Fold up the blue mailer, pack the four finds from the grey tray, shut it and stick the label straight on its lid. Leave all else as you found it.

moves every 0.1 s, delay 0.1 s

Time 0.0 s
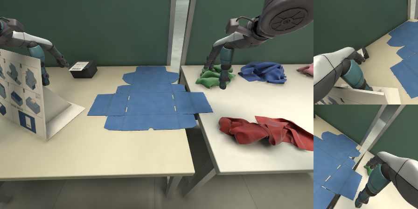C545 R559563353500600500492500600119t521486652i530630654m506630655e646471257 L395563359500600500507501400119t521513652i530370654m506370654e349577253

hold
Rt500503501i500497501m500496500 L502500505t500497501i500503501m500504500
Rt500504501i500495501m500495500 L506499513t500496501i500505501m500505500
Rt500505501m500495500 L510497520t500496501m500505500
Rt500504501i500495500m500495500 L512494521t500496501i500505500m500505500
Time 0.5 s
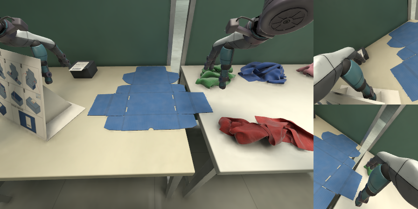C545 R559562353500600500492500600115t521490653i530625655m506626654e646471257 L396563362500600500508500400115t522510653i530375655m506374654e350577256

Rt500506500i500496500m500495500 L512489520t500494500i500504500m500505500
Ri500496500m500495500 L514482519i500504500m500505500
Rt500504500i500496500m500495500 L513479517t500496500i500504500m500505500
Rt500504500i500496500m500495500 L512481513t500496500i500504500m500505500
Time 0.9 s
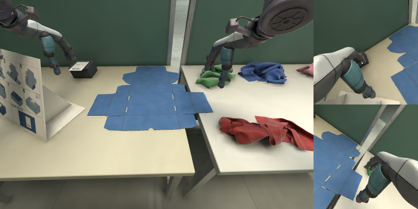C545 R559563353500600500492500600104t522496653i530620655m506621654e646471257 L401559369500600500507500400104t522504653i530380655m506379654e356575267

Rt500505500i500496500m500495500 L508488508t500495500i500504500m500505500
Ri500496500m500495500 Li500504500m500505500
Rt500504500i500496500m500495500 L500499501t500496500i500504500m500505500
Rt500504500i500496500m500495500 Lt500496500i500504500m500505500
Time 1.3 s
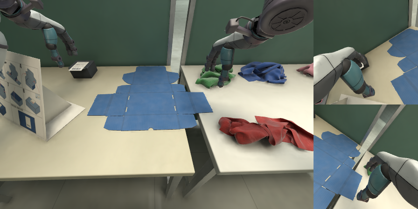C545 R559563353500600500492500600091t522502653i530614655m506613654e646471257 L404553373499600500508500400092t522498653i530386655m506387654e359573273

Rt500504500i500496500m500495500 Lt500496500i500504500m500505500
Rt500504500i500496500m500495500 Lt500496500i500504500m500505500
R500499500t500504500i500496500m500495500 L500499500t500496500i500504500m500505500
R500495500t500504500i500496500m500495500e499494499 L500495499t500496500i500504500m500505500e502497500
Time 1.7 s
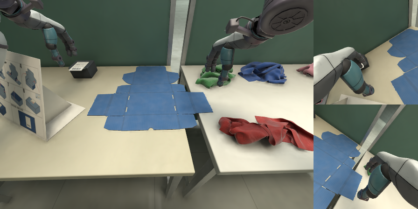C545 R559563353500600500492500600082t522506653i530609655m506608654e646471257 L404553373500600501508501400082t522494653i530391655m506392654e359573273

R500489500t500504500i500496500m500495500e498488498 L500489499t500496500i500504500m500505500e503493501
R500483499t500504500i500496500m500495500e498482497 L500483499t500496500i500504500m500505500e504488501
R500480499t500504500i500496500m500495500e498479497 L500480500t500496500i500504500m500505500e505484501
R500475500t500504500i500496500m500495500e497475496 L500475500t500496500i500504500m500505500e505480501
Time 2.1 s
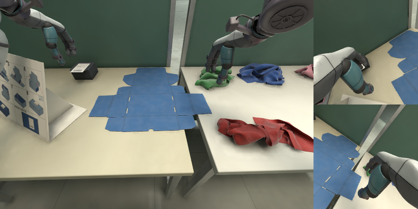C545 R559562354500600500492500600072t522511653i530604655m506601654e646471257 L404552374500600501507501400072t522489653i530396655m506399654e360573275

R500473500501500500500t500504500i500495500m500495500e497475496 L500473500t500496500i500505500m500505500e505478502
R500473500t500504500i500495500m500495500e498475496 L500474500t499496500i500505500m500505500e504478501
R500475500t500504500i500495500m500495500e497475497 L500475500t499496500i500505500m500505500e504478500
R500477500t500504500i500495500m500495500e497475498 L500477500t500496500i500505500m500505500e503479499
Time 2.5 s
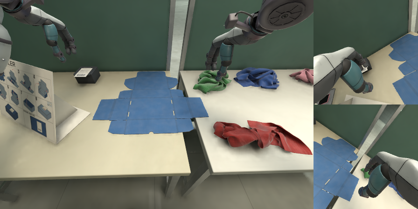C545 R558560357500600501492499600059t522516653i529598655m506594654e644471258 L404551377500600501508501400060t521484653i529402655m506406654e362575278

R500476500t500504500i500495500m500495500e497475498 L500476500501500500500t500496500i500505500m500505500e503478500
R500475500t500504500i500494500m500495500e497475497 L500476500t500496500i500506500m500505500e503478500
R500477500t500505500i500494500m500495500e497476498 L500477500t500495500i500506500m500505500e502478500
R500478500t500505500i500494500m500495500e498477498 L500477500t500495500i500506500m500505500e503478500
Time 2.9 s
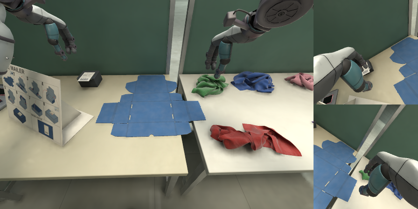C545 R558560359500600501492499600048t522521653i529591655m506588654e643470259 L403550379500600501508501400048t521479653i529409655m506412654e363576280

R500478500t500505500i500494500m500495500e498477498 L500477500t500495500i500506500m500505500e503478500
R500476501t500505500i500494500m500495500e498476498 L500477500t500495500i500506500m500505500e503478500
R500476500t500505500i500494500m500495500e497476498 L500477500t500495500i500506500m500505500e503477499
R500477500t500505500i500494500m500495500e497475498 L500477500t500495500i500506500m500505500e502477499
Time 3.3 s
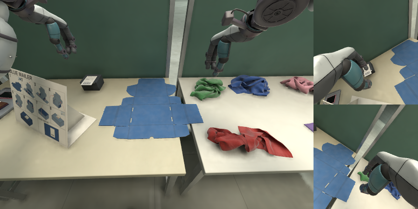C545 R558560361500600501493499600034t522527653i529583655m506581655e642470261 L403550381500600501508501400035t522473653i529417655m506419655e364576282

R500478499t499505500i500494500m500495500e497475497 L500477500t500495500i500506500m499505500e502477499
R500477500t499505500i500494500m500495500e498476497 L500478500t500494500i500506500m499505500e503478499
R500477500t500506500i500494500m500495500e498476498 L500477500t500494500i500506500m500505500e503477498
R500477500t500506500i500494500m500495500e497474498 L500476500t500494500i500506500m500505500e503476497
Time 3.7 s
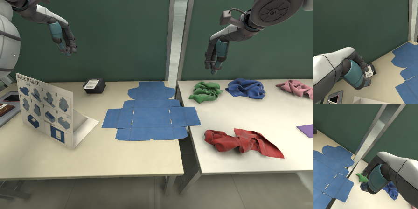C545 R558560364500600501492499600021t521533654i529575655m506575655e641470262 L403551384500600501507501400021t522467654i529425655m505425655e365577285

R500477500t500506500i500494500m500495500e496473497 L500476500t500494500i500506500m500505500e503476497
R500478500t500506500i500493500m500495500e496474497 L500479499t500494500i500507500m500505500e503477496
R500480500t500506500i500493500m500495500e496475498 L500480499t500494500i500507500m500505500e503478496
R500480500t500506500m500495500e496475498 L500481500t500494500m500505500e504478495
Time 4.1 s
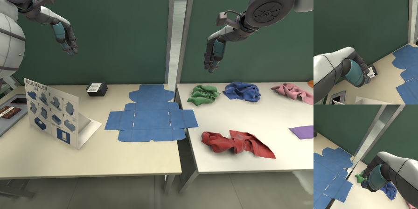C545 R558561367500600500492499600009t521540654i529569655m506569655e639468265 L403552387500600501508501400009t522460654i529431655m506431655e366576287

R500483500t500506500e495475499 L501483501t499494500e505479494
R500487500t500506500e495475501 L500488501t499494500e505481492
R501494501t500506500e495482503 L500494501499500500500t500494500e504487493
R500499501499500500500t500505498i500497498m500498499 L500501501t501495498i500503498m500502499e503496497
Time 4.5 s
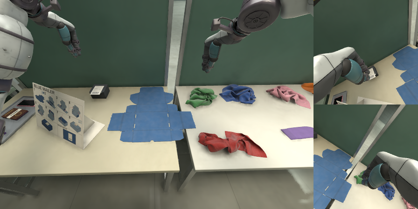C545 R557566373500600500493500600000t522547654i529564655m506564655e636470271 L402556393500600501507501400000t521452654i529436655m506436655e367580291

R500504501t500507498i500495498 L500505501t501493498i500504498e502503500
R500500501t500503499i500497499m500499500 L500501501t501492497i500505498
Rt500503499 Lm500501499
Lt500498499i500503499m500499500
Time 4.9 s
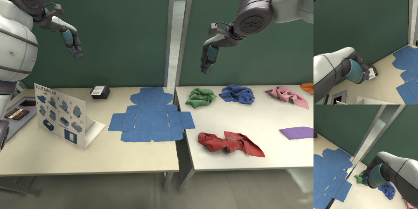C545 R557568374500600499493501600000t521550653i530565655m506563654e636470272 L402559394500600500508500400000t521449653i530435655m506437654e368581290

Rt500502499i500498499 Lm500499500
Li500503499
Rt501503499i500497498m500500499 Li500502499 B496501500
Ri500497499 B488504499
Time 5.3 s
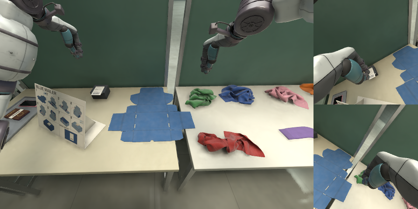C545 R557568374500600500493500600000t521549653i530565655m506563654e636470273 L402559394500600501508501400000t521450653i530435655m506437654e368581291

B476508499
B464513498
B453516498
B445519497
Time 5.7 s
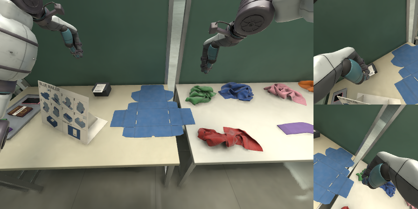C545 R557569374500600499492501600000t521550653i530565655m506563654e636469274 L402559394499600500508500400000t521450653i530435655m506437654e368580292

B440521497
B436523496
B434523496
B435523496
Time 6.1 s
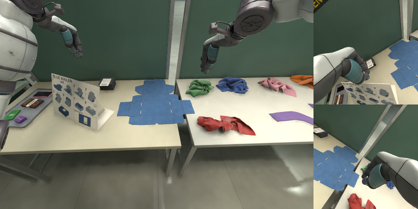C545 R557568374500600499492501600000t521550653i530565655m506563654e635470273 L402559394500600501508501400000t521450653i530435655m506437654e368580291

Li500503499 B438522497
B443520497
B451517497
B460514498
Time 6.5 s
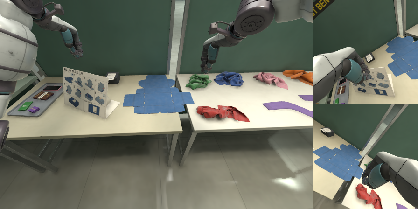C545 R557568375500600500493500600000t521550653i530565655m506563654e636470276 L402558395500600501508501400000t521450653i530435655m506437654e369581295

B471510499
B482506499
hold
hold
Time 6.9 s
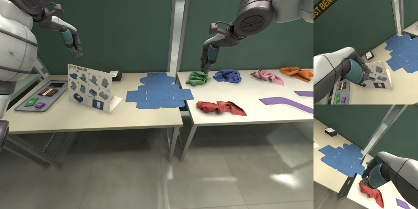C545 R557568374500600500493500600000t521550653i530565655m506563654e636470274 L402558395500600501508501400000t521450653i530435655m506437654e368581292

Rt500503499i500498499 L501502504
hold
hold
Rt500502499
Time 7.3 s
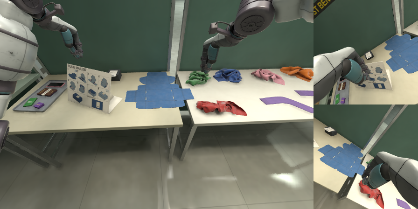C545 R557568374500600499493501600000t521550653i530565655m506563654e635470272 L402559394500600500508500400000t521450653i530435655m506437654e368580290

hold
hold
Rt501503500i500497499
hold
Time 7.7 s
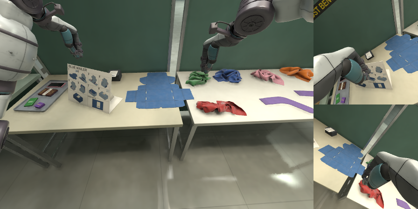C545 R557568374500600500493500600000t521550653i530565655m506563654e636470273 L402559394500600501508501400000t521450653i530435655m506437654e368580291

R500500500 L500500500
hold
R501499499
R503499500500501501500
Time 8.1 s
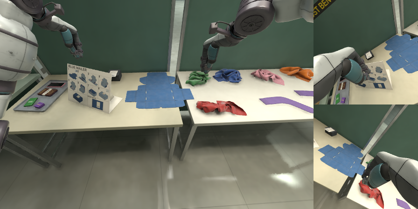C545 R557568374500600500492500600000t521550653i530565655m506563654e636470273 L402559394500600501508501400000t521450653i530435655m506437654e368580291

R506498500
R508497500499502502500
R509496499499502502500
R511496499498503503500t500502499
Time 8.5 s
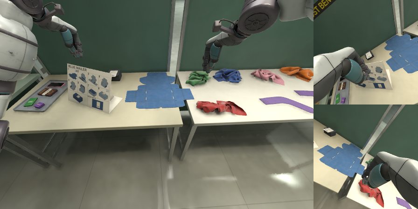C545 R559567374498600499495501600000t521550653i530565655m506563654e637471271 L402559394500600501508501400000t521450653i530435655m506437654e368581291

R513495498498503503500
R515494498498504504500
R516494498498504505500
R517494497497504505500
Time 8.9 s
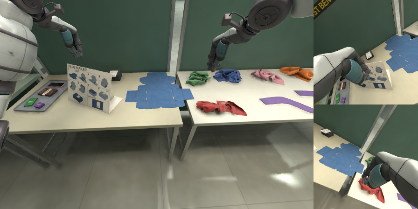C545 R565565373493600497499503600000t521550653i530565655m506563654e642473267 L402559394500600501508501400000t521450653i530435655m506437654e368581291

R518494496497504506500t500503499
R519493495497504507500
R520494495497504508500
R520494494497504508500
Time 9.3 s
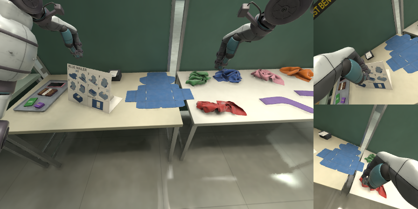C545 R572562372483598493504508600000t521550653i530565655m506563654e649479262 L402559394500600501508501400000t521450653i530435655m506437654e368581291

R519494493496504509500e518518482
R519494492496503510500e518520482
R518494491496503511500e518523482
R518495491496503512500e519528482
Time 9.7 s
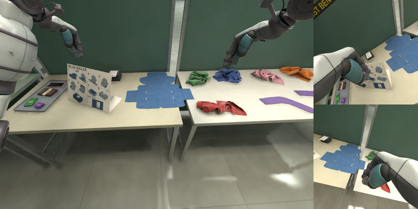C545 R579560369470595490508513599000t521550653i530565655m506563654e657487255 L402559394500600501508501400000t521450653i530435655m506437654e368581291

R516496490496502513500e519531483
R515494490496501514500e518533484
R514494490496500515500e517534484
R512495489496499516500e516538485
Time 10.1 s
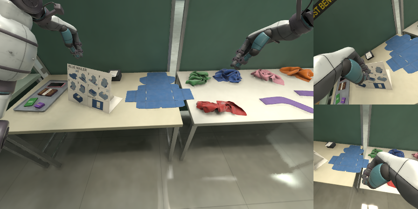C545 R584557365453587485507520598000t521550653i530565655m506563654e665500247 L402559394500600501508501400000t521450653i530435655m506437654e368580291

R510494489497498517500e515540486
R509494490498498517500e514542486
R509494492499498518500e512544488
R509496494499498518500e510546491
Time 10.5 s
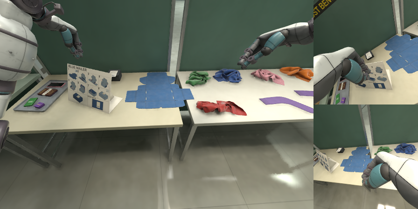C545 R588554360434573481500525597000t521550653i530565655m506563654e671516241 L402558394500600501508501400000t521450653i530435655m506437654e368580291

R511497499501498518500e508549493
R513501504503499518500e504549496
R515507511504501517500e503550497
R517512517505504515500e500551501
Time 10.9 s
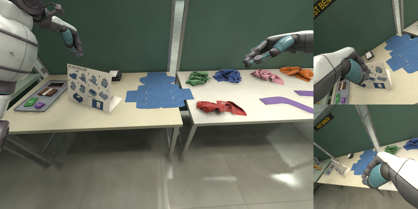C545 R592552361418555481492521597000t521550653i530565655m506563654e675536238 L402559395500600501508501400000t521450653i530435655m506437654e368581291

R519520524505507513500e498554502
R520525531506509512500e495554506
R519534537507511510500e492554509
R517540542507512509500
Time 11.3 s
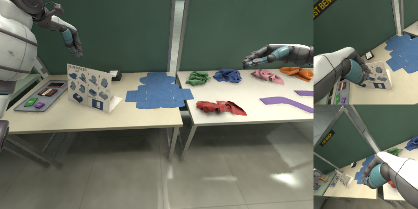C545 R598558370409542491497514599000t521550653i530565655m506563654e674556239 L402558394500600501508501400000t521450653i530435655m506437654e368580291

R513544544506513507500
R507547545506513506500
R501549545506513505500
R494549545505512504500
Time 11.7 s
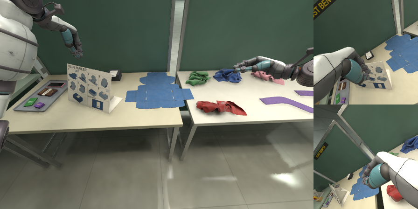C545 R603577390405530512514505599000t521550653i530565655m506563654e669578245 L402559394500600501508501400000t521450653i530435655m506437654e368580291

R487548544505511503500
R480546543505511502500e475537525
R473545542505510502500e474533526
R467540540505508501500
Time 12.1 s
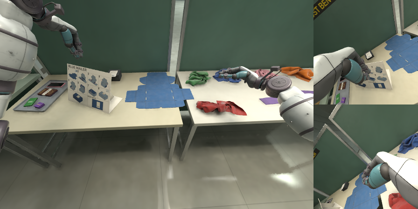C545 R597596408407524527527499596000t521550653i530565655m506563654e658597255 L402559394499600501508501400000t521450653i530435655m506437654e368580291

R461538539505507500500
R457533537505506498500
R454530536506505496500e468520531
R452526534506503494500
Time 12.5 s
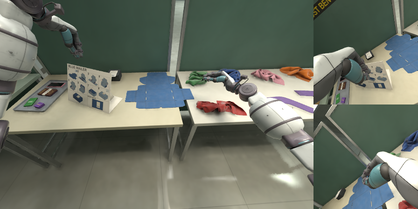C545 R581610424409522535534493594000t521550653i530565655m506563654e645609267 L402559394500600501508501400000t521450653i530435655m506437654e368580291

R451524532507502491500
R452521530507500488500
R454519529507499484500
R457517528507497481500e466504533
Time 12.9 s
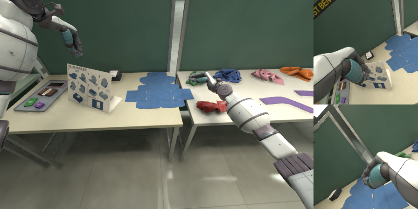C545 R561620437412530538533479592000t521550653i530565655m506563654e630616281 L402559394500600501508501400000t521450653i530435655m506437654e368580291

R460517527507496478500e465503532
R463519526506495476500e465501531
R468517525506495475500e468496530
R472517523505494474500e469494528
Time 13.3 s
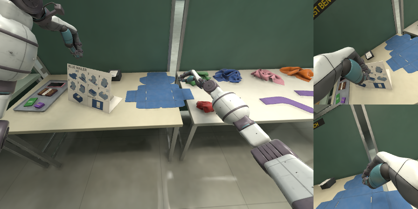C545 R545627448423552537517462591000t521550653i530565655m506563654e615618294 L402559394500600501508501400000t521450653i530435655m506437654e368580291

R476516521504494474500e470493526
R479515519503493475500e471492525
R482513516503493476500e473491522
R485512514502493477500e474491520
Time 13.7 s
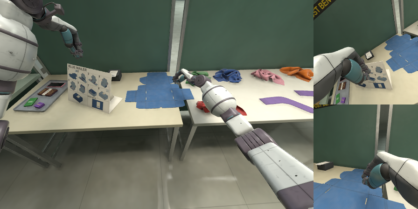C545 R536635456441573534494454589000t521550653i530565655m506563654e602615305 L402559394500600501508501400000t521450653i530435655m506437654e368580291

R486510513502494478500e476490519
R488510511501494480500e477491517
R490507510501494482500e480491515
R491506508500495484500e481491513
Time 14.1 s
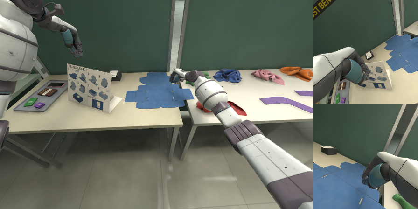C545 R531640461462587532472457586000t521550653i530565655m506563654e592611312 L402559394500600501508501400000t521450653i530435655m506437654e368580291

R493504506500496486500e484492511
R493502505500496488500e486492509
R496503504500496490500e489493508
R495503503500497492500e490495506
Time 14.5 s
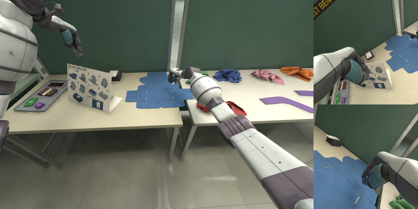C545 R529642463477592530459463583000t521550653i530565655m506563654e585608317 L402559394500600501508501400000t521450653i530435655m506437654e368580291

R497501503500498494500e493496504
R498500502500499496500
R499501500500499498500
hold
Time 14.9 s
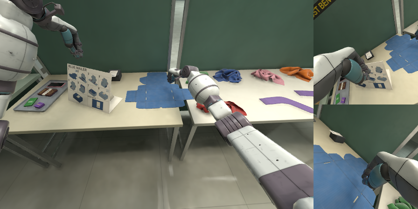C545 R528643464483594530454466582000t521550653i530565655m506563654e582606319 L402559394500600501508501400000t521450653i530435655m506437654e368580291

hold
hold
L511507501502504502500
L523515503504509505500
L535524504505513508500
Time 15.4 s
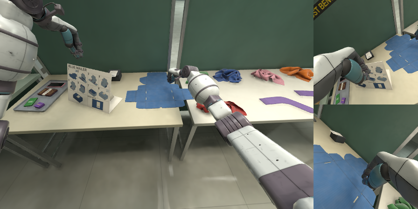C545 R528643464483594530454466582000t521550653i530565655m506563654e582606319 L404559395499600502506502400000t521450653i530435655m506437654e368581291

L539525504506514509500
L542527504507515509500
L542528504507516509500
L542529504507516509500
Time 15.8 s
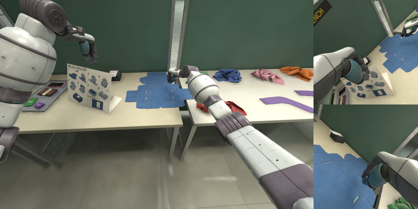C545 R528643464483594530454466582000t521550653i530565655m506563654e582606319 L418569397488599511486509401000t521450653i530435655m506437654e371588290

R500500500 L542529504507516508500
L542529504507516508500
L542529504507516509500
L542528504508516509500
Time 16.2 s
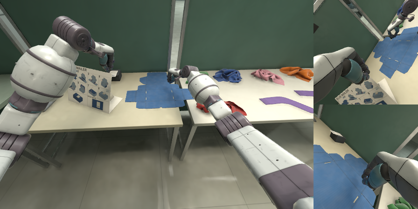C545 R528643464483594530454466582000t521550653i530565655m506563654e582606319 L435581399479595523463514408000t521450653i530435655m506437654e375595290

L542529504508516509500
L540529505507516509500
L539530506507516509500
L538531508507517508500
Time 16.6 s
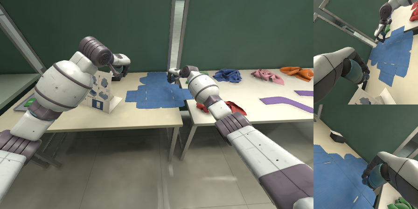C545 R528643464483594530454466582000t521550653i530565655m506563654e582606319 L450591402473589537444516419000t521450653i530435655m506437654e380600290

L536532510507517508500
L533533513507516509500
L532534516507516509500e510506504
L530536519507516509500e510504504
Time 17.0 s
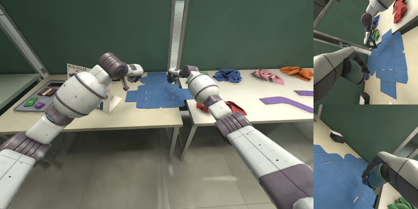C545 R528643464483594530454466582000t521550653i530565655m506563654e582606319 L466604407472580552423514438000t521450653i530435655m506437654e385605291

L527536521507516508500
L526537523507516508500
L524538525507516509500
L524538526508517509500
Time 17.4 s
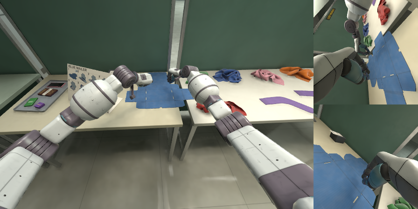C545 R528643464483594530454466582000t521550653i530565655m506563654e582606319 L478619416475571565410508457000t521450653i530435655m506437654e390607294

L523537527508517509500
L521537526507516508500
L520535524506515508500
L516528520505512507500
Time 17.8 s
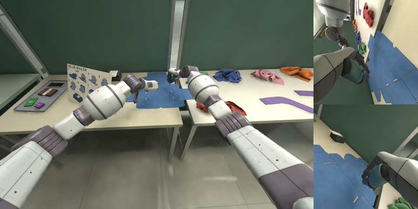C545 R528643464483594530454466582000t521550653i530565655m506563654e582606319 L488634427482561577402498479000t521450653i530435655m506436654e396606299

L513520515504509505500
L506510509
L502504503501502500500
hold
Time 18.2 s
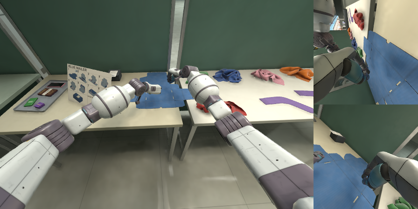C545 R528643464483594530454466582000t521550653i530565655m506563654e582606319 L494642434488556582401491492000t521450653i530435655m506436654e401603304

hold
hold
R502512499 L501515499
R503525498 L502529498
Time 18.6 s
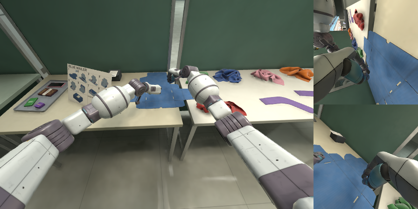C545 R528643464483594530454466582000t521550653i530565655m506563654e582606319 L494643434489555582401492492000t521450653i530435655m506437654e401603304

R503537497 L503542496499500501500
R503536499 L503540498
R503531499500501499500 L503533498
R503527498 L502526498
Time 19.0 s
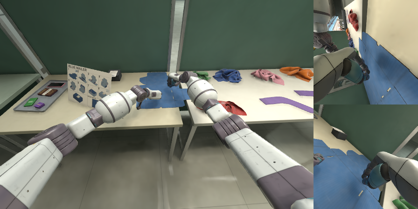C545 R529655463483594530454466582000t521550653i530565655m506563654e580609318 L495656433488556582401491492000t521450653i530435655m506437654e404608302

R502519498 L500516499
R501514499 L499514499
R500513500 L500509499
R499511500
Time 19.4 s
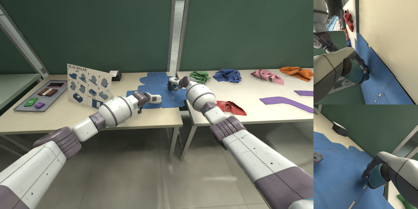C545 R530664463484594530454466582000t521550653i530565655m506563654e578611317 L495665433489556582401491492000t521450653i530436655m506437654e407611301

R500508500
Rt501507498i499494498m500498500
R500505501t503518493i499487494m500494497 L500504500
Rt504528487i499479490m500491495
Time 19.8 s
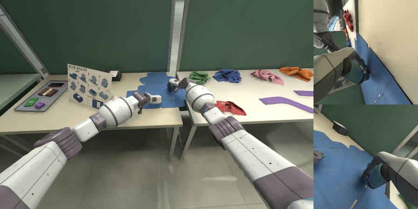C545 R530666463484594530454466582000t521551652i530565655m506563654e577611318 L495665433489555582401491492000t521450653i530436654m506437654e407612301

hold
R501504501500498500500t504520491i501485493m501495497 L502504498
R502505499500496500500t503512494i503489496m501498499 L505505493499497500500
R502505496500494500500t502504497i502495498m500500501 L509505486499494500500
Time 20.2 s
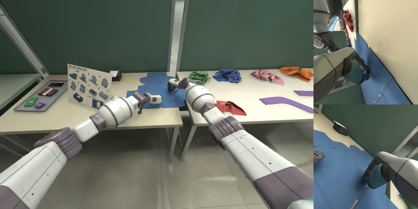C545 R530667463484594530454466582000t519554651i528564654m505561653e577611318 L496665433489555583401491492000t521451653i530436654m506437654e407612301

R501504491500491500500t500496500i499500500m499502501 L513505479499491500500t501497499
R500504488499489500500t500495501i500501500 L514505475499489501500t501497499i501500500
R499503486499488500500t501506498i500493498m500498499 L513504473499488501500
R497503485499489500500t502510496i500490496m501496498 L511505471499488501500
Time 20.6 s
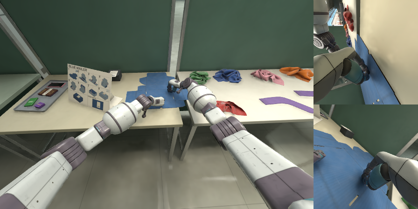C545 R530667460480594528445466576000t520553650i531566655m505564654e578611317 L500665426480555581402491482000t521451653i530437654m506436654e412623294

R494503483499490500500t503519491i499484492m501492496 L507505472499489500500i500499500
R492503484499491501500t504522489i498483491m501491495 L504505475499491500500
R493502487500493501500t502515493i497489495m501494497 L501505480499493501500t501498499
R496501491500496500500t503517492i495491496m501492496 L500505487500495501500
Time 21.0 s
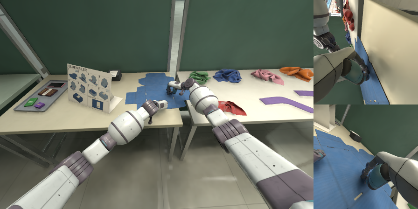C545 R528667453477594525435466568000t520559647i536558651m505562653e580613315 L502665416469556577406492468000t521451653i530436654m506436654e418634284

R498501496499498500500t503515493i495492496 L500505493
Rt504516493i495490495
Rm502492496
Ri495489495
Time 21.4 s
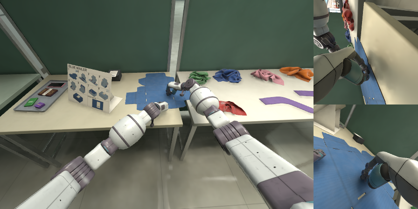C545 R527667451476594524432466565000t520563646i534557651m504562653e581614314 L502665412466555576407492464000t521451652i530436654m506436654e419637281

Rt504515493 L500503499t501498500
R500495501t503509496i495492497m502494497 L500494500498500500500
R500490501t501503499i495498499m502496498 L499485501497499499500
R500488501499501499500t500496502i497501501m501498500 L496482506496496498500i500502500
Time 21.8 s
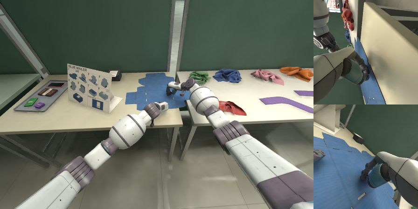C545 R527667450476594523432466565000t521563647i535557652m505562653e581614314 L502664412466556576407491464000t521451653i530435654m506436654e419636281

R500492500497502498500t500489504i499504502m500500501 L493489510494493496500t501498499
R501497499495503497500t499487503i500504502m500500501 L489497514491490494500
R502498500494504496500i500504502m500501500 L486498518488489492500
R502499501493506495500t499488503i501505502 L485497520487488492500
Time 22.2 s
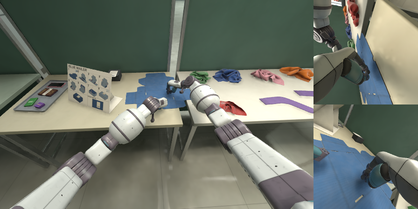C545 R527663450478595521433470568000t519562647i532560654m505563654e583613315 L499659415463563568410493457000t521451652i530436655m506436654e421634285

R502499501493506494500t498488503i502506502m500502501 L485498520487487492500t501497500
R502499500492506494500t498488503 L485498519488487492500
R502498500492507494500m499503502 L485498520488487491500
R502499501491507494500t497488503i502507502 L485498520488487491500i500502499
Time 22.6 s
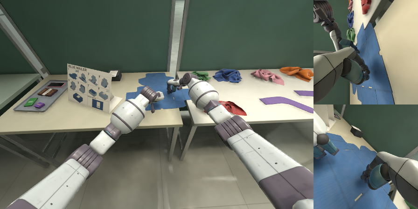C545 R528663450487598512437482576000t519560646i533559654m505562654e583609317 L493659422461578549418495443000t521450653i530436655m506436654e426630292

R502499501491507493500 L485499520487487492500
R502499501491506493500t497489503 L484498520487487492500
R502500500492506493500 L484499520488487492500
R502499501492506494500 L484499520488487492500
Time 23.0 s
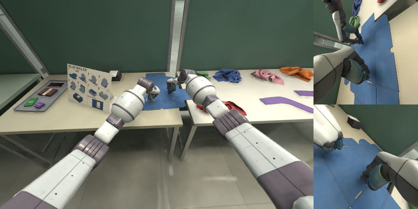C545 R529662450497600501444497583000t519559646i533559654m504562654e579604321 L487659430465590527429493430000t521450653i530436655m506436654e433623300

R502498501492506494500m499504502 L484498520488487492500
R502498501493506495500 L484498520488487491500
R502500500494505495500 L483500519488488492500
R502502500495504496500m499505502 L485500518489489492500
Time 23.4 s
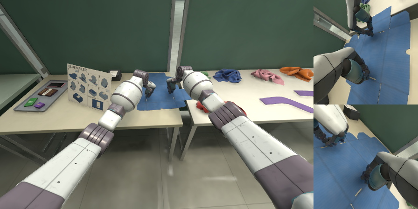C545 R531662450504599490451510587000t519559646i533559654m504562654e574598326 L480658437473596505442488420000t521450653i530435655m506436654e439613310

R500501501496502497500 L487499516491490494500
R500505500498501498500 L491504511493492495500
R500508499m499505503 L494510506496495497500
R501509499 L497515503
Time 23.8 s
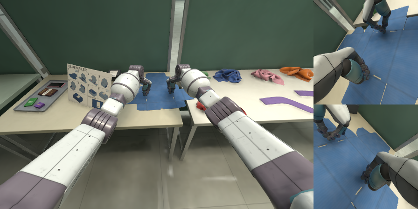C545 R531662450508599485455517588000t518559646i533559654m504562654e570594328 L475658442482598489451482415000t521450653i530435655m506436654e444600318

R500508500500500500500 L499516501
R500509500t501501500i500501500m501498499 L500516500
R499509500t504516495i499491496m501493496 L500514499
Rt506527489i498485492m502490494 L499511499
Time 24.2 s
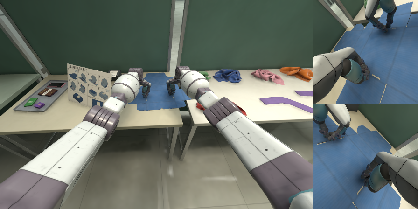C545 R531666450508598484456518588000t516550649i533562655m503566656e569595328 L474664443485598486453481414000t521450653i530436654m506436654e446598319

Rt505522492i499490495
R500503501t503512496i499500500m502496498 Lt501497499
Rt502503499i499505502m501498500 Li500499500
Rt500495502i499508503m501500501
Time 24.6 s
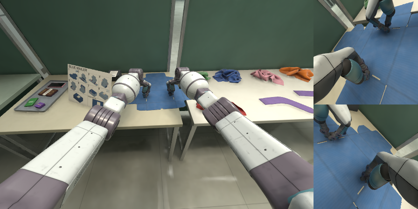C545 R531667450508598485455517588000t518560647i534554652m503564654e568595329 L475665444485598487453482413000t520451653i530438654m506436654e447598320

R500504501t499490503i499509503m500502502 L499509496499499501500t501497499
R501506500500498500500i501507502 L500508493499497501500t501498499
R502507498499495500500t500492502 L502508487499496501500
R503507496499493500500t500493502 L504507481499494501500
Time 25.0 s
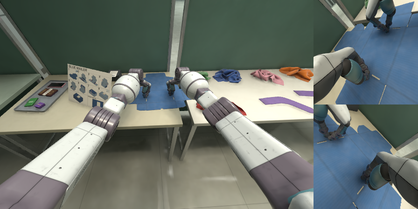C545 R532667450509599485455517588000t517556648i532559654m504563654e568595329 L475665443486598487455482413000t520451653i530437654m506436654e446600319

R503508493499493500500m499503502 L504507477499493501500
R503507490499493500500t499494502i502506502 L504507476499492501500
R502508489499492501500 L503507475498492501500
R502508489499493501500 L502507476498493501500
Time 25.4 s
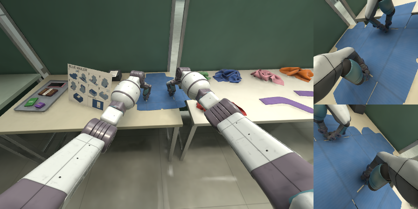C545 R532667449510599486448517583000t517555648i533559654m504563654e571596328 L477665436486598486462482409000t520451653i530437653m506436654e442612311

R501509489498494500500t501503499i501500500m501500500 L502507479499495500500
R499509491498496500500t504516494i499491496m501495497 L500506483499496501500i501499501e490515488
R499509494499497500500t506527489i497485492m501491495e506504498 L499506488498497501500t500498499
Rt505522491i498489494m501493496
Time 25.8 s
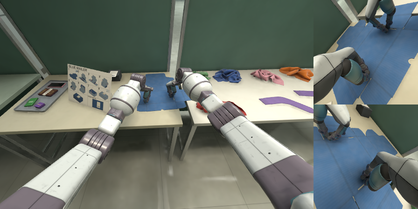C545 R532667444511599487440517578000t517553649i534559654m504563654e574599326 L478665427488598485471482406000t520452653i530437654m506436654e438620305

R502506499t503511496i497499499m501497499 Li500499500
R502505499499500500500t501500500i498503502m501500501 Lt501493498i499503499m500502500
Rt499494502i498506503m501502502 Lt501498500i500499500m500501500
Rt499489503i499507503m500503502 L500507498
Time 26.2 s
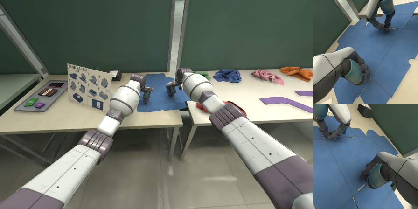C545 R532667443511599487438517577000t519561647i534557652m504563653e575599325 L478665426488598484473481406000t520451652i530437654m506437654e437620304

R501507498t499489503i501507503 L499507496
R501507496t499490503 L499507494i500501500
R500507492t499490502i502508502 L499507490i500501500
R498507489t498490502i503507502m499503502 L498507487
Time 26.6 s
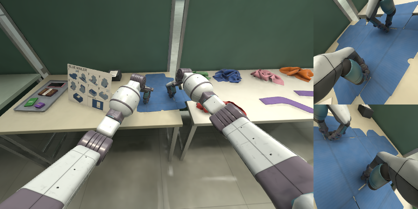C545 R532667443511599487439517577000t518558647i532558654m504563654e577600325 L477665425488598484472481406000t520451652i531436654m506437654e437621304

R498507486499499500500i503508502m499504502 L497507485
R498507486 L496507485
R498507486 L497507485499499500500
R499507487 L497507486
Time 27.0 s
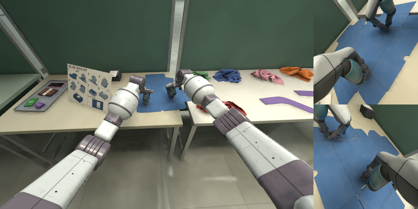C545 R531667438511599487438517577000t518556646i533557653m504562653e581604321 L477665420488598484472481406000t520451653i531437654m506437654e434624300

R499507489m499505503 L498506488
R500507492 L498506491
R500507495
L499506498499500501500t501498499
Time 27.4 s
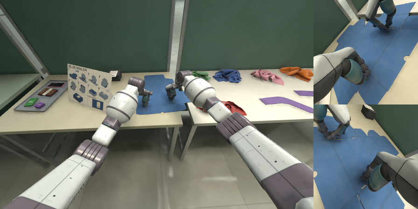C545 R530667434511599487438517577000t517554647i533558653m504563654e584607319 L476665415489598484473482405000t520451653i531437654m506437654e432628296

hold
Rt502510497i501499500m500499500
Rt504522492i499491495m501495497
R500502499t504527489i498488493m501493496 L499501499
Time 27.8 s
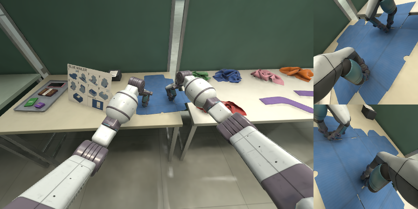C545 R530667434511599487438517576000t516549649i533559654m504564654e585607319 L476665415489598484473482405000t520451652i531437654m506437654e432628296

R501490499t503516494i498494496m501495498 L498490500e494496504
R504483504501501500500t501505499i498502501m501497500 L495484505501498501500t501497500i499501500e486489508
R509482511503504501500t499495502i499505503m501499500 L490483513503495500500e486485509
R515490518506507503500t498489504i499508504m501501501 L484492521505492499500e493489507
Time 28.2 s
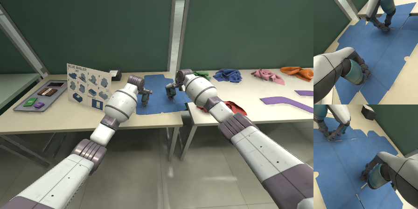C545 R530664432511598487438517576000t519563645i534554651m503564654e586606318 L476662414488598483474481405000t520451652i531436654m506437654e429625297

R520498526508510504500t498487504i500507503m501502501 L478500529506488498500e499493505
R525502532510512505500t498488503i501506502 L475502536508486498500i500502499e501494506
R526501536511513505500 L474501539510485498500
R527502536512514505500t498489503 L472502539510484498500
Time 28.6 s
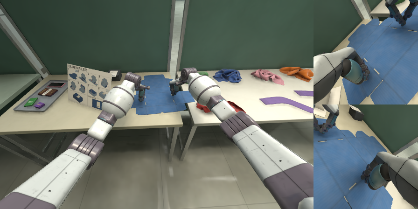C545 R538660444505600496448506585000t518560646i533560654m504565655e587605318 L468659426492599490489490401000t520450653i530436655m505437654e428621300

R526500536513514505500 L472502539510484499500
R527500535513514505500t501503500i500499500m500498499 L472502539511484499500
R527501535512513504500t503517495i499491496m501493497 L474502538511485499500
R523502532511512504500t505527490i497484492m501490495 L477503534509486499500
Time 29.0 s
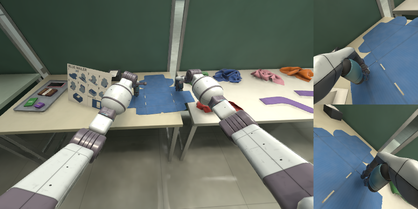C545 R547660457498600509463491592000t516549649i534562655m504566655e586604319 L458659441495600500508501400000t520450653i530436654m505437654e430617305

R518502526510510503500t504521491i498488493 L480503528508489499500
R513508517507507502500t502510496i497498499m501494497 L486508519506492500500
R507515509t501500500i498503502m502497498 L493515509
R502518504502502500500t500493502i498506503m502499499 L499518503502498501500
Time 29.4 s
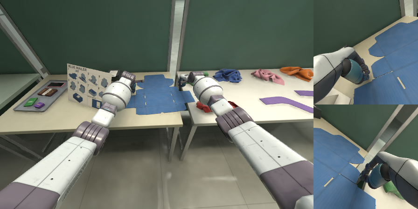C545 R555661470495597523479477595000t519562646i534554651m503564654e582602322 L448659454497599511525511404000t520450653i530436654m505437654e434611309

R500518501t499488504i499507503m501501501 L500518500
R501513500t499489503m501500500 L500513499
Rt499489503i501505502 L500508499t502493498i500505498m501501499
Rt498490502i502505501 Lt503481493i499513495m501505497
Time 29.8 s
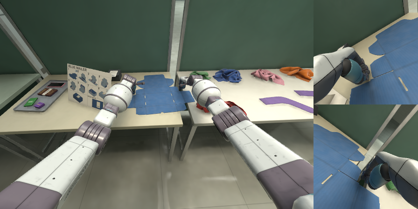C545 R556667472495597525481474595000t518560647i533560654m504564655e578601323 L447665456496599513528514405000t520450653i530436654m505437654e436612310

Rt498490502i502506501 Lt505471487i499520491m501509495
Ri502507502m500501501 L500507501500500500500t505472487
R499502501t498491502i503508502 L499507501t505476488i502517491m500507496
Rt499493502 Lt505483492i505513495m500505498
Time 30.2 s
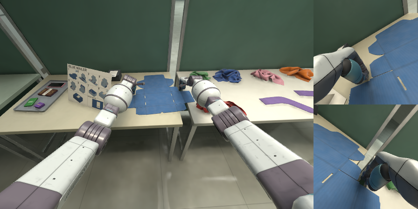C545 R556668472495597525481474595000t517557646i533558653m505565655e578602323 L447665456496599513528514405000t518447652i525436654m506438653e436612310

R499502497500499500500t501503500i501501500m500498498 L500506495t503491496i501507497m500502499
R499502492t503516496i499493497m501494497 L502502486500499500500t502494497i496502499m500502499
R498502489500498500500t506527490i498487493m501490495 L501502478500498500500t504482491i497512494m500507497
R496501491500496500500t505522491i499491495m501491496 L499502477500496500500t505477489i497517492m501509496
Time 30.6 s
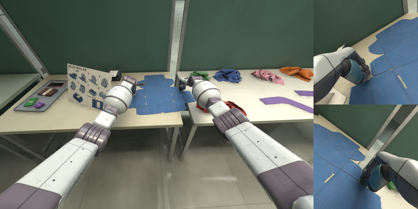C545 R556668470495597525480474595000t517553648i533557653m505564654e580604321 L448665453496599513528514405000t519445650i532438654m505437653e435615307

R494501493500495500500t504512496i499501500m501493497 L497501478499495500500e489517483
R492502495500495501500t502504499m501493498 L496501478499495500500t505478490e489515484
R493502495500496501500t501496501i500508503m501498499 L496502478499496500500t506478490i497516492
R493501495499496500500t500491503i500510504m501500500 L497501478499496500500
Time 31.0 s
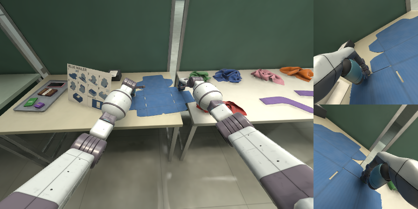C545 R554668467494597525475474593000t518559648i533554652m504565655e583607318 L447665444495599513534514407000t518443649i531439653m505438654e430623300

R495502496499496500500 L498501481499496500500i498517492
R496501497500496500500t501493502 L498501485499497500500t507477490i498518492m502509495
R497502498t502499500i500501500m500497498 L498502491499498500500t507478490i500518492
Rt503502500i500498499m500496498 L499502496t507484493i503514494m501507497
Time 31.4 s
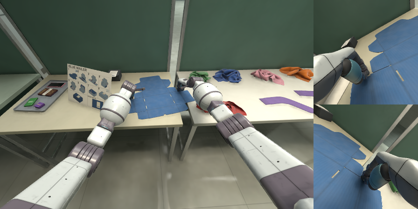C545 R552668465492597525470474592000t517556648i533560654m505566656e584607318 L446665437495599513539514409000t516443649i527437654m505436654e428628294

Rt503504500i499497498 Lt506491496i504509496m500504498
Rt504504500m501496498 Lt504498498i503504498m499502499
Rt504505500i498496498m501495497 L500502500500500500500t501506501i499497501m499499501
R500502500t504506499i498495498 Lt501507502i499496502m500498501
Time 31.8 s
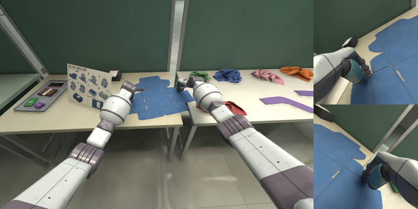C545 R551668465492597525469474591000t517557648i533560654m504565655e584608318 L446665435494599512540514409000t518443649i533439653m505436654e428629293

R498502496t504506499m501494497 L498502496t501507502i500497502
R496503492t505507498i498493497e509506493 L496503492m500498501
R494504486t505508498i498492496m502493496 L493503486t501501500i500502499m499500500
R492504482t506509498i497491496m502492496 L492503481t502489496i499510495m500504498
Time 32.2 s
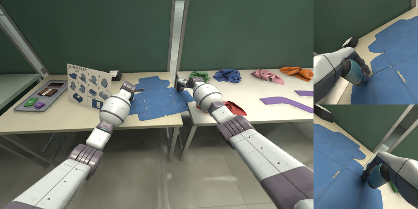C545 R551668464492597525469474591000t517559649i532561654m504566655e586609316 L445665434494599513540514409000t519448650i532434656m505435655e427630292

R490503479t506509497i498490495 L490503478t504477491i498517492m501508496
R489503478t506510496i498489495 L489502478t504474489i497518491m502509496
R489503477i499488495m501490495 L489501479
R490503476t507511496 L489501479t505480491m502508496
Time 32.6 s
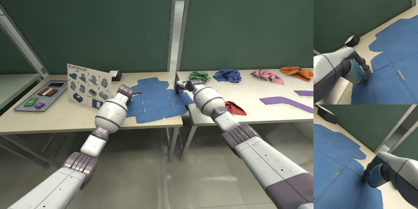C545 R548668457492597525469474591000t517560649i530562654m505567656e591615310 L442666427494599513540514409000t520442649i534440653m504438653e422635285

R491504476t507512495i499487494 L490501479t505483493i497516493m502507496e484507483
R491504475499501500500t507513495i498487494 L492501479499501500500t505486495i497517494m502509497
R494504475t507514494i498486493m501489494 L494501481499502500500i500514494m502507497
R496504475499502500500 L496502483t507484494i501516492m502508495
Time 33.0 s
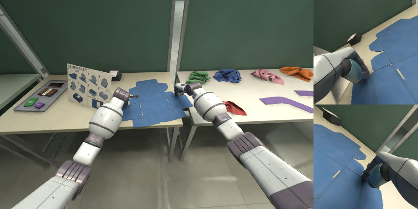C545 R544668447492596525469474591000t517560649i531561654m505567656e596621302 L438666418494599513540514409000t517441649i528437654m505436654e416638277

R498503480t508515494i499485493 L497502487500502500500t506488496i498511494m501507496
R499503485t508516493m502488494 L499502491t505483493i496514493m501509495
R500503492t509517493i500484493 Lt506483492i496516492
Rt510518492i502483492m502487493 L500502499t506482492i498518492m501510495
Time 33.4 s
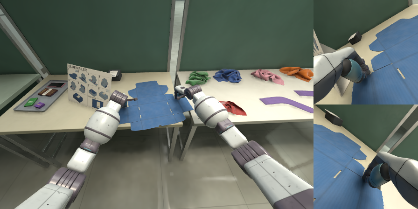C545 R543668438493597525472474592000t514560649i527562653m505567656e600626296 L437666411494599513537515408000t518440649i531438654m506435655e412640272

Lt506485492i501517492m500509495
Rt510519491i502482491m502486492 Lt508491496i505512495m500508496
R500504499500501500500t510520491 Lt505499499i501506498m500504498
Lt501507502i497496502m501501500
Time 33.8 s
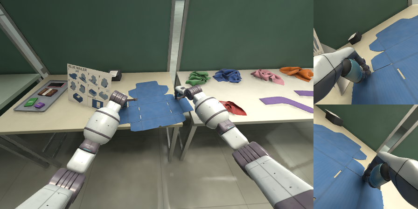C545 R543668437493597525471474592000t515560649i529560653m506568656e600626295 L437666411494599513537514408000t519439648i534442652m504435655e412640272

Ri498483492m500484492 Lt501510502i499495502m501500500
Ri497480492 Lm500500501
R499503497i498484492m501486493 L500502498t503496499i500504498m500504498
R499504490t507510496i499492495m503491495 L500502494499501500500t505484494i499512494m501508496
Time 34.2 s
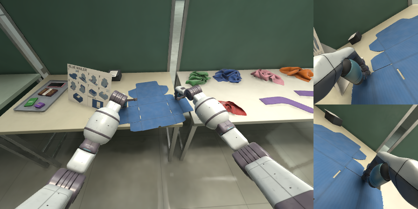C545 R543668437493596525472474592000t516560649i530559653m504566656e600627295 L437666411495599513537514408000t517442648i531440654m505435655e412640272

R500504481499501500500t507504499i499496497m503494496 L499502488499502500500t506479491i498515492m502510494
R501503472499503500500t508517492i499487493m502488493 L499501482500503500500t506484493i496515494m502512495
R502503466500504500500t509520491i499484492m501486493 L499501480500504500500t506488495i498513495m502511496
R504503461500505500500i497481492m501484493 L500502481500505499500t509489497i503512496
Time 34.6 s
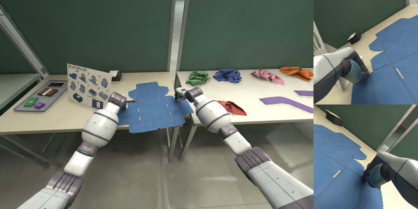C545 R543668430493597525474474593000t517561649i531559653m505568656e603630289 L437666406495599513535514407000t514440648i526442652m503434655e410641268

R505504459499506500500t508519491i498481492e515515466 L502502483499506499500t508495499i504506498m503508497
R506503458499507500500t509515494i500488494m502488494 L502502484499506500500t505502501i503501500m502505498
R505503460499506499500t509520490i498482491m503485492 L503502484499506500500t503508502i500497501m501502499
R505504461499506499500 L503502484500506500500t502508502i500497501m500502499
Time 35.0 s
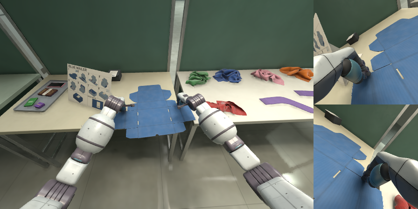C545 R546668414495596526482474595000t516560649i530557653m504566656e609636276 L437665399496599513527514405000t517441649i532443653m505435656e405643262

R503503466499505500500i497483492 L503502486500505499500t502507502i501497501m500502500
R503503473499504500500t507517492i498485493m501486493 L503502489500504499500t501507502i502496501e490499491
R502503483t506511495i499489495m500489494 L502502493m500501500
Rt505500501i500501500m501496497 L501502496499501500500i502491503m500498500
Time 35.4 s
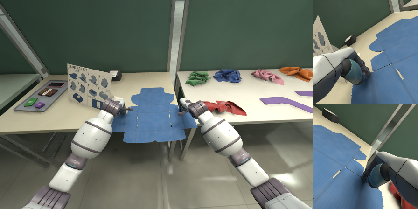C545 R548668401497596526489474596000t516560649i530556653m505566656e612640264 L439665393497599514520515403000t517444649i532444653m504436656e401643257

Rt508521490i498485492m502487493 Lt501506502i502492503m499500500
R500503500t505509497i497495498m502493496 L500502500t500507502i502491503m500498500
Rt507507498i499497498 Lt500505501
Ri500498498m503493496 Lt501499500i500501500m501501499
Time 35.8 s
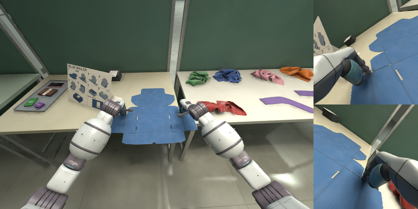C545 R548668399497597526489474596000t515559649i529555652m503566656e612640263 L439665392497599514520514403000t517446649i534437655m504435656e400643256

Rt507511496i499495496m502491495 Lt502498500i499503499m501503498
Rt508518492i499489494m502488493 Lt502496500i498504498m501504498
Rt508519491i499487493m501487493 L500501501t503496500i498504498
R501495501t506505497i498498498m500498497 L501491501t503495500i498504498m501504498
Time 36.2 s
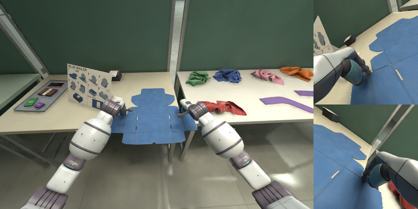C545 R548668399497597525489474596000t517561649i530557652m505567656e612640263 L439666392497599513520514403000t518446649i533438655m505435655e400643256

R502485501t503475504i500524505m499522502 L501480501500501500500t504494499i498505498
R503473503t501454505i502549505m499533501 L504477499501504502500t504493498i498506497m501505497
R503467503t499449505i502546505m499534499 L508484495502507504500t504492498i498507497
R504467504498501502500t502466501i500525500m501519498 L512493490504511507500t504492498m501506497
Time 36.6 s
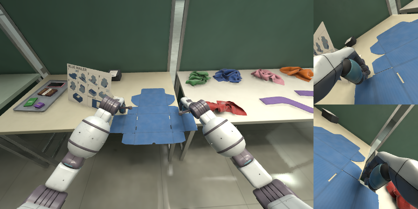C545 R549662399497597525489474596021t518541652i531578656m504587658e613639264 L439659392496599514518514403000t518444650i531438654m505435655e399642257

R505469505496502503500i499511498m502510498e506488516 L514496488505514509500t504491497i498509496
R506478508494502506500t504494500m501504499 L516500487505515510500t505490497m501507497
R506485510493502508500t502498500 L518500487505516509500t505489496i498511495m501507496
R506493510491503509500 L517501486505516509500t504495498i500506497m500505497
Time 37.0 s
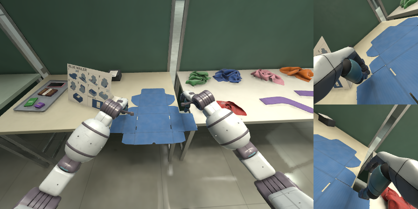C545 R550650401493597521492478597079t520508653i531607655m506608655e616635271 L445657388487597521498521402000t518443650i530437654m506434655e395640254

R506494510490503509500t501501500i499500500 L517499486505516510500t503503501i501502500m500503499
R506495510490503510500 L516499486505516510500t503505501i501500500m500502499
R506495510491503510500 L517500487505516510500t503505501
R506496510491504510500 L516500487504516510500t502504501m500501499
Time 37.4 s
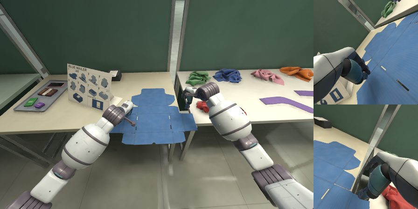C545 R552647405481598509498491600080t521508653i530608655m505609655e614632277 L452657383479592532473526407000t518445650i531437655m505434655e389638251

R506496510491504509500 L517500486504516509500i500499500
R507496510491503509500 L516500486505516509500
R506497510491503510500 L516500486505516509500
R506497510491503510500 L515500486505516510500m500501499e482487500
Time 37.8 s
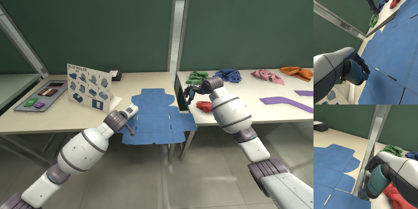C545 R554646408468595497503504600080t521508653i530608655m505609655e612630282 L458656377475587543449526418000t519448651i531436655m505435655e383635248

R506496510490504510500 L516499486505516510500i500501500
R506497510490504509500 L516500486505516510500m500501500
R506496510491503509500 L516500487504516509500t501500500
R506497509491503509500 L515500487504516509500
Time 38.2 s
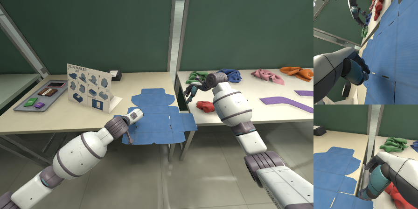C545 R556644412455588486506518598080t521508653i530608655m505609655e609627288 L465655372473579555429522433000t519449651i532436655m505435654e377630248

R506497509491503510500 L515500487505516510500
R506497509491504510500 L515500486505517510500t501499500i499501499
R506497510491504510500 L516499486505517510500m501501499
R506497510491503509500 L514499487504516510500
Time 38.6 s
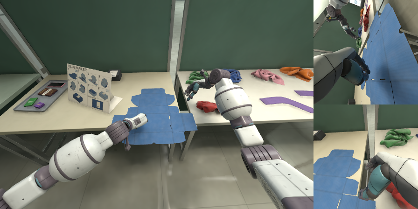C545 R558642415443579477507532594080t521508653i530608655m505609655e606624294 L471655367476571566413515453000t519449651i531436655m505436655e372625250

R506497510491503509500 L515500487504516510500t502499500i500502500
R506498509491503509500 L515500487504516509500
R505498509491504509500 L515500487505516509500
R505499509491505509500 L514500488504515509500
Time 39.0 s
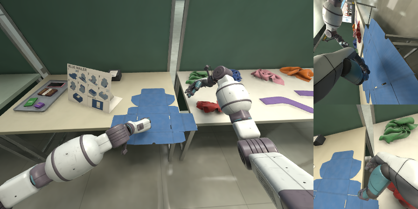C545 R559640419432567470506545589080t521508653i530608655m505609655e603620300 L478655362482563576404504474000t520449651i531436655m506436654e368620253

R503501509492505510500 L512500490504514509500
R501504510493506510500 L509507492503510506500t501498500
R498506510493507509500 L506515494501507504500
R496508510494509509500 L503520497
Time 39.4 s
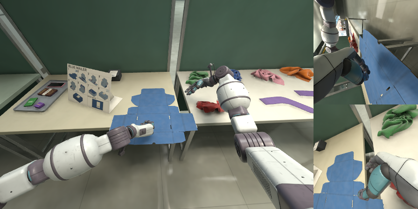C545 R560640422423554468504555583080t521508653i530608655m505609655e599617305 L483654358489557582401493491000t520449651i531436655m506436654e365615256

R495509510496510509500 L501518500
R494512510496510508500 L500516499500500500500
R493511510497510508500 L501509499
R493511510497511508500 L500506500
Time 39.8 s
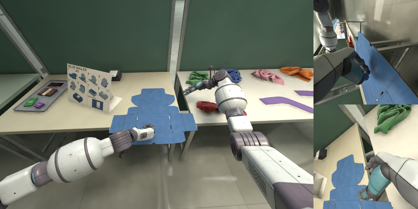C545 R558643427412540475507563577080t521508653i530608655m505609655e595618306 L484663357491556582401491495000t520449652i531436655m506436654e367617255

R492513509496511508500 L499506500
R493511509496510508500 L499506500
R494509508497508507500 L500506500
R495508507498507506500 L500508500
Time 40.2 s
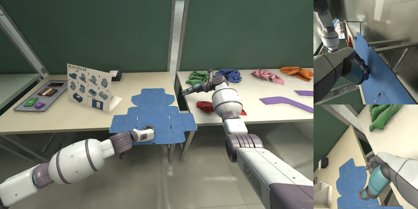C545 R555647431405528486510568572080t521508653i530608655m505609655e591621305 L484665357491556583401491495000t520449652i531436655m506436654e367618255

R495506506498506504500 L499508500
R498504503 L499506500
hold
Lt501499500
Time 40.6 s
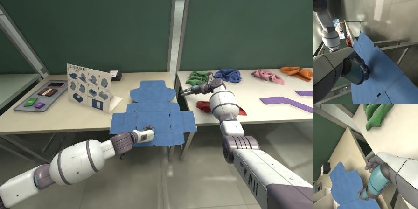C545 R553649434403522493511571569080t521508653i530608655m505609655e589622304 L484667357491556583401491495000t519449652i531436655m506436654e368619254

hold
hold
R491504500 L500503500
R483507500 L500504500
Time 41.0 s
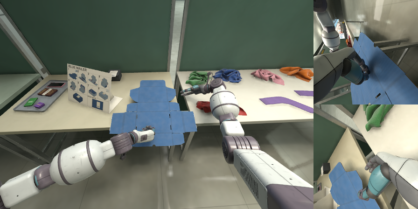C545 R553649434403522493512571570080t521508653i530608655m505609655e589623304 L484667357491556583401491495000t519449652i531437655m506436654e368619254

R476508500501500501500
R474505500
R469503499
R464501498
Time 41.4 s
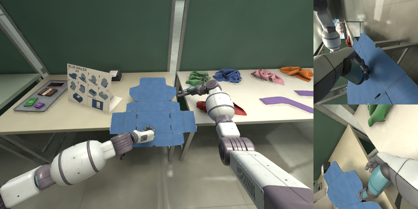C545 R546651434403522493511570570080t521508653i530608655m505609655e584625303 L484668357491556583401491495000t519449652i531437655m506436654e368619254

R461500498
R462500499
R466500499
R472501499
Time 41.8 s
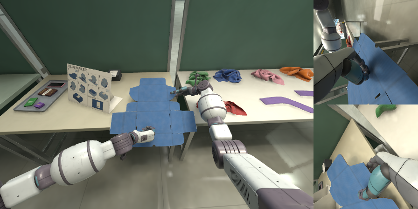C545 R532652433403522494511570570080t521508653i530608655m505609655e578628302 L484667357491556583401491495000t519449652i531437655m506436654e368619254

R484501499
R494500500
Li500501500
hold
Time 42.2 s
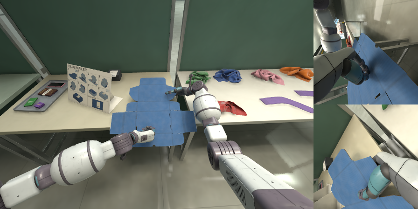C545 R522652432403522494511570570080t521508653i530608655m505609655e574630301 L484667357491556583401491495000t519449652i531437655m506436654e368619254

hold
R500499500 L499498500
R500497499 L499495500
R501496498499499500500 L500493501
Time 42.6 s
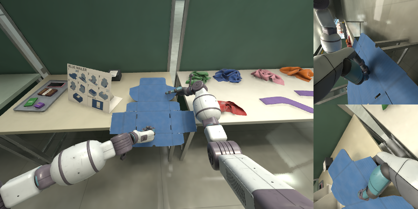C545 R522652432403522494511570570080t521508653i530608655m505609655e574630301 L484667357491556582401491495000t519450652i531437655m506436654e368619254

R501496497 L500492501
L500489503i500501499
L500487507
L500487519
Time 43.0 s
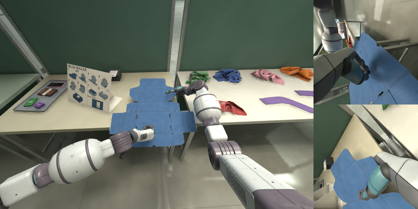C545 R522650431403522493510571570080t521508653i530608655m505609655e575630301 L484665357491556582401491495000t519450652i531437655m506436654e367617255

L499489530
L498492539
L498495541e507486528
R500500500 L499500533
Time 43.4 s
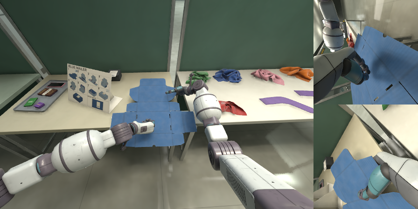C545 R522650431403522492510571570080t521508653i530608655m505609655e575630301 L483659368490556582401491495000t519449652i531436655m506436654e368614263

L499505522
L500512509
Ri501501500 L500512504
L500514500i499501500
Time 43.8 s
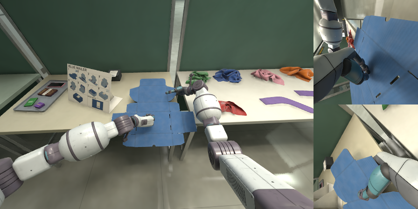C545 R522651431403522492510571570080t521508653i530608655m505609655e574630301 L483661379491556582401491495000t519449652i531436655m506436654e371612269

L499515499
L499512499
Ri500499500
R500499501501500499500
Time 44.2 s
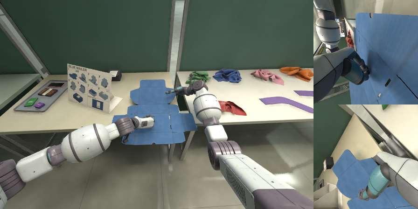C545 R522651431403521492510571569081t521508653i530609655m505609655e574630301 L483665379491555583401491495000t519450652i530438654m506436654e372614269

Li501499500
Ri499499500
R500496494500498499500t500504500m500496500 L499507499t501498499
R500489483501496498500t500506500m500493500 L499510498t501499499
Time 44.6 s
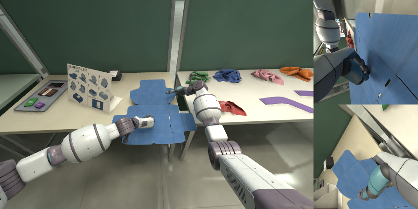C545 R522651432403522493511571570080t521508653i530609655m505609655e574630301 L483665379491555583401491495000t519450652i530438654m506436654e372614269

R500483473503494498500t500506500m500495500 L499511498
R499482466504492497500t500505500m500495500 L498511498i501498501
R498484464505490497500t500504500i500499500m500499500
R498487463507489498500t500502500i500498500
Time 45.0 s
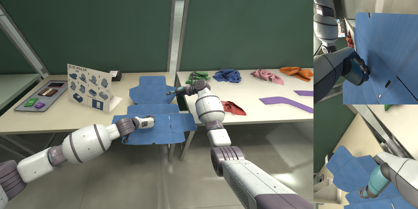C545 R523645422404525487508568573071t521514653i529609654m505603655e578634296 L483665380491555583400491495000t519451652i530439653m506436654e372615269

R499491464509490498500t501511499i500491500m500495499e516514477 L498511499
R499492468510492498500t502522497i500484499m501490498
R500493473512494499500t502529495i500480499m501487498 Lt501498499i501496501
R501495476513495500500t501517497i500489500m500491499
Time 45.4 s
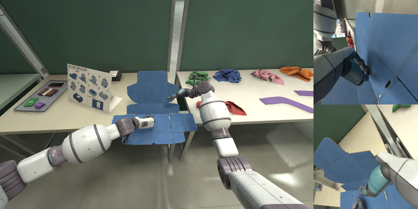C545 R523641407408532479501558581053t522527652i529600654m506602654e584640286 L484665379491555583400492495000t519452652i530440653m506436654e372615269

R501497477513496499500t498481503i500505501m499501501
R501499478513496499500i501511500 Li502496502
R501500479514497500500i501509500m499503501 Lt501499500
R501503480514498501500i500502500
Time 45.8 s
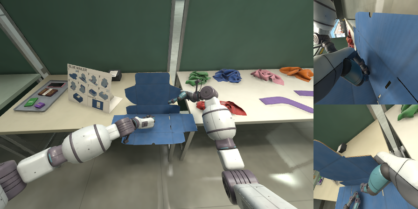C545 R524639397409538480497541591053t521524653i530597655m506600655e587645275 L484665379491555583400491495000t519452652i530439653m506436654e372615269

R500504481514499501500
R500505481514500501500i500498500m500497500
R500506482514500501500i500499500
R500507482513500502500m500496499
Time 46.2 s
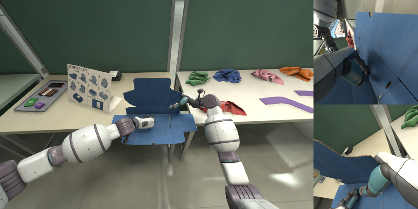C545 R524640389410541487496521598062t521518653i530599655m505601655e588651263 L484665379491555583400492495000t518452652i531440653m506436654e372615269

R500509483513500502500
R500510483514500501500m500495499
R500511483514500501500
R501512484514500501500
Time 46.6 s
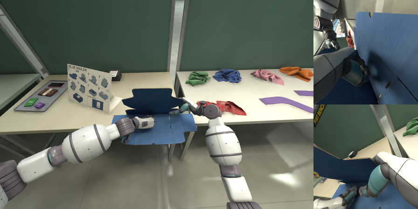C545 R524643381409541495495501600061t521518653i530598655m506600655e586656250 L484665379491555583400492495000t518452652i531440653m506436654e372615269

R501513485513500501500m500496500
R500514487512500501500
R500513488511499501500
R500512490510499501500m500497499
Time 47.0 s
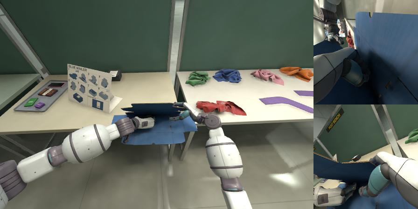C545 R525647375409541503496482598060t521518653i530598655m506598655e584659238 L484665379491555583400492495000t518452652i531440653m506436654e372615269

R500510493507500501500
hold
hold
Rm500499500
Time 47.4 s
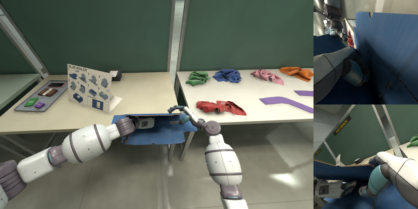C545 R525650372408539507495471596060t521518653i530598655m506597654e581660233 L484665379491555583400491495000t518452652i531440653m506436654e372615269

hold
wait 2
R500502502m501500500
R500503503m501500500
Rm500501500
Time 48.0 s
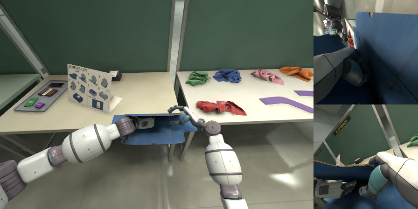C545 R525650372408539507495471596060t521518653i530598655m507597654e581660233 L484665379491555583400491495000t518452652i531440653m506436654e372615269

Rm499500500
hold
hold
R498493514495500500500t500503500i500497500m499500500e501498516
R497484528489501500500t500507500i500493500e505495533
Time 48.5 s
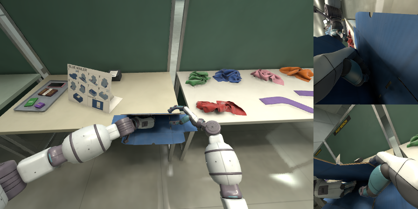C545 R525650372408539507495471596060t521518653i530598655m506599654e581660233 L484665379491555583400491495000t518452652i531440653m506436654e372615269

R497479542484501499500t500510500i500490500e509489551
R498485548481500499500t501500500i499500500m501499500e509485559 Li501495501
R499492554480500499500t501504499i500498500m501497500
R499503555479501499500t502518496i500489497m501490498
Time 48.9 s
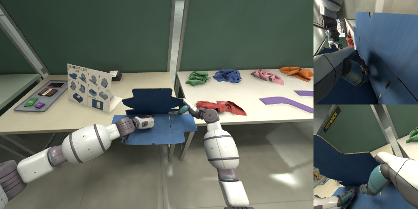C545 R524644386408540500495491599050t521525653i530591655m505599654e583656251 L484665379491555583400491495000t518452652i531439653m506436654e372615269

R499511551481501498500t502530492i500479495m500487497
R501517544483501498500t502528492i500481495m500488497
R509516531488501498500t501518495i500487497m500490499
R518511519493501499500t500507499m500493500
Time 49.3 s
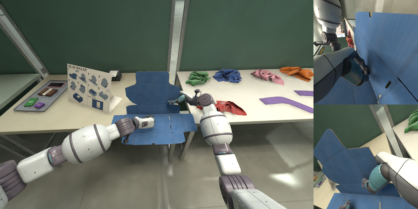C545 R523646405409539488495518598008t524551647i530574650m506585652e584647275 L484665379491555583400491495000t518452652i530439653m506436654e372615269

R534506510497501499500t497473507i500514504m500503503
R548503506t496469507i500517505
R555501504t497473505i500514504 Li501497502
R554501504501500499500t500495500i500502500
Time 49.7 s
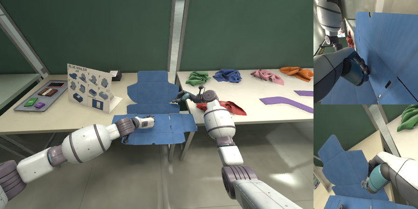C545 R532649411409539486496525597022t522540652i530581653m506583653e589642280 L484665379491555583400492495000t519452652i530439653m506436654e372615269

R544502504503499498500t501505499i500497499
R532502503507497497500i500497499 L497511499
R516503501511496495500t500504500
R505503500515495494500
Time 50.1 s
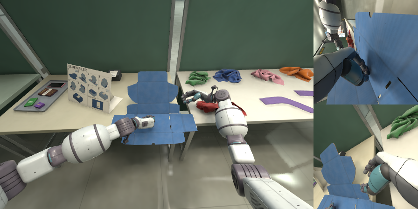C545 R553649412410542487495520598037t521529653i530586655m506585654e596639281 L483665379491555583400491495000t518452652i530440653m506436654e372615269

R498503499517494494500
R497503499518494494500
R497503500518494493500
R496504500518494493500
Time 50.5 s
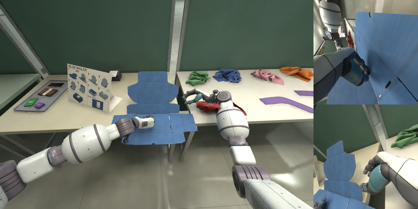C545 R555650412414550490489501599035t521530653i530586655m506585654e596640279 L484665379491555583400491495000t518452652i530440653m506436654e372615269

R496503500518494493500
R497504499518494494500
R497503499518494494500
R497504499518494493500
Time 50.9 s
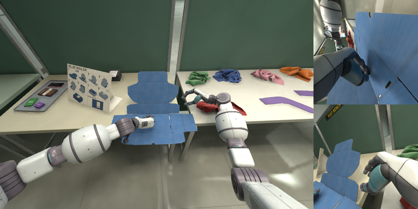C545 R554651411421561499478473594035t521530653i530586655m506585654e595642278 L484665379491555583400491495000t518452652i530440653m506436654e372615269

R497503499518494493500 Lt501498499
R497504499518494493500
R497504499518493494500
R497504499517493494500
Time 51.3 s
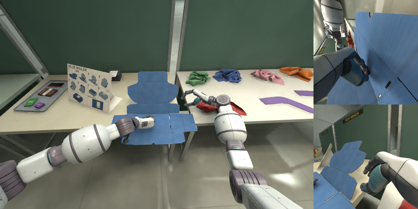C545 R553652411427567510467453582035t521530653i530586655m506585654e593643276 L483665379491555583400491495000t518452652i530440653m506436654e372615269

R497504499517494493500
R497504499518494493500
R497505498518494493500
R497505499518493494500
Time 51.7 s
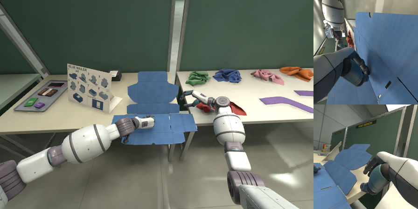C545 R552653410431570520457439567035t521530653i530586655m506585654e591644275 L484665379491555583400491495000t518452651i530440653m506436654e372615269

R497505499518493493500
R497504499518494493500
R497505498517494493500
R497505498517494494500
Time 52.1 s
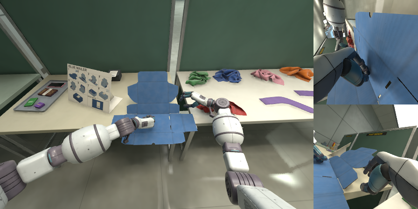C545 R551655410436569534444428542035t521530653i530586655m506585654e589645275 L484665379491555583400491495000t518452651i530440653m506436654e372615269

R498505499517494493500
R498505500516494494500
R498504500513495495500
R499503500510496496500
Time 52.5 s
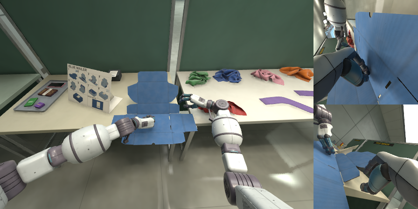C545 R550656409439565545435426519035t521530653i530586655m506585654e588646275 L484665379491555583400491495000t518452651i530440653m506436654e372615269

R499503500
R500502501502499499500 Li502495502
hold
hold
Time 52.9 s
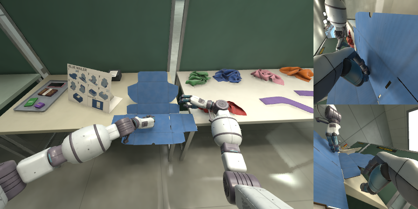C545 R550656409439562549432427509035t521530653i530586655m506585654e587646275 L483665379491555583400491495000t518452651i530440653m506436654e372615269

hold
R486502501
R474503500
R467504498499500499500
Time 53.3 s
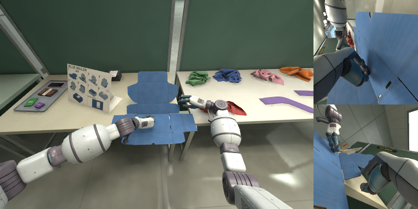C545 R547657409439562549432427509035t521530653i530586655m506585654e586646275 L483665379491555583400491495000t518452651i531440653m506436654e372615269

R472501495498500498500
R479498487497498495500
R487494479495496493500 Li501495501
R490494476493495490500
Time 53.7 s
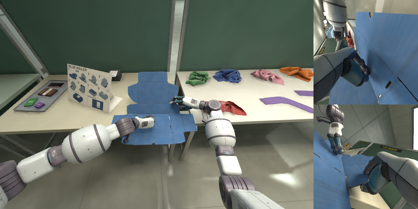C545 R537656405442567546429431510035t521530653i530586655m506585654e583648272 L484665379491555583400492495000t518452651i531440653m506436654e372615269

R488495478492495489500t501500500
R484495482492495489500
R481495487492496489500
R476492489494497492500
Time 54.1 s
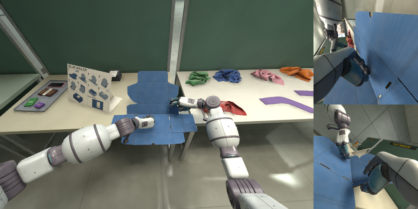C545 R532654395451579536418444512036t521530653i530586655m506586654e590648269 L483665379491555583400491495000t518452651i530439653m506436654e372615269

R471492490496497495500
R465494494t502502499e486502504
R461497501499499499500e480502508
R462503509498498499500e478500514
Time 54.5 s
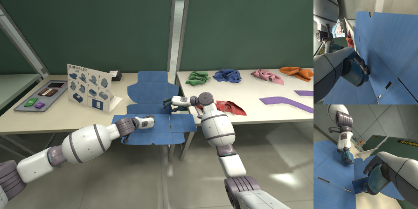C545 R520652392455584530414450512036t521529653i530586655m506586654e589647271 L483665379491555583400491495000t518452651i530439653m506436654e372615269

R468509514497497499500e481495520
R475513516496496499500
R482513516496496499500t500502500
R490509510
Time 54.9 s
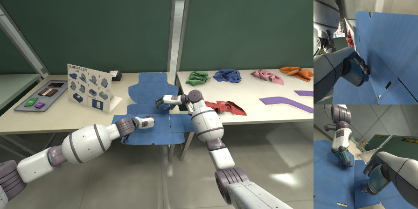C545 R508655396456586525413452510035t522530653i530586655m506586654e581646278 L484665379491555583400491495000t518452651i530439653m506436654e372615269

R496504505
Rt499500501
hold
hold
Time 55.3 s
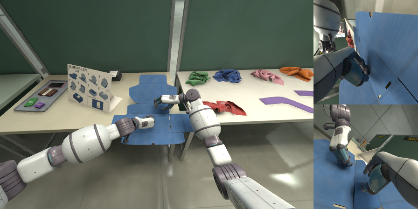C545 R507656398455587523413452509034t522531653i530586655m506586654e579644282 L483665379491555583400491495000t518452651i530439653m506436654e372615269

R509495493502503501500t499502500i500497500m500497500 Lt501498500i501496502
R520488485504505502500t499504500i500495500m500495500
R533488483504504502500t500504499i500498500m500499500
R538491487503502501500t501513497i500493498m500497499
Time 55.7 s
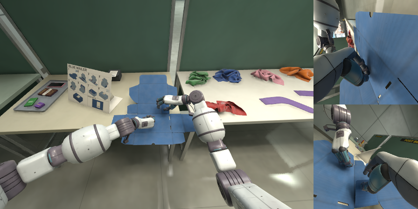C545 R512653394455585528414451511027t521534653i530582655m506582654e582646277 L484665379491555583400491495000t518452652i530440653m506436654e372615269

R536494495t502521494i500488496m500494498
R529493499500501500500i500489497
R522484494t499489503i500505502m500501501
R519475484500500501500t498481505
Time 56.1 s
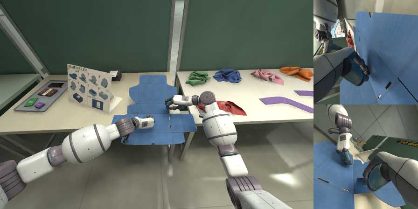C545 R525649391455584531414450512003t523551649i530571651m506579653e590647271 L483665379491555583400491495000t518452652i530440653m506436654e372615269

R521473472500501504500e514506477
R524480463500503508500t500495501 L497510500
R528490458500505513500 L497502500
R529497455501506517500t500502499 L498493500
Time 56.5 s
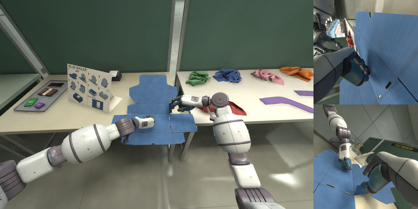C545 R535638379451581533418444514026t521534654i530580654m506581654e596649262 L483665379491555583400491495000t518452652i530439653m506436654e372614269

R524506450501506518500 L500488501498500500500
R517511447501506518500e478519428 L502485501496499500500t501494498i500502499m500502499
R507517446501504517500e468516430 L505489501492499501500t502482493i499511495m500506497
R497523447502503516500e467512433 L508495502488498501500t504472487i498518491m500510495
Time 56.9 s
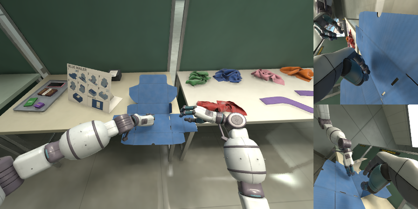C545 R543639358436566539436426520024t521536653i530581654m506581654e594656235 L483660379490558581401491495000t519449651i531437654m506437654e371611270

R489527450502502514500e482504434 L510498506485498501500t503479491i499513494m500507497
R485529451502501512500e495498436 L512500506482497502500t501489495i496505498m500504498
R483529452502501512500e498493441 L513497507481497502500t500501500i496496502m501502499
R481530454502501512500e496491446 L514498506480497502500t499507502i498494502m501500500
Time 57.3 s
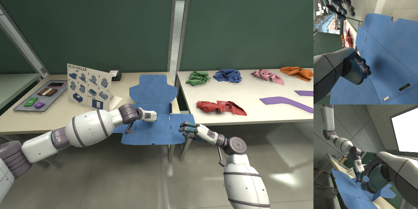C545 R540647341427554542449416519025t521536653i530581654m506581654e587659208 L487660380487571569401488494000t519441648i534443652m505437654e375605281

R474532463503501511500e494492458 L513498506480497501500t500509503i500494503m500499501
R466532476504502509500e498494473 L512498507480497501500i501495502
R460533492504502507500e496499491 L512500507480497502500t500508502
R459530503503502504500e499502505 L513500507480498502500t499505501
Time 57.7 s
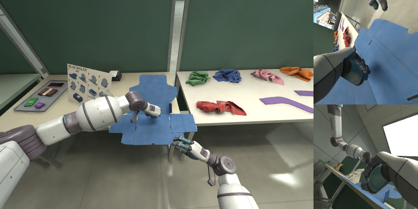C545 R527660326421539547464408516025t521536653i530581654m506581654e585656190 L492659382483588543401484494000t518449650i532435655m505435655e383599294

R465524508502502503500e501502511 L514499507480498502500t500496499i499503499m500502499
R474518506502501502500e504501510 L513499507481497501500t503483494i498512495m501506497
R486509503e503501506 L513499507481497502500t505472488i498518491m501510494
L512500506481497502500t504477490i498515493m501508495
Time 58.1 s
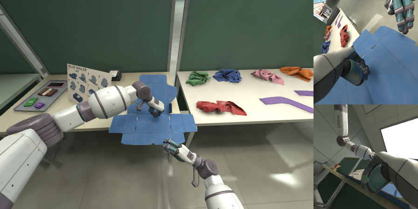C545 R514669328420533550469406513025t521536653i530581654m506581654e585657193 L497659384480596518402481495000t518446650i533439653m505437654e394595305

L511500506483497502500t503488495i496505498m501506497
L509500505486498501500t501499499i497498501m501503498
L506505503491499501500t500505502i497495502m500501500
L503510501495499501500t500510503i499493503m500499501
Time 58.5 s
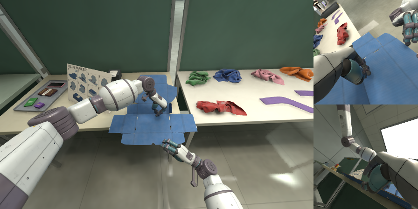C545 R514669328420533550469406513025t521536653i530581654m506581654e585657193 L501659385478597495402478497000t519441648i533442653m505436654e407593312

L501512500498499500500t500510503
L500514500i501495502
L500515500500500500500t500509502e503503499
L501514500
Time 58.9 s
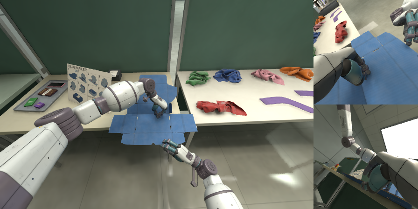C545 R514669328420534550468406513025t521536653i530581654m506581654e585657194 L502664385478597492403478497000t518447649i533436655m505435655e410595313

Lt501497499i500503499m500502499
Lt503483494i499510495m500505497
L498505500t504473489i498516492m501508496
Lt503477491i498513494
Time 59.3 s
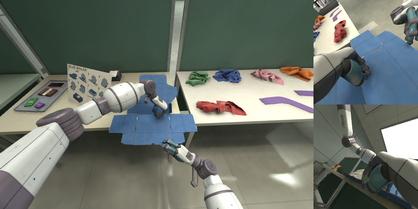C545 R514669328420534550468406513025t521536653i530581654m506581654e585657194 L502666385478597492403478497000t519446649i534441653m505438653e411596313

L498504500t502489496i495503499m501504499
Lt500498499i497498501m500502500
Lt499504501i497495502m500499501
R500500500 L498504500t499509503i499494503m499497502
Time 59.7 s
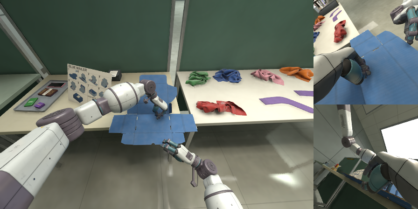C545 R514669328420534550468406513025t521536653i530581654m506581654e585657194 L502666386478597492403478497000t519442648i533441653m505437653e411596313

Lt499509502i500495502
Li501495502m499497502
Lm499497502
Lt499507502i502494502
Lm499496503
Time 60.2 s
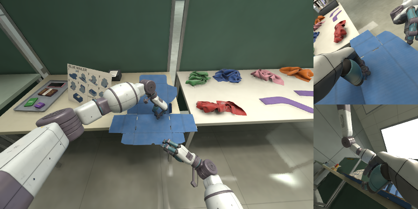C545 R514669328420534550468406513025t521536653i530581654m506581654e585657194 L502666385478597492403478497000t518445648i532440654m504438653e411596313

R495500506500501500500 L498507500i502494502
R486501517 L499512500t499506501m499496502
R480499524500501499500 L499514500
R481495525499501498500 L498514500
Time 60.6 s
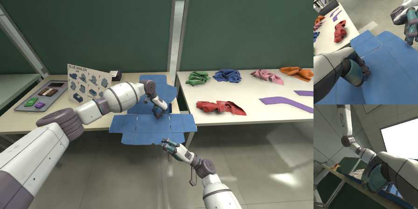C545 R512669331421533551469406513025t521536653i530581654m506581654e583658196 L502666386478597493403478497000t517450649i533440654m504438654e411596314

R486486519498502495500e508501512
R492473513497503492500e525496507 Lt500501501i501493502
R496465512496503489500
R497463516495503488500t500503500 Li501493502
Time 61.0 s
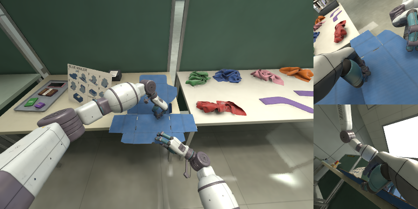C545 R506666338423538551465408515026t521534653i530581654m506581654e585658202 L503666386478597492402478497000t517451649i532442654m504439653e412596314

R496466524495503487500t499506500
R496472531495503487500t498507499
R497478538496501487500t497509499
R497485541496500488500t497510498 Lm499495503
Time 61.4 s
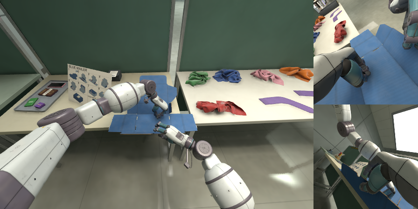C545 R504652346435556551448418524030t523530654i530581654m506581654e607652217 L503666386478597492403478497000t517451650i532442653m504439653e412596314

R498493542496499490500t496510498
R498503541496498492500t495508498
R498512534497497494500 Li501494503
R498519524497496495500 Lt500499500
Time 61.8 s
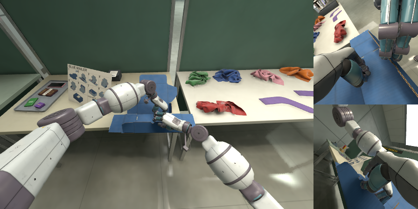C545 R503649361443568547437428528022t523538653i530581654m506581654e616645241 L503666386478597493403478497000t517451650i532442653m504439653e412596314

R499524514498497497500t497500499 Lt500499500m500496503
R500525509499498498500t498498500 Lt500499500
R498528507t498494501
R497531507t498488503
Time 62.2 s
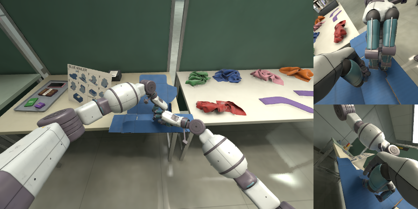C545 R503655367445572543432432527013t520547649i530581654m506581654e614645248 L502666386478597493403478497000t517452650i531443653m505439653e412596314

R496529506t499482505
R496523505t500474508
Rt501466511
Rt502460512
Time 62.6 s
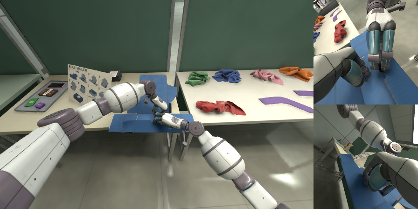C545 R504660368445571544432431526001t519559644i530581654m506581654e612646247 L502667387478597493403478496000t517452650i531443653m505439653e412597315

Rt503455512
Rt504451511
Rt506447510
Rt507445509
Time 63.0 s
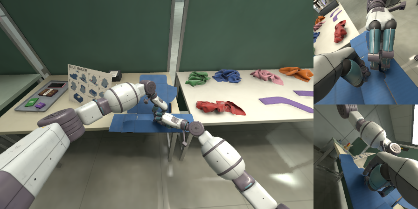C545 R503659368445570544432431526004t519556646i530581654m506581654e612646247 L502667387478597493403478496000t517452650i531443653m505439653e412597315

Rt508443508
Rt509442507 Lm499496502
Rt509440506
Rt510439505
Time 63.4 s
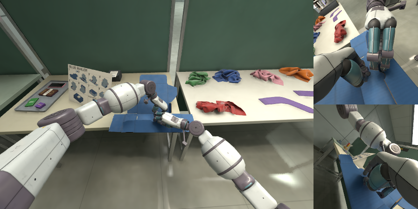C545 R503658369445570545432431525007t520553648i530581654m506581654e613646248 L502667387478597493403478496000t517452650i531443653m505439653e412597315

Rt511440505
Rt512440505
Rt513441505 Lm500497502
Rt513441505
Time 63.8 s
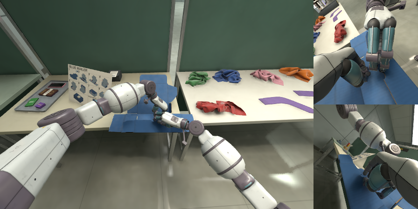C545 R503658369445570545432431525009t522551648i530581654m506581654e613646248 L502667387478597493403478496000t517452650i531443653m505439653e412597315

Rt514441505
R496526503
Rt514441505
hold
Rt515441504
hold
Rt514442505
Rt506445504
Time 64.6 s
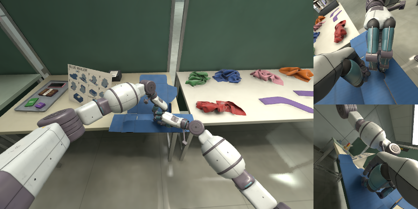C545 R503658369445570545432431525010t527550648i530581654m506581654e613646248 L502666387478597493403478496000t517452650i531443653m505439653e412597315

hold
Rt497449503 Lm500498502
R497514504t493449504
R497502502t490450504
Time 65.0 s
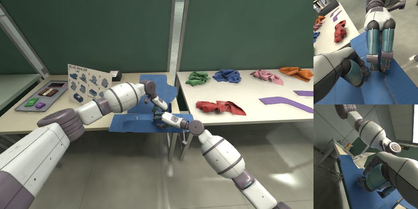C545 R503659368444571542433431527016t541544649i530581654m506581654e613646248 L502666387478597493403478496000t517452650i531442653m505438653e412597314

R499490501501501499500t482454503
R502483497502503501500t480461501
R503482487504504503500t478474499e509499481
R502486474505503506500t482491499
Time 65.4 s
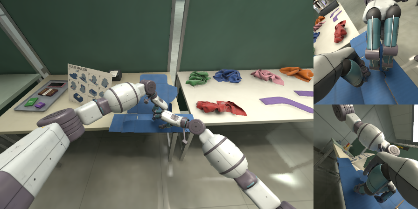C545 R503652366445571543433431529051t535509655i530581654m506581654e616644247 L503666386478597493402478497000t517452650i531442653m505439653e412596314

R503492465505502507500t486506500
R506497461504502507500t489515500
R511496464503501506500t493520500
R516491469t504524500
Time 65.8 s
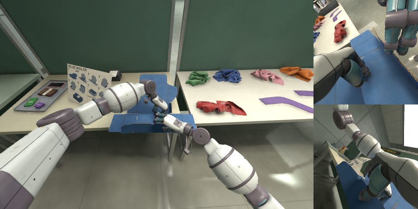C545 R504647356441565548439425527057t516503654i530581654m506581654e620644233 L502666386478597493403478497000t517452650i531443653m505439653e412596313

R521490476499500498500t509521499
R525494482497499492500t508514499
R529498488496499487500t504507499
R531501490495499484500e532473500 Li501494502
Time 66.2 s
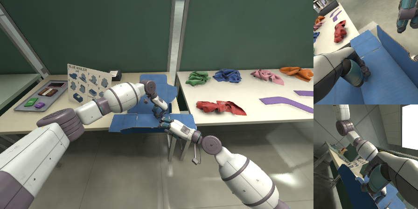C545 R511642344441564550441424527029t519531654i530581654m506581654e630638224 L503666386478597493403478497000t517452650i531443653m505439653e412596313

R530502491495499482500e525477500
R529502491495499483500e522479501
R525502493495499485500e519481502
R520503495496499489500e514485502
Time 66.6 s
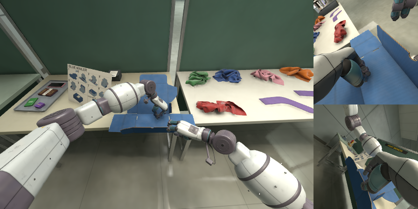C545 R524642339457578546425441529025t521535653i530581654m506581654e642628224 L502666386478597493403478497000t517452650i531443653m505439653e412596314

R512502498497499493500
hold
R501502501 Lm499497502
hold
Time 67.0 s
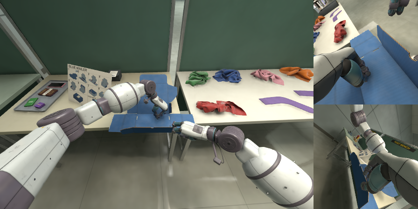C545 R531643337467585542417453531025t521535653i530581654m506581654e646623225 L502666386478597493403478497000t517452650i531443653m505439653e412596314

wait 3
R499503502
R499503503
hold
R500502502
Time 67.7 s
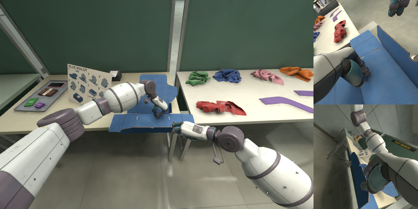C545 R531643337467585541417453531025t521535653i530581654m506581654e646623225 L503666386478597493403478497000t517452650i531443653m505439653e412596314

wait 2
Rt500501500i500498500m500498500
Rt500504500i500496500m500495500
Ri500495500
Rt500504500i500495500m500495500
Rt500504500i500495500m500495500
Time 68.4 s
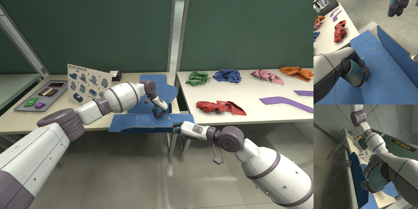C545 R531643337467585541417453531018t521538653i530577655m506577654e645624225 L503666386478597492403478497000t517452650i531443653m505439653e412596314

Rt500504500i500495500m500495500
Rt500504500i500495500m500495500
Rt500504500i500495500m500495500
Rt500504500i500495500m500495500 Lt501499499
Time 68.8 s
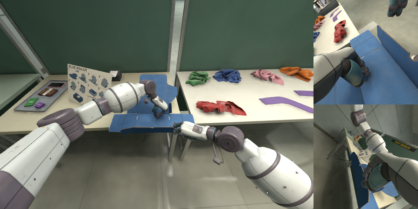C545 R531643337467585541417453531008t521543653i530571655m506570654e645624225 L503666386478597492403478497000t517452650i531443653m505439653e412596314

Rt500504500i500495500m500495500
Rt500504500
Rt500504500
Rt500504500
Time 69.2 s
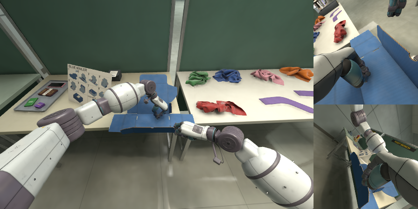C545 R531643337467585541417453531000t521547653i530565655m506564655e645624225 L503666386478597492403478497000t517453650i531443653m505439653e412596314

Rt500505498i500495498m500498499
R503504503500500498500t502515494i499489495m500495497
R511511508499500494500t502515494
R517520512498500490500t501507498i500495498m500499500
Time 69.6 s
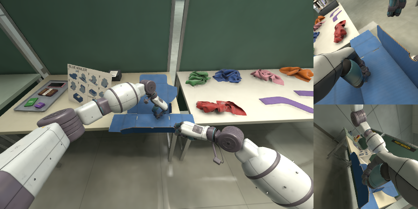C545 R531643337467585541417453531000t521550653i530564655m506563654e646623225 L503666386478597492403478497000t517453650i531443653m505439653e412596314

R517531513498499490500t501501500i501498500m500502501
R513537512499499493500t501500500i501498500m500501501
R507533513499499497500
R504522518498499501500
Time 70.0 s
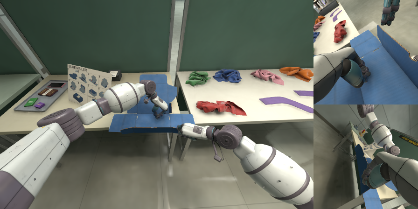C545 R538655341478589540412465531000t521550653i530565655m506563654e647622229 L503666386478597492403478497000t517453650i531443653m505440653e412596313

R504509530497497505500e495503522
R504501539496495509500 Lm500497502
R500498539495494512500
R496499534494493513500
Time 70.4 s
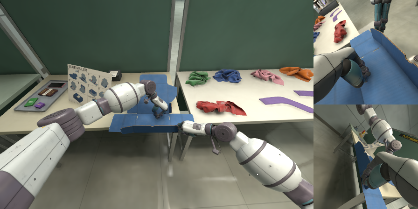C545 R540660351471589536413460528000t521549653i530564655m506562654e645623237 L503666386478597493403478497000t517453650i531443653m505440653e412596314

R492499531494491513500
R486498531493491512500
R476498532492491508500m499507503
R468500528490492503500
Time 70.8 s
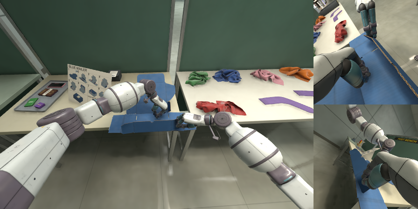C545 R537659361454585526417449523000t522548653i530564655m507555650e636629249 L502666387478597493403478496000t517454650i531445652m506441652e411596314

R461503516490493496500 Lt501497500i503489504m499494504
R459507502490494491500i499498499
R461510493491494488500t500511496i499494497m498515509 L501517496t500496499i503487505
R468511490492494487500t501523491i499486494m499510507 Lm499492504
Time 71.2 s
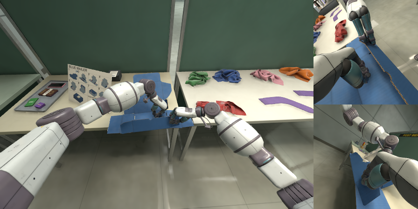C545 R524657367453588509415452521000t523547653i530563655m507548644e628629265 L501666388477597494403477496000t516456651i530448651m506443651e411596315

R480504488494495488500t503531486i499479490m500499500 Lt500498499
R487504487495496491500 Lm499494503
hold
R498502499i500479490 Lm499495503
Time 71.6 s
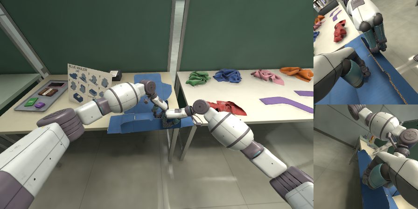C545 R516660361466594499408467519000t522552652i529564654m506556650e626626272 L502666386478597492403477497000t517454650i531444653m506440652e412596313

R500502501t503523489i501482492m500499500
Rt502516493i501487495m500502502
Rt500508496i497493497m499504502
R505501507501501503500t499499500i495501500m499506503
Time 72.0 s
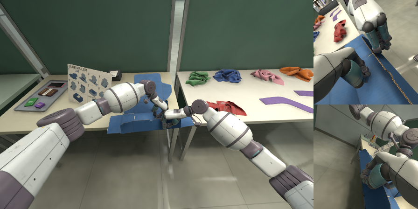C545 R515660360468595497407469518000t522554651i536561654m506557651e626626273 L502667386478597492403477497000t517455650i531445652m505441652e412596313

R511499514503503507500t499496500i498502500m499507503 Li502491503m499495503
R520498519505505511500t500496500i500501500
R527499520507505514500m499505503
R533500516508505513500e508508474
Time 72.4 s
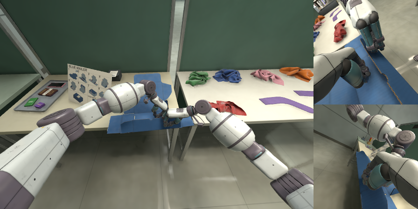C545 R519659364460592502410461520000t520551651i531565655m505562653e627628269 L502667386478597492403478497000t517454650i531444652m505441652e412596314

R535500509509505511500t501507498i500495498m500498500e510506470
R534497499507505507500t503519493i499487494m501493496 Lt500498500
R529493490505504503500t504527489i498482492m501490495 Li502492503
R519482490503502500500t503518493i498487494m501494497 L498502500
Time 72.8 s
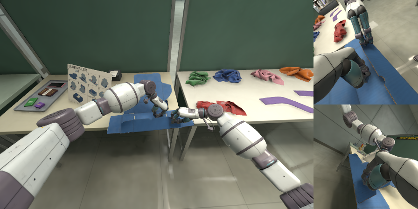C545 R531657367447583515419445520000t520553650i532563654m505562653e631630258 L502667386478597492403478497000t517454650i531444652m505441652e412596313

R511471496t501508496i497493497m501498499 L498489500t500498499i501492503
R504461503t501499500i496500500m501500500 L491478497501499498500
R501457504500499499500t500492502i498503501m500502501 L481471492503498495500t502491497i499504498m501502499
R494464505500498495500t500492502i499503501m499502501 L468470485505498492500t504480493i498513494m501507496e449494478
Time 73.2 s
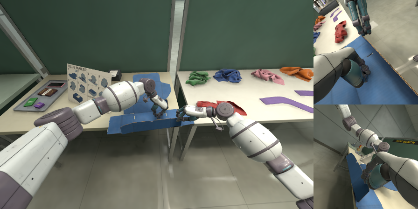C545 R537648364447583518419444520000t520556649i533562653m505562653e637625254 L502663385478597492403477497000t517453650i532437655m505436655e409595312

R487476508500497491500i500502501m499502501 L461469480506497490500t505471489i498518491m501510495e440495470
R480489512501496486500 L456467479508496489500t504479492i498512494m501507496e435495461
R476498516501496483500t501507498i500495498m501498499 L455470476508495488500t504487496i502508497m501505498e436498453
R474501517501495482500t503520493i499486494m501494497 L457475472508494487500t504495499i505504499m501503499e438499446
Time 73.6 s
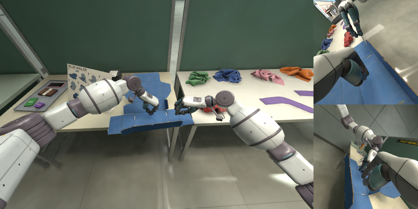C545 R533635368457588517413454517000t519548651i532566655m504564654e638619265 L488649378490600502401491491000t515445648i527440653m504437655e386592301

R474502516501495482500t504528488i497481491m501491495 L460482467509492485500t502504501i499497502m501501500e440501439
R474502516502495481500t503521491i498486493m501493496 L464489463509491485500t501507502i499495502m501499500
R474502516502496481500t502511495i498492496m501496498 L468493462510491485500
R474501516501496481500t502503499i497498500m501499500 L472497460510490486500
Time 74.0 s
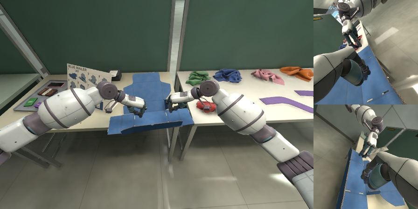C545 R523636374479596517403477509000t519557649i534560653m504562653e630614283 L473640365508599515403511480000t518447649i532438655m505436655e362592277

R474502516501495481500t500495501i497504502m500501501 L474501458510490486500t501500500i500501499m500501499
R474504516501495481500t500492502i499504502m500502501 L478506455510490486500t503486496i499509496m500505497
R475507515502495482500 L482511452510490487500t505475490i498516492m501509495
R480518512502496485500 L488512455508491489500t505474488i497517491m501509495
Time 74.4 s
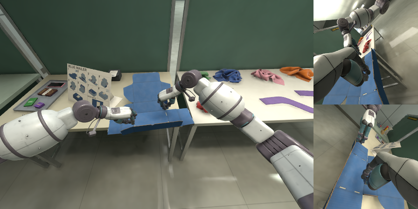C545 R514637381504598519400503503000t519553649i532563655m505564654e617609300 L463639349523592531410533471000t519448650i532438654m505436654e346589249

R486531509501497489500t501506499i499495498m500497499 L492510464506493491500t503484493i497510495m501506497
R493544505500499494500t503519494i498487494m501493497e487508502 L497507478504496495500t502493497i499504498m501504498
R497549502t504527488i497481490m501490495 L500504491502498498500t503500500i501501500m501501500
R500544500t503520491i498486493m501493496 Lt501508502i500495502m500499501
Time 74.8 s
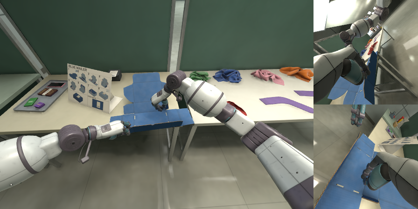C545 R508645385518596520402519498000t519552650i532563654m505563654e607609308 L460642336530586542418546466000t518443648i532440653m504437654e340584231

R501535499t503512495i501490496m501496498 Lt500508502m500499501
R500524499t503504498i503495498m501499499
R500518499t501497501i499502501m500501501 Li500499501
R500515499t500493502i499504502m500502501 Lt501493498i499505498m500503498
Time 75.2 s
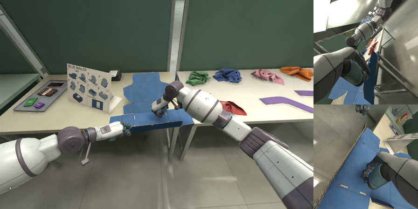C545 R508662385519596520402520499000t519555649i533562653m505563654e606613304 L460643335530585543419547465000t518450650i533436655m505435655e340584230

R500514500t500494501 Lt503481493i498513494m501507496
R500511500 Lt505472488i497519490m501510494
Rt501506498i500498499m500497499 Lt504479491i498513494m501507496
Rt503518493i500492496m501493496 Lt504488495i501509496m501505498
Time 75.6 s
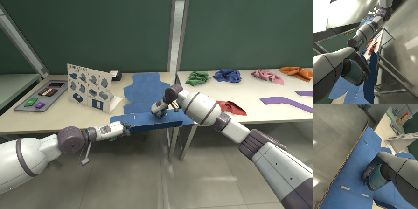C545 R507666385518596521402519499000t518549650i531561654m505565655e605615304 L460643335530585543419547466000t517445649i530439653m504437654e340584231

Rt503518493 Lt504495498i503504499m501502499
Rt502509497i500498499m501497499 Lt501504501i499497502m501500501
Rt501500500i499504502m500500501 Lt500507502i499495502m500499501
Rt500495502i500508503m500502501 L500500500
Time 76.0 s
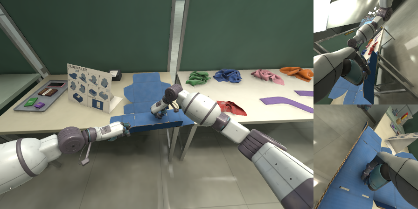C545 R507666385518596521402519499000t518553649i533558652m505563654e605615303 L460643335530585543419547465000t518445649i533438654m504436654e340584230

R503509501t500496501m500501500 L497504503499498502500
R502513501 L493509506498496505500t502494498i499505498m501502498
R503514501 L490515509498493508500t503481493i498513494m501506496
R504514502t501499500 L488521511498492510500t505472488i497519491m502510495
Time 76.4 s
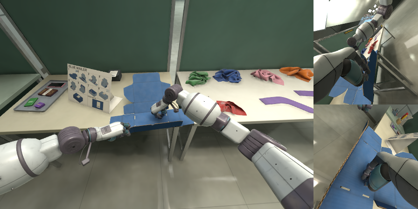C545 R507666385518596521402519499000t517549650i532559653m505564654e605615304 L459644336528586543418545464000t518450650i532436655m504436655e340586230

L490527510499493508500t504479491i498514493m501507496
L494531509499496505500t504488495i502509496m501505498
L496528510t503495498i503505498m500503499
Rm500499500 L496520514500499500500t501504501i498497502m500500501e504505507
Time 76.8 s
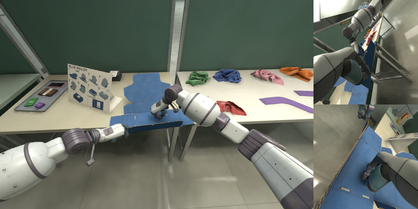C545 R507667385518596520402519499000t517547650i531557652m505564654e604616304 L454655339514589543418535455000t519443649i534441653m505437654e344595229

R505513502 L495509519500500498500t500507502i499495503m500499501e500495513
L494502522499502496500e498487519
L495499522498503495500m500499500e496482522
L496498520498503494500t501494498i499505497m501502498
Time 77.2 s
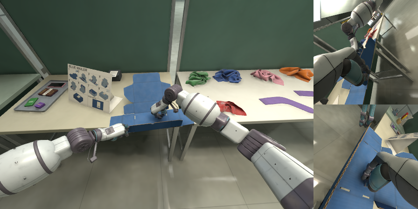C545 R507667386518596520402519499000t517547650i531557652m505563654e604616304 L452660345517589542418536455000t519449650i533435656m505436655e345595234

L497499514499502495500t503481493i498514493m501506496
L498499508t504473488i497518490m501509495
Lt503482493i498511495m500506497
Lt503491497i501507498m500503499
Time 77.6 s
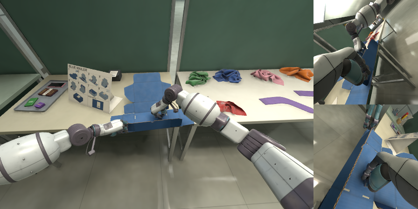C545 R507667386518596520402519499000t517547650i531557651m505563654e604616304 L451659350524588540419541457000t518445649i530439653m505437653e343589239

Lt504498499i505503500m501501500
Rt501500500 L500501502500500499500t501506501i500497501m501498501
Ri502510504 L500503500502500497500t500506501i500496501m500498501
L499505498504500495500
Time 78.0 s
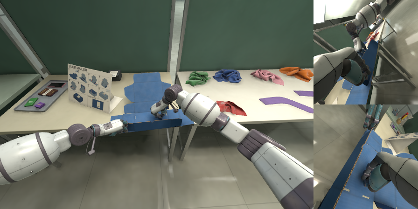C545 R507667386518596520402519499000t517547650i531557651m505563654e604616304 L451659350524588540419541457000t519446649i533438654m505437654e343589239

L499506498505500494500
L499506499505499494500t502491497i499507497m500503498
L500506498505500494500t504478492i498515493m501507496e509532473
L499505498505500495500t504473489i497519491m502510495e512536470
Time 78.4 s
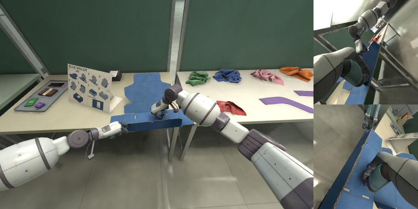C545 R507667386518596520402519499000t517547650i531557651m505563654e604616304 L451660349531583546423550460000t519449650i532436654m505436654e344592235

L499505498505500494500t503481493i498512495m501506497e517541466
L498506497506499493500t503490496i501508497m501504498e524547461
L498507497507499492500t503497499i504505499m500502499e529548459
L498508496507500492500t501505501i499498501m500499500e536551459
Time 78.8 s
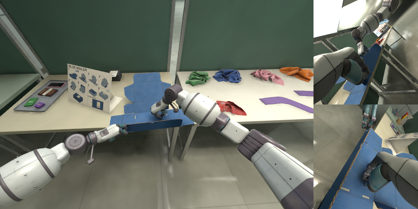C545 R507667385518596520402519499000t517547650i531557652m505563654e605615304 L451661348537578551427558464000t518443649i531438654m505436654e350608221

L498508496508500490500t500508502i500497502m500499501e544553458
L498510494509499489500e549552460
L498510494510499489500t500504501i500499500
L498509498509500491500t502491497i499507497m500503498
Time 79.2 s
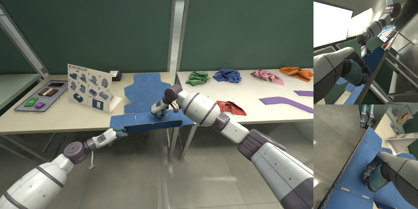C545 R507667386518596520402519499000t517547650i531557652m505563654e605616304 L450663346547564560437572472000t519450650i533435656m505435655e367628205

L498506505506500493500t504478492i498515493m501508496
L499503514503501494500t504473489i497518491m501510495
L499500523501502496500t503481492i497512494m501506496
L500498530499503497500t502492496i496503498m501504498e500503532
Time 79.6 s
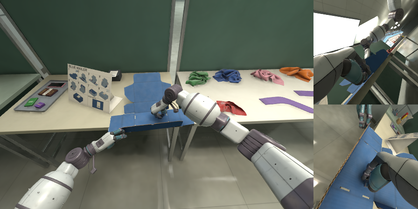C545 R507667386518596521402519499000t517547650i531557652m505563654e604616304 L449664347554553566445581480000t519442648i535442653m505438654e380639201

L502496533497504499500t500502501i497496502m501501500
L505495533495504501500t499509503i499494503m501499501
L506495530495505502500t499512503i500494503m500499501
L505496522495504502500
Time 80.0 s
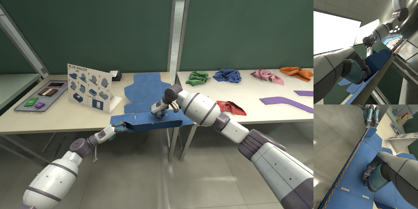C545 R507667385518596520402519499000t517547650i531557652m505563654e605615304 L450663357558552562447582481000t519439647i533440653m505436654e379639215

L503498512i501494502m500498501
Lt499511502i502494502
Lt498511502i502493502m500497501
Li503493502m499497501
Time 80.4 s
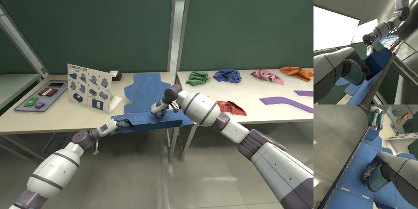C545 R507667385518596520402519499000t517546650i531556651m505563654e605616304 L451661363560557557444580479000t518442647i532440654m505437654e377637222

Li500499501
Lt501491498i498507498m500503499
L501502503t504478493i497516494m501507497
L502503504t505472489i496520490m502509495
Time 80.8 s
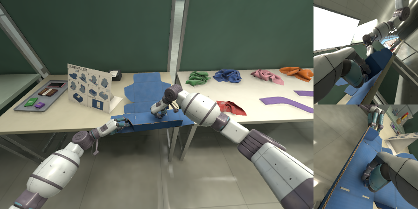C545 R507667385518596520402519499000t517546650i531557652m505563654e605616304 L451661363559557557444580479000t517452649i534434656m504435655e377637222

Lt503481493i497512494m501507496
Lt503490496i501507496m501505497
Lt504497499i505503499m501504498
Lt501505501i500495502m501501500
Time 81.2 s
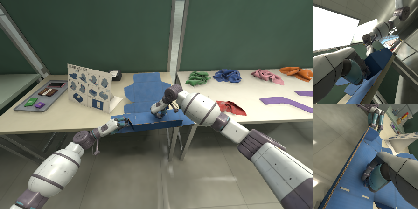C545 R507667385518596520402519499000t517546650i531557652m505563654e605616304 L451662364559557557444580479000t517441647i533443652m504436655e378638223

Lt500510503i500493504m501499501
L502500504498502502500
L505498508494504505500
L508495512491507507500t501496499i499504499m500502499e474471533
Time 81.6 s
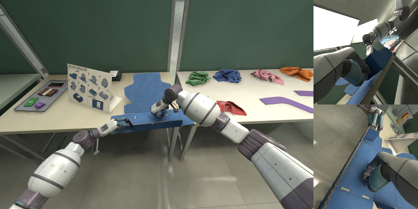C545 R507667386518596521402519499000t517546650i531557652m505563654e605616304 L452662364560558556443580479000t518449649i534436655m505435655e377637224

L509495513488508508500t503482494i498512495m501506497
L510495513487508508500t505472488i496520490m501510494
L514495510486507509500t504478491i497513493m501508496
L517495509486506509500t504487495i501508496m501505497
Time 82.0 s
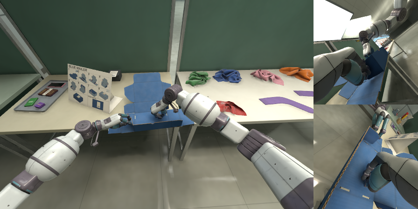C545 R507667386518596520402519499000t517546650i531557652m505563654e605616304 L455661368558571541433570474000t517444649i530440654m505437654e367625238

L517495508486505509500t504495498i503504499m501502499
L522497505486505509500t501503501i499497502m501500500
L528497501487505510500t500508502i499495502m500499500
L532498496489505511500e500476536
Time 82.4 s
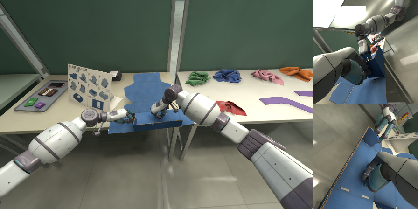C545 R507667386519596520402519499000t517546650i531556651m505563654e605616304 L461659369550584522423555467000t518444649i533440654m505435655e363614253

L530500491491505512500i500496501
L524503488492505512500
L519505487494504510500t502488496i499507497m501504498
L512503491496503506500t504476491i498515493m501509496
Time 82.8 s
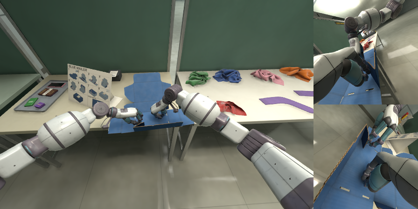C545 R507667386518596520402519499000t517546650i531556652m505563654e604616304 L472660365537593507414537466000t518450650i532436655m505435655e363605266

L506502496t505473488i497518491m501510495
Lt503483493i498511495m501507497
Lt503492497i501506498m501504499
Lt504500500i504502500m501502500
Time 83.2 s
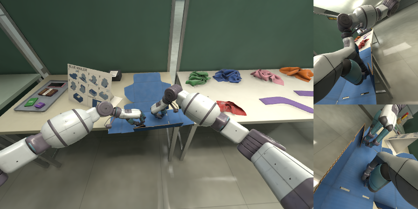C545 R507667386518596520402519499000t517546650i531556651m505563654e604616304 L475660362532595503411531467000t516443648i528439653m504436654e364604269

Lt501507502i499495502m500499500
Lt500508502i500495502m499499500
L495500505501499498500t500510502i500493502m499496500
L487498511504497494500t500516502i501486502m500488501
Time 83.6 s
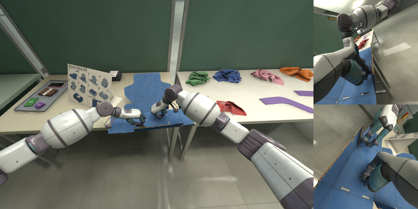C545 R507667386518596520402519499000t517546650i531556652m505563654e604616304 L475660362532595503411531467000t518447649i533437655m504435655e364604269

L478497514506495490500t501520502i501481502m501481501
L471497515508495487500t501517501i500482501m501485500
L466499510510495488500i499485499m501490499e492515467
L463502504511495491500t501503500i497494498e490512464
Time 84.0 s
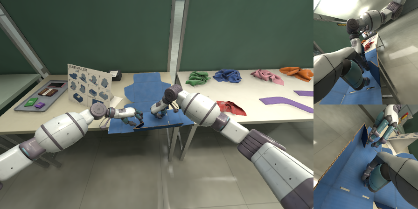C545 R507667386518596520402519499000t517546650i531556652m505563654e605616304 L468658367543590512417544466030t519468652i534418657m504417656e362608261

L464503499509495495500i498499499
L468502499508495499500t501500501m501500500
L472498507509494500500t501499501i499502500
L473492517511493498500
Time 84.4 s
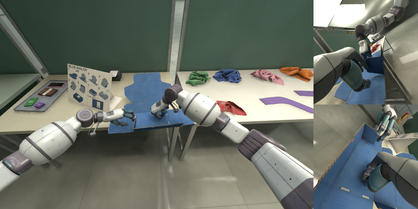C545 R507667385518596520402519499000t517546650i531556652m505563654e605616304 L454657367549583526424555467038t520471652i531413655m505413655e358611248

L474490527513492496500t501499500i499501499
L473492535515492496500t501499500e515521493
L477499543514493496500e524526505
L482506549511495496500e532528518
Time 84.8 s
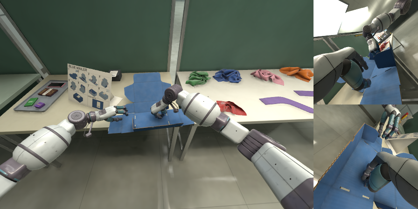C545 R507667386518596521402519499000t517546650i531556652m505563654e605616304 L443653377548575546429564470036t521470653i530414655m506414655e361616243

L489514551508497496500e537527529
L492516551507498497500e537520535
L495515543505499498500
L497513533503499499500
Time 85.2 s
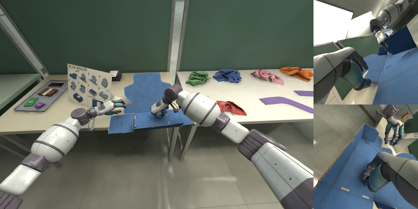C545 R507667385518596520402519499000t517546650i531557652m505563654e605615304 L436656397550565557434572477035t521470653i530414654m506414655e374626253

L499509521
hold
hold
hold
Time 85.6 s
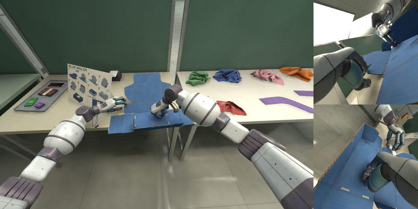C545 R507667385518596520402519499000t517546650i531557652m505563654e604615304 L436659406551562559435573478035t521470653i530414654m506414655e382628261

L500502502500500500500
L500502502
hold
hold
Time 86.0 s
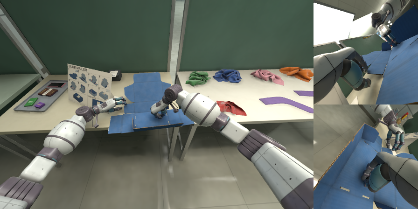C545 R507667386518596520402519499000t517546650i531556652m505563654e605616304 L435659406551562559435573479035t521470653i530414654m506414655e382629261

hold
L499502501
hold
hold
hold
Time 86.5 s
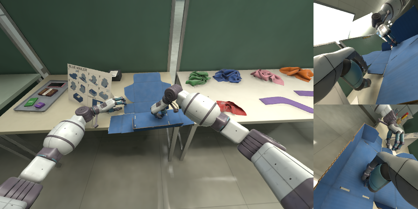C545 R507667386518596520402519499000t517546650i531557652m505563654e605616304 L435659406551562560435573478035t521470653i530414654m506414655e382628261

L512503504
R504514501 L524504504
L528502501499500502500
L522497495497501504500e490493499
L516491488495503507500
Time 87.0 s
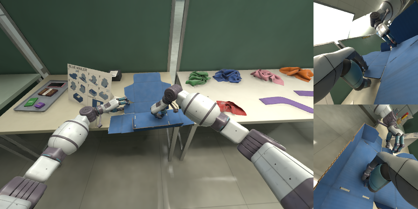C545 R507667386518596520402519499000t517546650i531556651m505563654e604616304 L441660406551562559435573478035t521470653i530414654m506414655e384630262

L514488483492504508500
L515489482491505509500
R505513501 L518492485491505509500t501500501
L520493490491505509500t502500501
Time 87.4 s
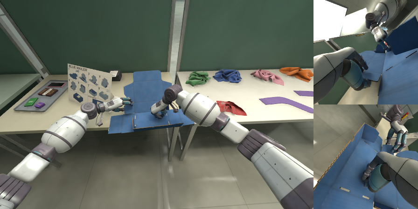C545 R507667386519596520402519499000t517546650i531556651m505563654e605616304 L448656399545573551426563475036t520470653i530414654m506414655e374621261

L522492495491504509500
L527490498493503506500t502498500e494477520
L532490499496502503500e500485518
L536495504e508495518
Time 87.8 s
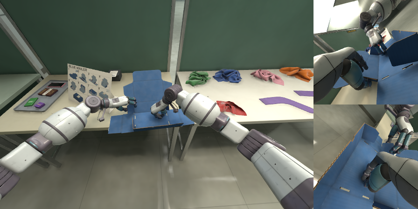C545 R507667386519596520402519499000t517546650i531556651m505563654e605616304 L457653395538583540418551472037t522472654i530414654m506414655e368610268

L537500510499501500500t500497499
L533508515498502500500
L527513518497503501500t500497499
L520516518496504501500
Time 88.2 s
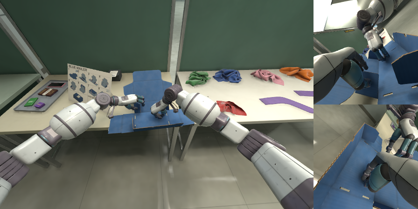C545 R507667386518596521402519499000t517546650i531556651m505563654e605616304 L469651397538584538418550473036t522470654i530414654m506414655e374610276

L515515516495504501500
L508510510
L503505505499501500500
Lt499500500
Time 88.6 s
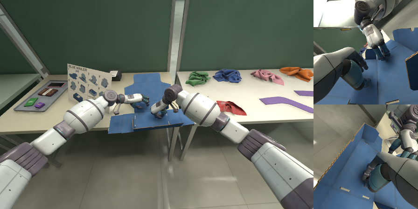C545 R507667385518596520402519499000t517546650i531556651m505563654e604616304 L477657403539587530415547474034t522468653i530414654m506414655e382612284

hold
Lt499501500
L500501501t499500500i500501500m500502499
L493494494502498500500t500497500i500505500m500506499
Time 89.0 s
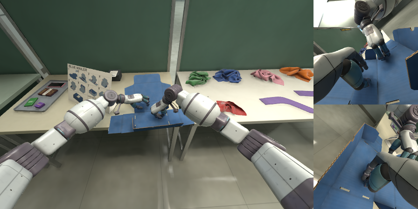C545 R507667386518596521402519499000t517546650i531556651m505563654e605616304 L477657403539587531416547475034t522468653i530414654m506414655e383612284

L484487486504495499500m500505500e473494477
L471485481505495499500t500497500i500505500m500504500e466492470
L464488482504497499500t499498500i500505500m500504500e469493470
L465492490t499498500i500505500m500505500
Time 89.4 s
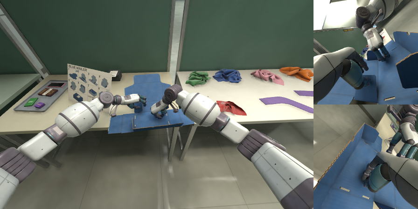C545 R507667385518596520402519499000t517546650i531556651m505563654e604616304 L472653399538585535417549473026t522465653i530419655m506419654e374610276

L472493497t500497500i500505500m500504500
L481483498i500505500m500505500
R505512501 L488471493t500497500i500505500m500505500
R505502501 L494462489499500501500t500497500i500505500m500505500e479475495
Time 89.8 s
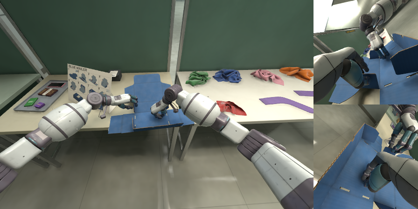C545 R507667385518596520402519499000t517546650i531556651m505563654e604616304 L459647394538584539418550473017t521462653i530426655m506425654e366607269

R505488501 L498464488498500503500t500497500i500505500m500505500e480471499
R506472499499499504500t502504499i502507503m501499499 L506474492497502508500t500497500i500505500m500505500e488471509
R506459497496499508500t503517495i500493497m501495497 L514486496496504512500t500496500i500506500m500505500e499474520
R511454493494499513500t505527489i498482491m501491495 L521496498495505516500i500504500m500504500
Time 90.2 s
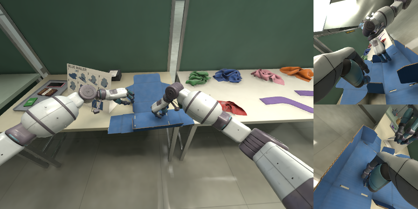C545 R508661385517596520402518498000t518547650i533566655m506563654e607614303 L457633389534587537415545472007t522459653i530432655m506432654e359596268

R516454490494500516500t500489503i499504502m500502501 L523500500495505518500t500496500
R523465483498502518500t500488503 L524502500494505519500t500496500
R529478477502503519500t499489504i496509503 L525502500494505519500t500496501
R532491471505504519500t500496502i498502500 L525502500494505519500t500496500
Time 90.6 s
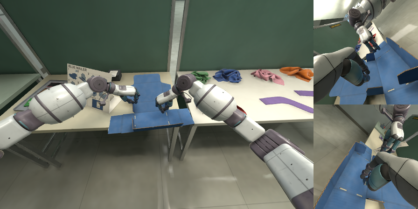C545 R513644381497599515400498498000t519547651i534565656m506563654e616611298 L465633389514595529405522476000t522454653i530436655m506435654e363588281

R533496470507505519500i499500499 L524501500495504519500t500495500
R533500469507506518500t501502500 L523504500495504518500t500493498i500505498m500502499
R532500469507505518500t501503500i500504500 L522510499495504517500t502483494i499512495m500506497
R530502470507505518500t501503500i500504501 L517523499495504514500t501489496i500508497m500503499e527495525
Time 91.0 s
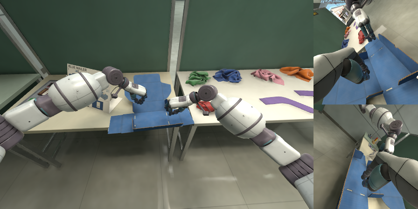C545 R525640370474594524404473503000t519544653i531561654m506564655e634616275 L473634389491597522402495481000t522450653i530435655m506436654e373582295

R528506472507505519500e528501436 L511537500497502509500t501496498i500504498m501500500e521505515
R524512474507505519500t501503500e518507439 L505549500498501505500t500500499i500502499m500499501e514516504
R520515477507504519500t501503500 L502551499e510521498
R517520478506504519500t502504500i499503500 L499546499e506519495
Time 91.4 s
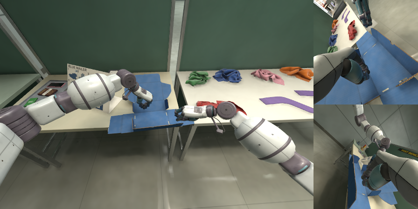C545 R535641359454581535414449505000t520546653i530561654m506564655e646617250 L478646389478596518403480485000t521450652i530436654m506438654e382584302

R516521480506504519500t501505500i499503500 L499535500e504515495
R515523480505504518500t501501500i500502500 L500525500e503510497
R515527480505504517500t502503499i500501500m500499500 L501520499
R511534485504503513500t501503499i501502500 L500515500
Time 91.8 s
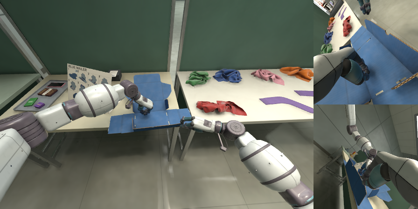C545 R542648351437564544431428505000t520547654i530561654m506564655e638631227 L478662389478596517403480485000t521451652i530436654m506437654e385590301

R506542491503502509500i501502500 L500514499
R502540497t501503499 L500510500
R500534499i500502500e485510497 L499508500500500500500
R500520501e496503501
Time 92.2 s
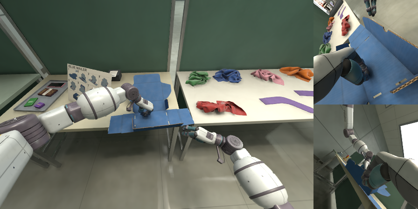C545 R544662347430552548441419503000t520547653i530560654m506563654e623643216 L478665389478596518403480485000t520452653i530438654m506437654e386592301

Ri500502500 Li500499501
R500502500
Rm500500499 Lt501497499i501498501
Ri500503500
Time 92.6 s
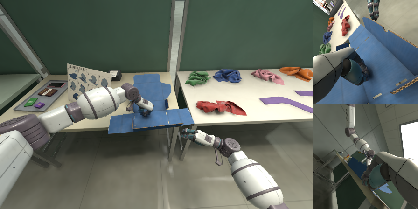C545 R544667347430553548441419503000t520547653i530560654m506563654e622644216 L478665389478596518403481485000t520452653i530439654m506437654e386592301

Rt501503499
hold
R500499501i501503500 Li500497501
R500498501i501503500 Lt501497499
Ri501503500
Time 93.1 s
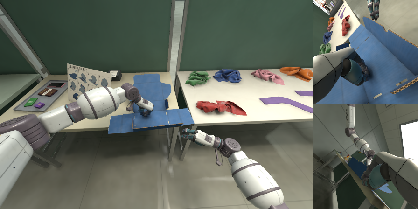C545 R545667347430553548441419504000t520547653i530560654m506563653e622644216 L478665389478596518403481485000t520453653i530439654m506437654e386592301

Ri500503500
Ri500503500 Li501497501
hold
R499500506 L497509499
R498498518i501503500 L497512499t500498499
R496496530i501503500 L497514499
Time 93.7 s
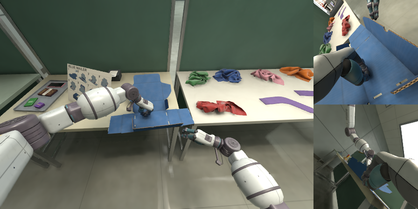C545 R544666348430553548441419503000t520547653i530560654m506563653e622644217 L478665389478596518403481485000t520453652i530439653m506437654e386592301

R496496536499499501500i501504500e495502535
R496497536i500504500e495501536
R495498535498498502500i500504500e493501536 Li501494502
R493497532498497502500i500503500e492501536
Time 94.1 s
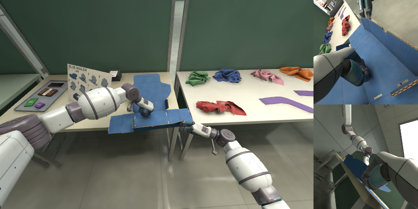C545 R543665362429552547442418503000t520547653i531560654m506563653e619645230 L479666390478596518403481485000t520454652i530441653m506437654e386592301

R490496530497497500500i501503500e495498535
R491496523498497499500t500502498i501504500e498496527
R494498512t500502499i500504500
Ri500504500
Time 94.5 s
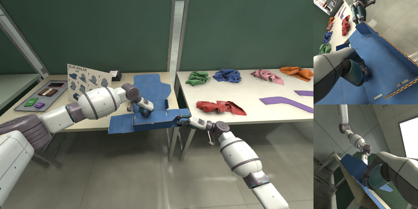C545 R539663372426553542443418503000t520547652i531560654m506563653e616645244 L479666389478596518403481485000t520454652i530440652m506437654e386592301

Ri500504500
Ri501503500 Lt501498499
Rt501503499i501503500
Li501494502
R499501502i500504500
Ri500504500
R499501502499500500500i500504500 Lt500498500
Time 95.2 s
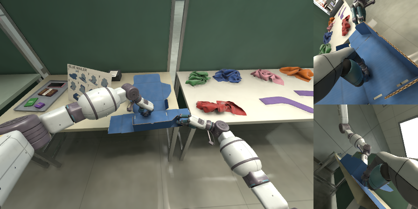C545 R539663372426553542443418503000t520547652i531560654m506563653e616644244 L479666390478596518403481485000t520454652i530440652m506437654e386592301

Ri500504500
R499501502i501504500
Ri501504500
R498500503i501504500
R493498510498498497500i500504500
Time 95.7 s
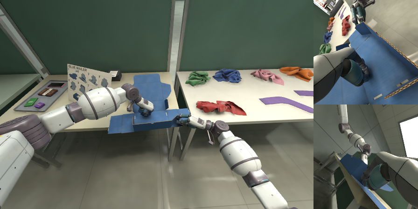C545 R539663372426553542443418504000t520547652i531560654m506563653e616644245 L479666390478596518403481485000t519454652i530440652m506437654e386592301

R487495519495495495500i500504500
R486492521493493492500i500504500
R487494516491492490500i501504500
R489494510491492489500i501504500
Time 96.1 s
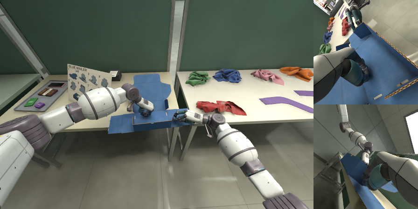C545 R535662377427559534438422504000t520547652i530560654m506563653e617641254 L479666390478596518403481485000t519454652i530440652m506437654e386592301

R488494508491493488500i501504500
R486495506490494488500i500504500
R484496505489495488500i500504500
R483496502489495489500i500504500e506479529
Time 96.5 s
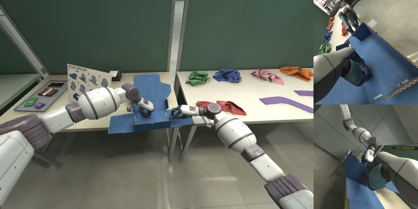C545 R529660379437576517424435507000t520547652i530560654m506563653e622632267 L479666390478596518403481485000t519454652i530440652m506437654e386592302

R481496501490495489500i501504500e504479529
R477497496491495488500i501504500
R473498490492496486500t501502499i501504500
R474500485494496486500i500504500
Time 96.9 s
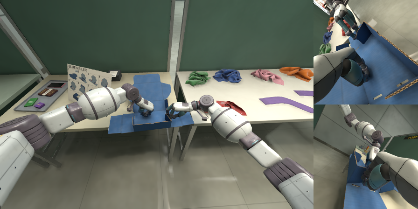C545 R522659377450586502414450509000t520547652i531560654m506563653e623624279 L479666390478596518403481485000t519454652i530440652m506437654e386592301

R478502483495495487500
R484504483496495489500
R488504484497496491500
R493503490
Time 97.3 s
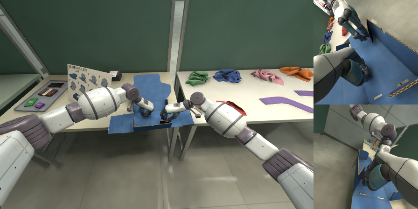C545 R515660371464593495407465507000t519546652i530560654m506563653e623620285 L479666390478596518403481485000t519454652i530440652m506437654e386592301

hold
Lt501497499
hold
R499501501
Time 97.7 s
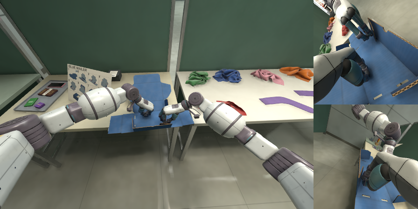C545 R514660368468595493405469506000t519546652i530560654m506563653e623619286 L479666390478596518403481485000t519453652i530440652m506437654e386592301

R502500504500501502500t501502500i501509503m500501501 L495513498
R508498512502502506500t501496500i501505500m500507501 L495514498
R516496519503504511500t501490501i502515501m500514501
R523496521505505514500t500487501i501517501m500515500 Lt501498500
R529499519506506514500t500492501i500518501
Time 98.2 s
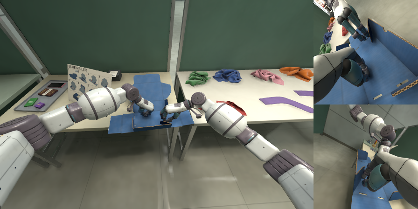C545 R517659372461592496408461507005t520542652i531566655m506570654e623620284 L479666390479596518403481485000t519453652i530440652m506437654e386593301

R534501514507505512500i498510499
R534501507507504508500i499502499e513504478 Lt501498499
R530497501505503503500t501500500i499499500
R521487498503502499500i500498500
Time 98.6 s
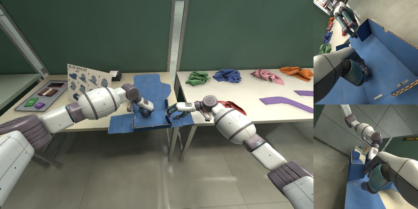C545 R529658378446584507417446509027t520534653i530583655m506580654e626624275 L479666390479596518403481485000t519454652i530441652m506437654e386593301

R513473497
R506463496501501500500t501501500i500498499
R500462493501502502500
R491471487502504505500t500501500
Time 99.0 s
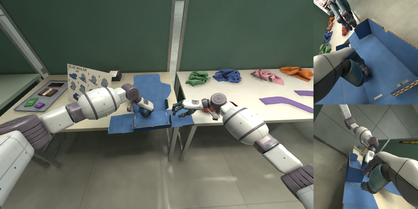C545 R535648376447584511417446509025t521535653i530581655m506580654e633620272 L479666390478596518403481485000t519454652i530441652m506437654e386593301

R479484479504507509500e508508473
R469497472506509512500
R464502469507511513500 Li501493503
R461505468508512514500
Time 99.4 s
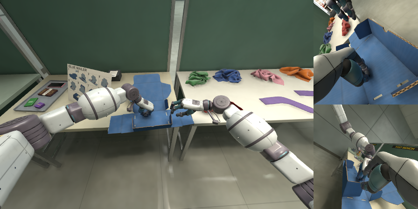C545 R530639370441579518422439513024t521536653i530580654m506580654e637622262 L479666390479596518403481485000t519454652i530441652m506437654e386593301

R460506468508512515500
R461511471507511513500
R464520478505508510500e463537459
R468527487503505506500e464530472
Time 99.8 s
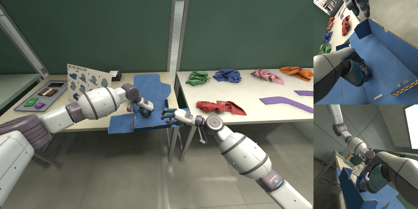C545 R513640356431562538439423517024t521536653i530580654m506580654e629636242 L479666390479596518403481485000t519454652i530441652m506437654e386593301

R474530496e469522485
R481523504500501499500e481512500
R487516512499500497500t501491502e495501515
R491509519498500495500t501483505
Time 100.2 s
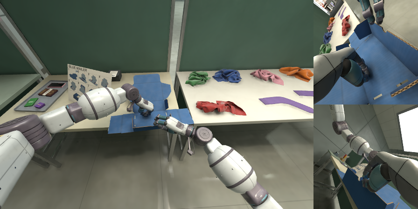C545 R503648353430557543444419518010t520549649i530580654m506580654e618645235 L479666390478596518403481485000t519454652i530440652m506437654e386593302

R494504520498500495500t502477507
R499501511t503473507
R508497498499499500500t504470507
R516489493499499502500t504468506
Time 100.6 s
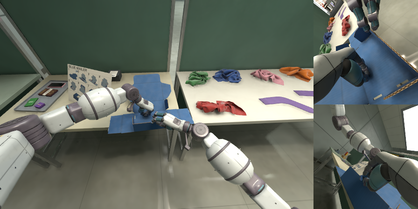C545 R501648358433561543440422518008t519551649i530580654m506580654e620642244 L479666390478596518403481485000t519454652i530441652m506437654e386593302

R520472497500500502500t500498500
R519465504499499499500t498510498e528476512
R516468512497497496500t498512498e533467528
R512477518495494492500t499507499e529464540
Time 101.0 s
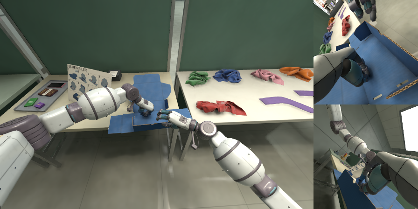C545 R509639356433561542441421518031t522529654i530580654m506580654e628637242 L479666390478596518403481485000t519454652i530441652m506437654e386593302

R508489523493492489500e521465547
R506495525492491486500e513467551
R505498526491490485500e505469552
R505498527491490485500
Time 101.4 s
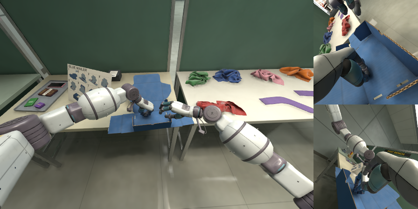C545 R512633363437571532431430518024t522535653i530580654m506580654e636623260 L479666390478596518403481485000t519454652i530441652m506437654e386593302

R505497527491490485500
R504498527491490485500
R504498527491490485500 Lt500498499
R504499527490490484500
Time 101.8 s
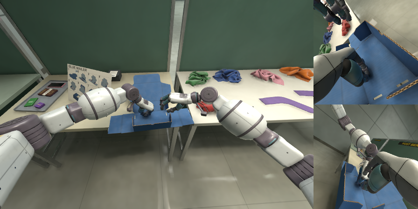C545 R515632373452587513414451513024t522536653i530580654m506580654e633613280 L479666390478596518403481485000t519454652i530441652m506437654e386592302

R503499527491490484500
R503498527491490484500
R503499526491490484500
R503499526491491484500
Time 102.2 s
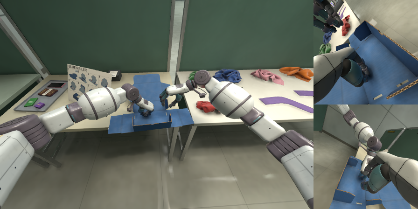C545 R518632383471596496404471505024t522536653i530580654m506580654e623604299 L479666390478596518403481485000t519454652i530441652m506437654e386593301

R502500526491491484500
R502501527491490485500
R502501528492490485500 Lt501498500
R500506530493492487500
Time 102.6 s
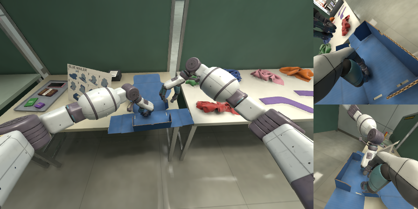C545 R520631392493598482401492494024t522536653i530580654m506580654e609594316 L479666390478596518403481485000t519454652i530441652m506437654e386593302

R498513536496495490500e453476531
R496519537498497494500e454481525
R495518533e460486519
R496515522
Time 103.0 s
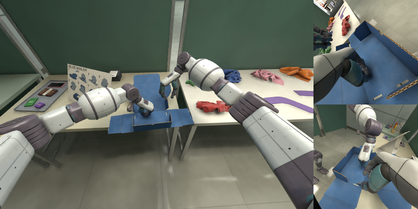C545 R521634403507597475401504486024t522536653i530580654m506580654e590585328 L479666390478596518403481485000t519454652i530441652m506437654e386593302

R498509512
R499505505
hold
hold
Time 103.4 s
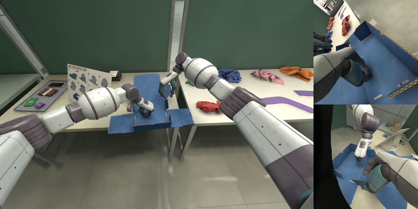C545 R520638411509596475401505485024t522536653i530580654m506580654e582583331 L479666390478596518403481485000t519454652i530441652m506437654e386593301

hold
hold
hold
R499503501
hold
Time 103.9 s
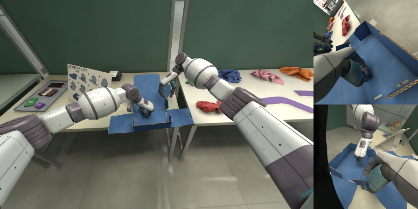C545 R520639411509597475401505485024t522536653i530580654m506580654e582583331 L479666390478596518403481485000t519454652i530441652m506437654e386593301

hold
hold
R499515501m500499500
R499528501t500504500i500497500m500496500
R499534501m500496500
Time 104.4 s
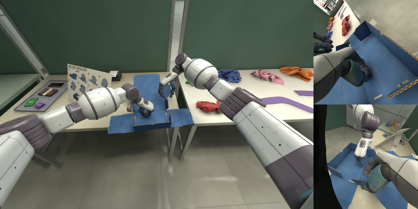C545 R520640411509597476401505485024t522536653i530580654m506580654e582584331 L479666390478596518403481485000t519454652i530441652m506437654e386593302

R499527503500499500500t500504500i500497500m500496500
R500517502t500504500i500497500m500496500
Rt500504500i500497500m500496500
Rt500504500i500497500m500495500
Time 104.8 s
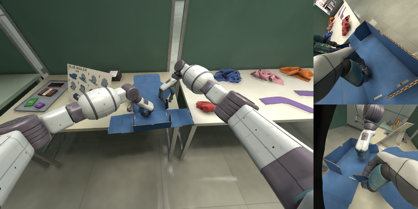C545 R520651410509596475401505484014t522541653i530576654m506575654e578587330 L479666389478596518403481485000t519454652i530441652m506437654e386593301

R499501501t499504500i500497500m500495500
R499502501t499504500i500497500m500495500
Rt500504500i500497500m500498500
Rt500499500i500496501m500501500
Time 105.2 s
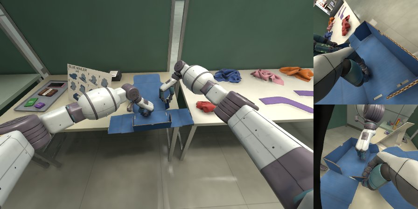C545 R520651411509597475401505484006t521545653i530572654m506570655e578587330 L479666390478596518403481485000t519454652i530441652m506437654e386593302

hold
Ri500495500 Li501493503
R500502500t501507498i499496498m500497499
R500501495503500500500t502520494i499489495m500493497
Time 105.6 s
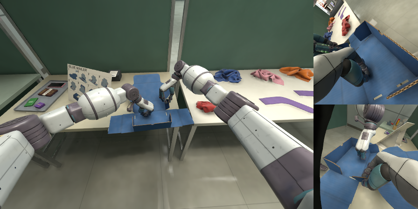C545 R520651411509597475401505484005t521544653i530568655m506571655e578588330 L479666390478596518403481485000t519454652i530441652m506437654e386593302

R500501489508500501500t503530488i499484492m500490495
R501500484510500501500t504530487i499482492m501489495
R502501482511500502500i499481491m501489495e544514479
R501503483511499502500e540511479
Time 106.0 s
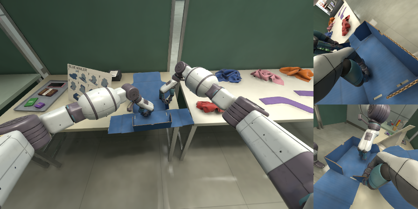C545 R520651408508598482401506485000t521549652i529565654m506569654e590592325 L479666390479596518403481485000t519454652i530441652m506437654e386593301

R501505484511499502500
R500506484510500502500
R501507485510500502500
R501509485509499502500
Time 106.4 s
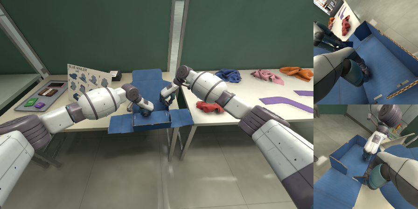C545 R520651401506600501401506485000t519549652i525566653m506568653e604596317 L479666390479596518403481485000t519454652i530441652m506437654e386593302

R502511487509499502500
R502512488509499501500
R502514489508500501500
R501514490507500501500
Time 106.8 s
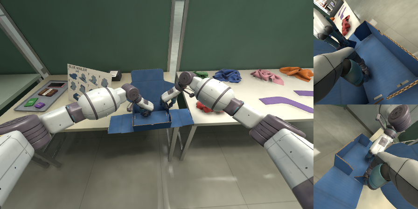C545 R520653396503599515401505484000t519549652i525566653m506567653e614600310 L479666390478596518403481485000t519454652i530441652m506437654e386593302

R501514491506500501500i504480491m500492497 L495514499t501497500
R501511496504500501500
hold
hold
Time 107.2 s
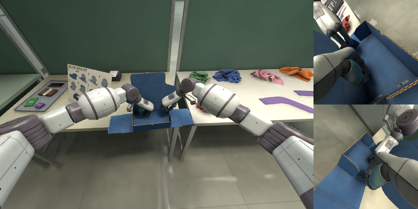C545 R521656392501597525401505485000t520549652i525566653m506567653e619603304 L479666390478596518403481485000t519454652i530441652m506437654e386593302

hold
L495501499t501500499i501490503m500497500
L495488499t501512500i502479504m500485501
R501506502499500499500 L497473500t501525501i502467504m500479501
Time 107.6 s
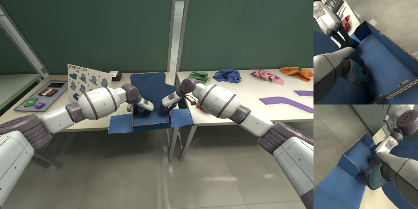C545 R521656392501597525401505485000t520549652i525566653m506567653e619603304 L478666389478596518403480485000t519454652i530439653m506437654e386592302

L499459502t501525500i500476500m500478500
Rt504529487i504479490m501494497 L500452501t501515500i499484499m500484500e492477505
R501505500 L498452499500500499500m500489500e490477503
L489457496500499496500i499497500e481482494
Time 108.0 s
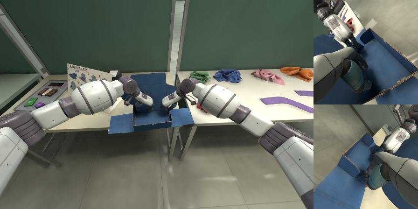C545 R521656392501597525401505485000t520549652i525566653m506567653e620603303 L478651389478596518403480485049t520479653i531407655m506411655e383586302

L478468491499498492500t500500501i499500500e472491481
L466484484499497487500e461501465
L457495480500496483500t501499500e454507452
L452503477500495481500t501499500i500501500e453510444
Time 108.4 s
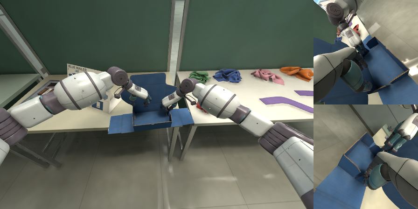C545 R521656392501597525401505485000t520549652i525566653m506567653e619603303 L471636385487597518402490483055t520480653i530404655m506406655e372581295

L452505477500495481500e457509442
L453505478500495481500t500499500e462507442
L453507478500495481500e467506442
L453509477501496480500e472507442
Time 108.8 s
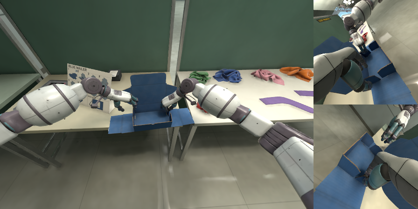C545 R521656392501597525401505485000t520549652i525566653m506567653e620603303 L453636375511597519404516477053t521479653i530405655m506406655e355584272

L454511476501496480500
L456516476502496481500
Rt503529487i504478489m500494498 L459520476502496482500
L463524476503497482500e492512457
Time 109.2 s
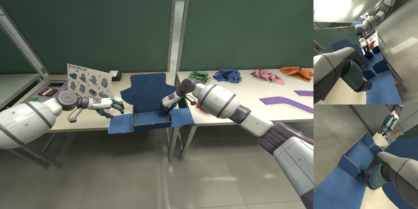C545 R521656392501597525401505485000t520549652i525566653m506567653e620603303 L437639366536591523413541472053t521479653i530405655m506406655e346587250

L466527476504497483500e496515462
L465531476504497483500e501521464
L465534474504497482500e506528466
L465534474505497481500e511531469
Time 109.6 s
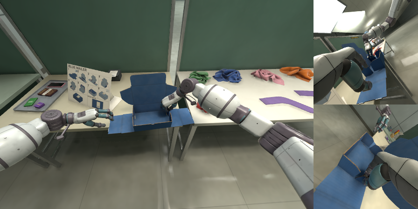C545 R521656392501597525401505485000t520549652i527566653m506567653e620603303 L423648356555578529427562472053t521479653i530405655m506406655e344593233

L466535474505497481500e518540470
L471541477505498483500e531554474
L477550480504498485500e543565482
L486555487503499489500e551566493
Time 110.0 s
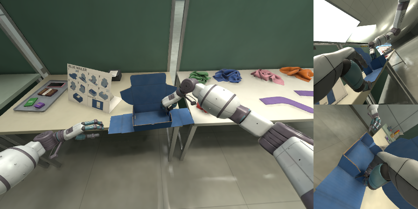C545 R521656392501597525401505485000t520549652i527566653m506567653e620603303 L411660346572559536446581475053t521479653i530405655m506406655e351609221

L494557493502499492500e554560504
L501550498501500496500e548547510
L503539499500500497500e537532512
L502524500e522518509
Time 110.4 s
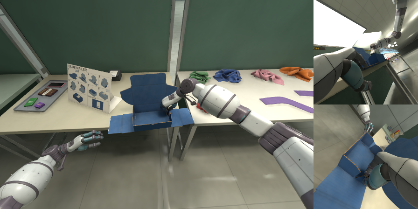C545 R521656392501597525401505485000t520549652i527566653m506567653e620603303 L407680343578548540457588479053t521479653i530405655m506406655e371632221

L501512500
hold
hold
hold
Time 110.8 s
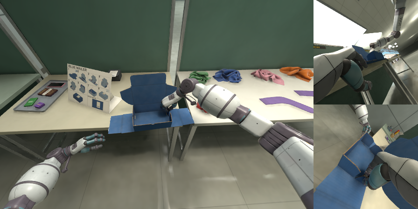C545 R521656392501597525401505485000t520549652i527566653m506567653e620603303 L407686343579547540458588479053t521479653i530405655m506406655e377637224

Ri502479490m500495499
hold
L500500499
Ri499482492
hold
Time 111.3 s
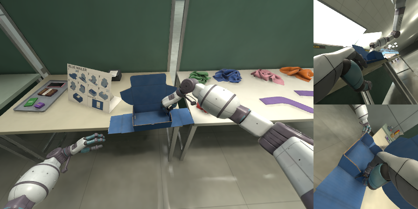C545 R521657392501597525401505485000t520549652i531565654m505568654e620603303 L407686343579547539458588479053t521479653i530405655m506406655e376636223

hold
L512503507502500497500e518513505
L526505513503499495500e536525510
L539508518503499493500e546529515
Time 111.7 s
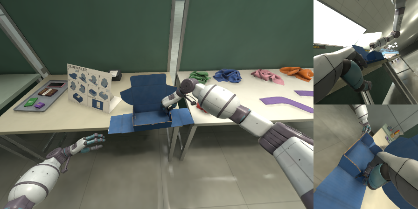C545 R521657392501597525401505485000t520549652i531566654m505568654e620603303 L408686344579546540459589480053t521479653i530405655m506406655e378638224

L540505519504499492500
L533498516503499493500
L522487513502499495500
L510472508501500498500
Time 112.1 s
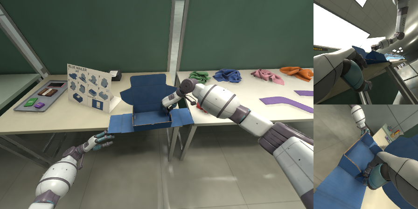C545 R521657392501597525401505485000t520549652i531566654m505568654e619603303 L422687350583536543468593484053t521479653i530405655m506406655e394647230

L503461505e488496487
L501452504499501503500e479491484
L503450505498502505500e476487486
L508451507497502508500e473484492
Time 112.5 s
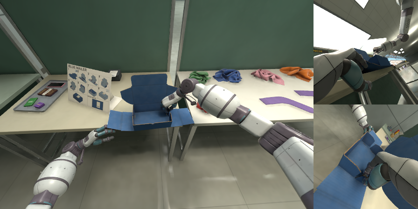C545 R521657392501597525401505485000t521549652i531566654m505568654e620603303 L426672353583535543469594484053t521479653i530405655m506406655e390646226

L511455510496503511500
L514459513496503514500
L515464516496503515500m501499499
L517472517496504516500
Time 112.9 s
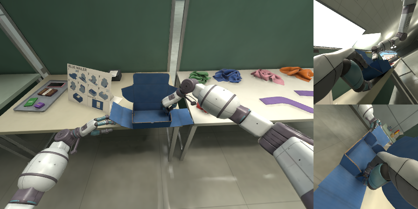C545 R521657392501597525401505485000t521549652i531566654m505567654e620603303 L430656356579548538457588481052t521479653i530405655m506406655e379638225

L517476519497504516500
L518479519498504516500e479473530
L519482518499504516500
L520483517499505517500m499499501
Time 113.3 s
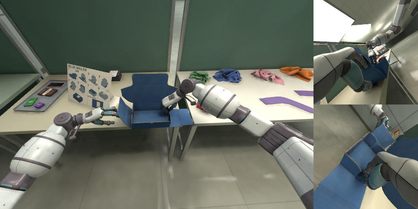C545 R521657392501597525401505485000t521549652i531566654m505568654e620603303 L437645363566568530435573479052t521479653i530405655m507406654e369628235

L521486517499504517500
L524487517500504517500m499499501
Rm501493497 L527490515500504516500
L527492512499503516500
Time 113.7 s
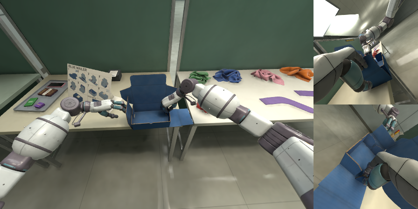C545 R521657392501597525401505485000t520549652i531566654m505568654e620603303 L445640370550583526418555483053t521479653i530405655m506406654e365619249

L524494509499502515500
L521495506499501514500
L520497504499500513500i499500499
L522501504498500512500e505489523
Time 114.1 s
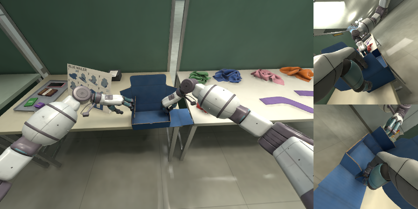C545 R521657392501597525401505485000t520549652i531566654m506568654e619603303 L453638374534591523409538485052t521479653i530407655m505406655e366613261

L524506504498500511500i499497500
Rt503529488 L525515504499500507500i500495501
L523523503500500503500i500494501
L517528502i500494501m500501500
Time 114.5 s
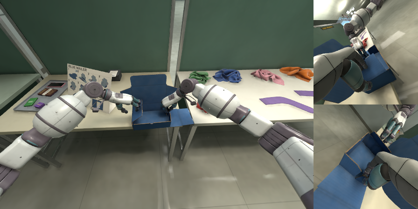C545 R521657392501597525401505485000t521549652i531566654m506568654e619603303 L462640376518596521404521484051t521479653i529409654m505405655e369610269

L510526502500500500500i500495501
L505517501
Li501498500
Lt501497500
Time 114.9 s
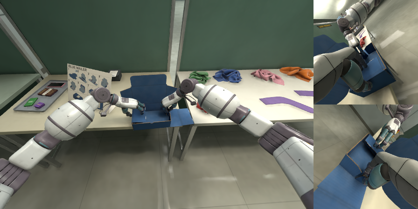C545 R521657392501597525401505485000t521549653i531566654m506568654e620603303 L466648376518596521404521484055t521480653i529404655m505406655e373614270

Li501500500
Lt501495500i500502500m500502500
L499506504499502500500t501486498i500509499m500504499
L495514510497504501500t502475496i500516498m501508498
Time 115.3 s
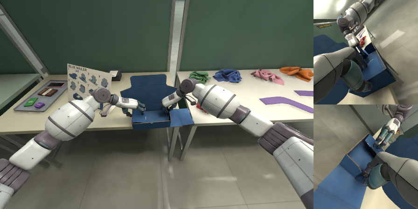C545 R521657392501597525401505485000t521549653i531566654m506568654e620603303 L467649376517596521404521484055t521480653i530403655m505407655e373614270

Rt504528487i498481491 L494518512496504501500t503466492i500522496m501510497
L495517508496503501500t502472493
L498513503496502501500t501476493i499516496m500509498
Rt502529487m500497499 L499512501496501501500t501482495i499515496m500508499
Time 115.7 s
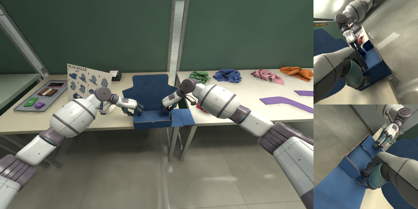C545 R521657392502597525401505485000t522549653i531567654m506565653e620603303 L464654379517597515403519488020t523458649i530418653m506418652e376614273

L499511501496501501500t502483495i500515496m500508499
L499511501496501502500t502484495i500513496m500507499
L498514501496500502500t502483495i500514496m500507499
L497517501496500502500t502482494
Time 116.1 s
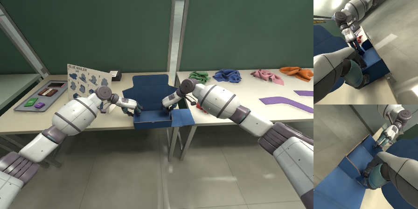C545 R521657392502597525401505485000t522549653i531567654m506565653e619603304 L463655380516598510402517488011t522454649i530423652m506422652e377614276

L496521500
L496524500498500502500m500508498
L495525500498500503500
L494522500498500503500
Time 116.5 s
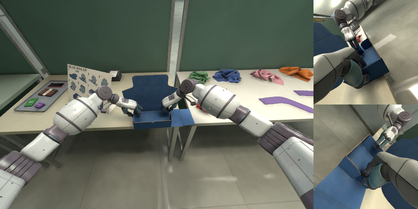C545 R521657392501597525401505485000t522549652i531567654m506565654e619603304 L462658380515599508402516488014t521455649i530421653m506420653e378614277

L494517500499500503500
L494513500499500503500
L496512500499500503500
L496512500499500503500
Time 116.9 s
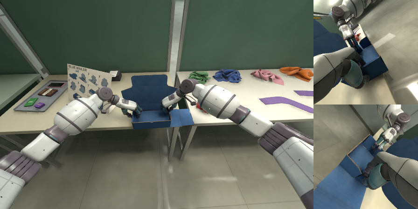C545 R521657392501597525401505485000t521549652i531566654m506566654e619603304 L461659380513599508402514488016t521456650i530420653m506419653e378614277

L496512500499500503500
hold
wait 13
L495508500
L495505500
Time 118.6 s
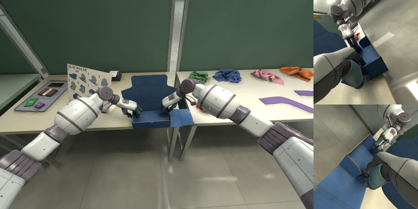C545 R521657392501597525401505485000t521549652i531566654m506567654e619603304 L461659380511599508401512488016t521456650i530420653m506419653e378614278

L496502500
L497500500
Ri498480490m501494497 L498500500t504478492
hold
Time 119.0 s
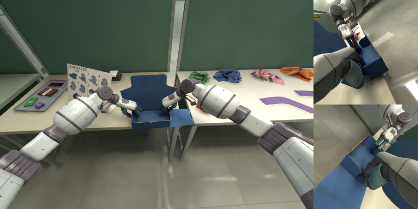C545 R521657391501597525401505485000t521549652i531566654m506567654e620603303 L460659379510599507401511488016t521457651i530421653m506420653e378613277

L499500500t503483494i500511497m500507498
Ri495483492 Lt502485495i500509497m500506498
Lt503481494i499511497m500507498
Lt502482494
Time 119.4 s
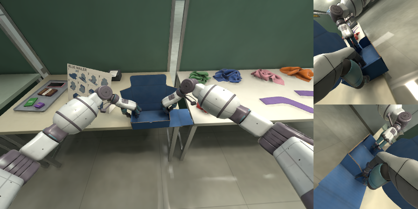C545 R521657392501597525401505485000t521549652i534565654m506568654e620603303 L460659379510599507401511488016t521458651i530421653m506421654e377613277

Rt504528487i497481491 Lt502483495m501508498
Lt503480493i500513496m501509497
Lt503477492i500515496m501510497
Rt508528488i503479490m500492496 Lt502483494i500511497m500507498
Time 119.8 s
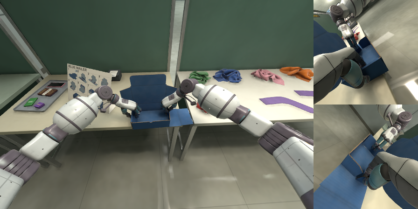C545 R521657392501597525401505485000t518549652i527566653m506568654e619603303 L460659379510599507401511488016t521458651i529422653m506421654e378613277

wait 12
Rt509529487 Lt501491498i500505499m500504499
Lt501500500i500501500m500501500
L501501501499500501500t500501500i500499500m500499500
L503502505498501502500
L504504506498501502500
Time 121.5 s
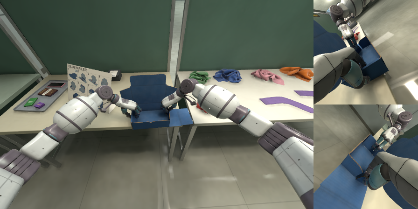C545 R521657392501597524401505485000t518549652i526565653m506568654e619603303 L460659379509599506401510488019t521460652i530421654m506420655e378613277

L503509505499501502500
L501513501499500503500e502499504
L501513500499500503500t500497499
L500508500t500496499
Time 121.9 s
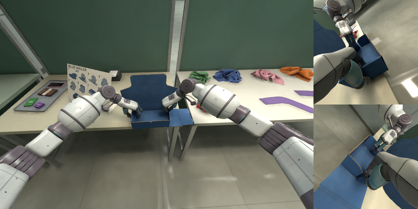C545 R521657392501597524401505485000t518549652i526565653m506568654e619603303 L461662381506600504401506489023t521462652i530420654m505419655e380612280

L500506500500500501500t500495499
hold
Lt501500500i500501500
Lt501496500i500503500m500503499
Lt502491498i500506498m500505498
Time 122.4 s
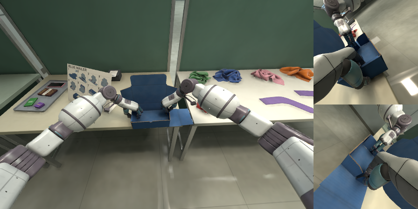C545 R521657392501597524401505485000t518549652i526565653m506568654e619603303 L461663381505600504401505489023t521463652i530419654m505418655e380612281

L498502500500500498500t502480494i500513496m501508497
Rt510529488 L497501500500500496500t504471489i500519494m501511496
L496501500500500494500t504471489
L496500500501500493500t503472490m500511496
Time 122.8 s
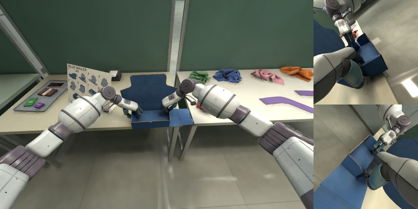C545 R521657391501597524401505485000t518549652i526565653m506568654e619603303 L461663381508600504401508489020t521461652i530421654m506420654e380613280

L496499500501500493500i499516494m500509497
L496499500501500493500i499515495m500508498
Rt509530487m500495498 L497500499501500494500t502480492i499514495m500507498
L497500499500500495500
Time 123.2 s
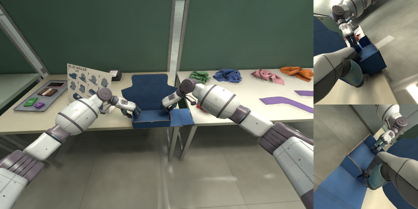C545 R521657391502597524401505485000t519548652i526566653m506566653e620603303 L460663381516599506402516489004t522451650i530428652m506426652e380615277

L498500500500500497500t503479492i500516494m501509496
hold
hold
Lt502479492i499517494m500510496
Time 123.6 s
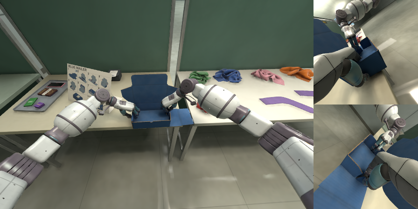C545 R521657391501597524401505485000t519549652i526565653m505567654e619603303 L459663381522597506403522489004t522451650i530427653m506426653e379616275

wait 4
L500499500
hold
L500499499
Lm501511495
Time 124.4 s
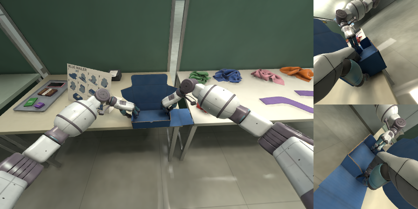C545 R521657391501597524401505485000t519549652i526565653m505567654e619603303 L459663381521597506403522489004t521451651i529428653m505426653e379616276

hold
hold
L502500501500500504500
L503501501499500509500
L504502501499500512500
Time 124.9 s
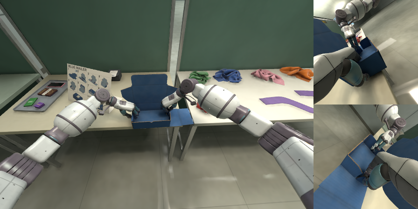C545 R521657391501597524401505485000t519549652i526565653m505567654e619603303 L459663380521598506403522489003t521451651i529428653m506427653e379616276

L503504500499500512500
L503504500499500511500
L503505500499500510500
L502505500499500507500
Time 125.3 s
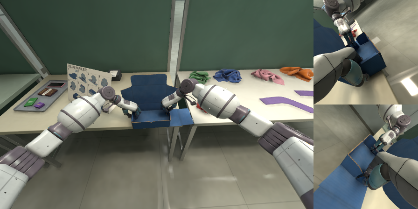C545 R521657392502597525401505485000t519549652i526565653m505567654e619603303 L459664381504600504401504489003t521452651i529429653m506428653e380612281

hold
L500505499
Lt502477491i501514495
hold
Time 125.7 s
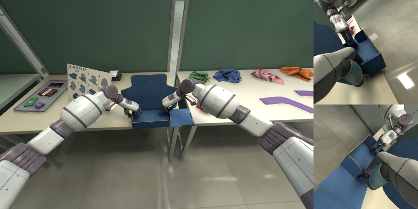C545 R521657392501597525401505485000t519549652i526565653m505567654e619603303 L460664381498600504401498489003t521453651i529429653m506428653e381611283

hold
Rt505515495i502488496m500497499
Rt501500500i500499500m500499500 L500505499
Rt500499500i499500500m500501500
Ri499501500
Rt500501500m500502500
Rt501500500i500501500
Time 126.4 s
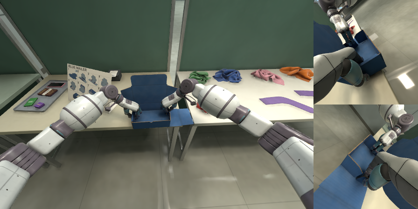C545 R521657391502597524401505485002t518546653i526567654m505568654e619603303 L460663381498600504401498489004t521453651i530429653m506428653e381611283

Rt501496499i500505499m500505500
Rt502491500i501512500m500509500
Rt502488500i502514500m500511500
Rt502488501i503513501m500512500
Rt501489501i502511501m501511501
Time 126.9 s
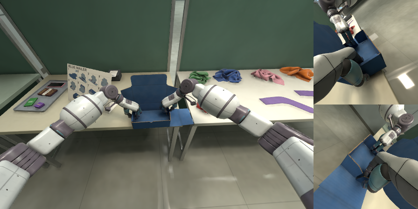C545 R521657391502597524401505485020t520538653i527578654m505577654e619603303 L460663381498600504401498489004t521453651i530429653m506428653e381611282

Rt501490501i501511501m501511501
Rt500491500i501509500m500509500 Lt501478491i499513494m501510495
hold
hold
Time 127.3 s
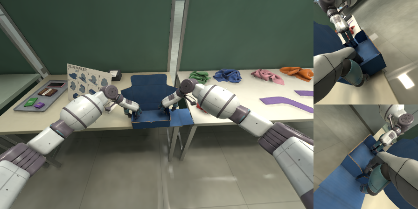C545 R521657392502597524401505485044t521526654i529591655m506590655e619603303 L460663381498600504401498489004t521453651i530429653m506428653e381611283

Rm500501500
hold
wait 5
R500492501
R500478501
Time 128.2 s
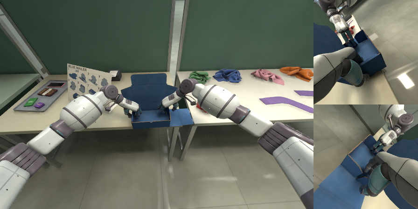C545 R521657392502597524401505485052t521522653i530594654m506594654e619603303 L460664381498600504401498489003t521453651i529429653m507428652e381611282

R502468500500500501500 L500504499
R506469497499501503500e511487499 L500503499
R515478493498503506500 L500501499
R526487488496505511500 L500500499
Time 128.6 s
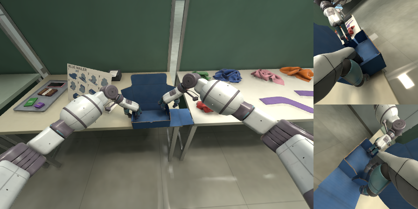C545 R522647391500597524401504485052t521522653i530594654m506594654e622599304 L460664381498600504401498489004t521453651i529429653m507428652e381611283

R537495483495506515500 L500500495
R543497481495507518500 L501500489500501500500
R544497479494507519500 L501500484500502500500t500478491i500513496m500511495
R544498478494507519500 L501500483500502500500
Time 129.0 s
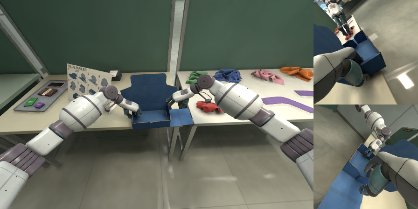C545 R534642385484597519401485493052t521522653i530594654m506594654e635600291 L460664379498600504401498489004t521453651i529429653m507429652e380611281

R544501478495507519500e531502453 L500501487t500476491i500515495m500512495
R544505478495507519500 L500504494
R543511478496506520500 L500505499
R542517478497505520500 L501506500
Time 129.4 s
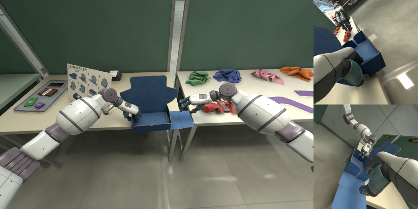C545 R551642376461591515408460505052t521522653i530594654m506594654e648601273 L460664374498600504400498491003t521453652i530429653m506429653e377612278

R540525478499504520500
R539530478500504521500 L500506500
R538534478500503521500e493528464
R537535478501503521500e484535468
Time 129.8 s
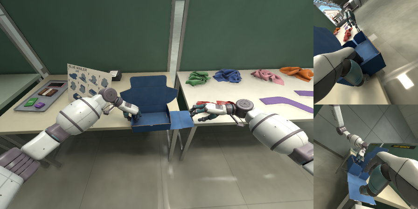C545 R565647369441579516421439511052t521522653i530594654m506594654e651609255 L460664374498600504400498491003t521453652i530430653m506430653e377612278

R533538480501503519500e468548472
R528548481501502518500e456555480
R520554486501502515500e450551494 Le500499501
R509558493501501510500e455538508
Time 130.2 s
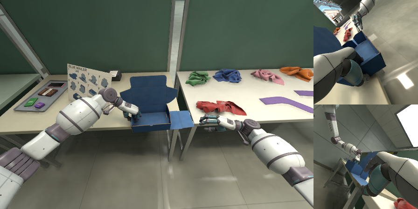C545 R578660361422560520442420513052t521522653i530594654m506594654e640626243 L460664374498600504400498491003t521453652i530430653m506430653e377612278

R501552498500500506500e466523517
R498543500500499503500
R499529500
R499514501500500500500
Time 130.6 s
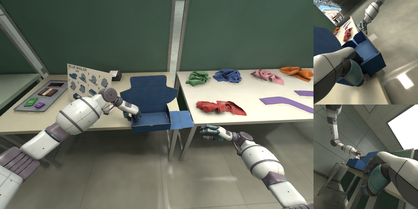C545 R582682358414547522455412512052t521522653i530594654m506594654e625637248 L460664374498600504400498491003t521453652i530430653m506430653e377611279

hold
hold
Lt500475490i499513495m501512494
hold
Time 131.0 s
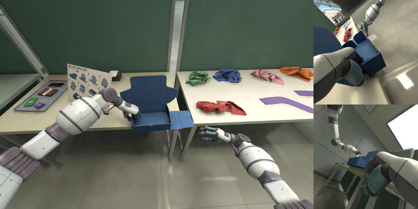C545 R582686358414547522455412512052t521522653i530594654m506594654e623638250 L460664374498600504400498491003t521453652i530430653m506430653e377611279

hold
R500500500
R501500500
L500506500
hold
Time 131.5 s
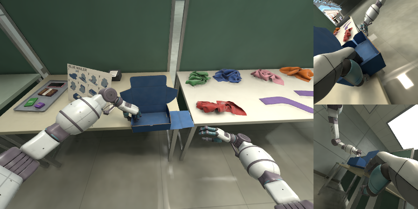C545 R582686358414547522455412512052t521522653i530594654m506594654e624638249 L460664374498600504400498491003t521453652i529430653m506430653e377611279

R500500501
hold
R498500502
R487502506500499502500
R473505511501498505500
R461507516502497508500
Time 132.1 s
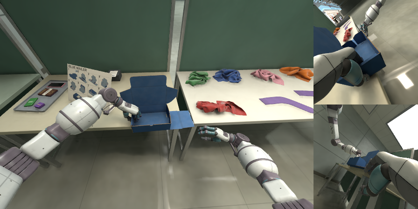C545 R581686359414546521455411511052t521522653i530594654m506594654e622639251 L460664374498600504400498491003t521453652i529430653m506430653e377611279

R459506518502497509500e469509528
R466498516502498507500
R478487512501499505500
R489471509
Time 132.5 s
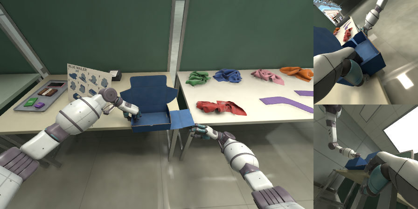C545 R565686364408535519466406508052t521522653i530594654m506594654e611642260 L460664374498600504400498491003t521453652i529430653m506430653e377611278

R496460506500500500500
R498453506500499497500e522492485
R496452507499498494500e526488489 Lt499475489m500512493
R491452510498498491500e526485496
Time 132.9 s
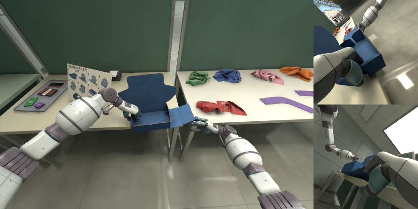C545 R562669367409536518464407507052t521522653i530594654m506594654e615642257 L460664374498600504400498491003t521454652i529430653m506430652e377611279

R486455511498497488500e524483501
R483459512500497486500m501501500e523480508
R481466512500497484500e522478513
R480473513500497484500e518478518
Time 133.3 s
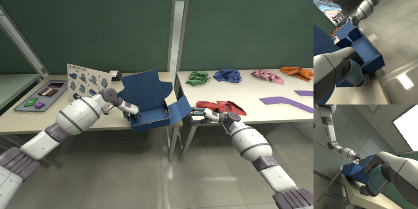C545 R556652371416553514448415506052t521522653i530594654m506594654e625635257 L460664374498600504400498491003t521455652i529430653m505431651e377611279

R479476514501496484500m500501500e514478523
R478480514502496484500
R477482513503496483500m499501500 Lt499472489i501511496m501510495
R476485512503496484500
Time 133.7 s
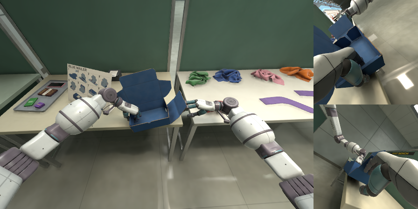C545 R548644376430570511430429502052t521522653i530594654m506594654e631626266 L460664374498600504400498491003t521455652i529430653m505432651e377611278

R476486512504496484500
R474488511504496484500
R471489508504497483500 L500506500500501500500
R472493505503497484500e498482525
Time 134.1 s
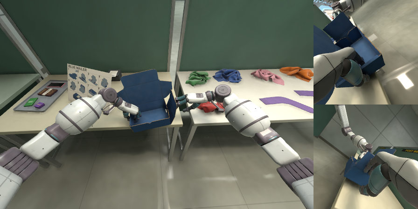C545 R538639380447584511415447494052t521521653i530594654m506594654e631618277 L460664374498600504400498491003t521455652i530430653m505431651e377611278

R474494503503498485500
R478496502502499486500m500501501
R479498501502500487500
R479501500501500488500 L500506500
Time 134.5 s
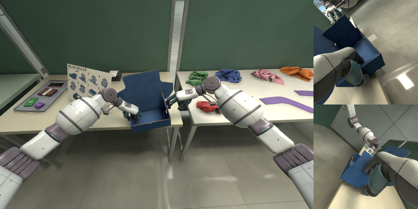C545 R529637381465593513406467490052t521521653i530594654m506594655e630612286 L460664374498600504400499492003t521454652i530430653m505431651e377611278

R477506498501500489500
R475516498500499493500m500502500
R474524498500499497500i500510502
R481528498500500499500m500501500
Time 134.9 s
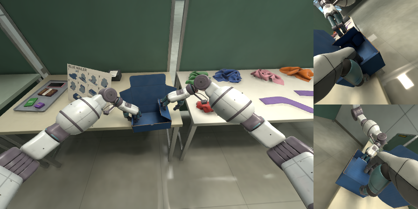C545 R521641380477596514403479489051t521521653i530590654m506595655e626610292 L460664374498600504400498492003t521453652i530429653m505430652e377611279

R489526499i500506501m500499500
R496518500i500504501
hold
hold
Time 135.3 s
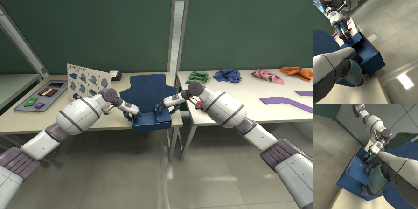C545 R516649380478596514403479489054t521522653i530597655m506594655e622614292 L460664374498600504400498492003t521453652i530429654m505430652e377611279

Ri500499500
Ri500498500
Ri500497499
R500502501t500502500i500496499m500497500 Lt498475490i499514495
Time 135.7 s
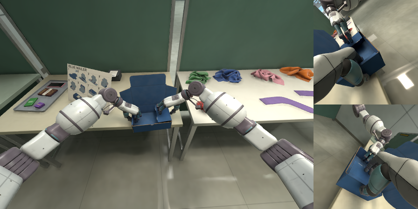C545 R516649380478596515403479489054t521521653i530598655m506594655e622614292 L460664374498600504400498492003t521453652i530429654m505430652e377611279

R501505502499497499500t500505500i500493499m500494499
R502509504498495497500t501500500i500491500
R503514506497496496500t500499500i500488500m500495500
R502517508496498495500i500493500m500496500
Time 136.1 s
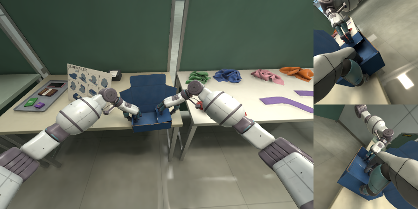C545 R517651381479597512403481486047t521523653i530592655m506589654e620614293 L460664374498600504400498492003t520453652i529428654m505430652e377611279

R502518507496499494500i500498499m500496500
R502517507496499493500t500507499i500496499m500499500e492494512
R502517506496500493500
R502516506496500494500t501506500i500496500m500499500
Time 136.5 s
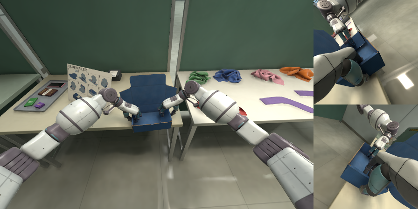C545 R518658383487599506402488485040t521525653i530586654m506586654e617613298 L460664374498600504400498492003t520453652i529428654m505430652e377611279

R501516504497500494500t500504500i500496500m500498500
R501514503498500495500t500503500i500496500
R501510501499500496500t500504499i500495499m500497499
Rt500505499i500494499m500496499
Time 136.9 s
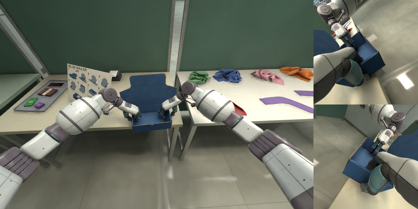C545 R519663384493600503401494485033t522530653i530584655m506584654e613612301 L460664374498600504400498492003t520453652i529428654m505430652e377611279

Rt500505499i500494499
Rt500505500i500494499m500497500
Rt500505500i500494499m500497500
R500501501500500501500t500505499i500493498m500496499
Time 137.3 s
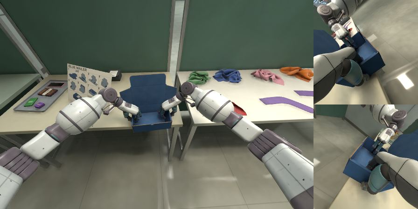C545 R519664384495600502401495485024t522536652i530580654m506581654e613612301 L460664374498600504400499492003t520453652i529428654m505430652e377611279

R501501501500500502500t501507498i500491498m500495499
R502500501499500503500t501508498i500490498m500495499
R504500501499500505500t501509498
R505500502499500507500t501510498m500495499
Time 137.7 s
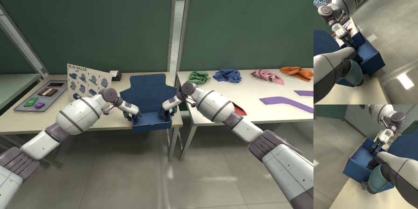C545 R519663384492600502401492485022t522537652i530579655m506580654e613612301 L460664374498600504400499492003t520453652i529428654m505430652e377611279

R506500502499500508500t501511497i500488496m500494498
R507500502499500507500t501511497m500493497
R506500502499500506500i499486496m501492497
R505500501499500505500t501510497
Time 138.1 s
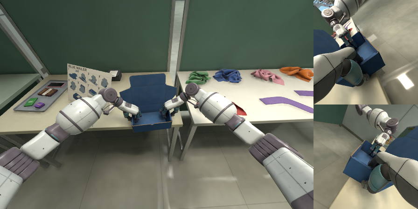C545 R520663384482598500403482485017t522541651i530578654m505579654e614614298 L460664374498600504400499492003t520452652i529428654m505430652e377611279

R504500502t501510498i499486496m500492498
R503500502500500502500t501511498i500486496
Rt501512497i500485495m500492497 Lt498476489m502513493
Rt501513496i500485495m501491497
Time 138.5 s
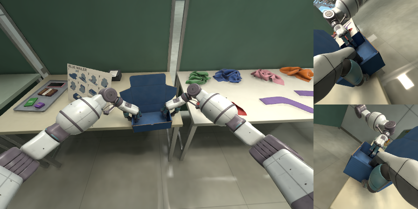C545 R521663384478598500404478485011t522544651i530574654m505575654e614616297 L461664374498600504400499492003t520452652i529428654m505430652e377611279

Rt501514495i499485495
Rt501514495m500494498
Rt501515495i499487496m500494498
Rt502516495i500486495m500493498
R499500500500500498500t502518494i500485495
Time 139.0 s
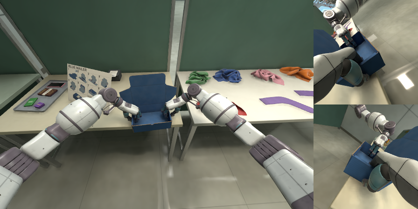C545 R521663384478597500404478485004t522546651i529570653m506571653e614616297 L460664374498600504400499492003t521453651i529428654m507430652e377611278

R497501500501500494500t502520493i500484494m501492497
R496502499502499490500t502522492i500483493m501491496
R496504500502499488500
R496505500501499488500t502525491i499482493
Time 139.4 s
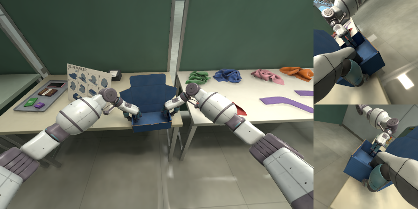C545 R521664384485599501402485485004t522545651i530569654m506570653e614614298 L460664374498600504400499492003t521453651i529428654m507430652e377611278

R496506500501500489500t502526490m500492497
R497507500501500491500t502527489
hold
R499507500
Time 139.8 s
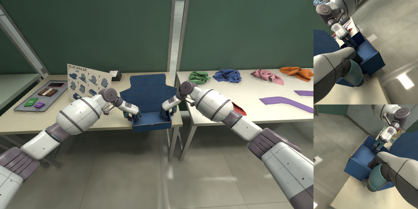C545 R520664384499600503401499484003t522544652i530568654m506568653e612611302 L460664374498600504400499492003t520453651i529428654m507430652e377611279

hold
hold
R502504504 L502502503
R506500510500499500500 L505499508499499500500
R512500520500498500500 L512499515500498500500
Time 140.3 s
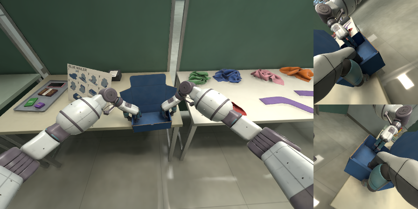C545 R520664384501600504401502484003t522544652i530568654m506568653e612611303 L461664374498600504400498492003t520453651i529429654m507430652e377611279

R518500527500497500500e492488513 L518499521500497500500
R521500531500497500500 L522500524500497501500
R521500530500497500500 L522500524500497501500
R518501526500497499500 L519501520500497500500
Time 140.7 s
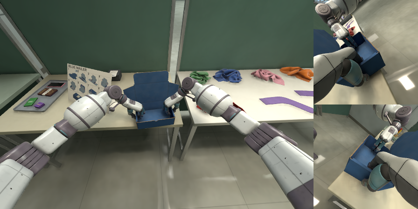C545 R526664393501600503402501480003t522544652i530568654m506569653e609607307 L467663381498600503401498488003t520453651i529428654m507430652e384612285

R513501521500497499500 L514500516501497500500
R507500512 L508500509
R503501504
hold
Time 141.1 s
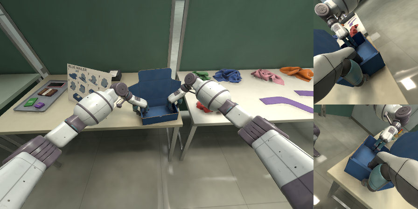C545 R532664402500600503403501477003t522544652i530568654m506568653e604604312 L473663388498600503401498484003t520453651i529429654m507430652e391612290

hold
Lt499476490
hold
Rt502521492i499487494m500494497 Lt499481493i500511496m500510495
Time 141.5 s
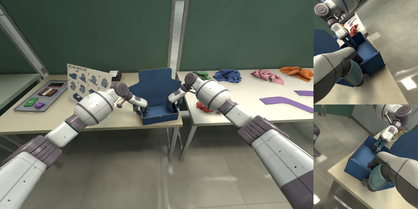C545 R532664403501600503403501477003t522544652i530568654m506569653e604604312 L473663388498600504401498484003t521453651i529429654m507430652e391612290

Rt500507498i500495498m500498499 Lt499494498i500504499m500503499
Rt500499500i501500500m500501500 Lt500501500i500499500m500499500
Ri500501500
Rm500501500
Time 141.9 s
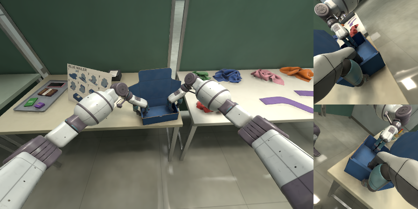C545 R532664402501600503403501477006t522543652i530569654m506569654e604604312 L473663388498600504401498484006t521454652i530427654m507428653e391612290

Rt500500499i500501500 Lt500501500i500499500m500500499
Rt500497500i500502500m500503500 Lt500503500i500498500m500498500
Rt500493500i500509500m500509500 Lt500509500i500493500m500492500
Rt500490501i500514500m500513500 Lt500512501i500490500m500486501
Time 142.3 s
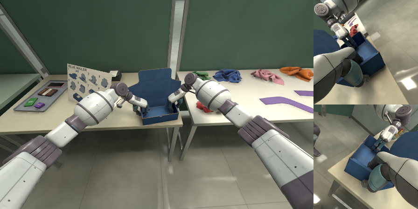C545 R532664402501600503403502477009t522541652i530571654m506571654e604604312 L473663388498600504401498484009t521456652i530425654m507427652e391612290

L500501500i500493500m500490501
Ri500505501m500505501 Lm499497502
hold
Ri500499500 Lt501501500
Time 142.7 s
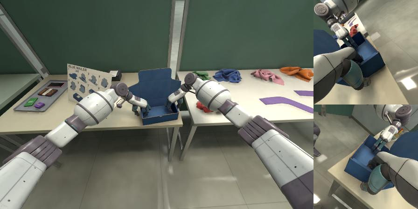C545 R532664403501600503403502477031t522532653i530584654m506584654e604604312 L473663388498600504401498484031t521467653i530417654m506415653e391612290

hold
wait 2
R500498500 L500498500
R500485500499500502500 L500485501499499497500
R501470500498501504500 L500469502499497495500
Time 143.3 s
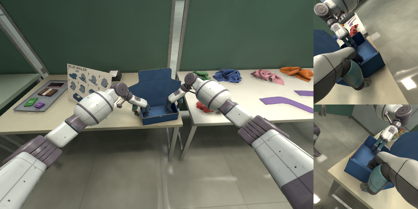C545 R532663402501600503403502477032t522531653i530584655m506584655e604604312 L473663388498600504401498484031t521468653i530416654m506416655e391612290

R502458501497501505500 L499458502499495494500
R504457500496501505500 L497457501499495494500e488489501
R510465501497501504500 L491466499
R515477503e510488502 L485477498499499498500
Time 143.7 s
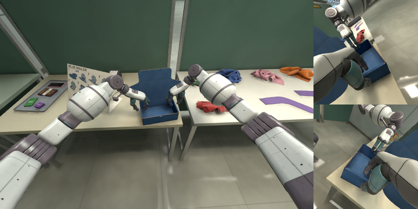C545 R533647402494600499403494478032t522531653i530584655m506584655e607600313 L472647389506600503403506478031t521468653i530416654m506416655e387609290

R514493503 L487494497
R510505503 L489506498
R505514501 L495513499
R502511501 L498511501
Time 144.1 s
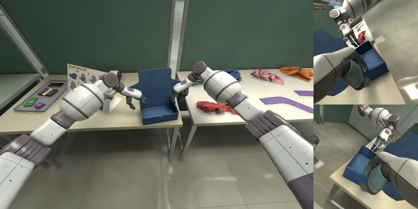C545 R538645403493600498403493479032t522531653i530584655m506584655e609598313 L468645388507600502403507478031t521468653i530416654m506416655e383607289

R500510500 L500509500m500499500
R500513500 L500511500m500498501
R501514500 L500512500
R501515501i500501500m500502502 L500513500m500497502
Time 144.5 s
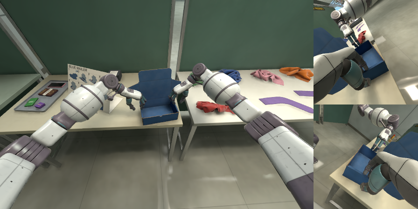C545 R538647405492600499403492478031t522531653i530583654m506582652e609599314 L468646389508600503403508478031t521468653i530416654m506418653e384608289

Rm500503503 Li500499501
R502513501m500504504 Lm500496503
R502507501m500505505 L500509501
R502500501m499506505 L500503501i501499501m501496504
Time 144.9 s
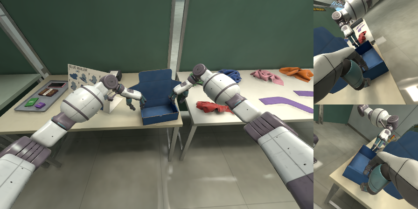C545 R538647405491600499403491478031t522531653i530584654m506581651e609599314 L468646389508600503403509478031t521468653i529416654m506417653e384608289

R501491501m500506505 L500494501m501495504
R501483501m500506504 L500485501
R499484501m500504502 L501485501
R500491500m500499498 Li500501499m499501498
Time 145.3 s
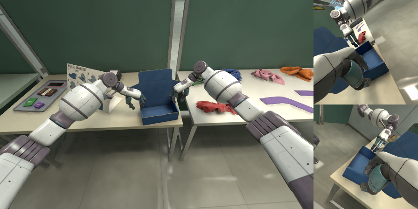C545 R538642403493600499403493479034t522531653i530584654m506588657e610598312 L467642387507600502403507478033t521468653i530415655m506413657e383607287

Rm500497497 Lm499503498
Rm500497498 L500501500
hold
hold
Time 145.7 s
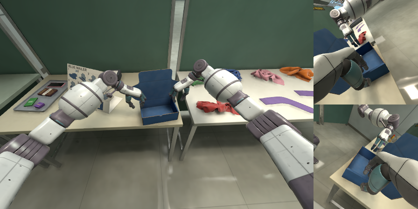C545 R538641403493600499403493479033t522531653i530584654m506585655e610597313 L468641388507600502403507478032t521468653i530416654m506415655e383606289

hold
hold
R500501499
L500502500
hold
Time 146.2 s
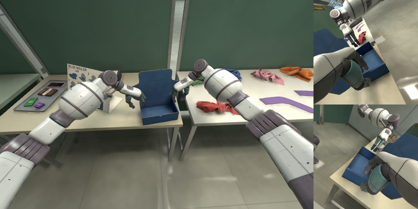C545 R538641404493600498403493479032t522531653i530584654m506584655e610597313 L468641388507600502403507478032t521468653i530416654m506415655e383606289

hold
hold
R502488493t500496500i500504500m500504500 L500493495t500504500i499495500m500496499
R505476485t500492500i500508500m500508500 L500485490t500508500i499492500m500493499
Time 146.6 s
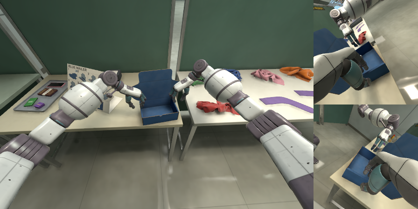C545 R538641403493600498403493479033t522531653i530585654m506585655e610597313 L468641388507600502403507478032t521468653i530416654m506415655e383606289

R507468480500503500500t500490500i500510500m500510500e526493488 L500476486t500511500i500490500m500490500
R506472478500506501500t500489500i500511500m500511500e527495484 L500475483500499500500t500511500i500489500m500489500
R504482482500511501500t500489500i500511500m500511500 L498478483500496499500t500511500i500489500m500489500
R501492486501516502500t500489500i500511500m500511500 L496483486500493499500t500511500i500489500m500489500
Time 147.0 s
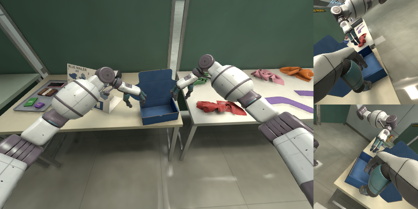C545 R540631396493600499402493482054t522521653i530595655m506596655e619595309 L468633383506600502403507478054t521479653i530405654m505405654e379604287

R499499488501519502500t500489500i500510500m500510500 L492492488500491499500t500511500i500490500m500490500
R498499487501519502500t500489500i500510500m500510500 L491495490501489498500t500510500i500491500m500491500
R498497487502519503500t500489500i500510500m500511500 L490497490502487498500t500506500
R498498487502519503500t500489500i500511500m500511500 L490498490502487498500
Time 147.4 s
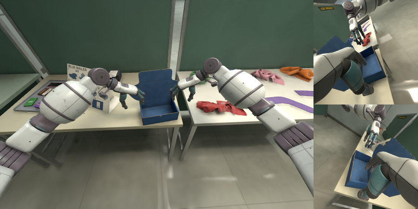C545 R540628391492600503401492510085t521505653i530611655m506611655e629597299 L465628377508600505407509464083t521494653i530390655m505390654e373604280

R498498487502519502500 L490498490501487499500e482498480
R498498487502519502500 L490498491501487499500
R498499487502519502500 L491499490502487498500
R498499487502519502500e518498479 L491499490502487498500
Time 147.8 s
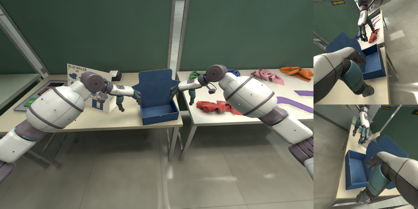C545 R540627385491599508408488536104t521496653i530620655m506620655e637598290 L461627373509599508416512447086t521495653i530389655m505389654e366603272

R498498487502519502500 L490498490502487498500
R498498487502519502500 L490497490501487499500
R498499487502519502500 L490499490501487499500
R497499487502519502500 L491498491502487499500
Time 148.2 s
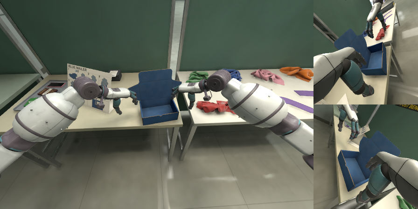C545 R539626381491599513421485560104t521496653i530620655m506620655e643598282 L457626369509599512428515433086t521495653i530389654m505389654e361603264

R497499487502519502500 L490499491502487499500
R498498488502519502500 L490497490502487498500
R498498488502519501500 L491498490502487498500
R497498487501519501500 L491499490501486499500
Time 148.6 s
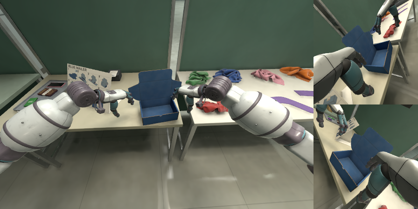C545 R538625376492598518440481578104t521496653i530620655m506620655e645601276 L453625365509598517442519421086t521495653i530389654m505389654e357604256

R497498487501519501500 L491499490501486499500
R497499488502519501500 L491498491502487499500
R497499488502520501500 L490498490502487499500
R497498487501520500500 L490498490501487499500
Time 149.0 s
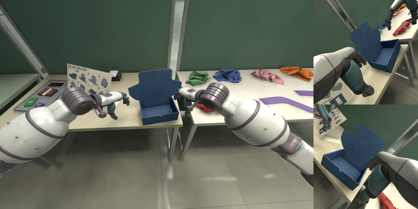C545 R537624371495598521464478591104t521496653i530620655m506620655e642608273 L450624362508598521458522412086t521495653i530389654m505389654e355606249

R497498487501519500500 L490498491501487499500
R497499488501519500500e481518505 L492499491501487499500
R497499489502519501500e479518506 L493499491502488500500
R497498489501518501500e478518507 L494498492502490500500
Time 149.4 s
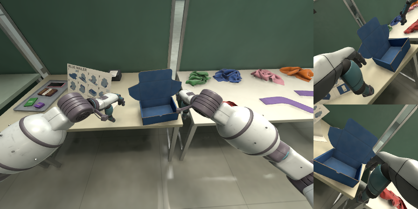C545 R537623366499597524491476597104t521496653i530620655m506620655e636616273 L446623358506597524476525406086t521495653i530389654m505389654e355608244

R497499490501515500500e480515507 L494499494501492500500
R498500493500511499500e483511507 L495499496500494500500
R498501496 L498501498500496500500
R499502499499502499500
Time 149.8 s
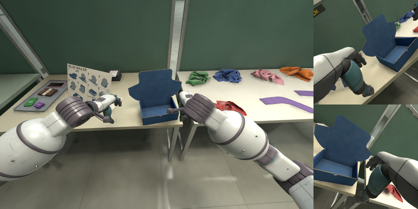C545 R536623362502597526509474596104t521496653i530620655m506620655e629622275 L444623356504597526486526404086t521495653i530389654m505389654e356610241

R500500500 L500500500500500500500
hold
hold
L500500500
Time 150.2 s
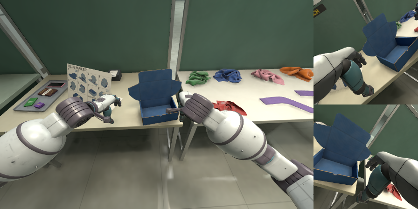C545 R536623362503597526510474596104t521496653i530620655m506620655e627622276 L443623356504597526487526404086t521495653i530389654m505389654e356610241

hold
B500502500
B500505501
B501510501
B502514501
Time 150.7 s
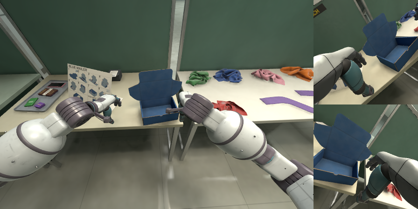C545 R536623362502597525510475596104t521496653i530620655m506620655e627622275 L443623356504597526487526404086t521495653i530389654m505389654e356610241

B502519501
B502522502
B502525503
B503528503
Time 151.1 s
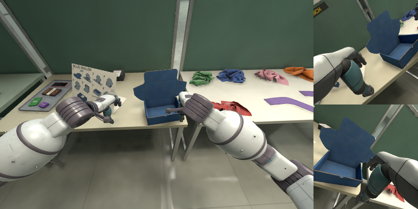C545 R536623362503597525510475596104t521496653i530620655m506620655e629622275 L443623356504597526487526404086t521495653i530389654m505389654e357610241

B503532503
B503534503
B503536504
B504538504
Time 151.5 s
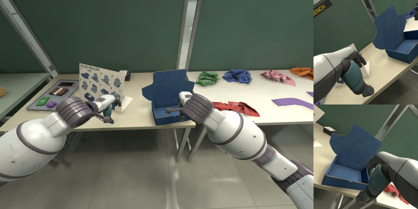C545 R536623362503597525510475596104t521496653i530620655m506620655e629622275 L443623356504597526487526404086t521495653i530389654m505389654e357610241

B504540504
B504541504
B504541504
B504541504
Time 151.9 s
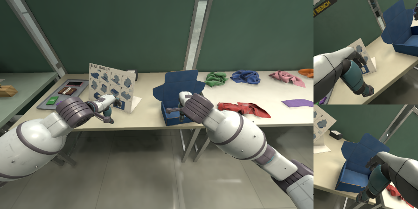C545 R536623362503597525510475596104t521496653i530620655m506620655e630622275 L443623356504597526487526404086t521495653i530389654m505389654e358610241

B504541504
B504540504
B504539503
B503537503
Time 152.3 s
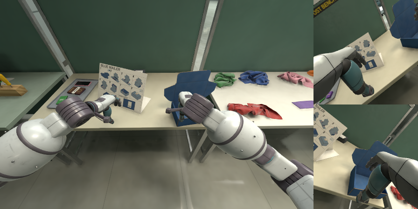C545 R536623362503597525510474596104t521496653i530620655m506620655e630622275 L443623356504597526487526404086t521495653i530389654m505389654e358610241

B503535503
B503533504
B503530503
B502527503
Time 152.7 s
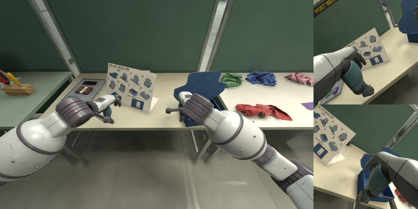C545 R536623362503597525510474596104t521496653i530620655m506620655e629622276 L443623356504597526487526404086t521495653i530389654m505389654e357610241

B502523502
B502520502
B502516501
B501512501
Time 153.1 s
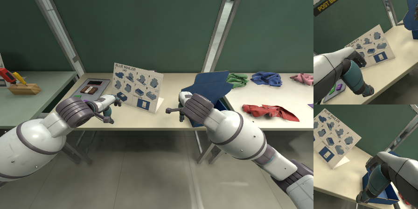C545 R536623362503597525510474596104t521496653i530620655m506620655e629622276 L444623356504597526487526404086t521495653i530389654m505389654e357610241

B501507501
B501503501
B501502500
B503505500
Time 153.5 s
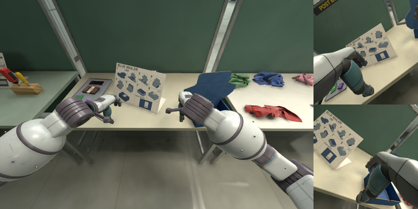C545 R536623362503597525510474596104t521496653i530620655m506620655e628622276 L444623356504597526487526404086t521495653i530389654m505389654e356610241

B506509501
B509513502
B512517502
L499501501 B514520502
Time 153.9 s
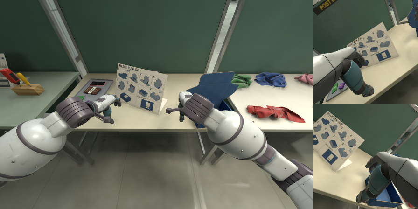C545 R536623362502597525510474596104t521496653i530620655m506620655e628622275 L443623356504597526487526404086t521495653i530389654m505389654e356610241

B517523503
B519527503
B521530504
B523532504
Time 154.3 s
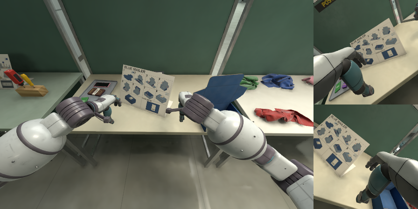C545 R536623362502597525510474596104t521496653i530620655m506620655e629622275 L443623356504597526487526404086t521495653i530389654m505389654e357610241

B524534504
B526537504
B527539504
B528540505
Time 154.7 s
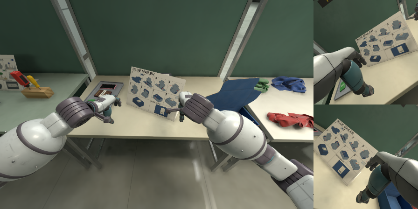C545 R536623362503597525510475596104t521496653i530620655m506620655e627622276 L443623356504597526487526404086t521495653i530389654m505389654e355610241

B529541505
B529541505
B530541505
B529541505
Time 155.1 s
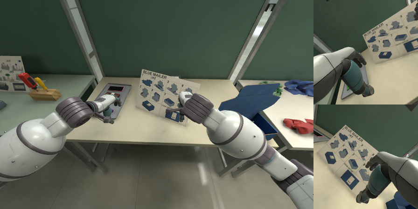C545 R536623362503597525510475596104t521496653i530620655m506620655e630622274 L444623356504597526487526404086t521495653i530389654m505389654e358610240

B529542505
B528541505
B528539505
B527537504
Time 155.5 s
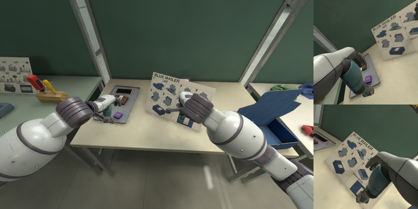C545 R536623362503597525510475596104t521496653i530620655m506620655e627622276 L444623356504597526487526404086t521495653i530389654m505389654e356610241

B526536504
B524534504
B522531504
B520528503
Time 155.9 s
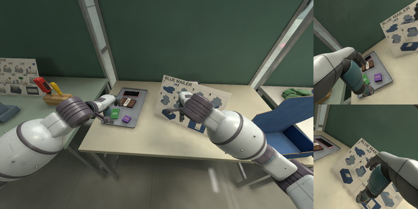C545 R536623362503597525510475596104t521496653i530620655m506620655e629622274 L444623355504597526487526404086t521495653i530389654m505389654e358610240

B518525503
B515522502
B513518502
B510515502
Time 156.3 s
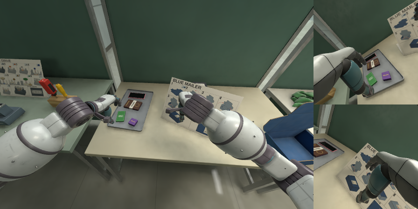C545 R536623362503597525510475596104t521496653i530620655m506620655e629622275 L444623355504597526487526404086t521495653i530389654m505389654e357610240

B508511502
B505507501
hold
hold
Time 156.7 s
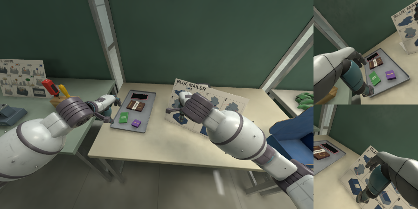C545 R536623362503597525510475596104t521496653i530620655m506620655e628622275 L444623356504597526487526404086t521495653i530389654m505389654e356610241

hold
hold
hold
hold
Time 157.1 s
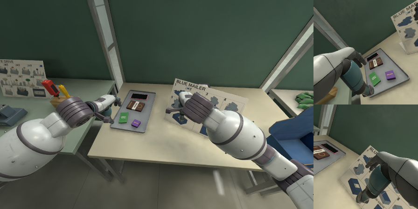C545 R536623362503597525510474596104t521496653i530620655m506620655e627622276 L443623356504597526487526404086t521495653i530389654m505389654e355610241

L503503514499500500500
L507505528498500500500
L511507541496500501500
L511508548496500501500
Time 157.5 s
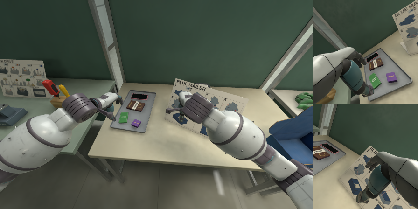C545 R536623362503597525510474596104t521496653i530620655m506620655e627622276 L445624363504597524487524404086t521495653i530389654m505389654e359612246

L512509552496500501500
L512509552496500500500
L513508552497500500500
L513509552497499501500
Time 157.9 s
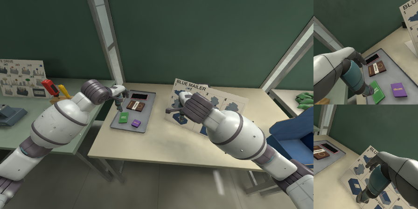C545 R536623362503597525510474596104t521496653i530620655m506620655e627622276 L449627381503598518486518403086t521495653i530389654m505389654e371616264

L513509552497499501500e531496541
L512509553496500501500
L511509553497500501500
L512510552497500501500
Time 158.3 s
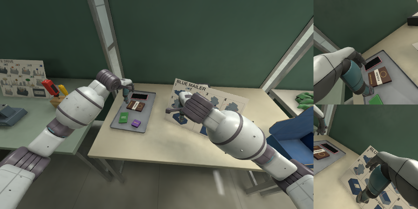C545 R536623362503597525510474596104t521496653i530620655m506620655e627622276 L454631405502599511486511402086t521495653i530389654m505389654e383615281

L512509552497499500500
L513508552497499500500
L512509552497500501500
L512510550497500501500
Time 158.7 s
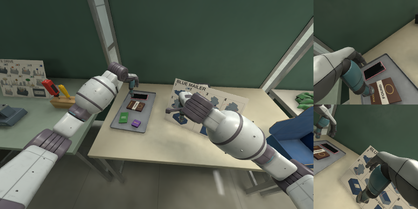C545 R536623362503597525510474596104t521496653i530620655m506620655e627622276 L458634423502600505487505401086t521495653i530389654m505389654e399610297

L510509544498500501500
L508510534499499501500
L504514521
L501518509
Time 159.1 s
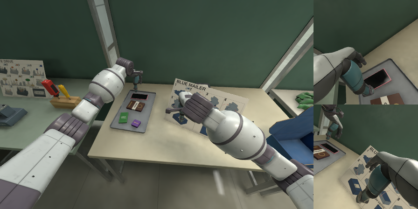C545 R536623362503597525510474596104t521496653i530620655m506620655e627622276 L463639442500600500487500401086t521495653i530389654m505389654e414602310

L499515501501500500500
Le497501499
hold
hold
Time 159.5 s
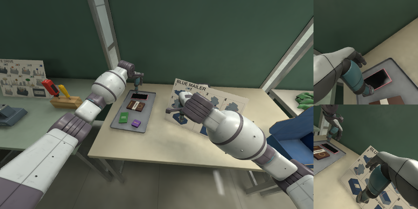C545 R536623362503597525510474596104t521496653i530620655m506620655e628622276 L463643443500600500487500401086t521495653i530389654m505389654e417602311

L500501500
L500508501
L499520501
L499533500
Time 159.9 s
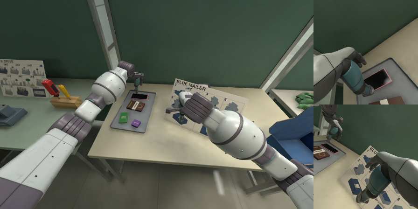C545 R536623362503597525510474596104t521496653i530620655m506620655e627622276 L463645444500600501487501401086t521495653i530389654m505389654e416602311

L499538500
L499535500
L499528499
L500519500
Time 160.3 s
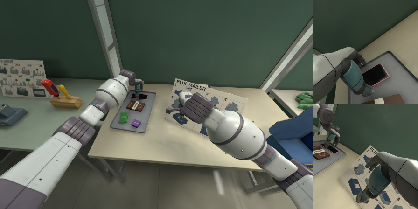C545 R536623362503597525510475596104t521496653i530620655m506620655e627622275 L462659443500600500487500401086t521495653i530389654m505389654e419606309

L500516500
L500515500
L500513500
L500509499
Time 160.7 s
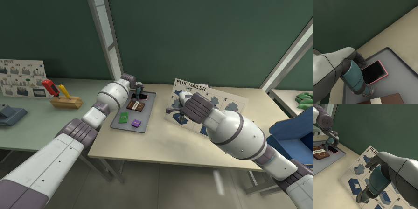C545 R536623362503597525510474596104t521496653i530620655m506620655e627622276 L462665444500600501487501401086t521495653i530389654m505390654e421608309

hold
L499509499m501499501
hold
hold
L500502499t501496501i500502500m501502501
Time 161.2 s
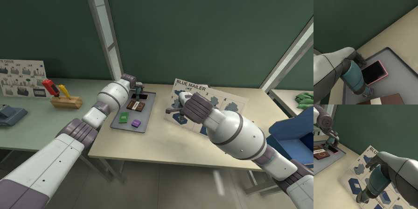C545 R536623362503597525510474596104t521496653i530620655m506620655e627623276 L462665444500600501487501401086t521495653i530389654m506389654e421608310

L500497499t500493501i500505500m500505501
L500496500t500494500i500506500
Li500505500m500505500
Lt500497500i500505500m500505500
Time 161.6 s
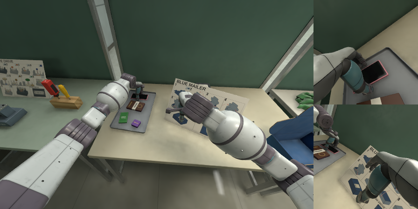C545 R536623362503597525510475596104t521496653i530620655m506620655e628622275 L462664443500600501487501401075t521489653i530394654m506394655e421608308

Lt500496500i500505500m500505500
Lt500496500i500505500m500505500
Lt500496500i500505500m500505500
Lt500501500i500505500m500505500
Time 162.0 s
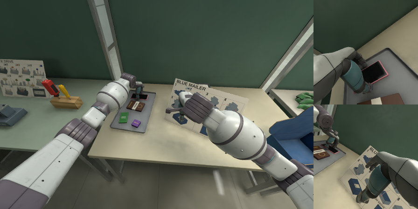C545 R536622362503597525510474596104t521496653i530620655m506620655e627622276 L462663444500600501487501401065t521486653i530400654m506400655e421608309

Li500505500m500505500
Lt500499500i500501500m500501500
Lt500492500i500502500
Lt500491500m500501500
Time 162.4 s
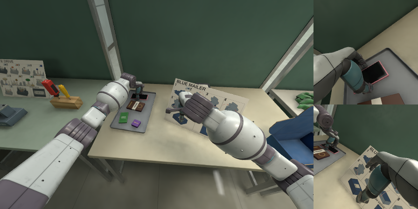C545 R536623362503597525510474596104t521496653i530620655m506620655e627622276 L462663444500600501487501401062t521486653i530404655m506403655e421608309

Li500503500
Li500504499m500504499
Lt500494499
Lt500494499i500504500m500504499
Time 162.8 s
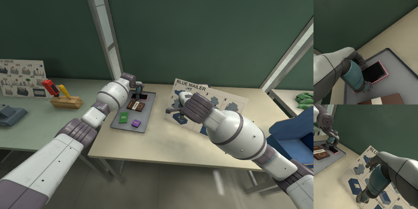C545 R536623362503597525510474596104t521496653i530620655m506620655e627622276 L462663444500600501487501401057t521482653i530406654m506404655e421608309

Lt501494499i500503500
Lt501494500i500504500m500503500
Lt501494500i500505500m500504500
Lt501493500
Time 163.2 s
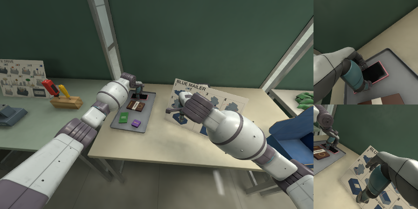C545 R536623362503597525510474596104t521496653i530620655m506620655e627622276 L462663444500600501487501401048t521477653i529410654m506407654e421608309

Lt501492499i500504499
Lt501491499i500504499m500505499
Lt501490498i500505499
hold
Lt501488498i500506499
hold
Lt501486498i500507499m500506499
hold
L499499500t501484497i500509498m500507498
L499495500
L500490500t501482497i500510498
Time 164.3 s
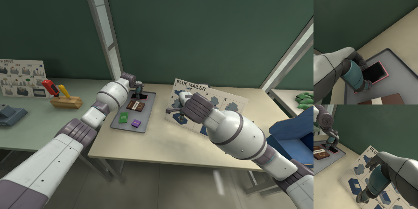C545 R536623362503597525510475596104t521496653i530620655m506620655e627622276 L462663443500600501487501401048t521477653i530411654m506407654e421608309

L501485500
L501482500t502480496i500511498m500508498e494492503
L500482500
L500487501t502478496i500512497m500509498
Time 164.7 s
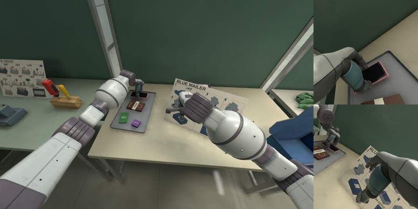C545 R536622362503597525510474596104t521496653i530620655m506620655e627622276 L462657443500600501487501401048t521477653i530411654m506407654e419607309

hold
Lt502476495i500513497
hold
Lt503474494i500514496m500510497
hold
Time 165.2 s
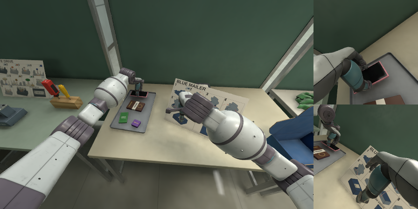C545 R536623362503597525510475596104t521496653i530620655m506620655e627622275 L462655444500600501487501401047t520477653i530411654m506407655e418605310

L500497499t503472494i500515496
L500487500
L499475499t503471493i500516496m500511497
L497469494t503470493i500517496
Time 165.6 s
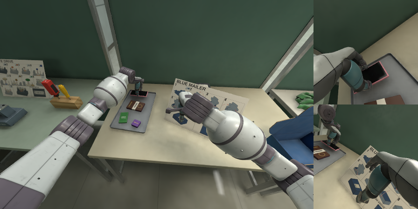C545 R536623362503597525510475596104t521496653i530620655m506620655e627622275 L462652443500600501487501401047t520477653i530411654m506407655e418605310

L494472485t504469492i500518496m500512497
L489482473501499500500
L484492463
L481500457501499500500
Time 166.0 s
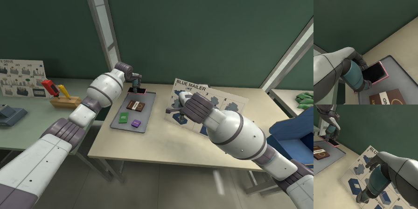C545 R536623362502597525510475596104t521496653i530620655m506620655e627622275 L460642438500600502488502401047t520477653i530411654m506407655e410605307

L481500456502499500500
L482500455e462514465
L482500455501499499500e463510466
L482499456
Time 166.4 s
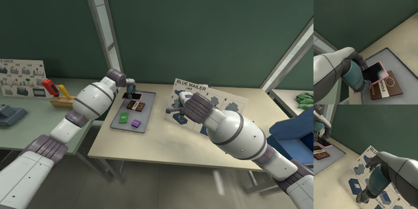C545 R536623362502597525510475596104t521496653i530620655m506620655e628622275 L453642420500600505489505401047t520477653i530411655m506407655e396613293

R498500500 L482501456500499500500
R486501501499501500500 L482501456501500500500
R472503502498502500500 L482501456501499500500
R457504504497502500500 L481500456501499499500
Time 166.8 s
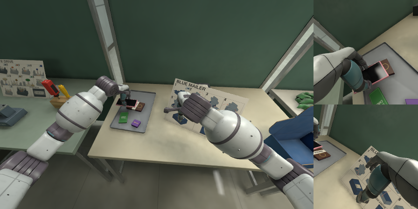C545 R532623362502597525511475596104t521496653i530620655m506620655e625623277 L445642400500600508490508401047t520477653i530411655m506407655e382617278

R449504505496502500500e448514532 L481501456501499499500
R445505505496503501500e444511532 L480501456
R445504506496503501500e443509529 L481500456501499500500
R446505509496503500500e443506527 L482499456
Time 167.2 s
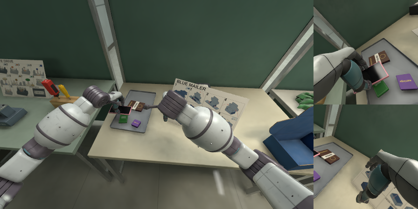C545 R513625364502598519515481597104t521496653i530620655m506620655e606629288 L438643382501599510491510401047t520477653i530411655m506407655e370617261

R448506514496503500500e444503525 L483500455501499500500
R450508521496503501500e447500523 L482500456
R453508527497503501500e450496521 L482500458501499499500e471480459
R457508533497503501500e454493520 L484500464
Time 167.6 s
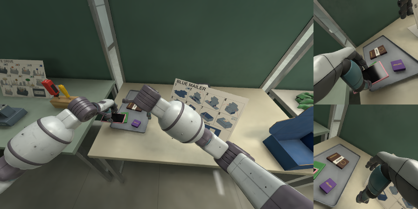C545 R491628370502599513519487597104t521496653i530620655m506620655e583631298 L432642364500599513493513401047t520477653i530411655m506407655e359613245

R461508537497502501500e458490518 L488500471501500500500
R466510542497502501500e462488518 L494500484
R471510545498502501500e465486517
R473511547498503501500e466484517 L500500500
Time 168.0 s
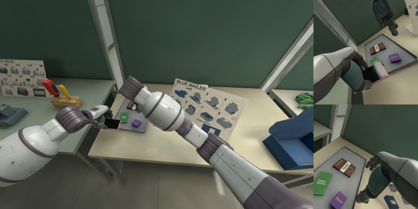C545 R476631385502600507522493597104t521496653i530620655m506620655e564627306 L428642355501599515493515401047t520477653i530411655m506407655e351607233

R473510548498502502500
R473509547498502502500
R474509545499502502500
R477509539499502501500
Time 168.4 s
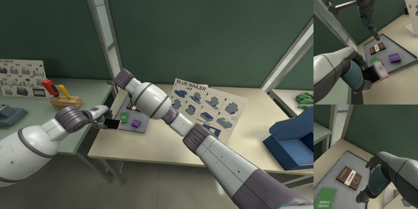C545 R464635403501600502526498597104t521496653i530620655m506620655e549619313 L428643354501599514493514401047t520477653i530411655m506407655e351606233

R482510532500502501500e480477514
R490514520e496482512
R498517510501500501500e504493506
R501514502e505502500
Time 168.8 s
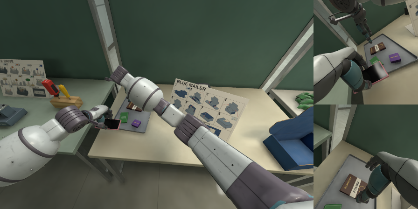C545 R457640414501600500528499596104t521496653i530620655m506620655e539609318 L428643354501599514493514401047t520477653i530411655m506407655e351606233

hold
hold
hold
R501501501
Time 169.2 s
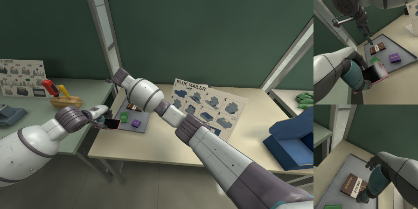C545 R457643414501600501527499596104t521496653i530620655m506620655e539610319 L427642354501599514493514401047t520477653i530411655m506407655e351606233

R501508500
R501521498500501500500
R501534496
R500539496
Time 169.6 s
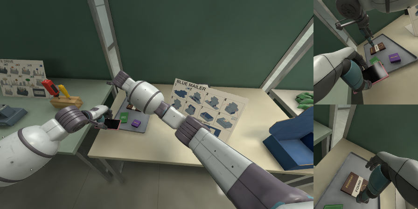C545 R457648414501600500528500596104t521496653i530620655m506620655e539611317 L427643354501599514493514401047t520477653i530411655m506407655e351606233

R500535497
R500528497
R500519499501501501500
R500516500e501503497
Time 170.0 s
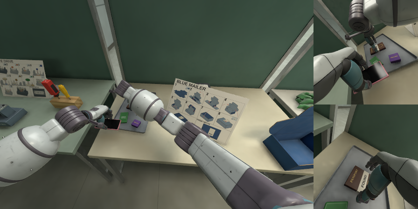C545 R457661413501600501528499596104t521496653i530620655m506620655e539616313 L428643354501599514493514401047t520477653i530411655m506407655e351606232

R500513500
R500506500
hold
hold
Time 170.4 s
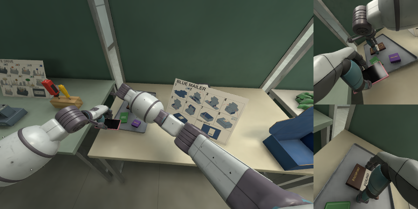C545 R457665413500600501529499596104t521496653i530620655m506620655e539617313 L428643354501599514493514401047t520477653i530411655m506407655e351606233

hold
R500500500
hold
R500499500
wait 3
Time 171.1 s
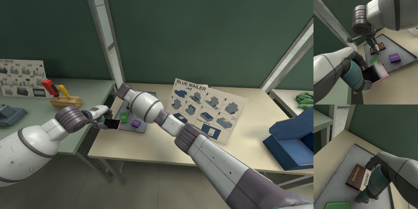C545 R457665413500600501529499596104t521496653i530620655m506620655e539617313 L428643354501599514493514401047t520477653i530411655m506407655e351606233

Rt500502500i500498500m500499500
Rt500506500i500495500m500495500
hold
Rt500505500i500495500m500495500
Rt500505500i500495500m500495500
Rt500505500i500495500m500495500
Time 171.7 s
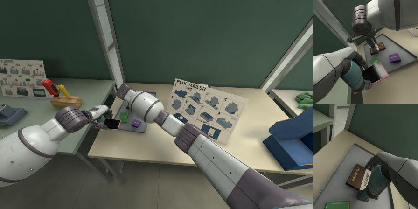C545 R457665413500600501529499596091t522503653i530614655m506614655e539617313 L428643354501599514493514401047t520477653i530411655m506407655e351606233

Rt500505500i500495500m500495500
Rt500501500i500499500m500500499
Rt500513500i500493500m500497499
Rt501526499i500485500m500492499
Rt502535497i500478499m500488499
hold
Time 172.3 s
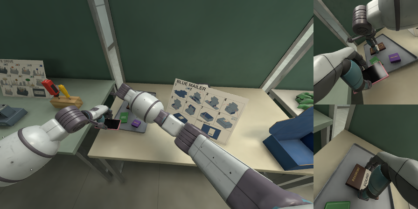C545 R457665413500600501529499596082t522508653i530610654m506611654e539617313 L428643354501599514493514401047t520477653i530411655m506407655e351606233

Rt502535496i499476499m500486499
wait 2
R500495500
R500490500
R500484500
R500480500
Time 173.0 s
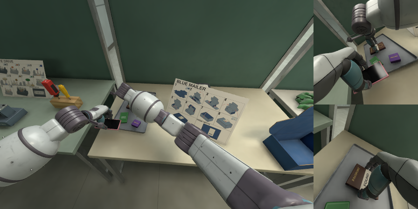C545 R457663413500600501529499596082t522508653i529609655m505610654e539617313 L428643354501599514493514401047t520477653i530411655m506407655e351606232

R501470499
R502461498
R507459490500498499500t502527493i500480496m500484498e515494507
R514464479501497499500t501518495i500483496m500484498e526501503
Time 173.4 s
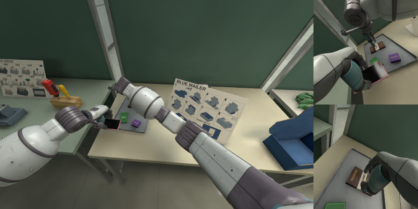C545 R457652412500600501529499596034t523539650i529588654m506598653e540615315 L428643354501599514493514401047t520477653i530411655m506407655e351606233

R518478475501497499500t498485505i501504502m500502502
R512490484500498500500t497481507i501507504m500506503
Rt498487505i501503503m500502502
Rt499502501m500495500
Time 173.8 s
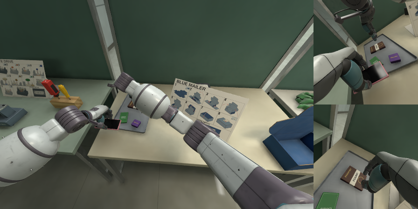C545 R462642405500600504526496597023t523542651i530581653m506591654e549616315 L427642354501599514493514401047t520477653i530411655m506407655e351606233

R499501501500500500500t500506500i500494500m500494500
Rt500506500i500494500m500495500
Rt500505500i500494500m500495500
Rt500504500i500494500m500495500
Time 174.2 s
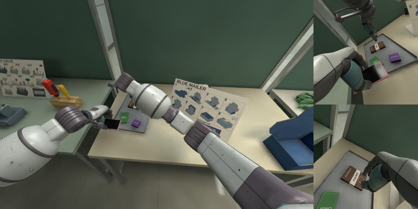C545 R463642405500600503525497597021t522540653i530577655m506586655e550616315 L428643354501599514493514401047t520477653i530411655m506407655e351606232

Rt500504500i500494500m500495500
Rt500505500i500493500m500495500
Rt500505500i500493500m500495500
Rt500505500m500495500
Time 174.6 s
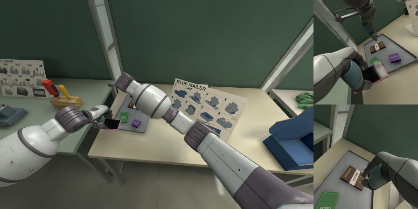C545 R463642405500600503525497597009t522545654i530569655m506580655e550617315 L428643354501599514493514401047t520477653i530411655m506407655e351606233

Rt500496500i500506499m500495500
R499502501t500491500i500515501m500500499
R499505503t500488500i500515500m500505500
R498507504t500488499i500511499m500509500
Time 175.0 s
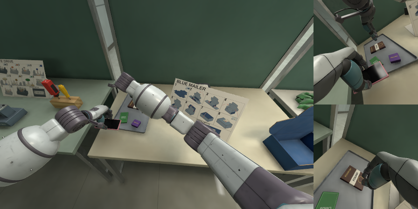C545 R463642405500600503525497597009t522544654i530572655m506575654e550617315 L427642354501599514493514401047t520477653i530411655m506407655e351606233

R499507505t500489500i500509499m500510501
R498506505t500489500i500510500m500511500
R499506504500500500500t500489500i500511500m500511500
R499506504t500488500i500511500m500511500
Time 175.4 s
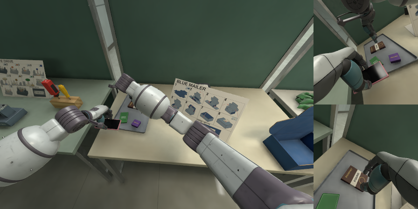C545 R462644407500600503525497597033t522531653i530585655m506585655e548616315 L428643354501599514493514401047t520477653i530411655m506407655e351606233

R499507504t500488500i500511500m500511500
R498506505500500500500t500489500i500510500m500511500
R498506504t500489500i500510500m500510500
R499506504t500489500i500510500m500510500
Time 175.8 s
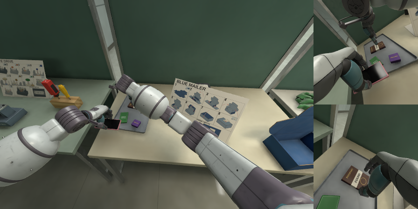C545 R461647409500600503525497597066t521515653i530601655m506602655e547616315 L428642354501599514493514401047t520477653i530411655m506407655e351606233

R499506504t500489500i500511500m500510500
R498507504499500500500t500489500i500511500m500511500
R498506504t500491500i500509500m500509500
R498506504
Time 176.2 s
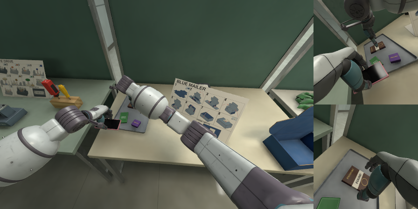C545 R461650410500600502525498597094t521501653i530616655m505615655e545616315 L428642354501599514493514401047t520477653i530411655m506407655e351606233

R499506505
R499507505
R499506504
R499506504
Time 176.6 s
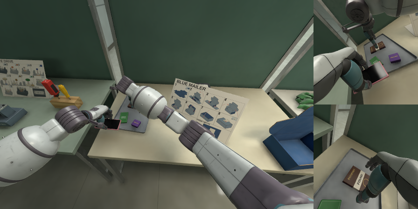C545 R460653412500600501525498597104t521496653i530621655m505620655e544616315 L428643354501599514493514401047t520477653i530411655m506407655e351606233

R498506504
R498506504
R498506504
R498506504500500500500
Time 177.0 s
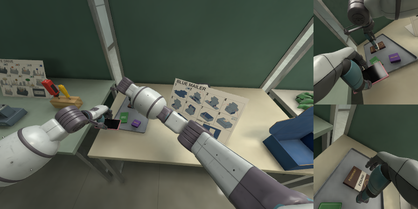C545 R460655414500600501525498597104t521496653i530621655m505620655e542616315 L428642354501599514493514401047t520477653i530411655m506407655e351606233

R498506504
R499506504
R499505503
R500508502
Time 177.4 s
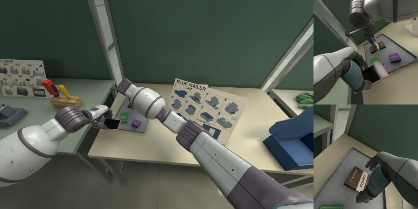C545 R459658415501600501525499597104t521496653i530621655m505620655e541615315 L428643354501599514493514401047t520477653i530411655m506407655e351606233

R500511500
R501514500e501501499
R500512500e501501500
R501512500
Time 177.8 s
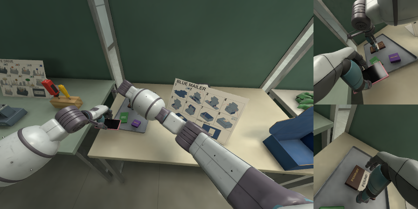C545 R459662416501600501525499597104t521496653i530621655m505620655e540616314 L428643354501599514493514401047t520477653i530411655m506407655e351606233

R500512499
R500509500
R500506500
hold
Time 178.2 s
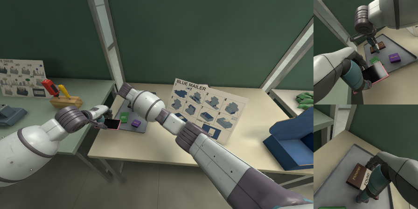C545 R459666416501600501525499597104t521496653i530621655m505620655e540616314 L428642354501599514493514401047t520477653i530411655m506407655e351606233

R500504500499500500500
hold
hold
hold
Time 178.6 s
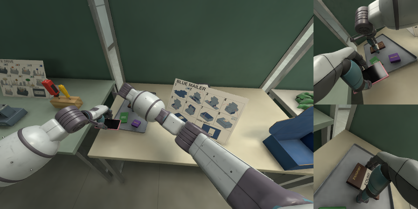C545 R459666416501600501525499597104t521496653i530621655m505620654e539616314 L427642354501599514493514401047t520477653i530411655m506407655e351606233

R500502499t500503500i499497500m501496500
R500501499t500504500i499496500m500495500
R500500500t500504500i500496500m500495500
Rt500505500i500496500m500495500
Rt500505500i500496500m500495500
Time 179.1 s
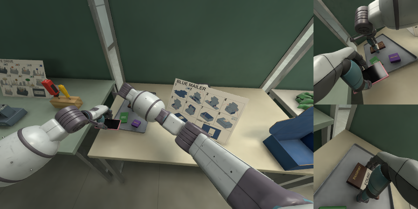C545 R459666416501600501525499597098t521498653i530617655m506617654e540616314 L428642354501599514493514401047t520477653i530411655m506407655e351606233

Rt500505500i500496500m500495500
Rt500505500i500496500m500495500
Rt500505500i500496500m500495500
Rt500505500i500496500m500495500
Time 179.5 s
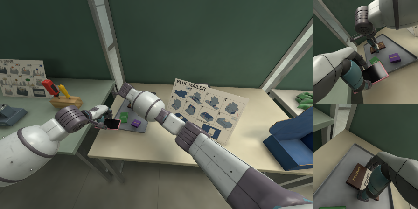C545 R459666416500600501525499597089t521503653i530612655m506612654e540616314 L428642354501599514493514401047t520477653i530411655m506407655e351606233

Rt500501500i500501500m500499500
Rt500513501i500493501m500496500
Rt501526499i500485500m500492499
Rt502536497i500479499m500489499
Rm500489499
Rt502535496i500478498m500487498
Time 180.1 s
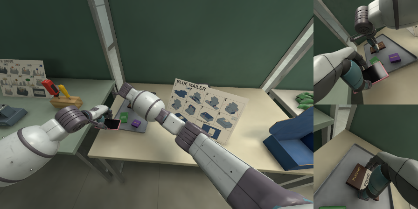C545 R459666416500600500525500597082t521507653i530609655m506609654e540616314 L428642354501599514493514401047t520477653i530411655m506407655e351606233

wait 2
R500497500
R500493500
R500488500
R500485500
R500483500
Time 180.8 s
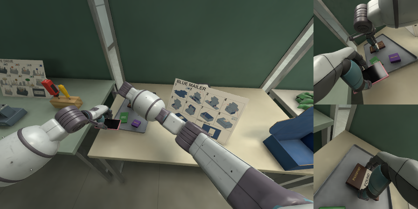C545 R459664416500600501525499597081t521506653i530609655m506608654e540616314 L428642354501599514493514401047t520477653i530411655m506407655e351606232

R500483500
R500488500
hold
hold
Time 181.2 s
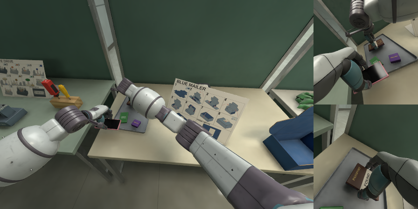C545 R459658416500600501525499597081t521506653i530609655m506608654e540615315 L428642354501599514493514401047t520477653i530411655m506407655e351606233

hold
R500499500
hold
R500497500
R500486500
R500473499e505492507
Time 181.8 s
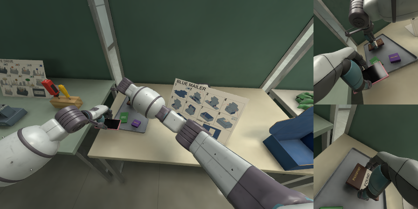C545 R459657416501600501525499597081t521506653i530608655m506608654e540614315 L428642354501599514493514401047t520477653i530411655m506407655e351606233

R503465495500498500500e511492507
R507466488500496500500e518497504
R514473476501491500500e531507497
R520483466501487500500e543516490
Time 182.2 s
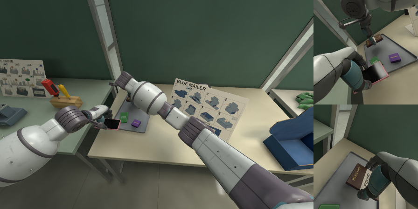C545 R460647414500600501524499597081t521506653i530609655m506608654e544612317 L428642354501599514493514401047t520477653i530411655m506407655e351606232

R524491459500484500500e550520485
R525493458500484501500e551518484
R525494457500484501500e550514483
R524495457500484500500e549512482
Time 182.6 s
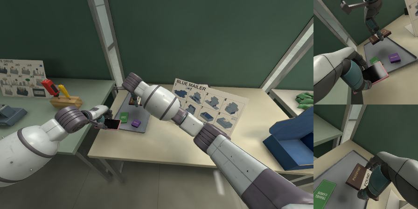C545 R467640401500600504506496600081t521506653i530608655m506608654e563619313 L427643354501599514493514401047t520477653i530411655m506407655e351606232

R524494458500484500500e548508482
R526495458500484500500
R528494460500483501500
R530495462500483501500
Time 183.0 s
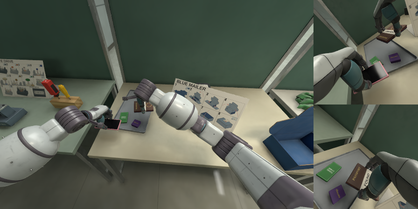C545 R477638384498600506484494598081t521506653i530608655m506608654e583623305 L428643354501599514493514401047t520477653i530411655m506407655e351606232

R532495465500483500500
R534495469500483500500
R537495473500483501500e556486478
R538495476500483501500
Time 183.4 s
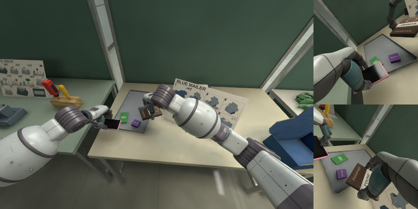C545 R492635368497600507458492591081t521506653i530608655m506608654e604623297 L428643354501599514493514401047t520477653i530411655m506407655e351606232

R540496478500483501500
R538496479500483501500
R533497483500486501500
R525497487500489500500
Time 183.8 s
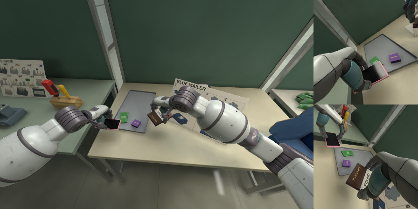C545 R507633359494600508438490578081t521506653i530608655m506608654e626615287 L427642354501599514493514401047t520477653i530411655m506407655e351606232

R514499493500494500500
hold
hold
hold
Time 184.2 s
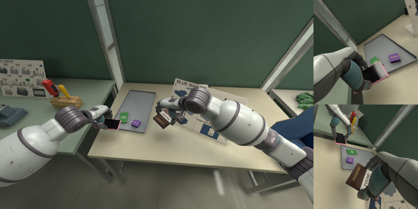C545 R514632356493599508431489571081t521506653i530608655m506608654e634610282 L427642354501599514493514401047t520477653i530411655m506407655e351606233

hold
hold
B499498499
B498495499
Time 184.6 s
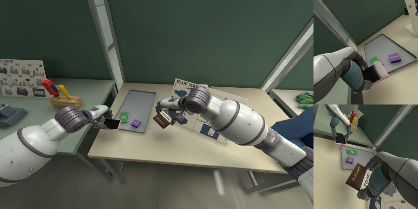C545 R514632356493599508431490571081t521506653i530608655m506608654e634610282 L428642354501599514493514401047t520477653i530411655m506407655e351606233

B498492499
B497490498
B496487497
B495485496
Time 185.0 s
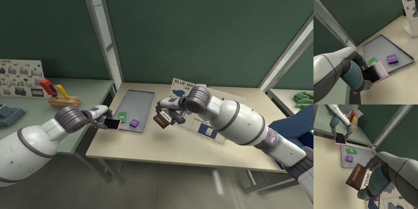C545 R514632356493599508431490572081t521506653i530608655m506608654e633610283 L428642354501599514493514401047t520477653i530411655m506407655e350606232

B494482496
B494480496
B493477496
B492476495
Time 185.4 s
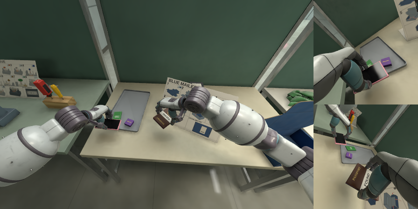C545 R514632356493599508431490572081t521506653i530608655m506608654e633610283 L428642354501599514493514401047t520477653i530411655m506407655e350606233

B491473494
B491471494
B490469494
B490468493
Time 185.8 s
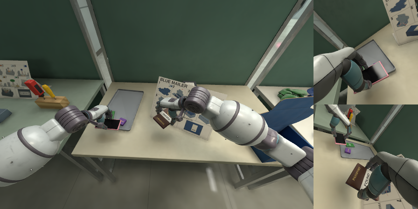C545 R514632356493599508431490572081t521506653i530608655m506608654e634610282 L428642354501599514493514401047t520477653i530411655m506407655e351606233

B489466492
B489465492
B488463492
Ri499478499m501488499 B487462492
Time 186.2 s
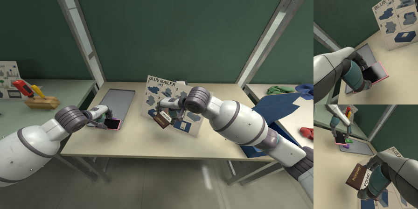C545 R514632356493599508431490572081t521506653i530608655m506608654e632610283 L428642354501599514493514401047t520477653i530411655m506407655e349606232

B487460492
B487459491
B487459491
B486458491
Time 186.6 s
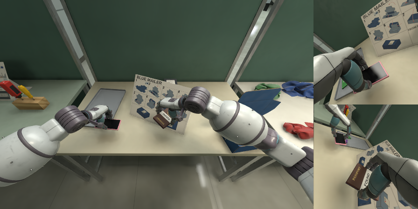C545 R514632356493599508431490572081t521507653i530609655m506609654e632610283 L428642354501599514493514401047t520477653i530411655m506407655e349606233

B486458491
B486457491
B486457491
B486457491
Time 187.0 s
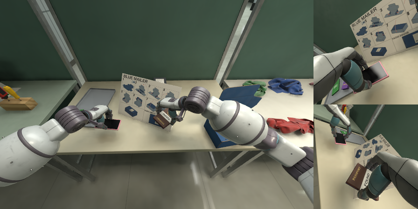C545 R514632356493599508431490572081t521507653i530609655m506609654e632610283 L428642354501599514493514401047t520477653i530411655m506407655e349606233

B486457490
B486457490
B486458491
B487458492
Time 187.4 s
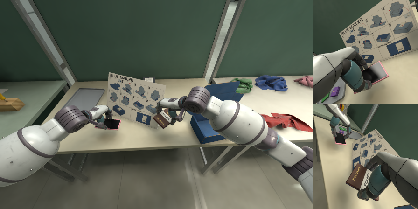C545 R514632356493599508431490572082t521507653i530609655m506609654e632610283 L428642354501599514493514401047t520477653i530411655m506407655e349606232

B487459492
B487460491
B487462491
B488463492
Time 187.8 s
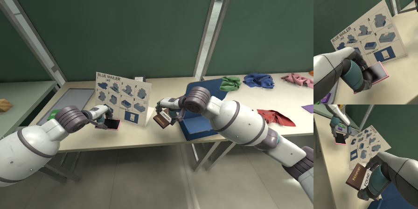C545 R514633356493599508431490572081t521507653i530609655m506609654e634610282 L427642354501599514493514401047t520477653i530411655m506407655e351606232

B489464493
B489465493
R500500500 B489466493
B490468493
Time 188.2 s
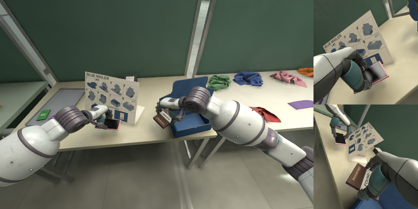C545 R514632356493599508431490572081t521507653i530609655m506609654e632610283 L428642354501599514493514401047t520477653i530411655m506407655e349606232

B491471493
B491473494
B491475495
B492477495
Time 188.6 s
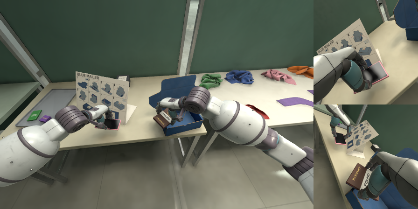C545 R514632356493599508431489572081t521507653i530609655m506609654e634610282 L427642354501599514493514401047t520477653i530411655m506407655e351606233

B494479495
B494481496
B495484497
B496487497
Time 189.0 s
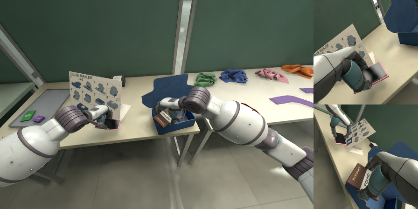C545 R514632356493599508431489572081t521507653i530609655m506609654e633610282 L427642354501599514493514401047t520477653i530411655m506407655e350606233

B497489497
B497491498
B498494499
hold
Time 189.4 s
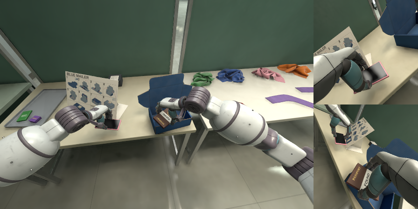C545 R514632356493599508431490572081t521507653i530609655m506609654e634610282 L427642354501599514493514401047t520477653i530411655m506407655e351606233

hold
hold
hold
hold
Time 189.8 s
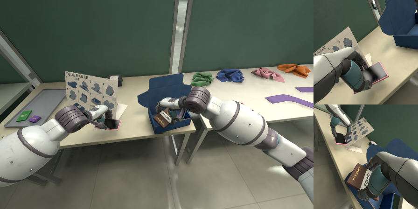C545 R514632356493599508431490572081t521507653i530609655m506609654e634610282 L428642354501599514493514401047t520477653i530411655m506407655e351606232

hold
hold
hold
hold
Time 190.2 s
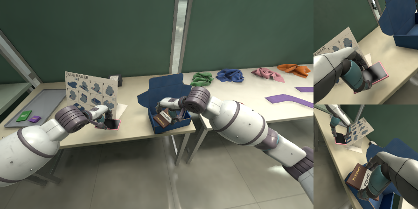C545 R514632356493599508431490572081t521507653i530609655m506609654e634610282 L427642354501599514493514401047t520477653i530411655m506407655e351606233

R501500503500495500500
R503501507500489499500
R505501510500485498500
R505502510499484498500
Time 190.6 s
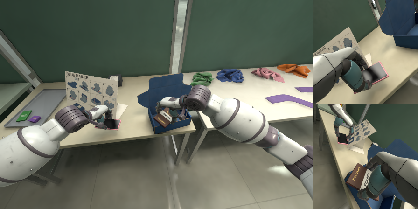C545 R514633358493600507424490564081t521507653i530609655m506609654e635609283 L428642354501599514493514401047t520477653i530411655m506407655e351606233

R504501511499484499500
R504501511499484499500
R504501511500483499500
R505501511500483499500
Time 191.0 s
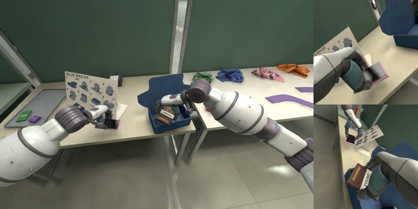C545 R516634362494600505411493545081t521507653i530609655m506609654e635604287 L428642354501599514493514401047t520477653i530411655m506407655e351606233

R505501511499483499500
R504501511499484499500
R504502511499484499500
R504502511499484498500
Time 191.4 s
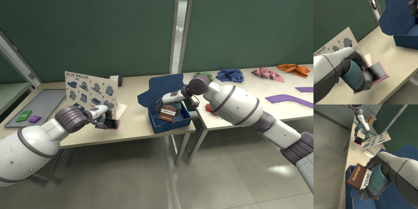C545 R518634366495600503403494523081t521507653i530609655m506609654e633602291 L428642354501599514493514401047t520477653i530411655m506407655e351606233

R505501511499483498500
R504501511499483498500
R505502511500484498500
R504502510500484498500
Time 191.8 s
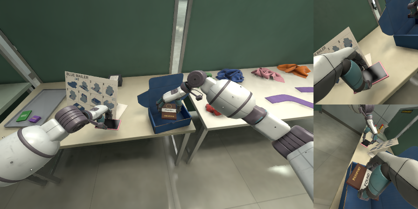C545 R520635371496600502400496499081t521507653i530609655m506609654e628600297 L428642354501599514493514401047t520477653i530411655m506407655e351606233

R504501510499483498500
R504502511499483498500t503534497
R503508511499485498500
R503517510500488498500
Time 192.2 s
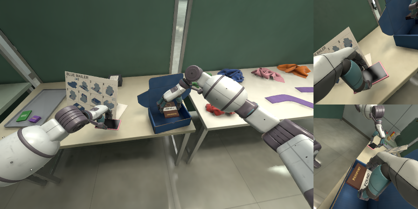C545 R521636374498600501402498478082t522507653i530609655m506609654e622599304 L428642354501599514493514401047t520477653i530411655m506407655e351606233

R503528508500492499500e489504506
R502536506500496499500e492508501
R501539505e493511498
R501537503
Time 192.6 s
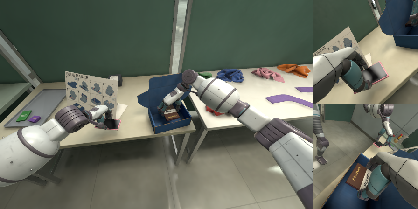C545 R522648378499600500406499466082t522507653i530609655m506609654e617601306 L428642354501599514493514401047t520477653i530411655m506407655e351606232

R501529502
R500522501
R500516501
R500515500
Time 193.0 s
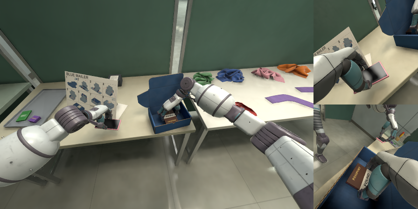C545 R522660379499600500406499466082t522507653i530609655m506609654e614605305 L428642354501599514493514401047t520477653i530411655m506407655e351606232

R500514499
R500513499
R500508500
hold
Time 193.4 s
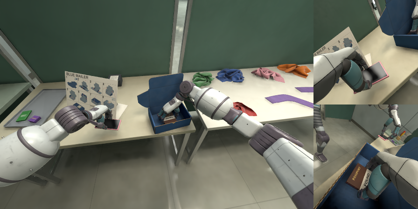C545 R522665379500600500406499466082t522507653i530609655m506609654e613607304 L428642354501599514493514401047t520477653i530411655m506407655e351606232

hold
Rt501535497m500488499
hold
Rt500518500i500489500m500494500
Rt501500500i500499500m501500500
Ri500501500m500501500
Rt501500500
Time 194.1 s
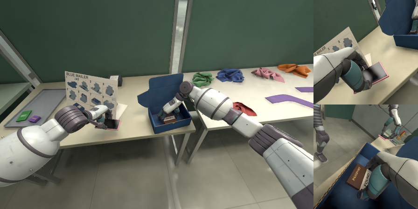C545 R522666379500600500406500466083t522505653i530609655m506609655e613608304 L428642354501599514493514401047t520477653i530411655m506407655e351606232

Ri500501500m500501500
Rt499500500i500501500m500501500
Rt499496500i500505500m500505500
Rt499494500i500507500m500506500
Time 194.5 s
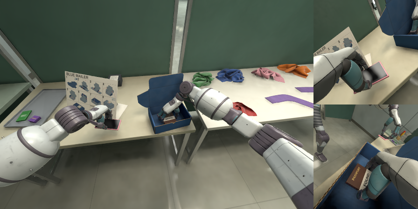C545 R522666379500600500406500466086t523504653i530611655m506610655e613608304 L428642354501599514493514401047t520477653i530411655m506407655e351606232

Ri500504500
Rt500499500
Rt500501500i500499500
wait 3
R500495500
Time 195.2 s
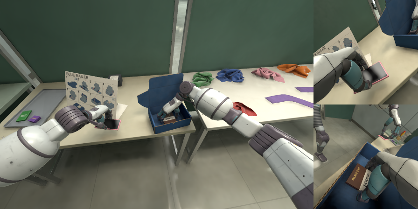C545 R522666379500600500406500466097t522499653i530616655m506616655e613608304 L428642354501599514493514401047t520477653i530411655m506407655e351606232

R500486500
R501476499
R501470497
R502462495e511485502
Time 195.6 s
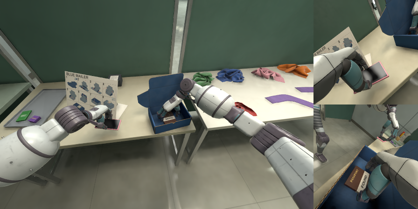C545 R523659379500600500406500466097t522499653i530616655m506616655e614606304 L428642354501599514493514401047t520477653i530411655m506407655e351606232

R502454493e513482503
R505451492500503501500e517482500
R508456489500508501500
R512467488500513502500
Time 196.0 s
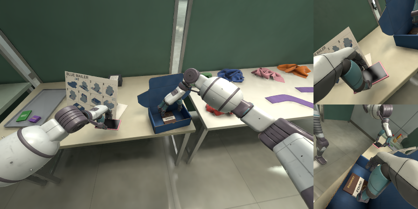C545 R524641376499600501405499469097t522499653i530616655m506616655e619600305 L428642354501599514493514401047t520477653i530411655m506407655e351606232

R515480488501516502500
R517493488500518503500
R518497488501519503500
R518497489501520503500
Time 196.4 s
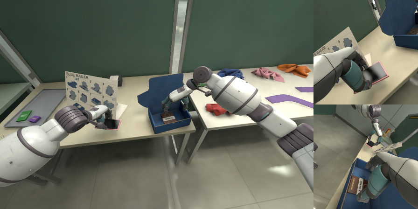C545 R529634372497600502401498488097t522499653i530616655m506616655e631597297 L428642354501599514493514401047t520477653i530411655m506407655e351606232

R517497488501519503500
R516497488501519503500
R516497488502519503500
R517497488502519503500 L508497500500499500500
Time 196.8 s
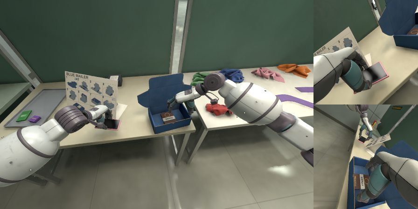C545 R536632367495600505401494516097t522499653i530616655m506616655e642596285 L428642354501599514493514401047t520477653i530411655m506407655e351606232

R517498488501519502500 L522494499499497500500
R517498489501519502500 L537491498498495500500
R517497489502519503500e522485472 L546489498498494501500
R517497489502519503500e521484471 L550487498498494501500
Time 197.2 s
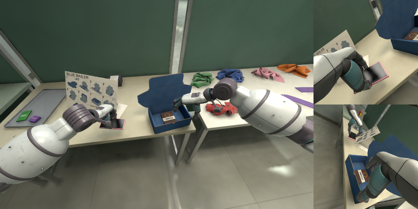C545 R543631362493599508411490545097t522499653i530616655m506616655e652592274 L437640354501599513498513401047t520477653i530411655m506407655e356612237

R517497487502519503500 L552487497497494500500
R516497487501519502500 L552487498497493500500
R516498488501519502500 L551489499497493500500
R515497489502519503500 L551489502498494500500e548520542
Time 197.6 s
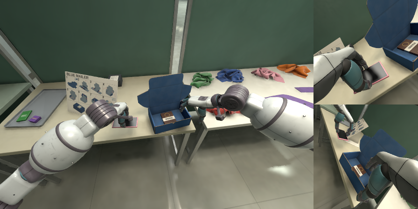C545 R550630358493599512427486567097t522499653i530616655m506616655e660586263 L457636353500600509508509401047t520477653i530411655m506407655e372624252

R516497488502519503500 L551490505498494500500e550515542
R516497487501519502500 L551491507498494501500e552512541
R516496488501519502500 L550492510498494501500e553509539
R516498489502519502500 L549495512498495500500e551506535
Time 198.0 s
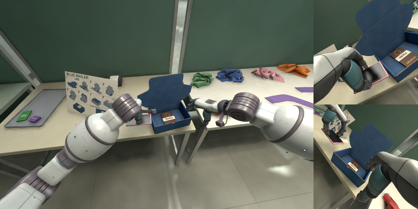C545 R556629354493599516445483582097t522499653i530616655m506616655e665582253 L475632355500600507515507401047t520477653i530411655m506407655e392631269

R515498489502518502500 L547496515498495500500e550503532
R513497491501516502500 L545496518498495500500e549500530
R510498492501513501500 L545498520499496500500e547498527
R507499495501508500500 L544500522499496500500e545497525
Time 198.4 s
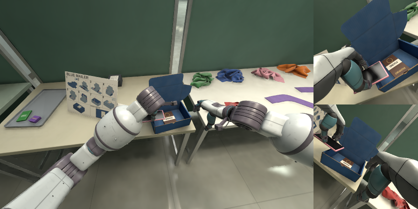C545 R563628350494598519471480593097t522499653i530616655m506616655e668579247 L496630362499600504524504403047t520477653i530411655m506407655e412632283

R503499498500504500500 L543500522499496500500e545494523
L542501523499495500500e543493520
R500500500500500500500 L542505522499496499500e542493517
L535513521500497499500e533496510
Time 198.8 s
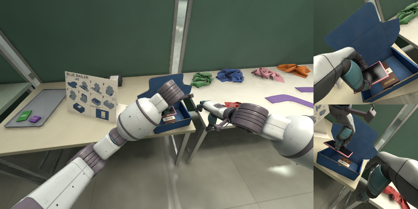C545 R564627349495598520476480595097t522499653i530616655m506616655e668579246 L511631370499600502529502404047t520477653i530411655m506407655e431630292

L524526516500498500500e520502501
L512535512e508507494
L504540509e500511489
L500538506501500499500e496511488
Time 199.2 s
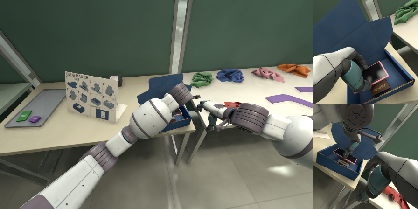C545 R564627349495598520476479595097t522499653i530616655m506616655e668579246 L522642378499600500532501405047t520477653i530411655m506407655e441630295

L499533504e495509489
L499525502
L499519501
L499516499
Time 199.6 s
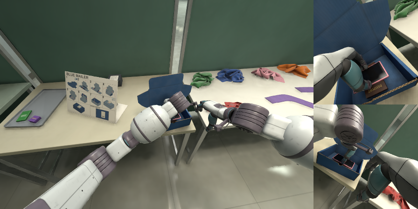C545 R564627349495598520476479595097t522499653i530616655m506616655e668579246 L523654380499600501532501405047t520477653i530411655m506407655e441633291

L499515499
L499511500
hold
hold
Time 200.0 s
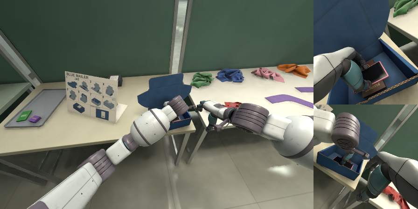C545 R564627349495598520476479595097t522499653i530616655m506616655e668579246 L523659380499600501532501405047t520477653i530411655m506407655e440635289

hold
L500501500t503473494i500515496m500510497
Lt502486497i500504498m500503498
Lt501503500i500492500m500495499
L500501500t501509500i500488500m500492500
Lt501511500i500487500m500492500
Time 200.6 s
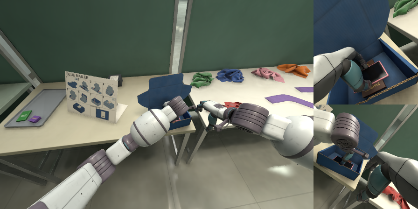C545 R564627349495598520476479595097t522499653i530616655m506616655e668579246 L522659380499600501532502405050t521476653i530408654m506404654e440635288

Lt501510500i500493500m500496500
Li500498500
Lt500500501i500501500
Lt500498500
hold
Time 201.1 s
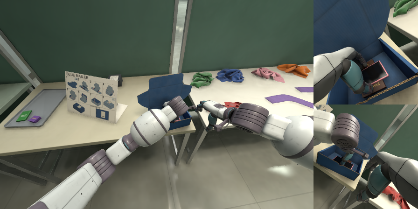C545 R564627349495598520476479595097t522499653i530616655m506616655e668579246 L522659380499600501532501405069t522488653i530398654m506398654e440635288

hold
hold
hold
L500499501
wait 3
Rt500502500i500499500m500498500 L500491499
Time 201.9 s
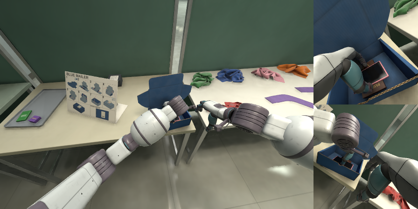C545 R564627349495598520476479595097t522499653i530616655m506616655e668579246 L522659380499600501532501405067t522485653i530399654m506398654e440635289

Rt500505500i500495500m500495500 L500480499
Rt500508500i500492500m500492500 L501470497e501492510
Rt500510500i500490500m500490500 L502465494e501491511
Rt499511500i500490500m500490500 L500458490500501500500e500490511
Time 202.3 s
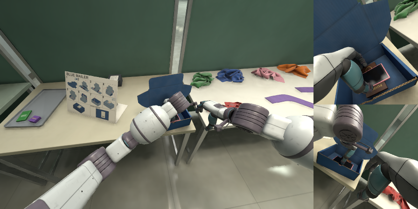C545 R564627349495598520476479595087t522504653i530611655m506611655e668579246 L523652379500600501532502405067t522485653i530399654m506398654e440634290

Rt500507500i500496500m500498500 L496454486500503500500e496490510
Rt500498500m500499500 L483459481501508500500e478493503
Rt500499500i500498500m500498500 L469468477501513500500e454493499
Rt500504500i500497500m500498500 L458479475502517499500e437494491
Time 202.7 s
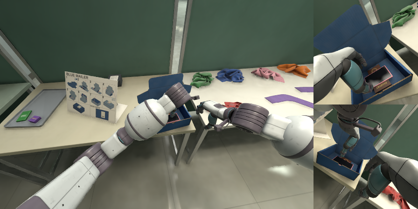C545 R564627349495598520476479595071t522513653i530603655m506604655e668579246 L520635374500600503527503404067t522485653i530399654m506398654e437630294

Rt501518499i500490499m500495499 L453484475502519499500e432495483
Rt500501500i500499500m500499500 L451489475502520499500e431496474
R500500500t500496500i500503500 L452489476502520499500e431493470
Rt499493500 L451491478502520499500
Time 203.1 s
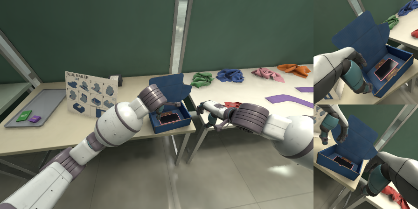C545 R564627349495598520476479595056t522522653i530597654m506600654e668579245 L503628363501600507502507400067t522486653i530399654m506398654e411628287

L450493480502520499500
L449495483503520499500
L448497485503520499500
L447499487502520498500
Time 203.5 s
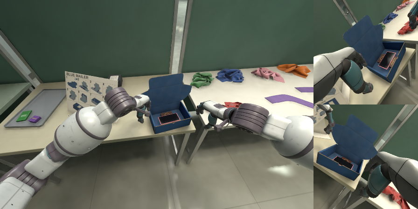C545 R564627349494598520476479595066t521515653i530601654m506601655e668579246 L482625354504599511471512405067t522486653i530399654m506398654e384623272

L447500489502520498500e436462453
L449500490503519498500e442458454
L451500491503518499500
L459501493502515499500
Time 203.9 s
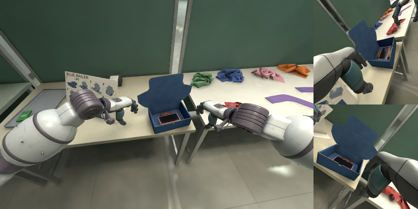C545 R564627349494598520476479595066t521515653i530601654m506601655e668579246 L464624350508599513449515415067t522485653i530399654m506398654e360609253

L469501495501511499500
L483501498500506499500
hold
hold
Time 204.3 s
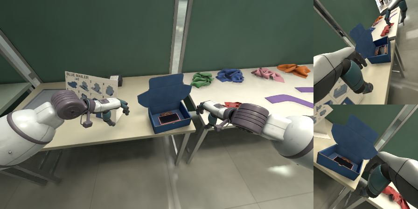C545 R564627349495598520476479595066t521515653i530601654m506601655e668579246 L451625347511598514436517425067t522486653i530399654m506398654e348597243

hold
hold
hold
B500503501
B501506501
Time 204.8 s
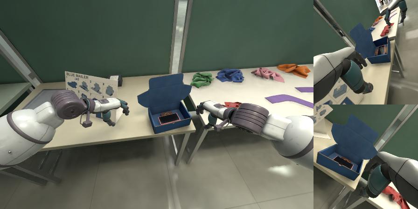C545 R564627349495598520476479595066t521515653i530601654m506601655e668579246 L451625347511599513436517425067t522486653i530399654m506398654e348597243

B502509502
B503511502
B503514503
B504517504
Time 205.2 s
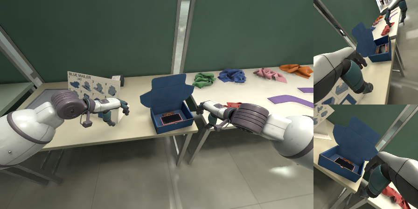C545 R564627349495598520476479595066t521515653i530601654m506601655e669579245 L451625347511599513436517425067t522485653i530399654m506398654e349597243

B504520505
B505523505
B505525506
B506527506
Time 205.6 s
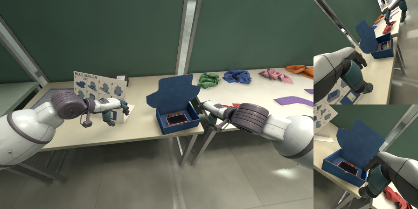C545 R564627349495598520476479595066t521515653i530601654m506601655e669579245 L451625347511599513436517425067t522485653i530399654m506398654e349597243

B506530507
B506532507
L499500500 B507534508
B507535508
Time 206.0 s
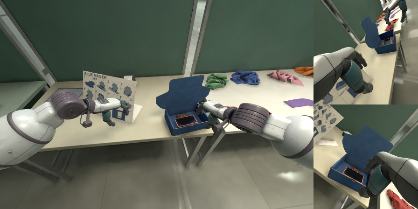C545 R564627349495598520476479595066t521515653i530601654m506601655e670579245 L451625347511599513436517425067t522485653i530399654m506398654e350597243

B508537508
B508539509
B508540509
B508541510
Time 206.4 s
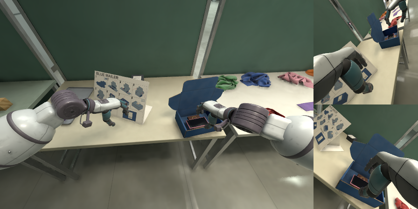C545 R564627349495598520476479595066t521515653i530601654m506601655e670579245 L451625347511599513436517425067t522485653i530399654m506398654e350597243

B509541509
B509542510
B509543510
B508543510
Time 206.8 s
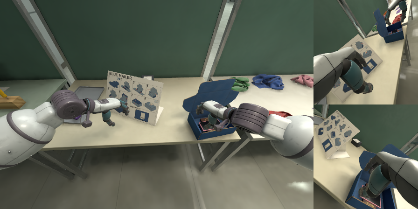C545 R564627349495598520476479595066t521515653i530601654m506601655e668579246 L451625347511599513436517425067t522485653i530399654m506398654e348597243

B509543509
B509542509
B509542510
B508541510
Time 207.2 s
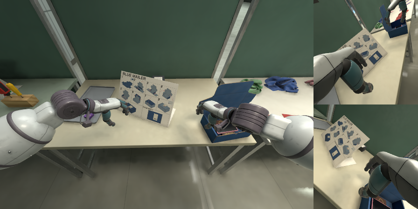C545 R564627349495598520476479595066t521515653i530601654m506601655e671579245 L451625347511599513436517425067t522486653i530399654m506398654e351597243

B508541509
B508540509
B508539509
B508537509
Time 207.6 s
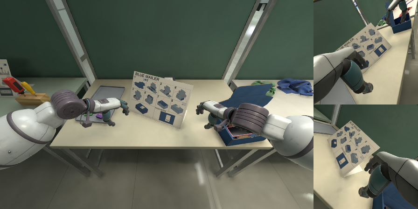C545 R564627349495598520476479595066t521515653i530601654m506601655e670579245 L451625347511599513436517425067t522486653i530399654m506398654e350597243

B507535508
B507533507
B506531507
B506529507
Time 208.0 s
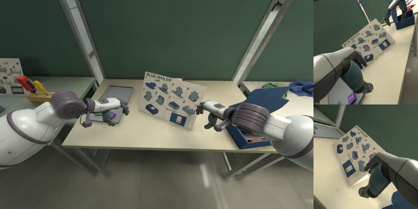C545 R564627349495598520476479595066t521515653i530601654m506601655e670579245 L451625347511599513436517425067t522486653i530399654m506398654e350597242

B505527506
B505524505
B505522505
B504519505
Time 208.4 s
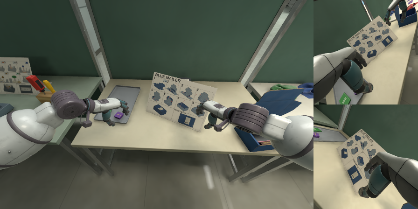C545 R564627349495598520476479595066t521515653i530601654m506601655e668579246 L451625347511599513436517425067t522485653i530399654m506398654e349597242

B504517504
B503514503
B502511502
B501507502
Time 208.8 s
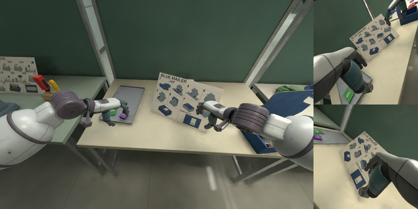C545 R564627349495598520476479595066t521515653i530601654m506601655e668579246 L451625347511599513436517425067t522486653i530399654m506398654e348597242

B501505501
hold
hold
hold
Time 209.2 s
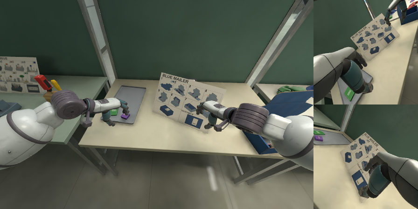C545 R564627349495598520476479595066t521515653i530601654m506601655e668579246 L451625347511599513436517425067t522486653i530399654m506398654e348597242

hold
R486502504499496499500 L495503508500503501500t499502500i500498500m500498500
R470504509499492499500 L490506517499507501500t499504500i500496500m500496500
R456506515498489499500 L484509526499510501500
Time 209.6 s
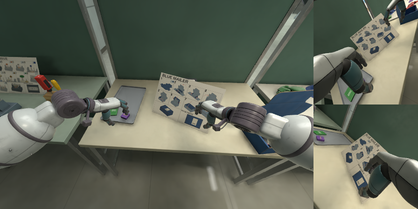C545 R560628350495598519472480594066t521515653i530601654m506601655e667581248 L449625350510599513434516427069t522486653i530398654m506397654e348597244

R450506518498488498500 L481511532499512502500t500502500
R445506517497486498500 L479512534499514502500
R445506516497486498500 L480511534498514502500
R446506517498486498500e461525545 L480511534499514503500
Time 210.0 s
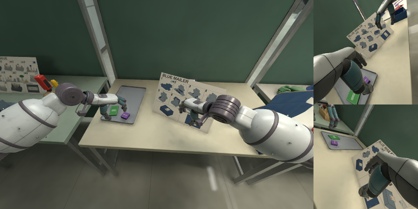C545 R540630355494599515455484588066t521515653i530601654m506601655e654599262 L442630361510599509421513440074t521489653i530395654m506395654e351597250

R446507517498486498500 L480511534499514503500
R446506517498486499500 L479512534499514503500
R445507517498486499500 L479513535499514503500
R445506517498486499500 L480512535499514503500
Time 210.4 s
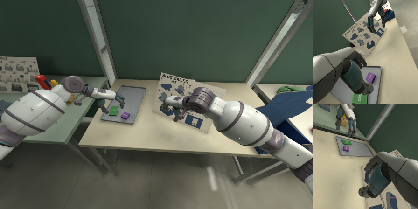C545 R518633362495599510439489578066t521515653i530601654m506601655e637609280 L433635375507600505410509457074t521489653i530395654m506394654e357599262

R446506517498486498500 L480512535499514503500
R446506517498486498500 L480512534499514503500
R446506516498486499500 L480512534499514504500
R446507516497486499500 L482511531499513504500
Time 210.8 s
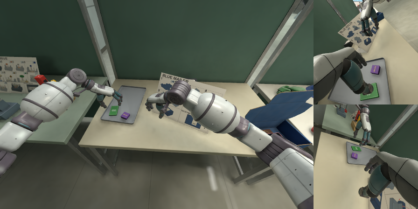C545 R496636368497600506424493565066t521515653i530601654m506601655e618613296 L425640389505600502403506476074t521489653i530395654m506394654e366599277

R446506517497486499500e453496533 L484510528499511503500
R447506517498487499500e453494532 L487508522499509503500
R450505515499487499500 L490505516500506503500
R459505512499489499500 L494502508500503502500
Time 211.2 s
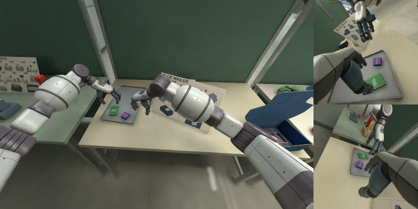C545 R474639374498600502413498549066t521515653i530601654m506601655e598611309 L418643399502600500400502491074t521489653i530395654m506394654e376595290

R470502509499492500500 L498500503
R484502504 L500500500
hold
hold
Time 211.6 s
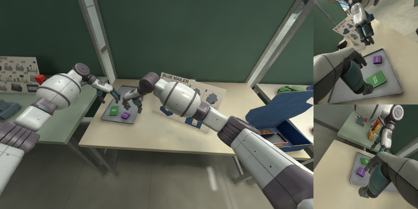C545 R463640377499600500408499540066t521515653i530601654m506601655e585609316 L417644401501600500400501492074t521489653i530395654m506394654e379594294

hold
R500500501
L500507500
L500519499
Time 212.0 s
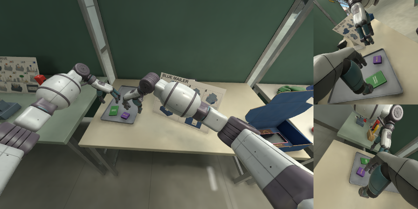C545 R463640377499600500408499540066t521515653i530601654m506601655e585610316 L417644401501600500400501492074t521489653i530395654m506394654e379594293

L501530498500499500500
L502536498e504511496
L502533499e504509497
L501526499501499500500e505508498
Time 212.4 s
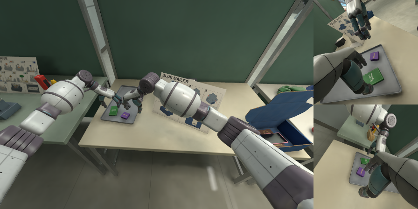C545 R463640377499600500408499540066t521515653i530601654m506601655e585610316 L418656400501600500400501491074t521489653i530395654m506394654e380598292

L500520499e504507498
L500515499
L500513500
L500510500
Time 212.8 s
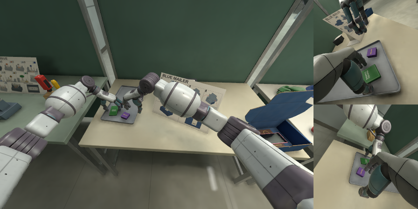C545 R463640378499600500408499540066t521515653i530601654m506601655e585610316 L418664400501600500400501490074t521489653i530395654m506394654e382601292

L500506500
hold
hold
hold
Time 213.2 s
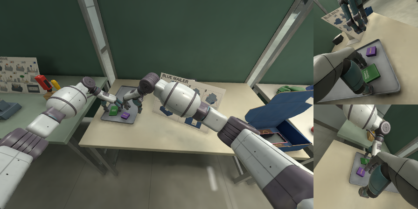C545 R463640378499600500408499540066t521515653i530601654m506601655e585610316 L418665401500600501400500490074t521489653i530395654m506394654e382601293

hold
L500502500t500495500i500505500m500503500
L500499500t500494500i500506500m500505500
Li500506500
Lt500495500i500505500m500505500
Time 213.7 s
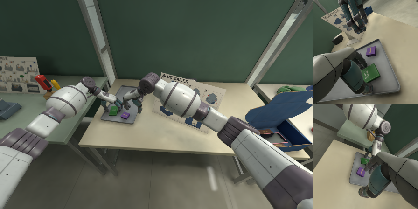C545 R463640377499600500408499540066t521515653i530601654m506601655e585610316 L418665400500600501400500490066t521486653i530400654m506398654e382601292

Lt500496500i500505500m500505500
Lt500496500i500505500m500505500
Lt500496500i500504500m500505500
Lt500501500i500499500m500505500
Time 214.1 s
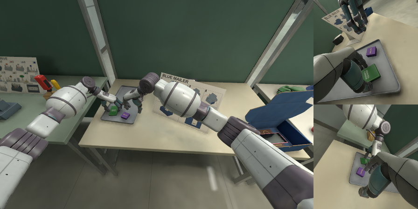C545 R463640378499600500408499540066t521515653i530601654m506601655e585610316 L418665400501600501400501490056t521481653i530405654m506404654e382601292

Lm500501500
Lt501488499i500507499m500502499
Lt502474496i500516498m500506498
Lt502466493i499521496m500510497
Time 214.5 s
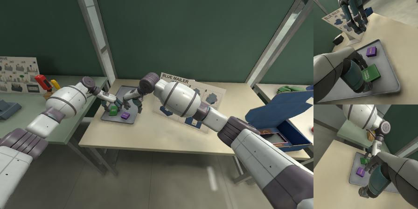C545 R463640378499600500408499540066t521515653i530601654m506601655e585610316 L418665400501600501400501490053t522480653i530406654m506406654e382601292

L500500500t502468493
Lt502467492i499522495m500512497
hold
R500500500
hold
L500498500
L500494500
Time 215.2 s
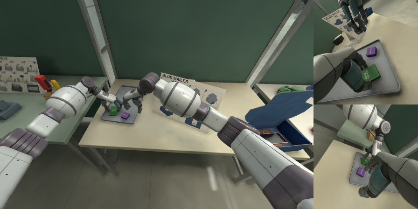C545 R463640378499600500408499540066t521515653i530601654m506601655e585610316 L418664400501600501400501490051t521478653i529407654m506406654e382601292

L499488500
L497485498i500519496m500514497
L493474496t502470492i500521495
L490464492
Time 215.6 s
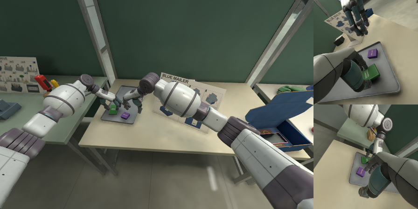C545 R463640377499600500408499540066t521515653i530601654m506601655e585610315 L417659400501600501400501490044t521474652i529411654m506407655e381600291

L487456486
L485454478e471485482
R497502501 L486460467499500500500e466488473
R490504504 L488468456e463492463
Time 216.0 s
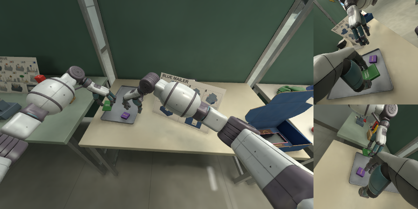C545 R463640377499600500408499540066t521515653i530601654m506601655e585610316 L413644394501600501400501490044t521474652i529411654m505408655e372596286

R483506508 L490477449e463495456
R478507511 L490482446e464493453
R475509512 L491484446e467490452
R474511512 L492486446499499499500
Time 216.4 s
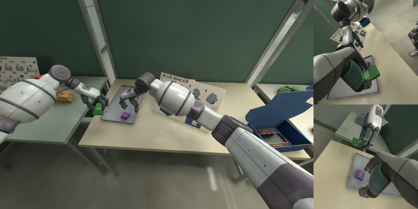C545 R456642381499600500408499540066t521515653i530601654m506601655e579609317 L409632372500600501401500490044t521474653i529411654m505408655e357592269

R475509512 L493487452
R478509510 L494490462
R482507509501500500500 L497493476
R486505508 L499498489
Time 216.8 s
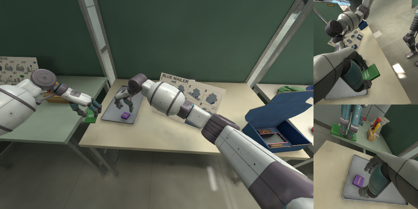C545 R446646386499600500408499540066t521515653i530601654m506601655e568609320 L406628355500600501401500489044t521474653i529411654m505408655e346587252

R490504505
R495502503
hold
hold
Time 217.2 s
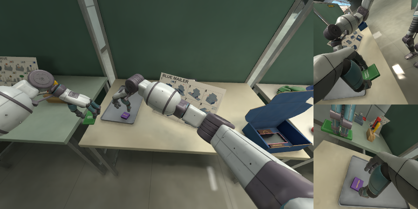C545 R443648387499600500408499540066t521515653i530601654m506601655e564609320 L406628353501600501401501489044t521474653i529411654m505408655e345586249

hold
R500515499
R498529499
R498536499
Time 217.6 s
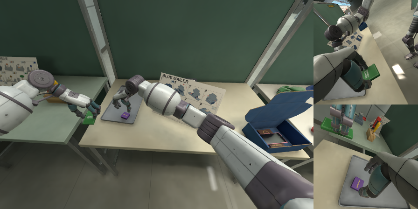C545 R443651387499600500408499540066t521515653i530601654m506601655e563609320 L406628353501600501401501489044t521474653i529411654m505408655e345586249

R498528500500499500500
R500523499
R500519499
R500515500
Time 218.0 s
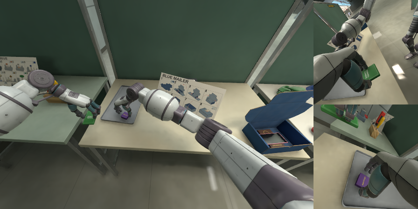C545 R442662387499600500408499539066t521515653i530601654m506601655e562614317 L406628353501600500401501489044t521474653i529411654m505408655e345586249

R500512500
R500507500
hold
hold
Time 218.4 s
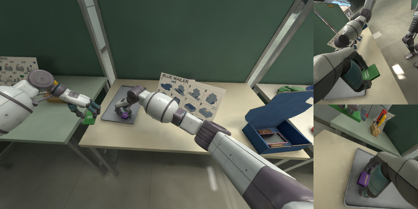C545 R442666387499600500408499539066t521515653i530601654m506601655e561616316 L406628353501600500401501489044t521474653i529411654m505408655e345586249

R500500500t500505500i500496500m500496500
R500499500t500506500i500495500m500495500
Ri500495500m500495500
Rt500504500i500495500m500495500 Lt501471493m501515495
Rt500504500i500495500m500495500
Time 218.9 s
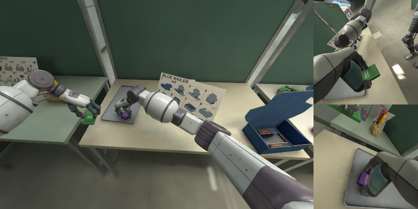C545 R442666387499600500408499539057t521520653i530597655m506597655e561616316 L406628353501600500401501489044t521474653i529411654m505408655e345586249

Ri500495500m499495500
Rt500504500i500495500m499495500
Rt500499500i500495500m500495500
Rt501505499i500497499m500498499
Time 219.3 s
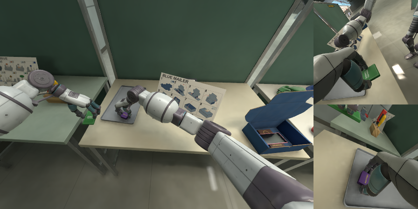C545 R442666387499600500408499539048t521523653i530591655m506591655e561616316 L406628353501600500401501489044t521475653i529412654m506408655e345586249

Rt501518497i500491498m500496498
Rt503531493i500484496m500493497
Rt503533491i500481495m501490497
Rt503532491i500479495m501488497
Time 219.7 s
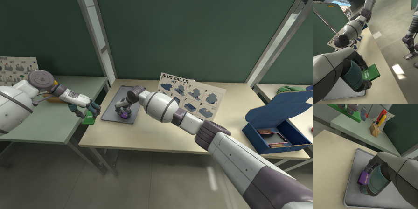C545 R442666387499600500408499539044t521525653i530589654m505590654e561616316 L406628353501600500401501489044t521475653i529412654m506408655e345586249

hold
Rt502531492i499479495
R500497500
R500493500
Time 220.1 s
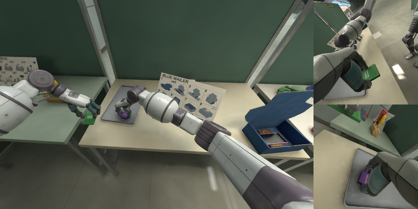C545 R442666387499600500408499539042t522526653i530589654m506589654e561616316 L406628353501600500401501489044t521475653i529412654m506408655e345586249

R501488499e505494505
R503485497
R506479495
R510470492 L500499500
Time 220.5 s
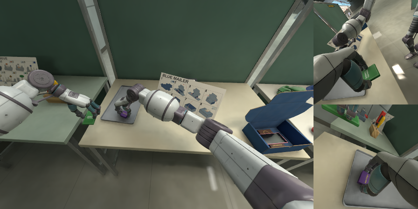C545 R443661386499600501408499539042t521526653i530588654m506589654e563614317 L406628353501600500401501489044t521475653i529412654m506408655e345586249

R515461488
R521458485
R530462482499498500500
R539471481499497499500
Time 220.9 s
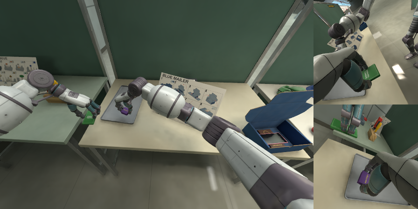C545 R448647382499600501408498540042t521526653i530588654m506589654e571611318 L406627353501600500401501489044t521475653i529412654m506408655e345586249

R546481480499496499500 L504500500
R549488479499495500500 L511500501
R551492479499494500500e550495485 L520500501
R551492480499495500500 L526499501
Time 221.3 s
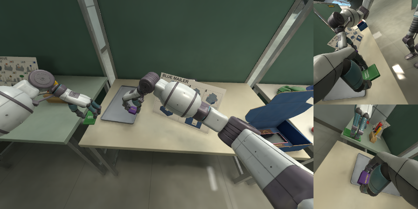C545 R466638374499600501406499535042t521526653i530588654m506589654e588610315 L408627353501600500401501489044t521475653i529412654m506408655e346586250

R552493480499495499500 L530499501
R551494480498495499500 L532500501
R551493480498494500500 L534500501e508507513
R551493480499494500500 L534500501t503470493i500521494e509506514
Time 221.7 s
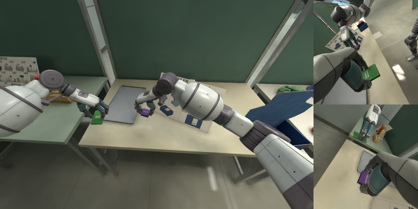C545 R486635366499600502404499528042t521526653i530588654m506589654e608607308 L419627354501600500401501489044t521475653i529412654m506408655e348590254

R552494479499495500500 L535500501
R552492480499495499500 L535499501
R552493480498495499500 L534500501
R551493480499494500500 L533500500
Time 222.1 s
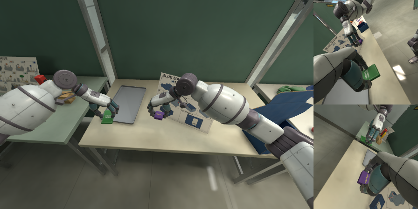C545 R504632359499600502402498522042t521526653i530588654m506589654e626603297 L431627354500600501401500489044t521475653i529412654m506408655e353593260

R550494480499495500500 L531501500
R549494480499495499500 L527500501
R543494483499496499500 L523499501
R534495487499496500500 L517499501
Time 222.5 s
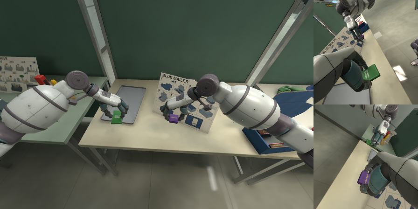C545 R527629350499600501401499514042t521526653i530588654m506589654e643596285 L446628355500600500401501489044t521475653i529412654m506408655e357597265

R522497492 L511500500
R510499496 L505501500
hold
hold
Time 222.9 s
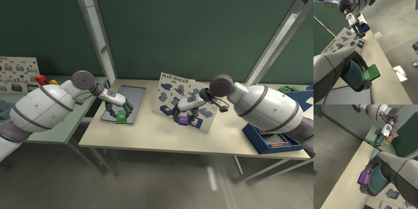C545 R537627347499600501401499510042t521526653i530588654m506589654e650591278 L451627355500600501401501489044t521475653i529412654m506408655e360598268

hold
hold
B500499500
B499497500
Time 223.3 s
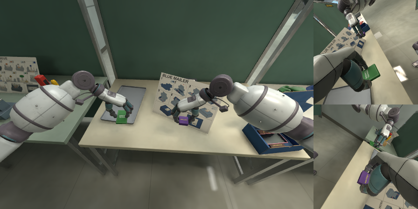C545 R537627346499600501401499510042t521526653i530588654m506589654e650591278 L451627355501600501401501489044t521475653i529412654m506408655e360598268

B499495500
R501500500 B498493500
L501499500 B498492500
B497490500
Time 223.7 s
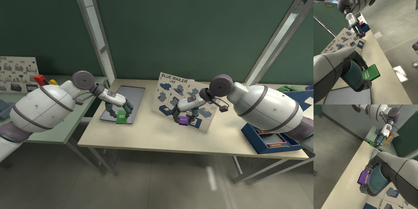C545 R537627346499600501401499510042t521526653i530588654m506589654e650591278 L451628355501600501401501489044t521475653i529412654m506408655e359598268

B497487501
B497485501
B496483501
B496482500
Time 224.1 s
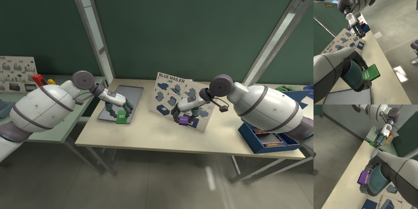C545 R537627346499600501401499510042t521526653i530588654m506589654e649591278 L451627355501600501401501489044t521475653i529412654m506408655e359598268

B495480500
B495478500
B494476501
B494475501
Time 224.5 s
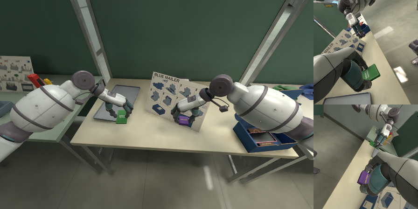C545 R537627346499600501401499510042t521526653i530588654m506589654e649591278 L451627355501600501401501489044t521475653i529412654m506408655e359598268

B493473501
B493472501
B493470501
B493469501
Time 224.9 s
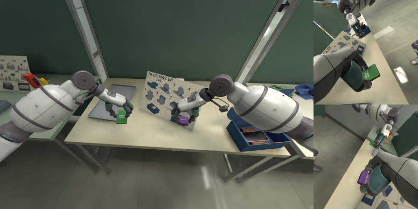C545 R537627346499600501401499510042t521526653i530588654m506589654e649591278 L451627355501600501401501489044t521475653i529412654m506408655e358598268

B492467501
B491466501
B491464501
B491463501
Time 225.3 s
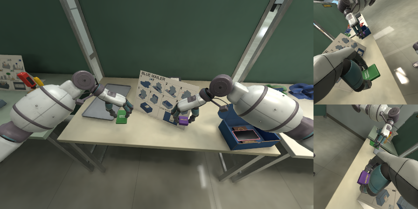C545 R537627346499600500401499510042t521526653i530588654m506589654e648591278 L451627355501600501401501489044t521475653i529412654m506408655e358598268

B491462501
B491462501
B491461501
B490460501
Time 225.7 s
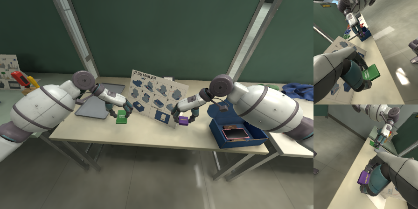C545 R537627346499600501401499510042t521526653i530588654m506589654e650591278 L451627355501600501401501489044t521475653i529412654m506408655e360598268

B490459501
B490458501
B490457501
B489457501
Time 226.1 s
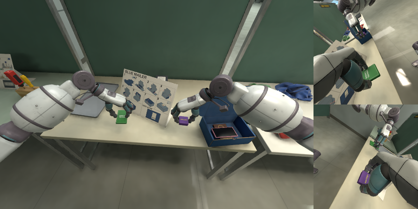C545 R537627346499600501401499510042t521526653i530588654m506589654e648591278 L451627355501600501401501489044t521475653i529412654m506408655e358598268

B489457501
B490457502
B490456502
B489456501
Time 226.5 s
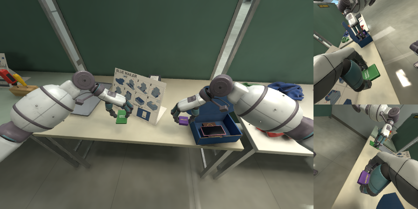C545 R537627347499600501401499510042t521526653i530588654m506589654e648591278 L451627355501600501401501489044t521475653i529412654m506408655e358598269

B489456501
B489456501
B490456501
B490457501
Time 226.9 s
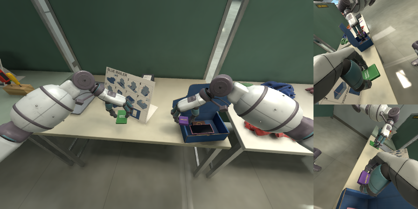C545 R537627346499600501401499510042t521526653i530588654m506589654e648591278 L451627355501600501401501489044t521475653i529412654m506408655e357598268

B490457501
B489457502
B489458501
B490459501
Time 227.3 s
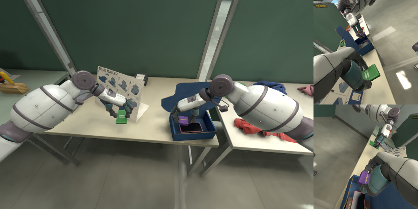C545 R537627346499600500401499510042t521526653i530588654m506589654e648591278 L451627355501600501401501489044t521475653i529412654m506408655e358598268

B490459501
B491460502
B491461501
B491462501
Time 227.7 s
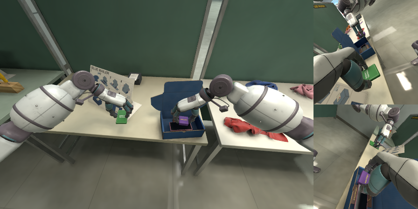C545 R537627346499600501401499510042t521526653i530588654m506589654e650591278 L451627355501600501401501489044t521475653i529412654m506408655e360598268

B491462501
B491464501
B491465501
B492467501
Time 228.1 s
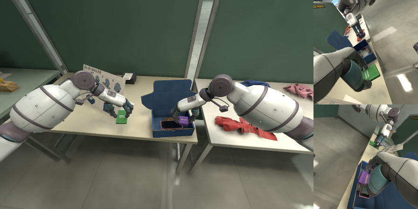C545 R537627346499600501401499510042t521526653i530588654m506589654e648591278 L451627355501600501401501489044t521475653i529412654m506408655e358598268

B492468501
Rt503532491m500490498 B493469501
B493470501
B493472501
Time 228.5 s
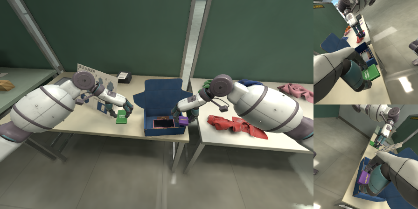C545 R537627346499600501401499510042t521526653i530588654m506589654e648591278 L451627355501600501401501489044t521475653i529412654m506408655e358598268

B493474500
B494476500
B495477501
Lt503471493i500522493 B495479501
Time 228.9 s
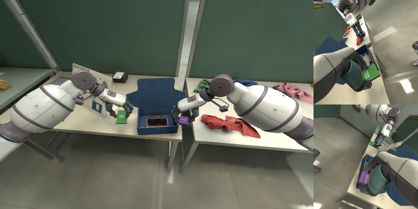C545 R537627346499600501401499510042t521526653i530588654m506589655e649591278 L451627355501600501401501489044t521475653i529412654m506408655e358598268

B495480501
B496482500
B496484500
B497487500
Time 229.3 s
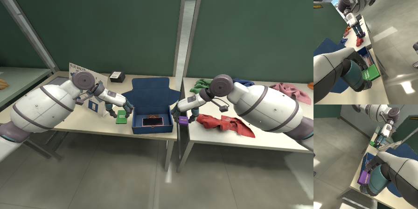C545 R537627346499600501401499510042t521526653i530588654m506589655e649591278 L451627355501600501401501489044t521475653i529412654m506408655e359598268

B497489501
B498490501
B498492500
B499494500
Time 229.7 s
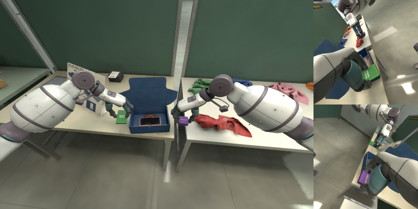C545 R537627346499600501401499510042t521526653i530588654m506589655e650591278 L451627355501600501401501489044t521475653i529412654m506408655e359598268

B499496500
hold
hold
hold
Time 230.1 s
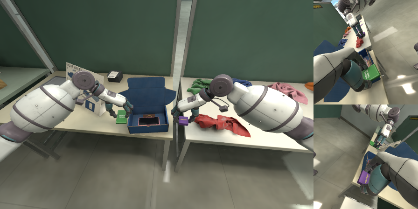C545 R537627346499600501401499510042t521526653i530588654m506589655e650591278 L451627355501600501401501489044t521475653i529412654m506408655e360598268

L514502506
L530505513500501500500
L545507519
L550508523500501500500
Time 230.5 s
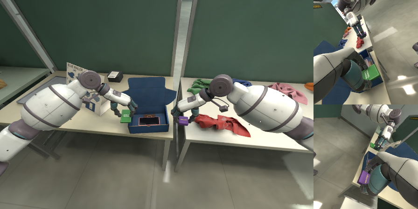C545 R537627347499600501401499510042t521526653i530588654m506589655e650591278 L457628357501600501401501490044t521475653i529412654m506408655e364600272

L553508524
L552510523501501500500
L545516520
L536526517501501499500
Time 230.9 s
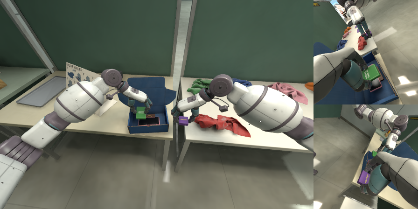C545 R537627346499600501401499510042t521526653i530588654m506589655e650591278 L479633368501600500400501491044t521475653i529412654m506408655e379605286

L520536513
L508542508
L500538504501500500500e504511494
L499528501
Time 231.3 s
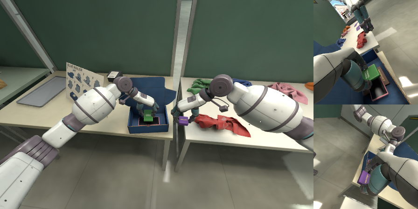C545 R537627346499600500401499510042t521526653i530588654m506589655e650591278 L486647373501600500400501492044t521475653i529412654m506408655e389611290

L499519501
L500518499
L500515500
L500511500
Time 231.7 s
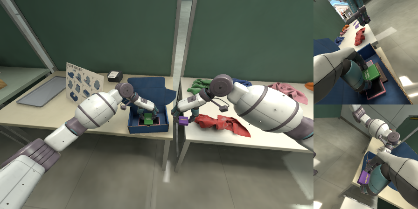C545 R537627346499600501401499510042t521526653i530588654m506589655e650591278 L486656373501600501400501492044t522475653i529412654m506408655e390613288

hold
hold
hold
L500501500t501469493
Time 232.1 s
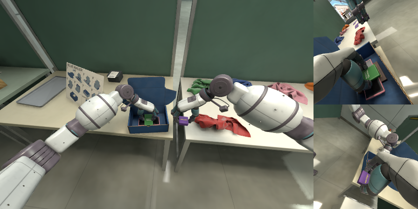C545 R537627346499600501401499510042t521526653i530588654m506589655e650591278 L486657373502600501400502492045t522476653i529412654m506409654e390614287

hold
hold
L500501500t501476495i501516496m500510497
L500502500t501492499i500505499m500503499
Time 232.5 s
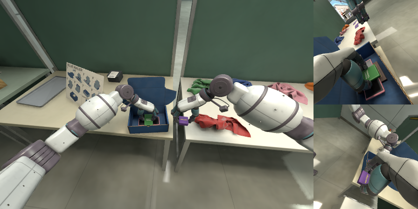C545 R537627346499600501401499510042t521526653i530588654m506589655e650591278 L486657373502600501400502492045t521476653i529413654m506409654e390614287

Lt501500500i500499500m500499500
Ri500480495m500489497 L500503500t500501500
Li500498500m500499500
Lt500500499m500498500
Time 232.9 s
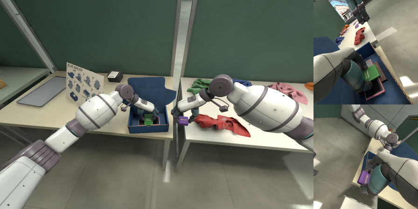C545 R537627346499600501401499510042t521526653i530588654m506589655e650591278 L486657374502600501400502492047t521478654i529412654m506409654e390615287

Lt500502500i500495501m500496501
Lt500506500i500490501m500491501
Lt500509500i501484501m500489500
Lt500506500i501482500m500493500
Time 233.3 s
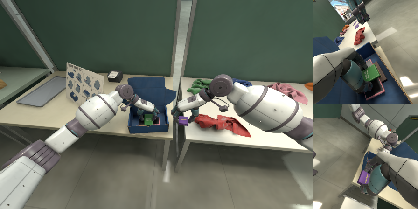C545 R537627346499600501401499510042t521526653i530588654m506589655e650591278 L486657374502600501400502492054t521481653i529410654m506404655e390615287

Li501491500m500498500
Li501500500
Li500504500
L500494500
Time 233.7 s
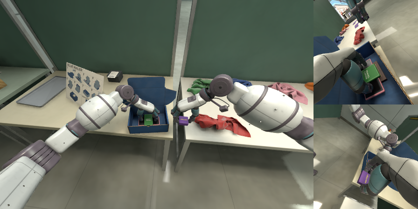C545 R537627346499600501401499510042t521526653i530588654m506589655e650591278 L486658373501600501400501492071t521487653i530394654m506397655e390615287

L499484500
L497471499
L495463497
L491457495
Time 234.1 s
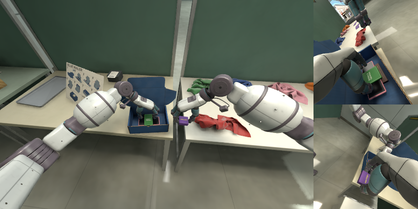C545 R537627346499600501401499510042t521526653i530588654m506589655e650591278 L486652373501600501400501492069t521487653i530397654m506398655e389613288

L487452495500498500500
R493501503500499500500 L482451495499495498500
R481503509500498500500 L475456494499490497500e473483490
R468505516500497500500 L469464495499486496500
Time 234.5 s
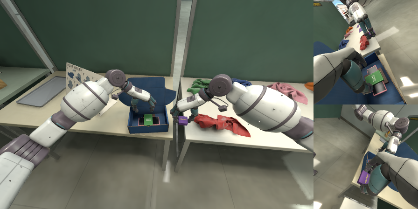C545 R535627347499600501400499509042t521526653i530588654m506589655e649592279 L480631371503600501401503487069t521487653i530397654m506398655e383606289

R459506522500496499500 L466472497499483495500
R453507524500495499500 L467479497499482494500
R452507524500494500500 L468480497499482494500
R452506524500494500500 L468480496500482494500
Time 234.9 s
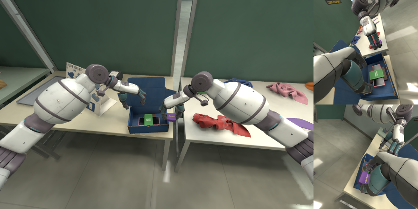C545 R519630355499600500400499503042t521526653i530588654m506589655e635599291 L467620369509600502407509464069t521487653i530397654m506398655e371602279

R452506524501495500500 L468480496500482494500
R452507524501495500500 L468480496500482494500
R453509524501495500500 L468480496499482495500
R460515522501496500500e461504522 L468480496499482495500
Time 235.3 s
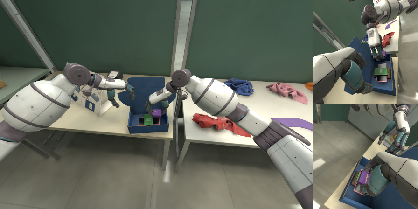C545 R499633365499600499400499495042t521526653i530588654m506589655e616603305 L455611367516599505420516442069t521487653i530397654m506398655e360599268

R470526519501497500500e470506513 L469481496500483495500
R483533514 L474483496500485495500
R492534509 L480487497500488497500
R498530505 L487492498500492498500
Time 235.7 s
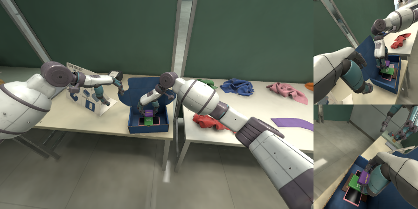C545 R488642372500600499400500491042t521526653i530588654m506589655e602606312 L445605366521597509435521427069t521487653i530397654m506398655e352594256

R500524502 L495496499
R500518501
R500515501
R501514500
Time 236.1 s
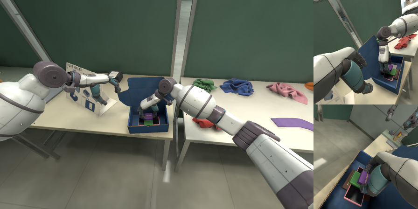C545 R487652373499600500400499492042t521526653i530588654m506589655e600610310 L441602365522597510441522422069t521487653i530397654m506398655e349593253

R501511500
R500507500
hold
hold
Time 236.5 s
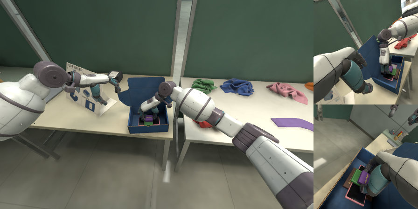C545 R487656373499600500400499492042t521526653i530588654m506589655e599612309 L441602365522597510441522422069t521487653i530397654m506398655e350593253

hold
R501501500t502524494i499485496m500491497 Lt500499500i500502500m500502500
Rt500508499i500495499m500497499 Lt500495500i500506500m500505500
R500501500t500499500i501500500m500501500 Lt500492500i500509500m500508500
Ri500501500 Lt500490500i500510500m500510500
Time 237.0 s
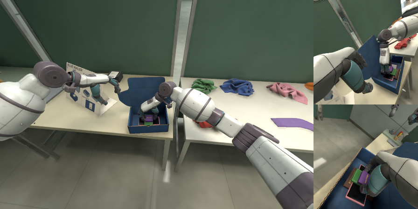C545 R487657373499600500400499492044t521524653i530589654m505589654e600612309 L441602365522597510441522422062t521484653i530401654m506401655e350593253

Ri500501500m500501500 Lt500489500i500510500m500511500
Rt500501500i500501500m500501500 Lt500490500i500511500m500511500
Rt500498500i500502500m500503500 Lt500490500i500504500m500505500
R500499500t500494500i500507500m500507500 Lt500497500i500504500m500504500
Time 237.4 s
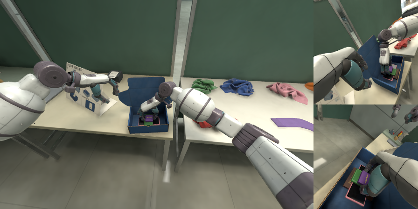C545 R487657373499600500400499492048t521523653i530591654m505591655e599612309 L441602365522597510441522422036t521471654i530415654m506415655e350593253

R500491500t500491500i500511500m500509500 Lt500496500i500503500
R501482499t500494500i500507500m500506500 Lt501494498i500505499m500504499
R502473498t500498500 Lt500499500i500501500m500501500
R504469495 L500500500t500501500
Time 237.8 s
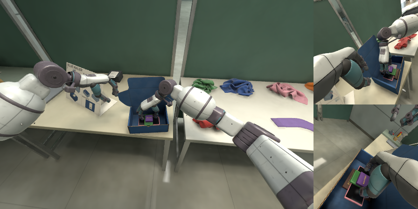C545 R488652373499600500400499492065t521515653i530601654m505600655e600611309 L441602365522597510441522422025t522465653i530419654m506418654e350593253

R509463493 Lt500502501
R514459491e518483503
R523463490e524483498
R529472490e527486493
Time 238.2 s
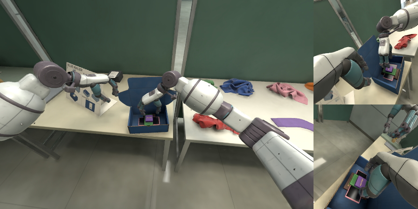C545 R492637370499600501400499492065t521515653i530601654m505600655e605605310 L441602365522597510441522422028t521467654i530418654m506418655e350593253

R530481491
R523488493
R513494496
R504498499
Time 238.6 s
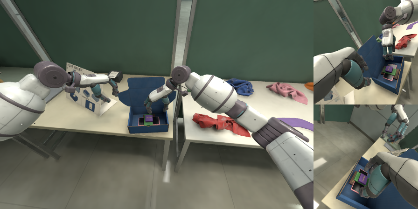C545 R502630367499600501400499492065t521515653i530601654m505600655e614601308 L441602365522597510441522422028t521466654i530418654m506418655e349593253

R500500500499500500500
hold
hold
R509500503500501504500t500505500i499496500m500496500 L506494504500495499500
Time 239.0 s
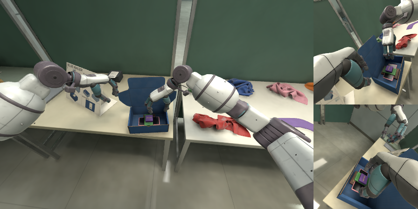C545 R503629367499600500400499492065t521515653i530601654m505600655e616601307 L441602365522597510441522422028t521466654i530418654m506418655e350593253

R519499505501503509500t500506500i499495500m500495500 L512488508500490497500
R529499507501504514500i500495500m500495500 L519482511500486495500
R534499508501505516500t500504500i500495500m500495500 L523479513500483495500
R536500509501505517500t500504500i500495500m500495500 L524478514500482495500
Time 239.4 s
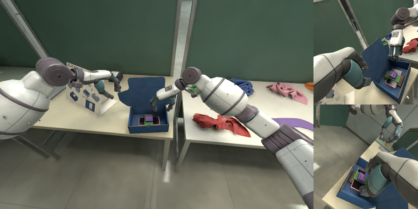C545 R510629369485599501401485496054t521521653i530595654m505595655e622603301 L446597369526596513454524414028t522466654i530418654m506418655e352594257

R536500510501505518500i500495500m500495500 L523478515500481495500
R535500511501505518500t500504500i500496500m500495500 L522479515500481495500
R535500514501505518500t500504500i500496500m500495500 L523478515500481495500
R536500517501505518500t500504500i500496500m500495500 L524478514500482495500
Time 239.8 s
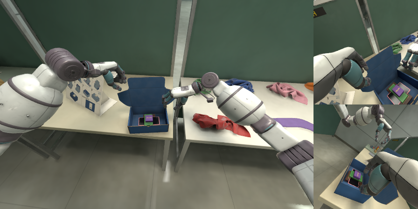C545 R523628373462592504408462502043t521525653i530589654m506588655e632608287 L455588375528594520480526406028t522466654i530418654m506418655e360598267

R535501520501505518500t500504500i500496500m500495500e504514480 L524480516500482495500
R534501524501506517500t500504500i500496500m500495500 L525486523500485496500
R533501528501506517500t500504500i500496500m500495500 L525493530500489498500
R531501528501505517500t500504500i500496500m500495500 L522503533
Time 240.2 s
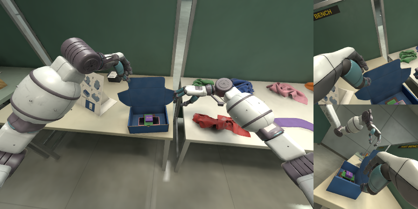C545 R537627382441580508420441508033t522530653i530584654m506582655e634613279 L465580384530592527504527404028t522466654i530418654m506418655e371601281

R529502527501505516500t500505500i500496500m500495500 L518513531
R523501522501504513500t500505500i500496500m500494500 L511521521501499500500e512507505
R517500516501503509500t500505500i500496500m500494500 L505526509
R508500508501502505500t500505500i500496500m500494500 L500527502
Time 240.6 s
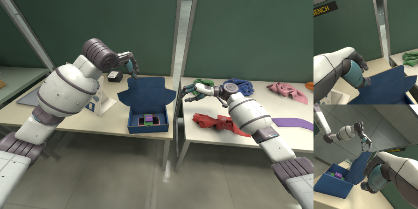C545 R547627392426566513435425512021t522536653i530579654m506575655e628620278 L471586394529592528507527404028t522466654i530418654m506418655e381603289

Rt500505500i500496500m500494500 L499526499
R499500500t500505500i500495500m500494500 L499515500
Rt500505500i500495500m500494500 L500507500
Rt500505500i500495500
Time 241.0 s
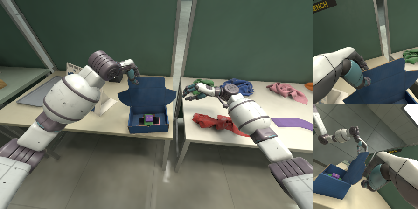C545 R548626394425564514437423512008t522542653i530574655m506567655e626621279 L471594395529591528507527404028t522466654i530418654m506418655e381608286

Rt499505500i500495500
Rt499505500i500495500
R500500502t500505500i500495500 Lt500495500i500503500m500504500
R499500506t500503499i500498499m500499499 Lt500494500i500504500m500505500
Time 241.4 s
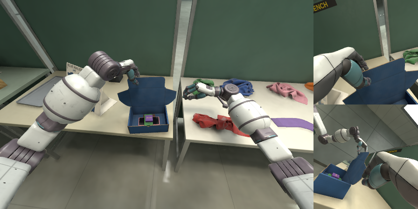C545 R548627394425564514437423512000t521548653i530567655m506564655e626621279 L471594395529591528507527404028t522466654i530418654m506418655e381608286

R497501511t501512496i500492497m501496498 Lt500494500i500504500m500506500
R496501514t503523491i499485494m501493496 Lt500494500i500505500m500506500
R497500515t503525489i499483493m501492496 Lt500495500i500504500m500506500
R497500516t502517493i500488495m500496498e493494516 Lt500495500i500505500m499506500
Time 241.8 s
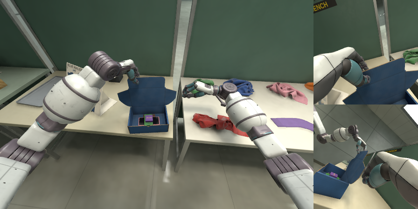C545 R547627399424564514437423512000t521553652i529565654m506561653e623621282 L471594395529591528507527404013t522458654i530424655m506426655e381608285

R496501517t502508496i501493497m500499499 Lt500495500i500505500m499506500
R496500516t501501499i501498499m499501500 Lt500494500i500505500m500506500
R495500514t500498500i500501500m500502501 Lt499494499i500505500m500505499
R494500511m500502501 Lt500499499i500505500m500502499
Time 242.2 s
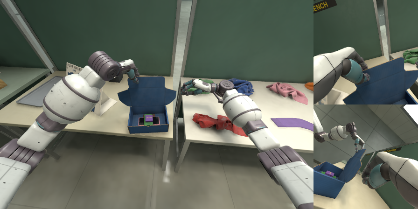C545 R546627405424564514437423512000t521551652i531565654m506562653e620619288 L471594394529591528507527404001t522453654i530430655m506433655e381608286

R491500508 Lt500498499i500501500m500502499
R490500505 Lt501486496i500507497m501505498
R488500501t501506498i500496498m500498499 Lt502473490i500514494m501509496
R486500498t502517493i499488495m500494497 Lt504466485i499520491m501512494
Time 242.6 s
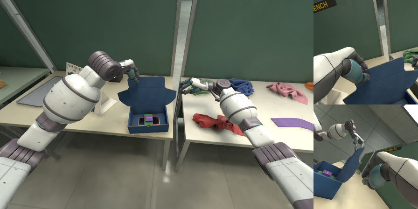C545 R542627408425564514437423512000t521550652i530566654m506563654e616618292 L471594394529591528507527404000t522452653i530432655m506434655e381608285

R484500496t503521492i499486495m501493497 L500501500
R482500495t502512495i499492497m501497498 L500503500
R483500495t501504499i500497499m500499500 L499506500
R484500495t500497501i500502501m499502501e499502498 L499508500t504469486i502520491
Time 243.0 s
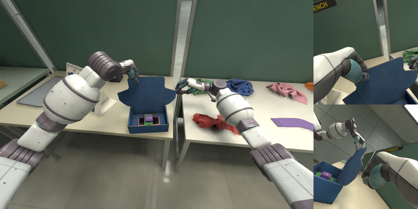C545 R535627406425564514437423512000t521553651i531565654m506562653e614620291 L471595395529591528507527404000t521450653i527432654m506434655e381608286

R487500488e506503492 L500509500
R490500474t500498500i500501500
R490501464
R486500462501502502500t502511496i499493497m501496498
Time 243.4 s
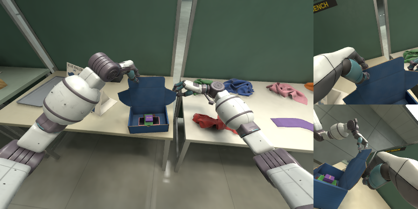C545 R531627401425564514437424512000t520550652i531566655m505563654e617622287 L471595395530591529507528404000t524449653i532432655m506434655e381608285

R482500469502505505500t503523491i499485493m501493496
R480503478502507509500t504525489i499484493m501492496 L501508502
R479503486503509511500t502516493i499489495m500495497e488528469
R478503490504511512500t501508496i499495498m500497499e481530468
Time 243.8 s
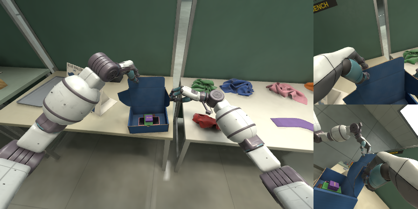C545 R523627388422558522444419515000t521554651i532564653m506562653e620630274 L471595395530591529508528404000t524449653i532432655m506434655e381608285

R477503492505512512500t500501499i499499500m499500500e474532468
R475503493505512512500t500496501i500503501m500502501e465534468
R473504494505513512500i500503501e458535469
R473503497506513512500e451534470
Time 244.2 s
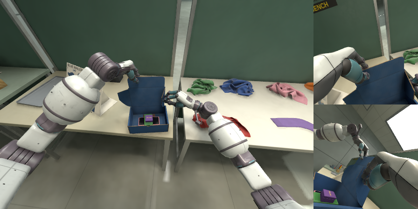C545 R514627384418544538460410518000t520551651i531565654m505563654e611642261 L471595395530591529508528404000t524449653i532432655m506434655e381608285

R474504501506512511500 Li497521490m501513493
R478503506506511509500t501510496i500495498m500496498 Lt501470487
R481504512505508507500t503522491i499486494m501493497
R485503517503505504500t503524489i499484493m501493497
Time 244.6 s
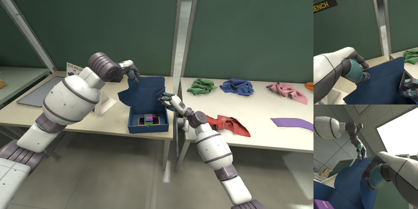C545 R505627385421529554476404516000t520552650i531565654m506561653e592654251 L471595395529591529508528404000t524449653i534432654m506434655e381608285

R489502516t502516493i499490496m500496498
R495501510t500508497i498496499m500499500
R502502500t499500500i498501501m500502501
R508501490499499499500t499495501i499503501m500503502
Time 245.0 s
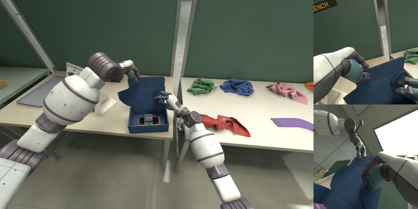C545 R502628389422526556479403515000t521553650i532564654m506561653e582656252 L471595395529591529508528404000t524450653i534432654m506434655e381608285

R514499486497496497500e531493495
R519498489496492494500e547484505
R523498497495489491500t500503499i499497499m500500499
R526498503494487490500t501516494i499489496m500496498
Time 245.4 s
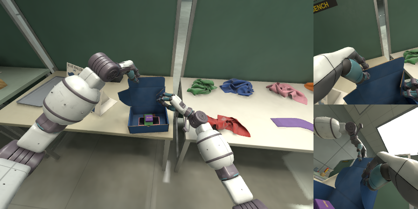C545 R508627384420533550472405517000t520549651i532567655m506562654e593653251 L471595395529591529508528404000t524450653i534432654m506434655e381609285

R527498507493487489500t502526488i498482491m501492495
R527498509494487488500t502522490i499485493m501492497
R530498511495487488500t501513494i498491496m500495498e538464534
R536498514495489489500t500506497i497497499m500498499e531465531
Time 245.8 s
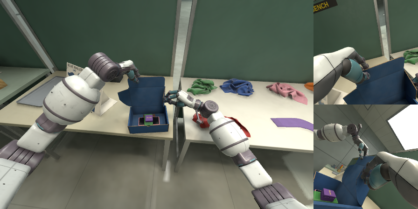C545 R517627385419547535457412518000t520555649i533561653m506562653e612641262 L471595395529591529508528404000t524450653i534432654m506434655e381608285

R538499516496491492500t499498500i497502501m499500500e523471525
R533499514498494494500t499493502i499505502m500502501
R522501509498496496500 Li495522490m501514493
R510499505i500502501
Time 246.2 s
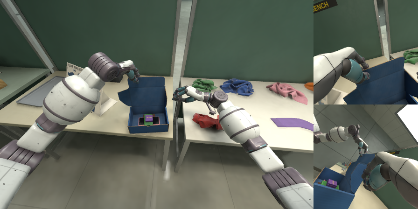C545 R532627390422558521444419515000t519550650i531566655m505563654e621630273 L471595395529591529508528404000t524450653i533432654m506434655e381608285

Rt501504499i500497499m500499500 Lt501471487i498521490
Rt503518494i499488495m500495497 Li504519492
Rt505528488i499481491m501491495
Rt504523491i499485493
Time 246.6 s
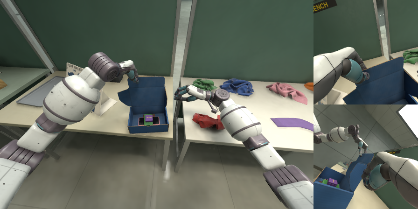C545 R533627391422559520443419515000t519554650i532563653m505562654e622628274 L471595395529591529507528404000t523449653i527432654m508433655e381608285

Rt502513495i496493497m501495498 Lt500472487i502521490
R500502502t500501500i495503501m501497499
R500502503t500494502i497505502m500499500
Rt499489503i500506502m500501500 Li493522489
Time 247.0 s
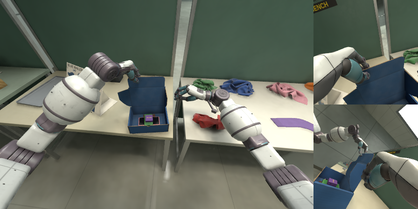C545 R533627391422559520443419515000t519560648i532561653m505563654e622628274 L471595395529591529507528404000t524449653i536432654m508433655e381608285

Rt499489503
Rt499489503i501505502m500501501
Rt499489502i501506502m499502501
R500500500t499490502i501504502 Lt500478491i496518492m499511494
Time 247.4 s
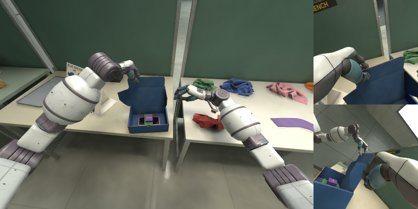C545 R533627391422559520443419515000t519554649i533566655m505564655e622628275 L471595395529591529508528404000t524449653i534432654m508433655e381608285

R499494499498504499500t500492502i500505501m500505501 L502503500t500493498i498506498m500504498
R499488498495508498500t501488502i500511501m500512501 L502500500t500501500i501500500m501500500
R498481497492512498500t501485502i500518501m501515500 Li501500500m501500500
R498477496490515498500t501489501i499512499m501513499 Lt500501500i501500500m500499500
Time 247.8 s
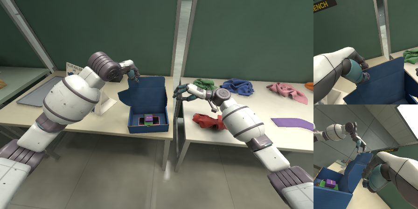C545 R533624391425562523442421523014t518540652i533576656m504573656e625627272 L471595394529591528507527404000t524451653i534430655m508432656e381608285

R497475495490517497500t501495501i498504499e538470489 Li500499499
R497475495490517497500t501499501e542459494 L500500500t500502499i500497499m500497499
R497476495491516498500t501500500i499499499e541451500 L499496501t499507499i500493499m500491499
R497478496492514498500m500499500e540440506 L497491501501500500500t499509500i497492500m499492499
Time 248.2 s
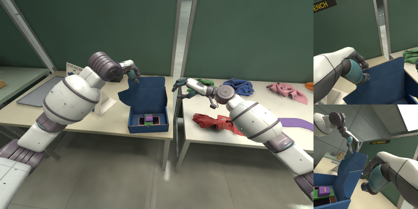C545 R532614389434569529447429547030t519532653i531583656m505583655e639615269 L471595394529591528507527404004t523453653i534428654m508430655e381608285

R498481496493512498500t501500500e534441508 L497489500t498506501i497496501m499496500
R499483496494511498500i499500500e523456506 L496488500502501500500i497500501m499500500
R497486495494509499500t501501501 L497489500i498502500
R496484496494510499500i499499500 L496488501502500500500m499500500
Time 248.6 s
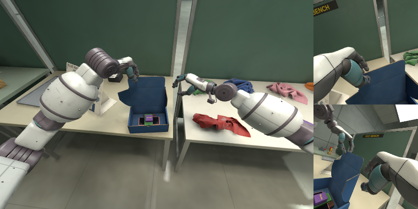C545 R531607388441574532454436562029t520533653i530583655m505582655e652594272 L470590395529591530507529405017t522460653i531423655m507424655e380606286

R496480497492512498500 L495484501502500500500
R497478498490515497500e484524504 L492483500502500500500
R498474498490517497500 L488484500502500500500
R497475497490517497500 L484490500502500500500
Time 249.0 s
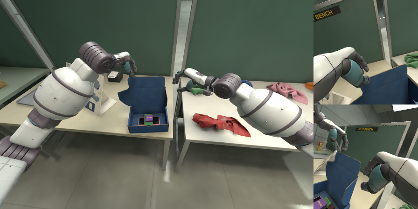C545 R530599387449579533465446576028t521534653i530582655m505582655e649598273 L467584395529590532507532405016t521460653i530424654m506424655e379604286

R496475497490517497500 L480496499
R495475498489517496500 L477501499e482495486
R490474501490516496500 L475504499
R482475505491514497500 L472506499
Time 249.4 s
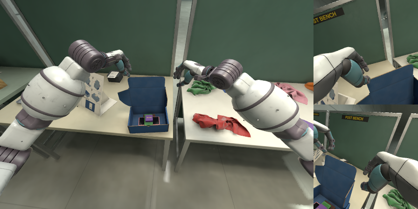C545 R529589386459586532483458589028t521534654i530582655m505582655e641603280 L459582394529590534507533406016t521460653i530424654m506424655e374602283

R469480512493510497500 L472507499
R459486518495506497500 L472506499
R452491523 L472506499
R453496523e456499536 L473506499
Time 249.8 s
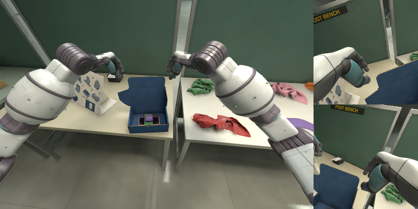C545 R519582390465589530493466594028t521534654i530582655m505582655e626603298 L450584394529590534507533406016t521460653i530424654m506424655e367601276

R461505518e466501524 L475506499
R472513512 L477505498
R482522506 L480504498
R489526502 L483503499
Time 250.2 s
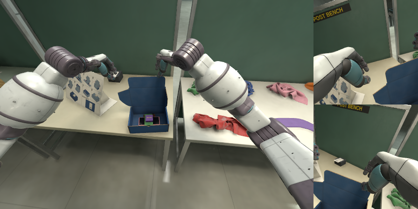C545 R503584397467590529493467594028t521534654i530582655m505582655e611603309 L438587393529590533506533406016t521460653i530424654m506424655e362600269

R493527500 L486503500
R494524500 L490502500
R496514500 L494501500
hold
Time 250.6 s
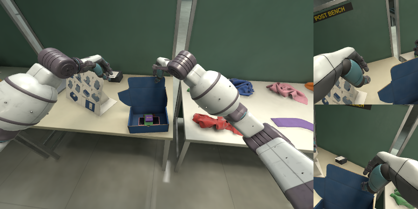C545 R499594398466590529493467594028t521534654i530582655m505582655e608609306 L433587393529590533507533406016t521460653i530424654m506424655e358599265

hold
R501501500
hold
hold
hold
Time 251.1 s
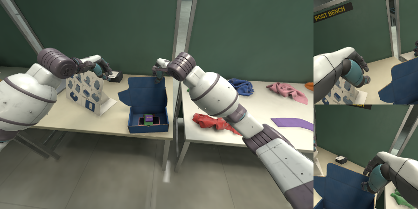C545 R499594398466590529493467594028t521534654i530582655m505582655e608609306 L433588393529590533507533406016t521460653i530424654m506424655e358598264

R500499500
hold
hold
hold
Rt500503500i500498500m501497500 L498506501503505500500t500498500i500501500m500502500
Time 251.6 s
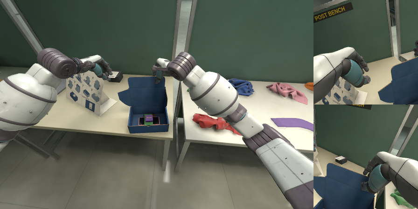C545 R499594398466590529493467594028t521534654i530582655m505582655e608609306 L433588393529590533507533406016t521460653i530424654m506424655e358598265

Rt500506500i500495500m501494500 L497513502506510499500t500495500i500504500m500505500
Ri500495500 L495519503508514499500t500495500m500505500e489500479
Rt500506500i500495500m500494500 L494521504509516498500t500495500i500504500m500506500e489498480
Rt500505500i500495500m500495500 L493522505510517498500t500495500i500504500m500505500e489497481
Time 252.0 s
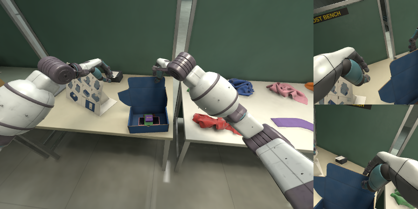C545 R499594398466590529493467594017t521539654i530577655m506577655e608609306 L432593394534587536493540409007t522456653i530427654m506429655e356599260

Rt500505500i500495500m500494500 L494524505510517498500t500495500i500504500m500506500
R500500500t500505500i500494500m500494500 L493523505510517498500t500495500i500505500
Rt500506500i500494500m500494500 L493523506510517498500i500505500
Rt500506500i500494500m500494500 L493523506510516498500t500499500i500501500
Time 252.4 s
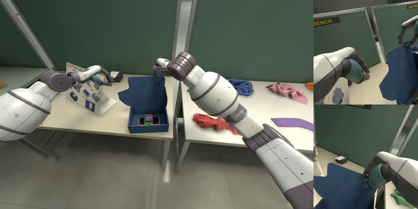C545 R499594397466590529493467594006t521544654i530571655m506570655e608609306 L431601395543582537475551418000t522450653i530431655m506435655e353598254

Rt501505498i500497499m500498499 L494523506510516497500t501491497i500505498m500503498
Rt502516494i500489495m500496497 L494523506509517498500t501483494i499510496m500506497
Rt503528488i499482492m500492495 L494524506509517498500t503474489i499517493m501508496
R500502500t504532486i499479491m500491495 L495522506510518498500t502483493i499512495m501504498
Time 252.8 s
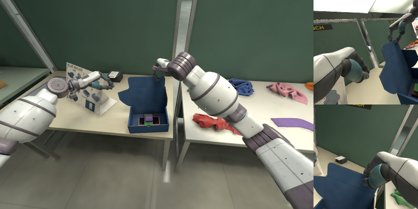C545 R499594397466590529493467594000t521548653i530568654m506566654e608609306 L428610398555575536457563435000t521446653i530434654m506438653e358607255

R500505500m501490495 L496524505510518498500t501493497i500506498m500501500
R501507500i501479490 L496523506510518499500t500500499i500501500m500499501
R501509501 L496523507509517499500t500500499m500498501
R499509501 L496523507509517499500i500501499
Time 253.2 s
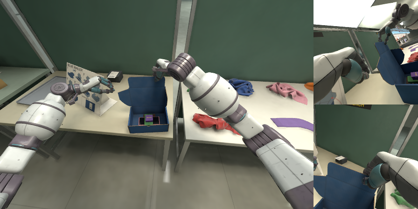C545 R500595398466589529493466594000t524550653i535567655m506566654e608610306 L426619400566568532445572458000t521448652i530433655m506438654e371617263

L497521506508516500500i500501499m500499500
R498507501500500500500 L506516504506513500500t500498500
L516510501504509500500i500501500
L529505497e508505504
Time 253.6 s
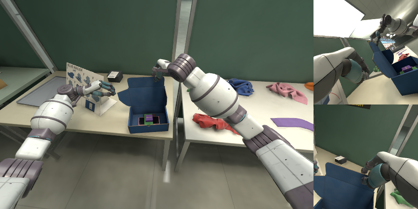C545 R500595398466589530494466594000t527549653i540566654m507566654e608610305 L427626401572564526440577477000t521448652i530433654m506437654e381618275

Rt497530486i489479490 L537502493e504508494
L531500481e496512481
L520499469m500501500
L514499464500499499500i500502499
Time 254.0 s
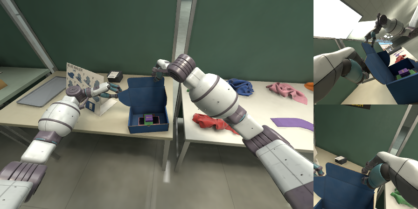C545 R499595398466589530494466594000t526550653i537567654m506566654e608610305 L440627396572564525439577479000t521448653i530433655m506436654e383622273

Rt498529487i491477489 L519499466501497497500
L522500475503494494500
Rm500486493 L522502484504491491500
L523503491504490490500e517528469
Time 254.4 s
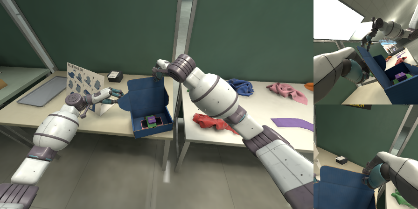C545 R499595397465589530493466594000t523550652i534567654m506570656e609611305 L448626384574560531445580478000t521448653i530433654m506437654e380629258

Rt501528488i495478490m501483491 L523504493505488489500e523529470
R501507502 L524504495506488489500
Ri497479490m503481490 L525505495507487489500
Rt505527488i501480491 L527504498507487490500
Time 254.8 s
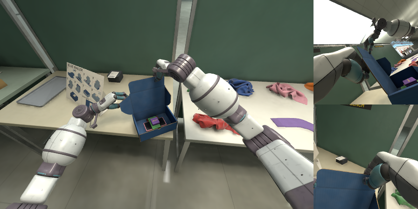C545 R499595397465589529493466594000t520551652i528567654m505571656e609610305 L457627382576546546461589476000t521448653i530433654m506437654e389640246

L528505500507487490500t501497500i499502500
L525504505507488491500
Ri496479490m497481490 L521506509506490493500e548520492
L515504515505493496500t501498499i500502499m500499500e535512503
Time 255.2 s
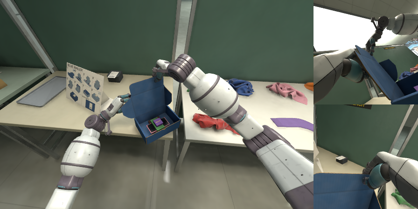C545 R499596397466589529493467594000t521551652i533566654m510573657e609610305 L466627383572530562477595480000t521448653i530433655m506437654e408653237

Rt506527489i499480491m499479489 L512503518503496498500e523505511
Ri504483493m502478488 L507502514e512502510
Rt509527489i500482492 Lm500501499e504500503
Ri495481491 L496501494499500501500
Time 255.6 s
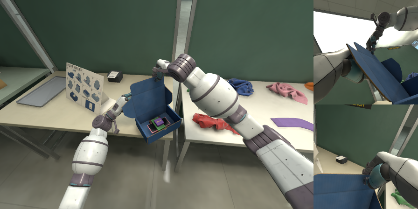C545 R499596397466589529493467594000t519551652i532565654m508573657e609610305 L470627388570526566481597482000t521448653i530433655m506436654e418655240

Rt509526489i498481491 L491499484499501502500m500501500
Ri500482492 L485498483497505504500
L483497489495508507500
Rt512526489 L477496497494511509500e445474514
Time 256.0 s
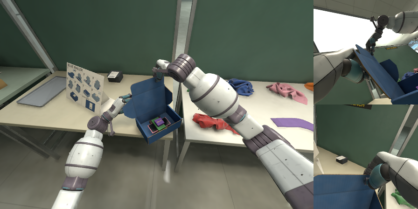C545 R499595397466589529493467594000t517551651i531565654m508572657e608610305 L466627383572531562477595480000t521448653i530433655m506437654e413654237

Ri497482491 L474497502493513510500
L471497505493514511500
Rt511526489i495481490m498478487 L472497507493513511500
L468498509494512510500
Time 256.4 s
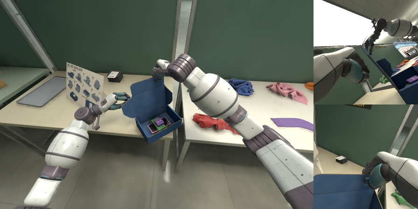C545 R499596397466589529493467594000t518551651i534564654m509572657e609610305 L458627382576544548462590477000t521448653i530433655m506437654e392643243

Rt514526489m502477487 L463498510495510509500
L464499510496508507500e478473522
Rt517527489i494481491 L470500509497505505500e483478517
L482500506498503503500e491487510
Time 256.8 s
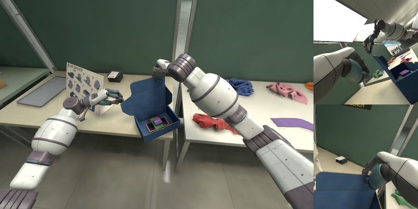C545 R499595398466589530493466594000t515551651i535563653m500572656e609610305 L442627385575557533447582478000t521448653i530433655m506437654e381631254

Rt518527489i496481491m507475485
Ri500484492
hold
hold
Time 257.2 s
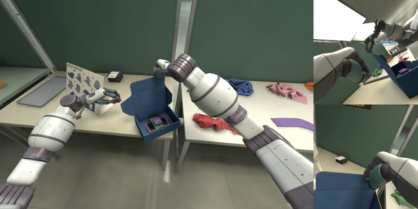C545 R499595398466589529493466594000t516551651i529565654m503572656e609610305 L439627386575559531445581477000t521448653i530433655m506437654e378628256

hold
hold
Rt518526489 L500502501
L500502502
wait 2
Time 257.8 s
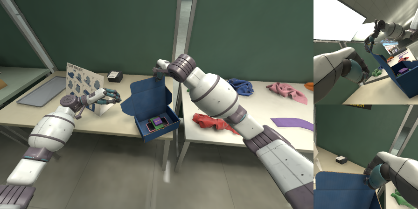C545 R499596398466589530493466594000t517551651i529566654m504572656e609610305 L439627386575559531445581477000t521448653i530433655m506437654e379628257

hold
L494498487499500503500t500499500i500501500m500499500
L488496473498499506500t500508501i500493501m500491501
L482493459496499509500t500519501i500484501m500486501
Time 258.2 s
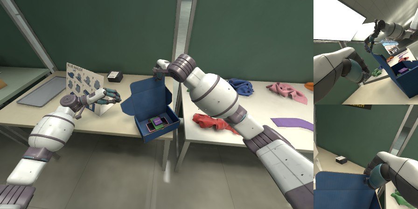C545 R499596397466589529493466594000t517551651i529566654m504572656e609610305 L439627384574560530444580477000t521448653i530433655m506436654e377628255

L484493452495499511500t500521500i500482500m500482500e458477456
L496496449494499513500i500488499m500485499e456470456
L512501450493499514500e461468461
L528505455493499514500e469468472
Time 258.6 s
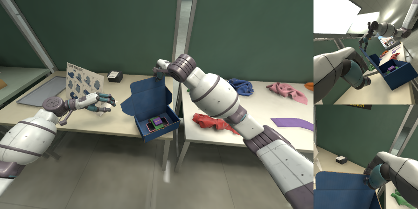C545 R500595398466589530493466594000t517551651i529566654m504572656e609610305 L433625366563573528433569471032t521468653i530415655m506417654e362619238

Rt519526490m504474484 L538507461493498515500e475469486
L546511469493499515500e483475501
L550513477493499514500e493486516
Re500500500 L554514488493499513500e506500529
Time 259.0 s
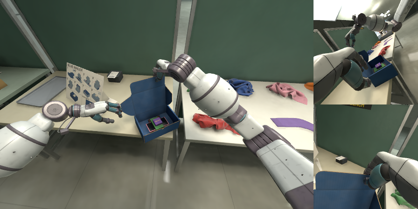C545 R500596398466589530493466594000t517552651i529566654m504572656e609610305 L447629349545587521422550463036t521470653i530414654m506413654e351607231

L556516496494499513500
L554516501495499512500
L549517502495499510500
L536522503497499507500
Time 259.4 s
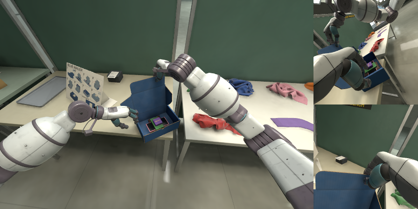C545 R500595398466589529493466594000t517552652i529566654m504572656e609609305 L468635345528595514415531458037t521470653i530414655m506413654e356610245

L522527504
L509529503500500501500
L503526502
L500524501500500500500
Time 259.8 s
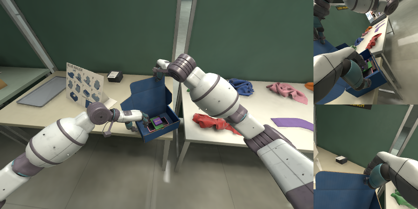C545 R500595398466589529493466594000t517552652i529566654m504572656e609609305 L478645346522597511414524456037t521470653i530414655m506413654e365617251

L500522501
L499514500
hold
hold
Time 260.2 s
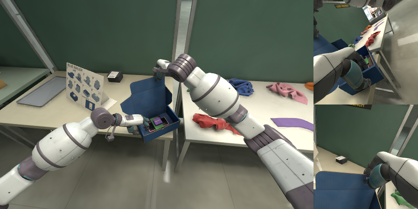C545 R500595398466589529492466594000t517552652i529566654m504572656e609610305 L478653346522597511414524456037t521470653i530414655m506413654e366620249

L500500501
hold
Lt500496500i500503500m500502500
R498505500 Lt500494500i500505500m500504500
R498504500
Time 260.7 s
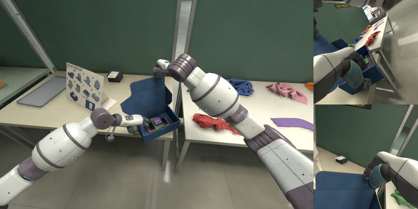C545 R500595398466589529492466594000t517552652i529566654m504572656e609610305 L478653346522597511414524456033t521469653i530415655m506414654e366620249

R498503501 Lt500496500i500505500m500504500
R499502501 Lt500497500i500505500m500504500
R499501500 Lt500496500i500505500m500504500
R499500500 Lt500496500i500505500m500504500
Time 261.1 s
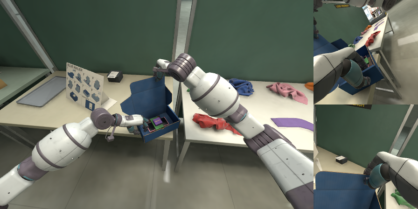C545 R500595397466589529492467594000t517551652i529566654m504572656e609609305 L478653346522597511414524456022t521463653i530422655m506420654e366620249

Lt500496500i500505500m500504500
Lt500501500i500505500m500504501
Li500505500m500504501
Li500505500m500505500
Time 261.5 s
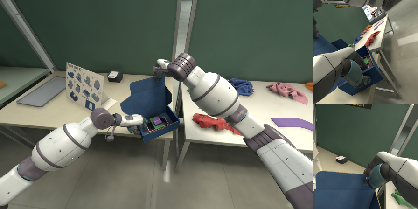C545 R499595397466589529492467594000t517551652i529566654m504572656e609609305 L478653346522597511414524456015t521462653i530428655m506425655e366620249

Li500506500m500506500
L497501502500501500500i500506500m500506500
L492501505500503500500m500506500
L488500509500506500500t501493499i500504499m500502499
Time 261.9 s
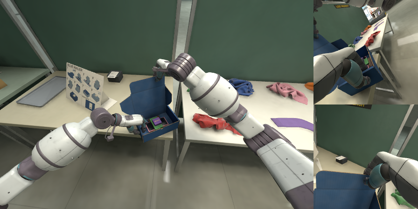C545 R499595397466589529493467594000t518551652i529566654m504571656e609609305 L477653347522597511413524457010t521463653i530434655m506432655e366619249

L486499511500508500500t502481495i499511495m500504497
L485500512500508500500t504469489i499518491m500507495
L485500512500508500500t504467487i499520490m501508495
R499500500 L485499513500508500500t504468488i499522490m501509496
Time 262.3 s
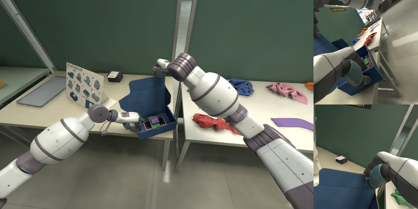C545 R499595397466589529493467594000t519551652i529567654m505570656e609609305 L472653351522597509409524466004t521460653i530436654m506434653e365617252

L486499514499509500500
L487499514499509500500
L487500514500508499500
L487500515500508500500
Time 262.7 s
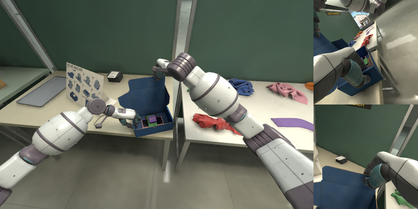C545 R499595397466589529493467594000t520551652i529567654m505568655e609609305 L466653356523597506406524477004t521460653i529436655m506435654e366615257

R500500499 L488500515500508500500
L490499515500508500500
L491500514500507500500
R500500500 L493499510500506500500
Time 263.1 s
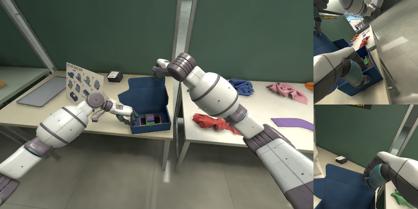C545 R499595397466589529493467594000t522550653i529567654m505566654e609609305 L461653362524597503404524488004t521460653i529436655m506435654e369614262

Rt513528488i500481492m502481487
hold
hold
Rt505515495i499490496m499490494 Lt501483495i500511495m500504498
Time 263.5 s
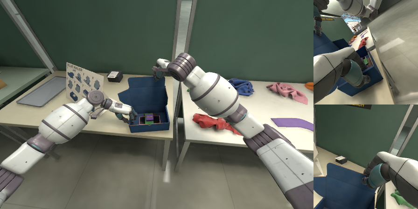C545 R499595397466589529493467594000t525549653i530567654m508566653e609609305 L459653364524597502403524492004t521460653i529436655m506435654e370614265

Rt499500500i499500500m499499500 L500500500t500499500i500501500m500500501
Rt499500500i500501500m499500500 Lt500501500i500499500m500499500
Rt500499500m500501500
Ri500500499 L500500500t500500499i500500499m500499499
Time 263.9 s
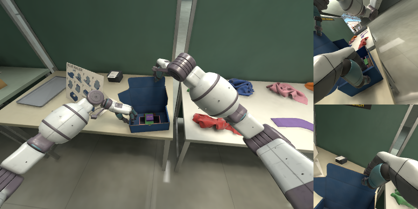C545 R499595397466589529493467594000t523547653i529569655m506567654e609609305 L459653364524597502403524492008t521462653i529434655m506433654e370614265

Rt500499499i500501499m500501499 Li500499500m500499500
Rt500496499i500505499m500505499 Lt500504500i500495500m500494500
Rt499491500i500510500m499510500 Lt500507500i500484500m500489500
Rt499488500i500512501m499512501 Lt500508500m500488500
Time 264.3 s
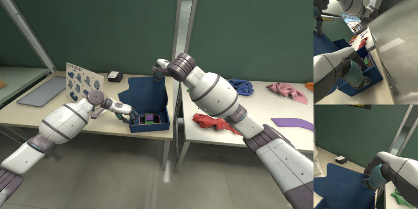C545 R499595397466589529493466594007t523544653i529572653m506571653e609609305 L460653364524597502403524492014t521464653i529430655m506429654e370614265

Rt499492500i501507501 Lt500503500i500491500m500492501
Lt500499500i500498500
Lt500497501
Lt500497500
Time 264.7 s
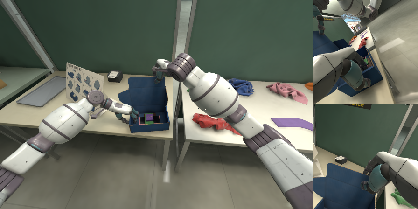C545 R499595397466589530493466594026t522535653i530581655m505581654e609609305 L459653364524597502403524492029t521469653i529418655m506419655e370614266

Lt500497500
hold
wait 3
R496499501499499500500 L500493500
R489497503498499500500 L498479500
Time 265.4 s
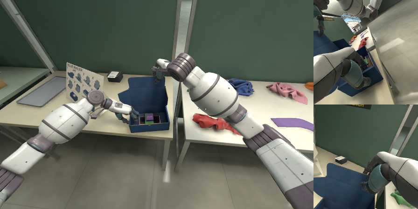C545 R499595397466589530493466594026t522535653i530581655m505581654e609609305 L459653364524597502403524492026t521465653i529418655m506419655e370614266

R482495503497498500500 L493468502500499498500
R479497502 L486465504501498495500
R478498500499499499500 L476470506502496491500
R478500499 L466476509503494486500e486497481
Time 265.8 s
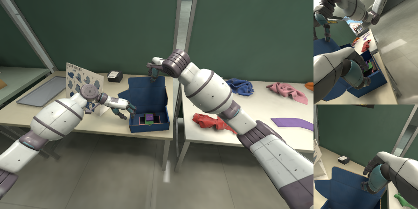C545 R492594398466590526491470595026t522535653i530581655m505581655e603608309 L456641365528596504405529490026t521465653i529418655m506419655e367611265

R477500498 L460482511503493483500
R477501498 L458485512503493482500
R477501498e484500508 L460487515503493482500
R478500499 L463489520504493482500
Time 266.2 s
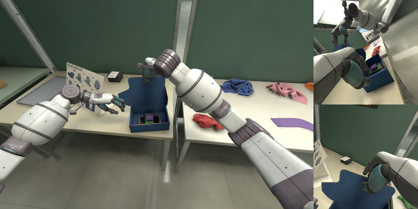C545 R484594398466591526491470595026t522535653i530581655m505581655e596609312 L443633369546588510413547484026t521465653i529418655m506419655e363611257

R479500499 L467491525504493482500
R479501499 L470493529504493482500
R480501498 L475495529503493485500e516511511
R483501498 L481498524502495488500e513507511
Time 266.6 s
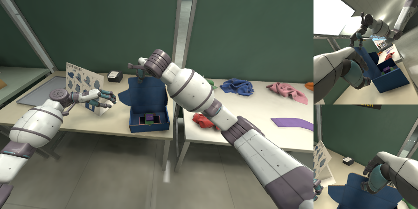C545 R474594397466591526491470595026t522535653i530581655m505581654e589609315 L429627380567571521432570480026t521465653i529418655m506419655e367617256

R488500499 L487498517502496492500
hold
R499499500
hold
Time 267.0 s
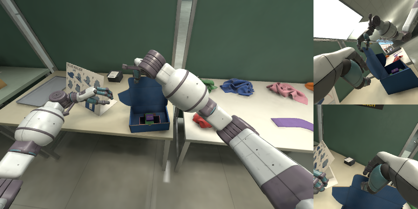C545 R470594396466591526491470595026t522535653i530581655m505581655e584609316 L425626385573564526440577479026t521465653i529418655m506419655e371619259

hold
hold
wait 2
L500499500
hold
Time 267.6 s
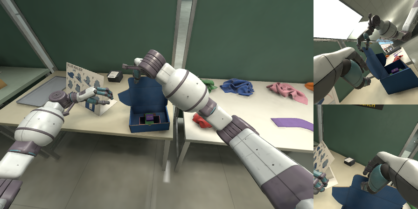C545 R470594396466591526491470595026t522535653i530581655m505581655e584609316 L425627385572564526439577479026t521465653i529418655m506419655e371619259

hold
hold
R500500498i500498500m500498500 L500500504t500499500i500503500m500502500
R500500496t499504500i500495500m500495500 L501500509t500495500i500506500m500505500
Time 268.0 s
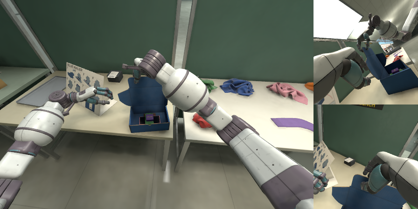C545 R470594396466591526491470595026t522535653i530581655m505581654e584609316 L425626386572564526439577479026t521465653i529418655m506419655e371619259

L502500512i500506500m500505500
Ri500495500m500495500 L502501514t500496500i500506500m500505500
Rt500503501i500495500m500495500 L501501516t500496500i500506500m500505500
Ri500495500m500495500 L502501517t500496500i500506500m500505500
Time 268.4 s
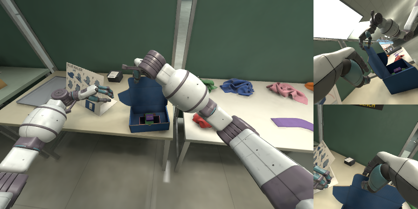C545 R470594395466591526491470595016t521538653i530575655m505575655e584609316 L425626391572564526440577479014t521460653i529426655m506425655e373619264

Rt500504500i500495500m500495500 L502501516t500496500i500507500m500505500
Rt500506500i500495500m500495500 L503500515t500496500i500507500m500505500
Rt500506500i500494500m500495500 L504500513t500496500m500506500
Rt500505500i500495500m500495500 L506500510t500495500
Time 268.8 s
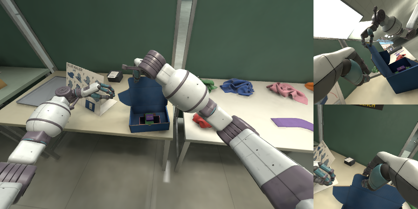C545 R470594395466591526491470595005t521543654i530569655m505569655e585609316 L426627397572564526440577479002t521455653i529434655m506432655e377618271

L508500507t500495500
Rt501512496i499492497m501497498 L511500504t500495500
R500503500t503524491i499485493m501494496 L514500502t501493497i500506497m500503498
R500505500t504532485i499479489m501491494 L516500499t501488496i500509496m500504498e501501499
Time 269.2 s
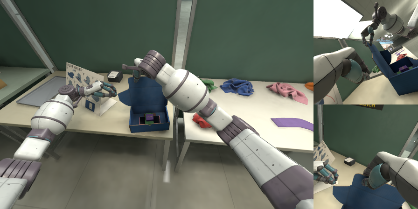C545 R470594395466591526491470595000t522547653i530566655m506565654e585609316 L429627400572564526439577479000t521451654i529435655m506436655e379617274

R500507500t504530486 L517500498499500500500t501490497i500507497e500502498
R501508500t504530487i500477490m501490495 L517500498t500496499i500504499m499500500e501503497
R501509500 L517501498500500500500t500499499i500503499m500499500
R501509501499500500500t503529488 L515500498i500502499
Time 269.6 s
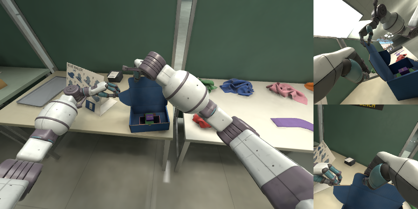C545 R470595395466590526491469595000t522549652i529566655m507566654e585610316 L436627400572565525439576478000t521449653i530435655m506438654e380619274

L511501491i500502499
R499509502 L507501483
L506500478
L507499477
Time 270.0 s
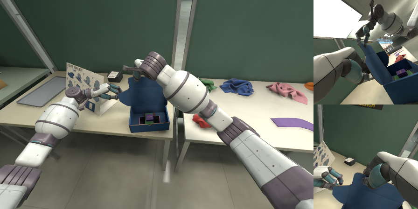C545 R470595395465590526491470595000t523550652i531567655m507566654e585610316 L441627394572565526439576478000t521450652i530435655m506437653e380621270

L508500481
L508501485e493503486
L505501492
Li499503499
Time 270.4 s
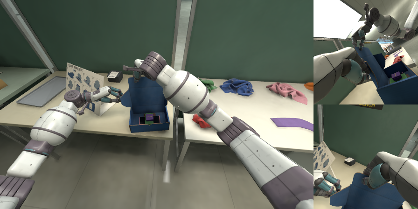C545 R470595395465590526491470595000t523550652i531567655m507566654e585610316 L444627387572565526439576478000t521450652i530435655m506437653e377624262

hold
hold
hold
L510501496501497497500i501502500
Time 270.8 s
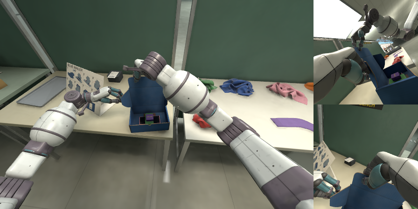C545 R471595395465590526491470595000t523550652i531567655m507566654e585610316 L444627387572564526439576479000t521451653i529436654m506437653e376624261

Rt501527488i498476489 L519502490502493494500
L525504487504490491500
L524503489505488489500i500501499
L525504492506487487500
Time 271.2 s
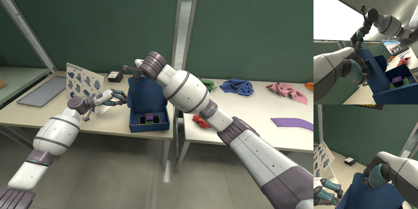C545 R471595395465590526491470595000t523550652i531567655m507566654e585610316 L452627383574557535448582476000t521451653i530437655m506437653e379630254

L527504495507486487500e536536468
L529505497508486488500
L530504499508486489500
L526505504508486489500
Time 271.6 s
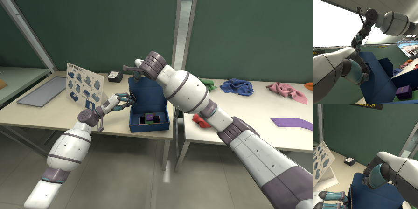C545 R471595396465590526491470595000t523550652i531567655m507566654e585610316 L462627382574540554467592477000t521451653i530436654m506437653e392644242

L521505510507488491500i500501500m500499501
L516505517505492494500
L512503520503495497500
L507502516
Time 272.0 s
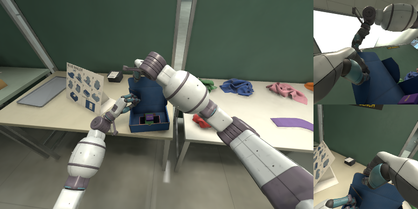C545 R470595396465590526491469595000t523550652i531567655m507566654e585610316 L469628385570528566480596481000t521451652i530435655m506438653e413654237

L502501506
L496501494499501501500e488498494
L490501485498503502500e478496489
L484499484496506504500t501497500i499503499e463489492
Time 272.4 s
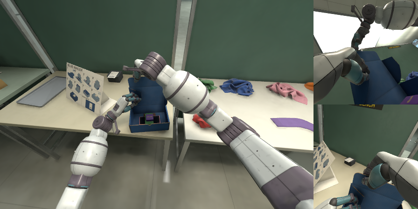C545 R470595395465590526491469595000t523550652i530566655m507566654e585610316 L470628387569527567480596481000t521450652i530435655m506438653e415655239

L482498489494509506500e454481502
L477497497493512509500e446472515
L473498502493513510500e447467522
Rt500527488i498476488 L471498505493514511500
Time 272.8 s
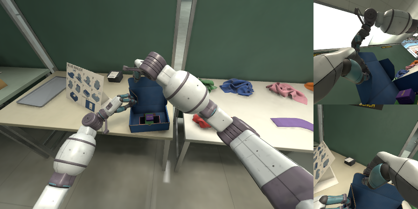C545 R470595395465590526491469595000t523550652i530566655m507566654e585610316 L463627382574539555468592477000t521450653i530436655m506437654e399648239

L471497506492514511500
L466497508493512510500i500502499
L462498510495510508500
L464500509497507506500
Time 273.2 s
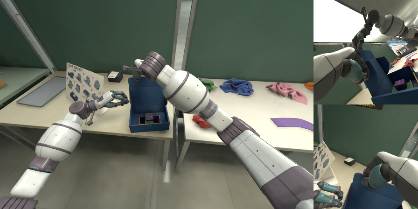C545 R470595395465590526491469595000t523549652i531566655m507566654e585610316 L450627383575554538452584476000t521450653i530435655m506437654e382634249

L470499508498505505500e485480515
L483500505498503503500
hold
hold
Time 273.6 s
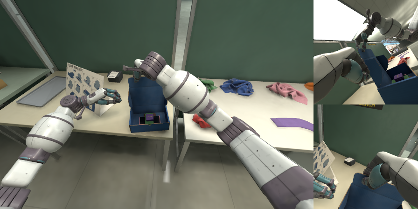C545 R471595395466590526491469595000t523549652i531566655m507566654e585610316 L440626385574559532446581477000t521450653i530435655m506437654e376627255

L500501501
hold
Lt501498499
hold
L500502502
hold
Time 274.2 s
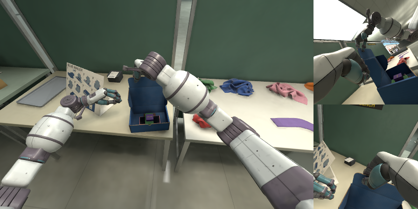C545 R470595395465590526491470595000t523549652i531566655m507566654e585610316 L440627385574559531446581477000t521450653i530435655m506437654e376627255

L500502502
hold
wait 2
R499506501t499514495i499488495m500495498 L500494501498497502500t500501500i500499500m500497501
R499504501t501500500i500499500m500499500 L500487501495495503500t500512501i501488502m499486502
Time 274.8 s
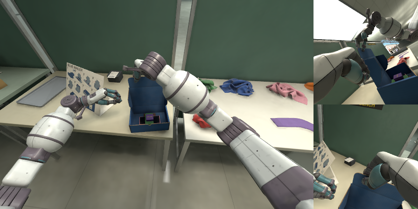C545 R470595395465590526491470595000t523549652i531566655m507566654e585610316 L440627385574559531446581477000t521450653i530435655m506437654e376627255

R499502501t500499500i500501500m500501500 L499479500492492505500t500523501i500473502m499475501
R499501500 L499476499491491506500t500524500i500475500m500480500
R499500500t500500499i500500499m500501499 L499472498491490506500m500485499
R502500500t500499500i500500499m500501500 L499471498490489506500i500495498e468464495
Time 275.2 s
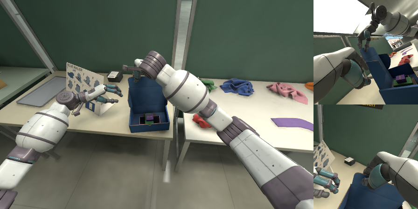C545 R470595395466591525491470595000t523547653i531568655m507567654e585610316 L440621385568566532444575466029t521466654i530416657m505418655e368620252

R514500502t500496500i500505500m500505500 L500471499490489506500m500496500e467459498
R528500503t499491500i500510499m500509500e525497493 L500471499490489506500e469456501
R539501504t499492500i499509500m499508500e533497490 L501472499490490506500e473456502
R542499504t499496500i499504500e534496488 L501471499491490506500t501500500
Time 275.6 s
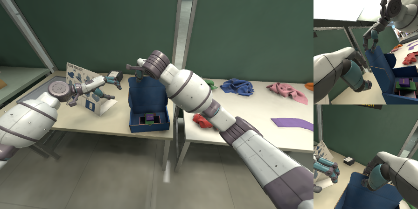C545 R476595396466591525491470595010t523543653i531574654m507573654e590610315 L440609384556577531445563445049t521477653i530407654m506408655e356604251

R542500505e533497487 L501474498491491505500
R540500505e532496487 L500477498492491505500
R535500504499499500500 L499481499493493504500
R529500503 L499485500495494503500
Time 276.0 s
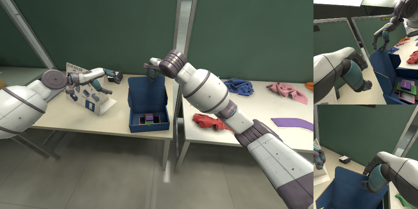C545 R490594398466590525491470595019t522538653i530578654m506577654e603608310 L439600384547584528448552432049t521477653i530407654m506408655e348589254

R517501502
L500498501
R500500501
L499500500500500500500
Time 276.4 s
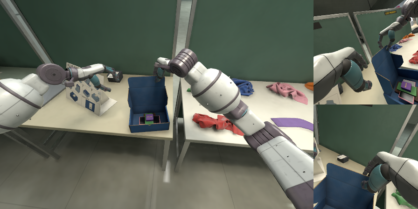C545 R500594399465591524490471595018t522538653i530578654m506577654e609607307 L439595383542587526451546425049t521477653i530407654m506408655e347585255

R500500500
hold
hold
hold
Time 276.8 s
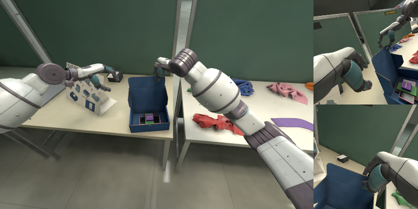C545 R500594399466591524490471595018t522538653i530578654m506577654e609607307 L439595383542587526452546425049t521477653i530407654m506408655e347585255

L500500499
hold
hold
hold
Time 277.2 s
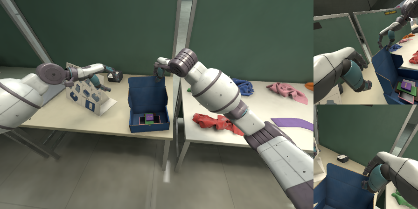C545 R500594399466591524490471595018t522538653i530578654m506577654e609607307 L439595383542587526452546425049t521477653i530407654m506408655e347585255

Rt500502500i500497500m500497500 L502499501498498502500
Rt500503500i500496500m500496500 L504498502495495503500
Ri500496500m500496500 L506495503493493504500
Rt500503500i500495500m500496500 L506495503492492505500
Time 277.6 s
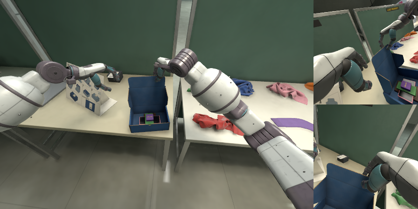C545 R500594399466591524490471595014t522540653i530575654m506575654e609607307 L439595383540588524453542423049t522477653i530407654m506408655e347584256

Ri500495500m500496500 L507494504491491506500
Rt500503501i500495500m500495500 L506494504490490506500
Ri500495500m500495500 L506494504490490506500
R500501500501500500500t500504500i500495500m500495500 L507494504491490506500
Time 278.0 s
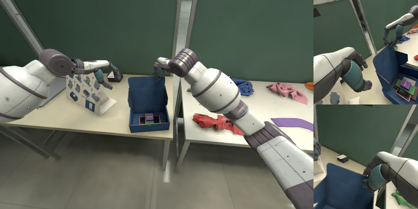C545 R500594399466591524490471595005t522543653i530569655m506569654e609607307 L441592385530594516462527411049t522477653i530407654m506408655e349582264

R500502496505500501500t500506500 L507494504491491506500
R501503492510499502500t500506498i500496498m500499499 L507494504491491506500
R502505488515499503500t502518493i499488494m500496497 L506494504491490507500
R502506486518499503500t503528488i499480491m501492495 L507494504490490507500
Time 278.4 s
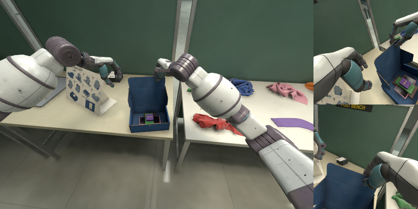C545 R500594397464588532490462592000t522546653i530567655m506566654e611609304 L444590386521598507473513404049t522477653i530407654m506408655e354579273

R502506485519499503500t503530487i499478490m501491495 L507494505490490507500
R502507485519499503500i500477490e511525466 L507494505490491506500
R501509487519499503500e508526464 L507495505491491506500
R501511488519499503500t502528488 L506495505491491507500
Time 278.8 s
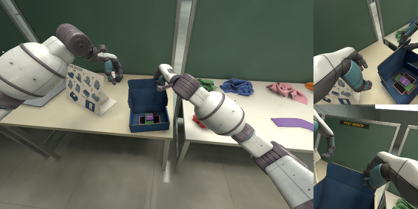C545 R501595392460575553492439579000t522549652i527567655m507565653e616619292 L446588387513599496487497401049t522477653i530407654m506408655e360576284

R501513490519498503500t503527488i504476489 L506495505490490507500
R501515490519498503500 L507496505490490506500
R501517492519499503500 L507496505491491506500
R501518493519499504500 L505496505492493505500
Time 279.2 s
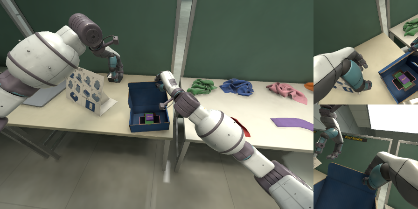C545 R501597389456557569493421561000t522550652i526568655m507566653e616630278 L448586389506598484502484401049t522477653i530407654m506408655e368572295

R500519494519498504500t503527488i503477490 L503497505494494504500
R500521494519498503500e453546444 L503498504495496503500
R500522495517498502500e443544446
R500522497515498502500e430541448 L501500501499499501500e501495503
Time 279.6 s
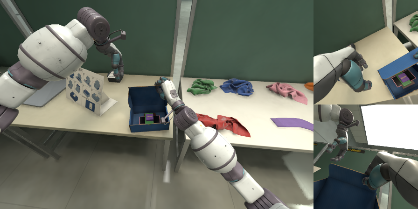C545 R502602385452535580496407538000t522550652i525567655m507566654e605646257 L449585390503597476510476404049t522477653i530407654m506408655e374568301

R499522499513498502500e416536451
R499523500512499502500e406528456
R499525501511499502500e409518465
R499524502511499503500e424509477
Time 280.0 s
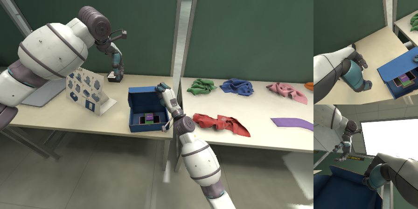C545 R502608384449518584497402520000t521549652i525566654m507567654e576660238 L449584390503597476511476404049t522477653i530407654m506408655e374567302

R499523504509499502500t505529487i504480491m500489495e447503489
R499518504506500501500e476501497 L500501502
R499506501499500500500e510500500
R500497498494500500500e528500501
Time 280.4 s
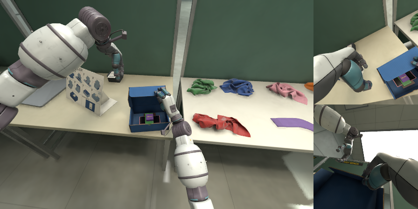C545 R502614385449506586499400507000t521548652i531565654m506569654e553662232 L449585390503597476511476404049t522477653i530407654m506408655e374567302

R500497498i497483492
hold
R499502501
Rt507530486
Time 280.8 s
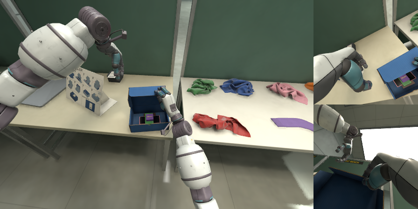C545 R502612384448510585499401511000t520548652i528565654m506568654e559663232 L449585390503597476511476404049t522477653i530407654m506408655e374567302

hold
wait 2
Rt508531487 L500501501
hold
hold
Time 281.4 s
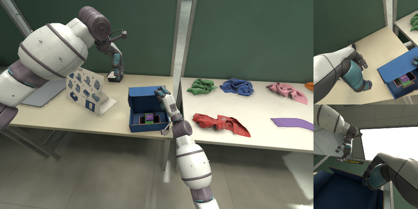C545 R502612384448510585499401511000t520548652i527565654m506568654e560662232 L449585390503597476511476404049t522477653i530407654m506408655e374567302

Rt509531486
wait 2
L511503502
L526508504
L541513507500501501500
L549515508
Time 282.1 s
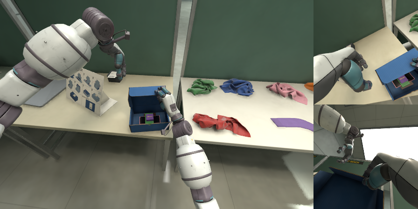C545 R502612384448510585499401511000t520548653i527565654m506568654e560662232 L452585390503597476511476404049t522477653i530407654m506408655e377568304

Rt510531485i502483493 L553515508500501500500
L553516507e535505521
L544519506
Ri498482492 L532523505
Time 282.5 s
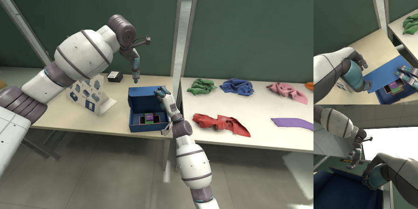C545 R502612384448510585499401511000t521549652i531565654m506568654e560662232 L474592394502597475510475404049t522477653i530407654m506408655e390571313

L517527503
L507529501
L501528500
L500527500
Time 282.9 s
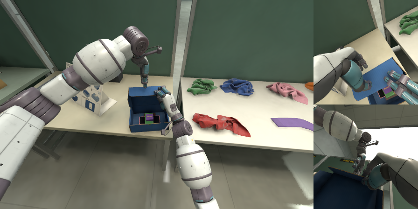C545 R502612384448510585499401511000t522548652i531565654m506568654e560662232 L483602395502597476510476404049t522477653i530407654m506408655e397575315

Rt509531485i497481491m501487494 L500518500
L500509500
Rt510532485i500483493
Ri504486495
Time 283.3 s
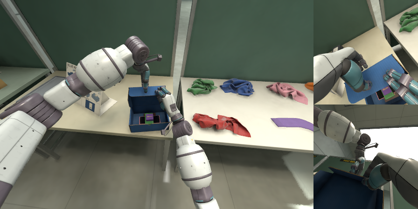C545 R502612384448510585499401511000t521548652i525565654m507568654e560662232 L483609395502597476510476403049t521477653i530407654m506408655e396579313

hold
Rt506520493i501491497m500492497
Rt500503499i497498499m500498499 Lt500499501
Rt499500500i497500500m499500500
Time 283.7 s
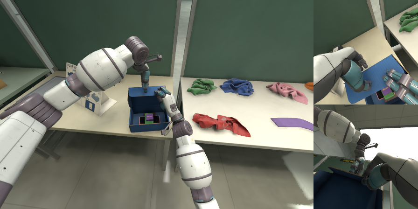C545 R502612384449510585499401511000t523548653i529565655m507568654e560662232 L483609395502597476510476403050t521477653i530407654m506408655e396579313

Rt500500499i498501500m500501500
Rt500500499
Ri499501499m500501499
Rt501497500i499504499m500504500
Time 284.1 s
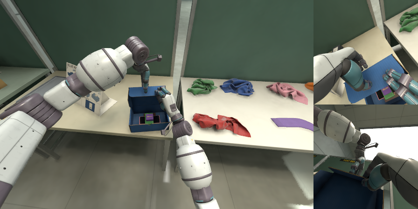C545 R502612384448511585499401512003t521545653i526567655m507569654e560662232 L483609395502597476510476403049t521477654i530407654m506408655e396579313

Rt501492500i500511499m500509500 Lt500500499
Rt500489500i503516499m499513500
Rt500490500i501513500m499510500
Rt500495501i503506502 Lt500498500
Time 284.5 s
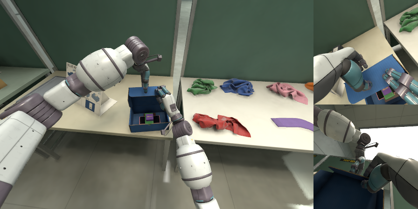C545 R502612384448511585499401512019t522538652i526577653m507578654e560662232 L483609395503597476510476403050t521478653i530407654m506408655e396579313

Rt500498501
Ri502499501
L500501501t500497500
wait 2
R503501496
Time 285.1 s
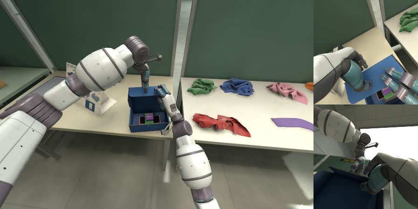C545 R502612384448511585499401512030t521532653i529583655m506584654e560662232 L483609395502597476510476404050t521478653i530407654m506408655e397579313

R509503484 Lt500497500
R517505473498501500500
R527505468496502501500 Lt500496499
R537502472493505503500
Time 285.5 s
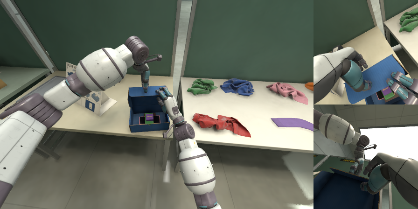C545 R505613378449512585499401513030t521533653i529583655m506584654e564663226 L483609395503597476510475404050t521478653i530407654m506408655e397579313

R545501480489508504500
R548499488486510505500
R548498494485511506500
R545499498484511506500 Lt500498500
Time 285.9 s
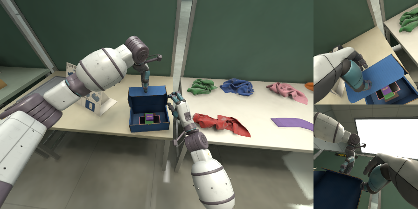C545 R523614370456522587505404527030t521533653i529583655m506584654e578661213 L483609395503597476510476403048t521476653i530407654m506408655e397579313

R541500501484511506500
R537500504484512505500e540487505
R532501507485512505500e532489511
R527501508486510504500e525491514 Lt501498501
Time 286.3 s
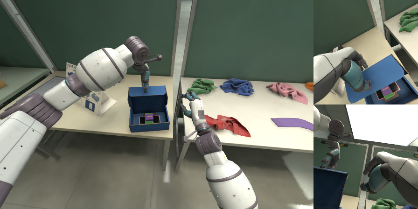C545 R540615370466538586518413546030t521533653i529583655m506584654e596656213 L483609395503597476510476404048t521476653i530407654m506408655e396579313

R521502507489508504500e517494513
R515500506492506502500e511496511 Lt501498500
Re504498506
R502500501
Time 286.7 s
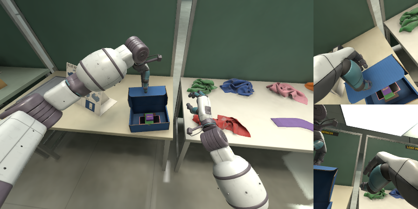C545 R549615372473550582529423556030t521533653i529583655m506584654e605653218 L483609395503597476510476404049t521477654i530407654m506408655e397579313

hold
hold
hold
Rt500497501i500505501m500497499 Lt500499500
Rt499485502i498519502m500483487
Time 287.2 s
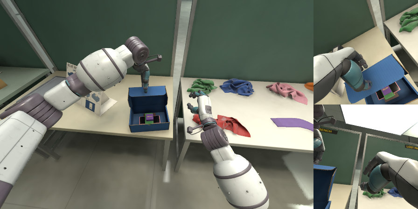C545 R550616372474551582529423557030t521533653i529583655m506584654e605653218 L483609395502597476509476404049t521476653i530407654m506408655e397579313

Rt500471502i495534501m502471465
Rt501466499i493535497m502478455
Rt501469496i495525495m502491462
Rm501497479
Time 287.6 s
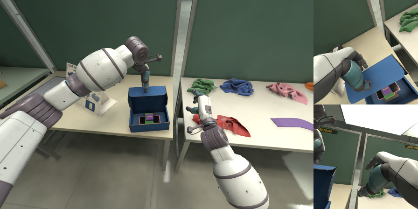C545 R550616372474551582529423557061t521505656i524617656m508556618e605653218 L483609395502597476509476404049t521477653i530407654m506408655e397579313

Rm500497491
Rm500500493
hold
hold
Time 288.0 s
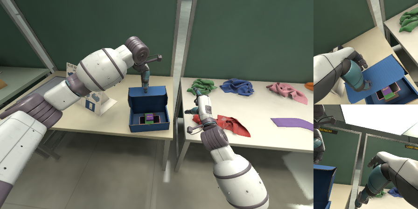C545 R550616372474551582529423557084t522486652i522629653m508553596e605653218 L483609395502597476509476403049t521477653i530407654m506408655e397579313

hold
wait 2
Rt500503501i499490502 L501506489501500501500
Rt499506502i499487502 L501511477503500501500
Rt500509501i500486501 L502515470506499501500e482512486
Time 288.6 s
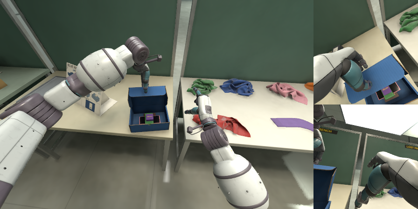C545 R550616372474551582529423557083t522487652i522626653m508554593e605653218 L483610394502597476510476403049t521477653i530407654m506408655e396580313

Rt500510500i500489500 L502516471509499500500
Rt500510500i500490500 L502517474510500501500
Rt500510500i500490500 L501517478511500501500t501499499
Rt500510500i500490500 L502516481512500501500
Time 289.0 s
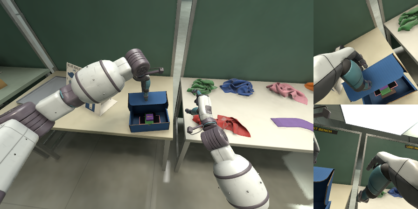C545 R550615372474551582529423557062t522499653i521609655m508554593e605653218 L485615383501599487510487401049t522477653i530407654m506408655e389585307

Rt500511500i500489500 L501515483512500501500
Rt500511500i500489500 L501516484511500502500
Rt500511500i501489500 L501515486512500502500
Rt500510500i501490500 L501516487512500501500t500499501e491510487
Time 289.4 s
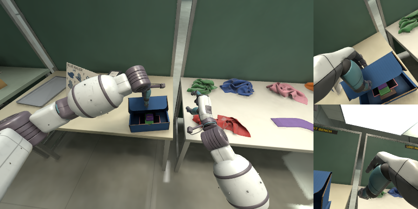C545 R550615372474551582529423557042t522513653i522595655m508554593e605653218 L485621377499600503511503401049t522477652i530407654m506407655e385590301

Rt500510500i501495500 L501516488512500501500
Rt500510500i500495500 L500516488511500501500t500498501
Rt500510500i500495500 L500516489511500501500m500500499
Rt500501499i500497499 L500515491511500501500
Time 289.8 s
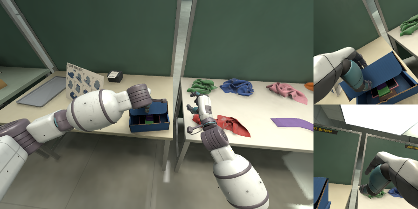C545 R550615372474551582529423557026t522524653i523587655m508554593e605653218 L486625373498598517510517402050t522478653i530407654m506407655e382594296

Rt501511497i502486497m500500497 L500514493511500501500
Rt500502500i500499500m500501500 L500514494510500501500t499497500
Rt500502501m500500501 L500514494510500501500m501500500
Rt499497501i499505501 L500515493510500502500e498510491
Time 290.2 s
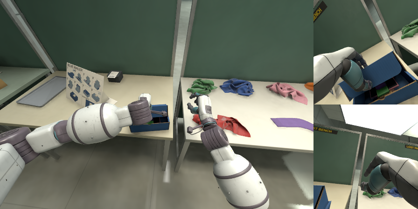C545 R550615372474551582529423557010t522534652i524576653m508554591e605653218 L486631369497594533510533406050t522477654i530407654m506407654e380599291

Rt500510498i501490498m500500498 L500516493510500502500m500500501e498510491
Rt500501500i500501500m500499500 L500516493510500501500i499501500m500500501e498511490
Rt500506499i500497499m500500499 L500516493509500501500t499497499
Rt500497501i499506501m500500501 L499510496m500501500
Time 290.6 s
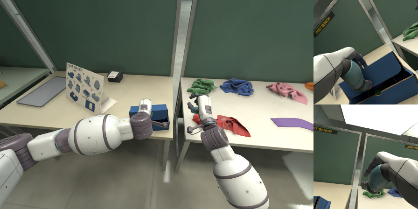C545 R550615372474551582529423557007t522537652i524575653m508555592e605653218 L486635367495590544509544411050t521477654i530407654m506406654e379604288

Li500502500
Rm500500501 L499502501t500496499
Li500503500
Lt500495499m500502499
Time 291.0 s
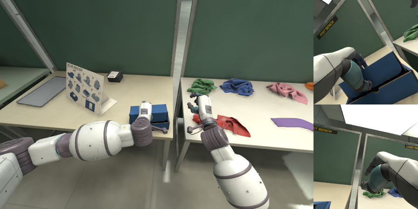C545 R550615372474551582529423557012t522535653i523581654m509554593e605653218 L486638365494587550509550414052t521478653i530406655m506406655e379605286

Rt500499500
L500502500496500499500t501493499i500504499m500503499
L502503498493500499500
L503504496490500499500t500494500
L504504496490501499500i500503500
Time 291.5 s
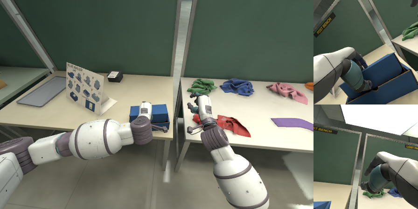C545 R550615372474551582529423557013t521534653i523581654m509554593e605653218 L487639364495589544509545411049t521476653i530407654m506406654e379605286

L504503497490501499500
L502502498489501499500e502493507
L501502499489500499500
L500502500489500499500t501496500i500503500m500504500
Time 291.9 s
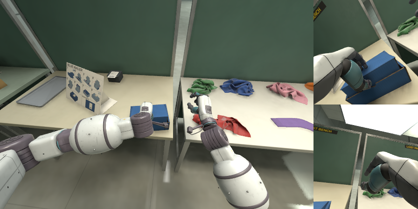C545 R550615372474551582529423557013t521534653i523581654m509554593e605653218 L488640363497594533509533406046t521474653i529409654m506406654e380604288

L500502500490500499500t500498500i500502500m500503500
L500501500490500499500m500503500
L500503499489500499500m500503500
L500504500489500499500t500502500i500499500m499500500
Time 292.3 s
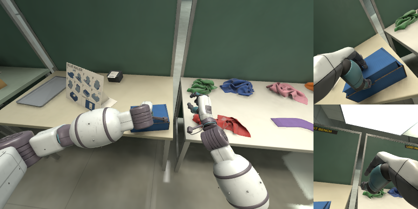C545 R550615372474551582529423557013t521534653i523581654m509554593e605653218 L488641362498598517509518402042t521472653i529410654m506408654e381602290

L500505500490500499500t500505500i500497500m500499500e503495506
L500506500490500499500e503495506
L500508500492500499500i500497500m500499500
L500511500494500500500
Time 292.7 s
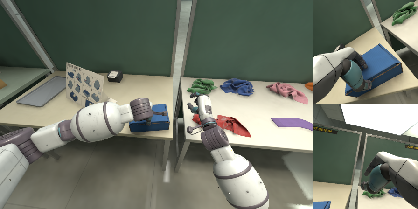C545 R550615372474551582529423557013t521534653i523581654m509554593e605653218 L488643361500600503509504400048t521476653i529408654m506407654e382600292

L500510499497500500500i501498500
hold
Li501500501
hold
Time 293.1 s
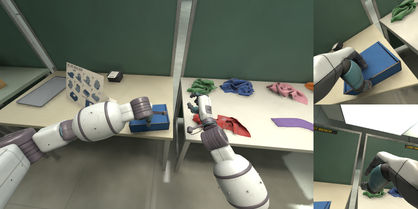C545 R550615372474551582529423557013t521534653i523581654m509554593e605653218 L488645361500600500509500400049t521476653i530406654m506407654e383601292

hold
L500489500t500497500i500502500m500503500
L500476500t500495500i500506500m500505500
L498468499501503499500i500506499m500505500e492484504
L494473495502507499500t500496500i500506500m500505500
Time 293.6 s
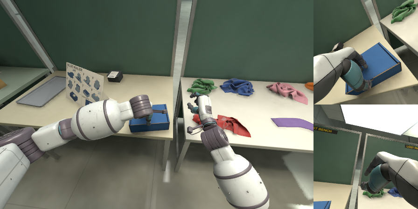C545 R550615372474551582529423557013t521534653i523581654m509554593e605653218 L488641361500600500509500400044t521474653i530409655m506410654e383600293

L489482493504511498500t500497500i500505500m500505500
L487489491505515496500t500497500i500505500m500505500
L486493489506517495500t500497500i500506500m500505500
L485493489506518495500t500496500i500505500m500505500
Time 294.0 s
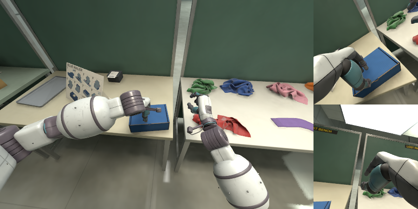C545 R550615372474551582529423557013t521534653i523581654m509554593e605653218 L486633359502600504498504400034t522470653i530416655m506415654e374594289

L485493489506518496500t500496500i500505500m500505500
L485493489507517496500t500496500i500506500m500505500e465482467
L485493488507517495500t500496500i500505500m500505500
L484493488506518495500t500496500i500506500m500505500
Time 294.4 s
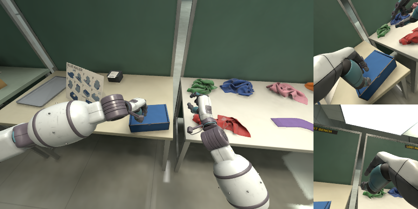C545 R550615372474551582529423557013t521534653i523581654m509554593e605653218 L480630354509599512471515405022t522465653i530423655m506423654e360589276

L484494489506518495500t500496500i500506500m500505500
L485493490506518495500t500496500i500506500m500505500
L485493489506518495500t500495500i500506500m500505500
L485493489506518495500t499495500i500505500m500505500
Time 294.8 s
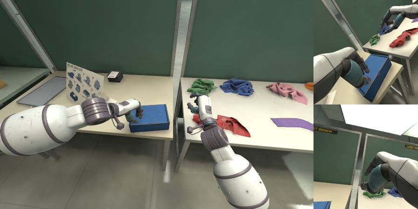C545 R550616372474551582529423557013t521534653i523581654m509554593e605653218 L475627350517597517452524415012t522461653i530430655m506428655e349581263

L484494489506518495500t499495500m500505500
L484494490506518495500t500495500
L485494492505516495500t500495500
L487494492505515496500t500495500
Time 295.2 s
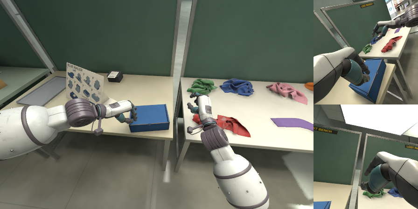C545 R550616372474551582529423557013t521534653i523581654m509554593e605653218 L469624345529594520433535435000t521454653i530436655m506435655e341571253

L488495493504514496500t500499500
L488495494504513496500t501492497i499506497m500503498
L489496495504512497500t502481493i499513494m501506497
L491496495504511497500t503476490i499516492m501508496
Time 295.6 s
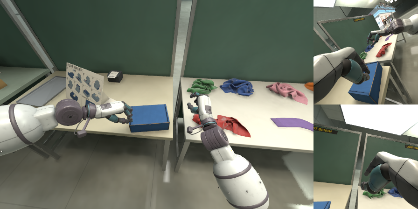C545 R550616372474551582529423557013t521534653i523581654m509554593e605653218 L465622342536591520424541450000t521452653i530435655m506436655e338563248

L492497495503509498500t502485495i500511496m500503499
L495498497501506498500t501494497i500506498m499500500
Lt501501500i500501500m500498501
Lt500501500m500498501
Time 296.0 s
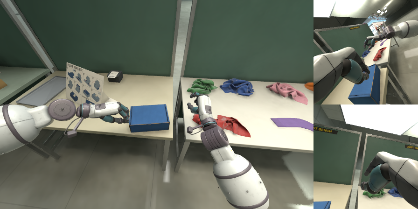C545 R550616372474551582529423557013t521534653i523581654m509554593e605653218 L461620339542588519419547464000t521448652i530436655m506439653e337565244

hold
Li500501499
L500500499
hold
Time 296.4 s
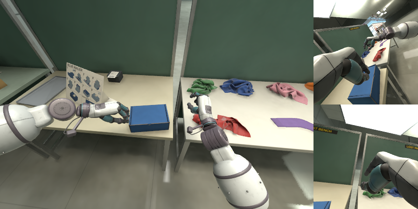C545 R550616372474551582529423557013t521534653i523581654m509554593e605653218 L461620339543588518419547464000t520451652i530436655m506437654e337565244

L500500498
Li500502500
hold
hold
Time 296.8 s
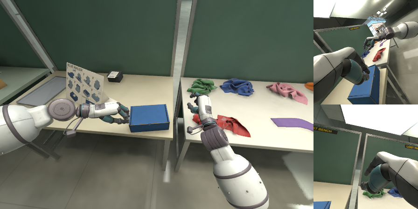C545 R550616372474551582529423557013t521534653i523581654m509554593e605653218 L461620339543588518419547464000t520451652i530435655m506437654e337565244

Lt501498499
hold
Lt501498500i499502499 B503500503
B512503512
B525507526
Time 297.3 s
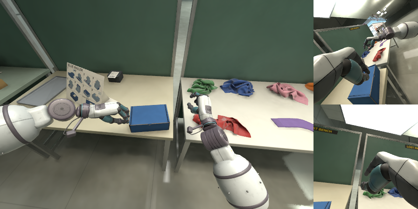C545 R550615373474551582529423557013t521534653i523581654m509554593e605653218 L461620339543588519419547464000t520451653i530436655m506437654e337565245

L498501503500500500500 B539512541
B551515552
B559518560
B562519564
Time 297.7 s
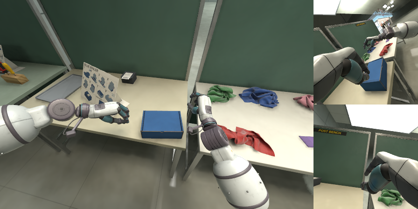C545 R550615372474551582529423557013t521534653i523581654m509554593e606653213 L461620339542588519419547464000t520450653i529436655m506437654e339565244

B561519563
B556518558
B548515550
B536511538
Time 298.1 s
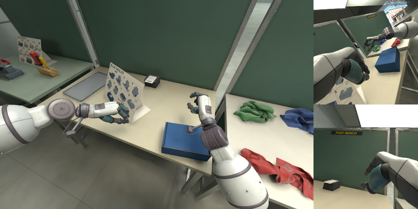C545 R550616372474551582529423557013t521534653i523581654m509554593e606653213 L461620339543588519419547464000t520450653i529436655m506437654e339565243

L501499498 B522506524
B509503509
hold
hold
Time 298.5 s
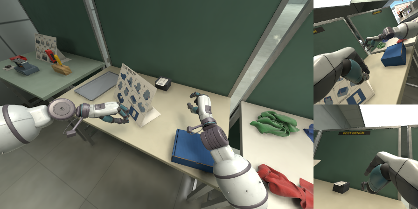C545 R550616372474551582529423557013t521534653i523581654m509554593e605653218 L461620339543588518419547464000t520450653i529436655m506437654e338565243

hold
hold
hold
hold
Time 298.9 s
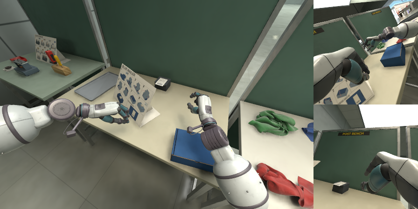C545 R550616372474551582529423557013t521534653i523581654m509554593e605653218 L461620339543588519419547464000t520450653i529436655m506437654e337565244

hold
hold
Re509496503
Re522490506
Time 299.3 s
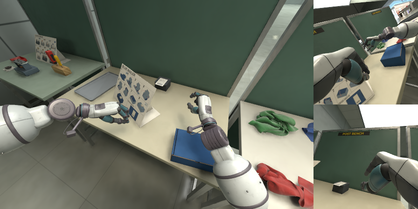C545 R550616372474551582529423557013t521534653i523581654m509554593e605653218 L461620339543588519419547464000t520450653i529436655m506437654e337565244

Re531485510
Re533482512
Re534480513
Re534478514
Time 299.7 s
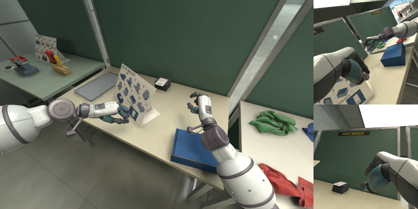C545 R550615372474551582529423557013t521534653i523581654m509554593e615648221 L461620339543588519419547464000t520450653i529436655m506437654e337565244

Re534477515
Re533476516
Re532474517
Re531473519
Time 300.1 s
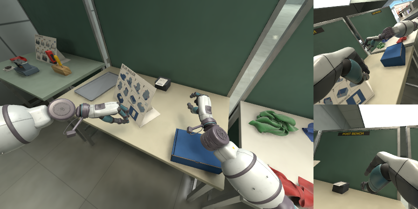C545 R550616372474551582529423557013t521534653i523581654m509554593e628639227 L461620339543588519419547464000t520450653i529436655m506437654e337565244

Re530472520
Re528471520
Re526470520
Re524470521
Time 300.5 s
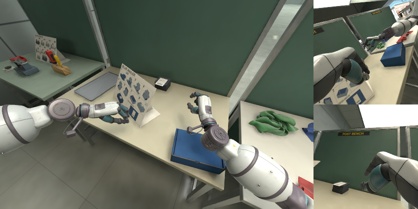C545 R550615372474551582529423557013t521534653i523581654m509554593e640628235 L461620339543588519419547464000t520450653i529436655m506437654e337565244

Re522470521
Re520470521
Re518471521
Re516472520
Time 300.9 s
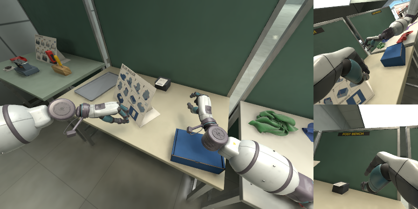C545 R550616372474551582529423557013t521534653i523581654m509554593e648616244 L461620339543588519419547464000t520450653i529436655m506437654e337565244

Re514473520
Re512473519 Li501502499
R500500500e511474518
Re509475518
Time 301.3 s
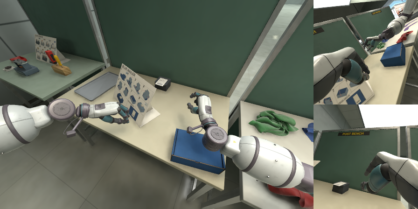C545 R550616372474551582529423557013t521534653i523581654m509554593e654606251 L461620339543588519419547464000t520450653i530436654m506437654e337565244

Re508476517 Li499503499
Re507477516
Re506478516
Re505479515
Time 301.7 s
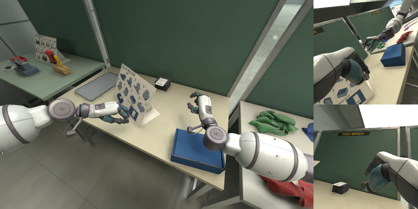C545 R550616372474551582529423557013t521534653i523581654m509554593e657596258 L461620339543588519419547464000t520450653i530436654m506437654e337565244

Re504480515
Re503479514
R500501500e502481514 Li500502499
Re502481514
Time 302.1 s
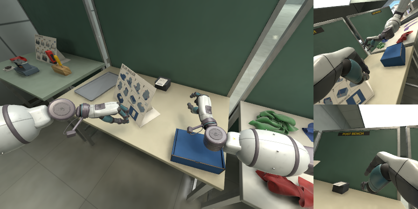C545 R550616372474551582529423557013t521534653i523581654m509554593e659588265 L461620339543588519419547464000t520450653i530436654m506437654e337565244

Re501482514 Li500502500
Re501481514
Re500482513
Li500503499
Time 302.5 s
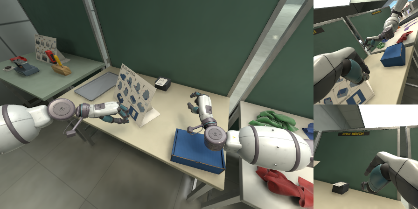C545 R550615372474551582529423557013t521534653i523581654m509554593e659580270 L461620339543588519419547464000t520450653i530436655m506437654e337565244

hold
hold
hold
R494501512t500498500i500502500 Li500502499
R487503526t500496500i500504500e486508520
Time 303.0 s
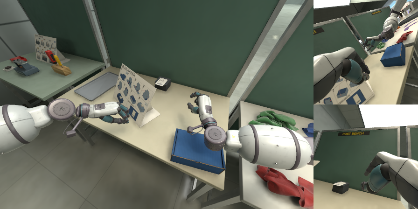C545 R550616372474551582529423557013t521534653i523581654m509554593e659578272 L461620339543588519419547464000t520451653i530436655m506437654e337565244

R480505539e479511530
R477506545i499502500e475512534
R476508547e473514534
R476506547e471513533
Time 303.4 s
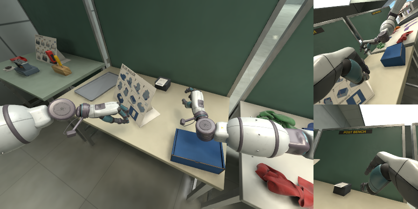C545 R544617384474551582529423557018t521531653i523585654m509554593e651582282 L461620339543588519419547464000t520450653i530436655m506437654e337565244

R476506547e470512532
R476506548e469511531
R476510548e468511530
R477512548e467510528
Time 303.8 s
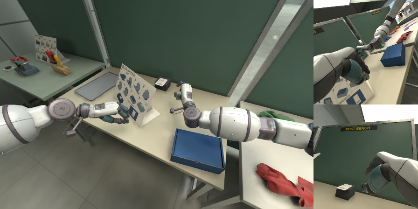C545 R533620405474551582529423557018t521531653i523585654m509554593e639587295 L461620339543588519419547464000t520450653i530436655m506437654e337565244

R479515547e466510526
R481518547e465511524
R482521546e464512523
R483523545500500500500e462512521
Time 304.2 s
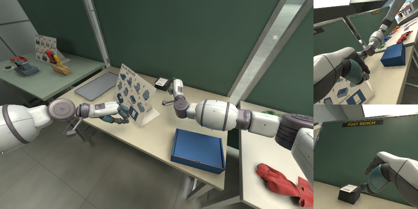C545 R524626425474551582529423557018t521531653i523585654m509554593e625591306 L461620339543588519419547464000t520450653i530436655m506437654e337565244

R485524543e462511519
R486523541e462509517
R489520533e468508514
R492514524
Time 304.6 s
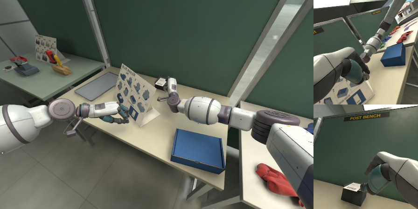C545 R517636442474551582529423558018t521531653i523585654m509554593e609596314 L461620339543588519419547464000t520450653i530436655m506437654e337565244

R496508513
hold
hold
hold
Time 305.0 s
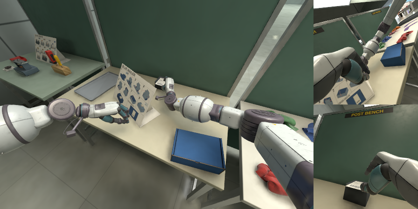C545 R514639449474551582529423557018t521531653i523585654m509554593e602598317 L461620339543588519419547464000t520450653i530436655m506437654e337565244

hold
R497511503
R493522507
R489528510e476511504
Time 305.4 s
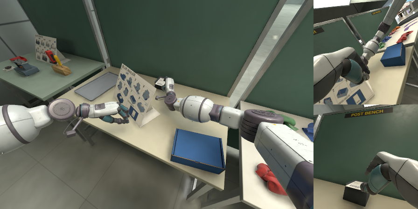C545 R514640450474551582529423557018t521531653i523585654m509554593e601598317 L461620339543588519419547464000t520450653i530436655m506437654e337565244

R489524513e474508506
R491516514
R492510515
R493503516
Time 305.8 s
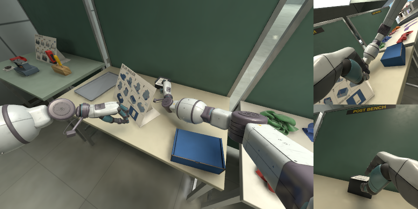C545 R510650453474551582529423557018t521531653i523585654m509554593e591602319 L461620339543588519419547464000t520450653i530436655m506437654e337565244

R494501517
R494500516
R494500515
R496500509
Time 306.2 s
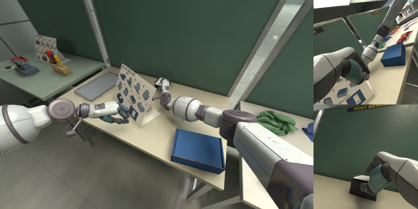C545 R507651461473551582529423557018t521531653i523585654m509554593e583602321 L461620339543588519419547464000t520450653i530436655m506437654e337565244

hold
R501499500
hold
hold
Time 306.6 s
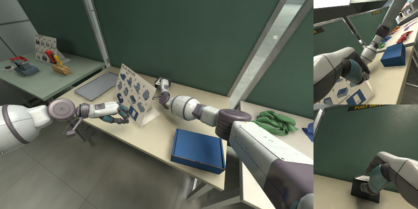C545 R506651463474551582529423557018t521531653i523585654m509554593e580602322 L461620339543588519419547464000t520450653i530436655m506437654e337565244

Rt500503500i500498500
Rt500505500i500496500
hold
Rt500504500i501496500
Rt500503500i501496500
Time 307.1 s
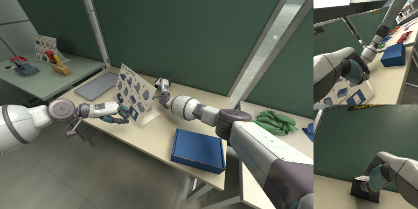C545 R506651463474551582529423557014t521534653i523582655m509554593e580602322 L461620339543588519419547464000t520450653i530436655m506437654e337565244

Rt500503500
Rt500503500i500496500
Rt500503500
Rt500503500i500496500
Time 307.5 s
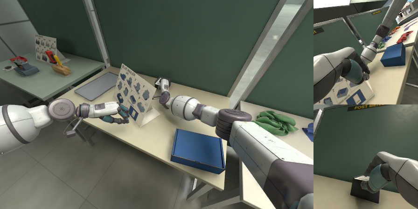C545 R506651463474551582529423557008t522538653i524578655m509554593e580602322 L461620339543588519419547464000t520450653i530436655m506437654e337565244

Rt499503500i500496500
Rt499504500i500496500
Rt500504500i501496500
Rt500504500i500496500
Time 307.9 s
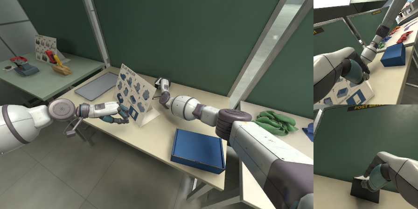C545 R506651463474551582529423557001t521542653i524573655m509554593e580602322 L461620339543588519419547464000t520450653i530436655m506437654e337565244

Rt500504500i500496500
Rt500504500i500496500
Rt500504500i501496500
Rt500501499i500497499
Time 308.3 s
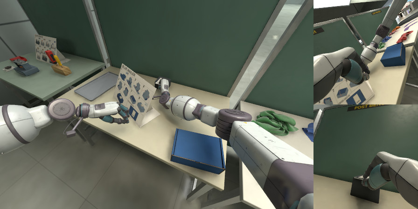C545 R506651463474551582529423557000t521547653i524569655m509554593e580602322 L461620339543588519419547464000t520450653i530436655m506437654e337565244

Rt501506498i501493497m500500497
Rt501511496i502488495m500499496
Rt501513496i502487495m500500496
Rm500500496
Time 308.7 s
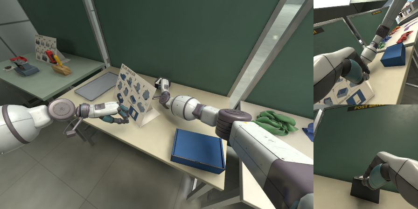C545 R506651463474551582529423557000t521549653i525567655m509554590e580602322 L461620339543588519419547464000t520450653i530436655m506437654e337565244

Ri502487495m500500496
Rm500500496
Rm500500496
Rt501510496m500500496
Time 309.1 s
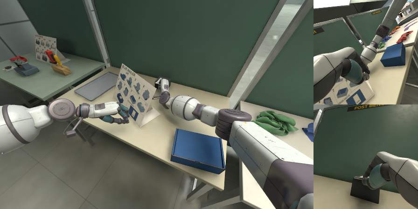C545 R506651463474551582529423557000t521550652i525567655m509554585e580602322 L461620339543588519419547464000t520450653i530436655m506437654e337565244

R499500500m500500496
R498497498
R498493496m500501498e507494501
R497489494
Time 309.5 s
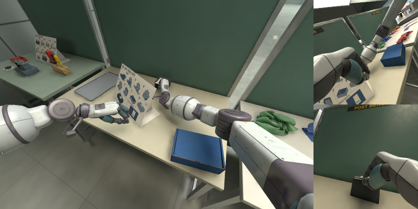C545 R506651463474551582529423557000t521550652i525567655m509554580e580602322 L461620339543588519419547464000t520450653i530436655m506437654e337565244

R498486493
R498485493t502507498i502491497m500501499
R500483494t502503499i501495498
R502479493t501502500i500497499
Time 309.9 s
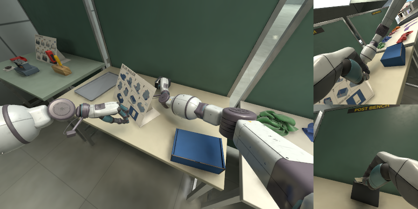C545 R505646461474551582529423557000t521550652i525565654m509555579e584600322 L461620339543588519419547464000t520450653i530436655m506437654e337565244

R504476489m500500501e522489499
R510474485501500499500
R515474481503499499500t502504499i501496499
R522475478503499498500t502505498i501494498
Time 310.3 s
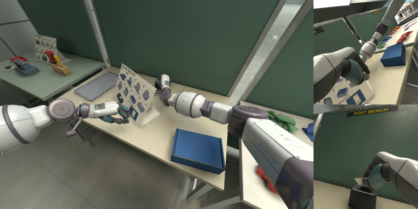C545 R507636456474551582529423557000t521549652i525566654m509556579e593596321 L461620339543588519419547464000t520450653i530436655m506437654e337565244

R525475478504500498500t502507498i501492498m500500499e538489488
R522478481t502508498i501491497e532489490
R516485486502500499500t503510497i502490496e523492492
R508492492t503511496i502489496
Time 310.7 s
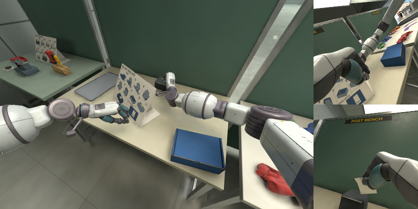C545 R515627449475548584527420554000t521549652i525565654m509556579e607593317 L461620339543588519419547464000t520450653i530436655m506437654e337565244

R503497498501499500500
Rt503512496
hold
hold
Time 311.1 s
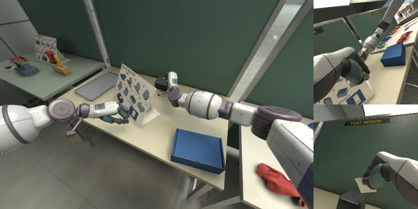C545 R518624446475547585526419553000t521550652i525565654m509556579e611592316 L461620339543588519419547464000t520450653i530436655m506437654e337565244

R504497486501500501500 L505501500500501500500
R508494472e522499487 L510501500500502499500
R513492459501499502500e531497481 L516502499500503499500
R514488453501499503500e534495477 L518502499500504499500
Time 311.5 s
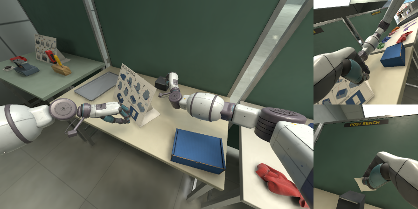C545 R520623440475546585527419552000t521550652i525565654m509556579e615592313 L463620339544588518419547465000t520450653i530436655m506437654e338566245

R515489449501499503500e536496474 L521503500501505499500
R515490448501499503500e535497473 L522504500501505499500
R515491448502499503500e533496473 L523504500500505498500
R515489448502499503500e531495472 L524502500500505498500
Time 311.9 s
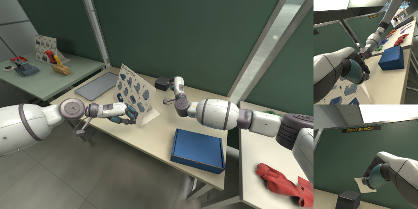C545 R525619424472545585529419552000t521550652i525565654m509556579e629590304 L470621339546588516418548470000t520450653i530436655m506437654e341570252

R515491448502499503500e530494471 L525503500500505498500
R515493448501498503500e529495470 L525504500501505499500
R515496447501498503500e527495470 L524504500501505499500
R515498447501499503500e526495470 L525504500500505498500
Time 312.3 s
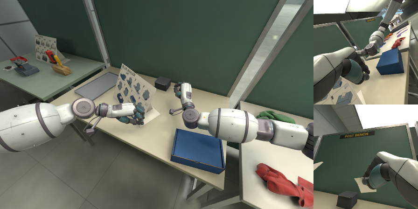C545 R532615400469541586532420550000t521550652i525565654m509556579e641588292 L481623339549586513417551477000t520450653i530436655m506437654e345575259

R515499447502499503500e524495470 L524503500500505498500
R515501447502499503500e523494469 L524504500500505498500
R516504447502499503500e521494469 L525503500501505498500
R515506447501499503500e520494469 L525503500501505498500
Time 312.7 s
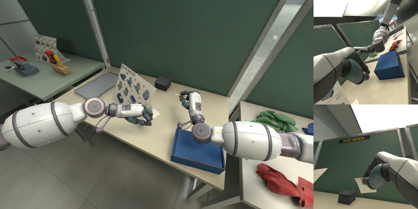C545 R538614381467539586534420549000t521550652i525565654m509556579e651586280 L490624339551585510417552482000t520450653i530436655m506437654e350580266

R515509447501498503500e518495469 L525504499500505499500
R515509448502498503500e517495469 L524504500500505499500
R515511448502499503500e515495470 L524503500500506498500
R515513448501499503500e513494472 L523504500501505498500
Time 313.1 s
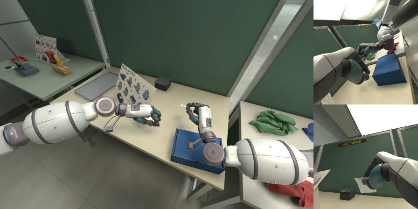C545 R545616357463535586537420548000t521550652i525565654m509556579e659583267 L501625339554584506417554489000t520450653i530436655m506437654e357585274

R515514448501499503500e512494473 L522503500501505498500
R515515448502499503500e511495474 L520503500500504499500
R514514450502498503500e509495476 L518502500500503499500
R513513453e508494479 L515501500500503499500
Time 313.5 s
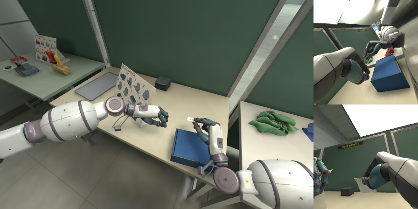C545 R552621336461532586539421547000t521550652i525565654m509556579e664581256 L510627339556583502418556496000t520450653i530436655m506437654e363590280

R511511461501499502500 L512502500500503499500
R508508471 L509501501
R504505485
R501502495 L502501500
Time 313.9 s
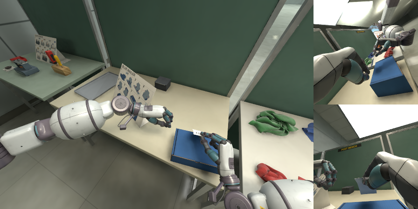C545 R556625321459530586541421547000t521550652i525565654m509556579e667579249 L515627339557582500418557499000t520450653i530436655m506437654e367592283

hold
hold
hold
R499511496500498501500t504511496 L514503499
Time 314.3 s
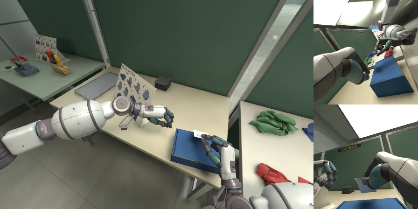C545 R557626319459530586541421547000t521550652i525565654m509556579e667579248 L516627339557582500418557499000t520450653i530436655m506437654e368593283

R497522493499496501500 L528507499
R498525493497497501500 L539511498500501500500e525506522
R499519496496499502500 L541511499e527503523
R500515497495500502500 L541510499501500500500e528503523
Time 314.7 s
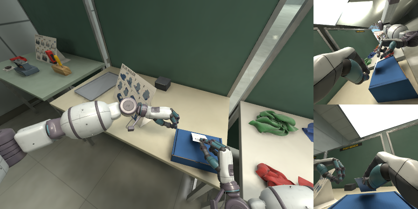C545 R556632316456531584540423549000t522550652i525565654m509556579e667582248 L525630339557582500418557499000t520450653i530436655m506437654e374595289

R499514497495500501500 L539510498e528505521
R499514497495500501500 L534509498e525504518
R499512497495500501500 L529507499e522502515
R499508498 L517504500e513501508
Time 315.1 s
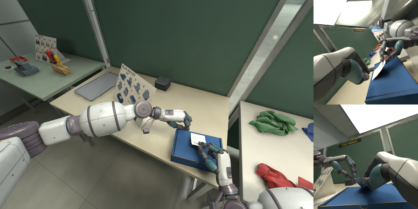C545 R556638315455535582541426553000t522550652i525565654m509556579e666584249 L539634338557582500418557500000t520450653i530436655m506437654e385596298

L506502500e504501503
Le499500500
hold
hold
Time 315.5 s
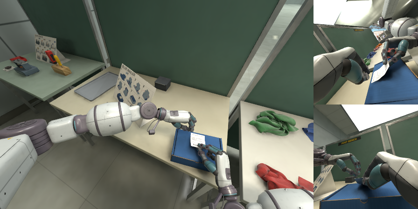C545 R555641314455537581542429556000t522550652i525565654m509556579e665584248 L545635338557582501418557500000t520450653i530436655m506437654e388597300

hold
hold
L500501501
hold
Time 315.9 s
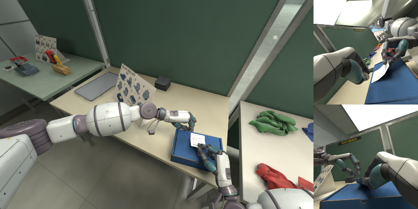C545 R555641315455537581542429556000t522550652i525565654m509556579e665584249 L545635338557582501418557499000t520450653i530436655m506437654e388596300

hold
hold
R500501498 L506502497
R500501496 L512503494
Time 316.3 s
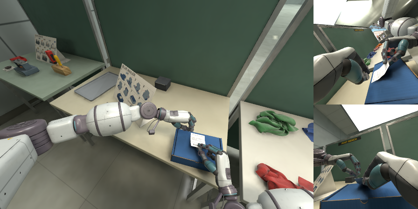C545 R556641315455537581542429556000t522550652i525565654m509556579e666584249 L545635338557582501418557499000t520450653i530436655m506437654e389597300

R499502495 L516504491
R499502495 L516503492
R499502495 L516504491e511496509
R499501495 L515505492e511495509
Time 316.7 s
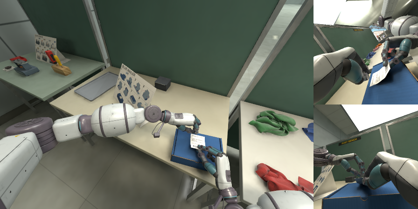C545 R555641313455537581542429556000t522550652i525565654m509556579e665585248 L552637335557582501418557500000t520450653i530436655m506437654e392597302

L514504492
Rt505512497 L512505493
L508511496
L504519499
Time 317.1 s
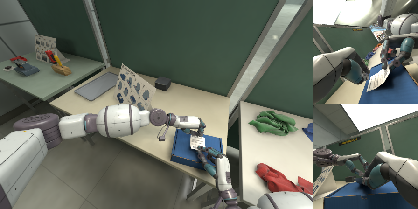C545 R555642312455537581542429556000t522550653i525565654m509556579e665586248 L557639332557582501418557500000t520450653i530436655m506437654e396595306

L502519499
R500500500 L500515499
L500513500e502509495
L500515500t502489496i499510496m500504498e502509496
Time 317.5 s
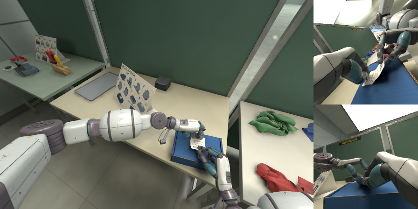C545 R555642312455537581542429556000t522550653i525565655m509556579e665585248 L558645332558582501418558500000t521447652i530435655m506436654e398601303

L501514500t503480492i498519492m501508496
Lt504477488i499523489m501510494
Lt504480489m501509495
L504510501t504483491i503522491m501508496
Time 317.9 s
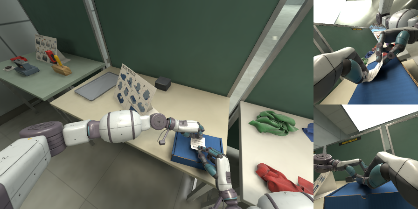C545 R555642312455537581542428556000t522550653i525565655m509556579e666586248 L557646332558582501418558500000t520442650i526432656m506437654e398602303

Lt504490495i505517494m500505498
R501499500t503506498i501494498 Lt502498498i504514496m500504499
R501498500t500499500i500499500 Lt501502500i499509497m500502500
R501497500i500501500 Lt501505503i498506499m500500501
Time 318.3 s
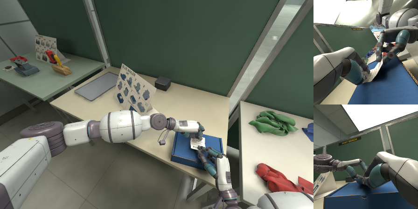C545 R555642312455537581542429556000t522550653i525566655m509556579e666586248 L558646332558581501419558500000t520443648i532435655m505438653e398603303

R501496500 Lt501505503
R501496500t501500500i500502500
Rt502499500 Lt501505503m501501500
R501498498t502496500i499505500m500500501 Li499508497
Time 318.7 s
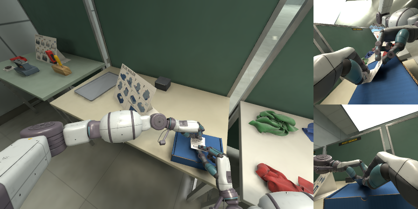C545 R555641312455537581542429556000t520548653i525567655m509556579e666585248 L558646332558581501419558500000t520443649i531433656m505437654e398603303

R501498494t502491500i498509500m500499506 Lt501504502
R500498490t503489499i499510500m500498509 Li499506497
R500498488t504491499i499507500m500499505 Lt502502502i499507497m500502499
R500498486t506494499m500498505 Lt501501502i499508497
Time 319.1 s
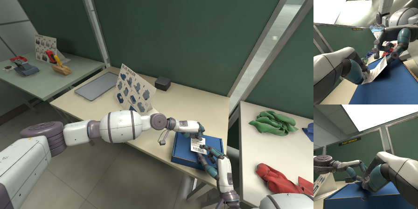C545 R555640310455537581542428556006t517538653i524575655m509554584e666585247 L558646332558581500419558499000t521443649i531434656m506436655e398603302

R500498485t508497499m500499504 Lt501503502m500503499
R500498485t508499500m500499504 Lt501504502m500502499
R500498487t506500500m500501503
R501499490t502502501e501498500
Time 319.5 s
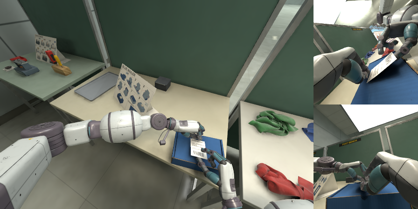C545 R555640305455537581542428556012t524533652i523578655m509553590e666585246 L558646332558581501419558500000t520442649i531434656m505436655e399603303

R500499491t500503501m500501502 Lm501503499
R500500493t499503501
Rt498503500
Rt498502500
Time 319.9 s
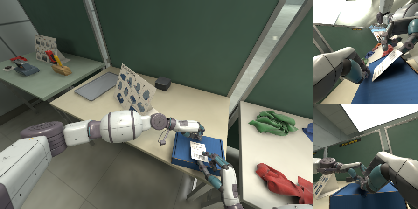C545 R555639301455537581542429556010t525535653i523578655m509554593e667584245 L558646332558581501419558500000t520442649i531434656m506436655e399603303

Rt498502500
Rt498501500
hold
hold
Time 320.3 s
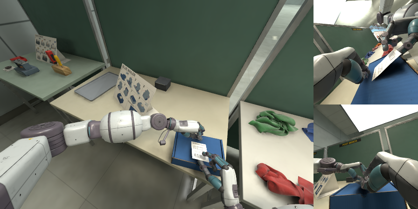C545 R555639301455537581542429556008t522538653i523578655m509554593e667584245 L558646332558581501419558500000t520442649i531434656m506436655e398603303

Rt499500500
R501501502
hold
hold
hold
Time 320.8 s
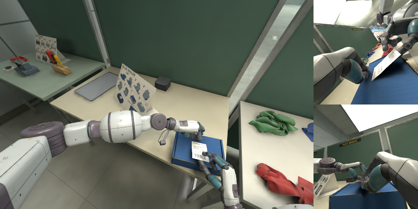C545 R555639301455537581542428556008t521538653i523578655m509554593e667584245 L558646332558581501419558500000t520442649i531434656m506436655e398603303

Rt499499500 L501498501
L501486501
L502480500500501503500t502502501i499506497m500501498
L501482499500501506500i499504498m500500499e503453526
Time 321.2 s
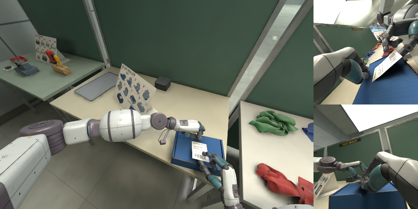C545 R555639301455537581542429556008t521537653i523578655m509554593e666584245 L558644332558582501418558499000t520446651i531436655m506438655e398600304

R501500502t501500500 L502488497501502511500t502498500i499505497m500501499e511437534
R502501506 L503493497501502514500t503497500i499506497e518431536
R503501509 L504496497500503517500t503496499i499507497e525434532
R503502510 L504497497500503518500i499507497e529442527
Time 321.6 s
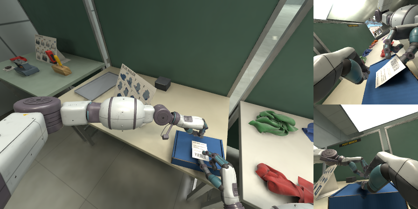C545 R556639302455537581542428556009t521537653i523578655m509554593e667584245 L558639332547588501412547502000t519446651i530436655m506437654e402578316

R502500509 L503495498501503518500t503498500i499505498e530451521
R501501508 L503497497500502517500t502504501i500501499m500499500
R501500508 L502497498500502514500
R502501508 L502498498500502511500t501504500i501500499
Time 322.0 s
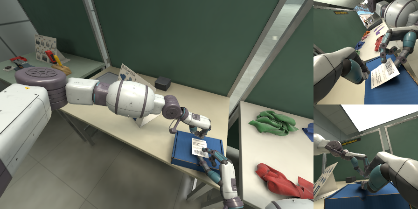C545 R556639306455537581542429556009t521537653i523578655m509554593e667583246 L558638331524597500403524505000t519446651i530436655m506437654e412558325

R502501505
L500499500
L500500500500500501500i500498500m500501500
R499500500 Li500497500
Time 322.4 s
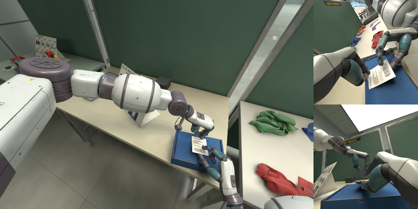C545 R557640308455537581542429556009t521537653i523578655m509554593e667583246 L558638330514599499401514506000t519450651i531439654m506436654e417554327

hold
hold
Lt501501500i501497500
R499500499 Li501497500
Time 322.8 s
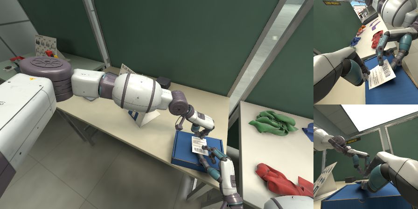C545 R557640308455537581542429556009t521537653i523578655m509554593e667583246 L558638330514599499401514506000t519450651i531439654m506437654e418553327

hold
hold
Rt501501500
hold
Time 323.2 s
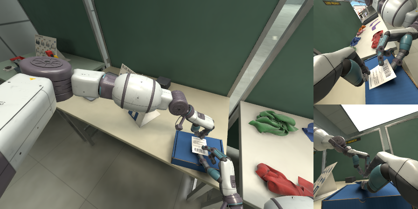C545 R557640308455537581542429556009t521537653i523578655m509554593e667583246 L558638330514599499401514506000t519451651i531439654m506437654e418553327

hold
L500509498
L501516497500499500500
Rt499500500 L502519497
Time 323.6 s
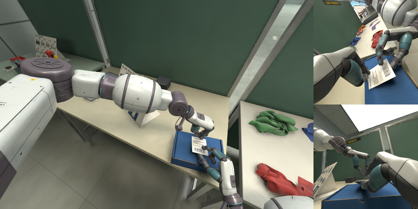C545 R557640308455537581542429556008t522538653i523578655m509554593e667583246 L558640330514599499401514506000t519451651i531439654m506437654e418554327

L502514499e503506500
L500511499e502504500
Rt500499500 L499508500e501504500
L500508500e500506500
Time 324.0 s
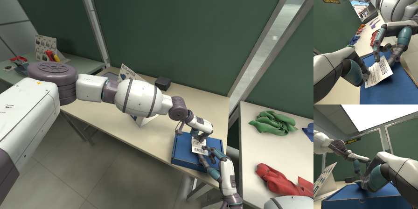C545 R557640308455537581542429556008t521538653i523578655m509554593e667583246 L559645329514599499401514506000t519451651i531439654m506437654e419557327

L500509500t502495499i500500499m500502499e501505500
Lt503483495i499508496m501506497
L500509501500500500500t505473489i498515491m501509495
Lt506472489i498515491
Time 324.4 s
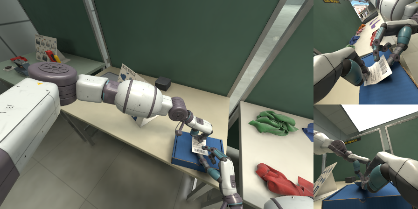C545 R557640308455537581542428556008t520537653i523578655m509554593e667583247 L559646329514599500401514505000t518448650i531441654m506438654e420557328

hold
L501508501i502518491
hold
Rt502500500
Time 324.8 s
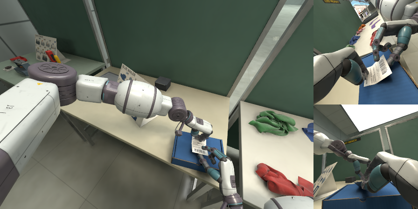C545 R557640308455537581542428556009t520537653i523578655m509554593e667583247 L559646329514599500401514505000t517446650i525436654m506437653e420558328

R501500500t502500501 Lt508475490i503520491
R501501498
R500501497
R500501497
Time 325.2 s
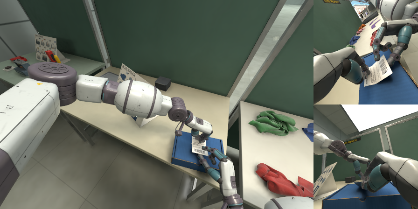C545 R557640307455537581542428556009t521537654i523578655m509554593e667583246 L559646329514599500401514505000t519444650i533439654m506437653e420558328

R499500497
R499500496t503501499
R500500496
R501501496t501501499
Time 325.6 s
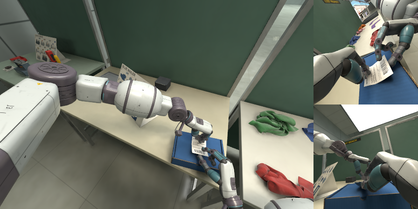C545 R556640306455537581542428556008t521537654i523578655m509554593e667584246 L559646329514599500401514506000t519443650i533440653m506437653e420558328

R500501498t499500500
R500501498
R500501499
Rt499500500
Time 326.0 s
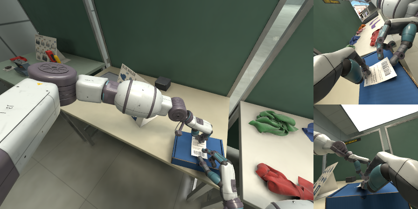C545 R556640305455537581542429556008t522538653i523578655m509554593e667584246 L559646329514599500401514506000t519443650i533440653m506437653e420558328

hold
hold
hold
hold
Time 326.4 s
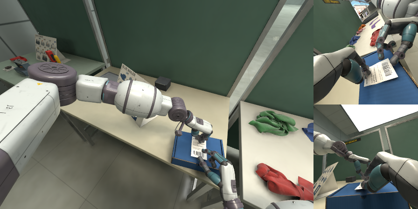C545 R556640305455537581542429556008t521538653i523578655m509554593e667584246 L559646329514599500401514506000t519443650i533440653m506437653e420558328

hold
hold
R507495492 L501502500
R515488482500499499500 L501497500499501500500
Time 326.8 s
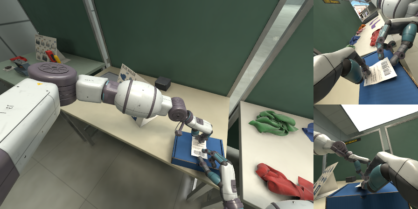C545 R556640304455537581542428556008t521538653i523578655m509554593e667584246 L559646329514599500401514506000t519443650i533440653m506437653e420558328

R526483481499498494500 L501493498
R534482486499496489500 L500490495500501500500i495516492
R542482491500495485500 L496491486
R547482494500494483500 L494495479e494494499
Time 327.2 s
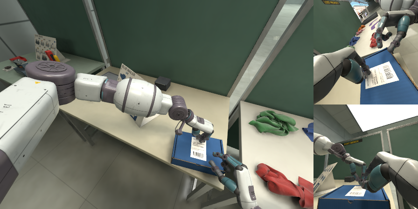C545 R567633297456543579532425558008t521538653i523578655m509554593e672569237 L559643328514599500401514507000t519443650i533440653m506436654e419556327

R549483496499494483500 L494501479e495498498
R550484497499494483500 L496504484e497503498
R550486498499494482500 L498509491t506480491i495514493e499507499
R550488499499494482500e492437466 L500511497t504487494i496510495m500507496
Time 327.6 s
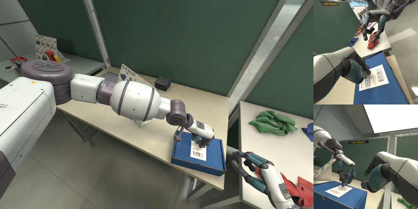C545 R585628296461552576511421560008t521538653i523578655m509554593e676538224 L557643321514599500401514507000t519443650i534440653m506436654e417556327

R548488500499494482500 L500511500t503494497i499506497m500504498
R545489500500494484500 L500510500t504501500i502503499m500502499
R537492499499495487500 L500508500t502507501i500498501m500499500
R528495500499497490500 L500506500i500498501m500499501
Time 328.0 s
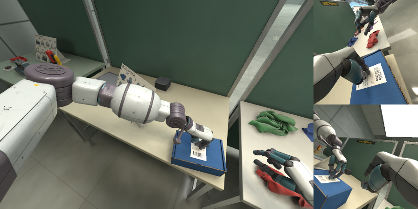C545 R607623296469562572484422560008t521538653i523578655m509554593e673514212 L557646320515599500401515507000t518445650i532438654m505436653e417558327

R516497501500499494500 L499501500t503495498i499506498m500503500
L499495499t505482493i499514493m501507497
R500500501500500500500 L499491497t506476489i498518491m501509495
R499500500 L499489493t506477490m502509495
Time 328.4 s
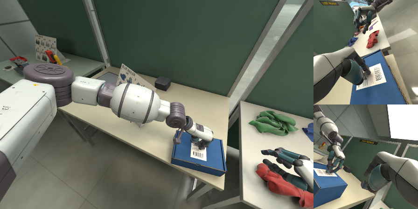C545 R612622296472564571477423560008t521538653i523578655m509554593e670507209 L557645320514599499401514507000t519444649i533440653m504437654e416558326

L496492484
L494496477
L494501480t510477491i503519491m502511494e493506497
L496505487e497506498
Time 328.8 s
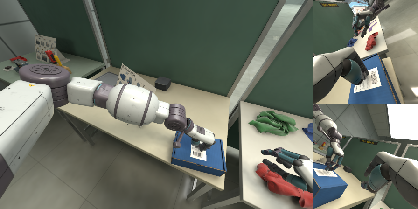C545 R612622296472564571477423560008t521538653i523578655m509554593e670507209 L555642313514599500401514507000t515443649i525438653m505435654e414558326

L499509494t509481492i503516493m502509495e500507499
L500511497t506489495i500511495m501507497e501508499
L500511500t503496498i498505498m500504498
L500510500t502504501i497499501m500502500
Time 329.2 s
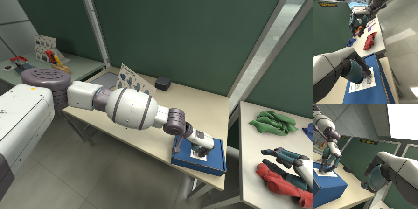C545 R612622296472564571477423560008t521538653i523578655m509554593e670507209 L554646311514599499401514507000t518442649i533440653m505435655e413561325

L500507500t502508502i499496502m500499501
Lt502508502i500497501
Lt501506501
hold
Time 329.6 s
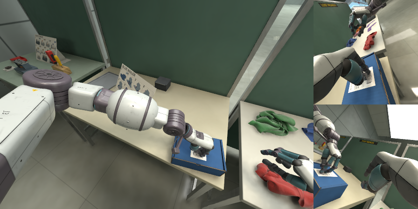C545 R612622296472564571477423560008t521538653i523578655m509554593e671507210 L555646311515599500401515507000t519447650i532436655m505436654e414562325

Lt502492497i500507497m500502499
Lt504480493i499516493m501506497
Lt505475490i498519491m501509496
Li495517492
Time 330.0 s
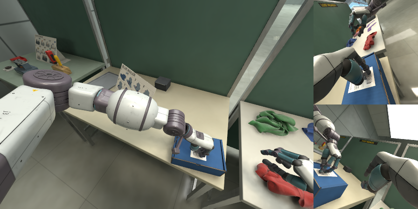C545 R612622296472564571477423560008t521538653i523578655m509554593e670507209 L555647311515599500401515507000t519444649i534439654m505437653e414562325

Lt506479491i499517492
R500500500 L499506501m503509496
Li504519491
Lt510478491i503519491m503510495
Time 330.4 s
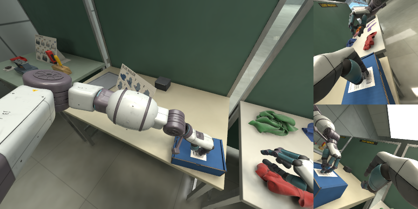C545 R612622296472564571477423560008t521538653i523578655m509554593e671507209 L555646311515599500401515507000t515443649i525437654m504436654e414562325

R500500501 Lt509481492i504517492m502509496
Lt507488495i503512495m501506498
Lt503497498i497504498m500503499
Rt500496500i499504500 L499499499t502502500i496496502m499499501
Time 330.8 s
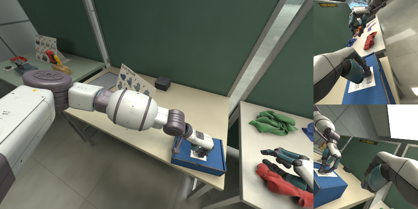C545 R612622296472564571477423560008t521538653i523578655m509554593e670507209 L555647311515599500401515507000t519440648i534443652m505436653e414562325

Rt500493500i499507500 L498486500t502519503i500484504m498486503
Rt500490500i499510500 L493476501t502533504i503465505m500470503
Rt500489500i499511500 L483471502500499499500t501538504i502460503m499468502
Rt500489500i499511500 L468476503500498497500t500528501i500480500m501481499e462482488
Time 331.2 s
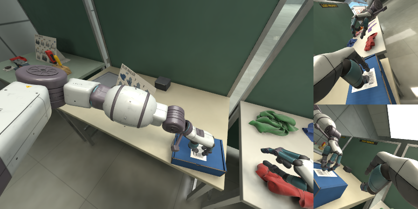C545 R612622296472564571477423560018t521531653i523585655m509554593e670507209 L553642311514599500401514507014t519457651i533425656m503420656e412559325

Rt500490500i499509500 L454481505500496496500t501514500i498490498m502492498e448484480
L446485507499496495500i498496499
L444486507499496495500i498497499m501499499
L444486507499496495500t501500501
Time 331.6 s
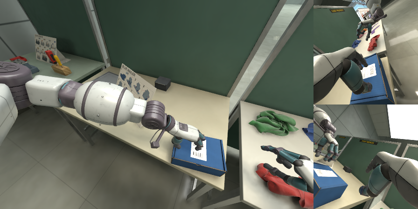C545 R612621296472564571477423560036t521519653i521597655m509554593e670507209 L538633312519598501402519502062t520484652i532401656m505400655e393552317

L444486506500496496500t501499501m500501500e445477461
L445486506500496496500
L446486506499497496500t501499501i499501500m501501500
L452489505499497496500t501499500
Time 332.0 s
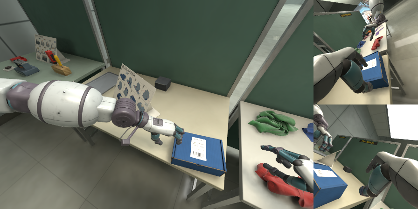C545 R612622296472564571477423560037t521518653i521598655m509554593e670507209 L512626315527596502404527496062t521483653i531401655m505401655e370544301

L462491505500498497500
L476495503499498498500
L489498502
hold
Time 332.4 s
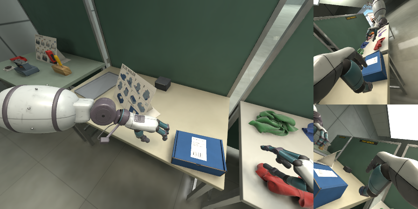C545 R612622296472564571477423560037t521518653i521598655m509554593e671507209 L499622316532595503405532493060t521482653i530402655m506401655e355545285

L501501501
hold
hold
hold
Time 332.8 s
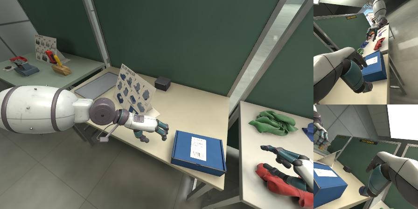C545 R612622296472564571477423560037t521518653i521598655m509554593e670507209 L499623316531595502405531493060t521482653i530402655m506401655e354546284

R499500499 L499500500
hold
hold
hold
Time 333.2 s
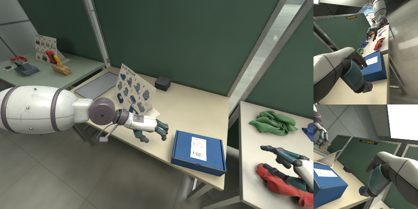C545 R612622296472564571477423560037t521518653i521598655m509554593e670507209 L499623316531595502405531493060t521482653i530402655m506401655e354546284

hold
hold
hold
hold
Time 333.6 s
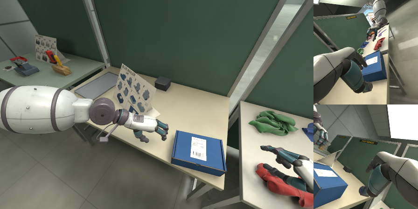C545 R612622296472564571477423560037t521518653i521598655m509554593e670507209 L499623316531595502405531493060t521482653i530402655m506401655e354546284

hold
hold
hold
hold
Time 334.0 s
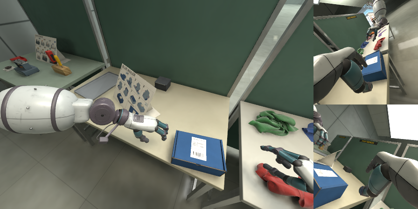C545 R612622296472564571477423560037t521518653i521598655m509554593e670507209 L499623316531595502405531493060t521482653i530402655m506401655e354546284

done
